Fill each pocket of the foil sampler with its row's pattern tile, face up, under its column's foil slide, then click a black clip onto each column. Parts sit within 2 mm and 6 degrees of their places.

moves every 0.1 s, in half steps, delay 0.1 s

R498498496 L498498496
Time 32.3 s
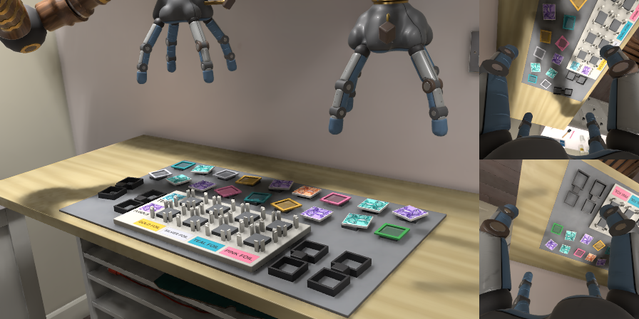C519 R560556467500600500453500588195t500390679i609500679m500609679r391500679e558494362 L468543548500600500547500412195t500610679i610500679m500390679r390500679e373514557

B500500501
R500498497 B500500503
B500500506
B500500508
B500500510
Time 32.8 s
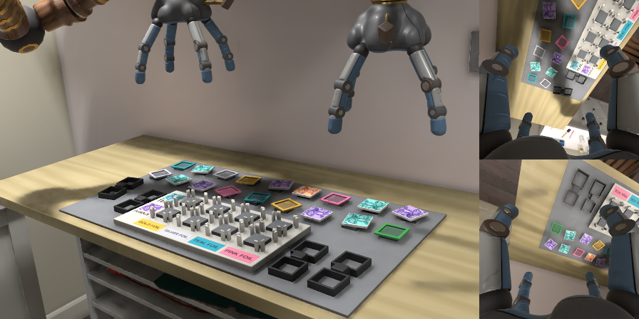C519 R559556469500600500452500588195t500390679i609500679m500609679r391500679e558493365 L466543549500600500548500412195t500610679i610500679m500390679r390500679e370514556

B500500513
B500500515
B500500515
B500500516
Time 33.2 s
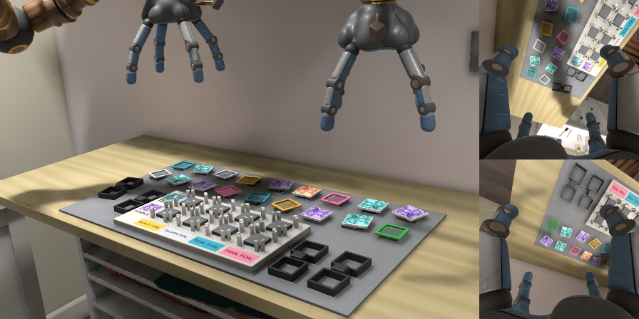C519 R556555475500600500449500586195t500390679i609500679m500609679r391500679e559493372 L460543552500600500552500414195t500610679i610500679m500390679r390500679e363514555

B500500516
L500498497 B500500516
B500500515
B500500514
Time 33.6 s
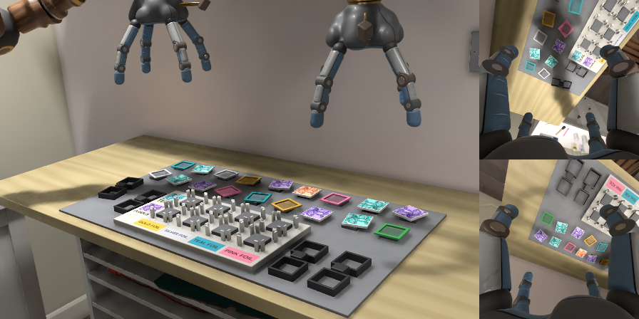C519 R552555482500600500444500583195t500390679i609500679m500609679r391500679e560493379 L452543554500600500556500417195t500610679i610500679m500390679r390500679e355514553

B500500512
B500500510
B500500508
B500500505
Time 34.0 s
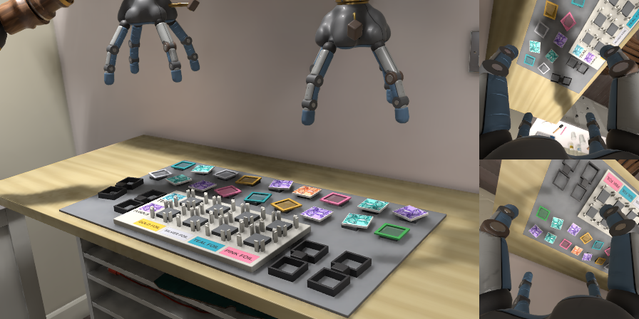C519 R549556487500600500442500581195t500390679i609500679m500609679r391500679e560494384 L446543556500600500558500419195t500610679i610500679m500390679r390500679e350514551

hold
hold
R500500500 B500500496
B500500486
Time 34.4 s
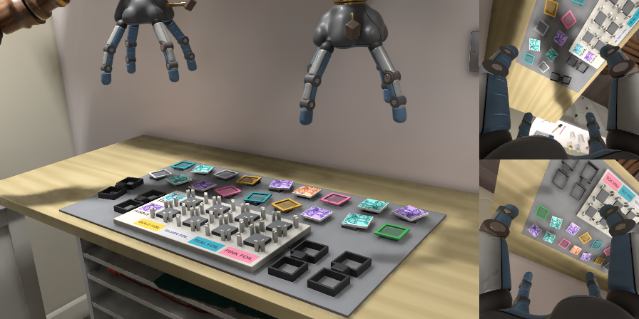C519 R548555488500600500441500581195t500390679i609500679m500609679r391500679e560493384 L446543556500600500559500419195t500610679i610500679m500390679r390500679e350514551

B500500482
R501498493
hold
hold
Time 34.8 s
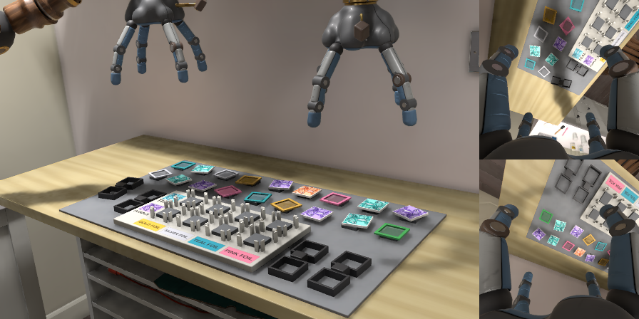C519 R552556483500600500444500583195t500390679i609500679m500609679r391500679e560494379 L452543554500600500556500417195t500610679i610500679m500390679r390500679e356514553

hold
hold
hold
hold
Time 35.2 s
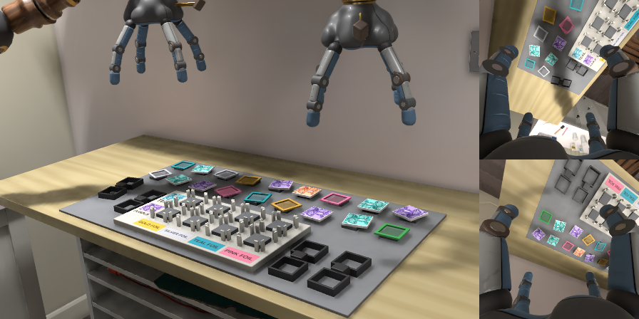C519 R551556483500600500444500583195t500390679i609500679m500609679r391500679e560494379 L451543555500600500556500417195t500610679i610500679m500390679r390500679e355514553

hold
hold
hold
hold
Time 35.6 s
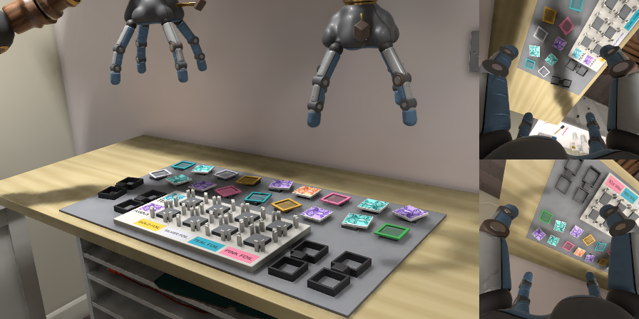C519 R552556483500600500444500583195t500390679i609500679m500609679r391500679e560494379 L451543554500600500556500417195t500610679i610500679m500390679r390500679e355514553

hold
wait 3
Ri505500498r495500498
Ri517500492r483500492
Ri522500489r478500489
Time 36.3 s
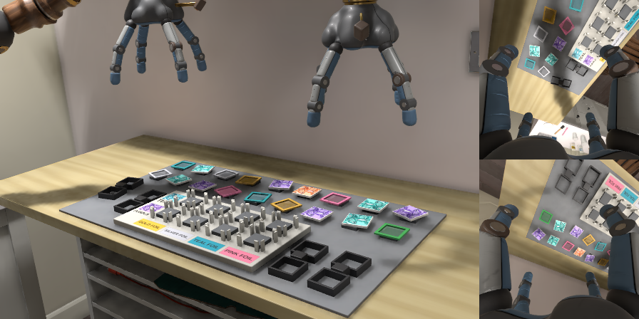C519 R552556483500600500444500583195t500390679i610500679m500609679r390500679e560494379 L451543554500600500556500417195t500610679i610500679m500390679r390500679e355514553

Ri524500486r476500486
Ri518500489r482500489
Ri513500491r487500491
Ri509500493r491500493
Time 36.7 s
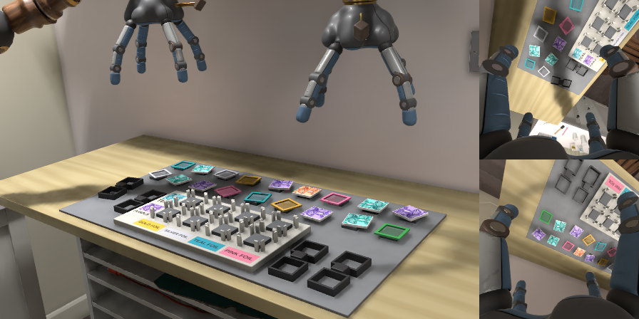C519 R552556483500600500444500583195t500390679i636500665m500609679r364500665e560494379 L451543554500600500556500417195t500610679i610500679m500390679r390500679e355514553

Ri506500495r494500495
hold
Li505500498r495500498
Li517500493r483500493
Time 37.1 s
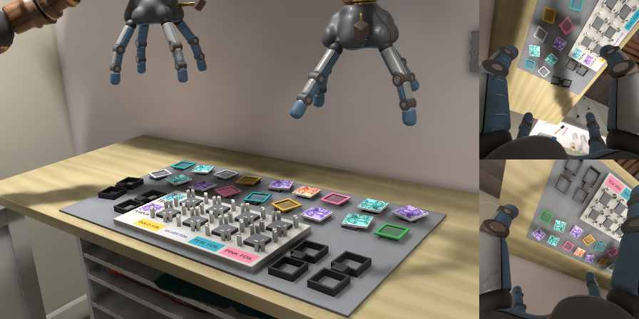C519 R552556483500600500444500583195t500390679i646500657m500609679r354500657e560494379 L451543554500600500556500417195t500610679i610500679m500390679r390500679e355514553

Li520500490r480500490
Li523500487r477500487
Li516500489r484500489
Li515500490r486500490
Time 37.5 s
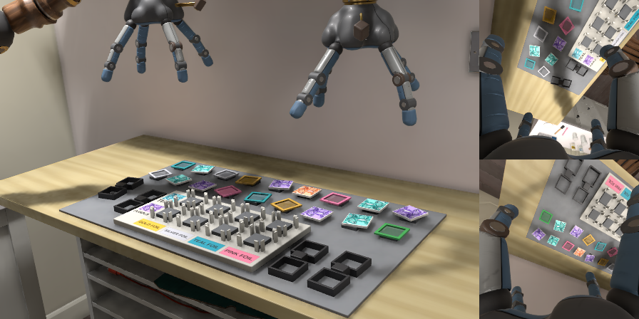C519 R552556483500600500444500583195t500390679i646500657m500609679r354500657e560494379 L451543554500600500556500417195t500610679i635500666m500390679r365500666e355514553

Li511500491r489500491
hold
R498500496t500503500m500498500 Lt500498500m500502500
R494510492500498500500t500508500m500492500 Lt500492500m500508500
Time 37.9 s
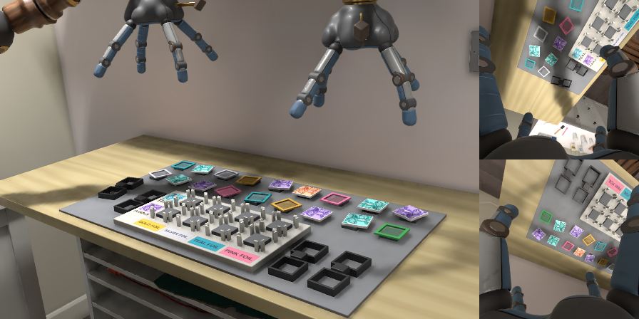C519 R551556483500600500444500583195t500391679i646500657m500609679r354500657e560494379 L451543554500600500556500417195t500609679i646500658m500391679r355500658e355514553

R489524485500494500500t500512500m500488500 Lt500488500m500512500
R486546482500490500500t500511500m500489500 Lt500489500m500511500
R486566485500488500500t500508500m500489500 Lt500492500m500511500
R491580495500484500500t500506500m500489500 Lt500494500m500511500
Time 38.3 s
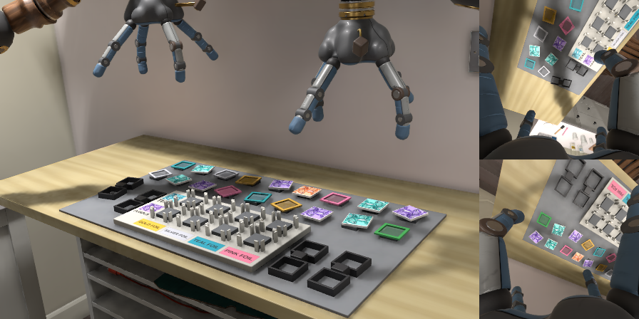C519 R549566480500600499438500579171t500405679i646500657m500595679r354500657e559499376 L451543554500600500556500417172t500596679i646500657m500404679r354500657e355514553

R495590503500480500500t500505500m500489500 Lt500495500m500511500
R501592511503480500500t500506500m500489500 Lt500494500m500511500
R507588514503482500500t500507500m500489500 Lt500493500m500511500
R509576514501484499500t500507500m500489500 Lt500493500m500511500
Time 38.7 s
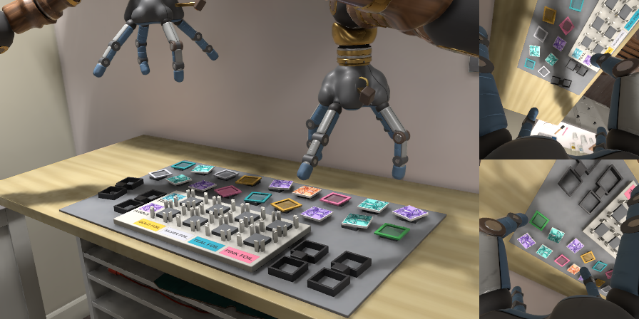C519 R549586483499600500427500569150t500412679i646500657m500582679r354500657e556509378 L451543555500600500556500417151t500588679i646500657m500418679r354500657e355514553

R509562514501488499500t500508500m500489500 Lt500492500m500512500
R506544511501492499500t500508500m500489500 Lt500492500m500512500
R506526505501494499500t500508500m500489500 Lt500492500m500512500
R501512501t500508500m500488500 Lt500492500m500512500
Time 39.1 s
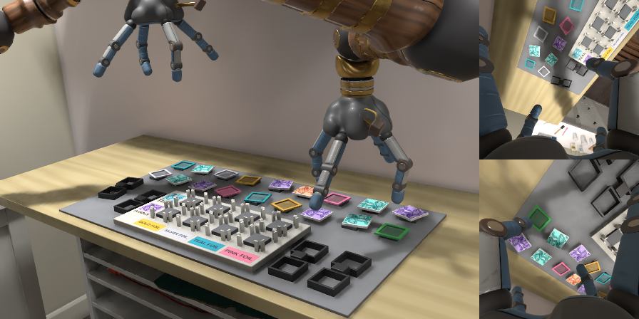C519 R551597486500600500422500563128t500422679i646500657m500569679r354500657e553514382 L451543555500600500556500417127t500579679i646500657m500432679r354500657e355514553

Rt500508500m500488500 Lt500492500m500512500
Rt500508500m500488500 Lt500492500m500512500
Rt500511500m500487500 Lt500489500m500512500
Rt500512500m500487500 Lt500488500m500513500
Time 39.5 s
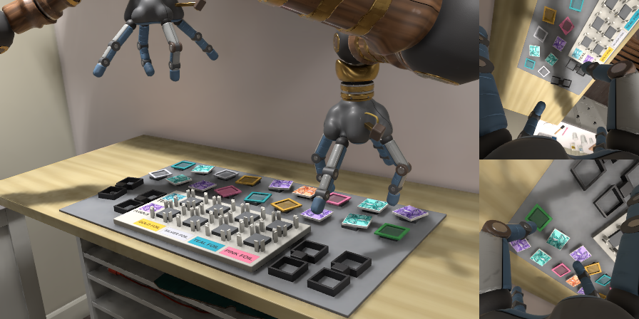C519 R551597486500600500422500563103t500432679i646500657m500555679r354500657e553514382 L451543554500600500556500417103t500568679i646500657m500445679r354500657e355514553

Rt500512500m500487500 Lt500488500m500513500
Rt500513500m500487500 Lt500487500m500513500
Rt500513500m500494500 Lt500487500m500506500
Rt500513499m500494499 Lt500487500m500505500
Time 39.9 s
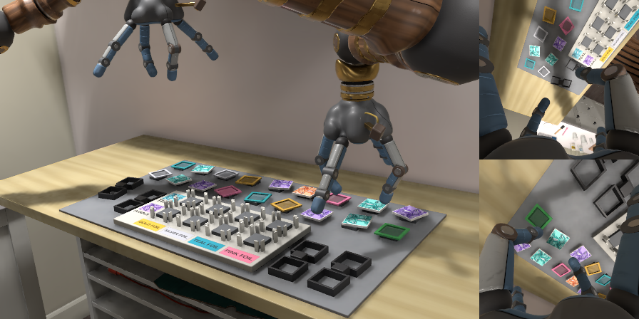C519 R551597486500600500422500563073t500448679i646500657m500541679r354500657e553514382 L451543554500600500556500417072t500552679i646500657m500460679r354500657e355514553

Rt500513500 L497504497t500487500
Rt500504499i499500501m500491498r501500501 L493512499501500499500t500496499i499500501m500508498r501500501
Rt500511495i496500504m500479491r504500504 L486520501504500496500t500488495i496500504m500520492r504500504
Rt500503500i499500500m500501500r501500500 L482526503505498494500t500498499i500500501m500501499r499500500
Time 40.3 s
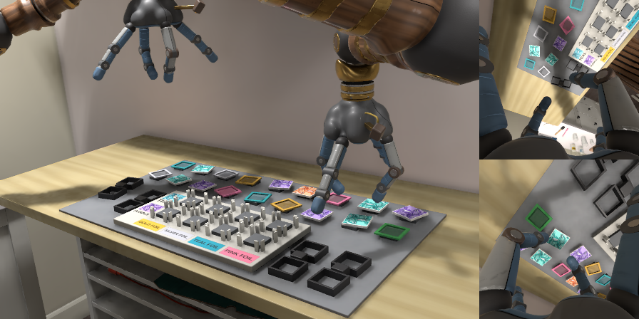C519 R551597486500600500422500563052t500460678i646500658m500532677r354500658e553514382 L450546555501600501556500417053t500541678i645500658m500468677r355500658e353516551

Rt500508498i499500501m500494497r501500501 L479534500505500494500t500491498i497500503m500507497r503500503
Rt500512496i497500502m500489495r503500502 L479538500505500494500t500502502i501500499m500489504r498500498
Rt500497501i504500496m500506502r496500496 L477542499507500493500t500501502i501500499r499500499
Rt500494503m500511505 L476544497509500490500i504500496e459544456
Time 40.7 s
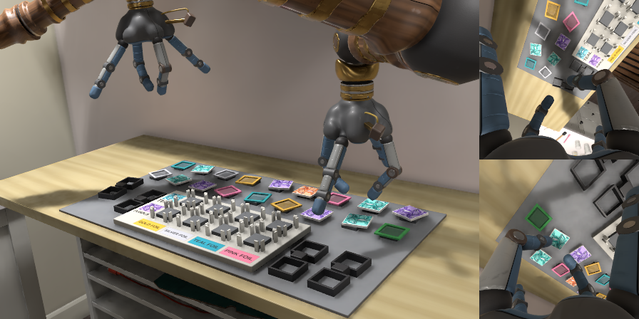C519 R551597486500600500422500563033t500470675i641500661m500523673r359500662e553514382 L445555556506600505556501417051t500537678i643500661m500466678r355500658e344523544

Rm500515506 L476544497511500488500e457550449
L476540494512500489500e460548446
L480536493512502489500i504500496e461546444
L485532490512502487500i503500497e467546441
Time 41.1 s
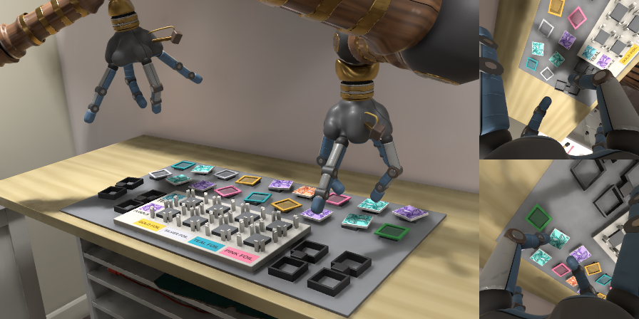C519 R551597486500600500422500563056t500462679i646500657m500537679r354500657e553514382 L441564556515598513556503417055t500538679i643500661m500463679r354500658e334533532

L488528489513502488500e471548439
R500498497 L489520488515502486500e474542439
L494512489515502486500i503500497e478538440
L495508490513502488500e485536444
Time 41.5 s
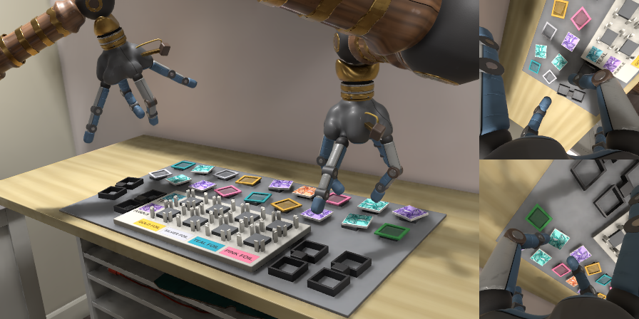C519 R551597486500600500422500563056t500462679i646500657m500537679r354500657e553514382 L439569555525594523555506417056t500538679i642500662m500462679r354500658e327543517

L498502490512500489500e491534450
L499498492514500491500i503500497e494530455
L501496493512500492500
L502494494509500492500i503500497e500522470
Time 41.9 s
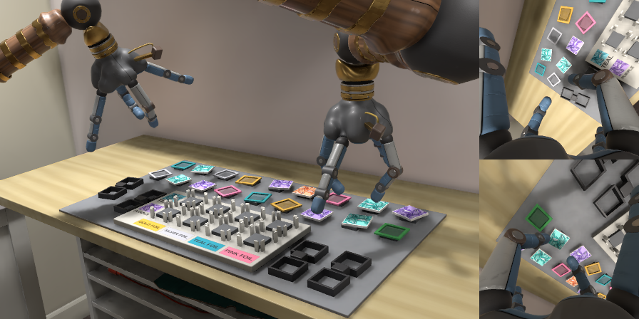C519 R551597486500600500422500563056t500462679i646500657m500538679r354500657e553514382 L439569554532589532555510417056t500538679i640500663m500462679r354500658e325549507

L501494496508500494500i506500495
L500494494505500497500e503512484
Le504508493
L500498497501500499500
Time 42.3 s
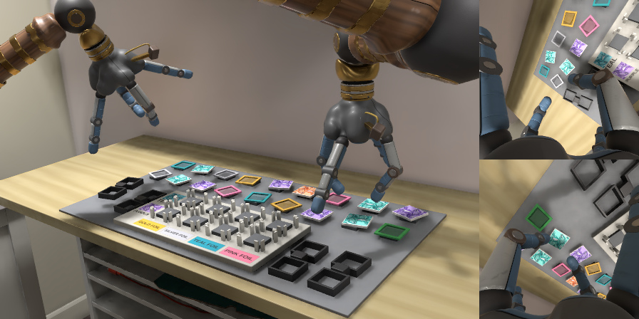C519 R551597486500600500422500563056t500462679i646500657m500538679r354500657e553514382 L440568553535587535555511418056t500538679i645500659m500462679r354500658e325552502

hold
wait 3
L498498496
L498496493
hold
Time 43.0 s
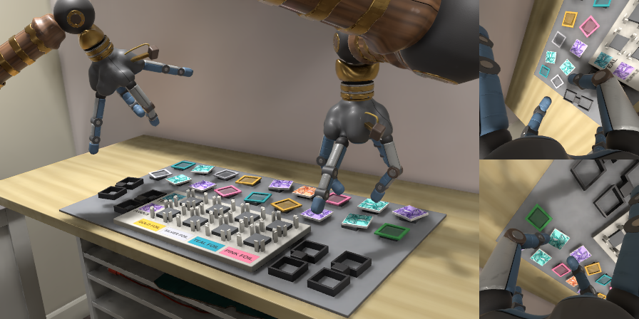C519 R551597486500600500422500563056t500462679i646500657m500538679r354500657e553514382 L440569553536586536556511418056t500538679i646500658m500462679r354500658e324552502

hold
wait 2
L498500496
L498502496
L496504496497500500500
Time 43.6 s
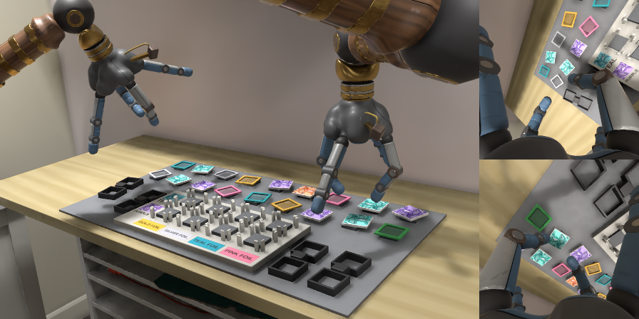C519 R551597486500600500422500563056t500462679i646500657m500538679r354500657e553514382 L440569553535586536556511418056t500538679i646500658m500462679r354500658e324552501

L494506495e505508497
L494508495e505512491
L495512493497500500500e505512488
L494514492e506510487
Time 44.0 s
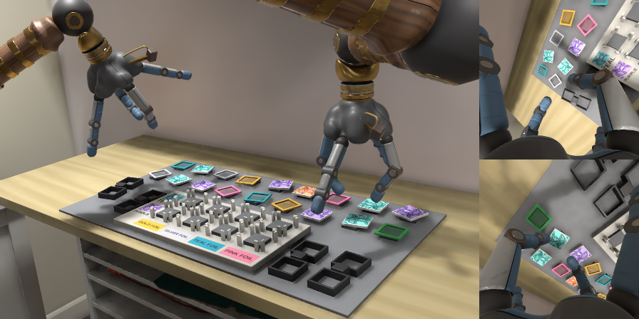C519 R551597486500600500422500563056t500462679i646500657m500538679r354500657e553514382 L439571553535587534555510417056t500538679i646500658m500462679r354500658e324554499

L492514491496500502500e506512484
L491516489494500500500e509514481
L491518489494498500500e507516477
L491520489496498499500e508518475
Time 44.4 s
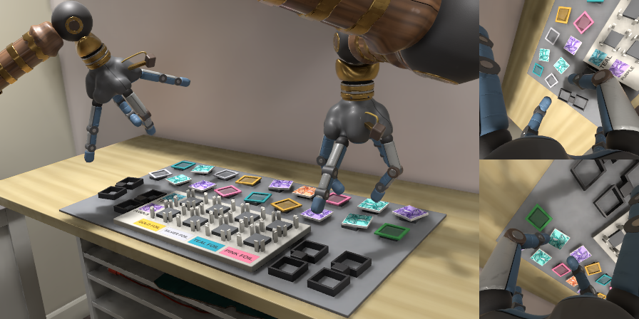C519 R551597486500600500422500563056t500462679i646500657m500538679r354500657e553514382 L437575551535588531556507417056t500538679i646500658m500462679r354500658e325557493

L491522489494500500500e508518475
L492522488494500500500e513518474
L493522486494500500500e514520469
L495524485493500499500e515522468
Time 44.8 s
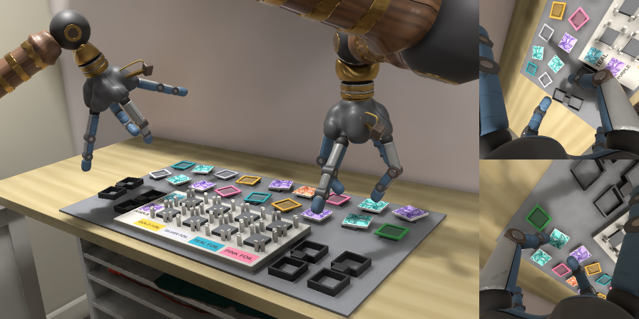C519 R551597486500600500422500563056t500462679i646500657m500538679r354500657e553514382 L435580549535589528556503417056t500538679i646500658m500462679r354500658e326561486

L495524485493500499500e518524468
L498524485494500498500e519524466
L499524486494500498500e522524466
L500524484494500498500e525524466
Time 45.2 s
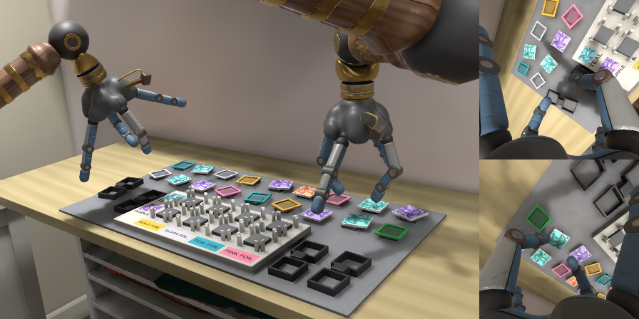C519 R551597486500600500422500563056t500462679i646500657m500538679r354500657e553514382 L435586546537590523556498417056t500538679i646500658m500462679r354500658e329566477

L502524483493500496500e529524464
L503522484493500496500e532524464
L508520485493500496500e536524465
L512520487494502495500e540524466
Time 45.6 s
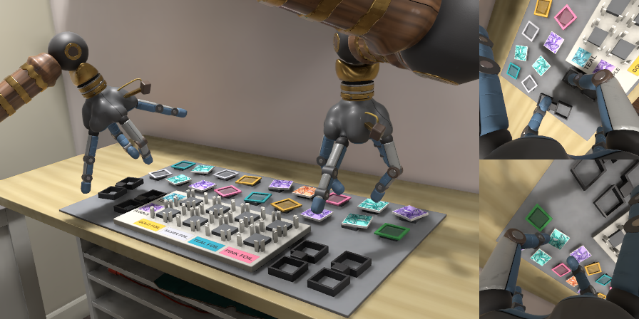C519 R551597486500600500422500563056t500462679i646500657m500538679r354500657e553514382 L435591543539590519556493417056t500538679i646500658m500462679r354500658e333569471

L513518488497502495500e540524466
L515514489497502495500e543524469
L518512492495502493500e549524471
L521510494497502492500e552522474
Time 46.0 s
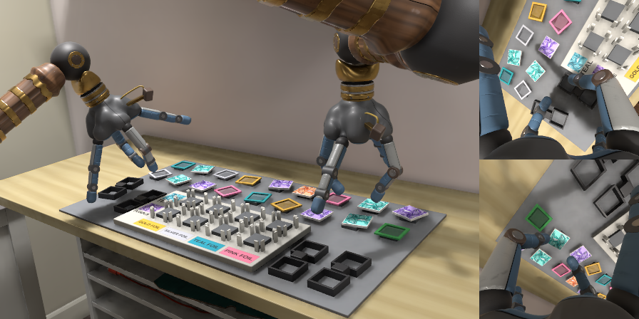C519 R551597486500600500422500563056t500462679i646500657m500538679r354500657e553514382 L439595541544589515554487417056t500538679i646500658m500462679r354500658e343575461

L524506497498502493500e554522475
L525502498499504492500e558520479
L528502501499506492500e558518482
L530500502501508493500e557516487
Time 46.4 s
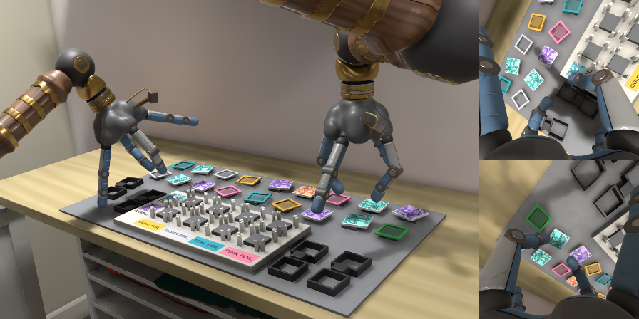C519 R551597486500600500422500563056t500462679i646500657m500538679r354500657e553514382 L445597541550586512551482416056t500538679i646500658m500462679r354500658e354579456

L534498498504512493500e557516489
L538500493507518495500e556514491
L543498487510524495500e555512495
L549498484512530495500e551508497
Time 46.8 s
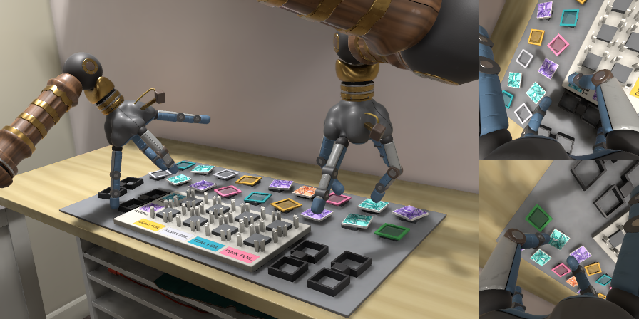C519 R551597486500600500422500563056t500462679i646500657m500538679r354500657e553514382 L453597540555583509540483410056t500538679i646500658m500462679r351500655e366582454

L549498484515534495500r504499504e548508497
L552496487517534493500r506499505e545506500
L553494488518536492500r507499507e541504505
L552490490521536492500e539502508
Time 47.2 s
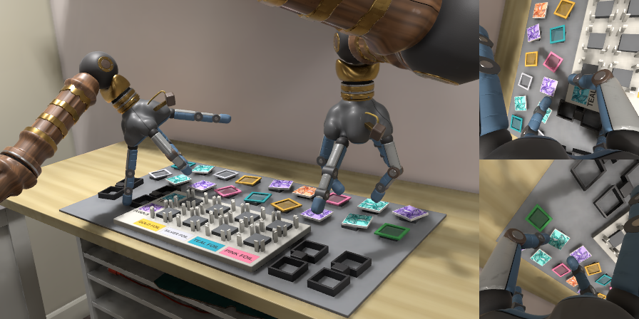C519 R551597486500600500422500563056t500462679i646500657m500538679r354500657e553514382 L464596537557582503516493401056t500538679i646500658m500462679r348500651e377584455

L551486494521536492500r510500509e537502509
L548482497522536490500r513500512e536500513
L550478504525538490500r515496515e537500519
L541482505525538493500r503499503e534500522
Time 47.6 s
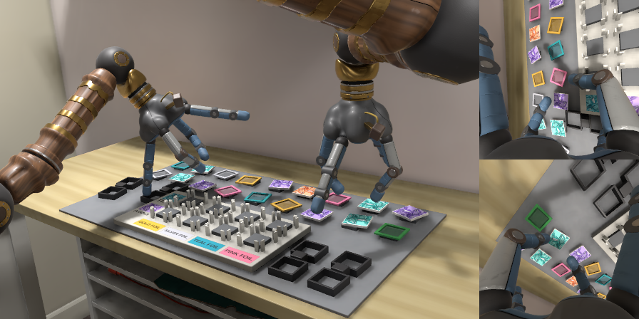C519 R551597486500600500422500563056t500462679i646500657m500538679r354500657e553514382 L475592536560580500488508401056t500538679i646500658m500462679r356501659e385584458

L537474506527538494500r502496502
L532476509525538496500r499498499
L529476510527536497500
L525476514527534500500r498500498e526494534
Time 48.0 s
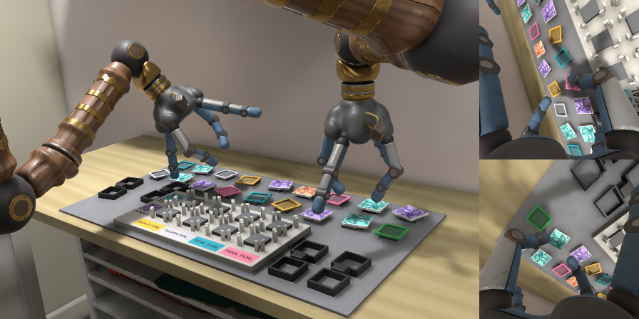C519 R551597486500600500422500563056t500462679i646500657m500538679r354500657e553514382 L483588539562578497462527412056t500538679i646500658m500462679r356500659e392583463

L521476516527534500500e522492538
L520476520531538501500e521492545
L518476522530538502500e520492547
L511480521526534504500e515492543
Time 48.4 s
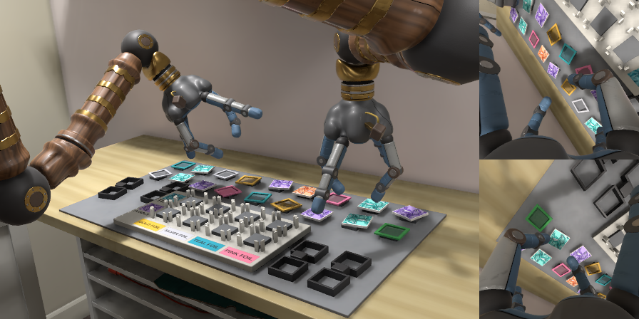C519 R551597486500600500422500563056t500462679i646500657m500538679r354500657e553514382 L488583542561579498441543432056t500538679i646500658m500462679r354500657e396582471

L508482521526532504500e512490540
L506484521526530504500e507490541
L501486520524530506500e504490541
L496488520523530507500e501490541
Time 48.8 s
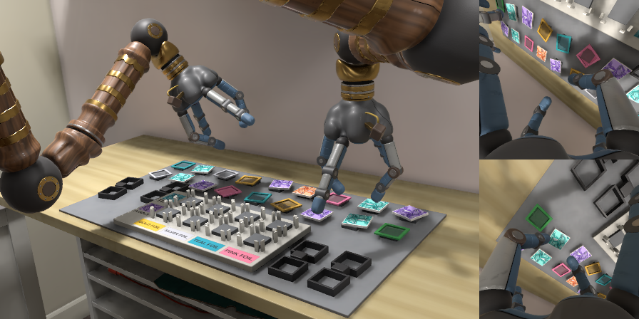C519 R551597486500600500422500563056t500462679i646500657m500538679r354500657e553514382 L490580548557582499425552458056t500538679i646500658m500462679r354500657e398580480

L494490522523530507500e500490540
L491492522522528509500e498490538
L490494520520528510500e495488539
L487496521520526510500e492488536
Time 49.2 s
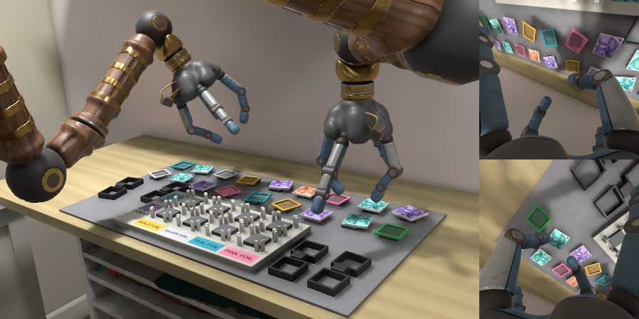C519 R551597486500600500422500563056t500462679i646500657m500538679r354500657e553514382 L488579553552585501416552485056t500538679i646500658m500462679r354500657e397578487

L484498521519526509500e488490535
L484500518518526510500e488490535
L481500518516524512500e488488532
L480502517515522510500e486488531
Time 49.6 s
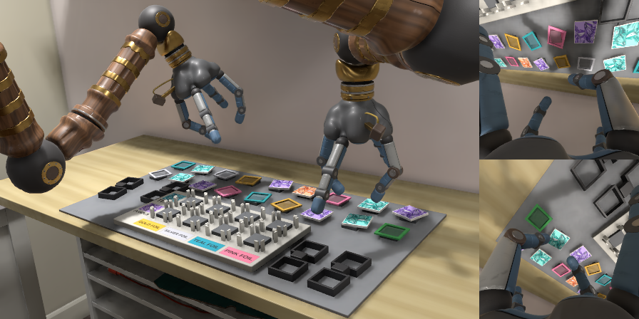C519 R551597486500600500422500563056t500462679i646500657m500538679r354500657e553514382 L485579558546589503411545510056t500538679i646500658m500462679r354500657e394576494

L478502516513522509500e485490529
L478504516512520511500e486490528
L478504516512520511500e487488526
L477504514511518512500e486490525
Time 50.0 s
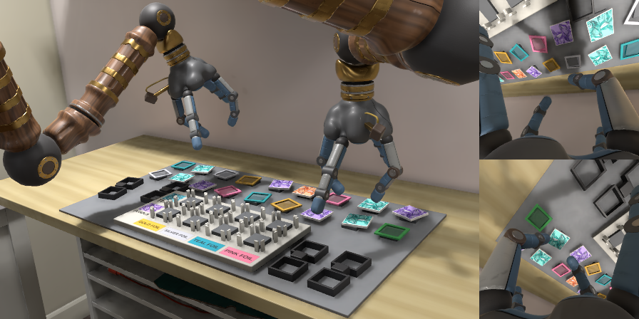C519 R551597486500600500422500563056t500462679i646500657m500538679r354500657e553514382 L480580562539592505411536529056t500538679i646500658m500462679r354500657e390574499

L477506511509516511500e486490522
L478506510508516509500e484490521
L478506510508516509500e486490519
L479506508506514508500e488492519
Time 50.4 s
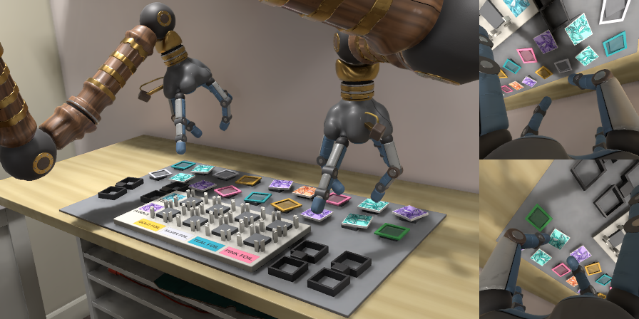C519 R551597486500600500422500563056t500462679i646500657m500538679r354500657e553514382 L475582565533594507414527543056t500538679i646500658m500462679r354500657e386572502

L482504508506512508500e490492518
L483504507505510507500e491492516
L483504504505510507500e491492513
L485504502503508505500e492492512
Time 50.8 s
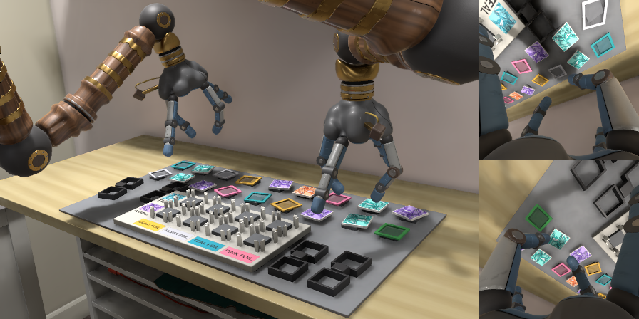C519 R551597486500600500422500563056t500462679i646500657m500538679r354500657e553514382 L471584568528596508417520552056t500538679i646500658m500462679r354500657e383571505

L487502502502508504500
L490500502502506504500
L492500501502504504500
L493500499
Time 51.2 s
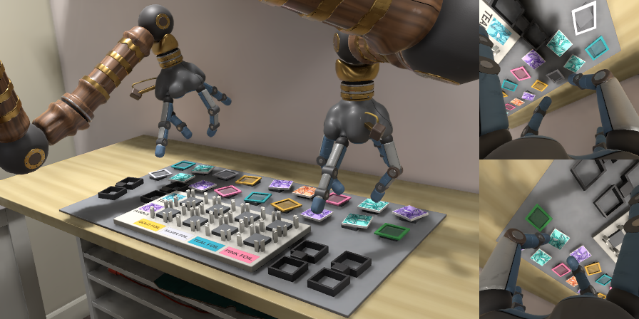C519 R551597486500600500422500563056t500462679i646500657m500538679r354500657e553514382 L468585569525597508419516557056t500538679i646500658m500462679r354500657e382571506

L496500499501502501500
hold
hold
hold
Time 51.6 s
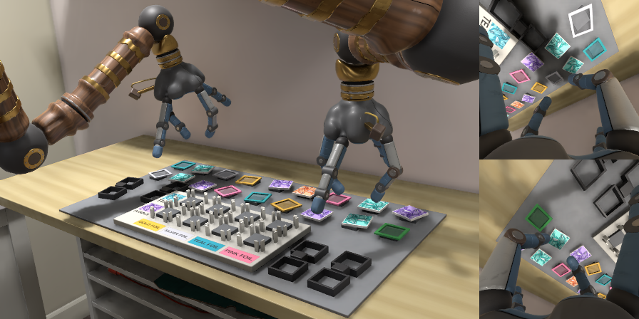C519 R551597486500600500422500563056t500462679i646500657m500538679r354500657e553514382 L467585569524597508420515558056t500538679i646500658m500462679r354500657e382571506

R504500498500502500500 L509502492500498500500
R513500501500504500500 L525510484499496501500
R521502503500508500500 L544522475498492506500
R533504505500512500500 L562530466496490510500
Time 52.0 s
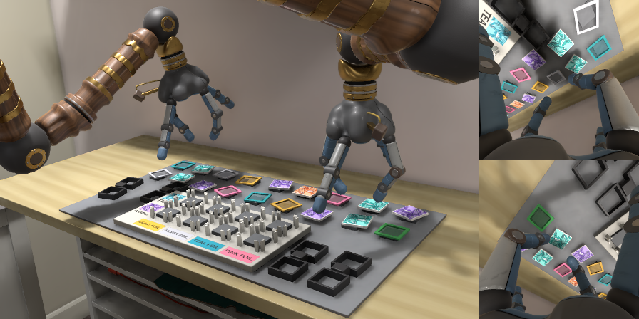C519 R554597487500600500424500565056t500462679i646500657m500538679r354500657e553514383 L473588566522597508418514555056t500538679i646500658m500462679r354500657e385571506

R542506507500516500500 L575534460496488510500
R547504507501518499500 L584532457495486509500
R549502508501518499500 L586528454494484510500
R549502508501518499500 L589522451495484512500
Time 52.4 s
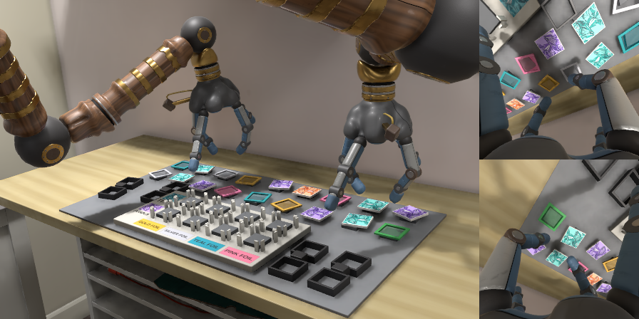C519 R564599489500600500434500575056t500462679i646500657m500538679r354500657e552514386 L490596558512599505411509545056t500538679i646500658m500462679r354500657e397568510

R547502510501518499500 L589518451496486510500
R549502508501518499500 L586516454495486509500
R542508507500516500500 L578516460493486507500
R534518506500512500500 L566520465495490506500
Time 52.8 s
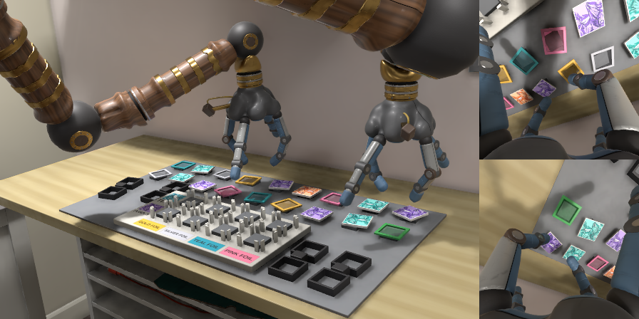C519 R575600492499600500444500583056t500462679i646500657m500538679r354500657e550513391 L509600548503600502406502534056t500538679i646500658m500462679r354500657e413562514

R526522504501510499500 L549522471499492504500
R517520502503508497500 L533520481499494501500
R508514499 L519516487
R501508499 L509508492500498500500
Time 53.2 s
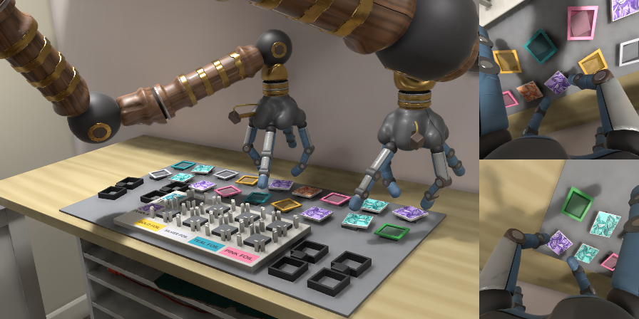C519 R579605493500600500449500586056t500462679i646500657m500538679r354500657e548515394 L518605544500600500405500530056t500538679i646500658m500462679r354500657e420559514

R501504499500502500500 L502504494
hold
hold
R497498497
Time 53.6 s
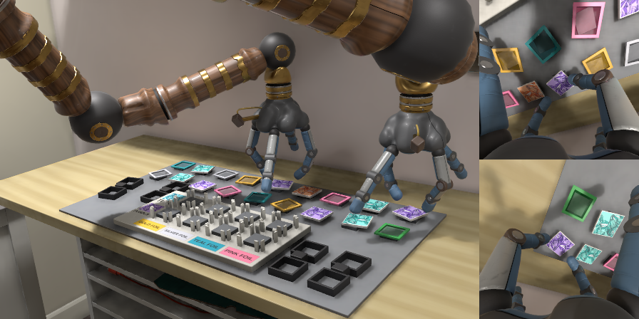C519 R580606493500600500450500586056t500462679i646500657m500538679r354500657e548515395 L518606543500600500404500529056t500538679i646500658m500462679r354500657e421559514

R497498497
R496502499 L497502500
R494508500 L492508503500502500500
R496516502 L492516503
R499522499500500497500 L496524502
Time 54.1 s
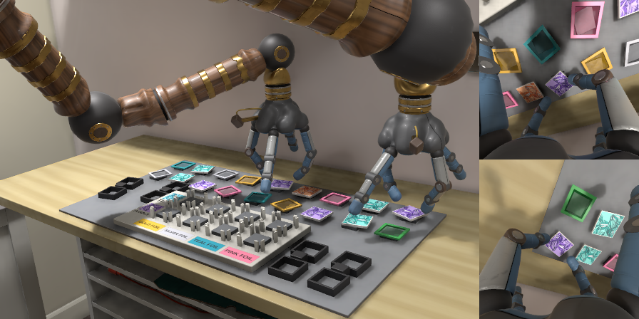C519 R579608493500600500450500586056t500462679i646500657m500538679r354500657e547516395 L518607544500600500405500530056t500538679i646500658m500462679r354500657e420560513

R498524496 L499524499
R498518496 L498518496
R500510497 L498510496
L500504497
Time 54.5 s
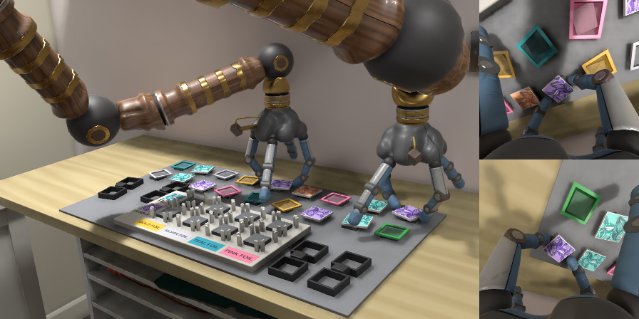C519 R579612493501600500450500586056t500462679i646500657m500538679r354500657e546518396 L517612544500600500405500530056t500538679i646500658m500462679r354500657e419561512

hold
L499498499
hold
Rt500505500m500496500 Lt500494500m500505500
R497500497 L499500499
Rt500505500m500495500 Lt500494500
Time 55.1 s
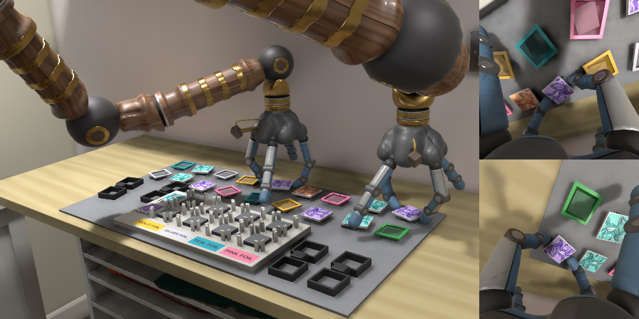C519 R579613493501600500450500586055t500462679i646500657m500537679r354500657e546518396 L517613544500600500405500530054t500537679i646500658m500463679r354500657e419561512

Rt500505500m500495500 Lt500494499m500505500
Rt500505500m500495500 Lt500497499m500502499
R500500497t500501499m500497499 L501500496t500494497i498500501m500508497r503500503
R500486497t500504497i497500503m500492496r503500503 L500486497t500490495i494500505m500513494r507500506
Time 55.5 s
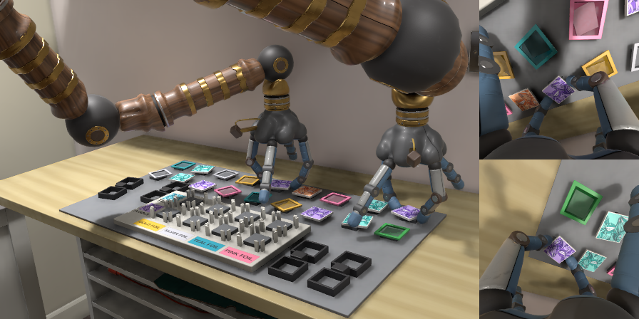C519 R579612493501600500450500586047t500468680i646500657m500534680r354500657e546518396 L517613544500600500405500530046t500533680i646500658m500467679r354500657e419561512

R498466496t500508496i493500506m500486494r507500506 L500464497t500489495i492500507m500515493r508500506
R488448492500498500500t500510495i492500506m500485493r508500506 L490448494500502497500i492500506r508500506
R471444488500496500500t500510496i492500506r508500506 L475446483499504499500i492500506r508500506
R451454483500494500500i492500506r508500506 L460456473500506500500i492500506m500515494r508500505
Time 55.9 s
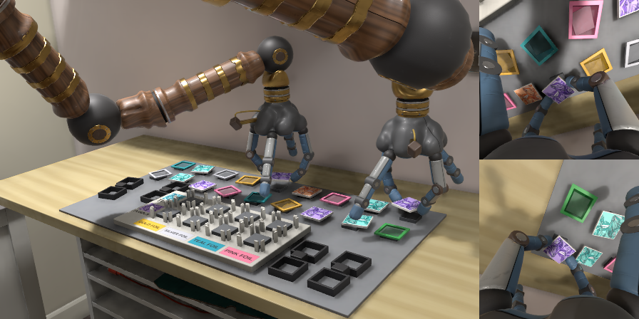C519 R578605492501600500449500586045t500468678i639500663m500532678r361500663e549516392 L516605543501600500405501531044t500531679i637500665m500467678r363500664e418561513

R433472476499490501500i492500505r508500505 L445472465501510501500i492500505r508500505
R419488471499488501500i492500505r508500505 L432488459499512501500i492500505r508500505
R407496469500488503500i492500505r508500505 L425496455499512501500i494500504r508500505
R400500465500486503500i492500505r508500505 L422500450499514501500i493500504r508500505
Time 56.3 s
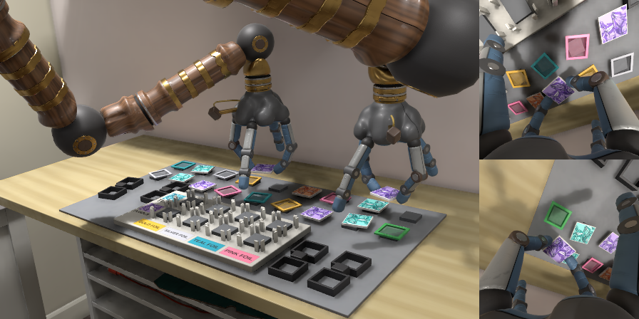C519 R562600487501600500443500582044t500468678i630500669m500532678r370500669e550520382 L504600536501600500408501538044t500531679i627500672m500467678r372500670e407567507

R399500467499486501500i492500504r508500504 L417500448499514501500r509500504
R399500467499486501500i491500504r508500504 L416502450499514501500i497500501r508500504
R399500467499486501500i492500504r508500504 L416502450497514503500i497500501r506500503
R402500466499488501500 L416500450497514503500i497500501
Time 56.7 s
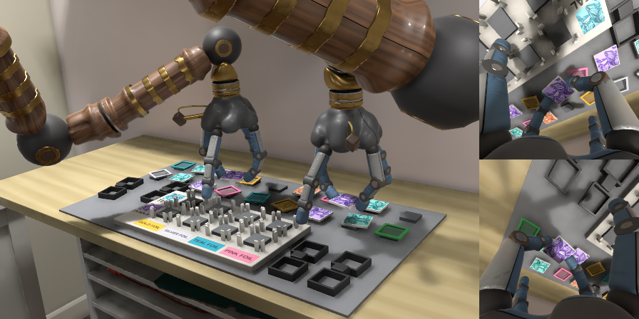C519 R540599480501600501434500575044t500468678i620500674m500532678r380500674e549526375 L486600525502600501412501548044t500531679i622500675m500467678r382500676e387568510

R400500465497486503500 L418500451497514503500i495500502
R402500466497486503500 L419502450497514503500
R406500468499488501500 L420502451499514504500
R415500470499488501500 L429500456499512504500
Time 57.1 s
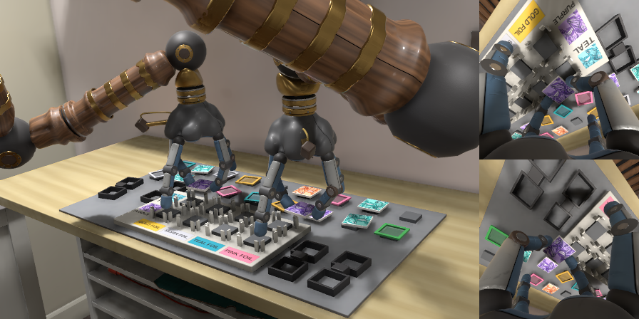C519 R519599473500600501427500568044t500468678i616500677m500532678r384500677e546532372 L469600514502600501418501557044t500531679i617500676m500467678r384500677e369568508

R429500475499490501500 L440500463497510503500
R445506481499492501500 L454506470497508503500
R461512487 L468514479497506503500
R477514490499496501500 L481516486
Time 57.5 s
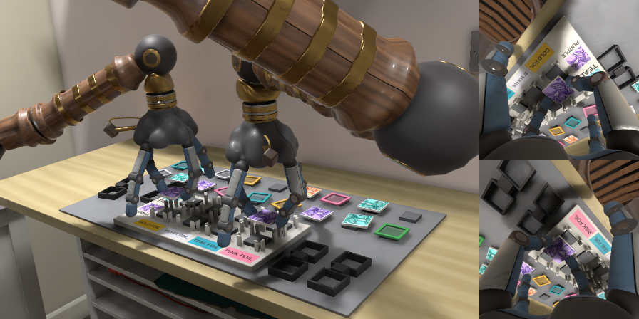C519 R504600468500600500423500563044t500468678i616500677m500532678r384500677e543535372 L457601507501600500422501562044t500531679i617500676m500467678r384500677e358566506

R487510494 L488512492
R496506496 L496506496
R498502496
hold
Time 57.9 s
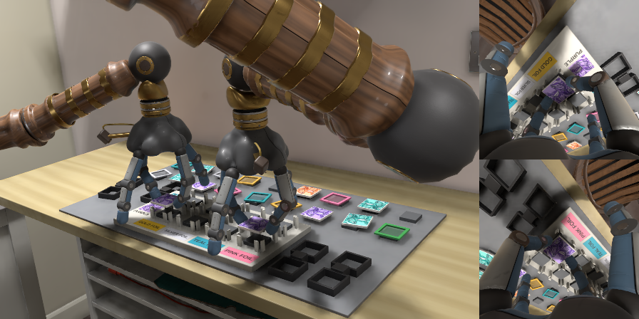C519 R502603468500600500422500562044t500468678i616500677m500532678r384500677e543536372 L455603506501600500422501563044t500531679i617500676m500467678r384500677e356566506

hold
hold
R499502499 L500502497
R499508501501502499500 L500508497501502501500
R499516501 L499514499
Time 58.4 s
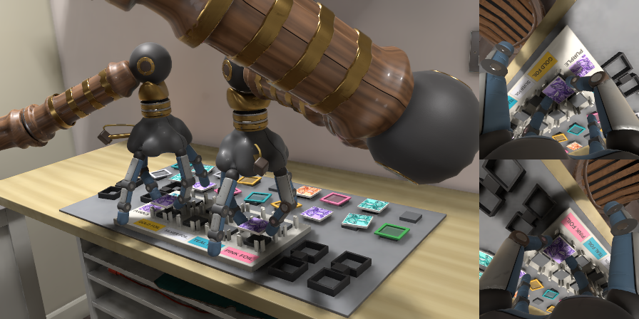C519 R502604468500600500422500563044t500468678i616500677m500532678r384500677e542536372 L455604506500600500423500563044t500531679i617500676m500467678r384500677e356566506

R499522499 L499520499
R500522497 L499520499
R501518496 L498516496
R500512497 L498510496
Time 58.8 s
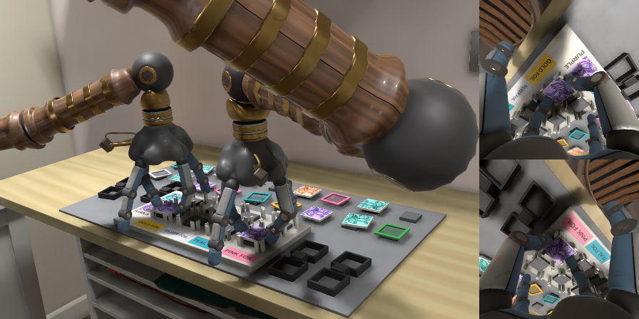C519 R502608468500600500422500563044t500468678i616500677m500532678r384500677e541538372 L455609506500600500423500563044t500531679i617500676m500467678r384500677e355565507

L500504497
hold
hold
Rt500505498m500493497 Lt500495498m500508497
R500502497t500500501m500499500 L499502499t500501500m500501500
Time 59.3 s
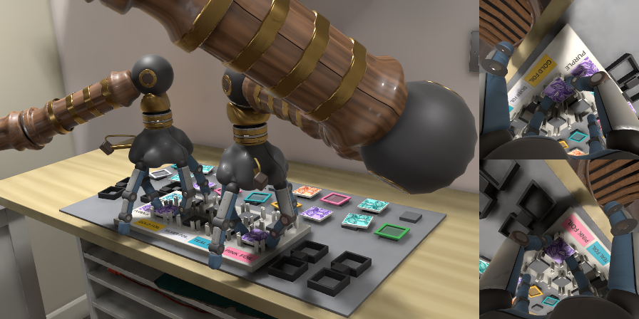C519 R502609468500600500422500563045t500468678i616500677m500532678r384500677e541538372 L455609506500600500423500563044t500532679i617500676m500467678r384500677e355565507

Rt500499500m500501500 Lm500499500
Rt500498500m500501500 Lt500502500m500498500
Rt500497500m500502500 L500502497t500502500m500497500
R500500497t500496500m500503500 L500500497t500503500m500497500
R500486497t500492500i512500494m500507500r488500494 L500486497t500508500i512500494m500493500r487500494
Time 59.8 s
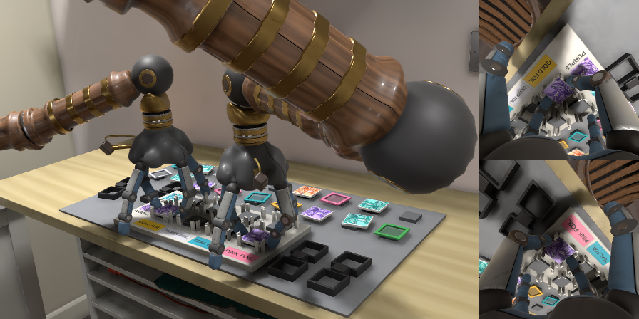C519 R502609468500600500422500563048t500467678i616500677m500534678r384500677e541538372 L455609506500600500423500563048t500533678i617500676m500466678r384500677e355565507

R500464497t500492500i520500489m500508500r483500491 L500464500t500509501i517500490m500492501r481500489
R504454504t500496500i520500488m500504500r483500490 L498454509t500505500i517500490m500496500r481500489
R513460512499500501500i518500488m500501501r484500489 L499462523500504500500t500501500i516500489r486500490
R527474524497502503500i512500491r486500490 L497476546500506500500t500499500i512500491m500501500r487500490
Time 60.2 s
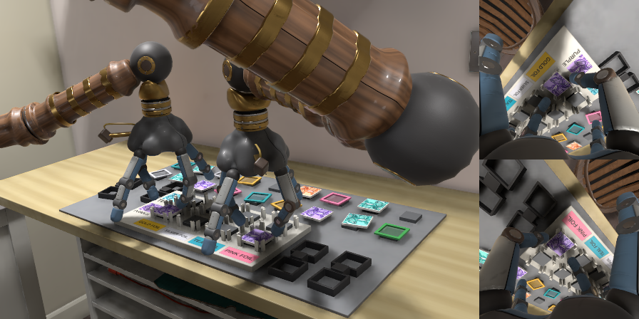C519 R503601470500600500422500563062t500459678i637500665m500541678r366500667e543536374 L455601509500600500423500564062t500541679i635500666m500459678r364500666e357565509

R539490534497502503500i508500493 L497490567500508500500i510500492
R547498544497502503500i503500497r494500495 L498496584501510499500i506500495r493500494
R553498549496504504500i503500497r498500498 L497498594501512499500i504500497
R554498551496504504500 L496498598500512500500
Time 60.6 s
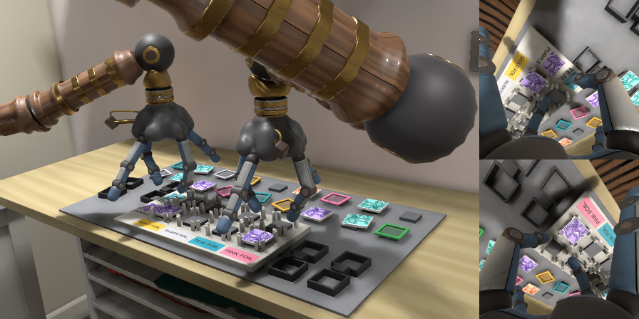C519 R513600479497600497424500565062t500459678i641500662m500540679r357500660e543532381 L455600527500600500429500570061t500541679i645500658m500460679r355500658e355559517

R554498551497502503500r496500496 L495498600501512499500
R554502551497502503500i505500496 L495500597501512499500
R555506549497504503500 L494504594501512499500
R548514542499504501500 L497512585501510499500
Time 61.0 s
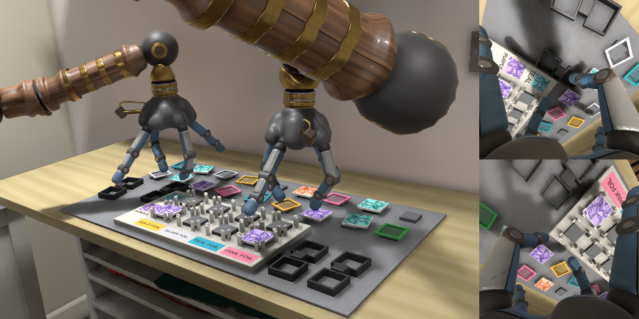C519 R525601491493599493425499566062t500459678i645500658m500540679r357500660e542527392 L454601549500600499436501577061t500541679i646500658m500460679r354500658e354551526

R540522536499502501500i501500499r497500497 L499522571503508500500
R530524526500502500500 L499524552504508498500
R519520517500502500500 L498520536
R512514508 L497514519501502499500
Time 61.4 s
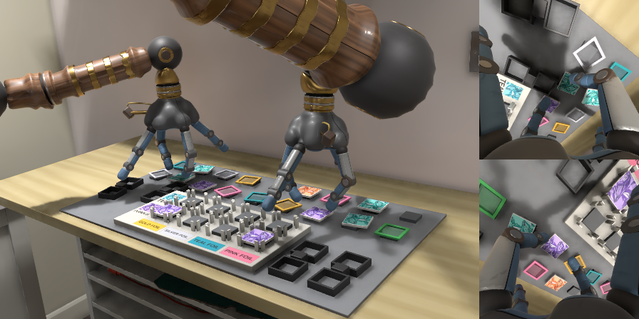C519 R532606498491599491426499568062t500459678i646500657m500540679r358500661e539526400 L454606562500600500440500580061t500541679i646500658m500460679r354500658e355548530

R506510502r497500497 L499510507
R503506500 L500504500
hold
Rr497500497
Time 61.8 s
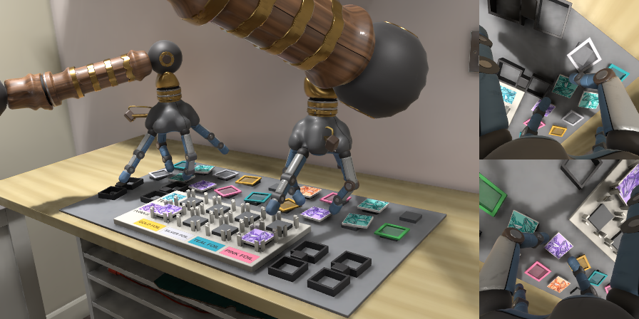C519 R533608499491599492426499568062t500459678i646500657m500540679r360500662e539526400 L454607563501600500441501580061t500541679i646500658m500460679r354500658e355548530

hold
Rr497500497 L499498499
R498496496r494500494 L499498499501498501500t500499500m500501500
R500492497 L500498500501492501500t500496498i498500501m500506498r503500503
R500486497 L501498501500484500500t500499500i500500499m500501500r500501500
R500478497 L502498504500476500500t500497499i499500501m500505499r502500502
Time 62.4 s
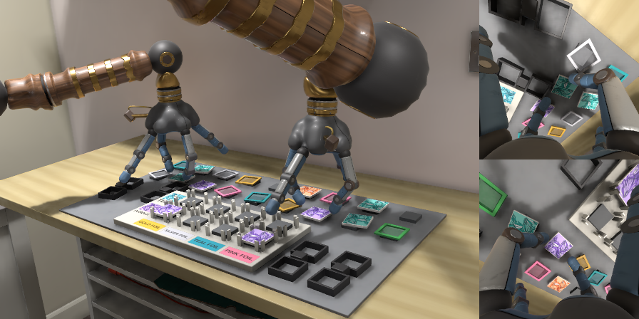C519 R533607499491599492426499568062t500459678i646500657m500540679r360500663e539526400 L454608564500600500438500579058t500539678i645500658m500461678r354500658e355548530

R498476496 L502496504500470500500t500495499i494500505m500507498r505500504
R498476496499502499500 L502496504500470500500t500501500i501500500m500499500r499500499
R498480496 L502498504501474501500t500498500i499500501m500502500r500499500
R500484497 L502498504503480500500t500503501i504500496m500495502r496500496
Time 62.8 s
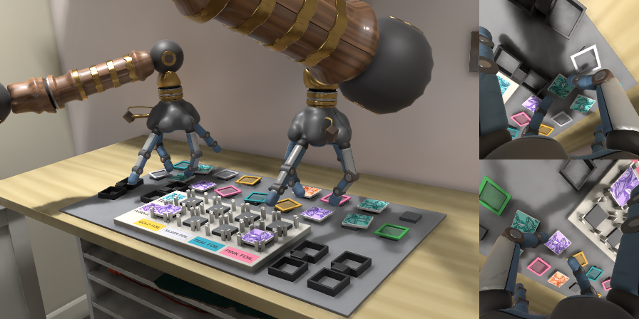C519 R533602499492599491427500568062t500459678i646500657m500540679r360500663e540524400 L454607566500600500422500562051t500536678i643500660m500466677r357500660e358551527

R500488497 L501496501501486499500t500501501i502500498r498500498
R500490497 L500496500500488500500
L501498499500492500500
L501498499500496500500
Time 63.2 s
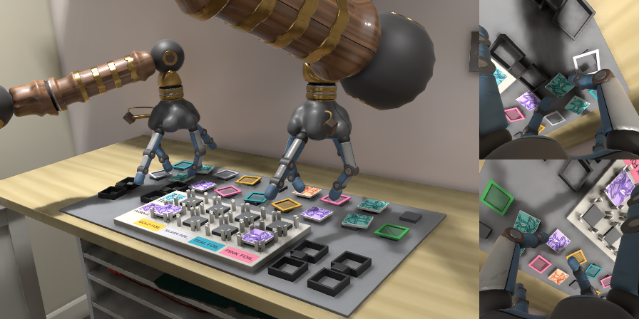C519 R533600499492599491427500568062t500459678i646500657m500540679r360500663e541524400 L455607567500600500415500553056t500538679i646500658m500463679r355500658e359552526

hold
hold
hold
L500500497
L503506497
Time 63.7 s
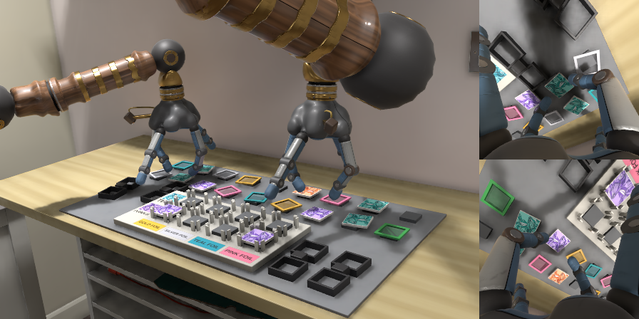C519 R533600499492599491427500568062t500459678i646500657m500540679r360500663e541524400 L455607567500600500415500552056t500538679i646500658m500462679r355500658e359552526

L504512498
L504516498
L500516497
L498514496
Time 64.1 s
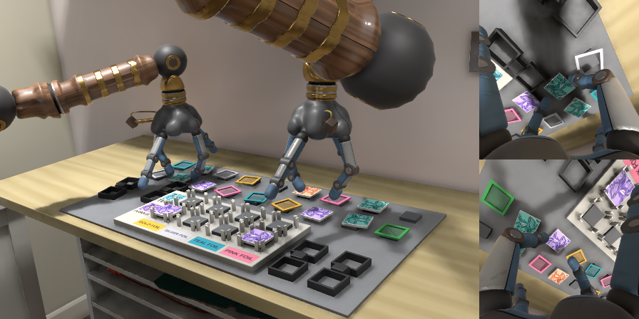C519 R533600499492599491427500568062t500459678i646500657m500540679r360500663e541524400 L456611567500600500415500552056t500538679i646500658m500462679r355500658e360553526

L497508497
hold
L500498497
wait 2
Rm500499499 Lt500495500m500505500
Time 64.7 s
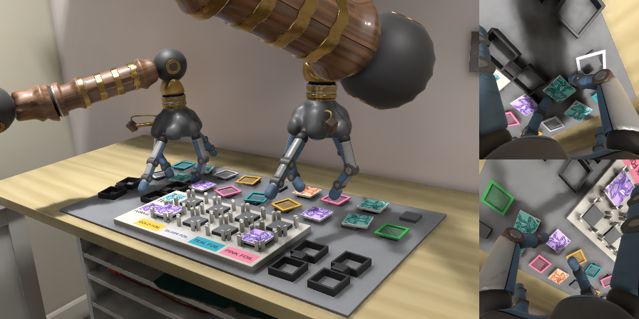C519 R533600499492599491427500568062t500459678i646500657m500540679r360500663e541524400 L455612567500600500415500552056t500538679i646500658m500462679r355500658e360554525

Rt500503499i498500502m500494498r495500496 L500500497
Rt500501501i499500500m500498500r494500495 Lt500495500
Rt500501500m500498500 Lt500495500m500505500
Rt500503499i498500501m500495498r499500499 Lt500499500m500501500
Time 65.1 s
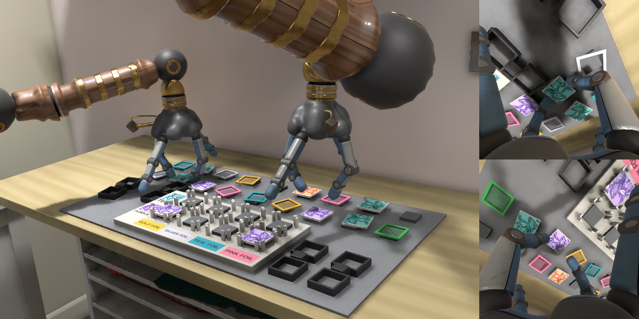C519 R533600499492599491427500568057t500461679i643500660m500538678r355500659e541524400 L456613567500600500415500552047t500533679i646500658m500466679r355500658e360554525

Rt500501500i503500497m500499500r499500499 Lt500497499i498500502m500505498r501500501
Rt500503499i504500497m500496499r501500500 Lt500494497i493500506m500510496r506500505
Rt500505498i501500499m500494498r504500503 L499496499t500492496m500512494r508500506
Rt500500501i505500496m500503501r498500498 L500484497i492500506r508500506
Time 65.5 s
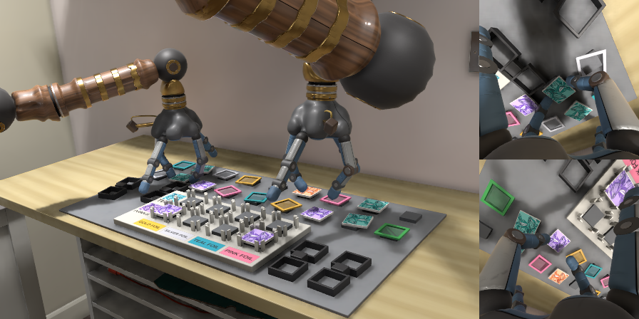C519 R533600499492599491427500568050t500464677i642500661m500533677r357500660e541524400 L455613567500600500415500552045t500532679i641500662m500467679r359500661e360554525

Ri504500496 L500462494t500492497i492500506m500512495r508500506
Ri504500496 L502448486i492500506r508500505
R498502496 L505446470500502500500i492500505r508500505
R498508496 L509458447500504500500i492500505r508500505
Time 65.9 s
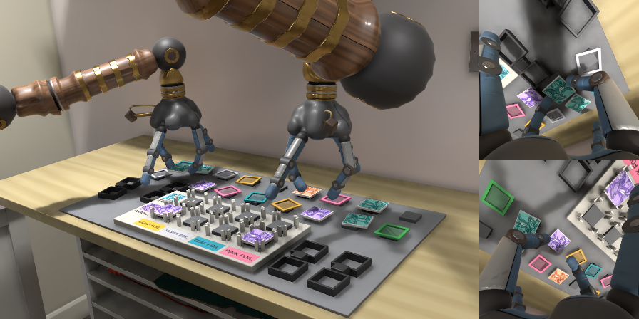C519 R533600499492599491427500568056t500462679i645500658m500538678r354500657e540524400 L456603564500600500415500553039t500529678i632500668m500471677r369500668e360552527

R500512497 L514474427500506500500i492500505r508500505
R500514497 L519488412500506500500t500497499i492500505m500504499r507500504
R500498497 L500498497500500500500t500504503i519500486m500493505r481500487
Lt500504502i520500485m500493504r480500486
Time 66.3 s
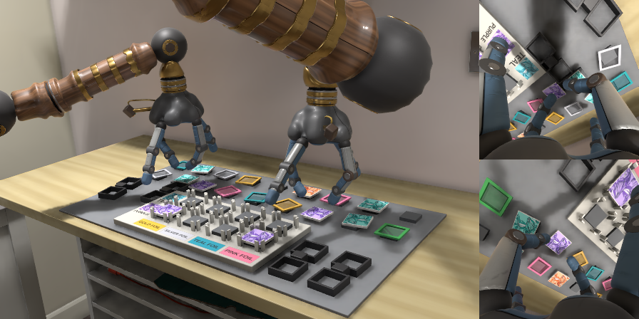C519 R533603498492599491427500568056t500462679i646500657m500538679r354500657e540525400 L459600551501600501417500556024t500523676i624500673m500479674r376500672e361555524

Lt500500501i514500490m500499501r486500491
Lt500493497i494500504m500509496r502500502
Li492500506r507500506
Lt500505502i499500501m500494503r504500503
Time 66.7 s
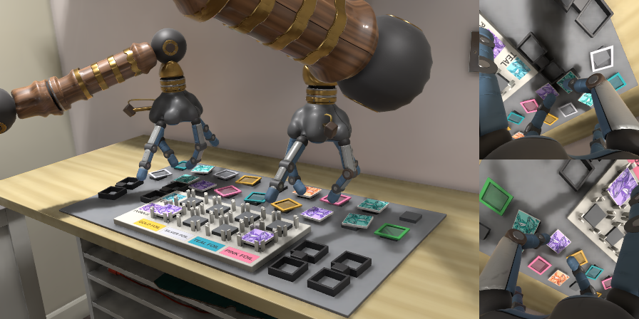C519 R533602499492599491427500568056t500462679i646500657m500538679r354500657e540524400 L458600556501600500416500555021t500521675i636500665m500481674r361500664e361554525

Lt500513503i510500492m500484504r494500495
Lt500516503i510500492m500481504r494500495
Li507500494r493500494
Lr495500495
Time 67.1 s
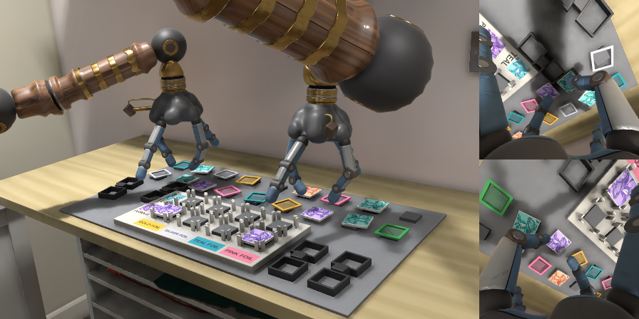C519 R533602499492599491427500568056t500462679i646500657m500538679r354500657e540524400 L458600556500600500416500555052t500536679i645500658m500464678r359500662e361554525

Lr495500496
hold
hold
R498500496 L499500501t500504500m500497500
R498510496 L497512516t500506500m500495500
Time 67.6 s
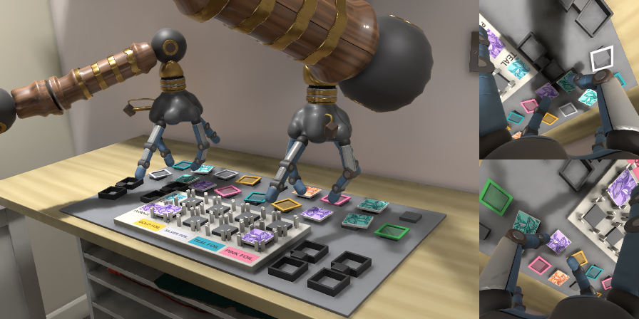C519 R533602499492599491427500568056t500462679i646500657m500538679r354500657e540524400 L458600556500600501416500555056t500538679i646500658m500462679r354500657e361554525

R500520497 L498524530500502500500t500505500
R500522497 L497528537500504500500
R500520497 L496526534
R497514497 L497514519
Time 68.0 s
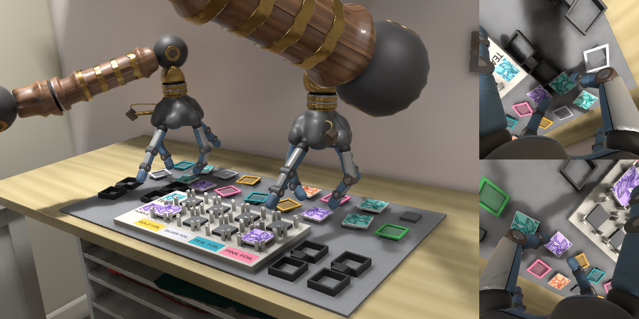C519 R533606499492599491427500568056t500462679i646500657m500538679r354500657e539526400 L457606563500600500417500556066t500543679i646500657m500457679r354500657e361553527

R498506496 L499504504
hold
hold
hold
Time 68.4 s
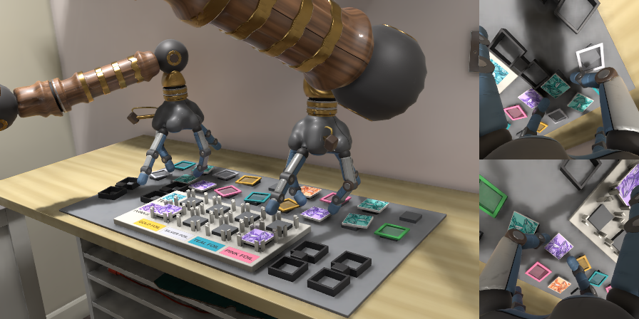C519 R533607498492599491427500568056t500462679i646500657m500538679r354500657e538527400 L457607565500600500417500556066t500543679i646500657m500457679r354500657e361553527

hold
R499502499 L500502497
R497506500501498501500 L500506497499500501500
R497512500 L500512497
R499518499 L500518497
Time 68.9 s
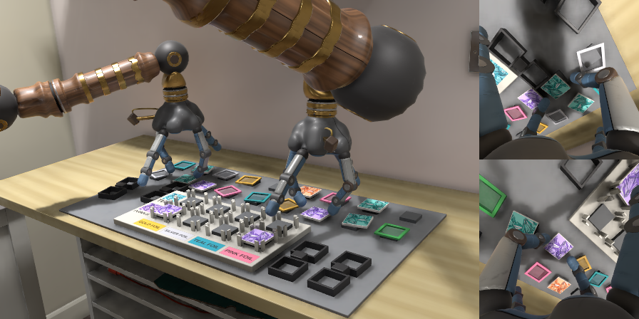C519 R533609499491599491426500568056t500462679i646500657m500538679r354500657e538528401 L457609565500600500417500556066t500543679i646500657m500457679r354500657e361553526

R500518497 L500518497
R500514497 L499512499
R500506497 L497506497
L498502496
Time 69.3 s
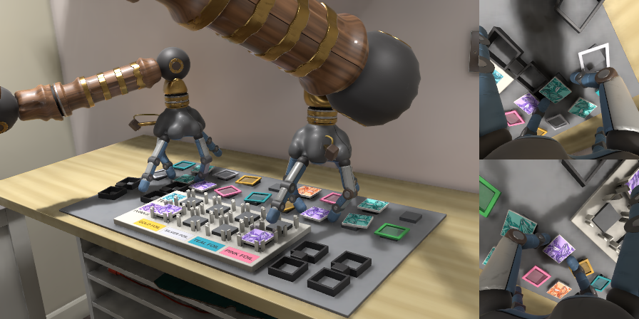C519 R533613499491599491426500568056t500463679i646500657m500538679r354500657e537529401 L457612565500600500417500556066t500543679i646500657m500457679r354500657e361554525

R500500497
hold
Rt500501500
Rt500505500m500496500 Lt500494500m500506500
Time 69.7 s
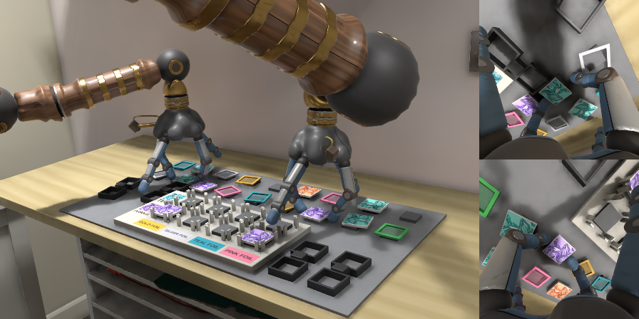C519 R533613499492599491426500568055t500463679i646500657m500538679r354500657e537529401 L457613565500600500417500556066t500543679i646500657m500457679r354500657e361554525

R500502497 L500500497t500488500m500511500
Rt500506500m500496500 Lt500488500m500512500
Rt500506499m500495500 Lt500496500m500505500
R496502499t500506499 Lt500497498i498500502m500507497r502500502
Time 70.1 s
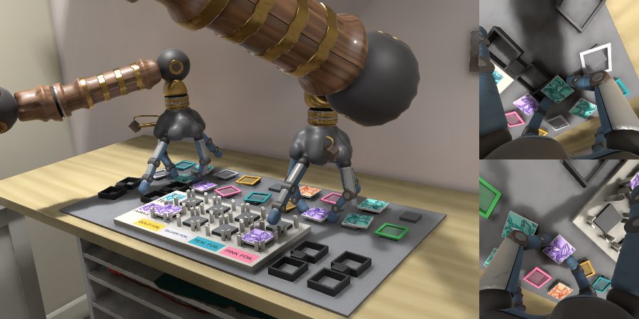C519 R534612499492599491427500568048t500466680i646500657m500534679r354500657e537529401 L457613565500600500417500556047t500533679i646500657m500466679r354500657e362554525

R496500499t500502499m500499500 Lt500496497i495500505m500507496r505500504
R496486499t500505498i498500502m500495498r502500502 Lt500493497i492500506m500510496r507500506
R497464497t500509496i495500505m500489495r507500506 Lt500493498i492500506m500510497r508500506
R500448497t500511495i492500506m500485493 Lt500492498i492500506m500511496r508500506
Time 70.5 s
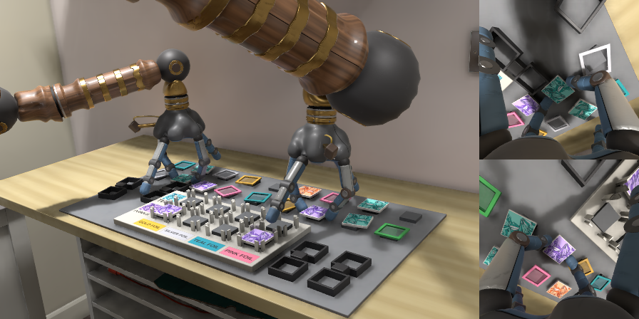C519 R533609499492599491426500568046t500468679i645500659m500533679r356500659e538528401 L457613565500600500417500556045t500532678i638500664m500467678r360500663e361554525

R500446497i492500506r508500506 L500496497t500492497i492500506m500512495r508500506
R498458496t500511495i492500506m500485493r508500506 L500482497t500491496i492500505m500514494r508500505
R498474496i492500506r508500506 L500460497i492500505r508500505
R488488492i492500505r508500505 L502448486500502500500t500491496i492500505r508500505
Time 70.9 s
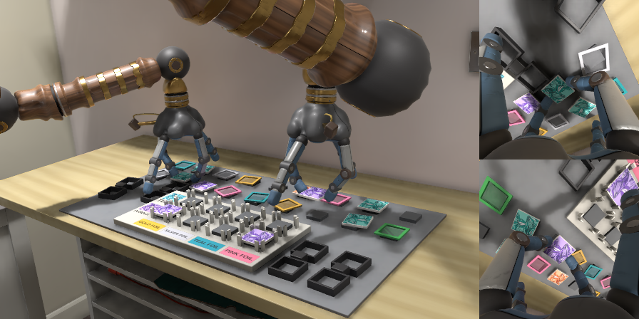C519 R533600499492599492426499568044t500469679i635500666m500533678r366500667e540525400 L457609565500600500417500556044t500532678i629500670m500467678r370500670e361553526

R469494486501498499500i492500505m500485494r508500505 L505446467i492500505r508500505
R447498475503498497500i492500505r508500505 L509458444501502501500i491500505r509500505
R427498468503498497500i492500505r508500505 L514474427501504501500
R410500463503496497500i491500505r509500505 L517488414500506500500
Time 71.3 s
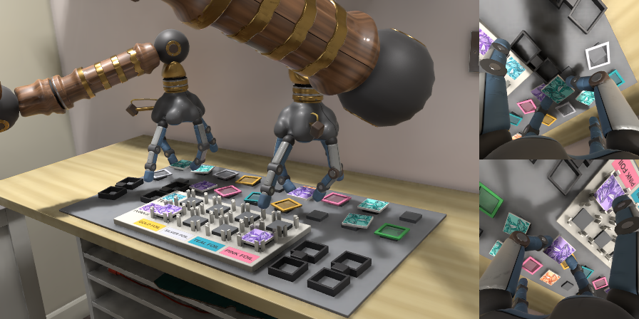C519 R522600495493600493426500567044t500469679i625500673m500533679r375500673e539530395 L459600555500600501419499558044t500531678i620500675m500467678r380500675e362554525

R403498459504496496500 L518494404i496500502r504500502
R398500458505496497500i495500503r505500502 L519498400500504500500
R401500458504496498500i495500502r504500502 L520500402500506500500
R410500463501496499500 L517500411499506501500
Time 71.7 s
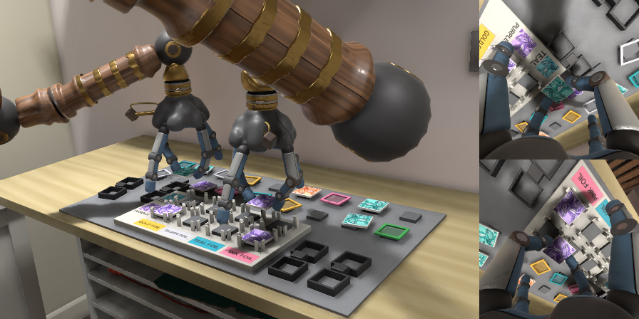C519 R501600486497600497424500565044t500469679i618500677m500533679r382500676e536538389 L464600534500600501421499561044t500531678i617500677m500467678r383500677e365560519

R426500469501496499500 L514500427499504501500
R446504476501496499500 L511506445
R462512482 L508514461499502499500
R477514490500500500500 L506514476
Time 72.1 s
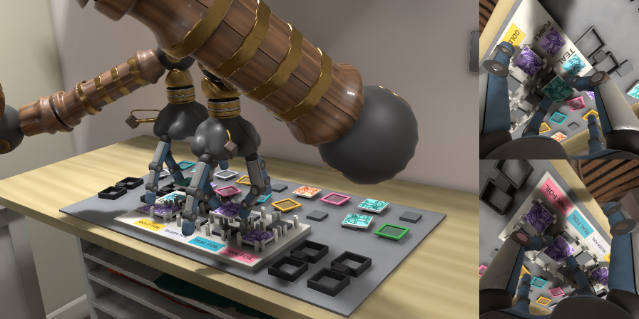C519 R489601481499600498422500563044t500469679i615500677m500533679r384500677e533542389 L466601522500600501422499562044t500531678i616500677m500467678r383500677e367562516

R487510494 L501510487
R494506495 L498504493
L500500497
hold
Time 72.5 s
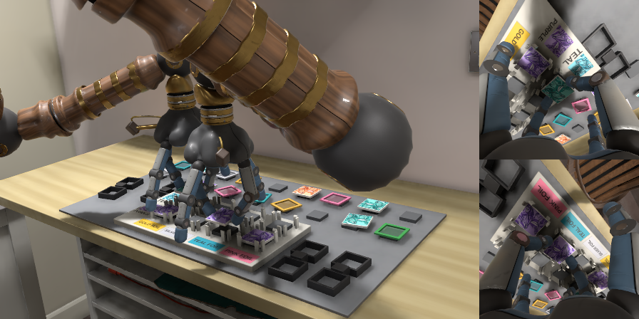C519 R486603481499600498422500563044t500469679i615500677m500533679r384500677e531544388 L467603520500600500422500563044t500531678i616500677m500467678r383500677e367564515

hold
hold
L498500496
L498502496
L500502497
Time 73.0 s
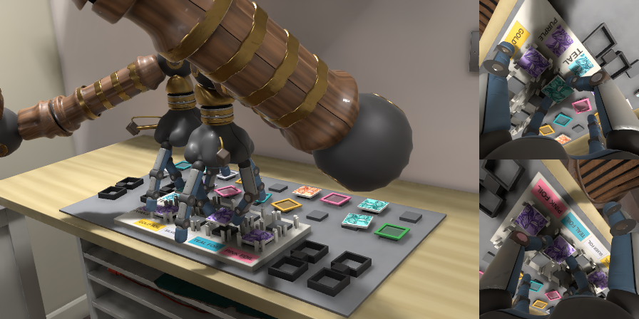C519 R486603481499600498422500563044t500469679i615500677m500533679r384500677e531544388 L467603520500600500422500563044t500531678i616500677m500467678r383500677e367564514

hold
hold
hold
R500502497 L499502499499500501500
R500506497500498500500 L499508499497500503500
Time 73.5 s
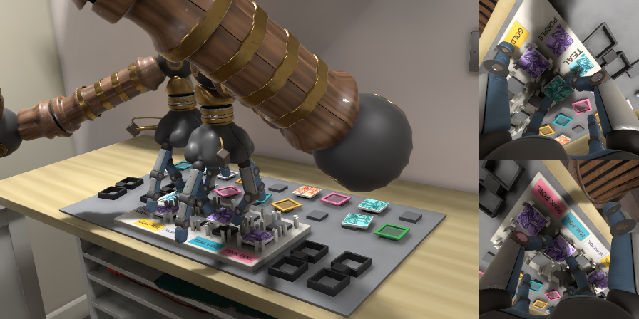C519 R486603481499600498422500563044t500469679i615500677m500533679r384500677e531544388 L467604520500600500422500563044t500531678i616500677m500467678r383500677e367564514

R500514497 L501514499
R500520497 L501520499
R500520497 L499520499
R500516497 L498514496
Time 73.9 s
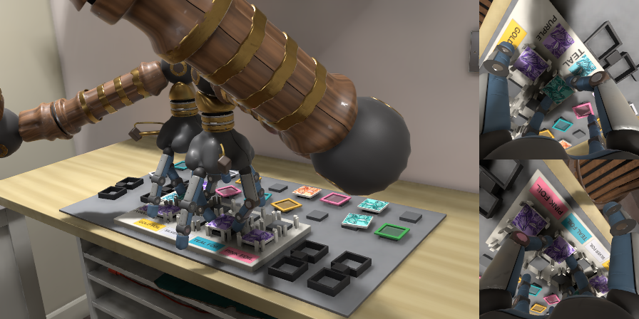C519 R486607481499600498422500562044t500469679i615500677m500533679r384500677e531545388 L467608520499600499422500563044t500531678i616500677m500467678r383500677e367564514

R500510497 L500508497
hold
hold
Rt500510496m500486494r501500500 Lr501500500
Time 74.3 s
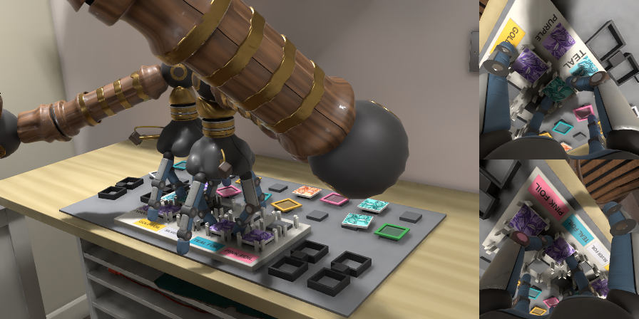C519 R486609481499600498422500562044t500469679i615500677m500533679r384500677e530545387 L467609520499600499422500563044t500531678i616500677m500467678r383500677e367564514

Rt500505498m500493497 L499502499t500496499m500506498
R498500496t500499500m500500501r499500500 Lt500501500m500500501r499500500
Rm500501500r499500500 Lm500499500r499500500
Rt500498500m500502500 L500504497t500502500m500498500
Rt500498499m500502499 Lt500502500m500497500
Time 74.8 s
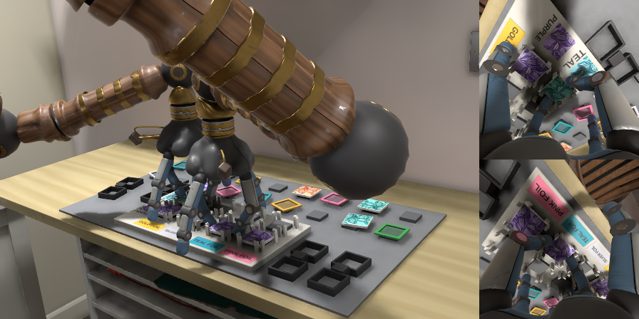C519 R486609480499600498422500562049t500466679i615500677m500535679r383500677e530546387 L467609520499600499422500563047t500533678i616500677m500466678r383500677e367564514

R500498497t500497500m500503500 L500500497t500504500m500496500
R500482500t500494500i514500493m500506500r487500493 L499486499t500508501i513500493m500493501r487500493
R500460500i517500491m500504500r483500490 L499464499t500508501i517500490m500492501r483500490
R499454510503502500500i517500490m500503500r483500490 L499454510500496500500t500504501i517500490m500496501r483500490
R500462527501506499500i516500489r484500489 L500460527500494500500i516500489m500499500r486500490
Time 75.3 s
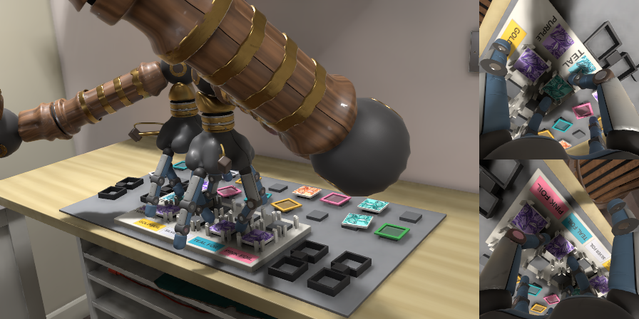C519 R486604481499600498422500562059t500461679i628500671m500539679r371500671e531544389 L467604521499600499422500563061t500541679i628500671m500459679r371500670e368563515

R499478547500510500500i514500490r486500490 L500474551500492500500t500499500i514500490m500501500r487500490
R497492570499514501500i511500492r490500492 L499490574500488500500i511500492r490500492
R498498587500518500500i507500494r495500495 L501498589500484500500i506500495r493500494
R499498595503520500500r497500497 L500498599501482499500
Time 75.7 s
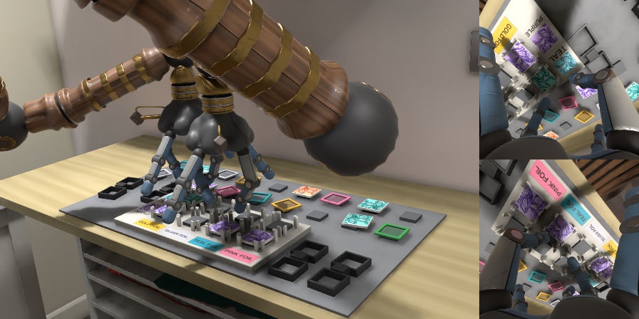C519 R486600494498600498428500569060t500460679i644500660m500540679r357500660e527540402 L467600534499600499417500556061t500540679i645500659m500460679r356500659e370560520

R499496598503520500500 L499498603501482499500i501500499
R499496598503520500500r495500496 L501498605503482500500i502500498r498500498
R499500598503520500500 L501500602504482498500
R499506595503520500500 L500506599504484498500
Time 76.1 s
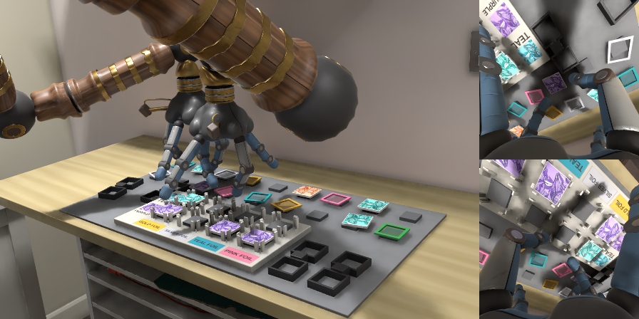C519 R486600516497600497439500579060t500460679i646500658m500540679r356500659e518533421 L467600558499600498410500544061t500540679i644500659m500460679r356500659e372554528

R500514585503516500500r499500499 L498514589504486498500
R499522571504514498500 L500522575503486497500i503500497
R499522552504512498500 L500522554503490497500
R501520535504508498500 L501518535503494500500
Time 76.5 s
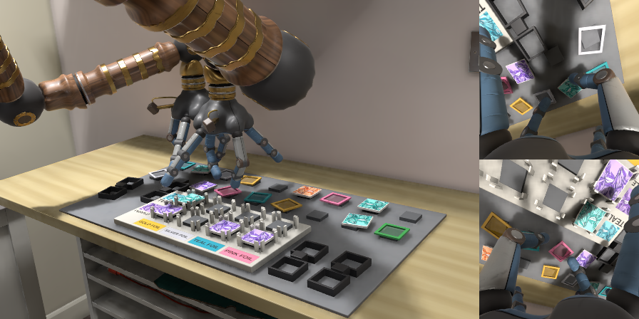C519 R485604534497600497449501586060t500460679i646500657m500540679r354500657e507527434 L467604577500600498406500534061t500540679i644500660m500460679r356500659e375551532

R503514518504504498500 L500514518503496500500
R502510507 L499510507
R501504501 L499504501
hold
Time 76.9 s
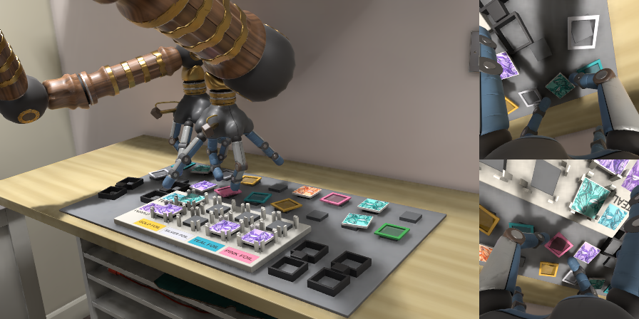C519 R485607539497600499452500588060t500460679i646500657m500540679r354500657e505527436 L468608581500600499405500532061t500540679i644500660m500460679r356500659e376550533

R500498497
L500498497
Lt500499500i502500498r498500498
R500502497t500502499m500497499r501500501 L501500499t500498499m500502499
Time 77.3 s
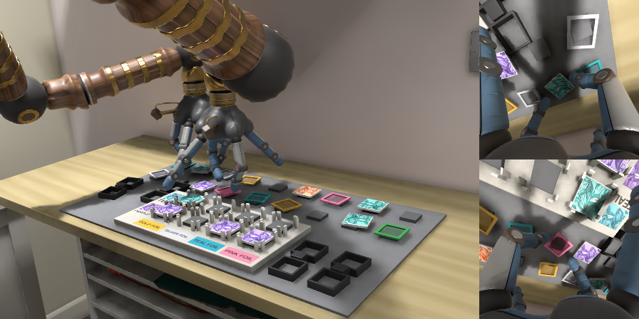C519 R486607539497600499452500588060t500460679i646500657m500540679r354500657e505527436 L468608581500600499405500532061t500540679i644500660m500460679r356500659e376550533

R501506499499502501500t500505499i496500504m500493498r504500503 L501504499501500501500t500495498i500500499m500507498r500500499
R501512499t500501500i500500501m500498500r501500500 L501510499t500499500i503500497m500501500r498500498
R501518499t500503499i497500502m500495498r502500502 L501516499t500497499i502500498m500504499r498500498
R498520496t500499501i501500499m500502501r497500498 L500518497t500503501i505500495m500497501r495500495
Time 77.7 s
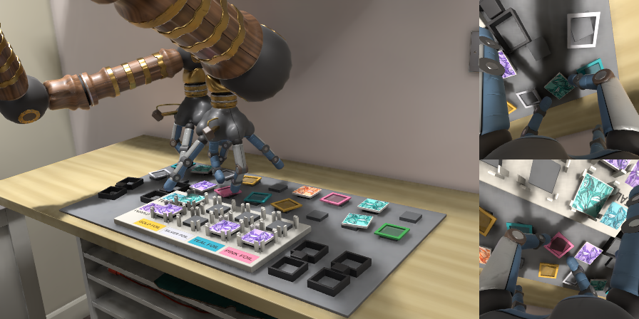C519 R486609539496600498453500588053t500463678i645500659m500536678r357500660e503527437 L468609582499600500405500532053t500537678i641500662m500464677r359500662e376550532

R498514496t500499501i502500498 L498512496t500499500i504500496m500503500r496500496
R498508496i503500497 L498506496t500502501i505500495m500498501r495500496
Ri505500496 Lt500497499i504500496m500503499r496500497
Ri505500496 Lt500501501i508500493m500498501r495500496
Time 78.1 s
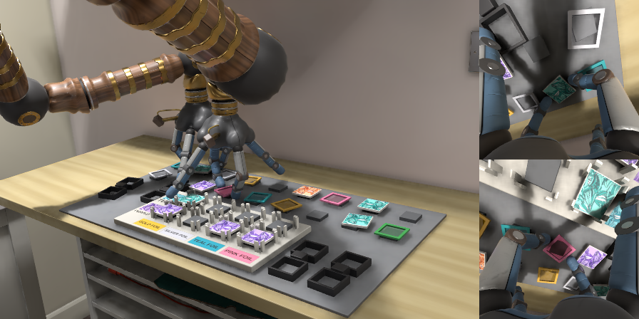C519 R486613539496600498453500588055t500462679i642500661m500537678r355500658e502528437 L468613582500600500405500532054t500538678i640500663m500463678r358500662e377551531

Ri505500496
Rt500501500 Li505500495m500498501r498500498
Rt500505500m500496500 Lt500495500m500504500
R500500497 L499500499
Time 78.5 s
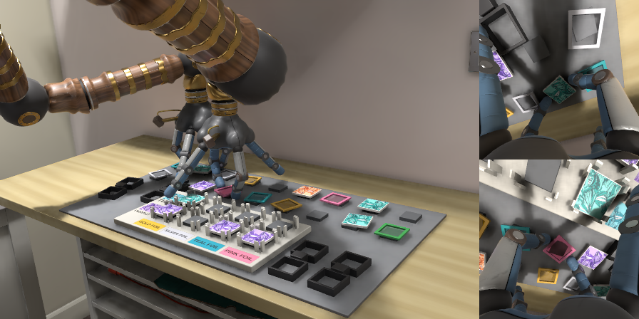C519 R486613539497600498453500588055t500463679i645500658m500537678r355500658e502528437 L468613581500600500405500532055t500538679i646500658m500463679r356500659e377551531

Rt500505500 Lt500494500
Rt500506499m500496500 L500500497t500495500m500504500
Rt500506499m500496500 Lt500495499m500501500
R499498499t500502499m500499500 L501498496501500499500t500496498i499500501m500505498r499500499
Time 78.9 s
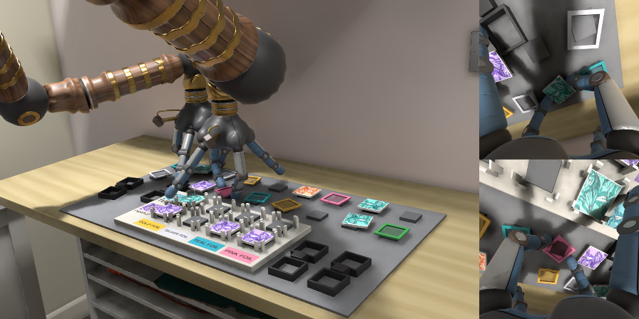C519 R486613539497600498453500588047t500467679i645500659m500534679r355500658e502527437 L468613582499600500405499532047t500533680i645500657m500466679r356500660e377551532

R500484497t500505498i500500499m500494498r501500500 L501484496t500492496i496500504m500511495r502500502
R500462494t500508496i496500503m500489495r505500504 L501462496t500490495i493500506m500515493r506500505
R502446486500498500500t500511495i492500506m500485493r508500507 L502446486i492500506r509500507
R505444470500496500500i492500506r508500506 L504444469500504500500i492500506m500515494r509500507
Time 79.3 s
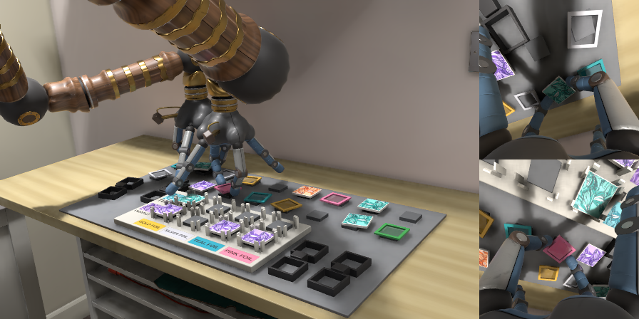C519 R486608539497600498452500588045t500468679i639500664m500533679r361500663e505527436 L468608581500600501405500532044t500531679i641500662m500467678r361500664e376551532

R510458450500492500500i495500504m500485494r506500504 L507456450500506500500i492500506r506500505
R514474433500490500500i498500501r505500504 L511472433500508500500i492500505r503500502
R516488421499488501500r507500505 L515488417499512501500i492500505r502500501
R519496412497486500500i499500500r508500505 L517496408499514501500i492500505r503500502
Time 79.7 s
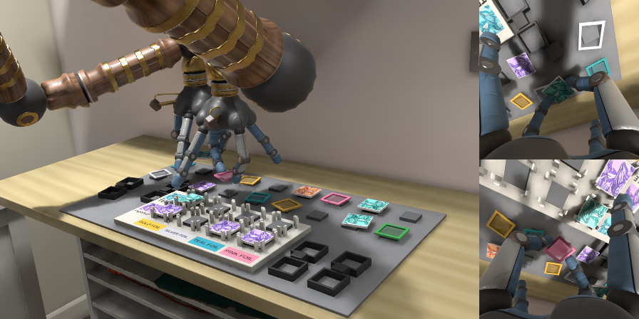C519 R488600528497600499447499585044t500469678i629500671m500533679r368500669e515533424 L470600569500600501407500537044t500531678i631500669m500467678r370500670e376553529

R520502408497486500500i502500499r504500502 L517498403499512501500i492500505r503500502
R520500405497486500500 L517498403500512500500i491500505r504500502
R520500405497486500500r502500501 L517500403500514500500i491500504r502500501
R520500405497486500500r505500503 L517500403499514501500i493500504r502500501
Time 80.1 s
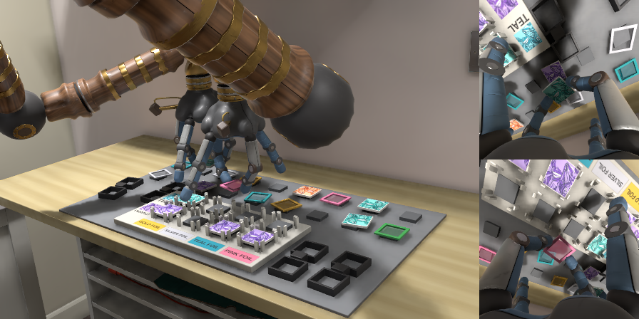C519 R493599508498600499438500579044t500469678i627500672m500533679r374500672e523541406 L474600549500600502411500546044t500531678i622500674m500467678r374500673e377559522

R518502407497486500500 L517500403497512500500r503500502
R521502407497486500500 L517500403497512500500
R520502408497486500500 L517500403499514501500
R520500411497486500500 L518498407500514500500
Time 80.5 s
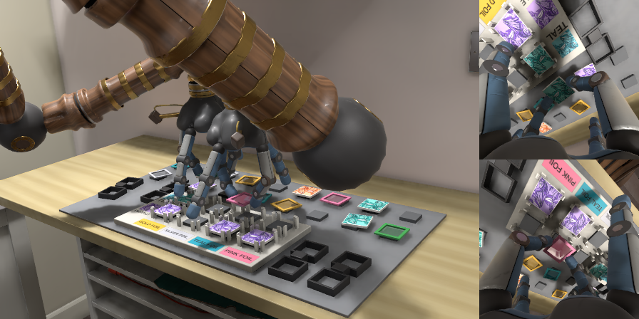C519 R498599488498600499430500572044t500468679i628500672m500533679r379500675e527548388 L478600527500600501416500554044t500531678i616500677m500467678r377500674e380564516

R516500421497488500500 L513500418500512500500r499500499
R514500433497490500500 L510500431499508501500
R510508450497492500500 L509506447497506500500
R508516464497494500500 L506514466499506499500r502500501
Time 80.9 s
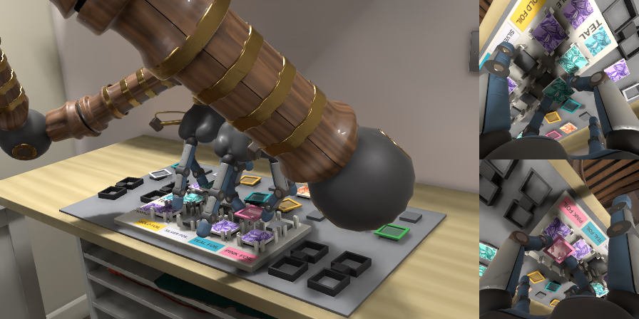C519 R501599472498600498424500565044t500468679i628500672m500533679r379500675e529551374 L481600511500600501421500561044t500531678i616500677m500467678r377500674e384567512

R504514477497496500500 L503514479
R501510487 L501510487
hold
hold
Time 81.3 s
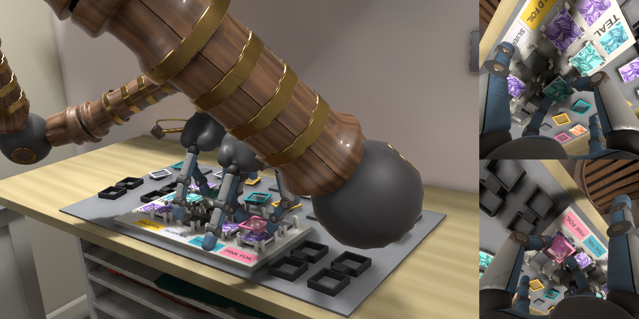C519 R502602468498600497423500563044t500469679i628500672m500533679r379500675e529552371 L482603507501600500422500563044t500531678i616500677m500467678r378500675e384568511

hold
R499504499 L497502497
R499508499500498503500 L497508497499500501500
R499512499 L497516497
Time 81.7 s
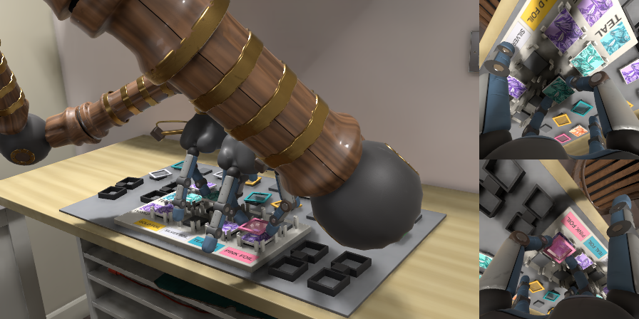C519 R502604468497600497422500563044t500469678i628500672m500533679r379500675e529553371 L482604507500600500422500563044t500531678i616500677m500467678r378500675e383568511

R500518497 L499522499
R500520497 L499520499
R500514497 L500514497
R499508499 L498508496
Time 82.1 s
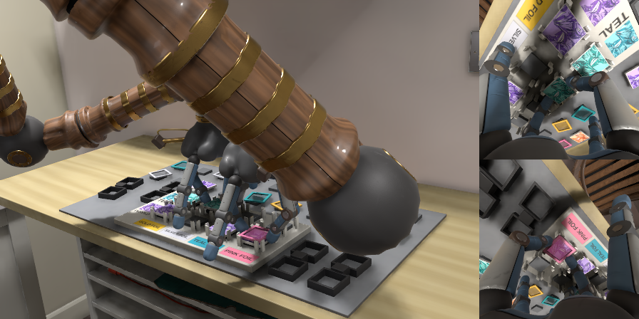C519 R502607468497600497422500563044t500469678i628500672m500533679r379500675e528554370 L482609507500600500422500563044t500531678i616500677m500467678r378500675e382569510

L499504499
L499500499
hold
Rm500486494 Lm500514494r501500500
Rt500505498m500493497 Lt500496498m500507497
R498502496t500499500i501500500m500500501 L500502497t500501500m500500501r499500500
Rm500501500 Lm500499500r499500500
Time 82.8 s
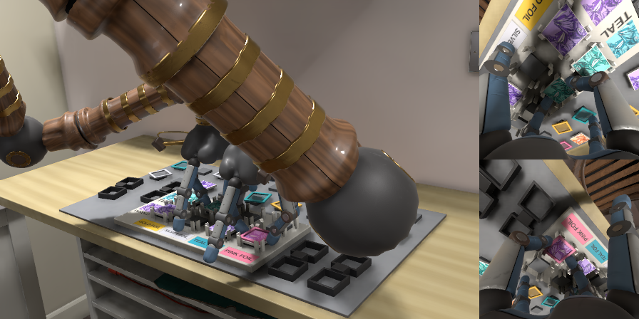C519 R502608468497600497422500563045t500468679i628500672m500533679r379500675e527554370 L482609507500600500422500563045t500532678i616500677m500467678r380500675e382569509

Rt500498500m500502500 Lt500502500m500498500
Rt500498500i500500501m500502500 L499500499t500502500m500497500
R500498500t500497500i500500501m500503500 Lt500504500m500496500
R500482500t500494500i507500495m500506500r489500493 L499484499t500507500i513500493m500493500r489500493
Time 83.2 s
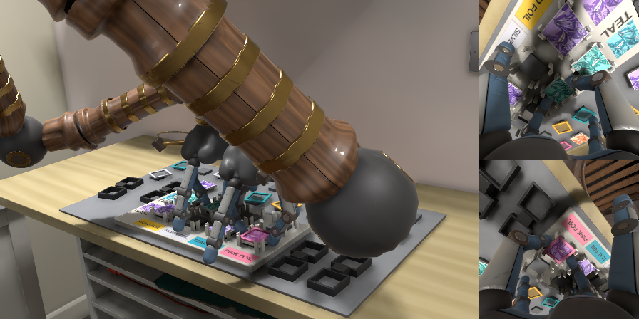C519 R502608468497600497422500563049t500466679i629500671m500535679r379500675e527554370 L482609507500600500422500563048t500533678i616500677m500465678r378500675e382569509

R501460499r482500488 L499462499t500508501i517500490m500492501r483500488
R510456501500498500500i511500492r481500487 L496454507t500504500i517500490m500496500r482500488
R524468506500496500500i510500492r486500490 L494460519500502500500t500501500i516500489m500499500r486500490
R543484514500494500500i509500492r491500493 L488476535i514500489m500501500r491500493
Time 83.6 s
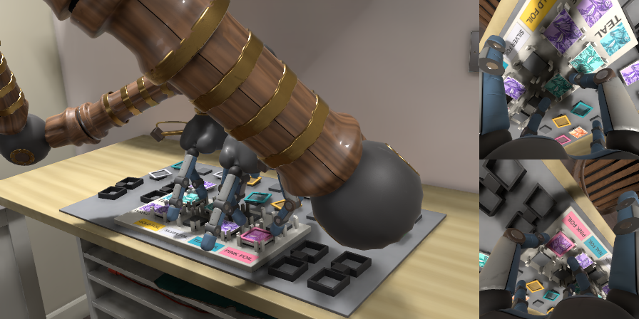C519 R503601469497600497422500562060t500460679i637500665m500540679r362500664e530551372 L481602508500600500422500563062t500541679i633500668m500458679r361500664e383567512

R561494522501494499500i507500494 L486490552501502501500i511500491r495500496
R572498527501492499500r497500497 L481496563500504500500r497500497
R583498530501490499500 L480498571500504500500r498500498
R587498531504490498500 L478498574501504499500
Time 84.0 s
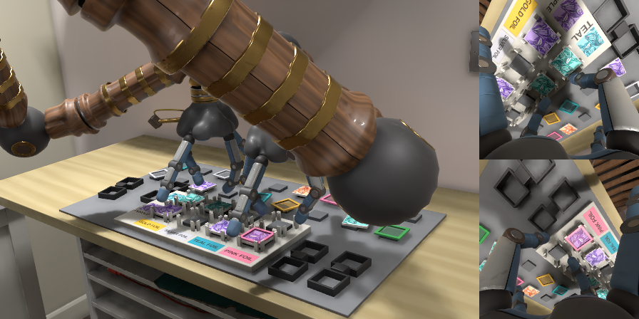C519 R516600473498600497419500558061t500460679i646500658m500540679r355500659e534546374 L479600518500600500423500564062t500541679i645500659m500459679r356500659e381564516

R588498530504490498500 L478498574501504499500r496500496
R585502530503490497500 L479500572501504499500
R583506530503490497500 L479506569501504501500
R575514524503492497500 L481514563r496500496
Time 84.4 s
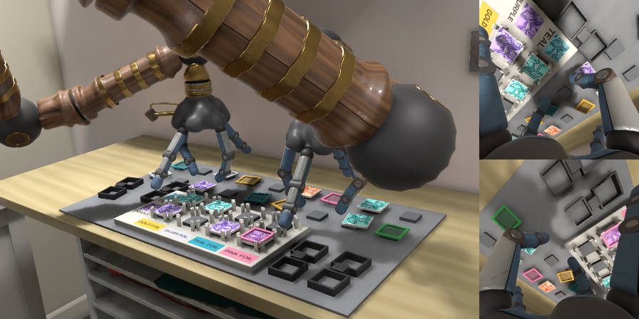C519 R537600482498600498414500550061t500460679i646500658m500540679r354500658e540537380 L473600537500600500426500567061t500541679i645500658m500459679r357500660e374559523

R562522520504494498500 L485522551500502500500r497500497
R546526514504494498500 L488522538501502499500
R530522508503496497500 L492520525
R519514503 L494514513
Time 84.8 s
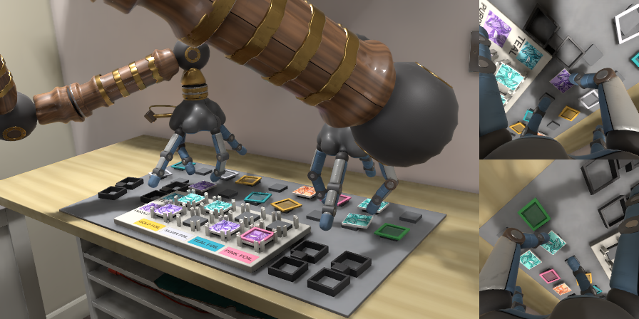C519 R550605487499600499411499546061t500460679i646500658m500540679r354500658e541535383 L470605548500600500427500568061t500541679i645500658m500459679r358500661e371557524

R510510501 L496508504r497500497
R504506498501500499500 L500504500
hold
Lr497500497
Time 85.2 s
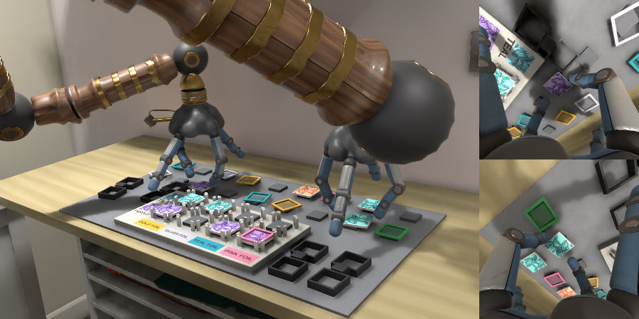C519 R552608488500600499411500546061t500460679i646500658m500540679r354500658e540535384 L470607550500600500427500568061t500541679i645500658m500459679r359500662e371558524

hold
Lr495500495
R497500497t500501499m500498499 L498500496500504500500m500501500r495500495
R497506497t500504499i498500501m500493498r503500503 L498506493500506500500t500496499i497500502m500506498r496500497
R497512497501500499500t500501500i500500499m500498500r500500501 L498512493500504500500t500498500i501500499m500502500r495500495
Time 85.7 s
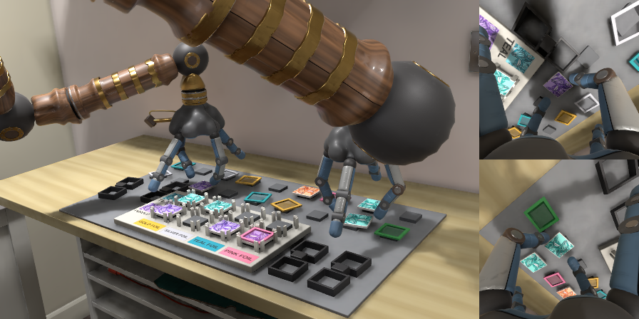C519 R552608488500600499411500546059t500461678i646500658m500540678r354500658e540535384 L470608550500600500428500570061t500541679i645500658m500460679r359500662e371558524

R499518499t500503500i499500500m500496499r502500502 L498518496500502500500i501500500m500503499
R499518499t500499501i502500498m500502501r499500499 L499518499t500496499i497500503m500506498r499500499
R499514499t500502499i501500500m500497499r499500499 L500514497t500499500i501500500m500501500r498500498
R500506497t500499501i502500499m500502501r498500498 L498508496t500497499i498500501m500504499r502500502
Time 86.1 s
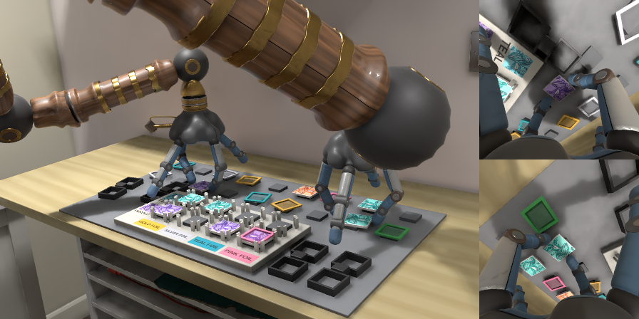C519 R552612488500600500411500546054t500463678i645500658m500537678r356500659e539537384 L470612550500600500429500571052t500537678i643500660m500465677r355500658e370559522

Rr498500498 Lt500501500i504500496m500498501r499500499
Rr497500497 Lt500502501i504500496m500497502
R498498496 Lt500502501i503500497
Rt500501499r498500498 Lt500502501i505500496m500498501r499500499
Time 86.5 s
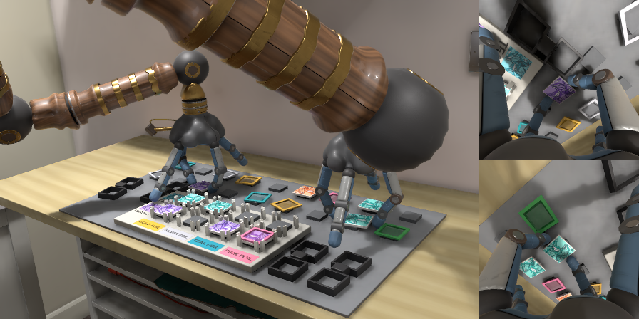C519 R552612488500600500411500546056t500462679i646500657m500538679r356500660e539537384 L470613549500600500429500571054t500537678i641500662m500464678r355500658e370559522

R500500497t500506499m500496500 Lt500496500m500505500
Rt500506500 L500500497
R500500497m500495500r497500497 Lt500495500m500505500
Rt500504500m500495500 Lt500496500m500505500
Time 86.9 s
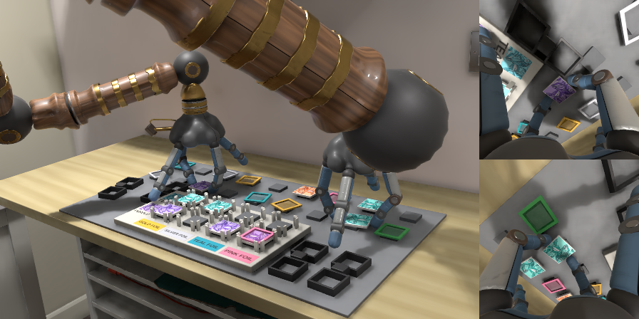C519 R552613488500600500411500546048t500467679i646500657m500535679r358500661e539537384 L470613549500600500429500571049t500535679i644500660m500466679r354500657e370559522

Rt500502499m500497499 Lt500496500m500505500
R500498497t500505497i497500502m500492496r499500499 L499498499t500498499m500505498r501500501
R500484497t500509496i493500506m500486494r503500502 L499484499t500495497i498500501m500510495r505500504
R500460497t500510496i490500508m500485494r507500505 L500462497t500491495i494500505m500516492r508500506
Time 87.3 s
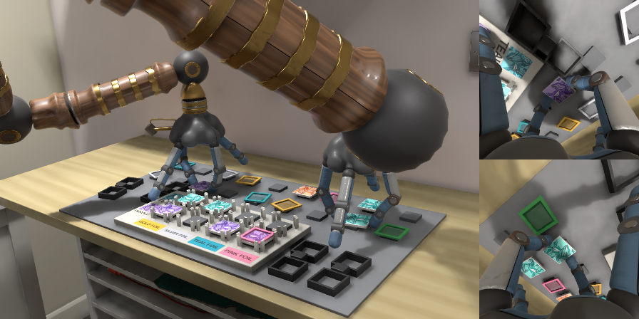C519 R552612488500600500411500546045t500469678i641500662m500533678r360500663e539537384 L470611549500600500429500571046t500533679i644500660m500468679r355500658e370559522

R491446495i492500506r507500505 L499448486i491500507r508500506
R477446493500502500500i494500504r504500503 L498446469t500490496i493500506r508500506
R463458491500506500500i497500502r501500501 L500456446500498500500i495500504m500514494r508500506
R453474490500508503500 L501474426500496500500i497500502r508500505
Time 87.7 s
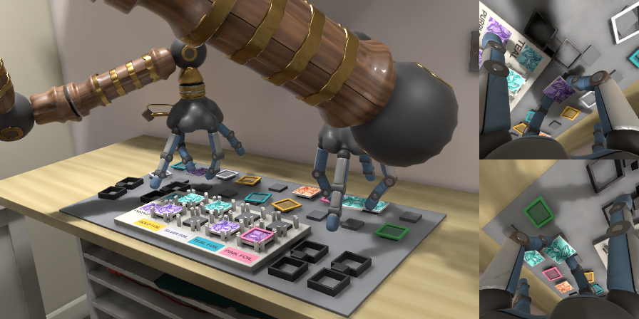C519 R547601487501600500412501548044t500469679i627500672m500533678r371500671e541535382 L470601543500600500429500570044t500533678i632500669m500469678r365500666e371558523

R441490488500508503500 L502488413499496501500r508500505
R434496487500510500500 L501496405499496501500i498500502r508500505
R431498487500510500500 L501498399499496501500i497500502r507500504
R430500486499510501500i503500498r501500500 L501498397500494500500i498500501r507500504
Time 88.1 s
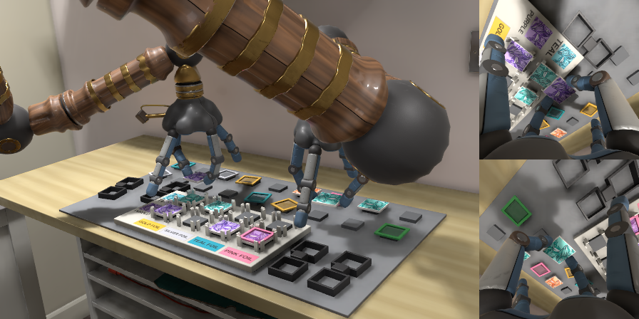C519 R533599485500600501416500554044t500469679i626500673m500533678r370500670e537541380 L470599523500600500426500568044t500533678i630500671m500469678r374500672e372565515

R431500484499510501500 L499498398500494500500i499500500r507500504
R434500487500510500500 L501500402499496501500
R441498488500510500500r505500503 L500500415499496501500r506500503
R450500490499508501500r507500504 L500500428
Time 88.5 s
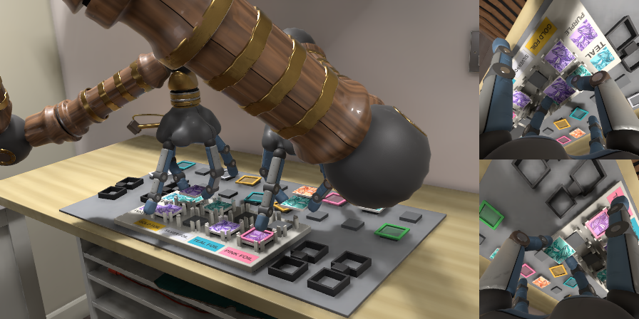C519 R519599482500600501420500561044t500469679i627500673m500533678r372500671e532547380 L471599502500600501423500564044t500533678i623500675m500469678r381500676e374567511

R464504492499504501500 L500506446499498501500
R474512493499502501500 L499514462
R483514495500502500500r503500501 L500514476
R491510498 L499510486
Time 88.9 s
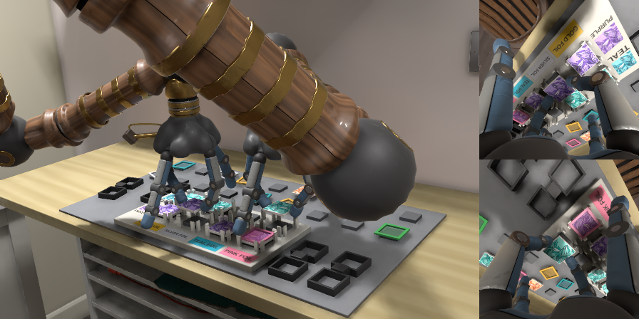C519 R513602481500600500422500563044t500469679i627500673m500533678r379500675e529549380 L471602494500600500423500564043t500532678i623500675m500469678r384500677e375568509

R497504497r503500501
Rr504500501 L500500497
hold
hold
hold
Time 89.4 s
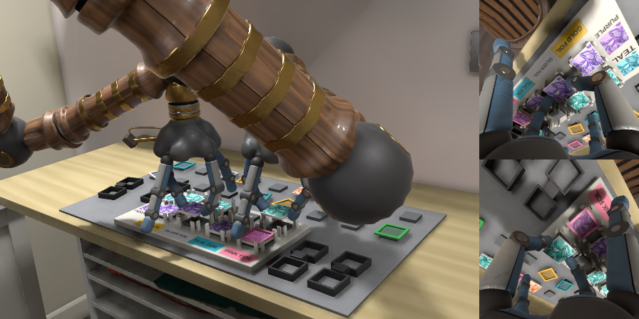C519 R513602481500600500422500563044t500469679i627500673m500533678r384500676e529550380 L471603493500600500423500564043t500532678i623500675m500469678r384500677e375568509

R498502496 L500502497501498499500
R498510496 L503508497503496497500
R498518496 L503514497503496497500
R500522497 L500520497
R500522497501500501500 L500520497
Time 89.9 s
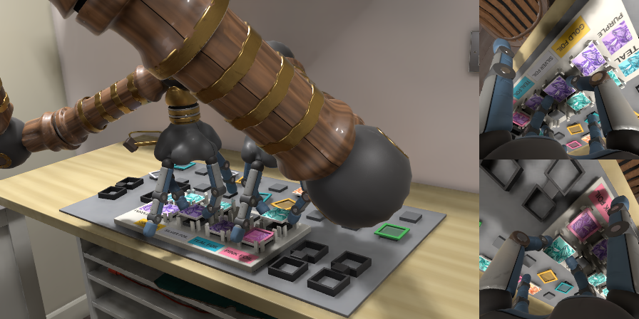C519 R513606481500600500422500563044t500469679i627500673m500533678r384500676e528551379 L471605493501600501421500562043t500533678i623500675m500469678r384500677e373568509

R500518497 L500518497
R500510497 L500510497
hold
hold
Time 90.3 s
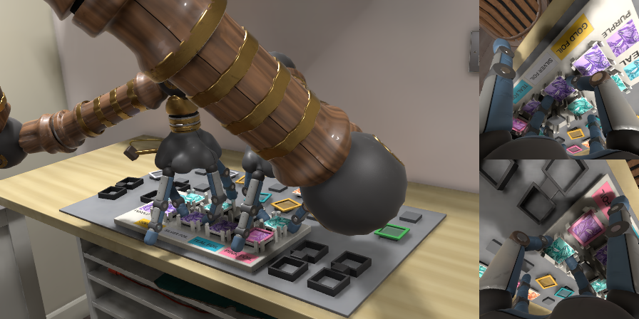C519 R513609481499600500422499563044t500469679i627500673m499533678r384500676e527552378 L471608493501600501421500562043t500533679i623500675m501470678r384500677e372568509

R499500499t500507497i502500499m501490496 L500502497t500493497i505500497m499509497
Rt500502499i501500500m500497499 Lt500498499i502500499m500503499
R500502497t500499500m500501500 L500504497t500501500i501500500m500499500
Rt500498500m500501500 Lt500501500i499500500m500499500
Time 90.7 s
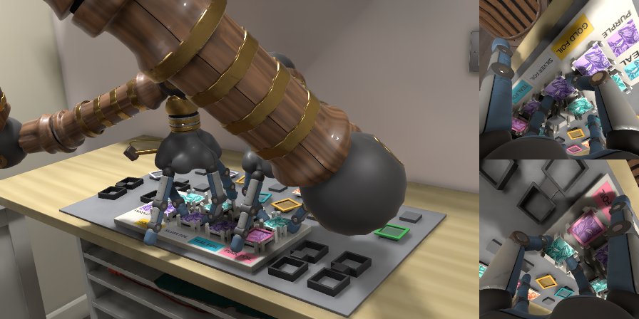C519 R513609481500600500422499563046t500469678i627500672m499534679r384500676e527552378 L471608493501600501421500562045t500534679i624500674m501469678r384500677e372568509

Rt500497500i499500500m500502500 Lt500502500m500498500
R500500497t500497500m500502500 L500500497t500502500i498500501m500497500
R499492499t500492501i506500496m500506500r491500496 L500492497t500506500i507500496m500492500r489500494
R499472499t500491501i516500489m500507500r484500492 L499472499i515500490m499492501r480500489
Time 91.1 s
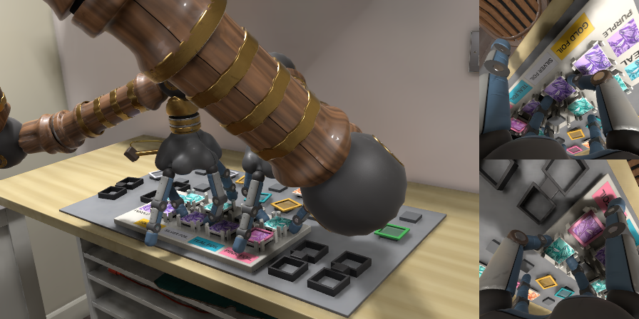C519 R513609481499600500422499563052t500465678i622500675m499537679r383500676e527552378 L471608493501600501421500562052t500537679i623500674m501466678r383500676e372568509

R500456500t500494500i515500490m500504500r478500487 L497456503t500503500i518500487m499494501r480500488
R499456507t500499500i516500488r481500488 L491458516500502500500i515500489r482500488
R495468517497498500500r486500489 L485472532500506500500i511500491r488500491
R492482530496494502500i508500493r492500493 L478486555500508500500r491500493
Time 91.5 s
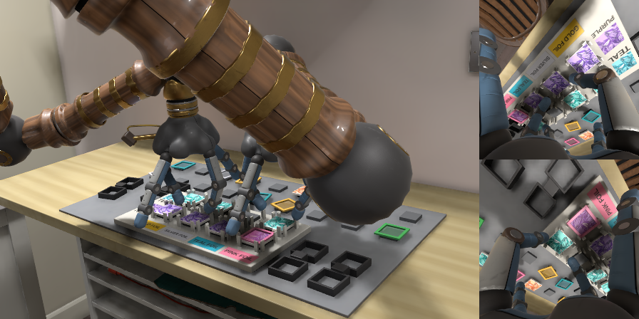C519 R512600483500600500422500562062t500460679i641500662m499541679r359500662e529549382 L470600497501600501423500563061t500541679i642500661m500460679r359500662e372567511

R490494539497492503500m501499500r495500496 L472494571500510500500i504500497
R490498545499492501500i504500496 L467498583500510500500
R490500545499492501500i504500496 L466498590500510500500i501500499r499500499
R491498546497492500500 L463498593500512500500
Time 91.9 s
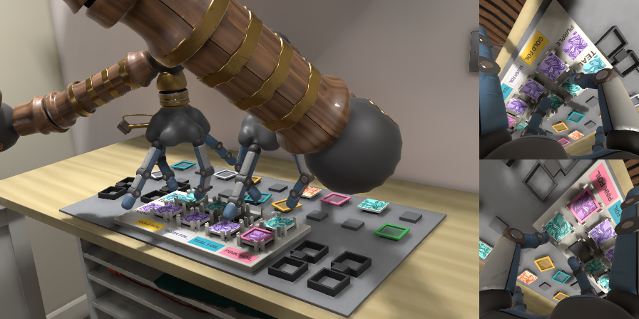C519 R510600493498600497418500557060t500460679i642500661m500540678r354500658e529544393 L463600515501600501428501569061t500541679i645500659m500460679r355500658e362560519

R490498547497492500500i505500496 L463498590501512501500i502500498
R489498549499492501500 L465498591501512501500
R490498547499492501500 L465498591500512500500
R491498546499492501500i501500499 L463498590500512500500
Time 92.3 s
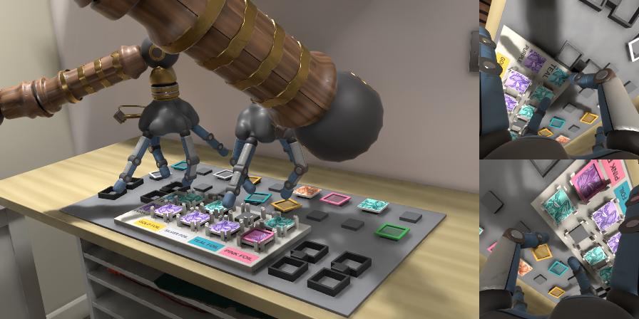C519 R508600504497600494415501552060t500460679i646500657m500540678r355500658e527538406 L455600536501600500435500576061t500541679i644500660m500460679r354500658e353551526

R490498547499492501500 L465498591500512500500
R490498547499492501500r499500499 L465498591501512501500
R490498547499492501500 L465496591501512501500
R490504545499492501500 L466498587501512499500
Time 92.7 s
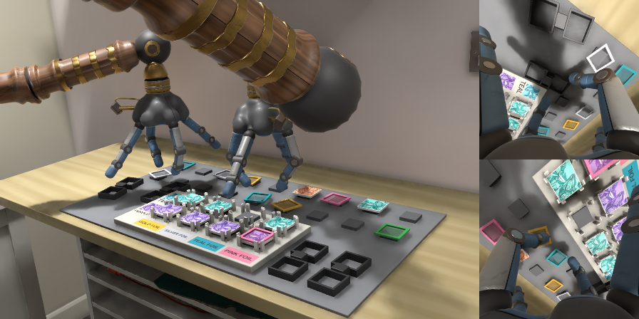C519 R506600514496600491412501547060t500460679i646500657m500540678r355500658e523533415 L448600554500600500442500581061t500541679i644500660m500460679r354500658e348545530

R491510543499492501500 L467498583501510499500
R492518536499494501500 L472496568501508501500
R493522529500496500500 L478496555501508501500
R495522517 L485498538
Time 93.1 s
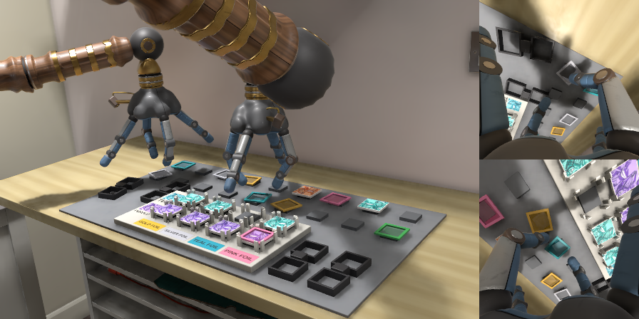C519 R504604524495599488409500542060t500460679i646500657m500540678r355500659e515527428 L441600573500600499449500586061t500541679i644500660m500460679r354500658e344536535

R498518511503498500500 L490496523501502499500
R499512504 L494496510501502499500
R499506499 L496496504
hold
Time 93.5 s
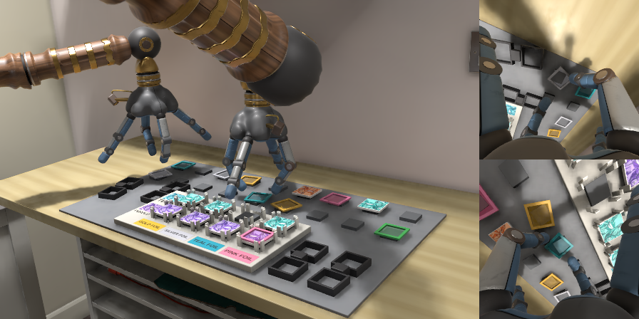C519 R504607526495599489409500541060t500460679i646500657m500540678r355500659e513527430 L439600577500600500451501587061t500541679i644500660m500460679r354500658e344535536

R500498497500500500500
R500498497
hold
Rt500502500m500498500
R497504497t500503499i498500502m500496499r500500499
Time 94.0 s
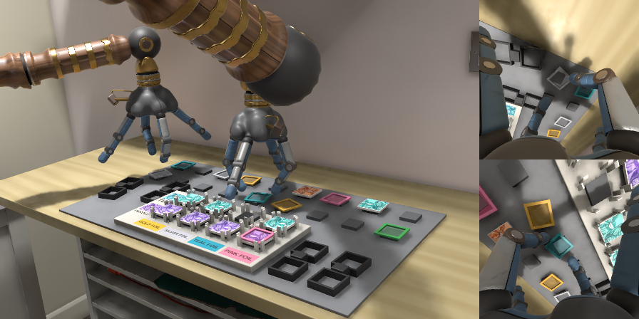C519 R504608527495599489409500541060t500460679i646500657m500540678r355500659e513527430 L440600578500600500451500587061t500541679i644500660m500460679r354500658e344535536

R496510499t500502500i499500500m500498500r499500499
R497516497t500503499i499500501m500497499r499500499
R498518496t500505498i497500503m500494498r500500499
R498514496t500499501i504500496m500501501r496500496
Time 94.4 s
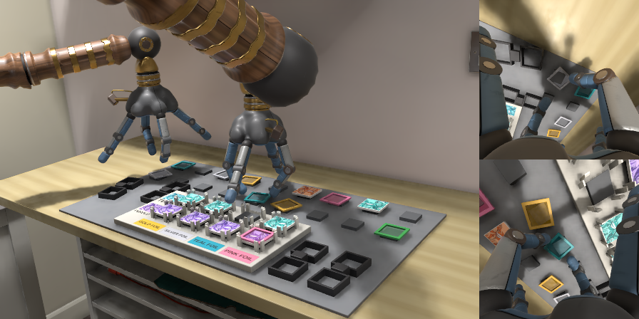C519 R504611527495599489409500541054t500463678i643500660m500537678r357500661e512528430 L439600578500600500451500587061t500541679i644500660m500460679r354500658e344535536

R498510496t500498501i503500497
Rr497500497
Rr497500497
hold
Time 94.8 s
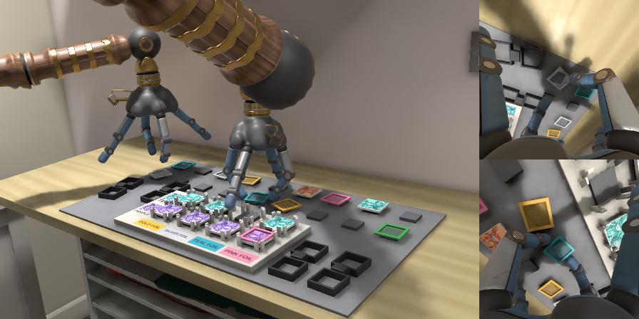C519 R503613527495599489409500541055t500463679i646500657m500537679r359500662e511529430 L440600577500600500451500587061t500541679i644500660m500460679r354500658e344535536

Rr497500497
Rt500503500m500497500r493500494 Li502500498
R500500497t500505500m500495500r493500494 Lt500496499i501500499m500505499r501500501
Lt500497500i502500498m500502500r499500500
Rt500505500m499495500 Lt500496499i502500498m500505499r501500501
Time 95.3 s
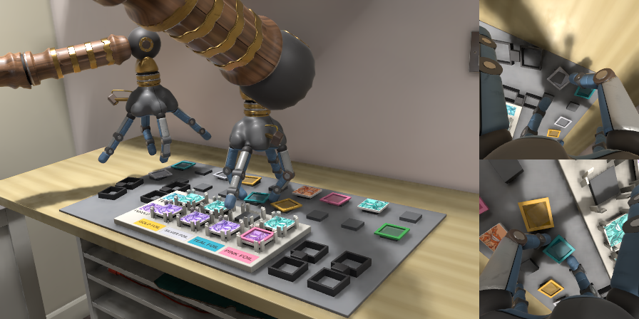C519 R503613527495599489409500541052t500465679i646500657m501536679r357500661e511529430 L440600577500600500451500587059t500540679i643500660m500461679r354500658e344535536

Rt500505500m499494500 Lt500501500i503500497m500499500r500500499
Rt500501500m499497499 Lt500501500i504500496
R501494496t500504497i497500503m499492496r502500501 Lr497500497
R500476494t500507496i493500506m499486494r506500505 Lr497500497
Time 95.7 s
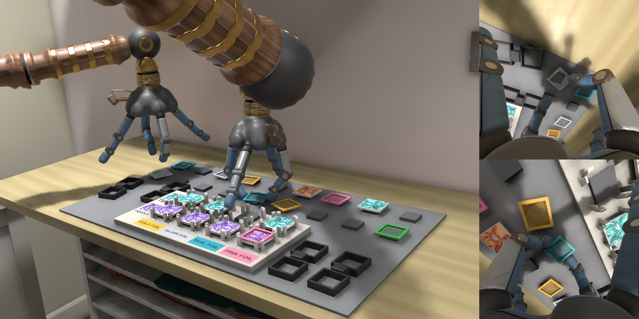C519 R503612527495599489409500541047t500468679i646500657m500535680r354500658e511529430 L439600577500600500451500587056t500538678i643500661m500462678r359500662e344535536

R498454490t500510495m500485493r508500507 L500498497i505500496r497500497
R491444476501502499500i492500506m500485494r508500506 L498500496r497500497
R485450457501506499500i492500506r508500506 L498502496r497500497
R476468433501510499500i492500506r508500506 L498504496i501500499r497500497
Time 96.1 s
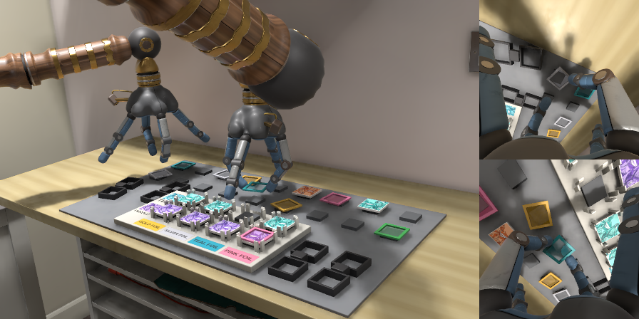C519 R502603524496599490409500542044t500468678i638500664m500532678r363500665e517530424 L440600578500600500451500587057t500538678i646500658m500462678r360500663e344536535

R471482418501512499500i492500505r508500505 L500508497
R464492404501514499500i492500505r508500505 L500512497r493500494
R463498397501516499500i492500505r507500505 L499514499501500501500
R463502397501516499500i492500505r508500504 L499514499r493500494
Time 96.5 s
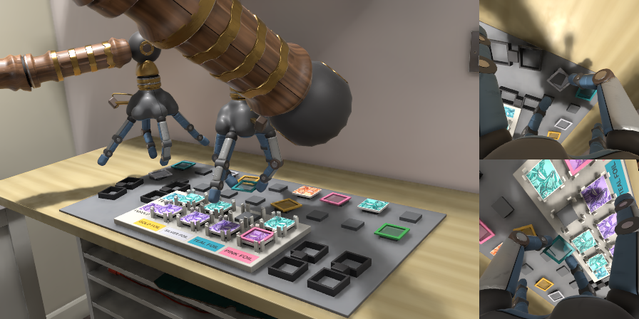C519 R497599508496600493413501550044t500468678i629500670m500532678r372500671e521540411 L440602577500600500451501587057t500538678i647500657m500462678r361500663e344536535

R464500402501516499500i491500505r506500503 L500512497
R468500416500514500500i494500503r501500500 L500512497
R475504432500510500500r503500501 L500510497
R483512450499506499500i497500501r504500502 L499506499
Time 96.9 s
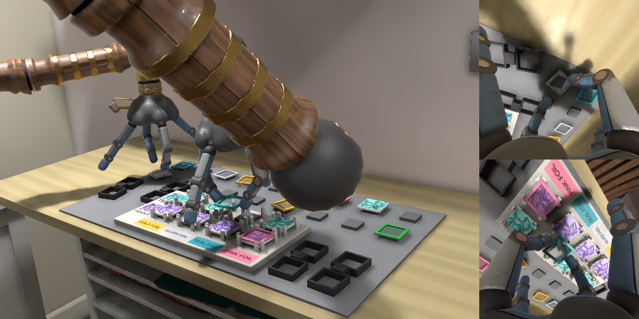C519 R489599487497600497421500561044t500468678i619500676m500532678r378500674e518555390 L439606577500600500451500587057t500538678i647500657m500462678r354500658e344538534

R489516467497504500500 L499504499
R493514481i497500501r504500502 L500504497
R496508489500502500500 L500502497
hold
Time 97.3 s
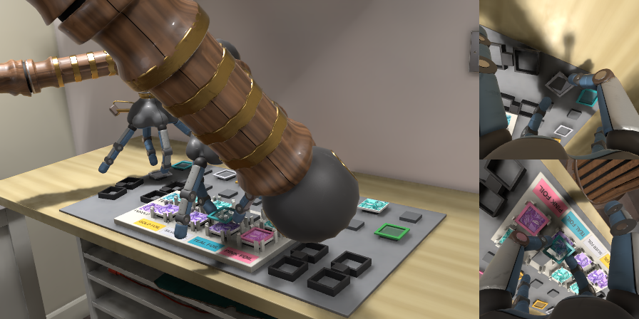C519 R486603481497600496422500563044t500468678i616500677m500532678r383500677e517558386 L439607578500600500451500587057t500538678i647500657m500462678r354500658e345538534

R500500497
hold
L500498497
hold
R499504499499498501500 L500504500
R499510499 L500510500
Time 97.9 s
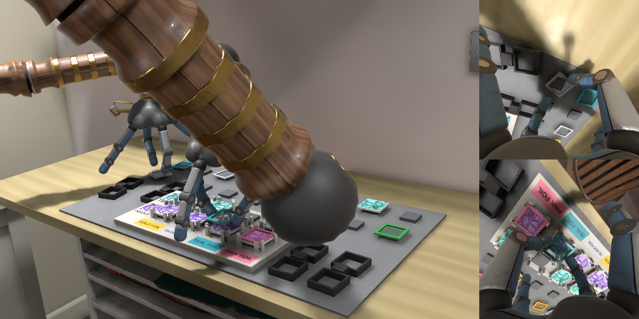C519 R486603480497600496422500563044t500468678i616500677m500532678r384500677e516558386 L439608578500600500451500587057t500538678i647500657m500462678r354500658e345538534

R499516499 L500514500
R498518496 L499516499
R498514496 L500516497
R498510496 L498510496
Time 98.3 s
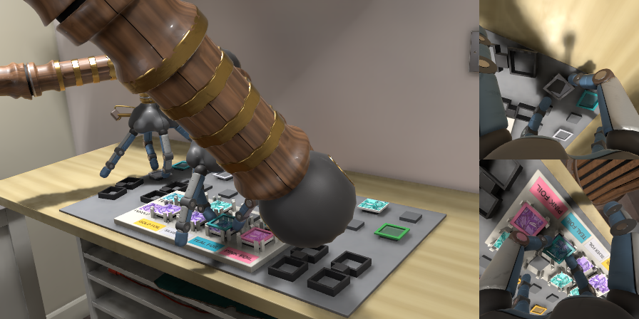C519 R486607481497600496422500563044t500468678i616500677m500532678r384500677e516559385 L439611578500600500451500587057t500538678i647500657m500462678r354500658e345539533

L498504496
R500500497
hold
hold
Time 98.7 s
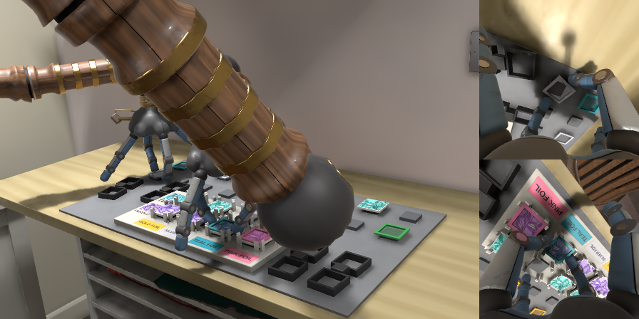C519 R486608481497600496422500563044t500468678i616500677m500532678r384500677e515559385 L439613578500600500451500587057t500538678i647500657m500462678r354500658e345540533

Rt500507497m500490496 Lt500498500m500502500
R500500497t500502499m500497499 L500498497t500492500m500508500
Rt500499500m500501500 Lt500499500i499500501m500501500
Rt500499500m500501500 Lt500496499i497500503m500507498r502500502
Rt500498500m500502500 Lt500493497i493500506m500512495r506500505
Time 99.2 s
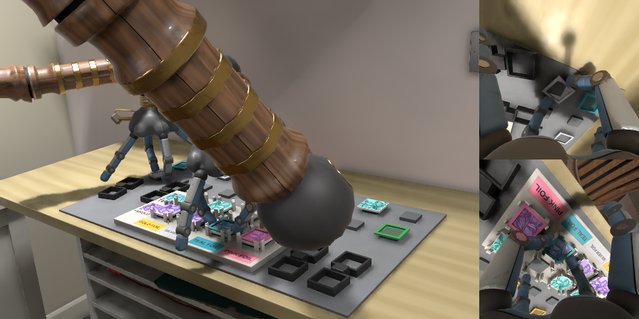C519 R486608481497600496422500563047t500467679i616500677m500534679r384500677e515559385 L439613578500600500451500587049t500534679i646500657m500465679r354500658e345540533

Rt500497500m500502500 Lt500489496i492500506m500515494r510500508
R500492497t500494500i507500497m500506500r493500497 L500490497i492500507r509500507
R500472497i517500491r483500490 L500470497i492500506r508500506
R504456498t500496500i517500490r479500487 L501452493i492500506r508500506
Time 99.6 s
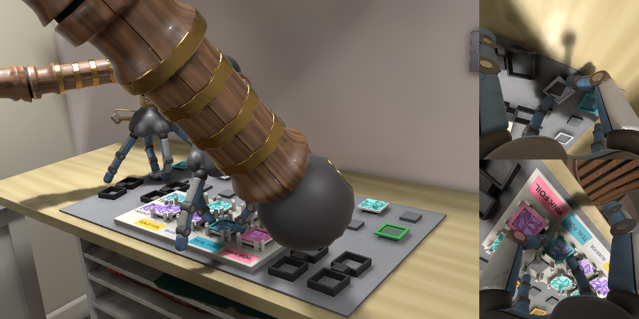C519 R486607481497600496422500563055t500462679i619500676m500537679r380500676e516559385 L440611578500600500451500587044t500532678i638500664m500468677r363500665e345539533

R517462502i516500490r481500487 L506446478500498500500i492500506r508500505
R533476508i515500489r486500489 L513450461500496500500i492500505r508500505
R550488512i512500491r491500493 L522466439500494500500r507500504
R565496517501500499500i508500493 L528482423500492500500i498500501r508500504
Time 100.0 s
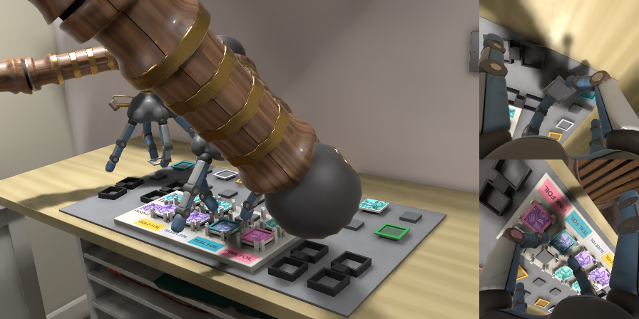C519 R491600482497600496422500563061t500460679i640500663m500540679r359500661e519555387 L442601572500600501449499586044t500532678i628500672m500468677r373500671e345539533

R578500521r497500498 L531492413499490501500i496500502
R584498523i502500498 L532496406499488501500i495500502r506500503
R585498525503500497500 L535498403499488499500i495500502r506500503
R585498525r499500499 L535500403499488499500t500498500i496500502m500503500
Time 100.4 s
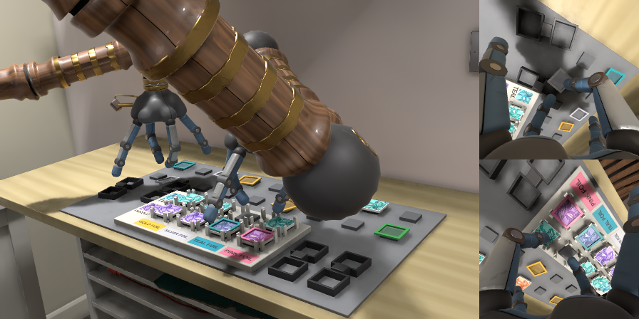C519 R509600488497600496422500563061t500460679i645500658m500540679r355500659e525550389 L449599553500600501442499581025t500524675i622500674m500479673r380500675e349546529

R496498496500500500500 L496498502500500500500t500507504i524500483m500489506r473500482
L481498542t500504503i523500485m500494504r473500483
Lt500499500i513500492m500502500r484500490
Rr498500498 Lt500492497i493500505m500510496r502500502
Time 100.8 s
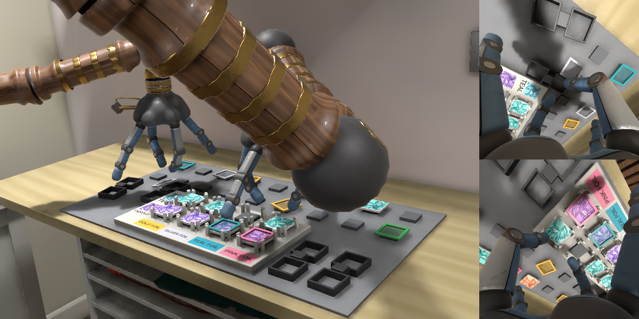C519 R511600488497600496422500562061t500460679i646500658m500540679r356500659e525550389 L450599551500600501440499580035t500528677i638500664m500474677r363500665e348546529

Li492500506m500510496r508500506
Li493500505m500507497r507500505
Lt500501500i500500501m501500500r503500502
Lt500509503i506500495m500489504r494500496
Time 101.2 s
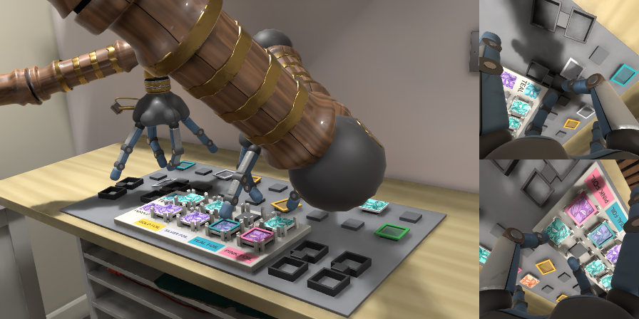C519 R511600488497600496422500563061t500460679i646500658m500540679r356500659e525550389 L450600551500600500441500580017t500521675i633500668m500484673r367500668e349546529

Rr497500497 Lt500516504i511500491m500480506r488500491
Lt500515503i511500491m500480505r489500491
Lt500509502i512500490m500487503r492500493
hold
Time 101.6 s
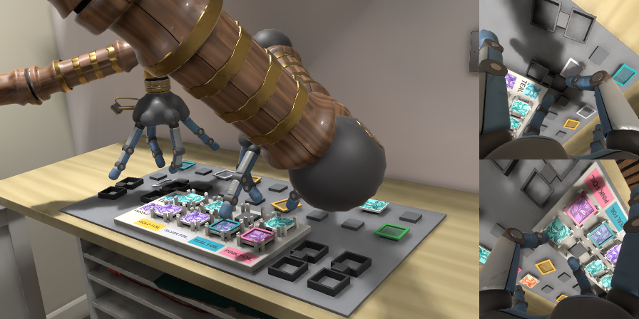C519 R511600488497600496422500562061t500460679i646500658m500540679r356500660e525550389 L449600551500600500441500580051t500536678i640500662m500466678r358500661e349546529

Li504500496
hold
hold
R503498497 L500498497500494500500
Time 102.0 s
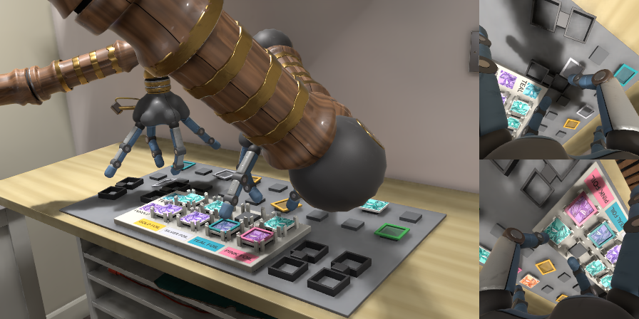C519 R511600488497600496422500562061t500460679i646500658m500540679r356500660e525550389 L450599551500600500441500580055t500538679i646500657m500463679r356500659e349546529

R514498502 L500498497500478500500
R529498507 L500498497500460500500
R539498510501500499500 L500498497500448500500
R545498510 L500498497500440500500
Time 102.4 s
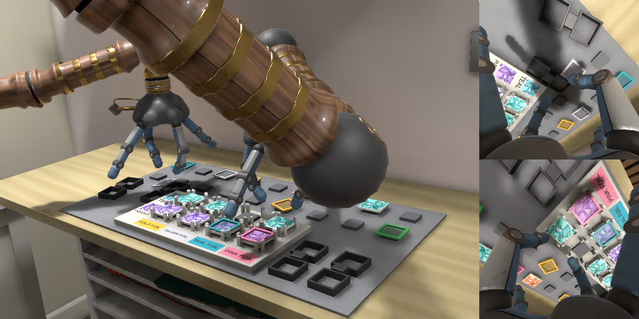C519 R515600490497600496422501562061t500460679i646500658m500540679r356500660e526548390 L450599551500600500425500566055t500538679i646500657m500463679r355500659e351550525

R546498511 L497498497503438500500
R550496512503500500500 L498498496501438501500
R555496514 L500498497500438500500
R556498515 L500498497500438500500
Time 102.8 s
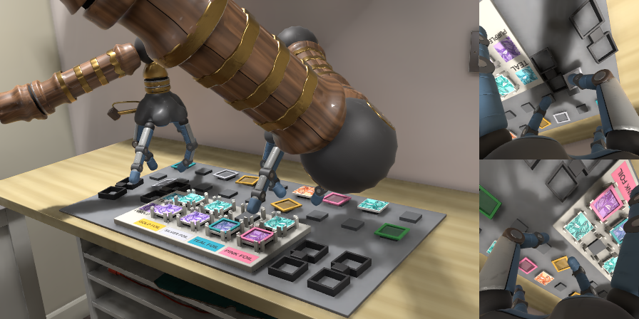C519 R526599493498600497422500562061t500460679i646500658m500540679r356500660e529544392 L450599551500600500403500523055t500538679i646500657m500462679r355500659e355559517

R556498515503498497500 L500498497500438500500
R555498514 L500498497500438500500
R555498514 L498500496501438501500
R555498514 L498500496501440501500
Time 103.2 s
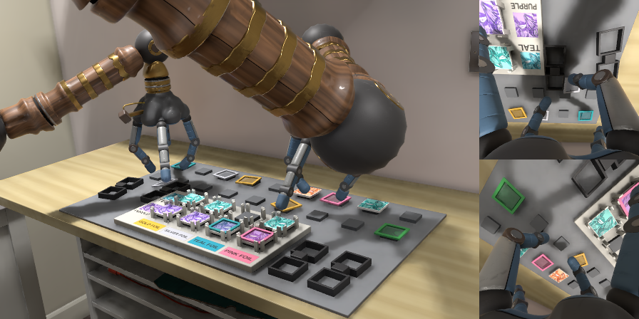C519 R539600497498600498421500562061t500460679i646500658m500540679r356500660e532539395 L449599551500600500403500475055t500538679i646500657m500462679r355500659e361566508

R556498515504500498500 L500498497500440500500
R562496517 L500498497500446500500
R566498519503500497500 L497500500501456499500
R561498516 L490508515498470493500
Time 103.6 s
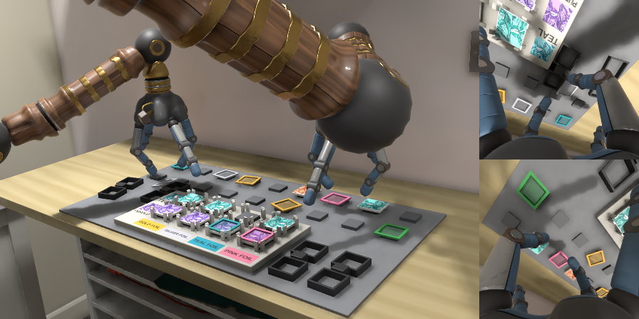C519 R552600501499600499421500561061t500460679i646500658m500540679r356500660e534533400 L449600551500600500423500436055t500538679i646500657m500462679r355500659e363568506

R549498511 L482516529496482486500
R533496508503500497500 L478522537496488483500
R523496504 L480520535498488485500
R514498499 L486512522498492490500
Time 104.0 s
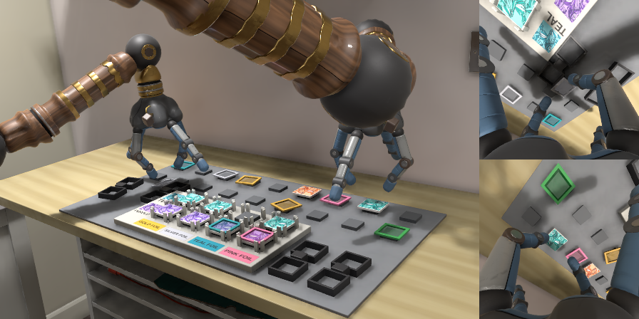C519 R562600504500600499421500561061t500460679i646500658m500540679r356500660e535529404 L446604558510599498434505425055t500538679i646500657m500462679r355500659e361571500

R507498498 L495504506
L499500499501500499500
hold
hold
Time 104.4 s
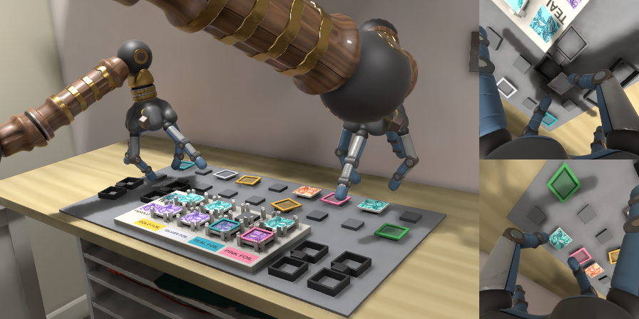C519 R564600505500600500421500561061t500460679i646500658m500540679r356500660e535528404 L445605560514599497436507424055t500538679i646500657m500462679r355500659e360571499

hold
L499502499497500503500
L500508500496502504500
L501514499497502503500
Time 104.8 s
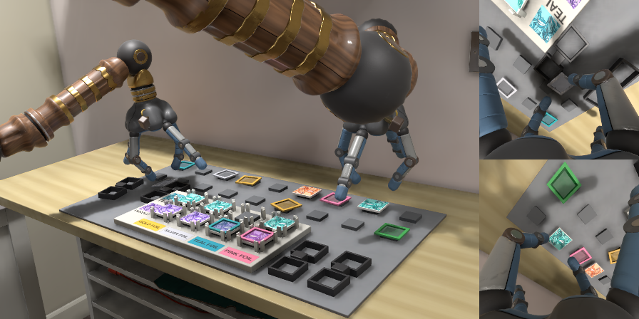C519 R564599505500600500421500561061t500460679i646500658m500540679r356500660e535529404 L445606560512599496435505424055t500538679i646500657m500462679r355500659e361570500

L500520497
L498516496
L498510496500500500500
hold
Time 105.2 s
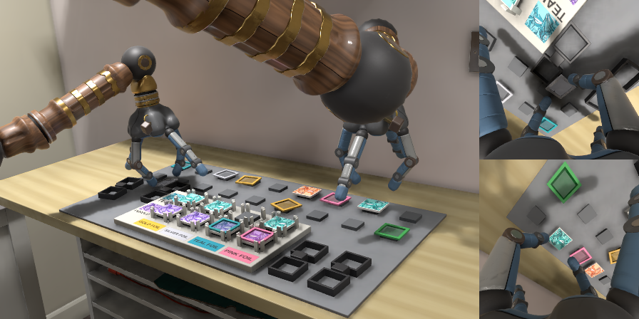C519 R564600505500600500421500561061t500460679i646500658m500540679r356500660e535529404 L445610560512599495435504424055t500538679i646500657m500462679r355500659e361571499

hold
hold
Rt500501500m500498499r498500498 L500500497t500494500m500505500
Rt500507497i497500503m500489496r500500499 Lt500488500m500511500
Rt500501499i501500500m500497499r498500498 L498500496t500487500m500512500
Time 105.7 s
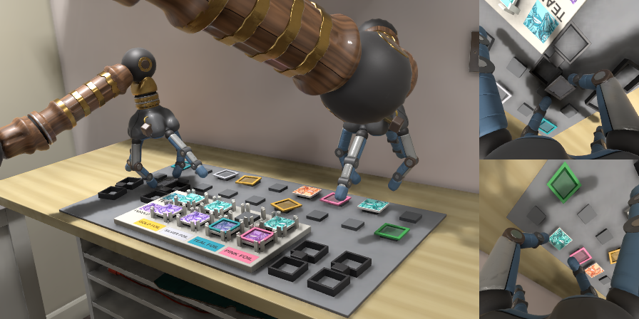C519 R564600505500600500421500561059t500460679i646500658m500539678r357500660e535529404 L445610560511599495435504424051t500535679i646500657m500464679r355500659e361571499

Rt500507498i496500503m500490497r499500499 Lt500487500m500512500
Rt500498502i501500499m500504502r495500495 Lt500494500m500506500
Rt500501500i500500499m500498500r496500496 Lt500495500m500506500
Rt500497502i503500497m500506503r495500496 Lt500497498i499500501m500504498r499500499
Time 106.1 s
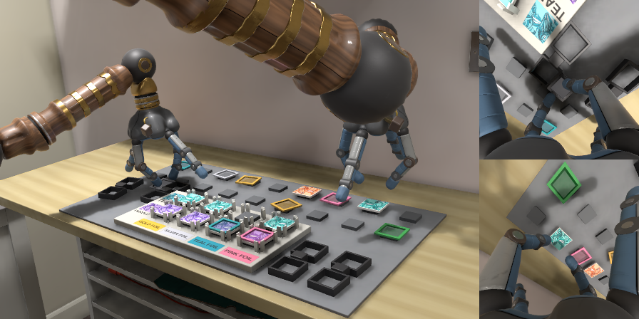C519 R564600505500600500421500561049t500465678i641500662m500533677r359500662e535529404 L445611560511599495435504424025t500521679i646500657m500476679r355500659e361571499

Rt500498501i503500497r497500497 Lt500492496i495500505m500511495r501500501
Ri503500497 Lt500498499i500500501m500502499r499500499
Ri506500494r495500496 Lt500496498i497500503m500506497r500500499
Rr497500497 Lt500494497i495500504m500509495r504500503
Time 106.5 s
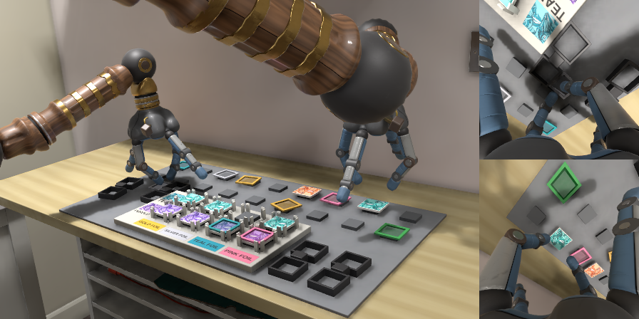C519 R564600505500600500421500561056t500462679i639500663m500538679r360500663e535529404 L445611560511599495435504424013t500516677i645500659m500483677r356500660e361571499

Rr497500497 Lt500504502i501500498m500497502r496500496
Rr495500496 Li503500497r495500496
Rr495500496 Lr490500491
Rr495500496 Lt500502501m500497502r495500496
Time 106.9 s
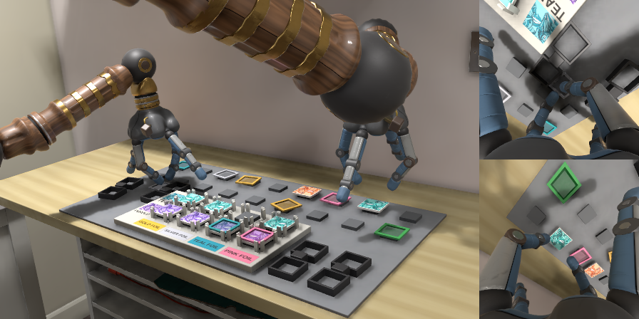C519 R564600505500600500421500561056t500462679i640500663m500538679r360500663e535529404 L445611560511599495435504424017t500519678i644500659m500482678r358500661e361571499

Rr495500496 L500496497r498500498
L500482497
Rr498500498 L500462497
L501452493500504500500r497500498
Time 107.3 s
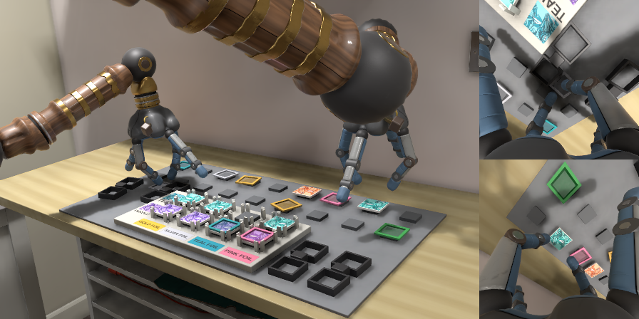C519 R564600505500600500421500561056t500462679i640500663m500538679r354500658e535529404 L445608560511599495435504424019t500520679i646500657m500480679r356500660e361571500

L505452483500510500500
R500500497 L510466471503516500500r498500498
L513484461504524501500
R498502496 L517496451504530501500
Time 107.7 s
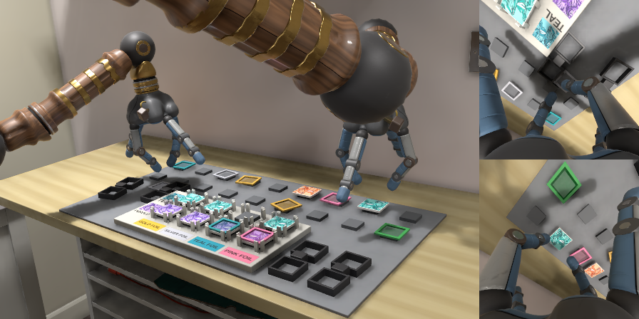C519 R564600505500600500421500561056t500462679i640500663m500538679r354500657e535529404 L447600556511599495428505431019t500520679i646500657m500480679r354500657e361570502

R498502496 L518498446503534503500
R500502497 L519498442503536503500
R499504499 L519498442504536501500
R497504497 L519498442503534500500
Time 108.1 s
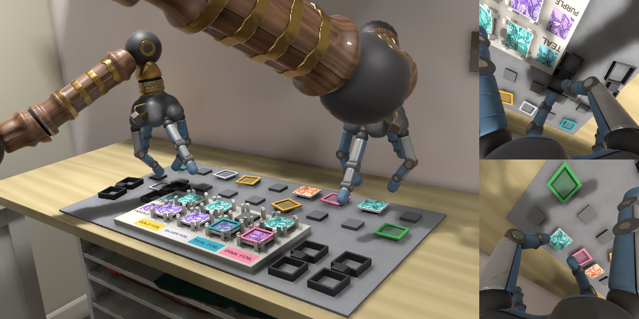C519 R564601505500600500421500561056t500462679i640500663m500538679r354500657e535529404 L451600544508600496412505452019t500520679i646500657m500480679r354500657e360570501

R498504496 L519498442501534501500
R500504497 L519500442503536503500
R500506497 L520498441504536501500
R500506497 L520498441503536500500
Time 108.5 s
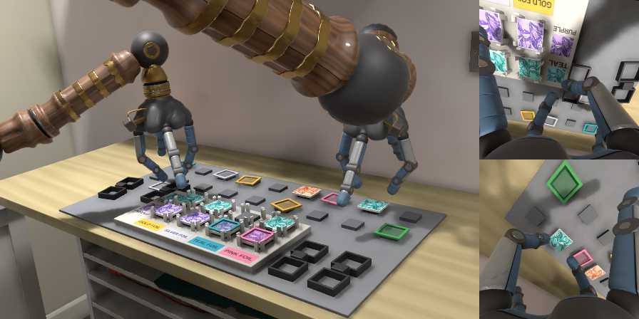C519 R564602505500600500421500561056t500462679i640500663m500538679r354500657e535529404 L455600532506600498403505478019t500520679i646500657m500480679r354500658e360569503

R498504496 L519498442501536501500
R497504497 L519498442503534503500
R500506497501500501500 L521498443504534501500
R500506497 L521500443504536501500
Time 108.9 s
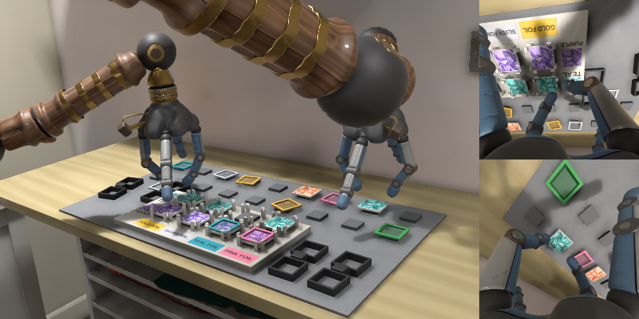C519 R564604505500600500421500561056t500462679i640500663m500538679r354500657e534530404 L459600521504600499400505502019t500520679i646500657m500480679r354500658e361568505

R500504497 L519498442503536500500
R497504497 L519498442503536500500
R497504497 L519498442504536501500
R498504496 L519498442504534501500
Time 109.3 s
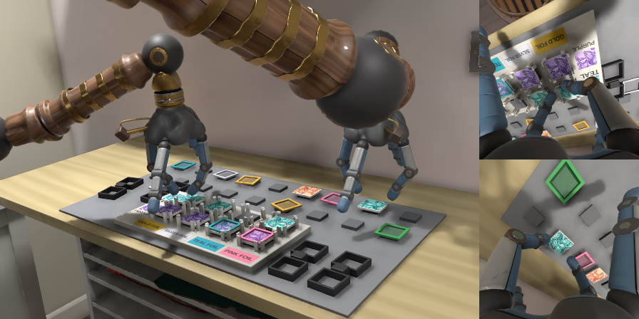C519 R564605505500600500421500561056t500462679i640500663m500538679r354500657e534530404 L465600508504600501406503533019t500520679i646500657m500480679r354500658e365565512

R500504497 L519498445501534501500
R500504497 L518500449501530501500
L514500457503526500500
R498500496 L511498467503520500500
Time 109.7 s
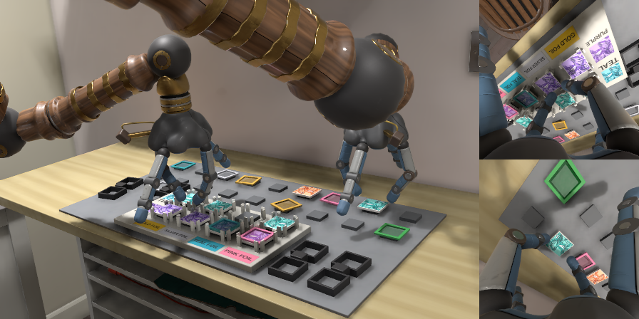C519 R564607505500600500421499561056t500462679i640500663m500538679r354500657e533531405 L469600497503600503417501555019t500520679i646500657m500480679r354500658e371564516

L506498476500512500500
R498500496 L503500484500508500500
R500502497 L501504490
R500502497 L500504494500502500500
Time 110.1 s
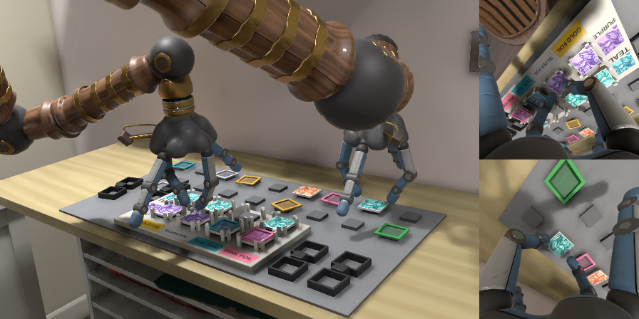C519 R564607505500600500421500561056t500462679i640500663m500538679r354500657e533531405 L470600493503600504422500563019t500520679i646500657m500480679r354500658e373563517

hold
hold
Lt500503500m500497500
Lt500508500m500492500
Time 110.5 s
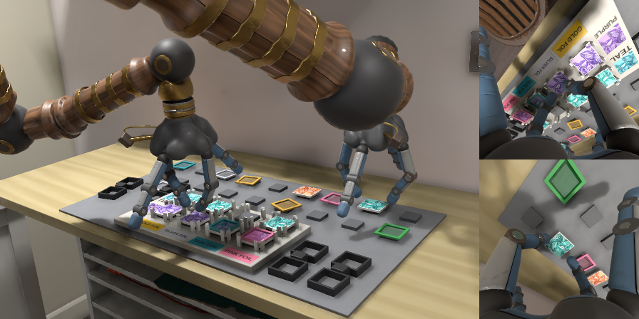C519 R564607505500600500421500561056t500462679i640500663m500538679r354500657e533531405 L470601492503600504422500563020t500520679i646500657m500480679r354500658e373563517

Lt500514500m500486500
Lt500515500m500484500
Lt500511500
hold
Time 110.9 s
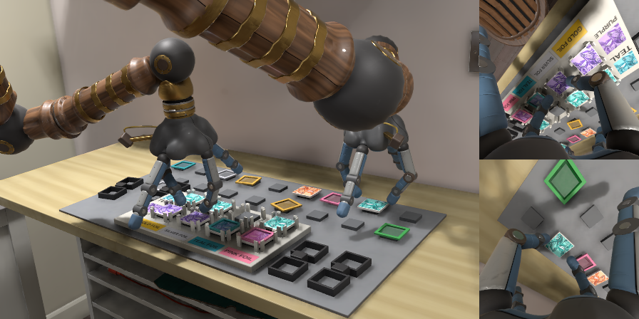C519 R564607505500600500421500561056t500462679i640500663m500538679r354500657e533531405 L470601492503600504422500563051t500536679i646500657m500465678r354500658e373563517

hold
hold
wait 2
L496500507
L490498523
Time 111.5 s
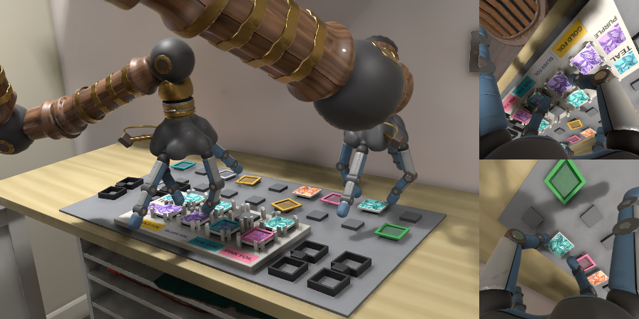C519 R564607505500600500421500561056t500462679i640500663m500538679r354500657e533531405 L470601492503600504422500563056t500538679i646500657m500462679r354500658e373563517

L481496542
L474492560499500501500
L468492576
L466496587
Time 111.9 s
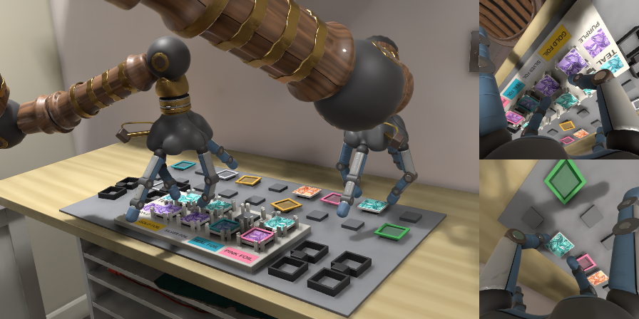C519 R564607505500600500421499561056t500462679i640500663m500538679r354500657e533531405 L466600504502600503422500563056t500538679i646500657m500462679r354500658e364558521

L463498593499500501500
L462498592
L462498592499498501500
L462502592
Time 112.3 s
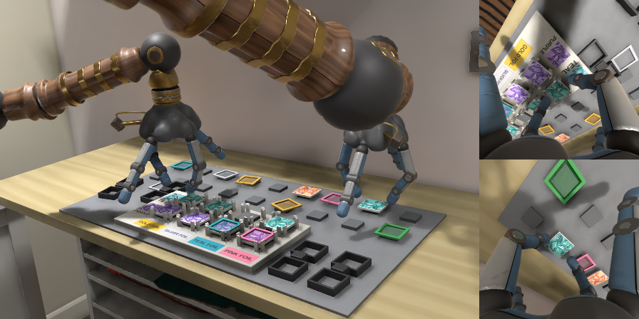C519 R564607505500600500421500561056t500462679i640500663m500538679r354500657e533531404 L458600525501600502423500563056t500538679i646500657m500462679r354500658e354551526

L463512590
L466524587500500500500
L468530578499500501500
L471530566
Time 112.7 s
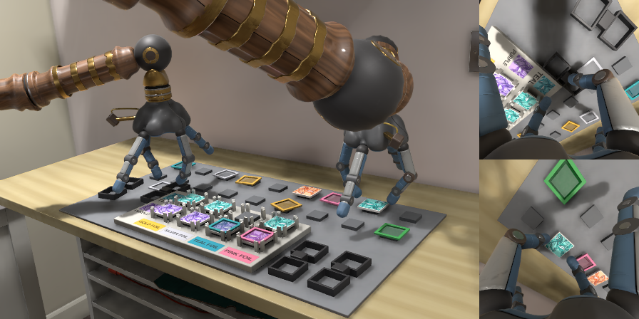C519 R564607505500600500421500561056t500462679i640500663m500538679r354500657e533531404 L450604545501600500422500563056t500538679i646500657m500462679r354500658e346546528

L479526548
L486520533
L491514519
L495508509
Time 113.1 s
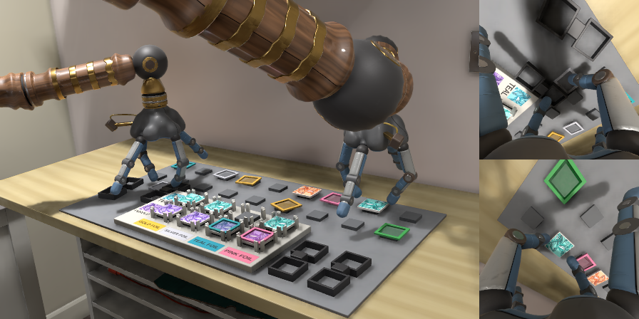C519 R564607505500600500421500561056t500462679i640500663m500538679r354500657e533531404 L446610555500600500422500563056t500538679i646500657m500462679r354500658e345545528

L494504498
L488500487501500501500
L481498476
L477498469
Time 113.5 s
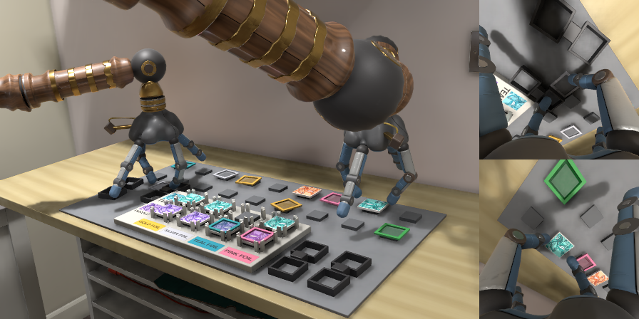C519 R564607505500600500421500561056t500462679i640500663m500538679r354500657e533531404 L444611555500600500422500563056t500538679i646500657m500462679r354500658e342545526

L475498468
L475498468
L479498473
L485498481
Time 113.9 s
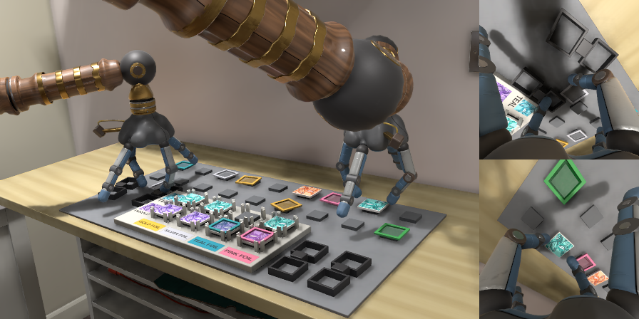C519 R564607505500600500421499561056t500462679i640500663m500538679r354500657e533531404 L438611548500600501422500563056t500538679i646500657m500462679r354500658e337546522

L492494488
L500484497
L506480508
L511484518
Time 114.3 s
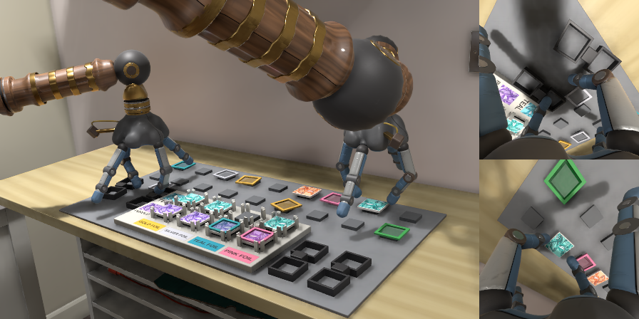C519 R564607505500600500421500561056t500462679i640500663m500538679r354500657e533531405 L437609547500600501422500563056t500538679i646500657m500462679r354500658e336545522

L517490529
L521494540500502500500
L521498540
L516500533
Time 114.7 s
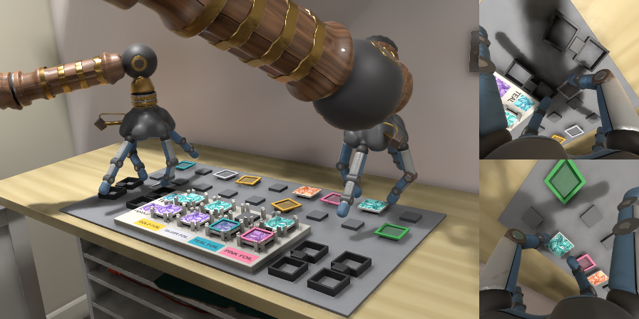C519 R564607505500600500421500561056t500462679i640500663m500538679r354500657e533531404 L441607554500600500423500563056t500538679i646500657m500462679r354500658e342543528

L510498519501502499500
L505498507
L501498501
hold
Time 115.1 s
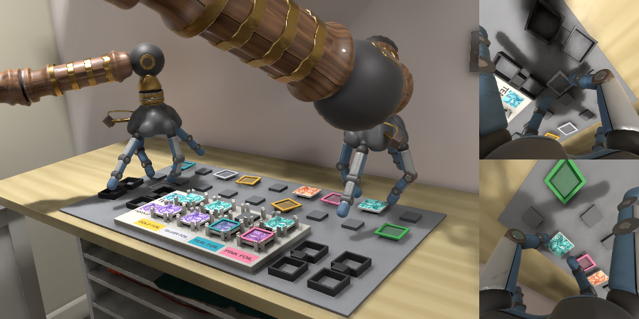C519 R564607505500600500421500561056t500462679i640500663m500538679r354500657e533531404 L443608559500600500423500564056t500538679i646500657m500462679r354500658e343543529

hold
hold
R499504499 L499502499500498500500
R497510497 L497508500
R497516497 L497514500
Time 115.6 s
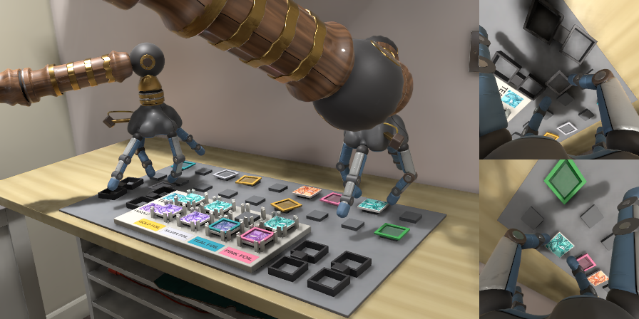C519 R564608505500600500421499561056t500462679i640500663m500538679r354500657e533531405 L444608559500600500423500564056t500538679i646500657m500462679r354500658e343543529

R499518499 L499518499
R500516497 L500516497
R500510494 L498512496
R498504496500500497500
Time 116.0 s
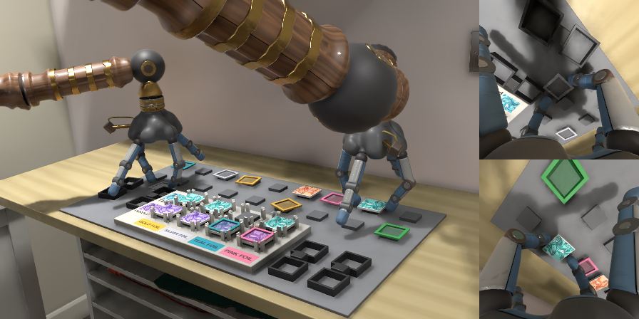C519 R564612505499600500421500561056t500462679i640500663m500538679r354500657e532532405 L443612559500600500423500563056t500538679i646500657m500462679r354500658e343544528

hold
R500498497500500500500
hold
hold
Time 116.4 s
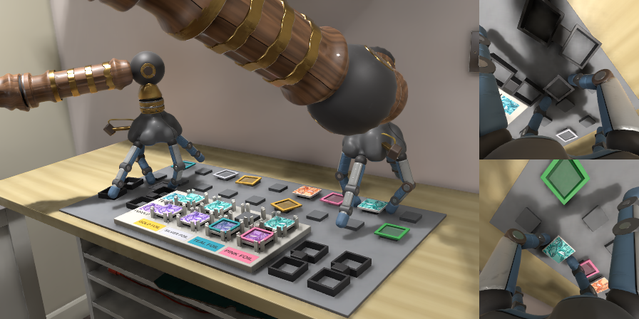C519 R564613505500600500421500561056t500462679i640500663m500538679r354500657e532532405 L443613559500600500423500563055t500538679i646500657m500462679r354500658e343544528

Rt500503500m500497500 Lt500498500m500502500
R500500497t500505500m500494500 L500500497t500492500m500508500
Rt500505500 Lt500488500m500511500
Rt500505500m500494499 Lt500488500m500512500
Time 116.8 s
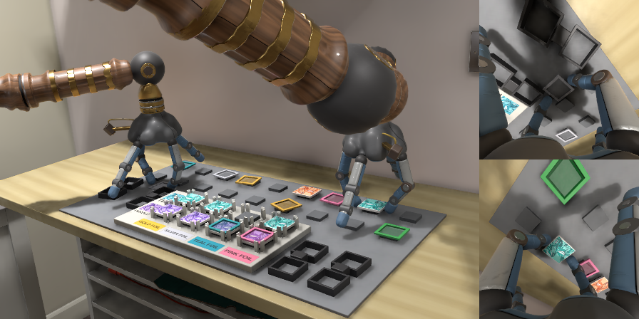C519 R563613505500600500421500561049t500466679i640500663m500535680r354500657e532532406 L443613559500600500423500563044t500532679i646500657m500468679r354500658e343544528

Rt500505500m500494499 Lt500487500m500512500
R501496496t500506497i504500496m500488495r503500502 Lt500496497i499500501m500505497r501500501
R500488497t500513493i501500499m500478489r507500506 Lt500493496i496500504m500510495r504500504
R499478499t500519489i497500502m500470483r508500506 Lt500489495i493500506m500514494r506500505
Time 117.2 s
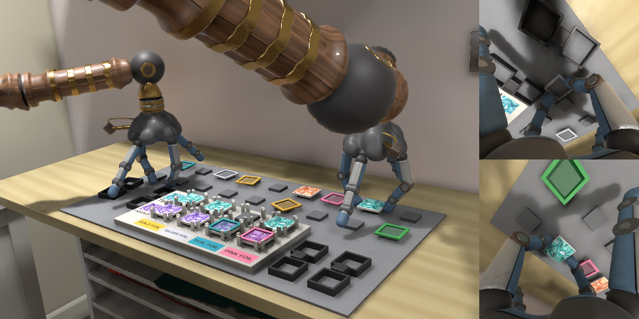C519 R564612505500600500421500561045t500468679i640500663m500533679r356500659e532532406 L443612559500600500423500563037t500528680i646500658m500472680r354500658e343544528

R498470496i495500504m500471485r508500506 L500502497t500488496m500513495
R498464496i495500504r508500506 Lm500514495r504500503
R500462497i497500502r508500505 Lt500489496i495500503m500515494r506500504
R499474499i498500501m500471485r508500505 Lt500489495i494500504m500516493r507500505
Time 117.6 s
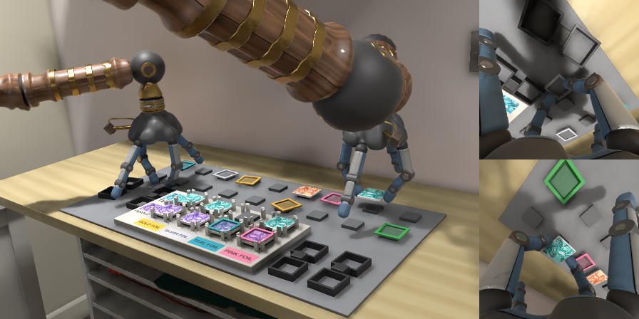C519 R564604505500600500421500561043t500469678i632500669m500532678r366500667e534531404 L443612559500600500423500564030t500524679i638500664m500474679r361500664e343544528

Ri498500501r508500505 Lt500488495i493500505m500517492r507500505
Ri496500502r508500505 Lt500487494i494500504m500519491r506500504
Ri495500503r508500505 Lt500486493i495500504m500520490r505500503
Ri494500503r509500504 L500500497i495500503m500521489r505500503
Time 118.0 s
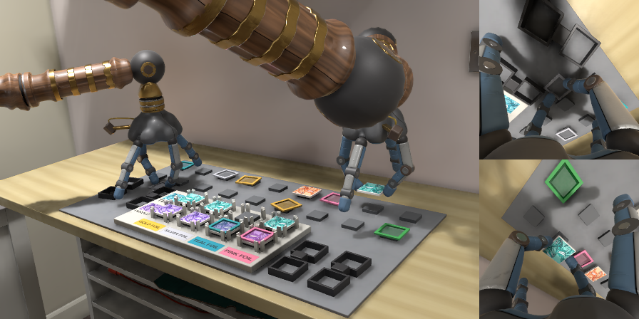C519 R563604505500600500421500561043t500469678i627500672m500532678r376500673e534530405 L443612559500600500423500563030t500524679i631500669m500474679r369500669e343544528

Ri494500503r509500504 L500494497t500485492m500522488r504500503
L500482497t500484492m500523488r504500503
Ri495500502 L498470496t500483491i497500502m500525487r504500502
Ri495500502 L498462496
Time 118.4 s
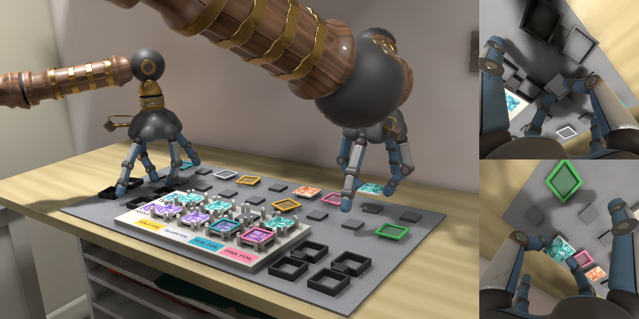C519 R564604505500600500421500561043t500469678i621500675m500532678r384500676e534530404 L443609559500600500423500563030t500524679i627500671m500474680r374500672e343543529

L499460499t500482490i496500502m500527485r503500501
Ri496500502 L499474499t500481490i496500502m500528484r503500502
Lt500481489i496500502m500529483r504500502
Lt500480489i496500502m500530482r504500502
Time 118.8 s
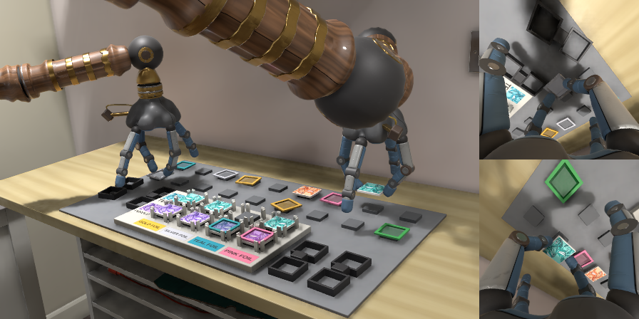C519 R563604505500600500421500561043t500469678i616500677m500532678r384500677e534530404 L443604559500600500423500564030t500524679i622500674m500474680r378500674e343542530

L500498497t500479488i496500502m500531481r504500502
hold
Li497500501m500532481r503500502
R498496496 L500496497
R498482496 L500482497i497500501r502500501
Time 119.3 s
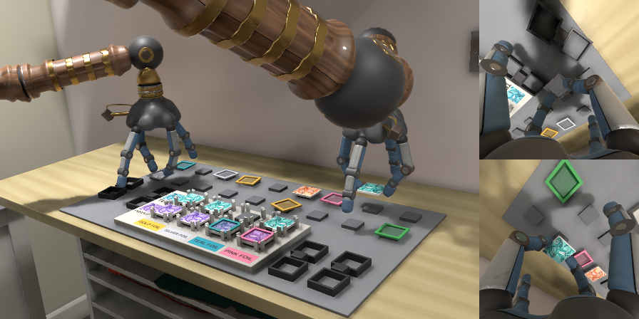C519 R563603505500600500421500561043t500469678i615500677m500532678r384500677e534530404 L443604559500600500423500563030t500524679i617500676m500474680r383500677e343542530

R498472496 L501470493
R496478496 L506478478
R491492495 L515492459
R486498495 L523498440
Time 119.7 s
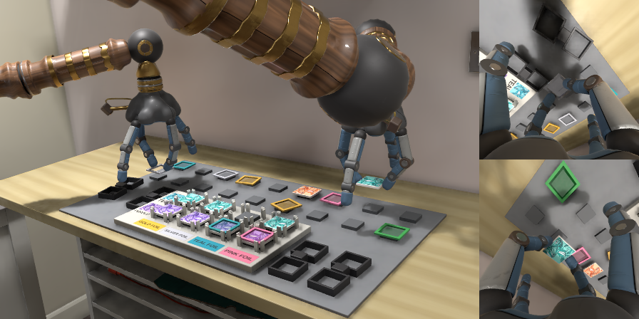C519 R562600505500600500421500561043t500469678i615500677m500532678r384500677e535530404 L445600555500600500423500563030t500524679i616500677m500474680r384500677e344542530

R481498494 L531498423
R477498493 L537498410
R475498492 L539500401
R475498492 L539500401
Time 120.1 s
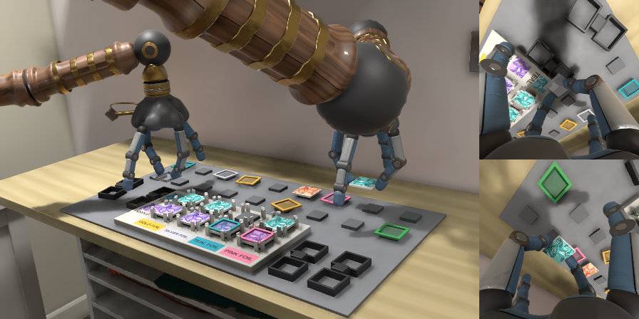C519 R558600504500600500421500561043t500469678i615500677m500532678r384500677e534532402 L453600537500600501423500563030t500524679i616500677m500474680r384500677e350547528

R474498493 L541500400
R474500493 L541498400
R474500493 L541498400
R476498494 L539498404
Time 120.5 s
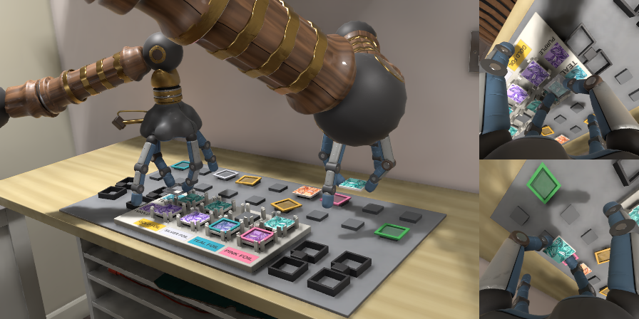C519 R552600503500600500421500561043t500469678i615500677m500532678r384500677e533535400 L462600515500600501423500563030t500524679i616500677m500474680r384500677e361554525

R477496496 L537500407
R480498493500502500500 L532500419
R483498493 L526498435
R488498495 L518500452
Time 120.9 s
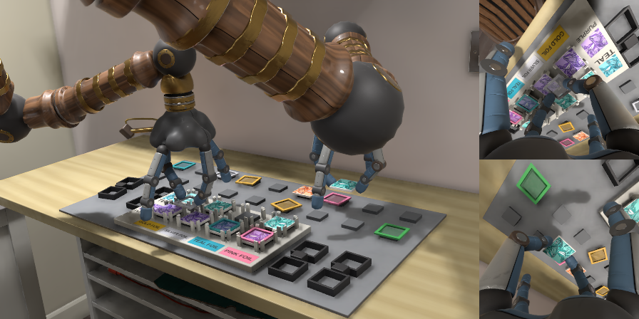C519 R548600502500600500422500562043t500469678i615500677m500532678r384500677e532537399 L469600498500600500423500563030t500524679i616500677m500474680r384500677e373559522

R491498498 L512502468
L506504481
R497498497 L501504490
L500502494
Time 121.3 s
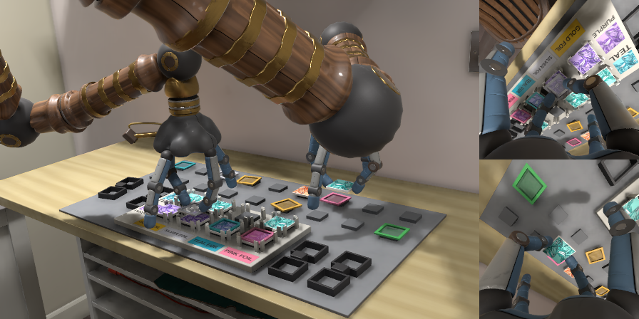C519 R547600502500600500422500562043t500469678i615500677m500532678r384500677e531537399 L471601493500600500423500563030t500524679i616500677m500474680r384500677e375561521

R498498496
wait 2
L500500497
L500504497500498500500
L500508497
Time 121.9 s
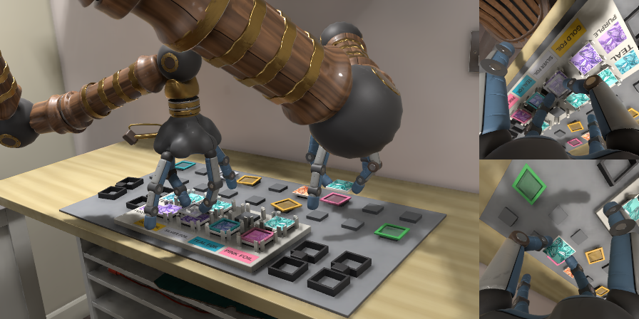C519 R547600502500600500422500562043t500469678i615500677m500532678r384500677e531537399 L471601493500600500423500563030t500524679i616500677m500474680r384500677e375561520

L500512497
L499514499
L499512499
L500510497
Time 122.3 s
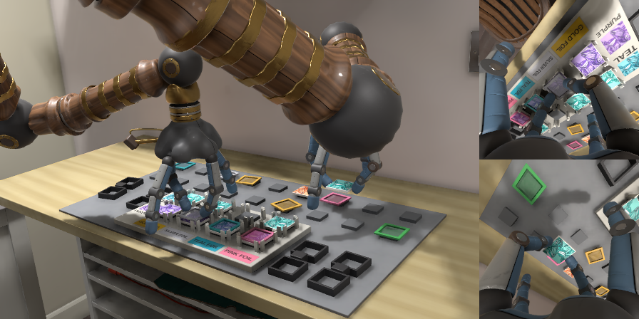C519 R547600502500600500422500562043t500469678i615500677m500532678r384500677e531537399 L471604493500600500422500563030t500524679i616500677m500474680r384500677e374561520

hold
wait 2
Rt500516492m500475487 L500502497t500482489i503500499m500528483r498500499
Rt500514493m500478489 Lt500495495i513500493m500512492r486500492
Rt500513494m500480491 L500504497t500510499i521500488m500493498r480500488
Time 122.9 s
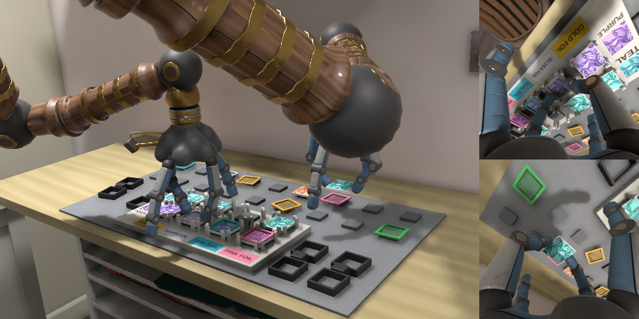C519 R547600502500600500422500562043t500469678i615500677m500532678r384500677e531537399 L471605493500600500422500563030t500524679i616500677m500474680r384500677e374561520

Rt500512495m500481492 Lt500516500i526500483m500485499r479500487
Rt500511495m500482492 Lt500517501i519500486m499482501r481500486
Rm500483492 Li511500491m500488501r488500491
Rt500510496m500483493 Lt500503500r493500494
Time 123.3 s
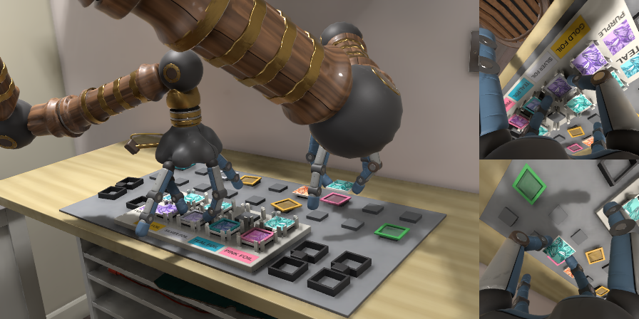C519 R547600502500600500422500562044t500468678i615500677m500532679r384500677e531537399 L471606493500600500422500563059t500540679i643500660m500461678r359500661e374561520

Rm500484493 Lt500499500m500500501
Lt500498500m500501500
L500496497
L499484499
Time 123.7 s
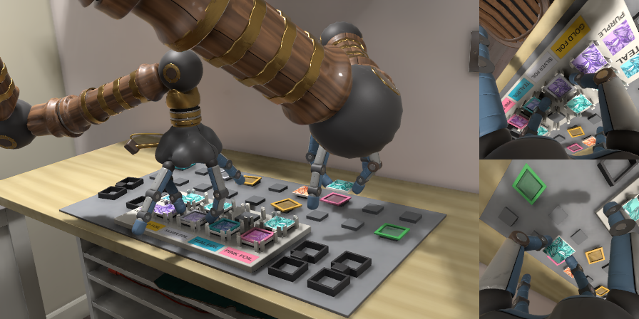C519 R547600502500600500422500562044t500468679i615500677m500532678r384500677e531537399 L471605493500600500422500563061t500541679i646500657m500460679r354500658e374561520

Rm500485493 L499466499
R493498496 L502466507
R483498495 L504482522
R470498492 L507496543500502500500
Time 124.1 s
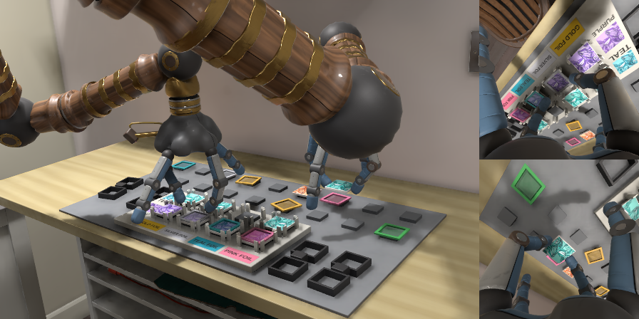C519 R546600502500600500422500562044t500468679i615500677m500532678r384500677e531538399 L471600495500600500422500563061t500540679i646500657m500460679r354500657e375560521

R458498490 L509500562500504500500
R447500488 L512498577500504500500
R440500487 L514498587500504500500
R437498487 L516498591500504500500
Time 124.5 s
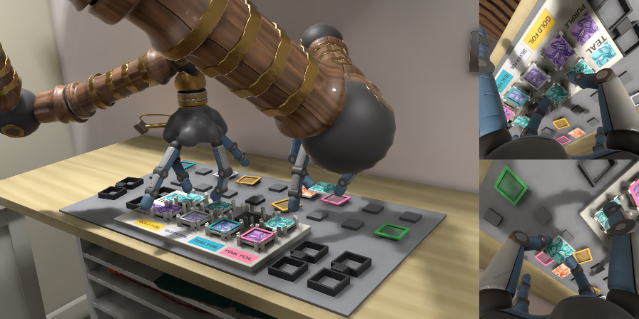C519 R534600500501600500422500562044t500468679i615500677m500532678r384500677e528543396 L474600513500600499424500565061t500540679i646500657m500460679r354500657e375555528

R435498486 L516498594503504500500
R436498488 L516498594501504499500
R436500488 L514498593501506499500
R437500487 L514498593
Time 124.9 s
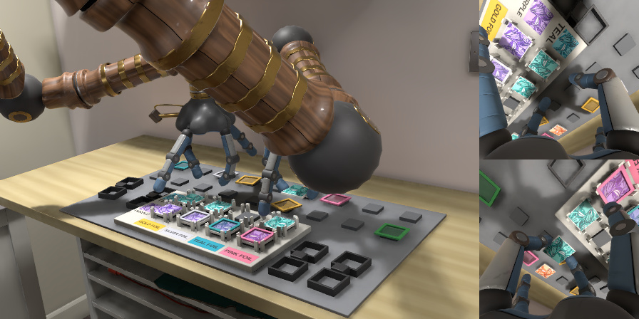C519 R520600498501600500422500562044t500468679i615500677m500532678r384500677e524548395 L478600534499600499427500568061t500540679i646500657m500460679r354500657e376548535

R435500486500502503500 L514498593501504499500
R437498487 L514500593501504499500
R440498487 L515506588503504500500
R447498488 L512514580503504500500
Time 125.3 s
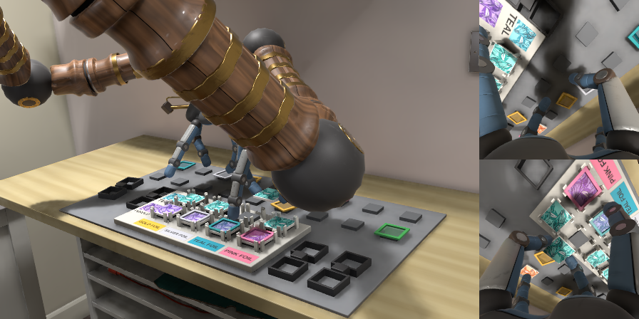C519 R506600496500600501422500563044t500468679i615500677m500532678r384500677e519553394 L481601555499600499429500571061t500540679i646500657m500460679r354500657e379541541

R454500489 L510520565
R463504491 L507522549503502497500
R474510493 L505520534
R486514495 L503516518503502500500
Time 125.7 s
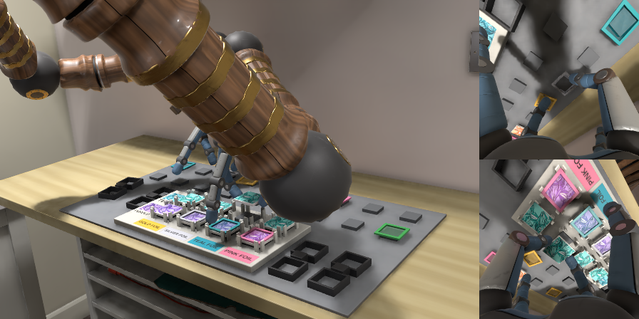C519 R499600494500600500422500563044t500468679i615500677m500532678r384500677e516555394 L483605567500600499431500572061t500540679i646500657m500460679r354500657e381539543

R493512496 L502510507
L501506501
R500500497
hold
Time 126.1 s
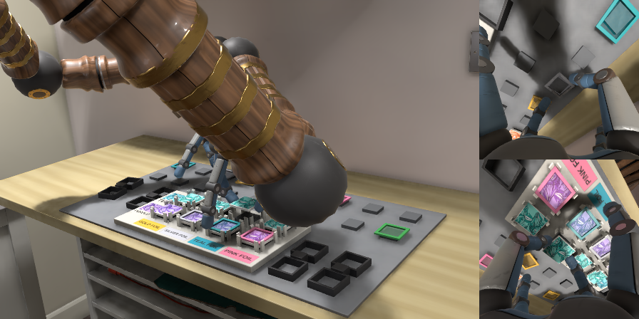C519 R497603494499600500422500563044t500468679i615500677m500532678r384500677e515556394 L484608569499600500431500572061t500540679i646500657m500460679r354500657e383539543

hold
Lt500497500m500502500
R498504496 L497502497t500497499i499500501m500504499r501500501
R498510496501502499500 L497508497500498497500t500498500i501500500m500501500r499500500
R498518496 L499514499t500498499i499500501m500504499r501500501
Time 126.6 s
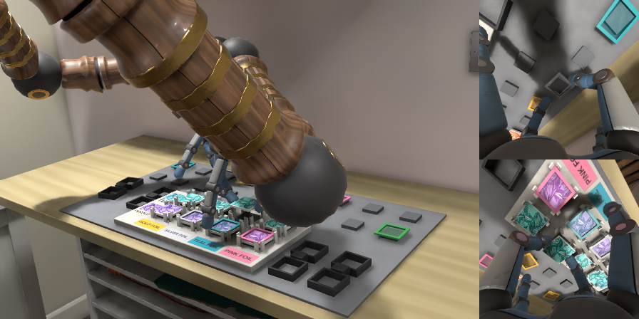C519 R497604494500600500422500563044t500468679i615500677m500532678r384500677e514557393 L483609569500600500431500572056t500538678i646500658m500462678r354500658e382540542

R498522496 L499516499t500494498i494500505m500508497r506500505
R500520497 L500514497t500499500i499500501m500501500r501500500
R500514497 L500510497t500502501i505500496m500497501r495500496
R500506497 Li505500496r495500496
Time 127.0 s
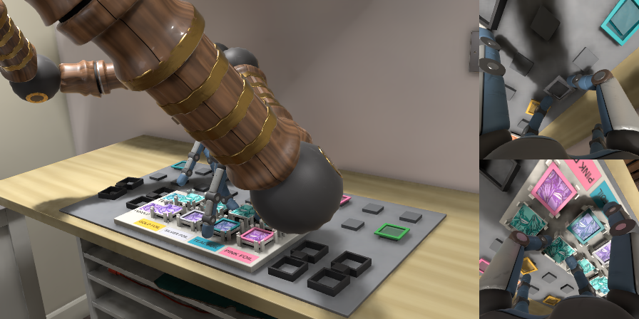C519 R497608494500600500423500564044t500468679i615500677m500532678r384500677e513558392 L483612569501600500430501572049t500535678i640500663m500466677r361500664e382541541

Li504500496r495500496
Lr496500496
Lr497500497
Rt500507497m500489496 Lt500498500i503500497m500502500
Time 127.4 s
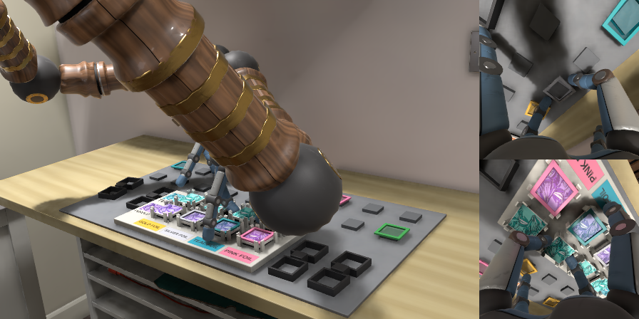C519 R497609494500600501423500564044t500468679i615500677m500532678r384500677e513558392 L483613569501600500430501572056t500538679i642500661m500462678r357500660e382541541

R498500496t500502499m500496499 L500498497t500496500m500507500
R498502496t500499500m500501500 L500500497t500496500m500509500
Rt500499500 Lt500496500m500504500
Rt500498500m500502500 Lt500498500m500499500
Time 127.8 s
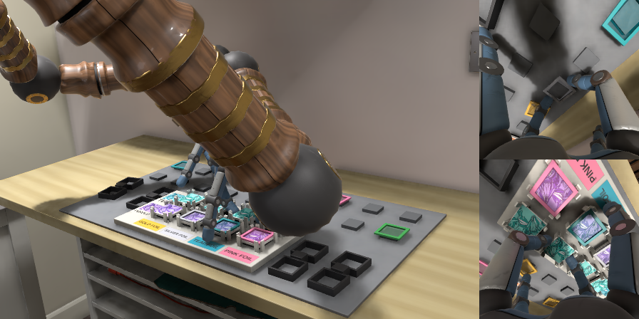C519 R497609494500600501423500563047t500467679i615500677m500534679r384500677e513558392 L483613569501600500430500572047t500535679i642500661m500467679r357500660e382541541

R500498497t500497500m500502500 L500498497t500497499i503500497m500504498r498500498
R500494497t500493500i507500497m500506500r493500497 L500494497t500493497i499500500m500511496r501500501
R501474499i517500491m500507500r482500490 L498474496t500490495i495500504m500515493r505500504
R503454500i520500489m500505500r480500489 L498452493i493500505m500514494r508500506
R514456505i516500490r484500490 L499444477t500490496i494500504m500514494r509500507
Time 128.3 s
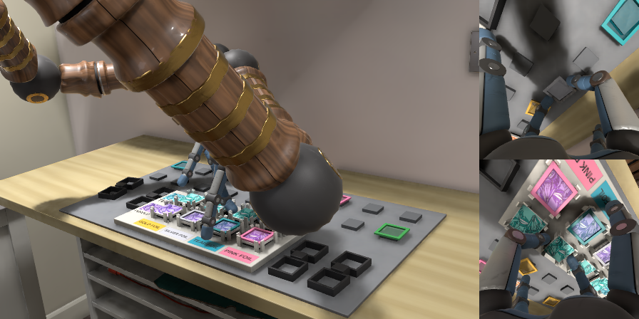C519 R497605494500600501423500564059t500460679i626500673m500539679r374500672e514557393 L483609569501600500430500572044t500533678i636500666m500469678r361500663e381540542

R530468511499502499500i513500490r488500491 L499450456500498500500i496500503r508500506
R551482521i506500495r490500492 L499466432499496501500r508500505
R566494529500502500500i507500494r492500494 L499480414499496501500i502500499r504500502
R577498534501504501500i505500496r495500496 L498492400501496501500
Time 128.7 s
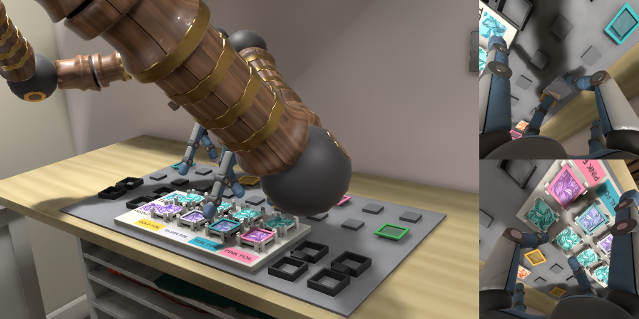C519 R506600498501600500423501564061t500460679i637500665m500540679r358500661e518551397 L483600558501600500429501570044t500533678i629500671m500469678r371500671e380542540

R583498536500504500500i505500496r498500498 L496498390500494500500r505500503
R586498539500504500500i505500496 L494500386499494501500r508500504
R583498539501506499500i505500496r499500499 L496500387499494501500
R583502536i505500496 L496500390499494501500
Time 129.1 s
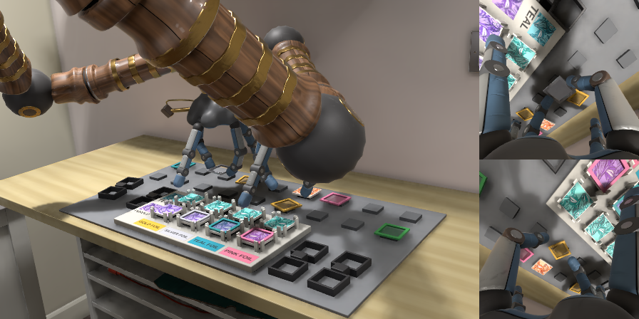C519 R524600507499600499425500567061t500460679i642500661m500540679r355500658e523542405 L482600534501600501426500567044t500533678i630500671m500469678r377500674e380551533

R580508533503504497500 L496500395499496501500i499500500r505500502
R568518528503504500500 L497498409499496501500
R554524524 L498500426499496501500
R539522516503502497500 L497508446i495500503r502500501
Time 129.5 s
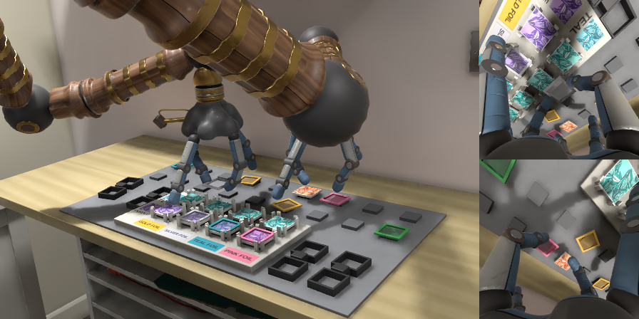C519 R540603514499600499427500569061t500460679i646500658m500540679r354500657e524535413 L482600513500600501423500564044t500533678i628500671m500469678r383500676e382557526

R526518510 L498514463i493500504
R514512505 L500512479500498500500
R506508500 L499508489
R503504497 L498504493
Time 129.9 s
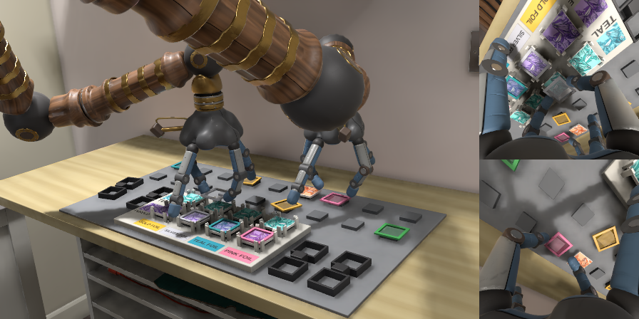C519 R546607517500600499428500569061t500460679i646500658m500540679r354500657e524533415 L482602507500600501422499563044t500533678i622500675m500469678r384500677e383559523

Li498500501
L500498497
R497498497
Rt500502500m500497500
R497504497500502500500t500502499i499500501m500496498r501500501 L500502497
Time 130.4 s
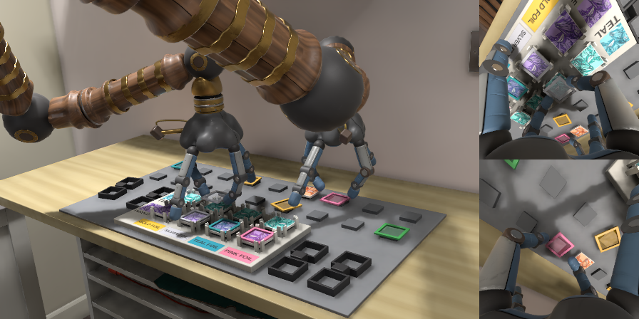C519 R546607517500600500428500569061t500460679i646500658m500540679r354500657e524533415 L482603506500600501422500563044t500533678i620500676m500469678r384500677e382559523

R500508497t500502500i500500499m500498500r500500501 L500508497499500499500
R500514497t500502500i499500501m500496499r501500501 L500514497
R500518497t500506498i495500504m500492497r506500505 L500516497
R498518496t500501500i501500500m500499500r499500500 L500514497
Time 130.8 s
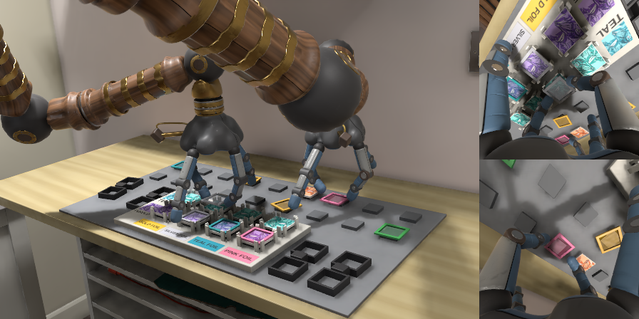C519 R546610517500600500428500570055t500462678i645500658m500537678r355500658e523534415 L482605506500600500422501563044t500533678i620500676m500469678r384500677e381560522

R498510496t500499501m500503501 L500510497
R500504497 L499504499
L499500499
hold
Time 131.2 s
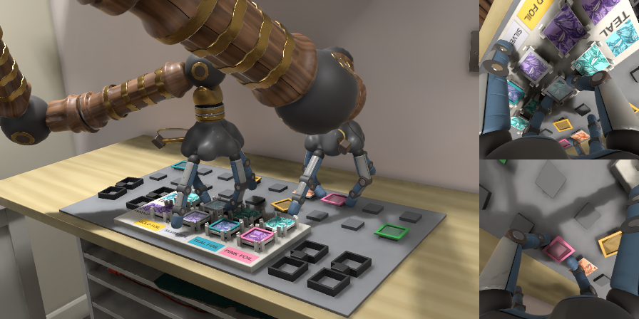C519 R546613517500600499428501570055t500463679i645500658m500537678r354500658e522534416 L482607506500600500422500563044t500533678i620500676m500469678r384500677e381560522

hold
Rt500505500m500495501 Lt500495498i499500500m500507497
Rm500491501 L500500497t500499500i500499500m500501500
R498500496t500505500m500495500 Lt500501500i501500500m500499500
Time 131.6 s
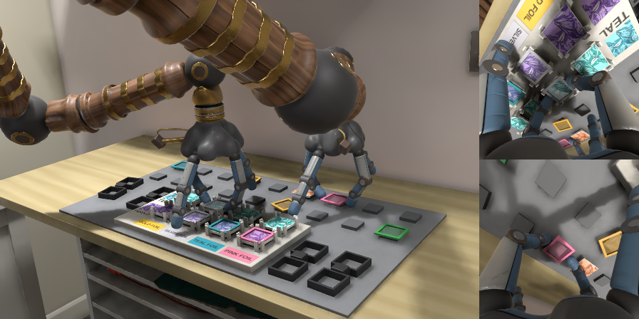C519 R546612517500600500428500570050t500466679i645500658m500536680r354500657e522534416 L482608506500600500422501563045t500533679i619500676m500468678r384500677e381560522

Rt500505500m500493499 Lt500502500i501500500m500498500
Rt500504498i499500501m500494497r501500501 Lt500502500
R501500496t500507497i495500504m500488495r506500505 L500498497t500503500m500498500
R501486496t500509495i493500506m500483492r508500506 L500484497t500505500i510500494m500494500r488500494
R498464496500500500500i492500506r508500506 L499462499t500504500i517500489r483500491
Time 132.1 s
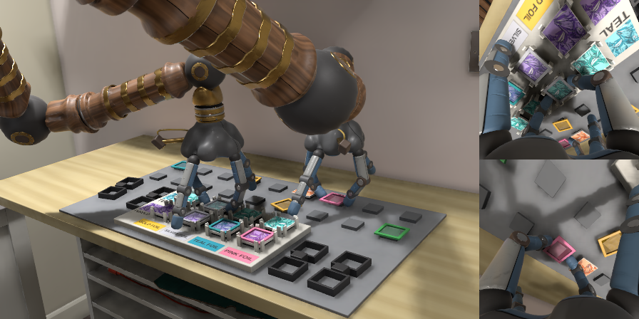C519 R546612517500600500429500570045t500468679i643500660m500533679r357500660e522534415 L482607506500600500422500563051t500537679i621500676m500466678r384500677e381560522

R492448491t500510495i492500506m500484493r508500506 L502456507500498500500i518500488r483500490
R482446478500498500500i492500506r508500506 L507468519500496500500i516500488r484500489
R471456466i492500505r508500505 L514484536500496500500i510500492m500499500r486500489
R460472454499496501500t500510496i492500505r508500505 L519494554501494501500i507500494r489500491
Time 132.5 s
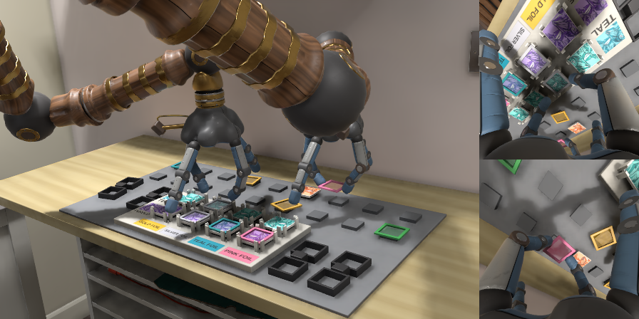C519 R543602515500600500428500570044t500468678i634500667m500532679r367500667e525536410 L483600510501600500421501561059t500540679i641500662m500461678r364500665e384558525

R451488443499496501500i492500505r508500505 L524498569501490501500
R444496437499496501500i492500505r508500505 L526498579500490500500r497500497
R439500433499496501500i491500505r508500504 L528498583500490500500r498500499
R439502433499494501500r509500504 L528498583501490499500
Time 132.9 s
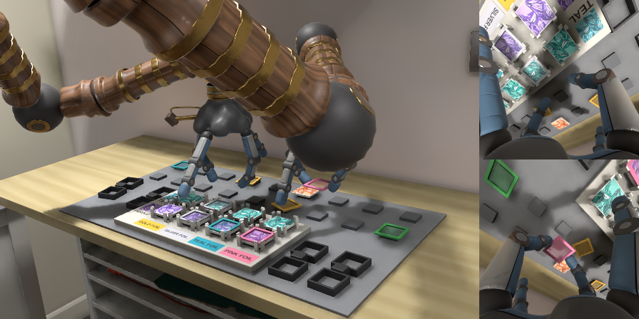C519 R534599504500600501426500568044t500468679i625500673m500532679r375500672e524544401 L488600524499600499418500557060t500540679i645500658m500460678r355500658e387554529

R439502433 L528500580501490499500
R441500434499496501500i497500501r505500503 L526506579501490499500
R447500442499496501500 L524514572503490500500
R456502450497496500500i497500501r501500501 L519522560503492500500
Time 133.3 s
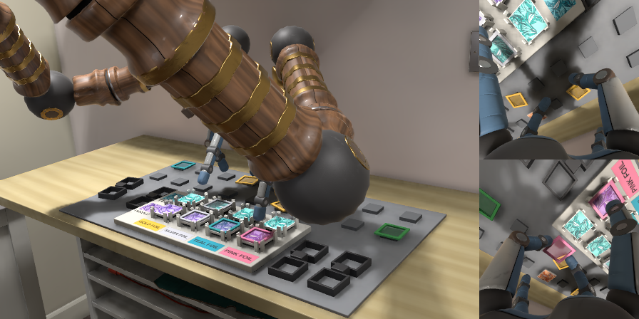C519 R520599489500600502424499565044t500468679i618500676m500532679r384500676e518557386 L495601545499600499413500550060t500540679i646500658m500460678r354500657e394548535

R465508461 L516524546503494497500
R476514473499498501500 L510522531503496497500
R483516483 L505516515
R492512488 L502510507
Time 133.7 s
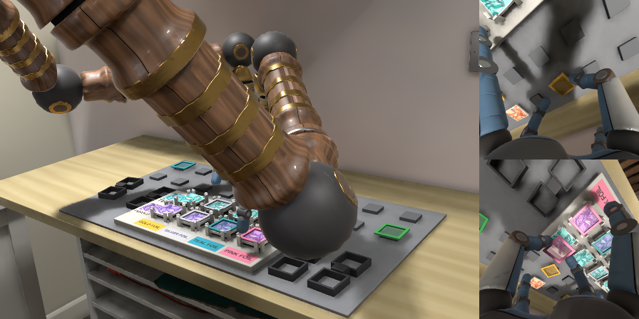C519 R513601482500600501423499564044t500468679i616500677m500532679r384500677e514562381 L498606554499600499411500546060t500540679i646500658m500460678r354500658e396547536

R495506493 L501504501
hold
hold
L497498497
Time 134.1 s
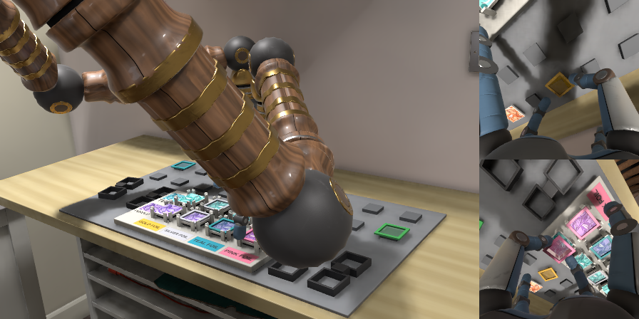C519 R512603481500600501423500564044t500468679i616500677m500532679r384500677e514562381 L498607555500600500411500546060t500540679i646500658m500460678r354500658e396547536

hold
R500502497 L499500499501498501500t500499500m500501500
R500506497 L499506499t500495498i498500501m500506498r502500501
R500512497497500500500 L499512499t500499500i500500499m500501500r501500500
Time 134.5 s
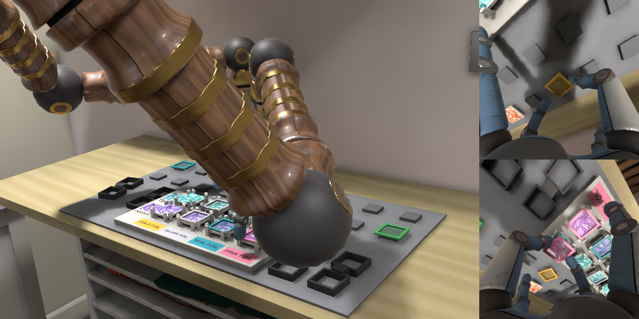C519 R513604481500600501423500564044t500468679i616500677m500532679r384500677e513562381 L498608555499600500411499545057t500539678i645500658m500461678r355500658e396547535

R500516497 L499518499t500496498i498500502m500506498r501500501
R500516497 L499518499t500501501i502500498m500499501r498500498
R498514496 L500512497t500498499i500500501m500503499r500500501
R498508496 L498506496t500495499i496500504m500507498r505500504
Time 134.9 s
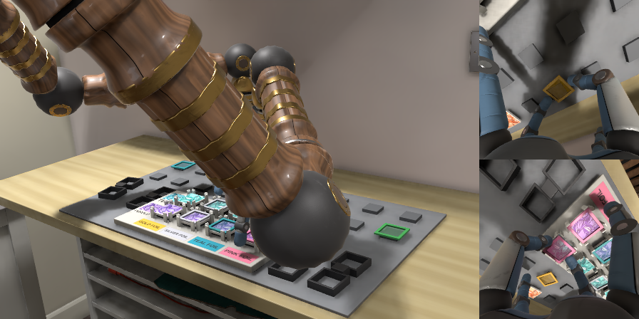C519 R512607481500600499423500564044t500468679i616500677m500532679r384500677e513563381 L498612556499600500411499545053t500537678i644500659m500464678r356500659e396548534

R500502497 L498502496t500501501i503500497m500498501r497500497
Li502500498r497500497
Lt500504502i504500496m500494503
Li504500496m500497501r499500499
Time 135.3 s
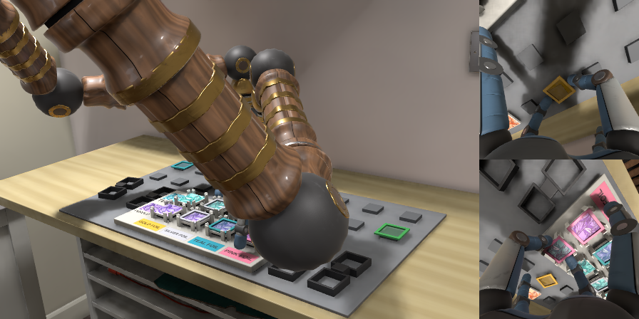C519 R512608481500600499423500564044t500468679i616500677m500532679r384500677e512563380 L498613556499600500411499545054t500538679i643500660m500463679r354500657e396548534

R500500497t500505498m500492497 L500498497t500495500i503500497m500504501
Rt500501500m500499500 L500500497
R500500497t500499500m500501500 Lt500494499m500505500
Rt500498500m500501500 Lt500495500m500506500
Rt500497500m500502500 Lt500498499m500505498
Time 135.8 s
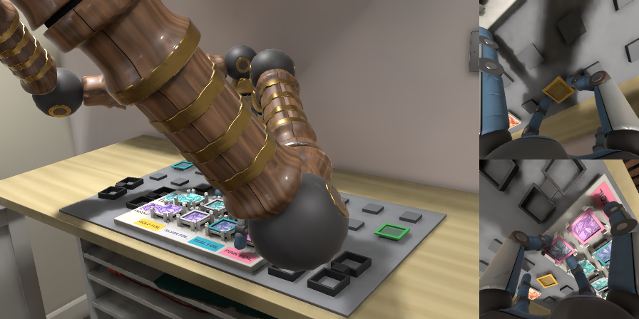C519 R513608481500600499423500564047t500467679i616500677m500534679r384500677e512563380 L498612555500600500411500545048t500533679i642500661m500465680r354500657e396548534

R500498497t500497500m500502500 L497500497t500495498i501500499m500510496r504500504
R500484497t500494500i512500494m500507500r487500494 L497488497t500491495i497500502m500515493r508500506
R500462497i517500491m500505500r481500489 L497464497t500490495i493500505m500516493
R500456503i517500490r481500489 L492448491t500490495i493500505r508500506
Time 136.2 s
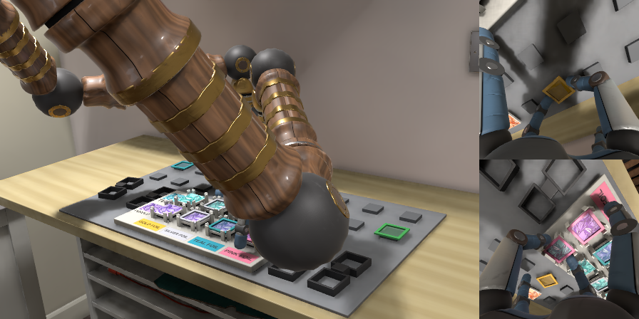C519 R513606481500600499423500564056t500462679i621500674m500538679r378500675e513562381 L498611555499600500411499545044t500532678i638500665m500467679r359500662e396548535

R501468508500504500500i516500489r485500490 L483446477500502500500t500490496i496500503r508500506
R504482520499508501500i514500489r487500490 L469456462500504500500i499500501r508500505
R506492529497510503500i511500491r491500492 L457472449500506500500r508500505
R508498536499512504500 L447486437500508500500i501500499r508500505
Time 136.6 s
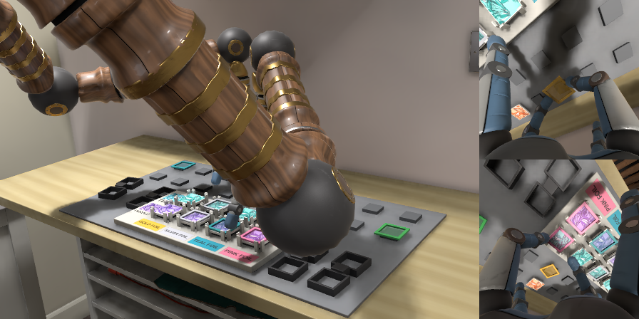C519 R513600485499600498425500567060t500460679i641500662m500540679r359500662e516558387 L493601550500600501412500547044t500531678i629500671m500467679r369500669e390550534

R508498542499514504500i503500497r495500496 L440496426499510501500r508500505
R510498543497514503500i502500499r497500497 L437498423499510501500r508500505
R510498543497514503500 L437500423499510501500i497500502r509500504
R510498543500516503500r495500496 L436502422499508501500i495500503r507500503
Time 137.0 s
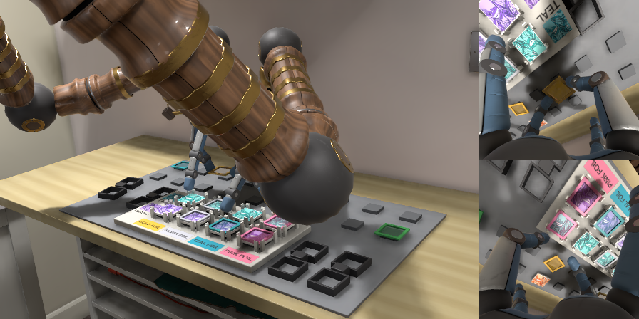C519 R515600495496600496433500574060t500460679i646500657m500540679r359500662e517553397 L480599535501600501415500553044t500531678i629500671m500467679r378500674e377557525

R510498543500516503500r495500496 L436500422499508501500
R508500542499514504500 L437500423499510501500i498500501r502500501
R508506542499514504500r496500496 L439500427497510503500i498500501
R508514539499514501500r498500498 L444502434497508503500
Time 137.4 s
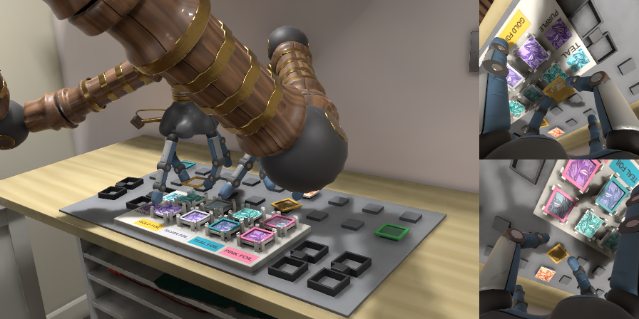C519 R517600505492600495442500581060t500460679i646500657m500540679r356500659e516547407 L466600518502600501419501559044t500531678i625500673m500467679r384500676e365562516

R508520531500510500500 L453502442499508501500
R504524522501508501500 L465506455i498500501
R504520514501506501500 L474512469497504503500
R503516508 L484516478
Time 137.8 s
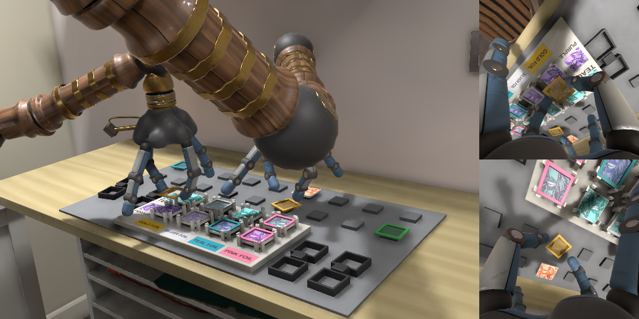C519 R519605512490599494449500586060t500460679i646500657m500540679r354500658e515544413 L457601508501600501422501562044t500531678i623500674m500467679r384500677e357562513

R503510503 L492512488
R500504500500502500500 L495506493i498500501
hold
R498500496
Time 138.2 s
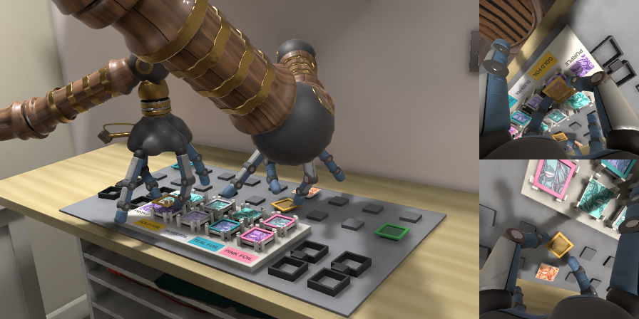C519 R519607513489599494450500586060t500460679i646500657m500540679r354500658e514544414 L455603506500600500422501563044t500531678i622500675m500467679r384500677e355562513

L500498497
hold
R497500497t500502499m500497499 L500502497
R496506499t500505498i498500502m500492497r503500503 L500506497503500500500
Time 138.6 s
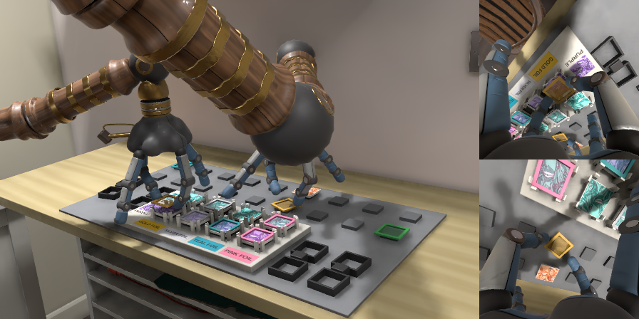C519 R519607513489599494450500586060t500460679i646500657m500540679r354500658e514544413 L455603506500600500422501563044t500531678i621500675m500467679r384500677e355562512

R496512499t500501500i499500500m500497499r501500500 L499510499503498500500
R497518497t500504499i498500501m500494498r503500503 L499516499
R498518496t500506498i495500504m500491497r505500504 L500516497
R500514497t500499501i503500497m500503502r495500496 L500512497
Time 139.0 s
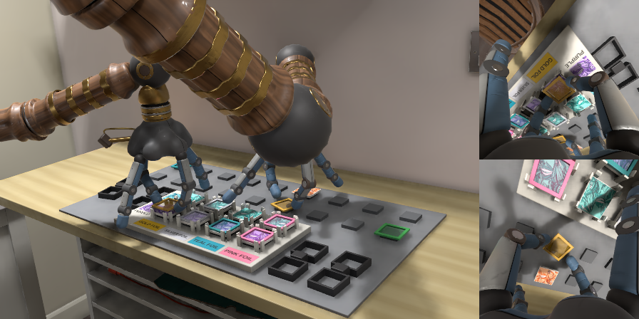C519 R518611513489599494450500586051t500464678i641500662m500534677r358500661e513545413 L455606506500600501422500562044t500531678i621500675m500467679r384500677e355562512

R500508497i507500494r496500496 L500508497
Rm500509503
Ri507500493m500504501
Ri503500497
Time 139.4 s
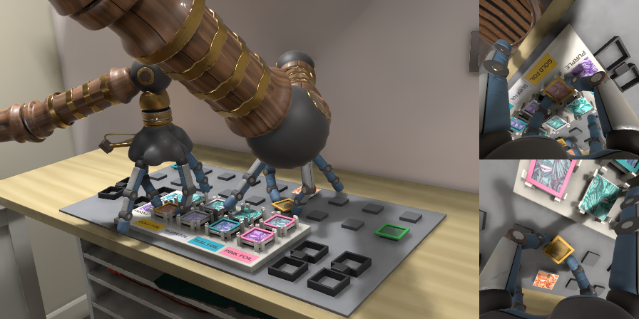C519 R518613513489599494450500586055t500463679i644500659m500537679r355500658e513545414 L455608506500600501422500562044t500532679i621500675m500468679r384500677e354562512

hold
Rt500504500m500496500 Lt500495498m500508497
R500500497 L500500497t500501500m500501500
Rt500505500m500495500 L500502497m500499500
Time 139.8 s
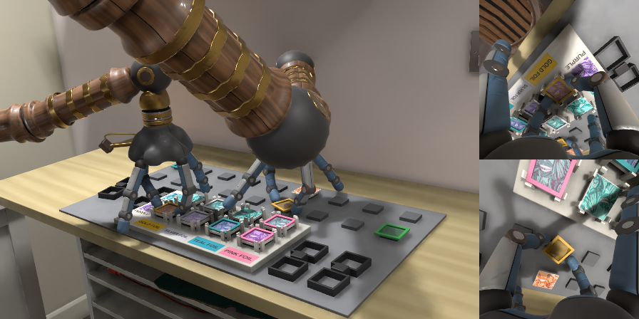C519 R518613513489599494450500586052t500465679i643500660m500536679r355500658e513545413 L455608506500600501422500562045t500532679i621500675m500467679r384500677e354562512

Rt500505500m500495500 Lt500501500m500498500
Rt500505500m500495500 L499500499t500502500m500498500
R500500497t500501500m500499500 L499498499t500503500m500497500
R500486497t500504498i502500498m500493497r501500501 L500484497t500507500i510500494m500493500r488500494
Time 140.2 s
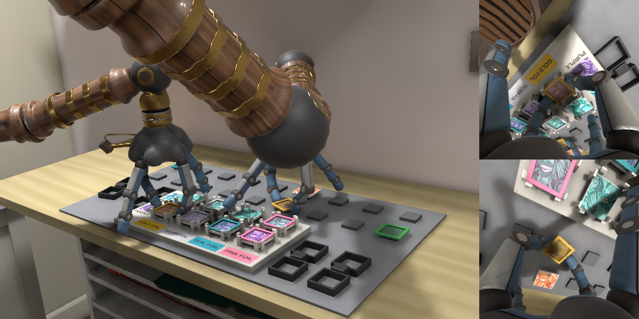C519 R518612513490599494450500586047t500467680i643500660m500534680r355500658e513545413 L455608506500600501422500562050t500535679i621500675m500465679r384500677e354562512

R497466497t500508496i498500502m500488494r506500505 L501462499i515500491m500495500r483500491
R491448498t500511495i494500505m500484493r508500506 L499456510i519500487r483500490
R480446498501496499500i492500506r508500506 L497468527t500501500i515500488r484500489
R467456501501494499500i491500507r508500506 L497482548i510500492r486500490
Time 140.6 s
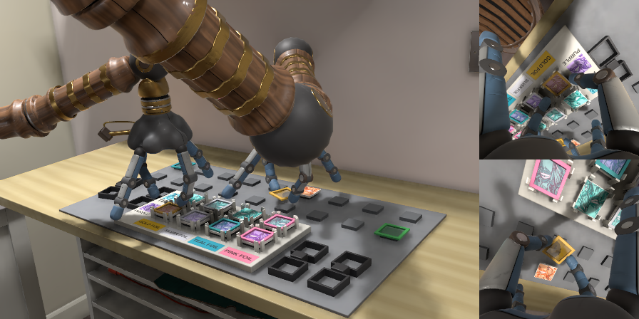C519 R517603513490599495449500586044t500468679i638500665m500532678r362500663e514544413 L455601509500600501422500562060t500540679i637500665m500460679r366500667e356561514

R455472503501492499500i492500506r508500505 L497492572500498500500i509500492
R445488505501488499500i492500505r508500505 L498498589500496500500r494500495
R437496505501486499500i496500502r508500505 L496500601i505500496r498500498
R434498505501486499500i499500501r507500504 L497498606500498500500i505500496
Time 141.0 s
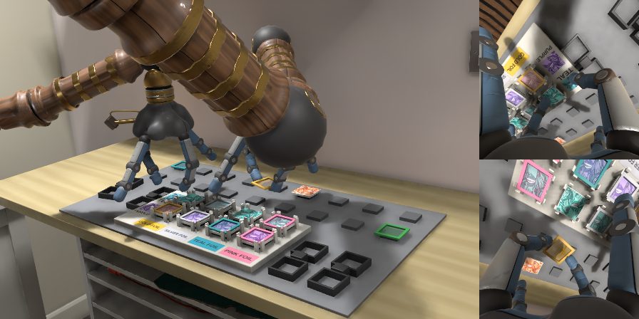C519 R505600515492600495442499581044t500468679i628500672m500532678r370500669e511545415 L455600528500600500421500561060t500540679i643500661m500460679r357500660e355556520

R432498504501488499500i496500502r507500504 L497498606500496500500r496500496
R432498504501488499500i494500503r507500504 L497498606i501500499
R435500504501486499500i496500502r506500503 L498498608503498500500i501500499
R434498505501486499500i496500502r505500503 L497498609503496500500r497500497
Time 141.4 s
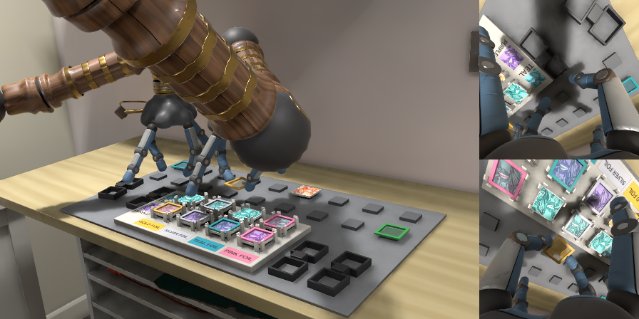C519 R490600517494600495434500575044t500468679i623500674m500532678r379500674e506547417 L454600553499600499420500559060t500540679i644500659m500460679r357500661e356549528

R434498505503486500500i495500502r505500503 L498498608
R432498504503486500500 L497500606
R435498504501488499500 L495506602504496498500r497500497
R444498503501490499500i496500502r502500501 L497514591
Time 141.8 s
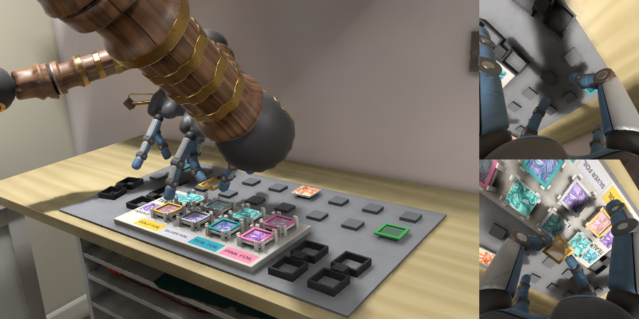C519 R476600518496600496427500568044t500468679i618500676m500532678r383500676e501547420 L454601577499600499418500557060t500540679i644500659m500460679r358500662e359543536

R453500501501490499500 L496520577503498500500
R463504499501492499500 L498524557503498500500r497500497
R473510500503494500500 L500522540
R483512498 L500516521r497500497
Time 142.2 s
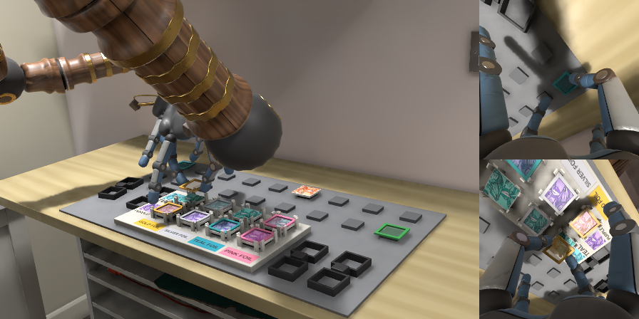C519 R467601519497600497423500563044t500468679i615500677m500532678r384500677e498548422 L454606591499600499417500556060t500540679i644500659m500460679r360500663e363540540

R493510496 L498510509r497500497
R497506497500500500500 L499504501r497500497
Lr497500497
hold
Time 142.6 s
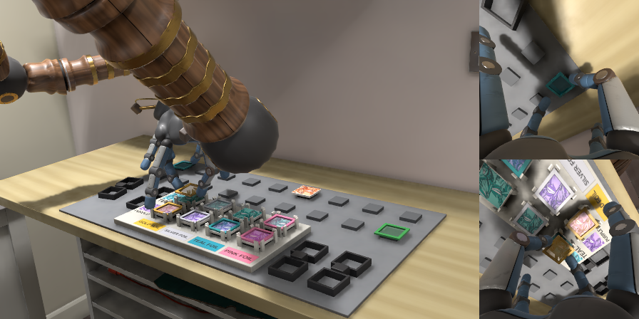C519 R466603519497600497422500563044t500468679i615500677m500532678r384500677e497548422 L453608593499600500417500556060t500540679i644500659m500460679r363500665e364540540

Lr495500496
Lr494500495
R500500497 L499500499t500498499m500502499r491500492
R501504496499500501500 L497506500500498500500t500495498i500501500m500507497r495500495
R501510496 L497512500t500499500i502500498m500502500r494500495
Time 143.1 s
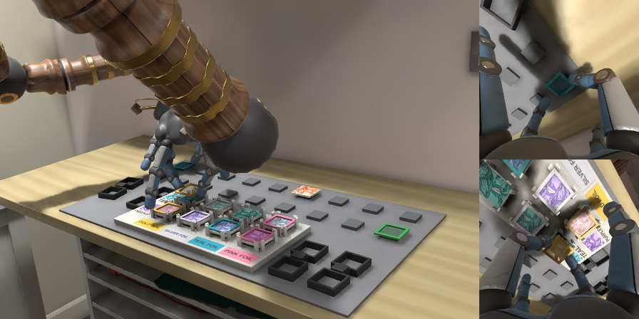C519 R466603519497600497422500563044t500468679i615500677m500532678r384500677e497548422 L453608593499600500417500556059t500540678i644500659m500461678r360500663e364540539

R500516497 L500516500t500496499i499500500m500506498r497500497
R498516496 L500516497501500499500t500494498i496500503m500509497r501500500
R498512496 L498512496t500500501i503500497m500498501r496500496
R498506496 L498506496i503500497r497500497
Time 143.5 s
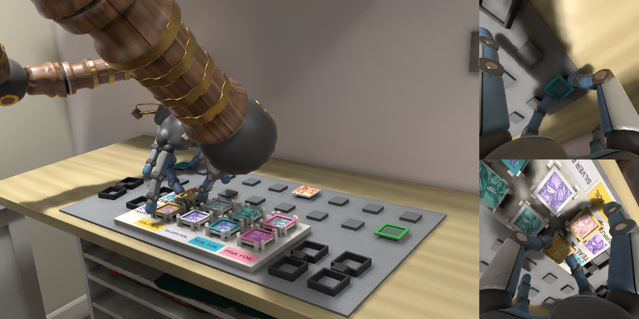C519 R466607519497600496422500563044t500468679i615500677m500532678r384500677e496549422 L453612594500600500417500555045t500534677i638500664m500469676r362500664e364541538

R500502497 Lt500505502i504500496m500492503r495500496
Lt500502501i503500497
R500500497 Li504500497m500499500
Lr495500496
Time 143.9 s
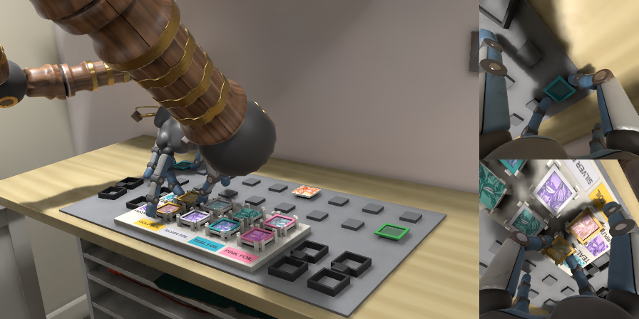C519 R466607519497600496422500563044t500468679i615500677m501532678r384500677e496549422 L453613593500600500417500555057t500538679i637500665m500462679r359500662e364542538

Rt500505498m500492497 L500498497t500495500i508500493m500505500r495500495
R500500497t500499500m500499500 L500500497t500494500m500510501r496500496
Rm500501500 Lm500506500
Rt500499500m500502500 Lt500494500i504500496m500505500
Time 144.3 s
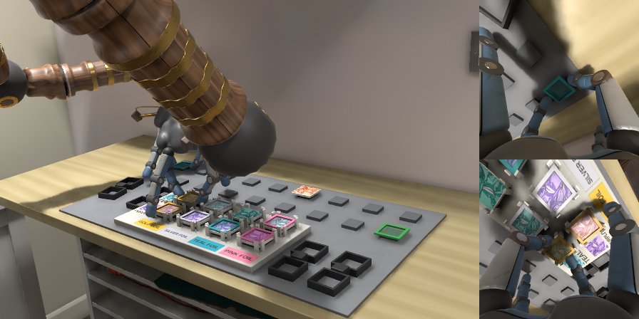C519 R466608519497600496422500563046t500467679i615500677m501533679r384500677e496549422 L453613593500600500417500555048t500534679i642500661m500466679r355500658e364542538

Rt500498500m500502500 Lt500497498m500504498
R500498497t500497500m500503500 L499500499t500493497i501500499m500510496r505500504
R500484497t500493500i513500493m500506500r488500494 L500486497t500490495i497500503m500515493r508500506
R500462497t500495500i517500491r483500491 L498464496t500490495i493500505m499516493r508500506
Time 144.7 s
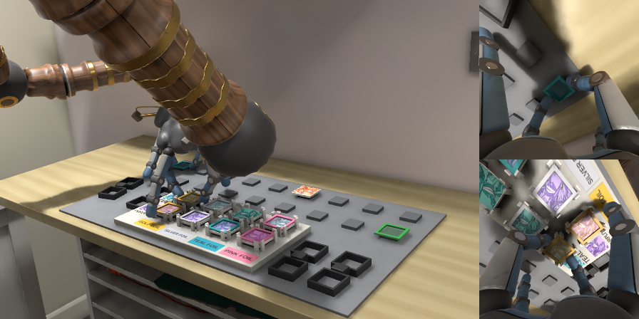C519 R466607519497600496422500563054t500463679i617500677m501537679r382500676e497549422 L453612594500600500417500555045t500532679i640500663m501468679r358500661e364541538

R508456488500502500500i517500490r480500488 L503448487t500489495i492500506r508500506
R517468475i516500489r484500489 L511444470i492500505r508500506
R531482458i515500489r486500490 L521454449i492500505r508500505
R545494443500500500500r490500492 L530470430500502500500i492500505r508500505
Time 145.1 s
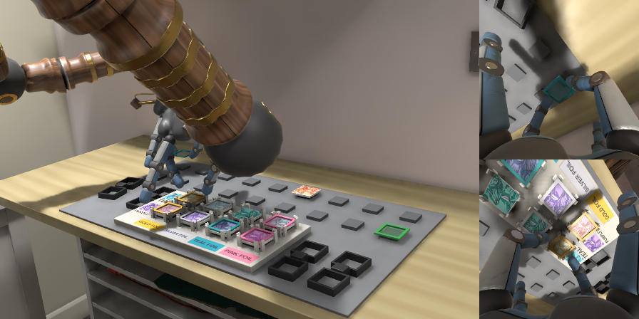C519 R470600515497600497423500564061t500460679i639500663m501540679r360500663e500550418 L456601588500600501417500555044t500532678i630500670m500468679r368500667e363540539

R557498433501500499500i507500494 L537486416i492500505r508500505
R563500425 L541494405497504500500i492500505r507500504
R567500421499502499500m499500500 L542498401i494500503r507500504
R566500419499502499500i504500497r499500499 L542500398499504501500r507500504
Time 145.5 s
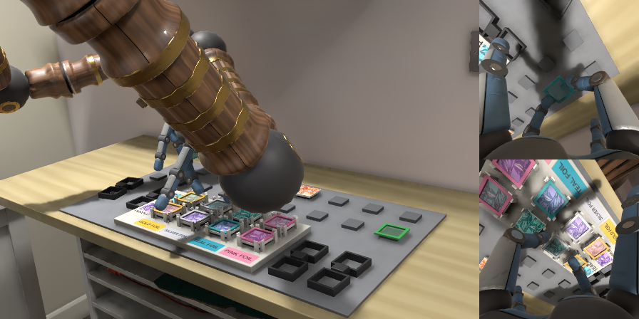C519 R484600499497600498423499564061t500460679i643500661m500540679r355500658e505559402 L465599568501600500418500557044t500532678i622500675m500468679r376500672e367546535

R566500419 L543498400
R567500418500502497500i503500497 L543498400500502500500i497500501r506500503
R569500419 L543498400500504500500
R569500419 L542498398i497500501
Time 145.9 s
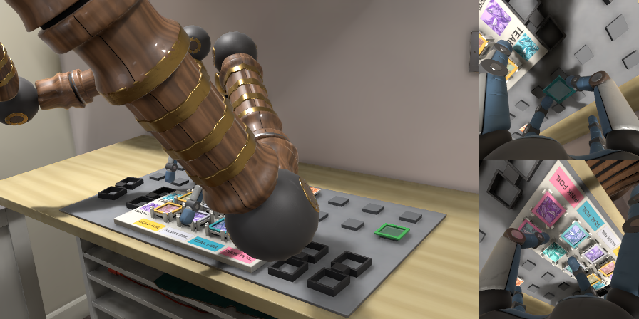C519 R499600482498600499424499565061t500460679i646500657m500540679r354500657e506566384 L474599546500600501419500559044t500532678i618500676m500468679r383500676e374552530

R567500421499502499500 L542498398497504500500
R569500419 L543500400
R567500418499500499500 L543500400500502500500
R567500418499500499500 L543498400500504500500
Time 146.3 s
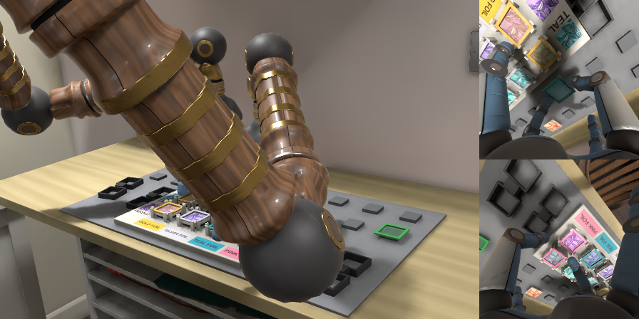C519 R514600465499600500425499566061t500460679i646500657m500540679r354500657e511567367 L484600524500600500421500561044t500532678i616500677m500468679r384500676e384557526

R566500419499502499500 L542498401
R566498422 L539498404500502500500
R559504430499502499500 L537498413500504500500
R550512440 L531500426
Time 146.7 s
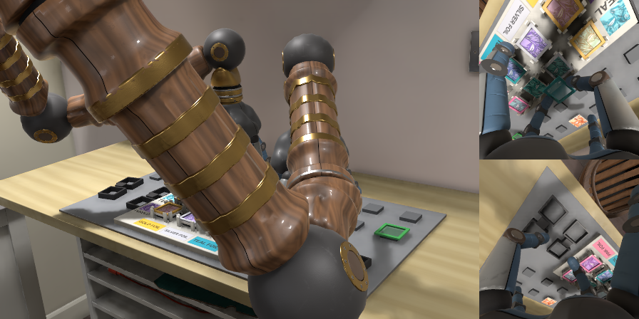C519 R528600448500600500425500567061t500460679i646500657m500540679r354500657e512567352 L493599504500600500422499563044t500532678i616500677m500468679r384500676e396560521

R537518455 L522504445
R524518470 L515512462
R513516482 L507514477
R506510490 L502510489499502499500
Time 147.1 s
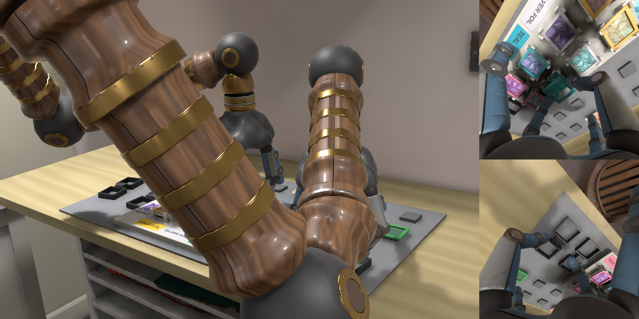C519 R534604441500600500425500567061t500460679i646500657m500540679r354500657e510568346 L497602494499600500422499563044t500532678i616500677m500468679r384500676e401562518

R502506494 L500506494
R499502499501500499500 L500502497
hold
hold
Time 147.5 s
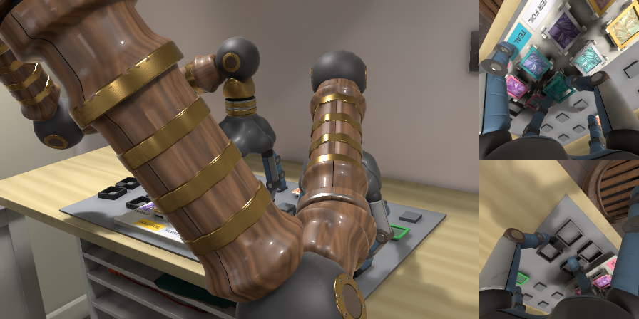C519 R535605441500600500425500567061t500460679i646500657m500540679r354500657e509568345 L498603494500600500423500564044t500532678i616500677m500468679r384500676e401562518

hold
R500500500t500506500m500494500 L497502500
R499506504499498501500t500512500m500489500 L496506502
R498512506t500512500m500488500 L496512502
R497518503t500503498i499500501m500495498r501500501 L497518500
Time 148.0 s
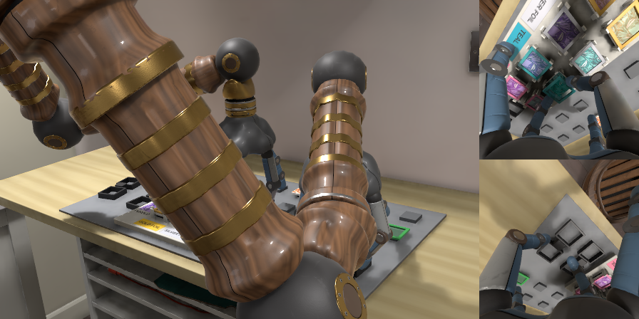C519 R535606441500600500425500566046t500468679i646500657m500534679r354500657e510568346 L497604494500600500423500564044t500532678i616500677m500468679r384500676e400563517

R499518499t500502500i500500501m500498500r499500500 L497518497
R498514496t500502499m500498499r500500501 L497514497
R497508497t500507499i497500503m500492498r503500503 L499508499501500499500
Rt500501500i499500500m500499500r501500500
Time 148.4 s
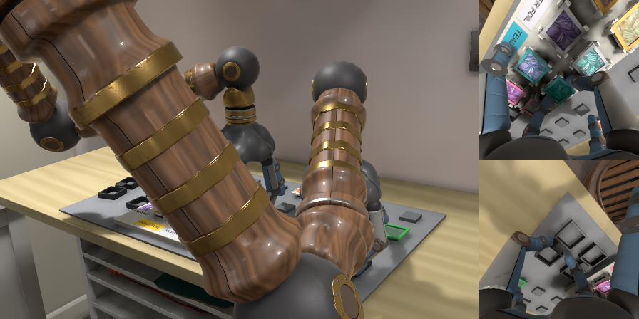C519 R535610441499600500425500566037t500472678i646500658m500529678r354500658e508569345 L497607494500600500423500564044t500532678i616500677m500468679r384500676e399563516

Rt500501500m500498500
Rt500498501i503500497m500502501r499500499
Rr495500496
Rt500504501i505500496m500496501r496500496 Lt500495498m500508497
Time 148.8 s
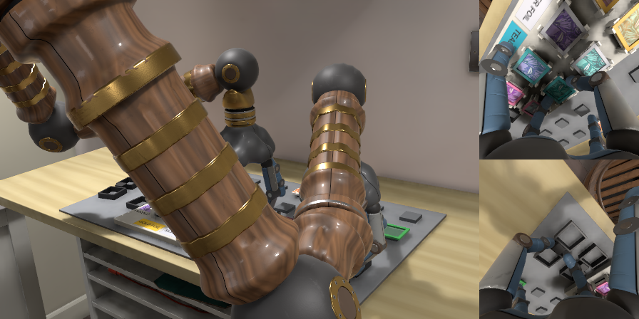C519 R535610441500600500425500566034t500474678i642500661m500527678r358500661e508569345 L497608494500600500423500564044t500532678i616500677m500468679r384500676e399563516

R499500499t500510501m500491501r497500497 L499500499t500501500m500501500
Rt500512500m500489500 Lm500499500
Rt500502499m500496499 Lt500501500m500498500
Rt500502497i499500501m500495496r502500502 Lt500502500m500498500
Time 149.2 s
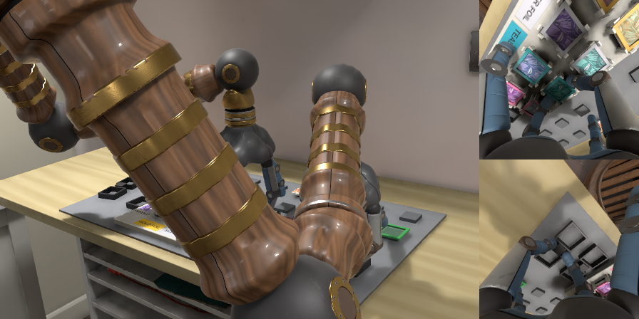C519 R535610441500600500425500566020t500482680i646500658m500521680r354500658e508569345 L497608494500600500423500564047t500534679i616500677m500467679r384500676e399563516

Rt500506495i495500504m500490493r508500506 L499498499t500503500m500497500
Rt500509495i492500507m500488493 L499484499t500506500i512500494m500494500r488500494
R499496499i492500506r508500506 L497462500i517500491r483500491
R499484499i492500506r508500506 L489458506500498500500i520500488r483500490
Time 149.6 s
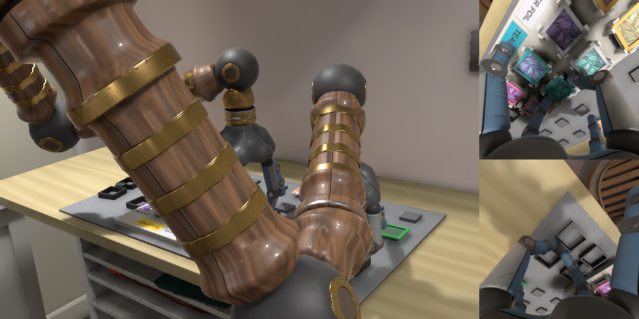C519 R535610441500600500425500566019t500481678i641500662m500519677r362500663e508569345 L497605494500600500423500564056t500538679i622500674m500463679r378500674e399563517

R499464499i492500506r508500505 L477470514i516500489r484500489
R493450505i492500505r508500505 L462482528500496500500i513500490r487500490
R484448512i492500505r508500505 L446492543i509500493r490500492
R474462523i492500505r508500505 L432498552500494500500i506500495r493500495
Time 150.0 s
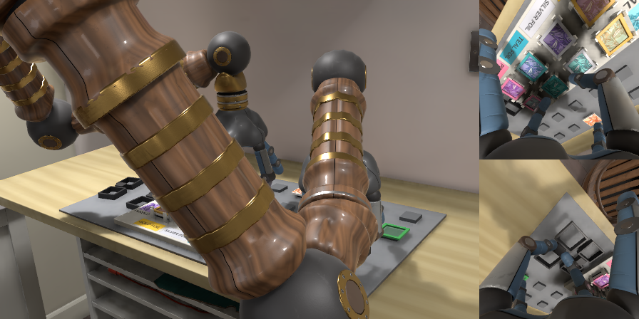C519 R534602442500600500425500566018t500481678i631500670m500519677r370500669e511567348 L491600499501600500421500562060t500540679i642500661m500460679r359500662e392563518

R465482533500498500500i492500505r508500504 L424500559499492501500
R459496541i492500504r508500504 L420500560499494501500
R455500545i495500502r507500504 L420498560501494501500
R452500548 L422498562501492501500
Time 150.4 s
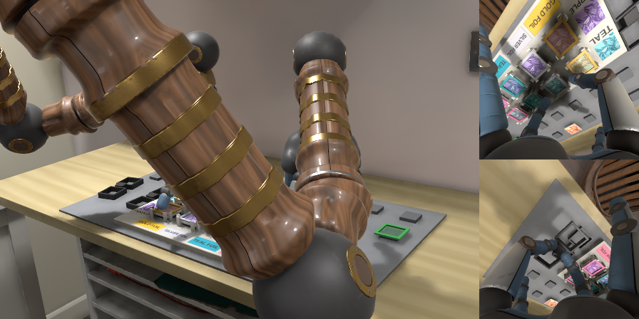C519 R526599450500600500424500565018t500481678i621500675m500519677r380500674e513566356 L475600512501600500419501558060t500540679i646500658m500460679r354500658e373563517

R451500550i496500502r504500502 L422500562500492503500
R451498550501498499500 L420500560500494503500
R450498547 L420498560499494501500
R450498547 L421498559499492501500
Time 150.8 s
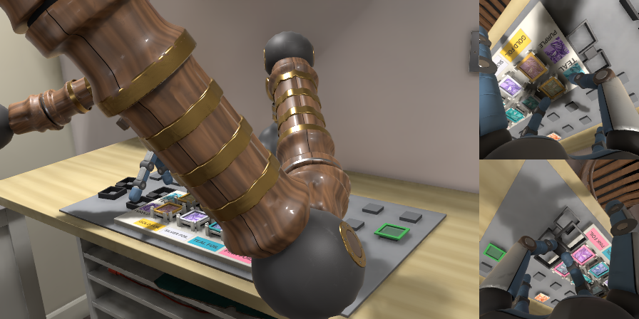C519 R516599462500600499424501565018t500481678i617500677m500519677r385500677e513565366 L457600526501600500416501554060t500540679i646500658m500460679r354500658e355559516

R452498548501498501500 L421498559500492503500
R452498548 L421498559501494501500
R453500547 L423498560500494500500
R452500545 L424498559500494500500
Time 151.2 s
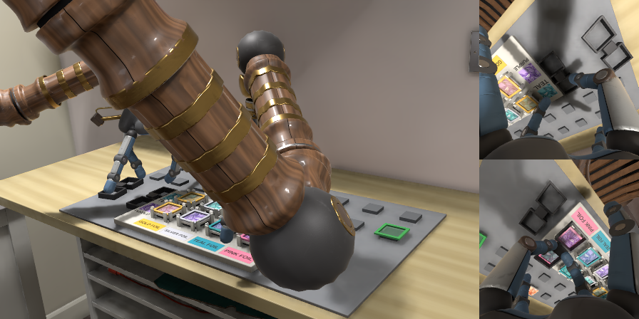C519 R505599473500600499423500564018t500481678i616500677m500519677r385500677e512564377 L440600540501600500413501549060t500540679i646500658m500460679r354500658e340555514

R455498545503498500500 L426496557501494501500
R459498541 L431502551501494501500
R465498533 L443510540500494500500
R473498524 L457516531
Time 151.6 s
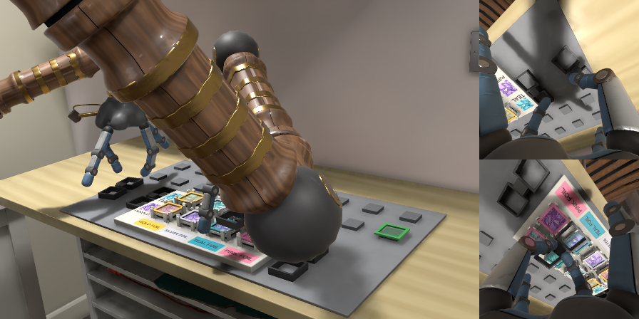C519 R495599483500600500423500564018t500481678i616500677m500519677r385500677e511561387 L424601552501600500411501545060t500540679i646500658m500460679r354500658e329550510

R483498517 L470518522501496501500
R489498509 L481514513
R493498502 L492508503
L496504499
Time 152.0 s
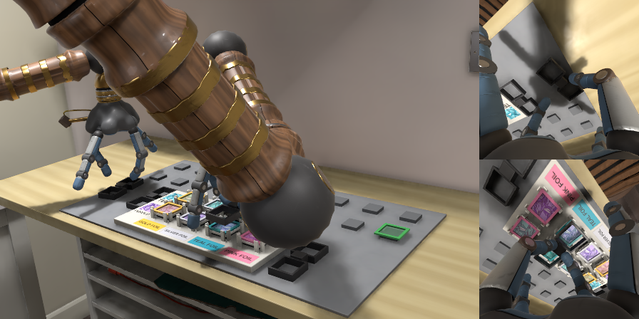C519 R492599487500600500423500564018t500481678i616500677m500519677r385500677e511561389 L418604557500600500410500543060t500540679i646500658m500460679r354500658e324544513

R500498497
hold
hold
hold
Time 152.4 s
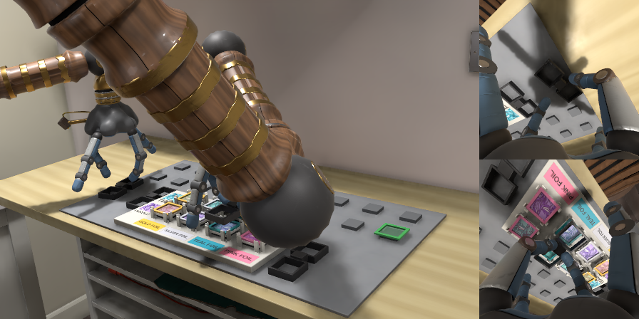C519 R491599487500600500423500563018t500481678i616500677m500519677r385500677e511561390 L418605557500600500410500543060t500540679i646500658m500460679r354500658e323542514

R500502497t500511494m500485492 L499500499t500494500m500506500
R501506496500498500500t500512494m500484491 L500504500t500489500m500512500
R501510496m500483491 L500512500t500488500m500512500
R501514499 L500518497t500496499i499500501m500507498
R501514499 L500518497t500499500i500500499m500503499
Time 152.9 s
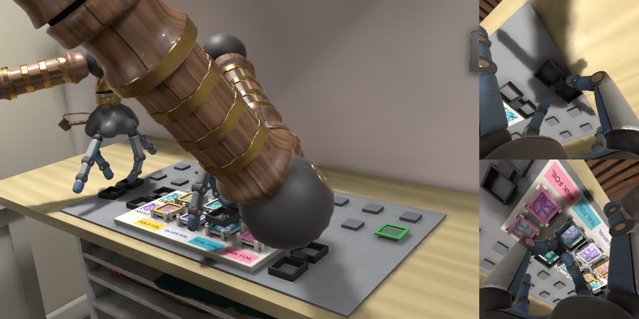C519 R492601487500600500422500563018t500482678i616500677m500519677r385500677e510561389 L418607557500600500410500543039t500529679i646500658m500470679r354500658e323542514

R500510497 L499512499t500498499i499500500m500504498
R498508496 L499506499t500492497i496500503m500510496r503500502
R500512497 Lt500499500i501500499m500500501r500500499
R500516497 L500500497t500497499i499500501m500505498r502500502
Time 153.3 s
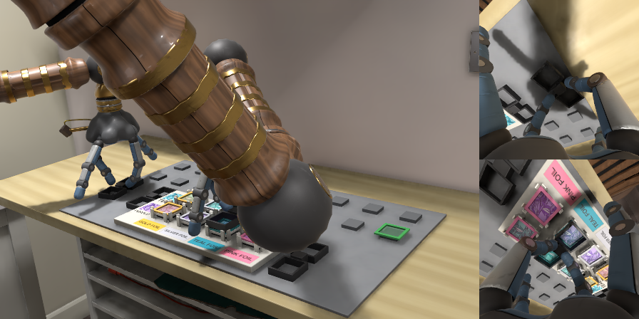C519 R492603487500600500422500563018t500482678i616500677m500519678r385500677e510562388 L418610558500600500410500543029t500525677i643500659m500477676r356500659e323542514

R500520497 Lt500503502i503500498m500495503r498500498
R497522497 Lt500501501
R499520499 Lm500496502
L501498499
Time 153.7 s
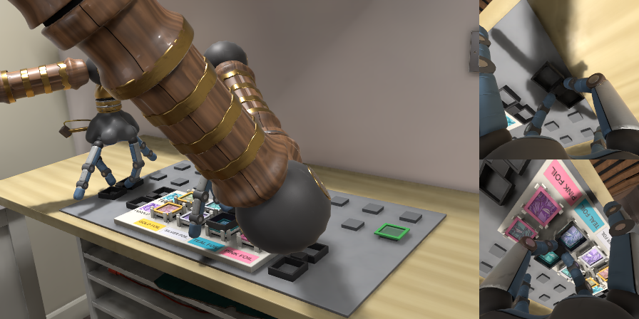C519 R492603487500600501422500563017t500483677i616500677m500520677r385500677e510562388 L418610557500600500410500543033t500527678i646500657m500474679r358500661e323542514

Lr497500497
Lr497500498
R499514499t500505497m500491496 Lt500495500m500506500r494500495e490464529
R499506499t500500501m500499500e510492504 Lt500489500m500511500e487454536
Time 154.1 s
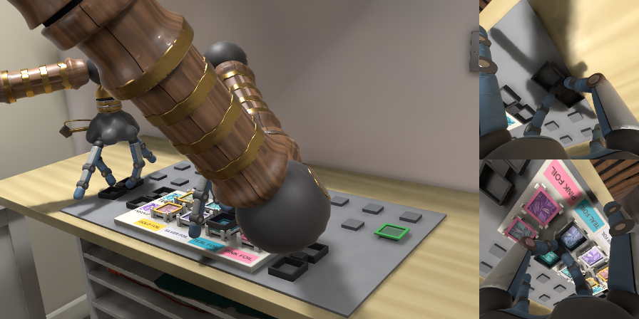C519 R492603487500600500422500563018t500482677i616500677m500520677r385500677e510562388 L418610557500600500410500543033t500526679i646500657m500473679r358500661e322539517

R500502497t500499500m500501500e513490503 L499498499t500489500m500512500
R498502496t500499500m500502500e506494502 L500500497t500498500m500503499
R498502496500500500500t500498499m500502499e506494502 Lt500497498i497500502m500506496r501500501
R499500499t500497500m500503500e512490505 Lt500494495i493500506m500511492r505500504
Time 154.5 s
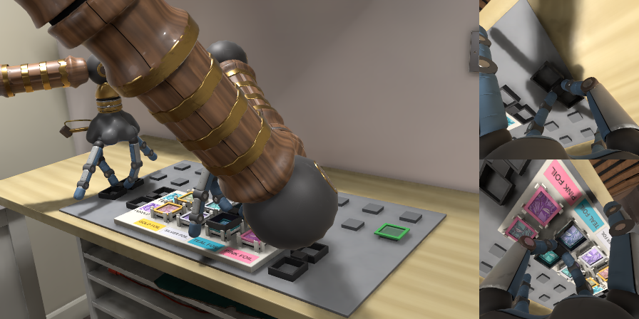C519 R492603487500600500422500563022t500480678i616500677m500522677r385500677e512560389 L418610558500600500410500543020t500520679i646500658m500480679r354500658e321536519

R499486499t500496500m500504500e522482509 L500498497t500492495i492500506m500513493r510500508e499490510
R500464497t500496500e535470512 L500494497i492500506e498480517
R501458496t500496500i507500496m500501500r493500497e539464513 L500482497t500491496i492500506r508500506e496466526
R500472494t500497501i517500491m500501501r484500491e529472510 L500462497i492500505r508500506e492450536
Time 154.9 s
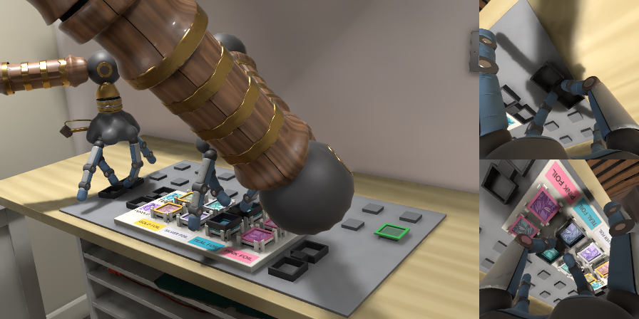C519 R492599487500600500422500563029t500476678i616500677m500525677r385500677e516557390 L418610557500600500410500543018t500519678i637500664m500481678r363500665e321534520

R504488490t500498501i521500488m500501501r483500491e526478501 L506448490500502500500i492500505r508500505e494432549
R512496481t500498501i516500489m500502501r484500490e532476491 L520446475500504500500i492500505m500512494r508500505e506430553
R524498470i513500489r486500491e544470477 L536454460500506500500i492500505r508500505e520458544
R534498458i509500493r487500490e556464464 L552466444500508500500i492500505r508500505
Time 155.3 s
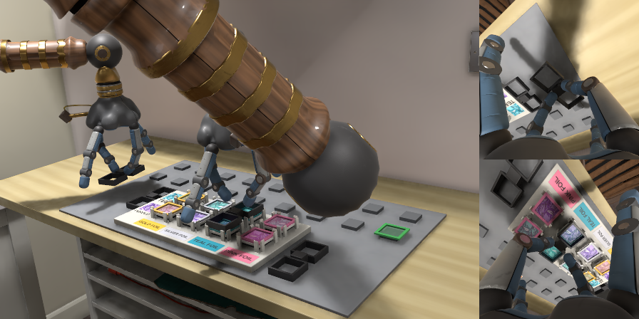C519 R494596484501600500422500563034t500473679i636500666m500527678r364500665e526550387 L422599553500600501411500546018t500519678i627500671m500481678r373500672e321519532

R541498448i511500491e562456454 L564480431499510499500i491500504
R546498442i508500493r496500496e565448448 L570490421497512500500i492500504r503500502
R549498439499498501500r496500496e563444444 L573496418499512501500
R548498436e546460439 L574500419500512500500
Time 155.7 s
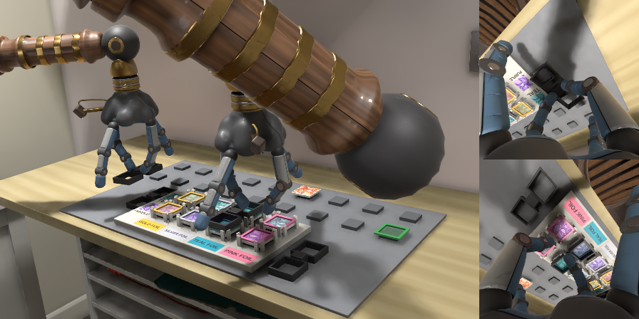C519 R504596472501600500422500562035t500473679i646500658m500527678r358500661e540539375 L438596537500600500415500553018t500519678i617500676m500481678r379500675e334524538

R547502438r497500497e524484436 L573500420500512500500i498500501r499500499
R545512441e512498436 L570500421500512500500
R542522446 L564498428499512499500
R534526455r497500497 L554498439499510499500r502500500
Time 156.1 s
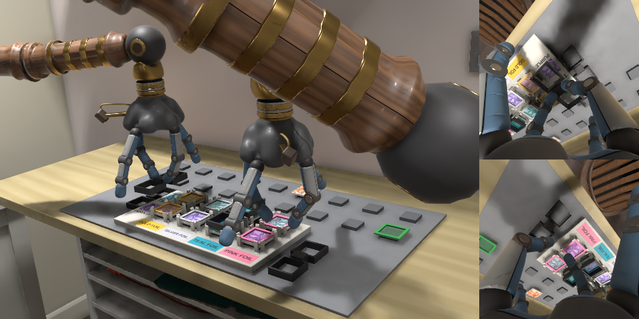C519 R515599459500600500422500562035t500473679i646500657m500527678r360500662e543538360 L453596520499600500420500560018t500519678i616500677m500481678r378500675e352530543

R525524466r497500497 L541502454500506500500
R517520475r497500497 L528510469500504500500t500492495r504500502
R512516484r493500494 L517512481500504497500r504500502
R505512491 L508510488
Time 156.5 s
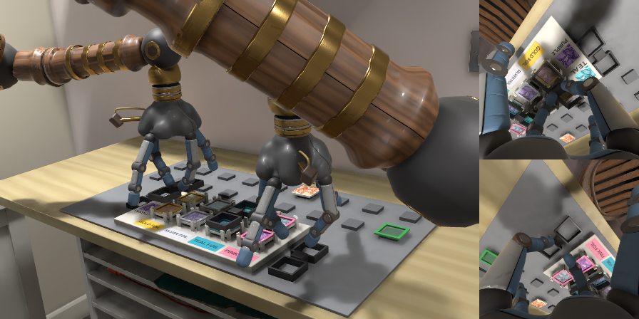C519 R519604454500600500422500562035t500473679i646500657m500527678r361500663e543539353 L461598513500600500423500563018t500519678i616500677m500481678r382500676e361533544

R501506496r493500494 L501506493
R500500497500498500500
hold
hold
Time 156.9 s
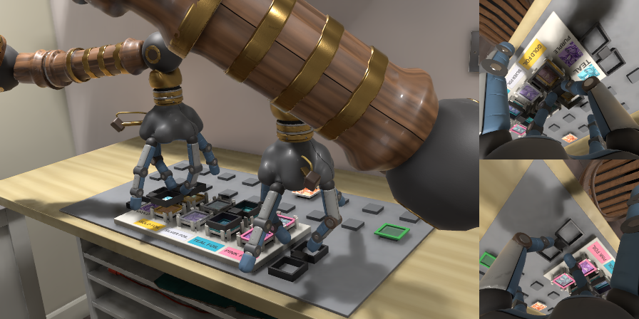C519 R520605454500600500421500561035t500473679i646500657m500527678r354500658e543539352 L461599512500600500423500564018t500519678i616500677m500481678r384500677e361534544

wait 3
R498498496
hold
R498498496
hold
hold
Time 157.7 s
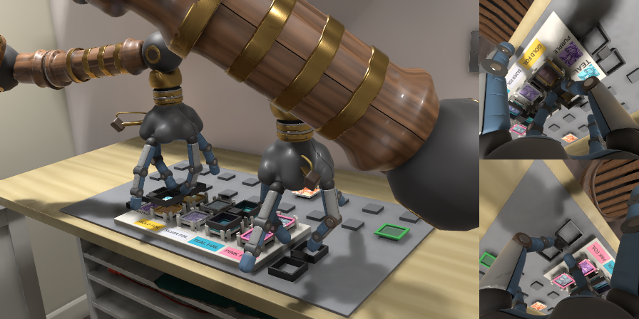C519 R519605453500600500421500562035t500473679i646500657m500527678r354500658e543539352 L461599512500600500423500564018t500519678i616500677m500481678r384500677e361534543

R500500497 Lt500491495m500515492
R500504500 L500502497501498501500t500489494m500518490
R499510501501502499500 L500506497t500488494m500519490
R497518500 L499510499
R499522499 L499512499m500518490r501500500
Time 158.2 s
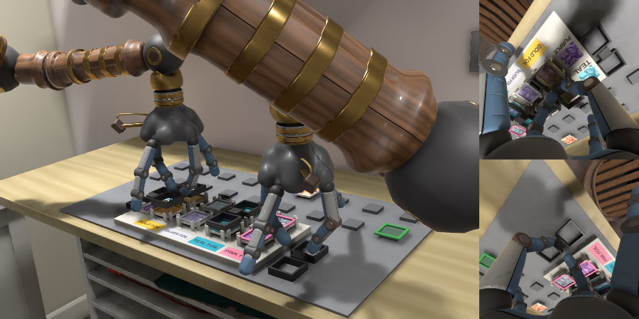C519 R519607454500600500422500562035t500473679i646500657m500527678r354500658e542540352 L461601513500600500422500563017t500519678i616500677m500482678r384500677e362534543

R500518497 L500510497
R500512497 L500508497
R500506497 L500508497
L500510497
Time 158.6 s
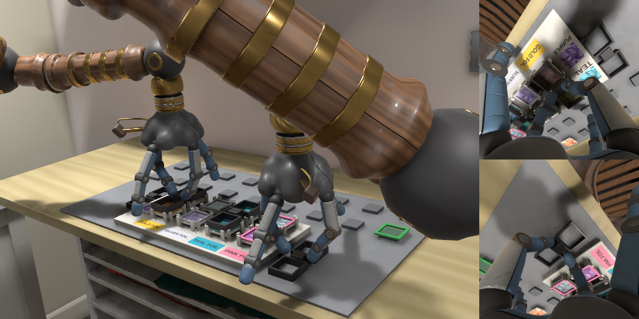C519 R519610454500600500422500562035t500473679i646500657m500527678r354500658e541541352 L461602512500600500422500563017t500519678i616500677m500482678r385500677e362535543

L500516497
L500518497
L500518497
hold
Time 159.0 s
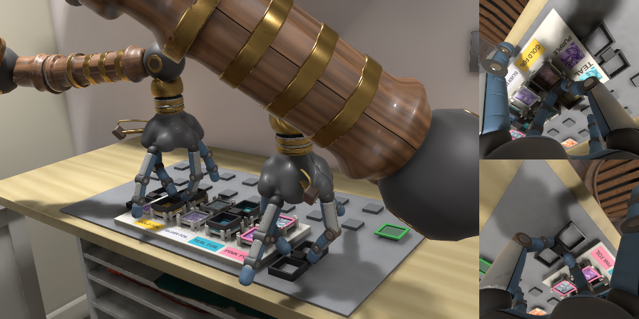C519 R519610454500600500422500562035t500473679i646500657m500527678r354500658e541541352 L461603512500600500422499563017t500519678i616500677m500482678r385500677e362535543

hold
Rt500505500m500496500 L499508499t500494497m500509496
R500500500t500511500m500490500 L499500499t500499500m500501500
Rt500512500m500489500 L500500497t500501500m500499500
Rt500506500 Lt500502500m500499500
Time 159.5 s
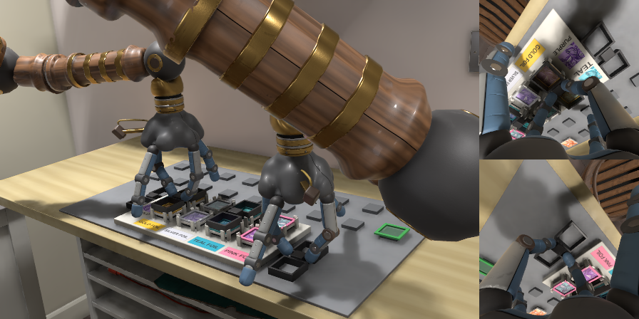C519 R519611454500600500422500562020t500481679i646500657m500521679r354500658e541541352 L461603513499600500422499563020t500520678i616500677m500480678r385500677e362535543

R498498496t500502498i498500501m500496497r501500501 L500500497t500502499m500498499
Rt500506495i495500504m500491494r504500504 L499494499t500503500m500498500
Rt500509494i492500506m500488492r509500507 L499476499t500506500i513500494m500494500r487500494
R499492499i492500506r509500508 L497458500i520500489m500494501r483500491
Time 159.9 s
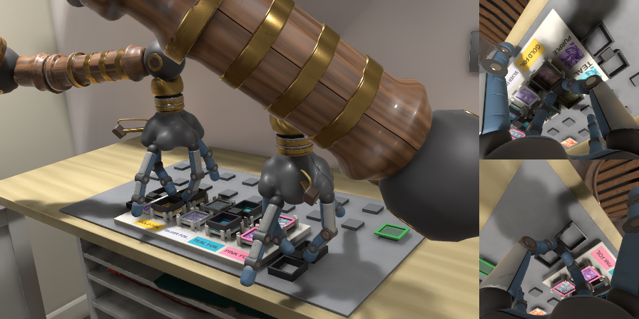C519 R519611454500600500422500562019t500481678i642500661m500520678r358500661e541541352 L461601513500600500422500563026t500523678i618500676m500478678r383500676e362534543

R499472499i492500506m500488494r508500506 L489464509t500504501i523500486r483500490
R497454500i492500506r508500506 L477482523i517500487r484500489
R489448512t500509495i492500505r508500506 L464494538i511500491r486500490
R479450530i492500505r508500505 L456500549i507500494r489500492
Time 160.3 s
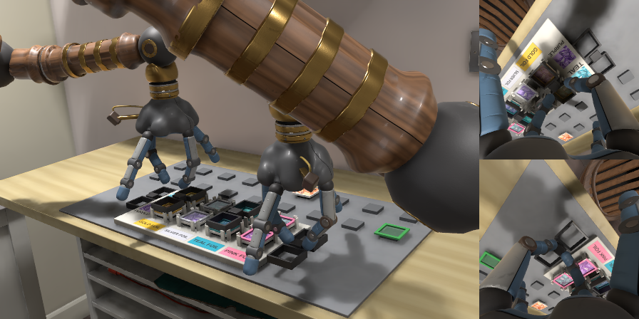C519 R518602455500600500422500562019t500481678i632500668m500520678r368500669e543539354 L456596518500600500422500563035t500527679i641500661m500473679r361500663e356530544

R469462550i492500505r506500504 L451508558r493500495
R463474560499502501500i492500505r502500501 L450518560
R463486560i492500504r504500502 L454524552i501500499
R468498552i491500504r503500502 L463526542500498500500r499500499
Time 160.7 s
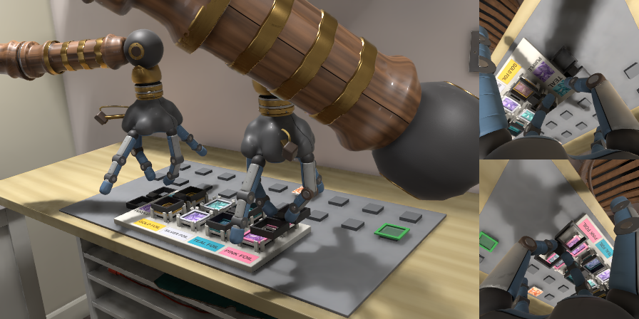C519 R511596468500600499422500563019t500482678i623500674m500520678r373500672e542538369 L446600531500600500422500563035t500528679i645500658m500473679r355500659e342526542

R477508535 L473522527
R486514522503502500500t500508496i496500502r503500502e493500526 L483518517
R492512512r501500500 L491512508r498500498
R496508504 L496506502
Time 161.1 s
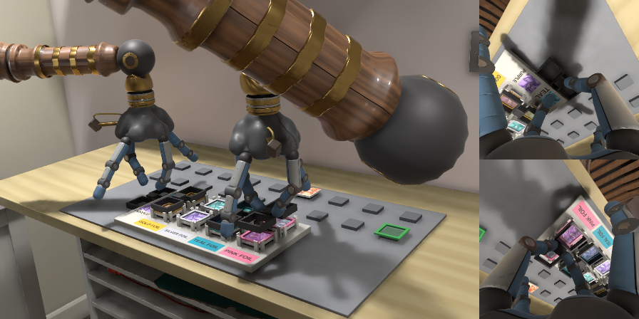C519 R507599474500600500423500564019t500482678i616500676m500520678r377500675e541538376 L442604536500600500422500562035t500528679i646500657m500473679r356500659e338525540

L499502499
Rr503500501 L499500499
hold
Rr504500502 Lr497500497
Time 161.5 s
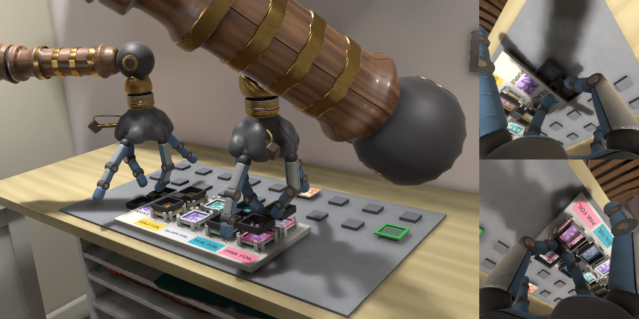C519 R507599475500600500423500564019t500481678i616500677m500520678r380500675e540538376 L441605536500600500422500562035t500528679i646500657m500473679r356500660e338525539

Rt500510495m500485492r504500502
R500502497t500512493m500482490r504500502 L500504497
R500506497t500513493 L497510497
R498512496 L497514497
R498514496 L500518497
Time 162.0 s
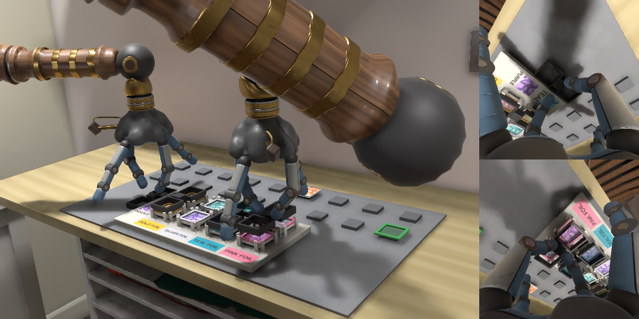C519 R507600475500600500423500564018t500482678i616500677m500520678r383500677e540539376 L441607536500600500422500562035t500528679i646500657m500473679r356500660e337526539

R500512497 L500516497
R501508499 L500510497
R500508497 L500504497
R500512497
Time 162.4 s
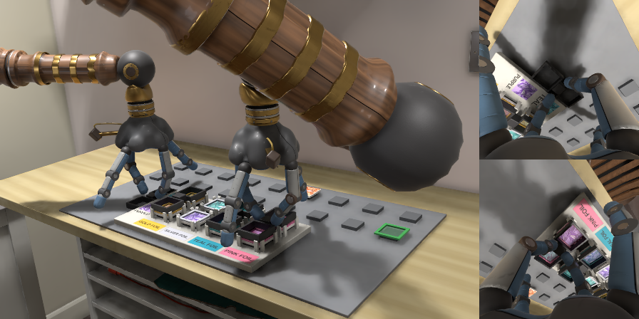C519 R507603475500600500423500564018t500482678i616500677m500520678r383500677e539539375 L441610536500600500422500562033t500528679i646500657m500475678r356500660e338527538

R500516497 Lm500497502
R500520497
Lm500496502
hold
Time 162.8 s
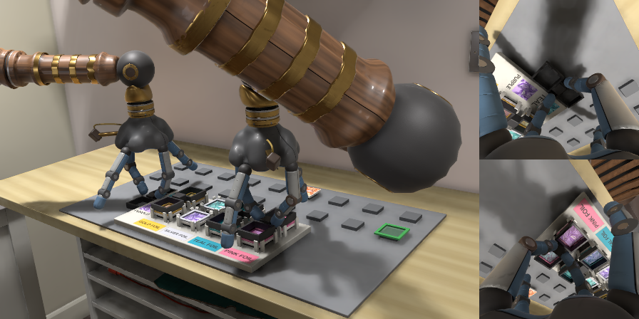C519 R507604475500600500423500564017t500483678i616500677m500520677r383500677e539540375 L441610536500600500422500562033t500528679i646500657m500475678r356500660e338527538

Lm500495502
hold
Rt500509495m500486493r501500500 Lt500497500m500499502r498500498
R499508499t500503499m500495498 Lt500491500m500506502
R499502499t500499500m500501500r499500500 Lt500488500m500510501
R497500497t500499500m500501500r499500500 Lm500508501r497500497
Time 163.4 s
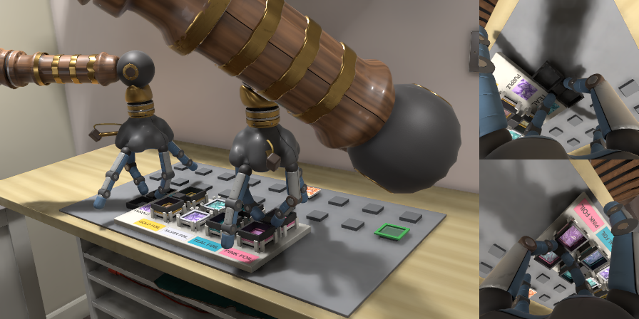C519 R507603475500600500423500564019t500482678i616500677m501520678r385500677e539540376 L441610536500600500422500562024t500522679i646500657m500479679r357500661e338527538

Rt500498500m500502500 Lt500496498i499500501m500504498r498500498
R500500497t500498500m500502500 Lt500496496i495500505m500507495r501500500
R500494497t500494500i505500498m500505500r495500497 Li493500506r502500502
R500474497t500493501i517500491m500506501r484500491 L499498499t500492497i492500506m500510496r502500502
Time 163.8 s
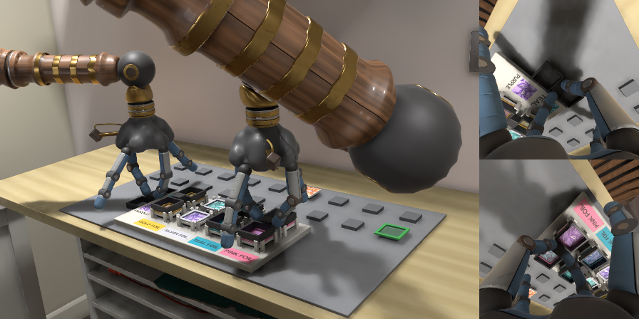C519 R507603475500600500423500564023t500479678i616500677m501522678r383500677e539540376 L441610536500600500422500562017t500519679i644500659m500482679r360500663e338527538

R499454499i520500488m500504501r483500490 L498490496i495500504m500509497
R498448496i519500488r484500490 L498472496i494500504r501500500
R500450494i514500490r485500489e515476510 L502454494i493500505m500510495
R510454485i510500493r488500491e527460503 L514446481
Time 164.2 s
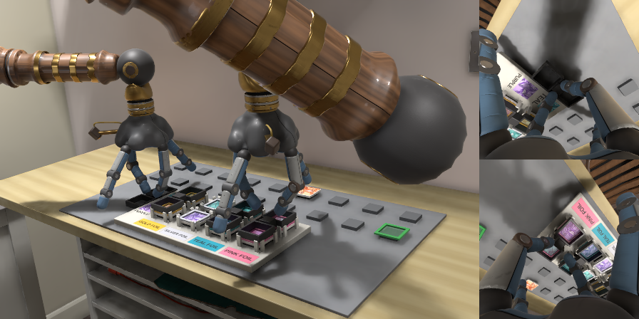C519 R507594475500600500423500564034t500473679i637500665m501527678r365500667e542536377 L441606536500600500422500562016t500517679i636500666m500481680r363500665e338525539

R521460476i506500495r492500493e536450489 L529450467t500495497r505500504
R536462462i504500497r496500496e534458471 L545464452500502500500
R547460453e537450458 L558478437r506500504
R553456446r495500496e541438451 L569488425t500494497r501500501
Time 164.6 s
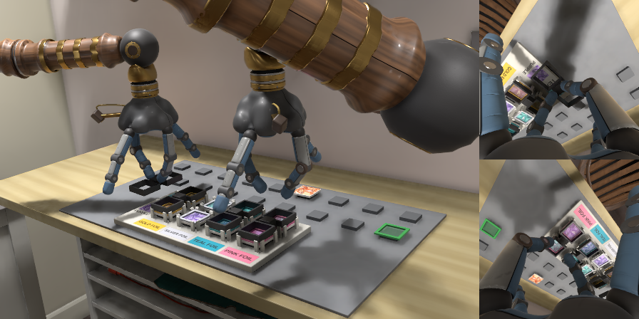C519 R513585469500600500423500564035t500473679i645500658m501527679r358500661e550525370 L449597528500600500422500563016t500518679i631500669m500482680r367500668e348527543

R553456443r495500496e532450446 L573496420
R554466441 L573500420r501500500
R553476443499500499500 L569498425r498500498
R547488450 L560498433
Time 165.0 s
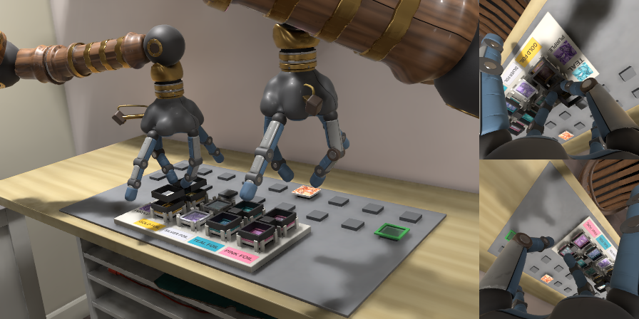C519 R525577457500600501423500564035t500473679i646500658m501527679r355500658e555518356 L465596511500600500422500563016t500518679i631500669m500482680r369500669e370534545

R536496460 L548500446501502499500r501500500
R526498470 L534506461
R517498481 L521508473
R508500488 L510508485
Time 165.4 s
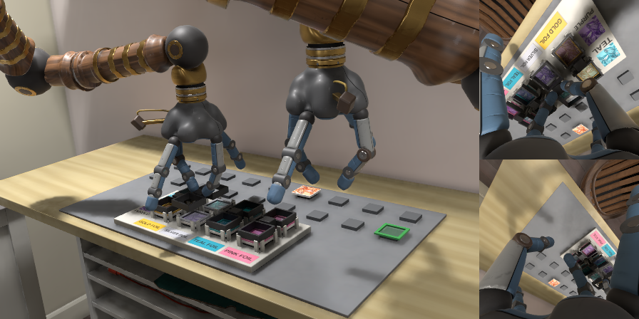C519 R533576449500600500423500563035t500473679i646500658m501527679r354500657e555517348 L475597501500600501423499564016t500518679i631500669m500482680r369500669e381538544

R502500494500498500500 L505508494
hold
hold
hold
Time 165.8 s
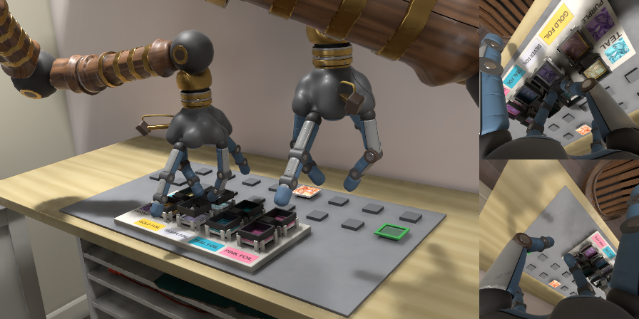C519 R534576448500600500422500563035t500473679i646500658m501527679r354500657e555517347 L476598500500600501423500564016t500518679i631500669m500482680r370500669e382539543

hold
L497500497499500499500m500509495
L496502499496500496500i501500499r498500499
L496504502493498493500t500493497
L497508500495498493500i502500499r498500499
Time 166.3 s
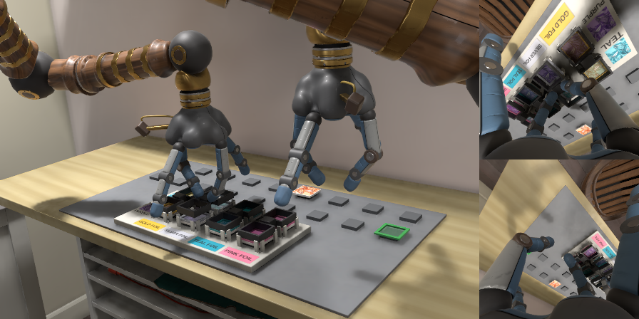C519 R534576448500600500422500563035t500473679i646500658m501527679r354500657e555517347 L476599500502600498423503563016t500518679i631500669m500482679r369500668e379540542

L496512499i502500499r498500499
L497510497
L500508500500500500500
L501508499
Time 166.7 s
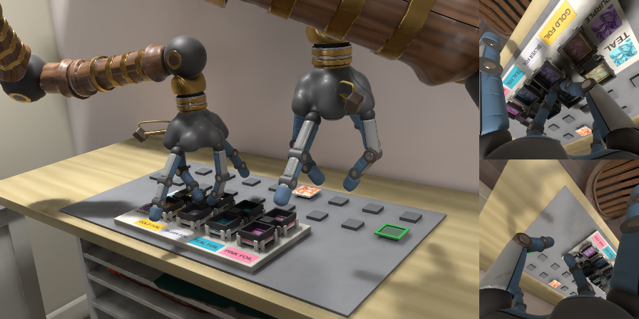C519 R534576448500600500422500563035t500473679i646500658m501527679r354500657e555517347 L476601500504600497422505563016t500517679i633500668m500481680r366500667e377540541

L500510497
L499516499
L499520499
hold
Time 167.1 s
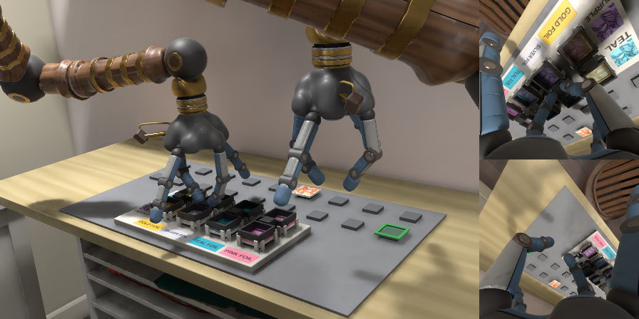C519 R534576448500600500422500563035t500473679i646500658m501527679r354500657e555517347 L476602500504600497422506563016t500516679i633500668m500480679r366500667e376541541

L500516497
hold
hold
Rt500494500m499506500 L500508497t500497499m500505498
Rt500489500m499512500 L500500497t500499500m500501500
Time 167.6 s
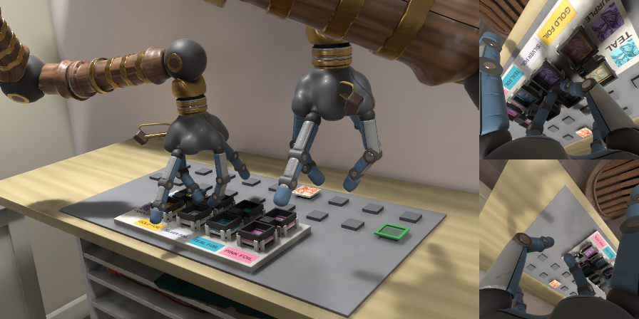C519 R534576448500600500422500563036t500472679i646500658m500528679r354500657e555517347 L476602500504600497422505563016t500517679i633500668m500481679r366500667e376541541

Rt500484500m500516500 Lt500501500m500499500
Rt500483500m500518501 L500502497t500502500m500498500
Rt500482500m500519501 L498500496t500502500m500497500
Rt500483500m500518500 L498496496t500503500m500497500
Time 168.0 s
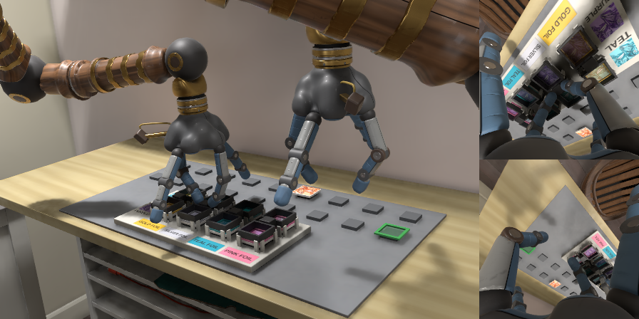C519 R534576448500600500422500563076t500452679i646500658m500547679r354500657e555517347 L476602500504600497422505563020t500519679i633500668m500479679r366500667e377541541

L499476499t500510500i505500496m500491500r495500496
L497456500t500518499i509500493m500487500r492500494
L486448507t500518499i510500492m500483500r491500493
L472450513500500503500t500517500i508500494m500482500r493500494
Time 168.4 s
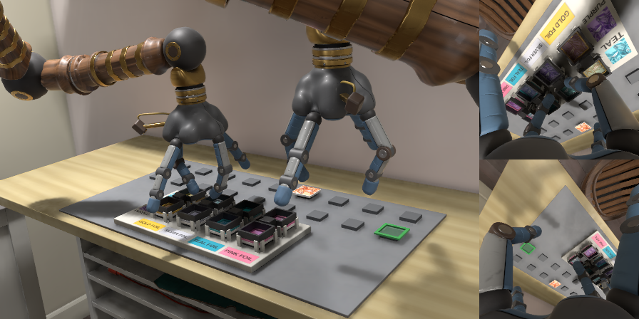C519 R534576448500600500422500563099t500440679i646500658m500559679r354500657e555517347 L475594501504600497422505563048t500535678i640500662m500467679r359500662e377538543

L456454525502500504500t500516500i505500496m500481500r495500496e474442536
R499500499499500501500 L444460533t500517500m500481500e459424541
L437460538502500504500t500516500m500483500
L434460538502500504500t500510500i502500498m500490500
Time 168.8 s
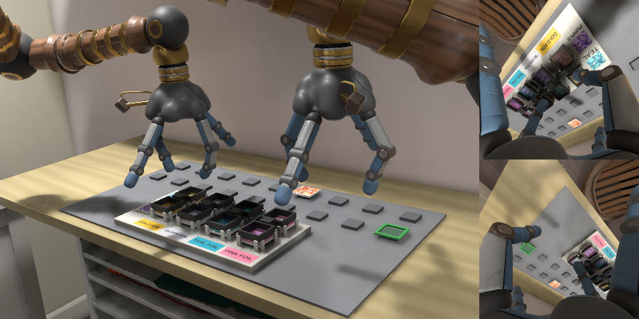C519 R534576448500600499422500563100t500440679i646500658m500560679r354500657e555517347 L463585508502600498422503563090t500555679i644500660m500445679r354500658e367526549

L441456533502502504500m500495500e447452515
L452458527502500504500e463426526
L467470519e479438521
L478484513
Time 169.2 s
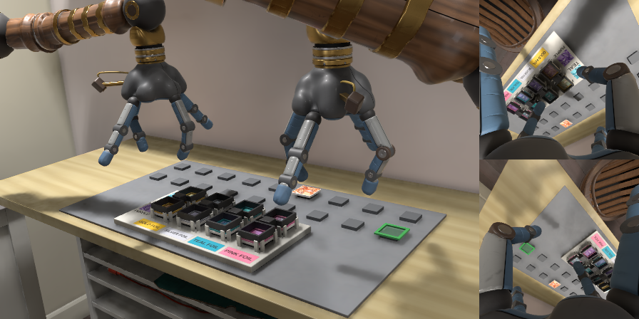C519 R534576448500600499422500563100t500440679i646500658m500560679r354500657e555517347 L453577514500600499422501563099t500560679i644500660m500441679r354500658e356513553

L488494505
L493498502501500501500
hold
hold
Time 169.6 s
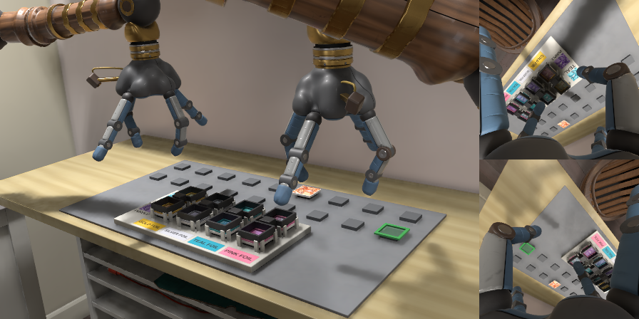C519 R534576448500600499422500563100t500440679i646500658m500560679r354500657e555517347 L451576516500600500422500563099t500560679i644500660m500441679r354500658e354512553

hold
hold
hold
hold
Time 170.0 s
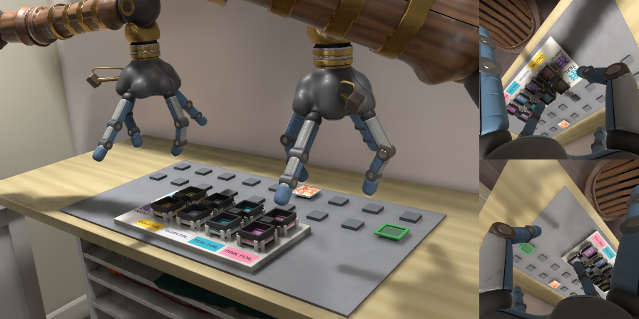C519 R534576448500600499422500563100t500440679i646500658m500560679r354500657e555517347 L451576516500600500422500563099t500560679i644500660m500441679r354500658e354512553

hold
hold
hold
hold
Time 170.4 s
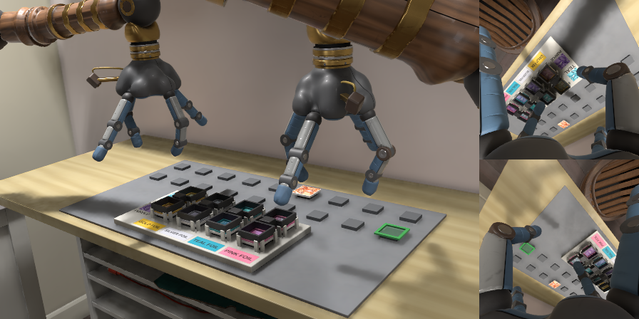C519 R534576448500600499422500563100t500440679i646500658m500560679r354500657e555517347 L451576516500600500422500563099t500560679i644500660m500441679r354500658e354512553

done
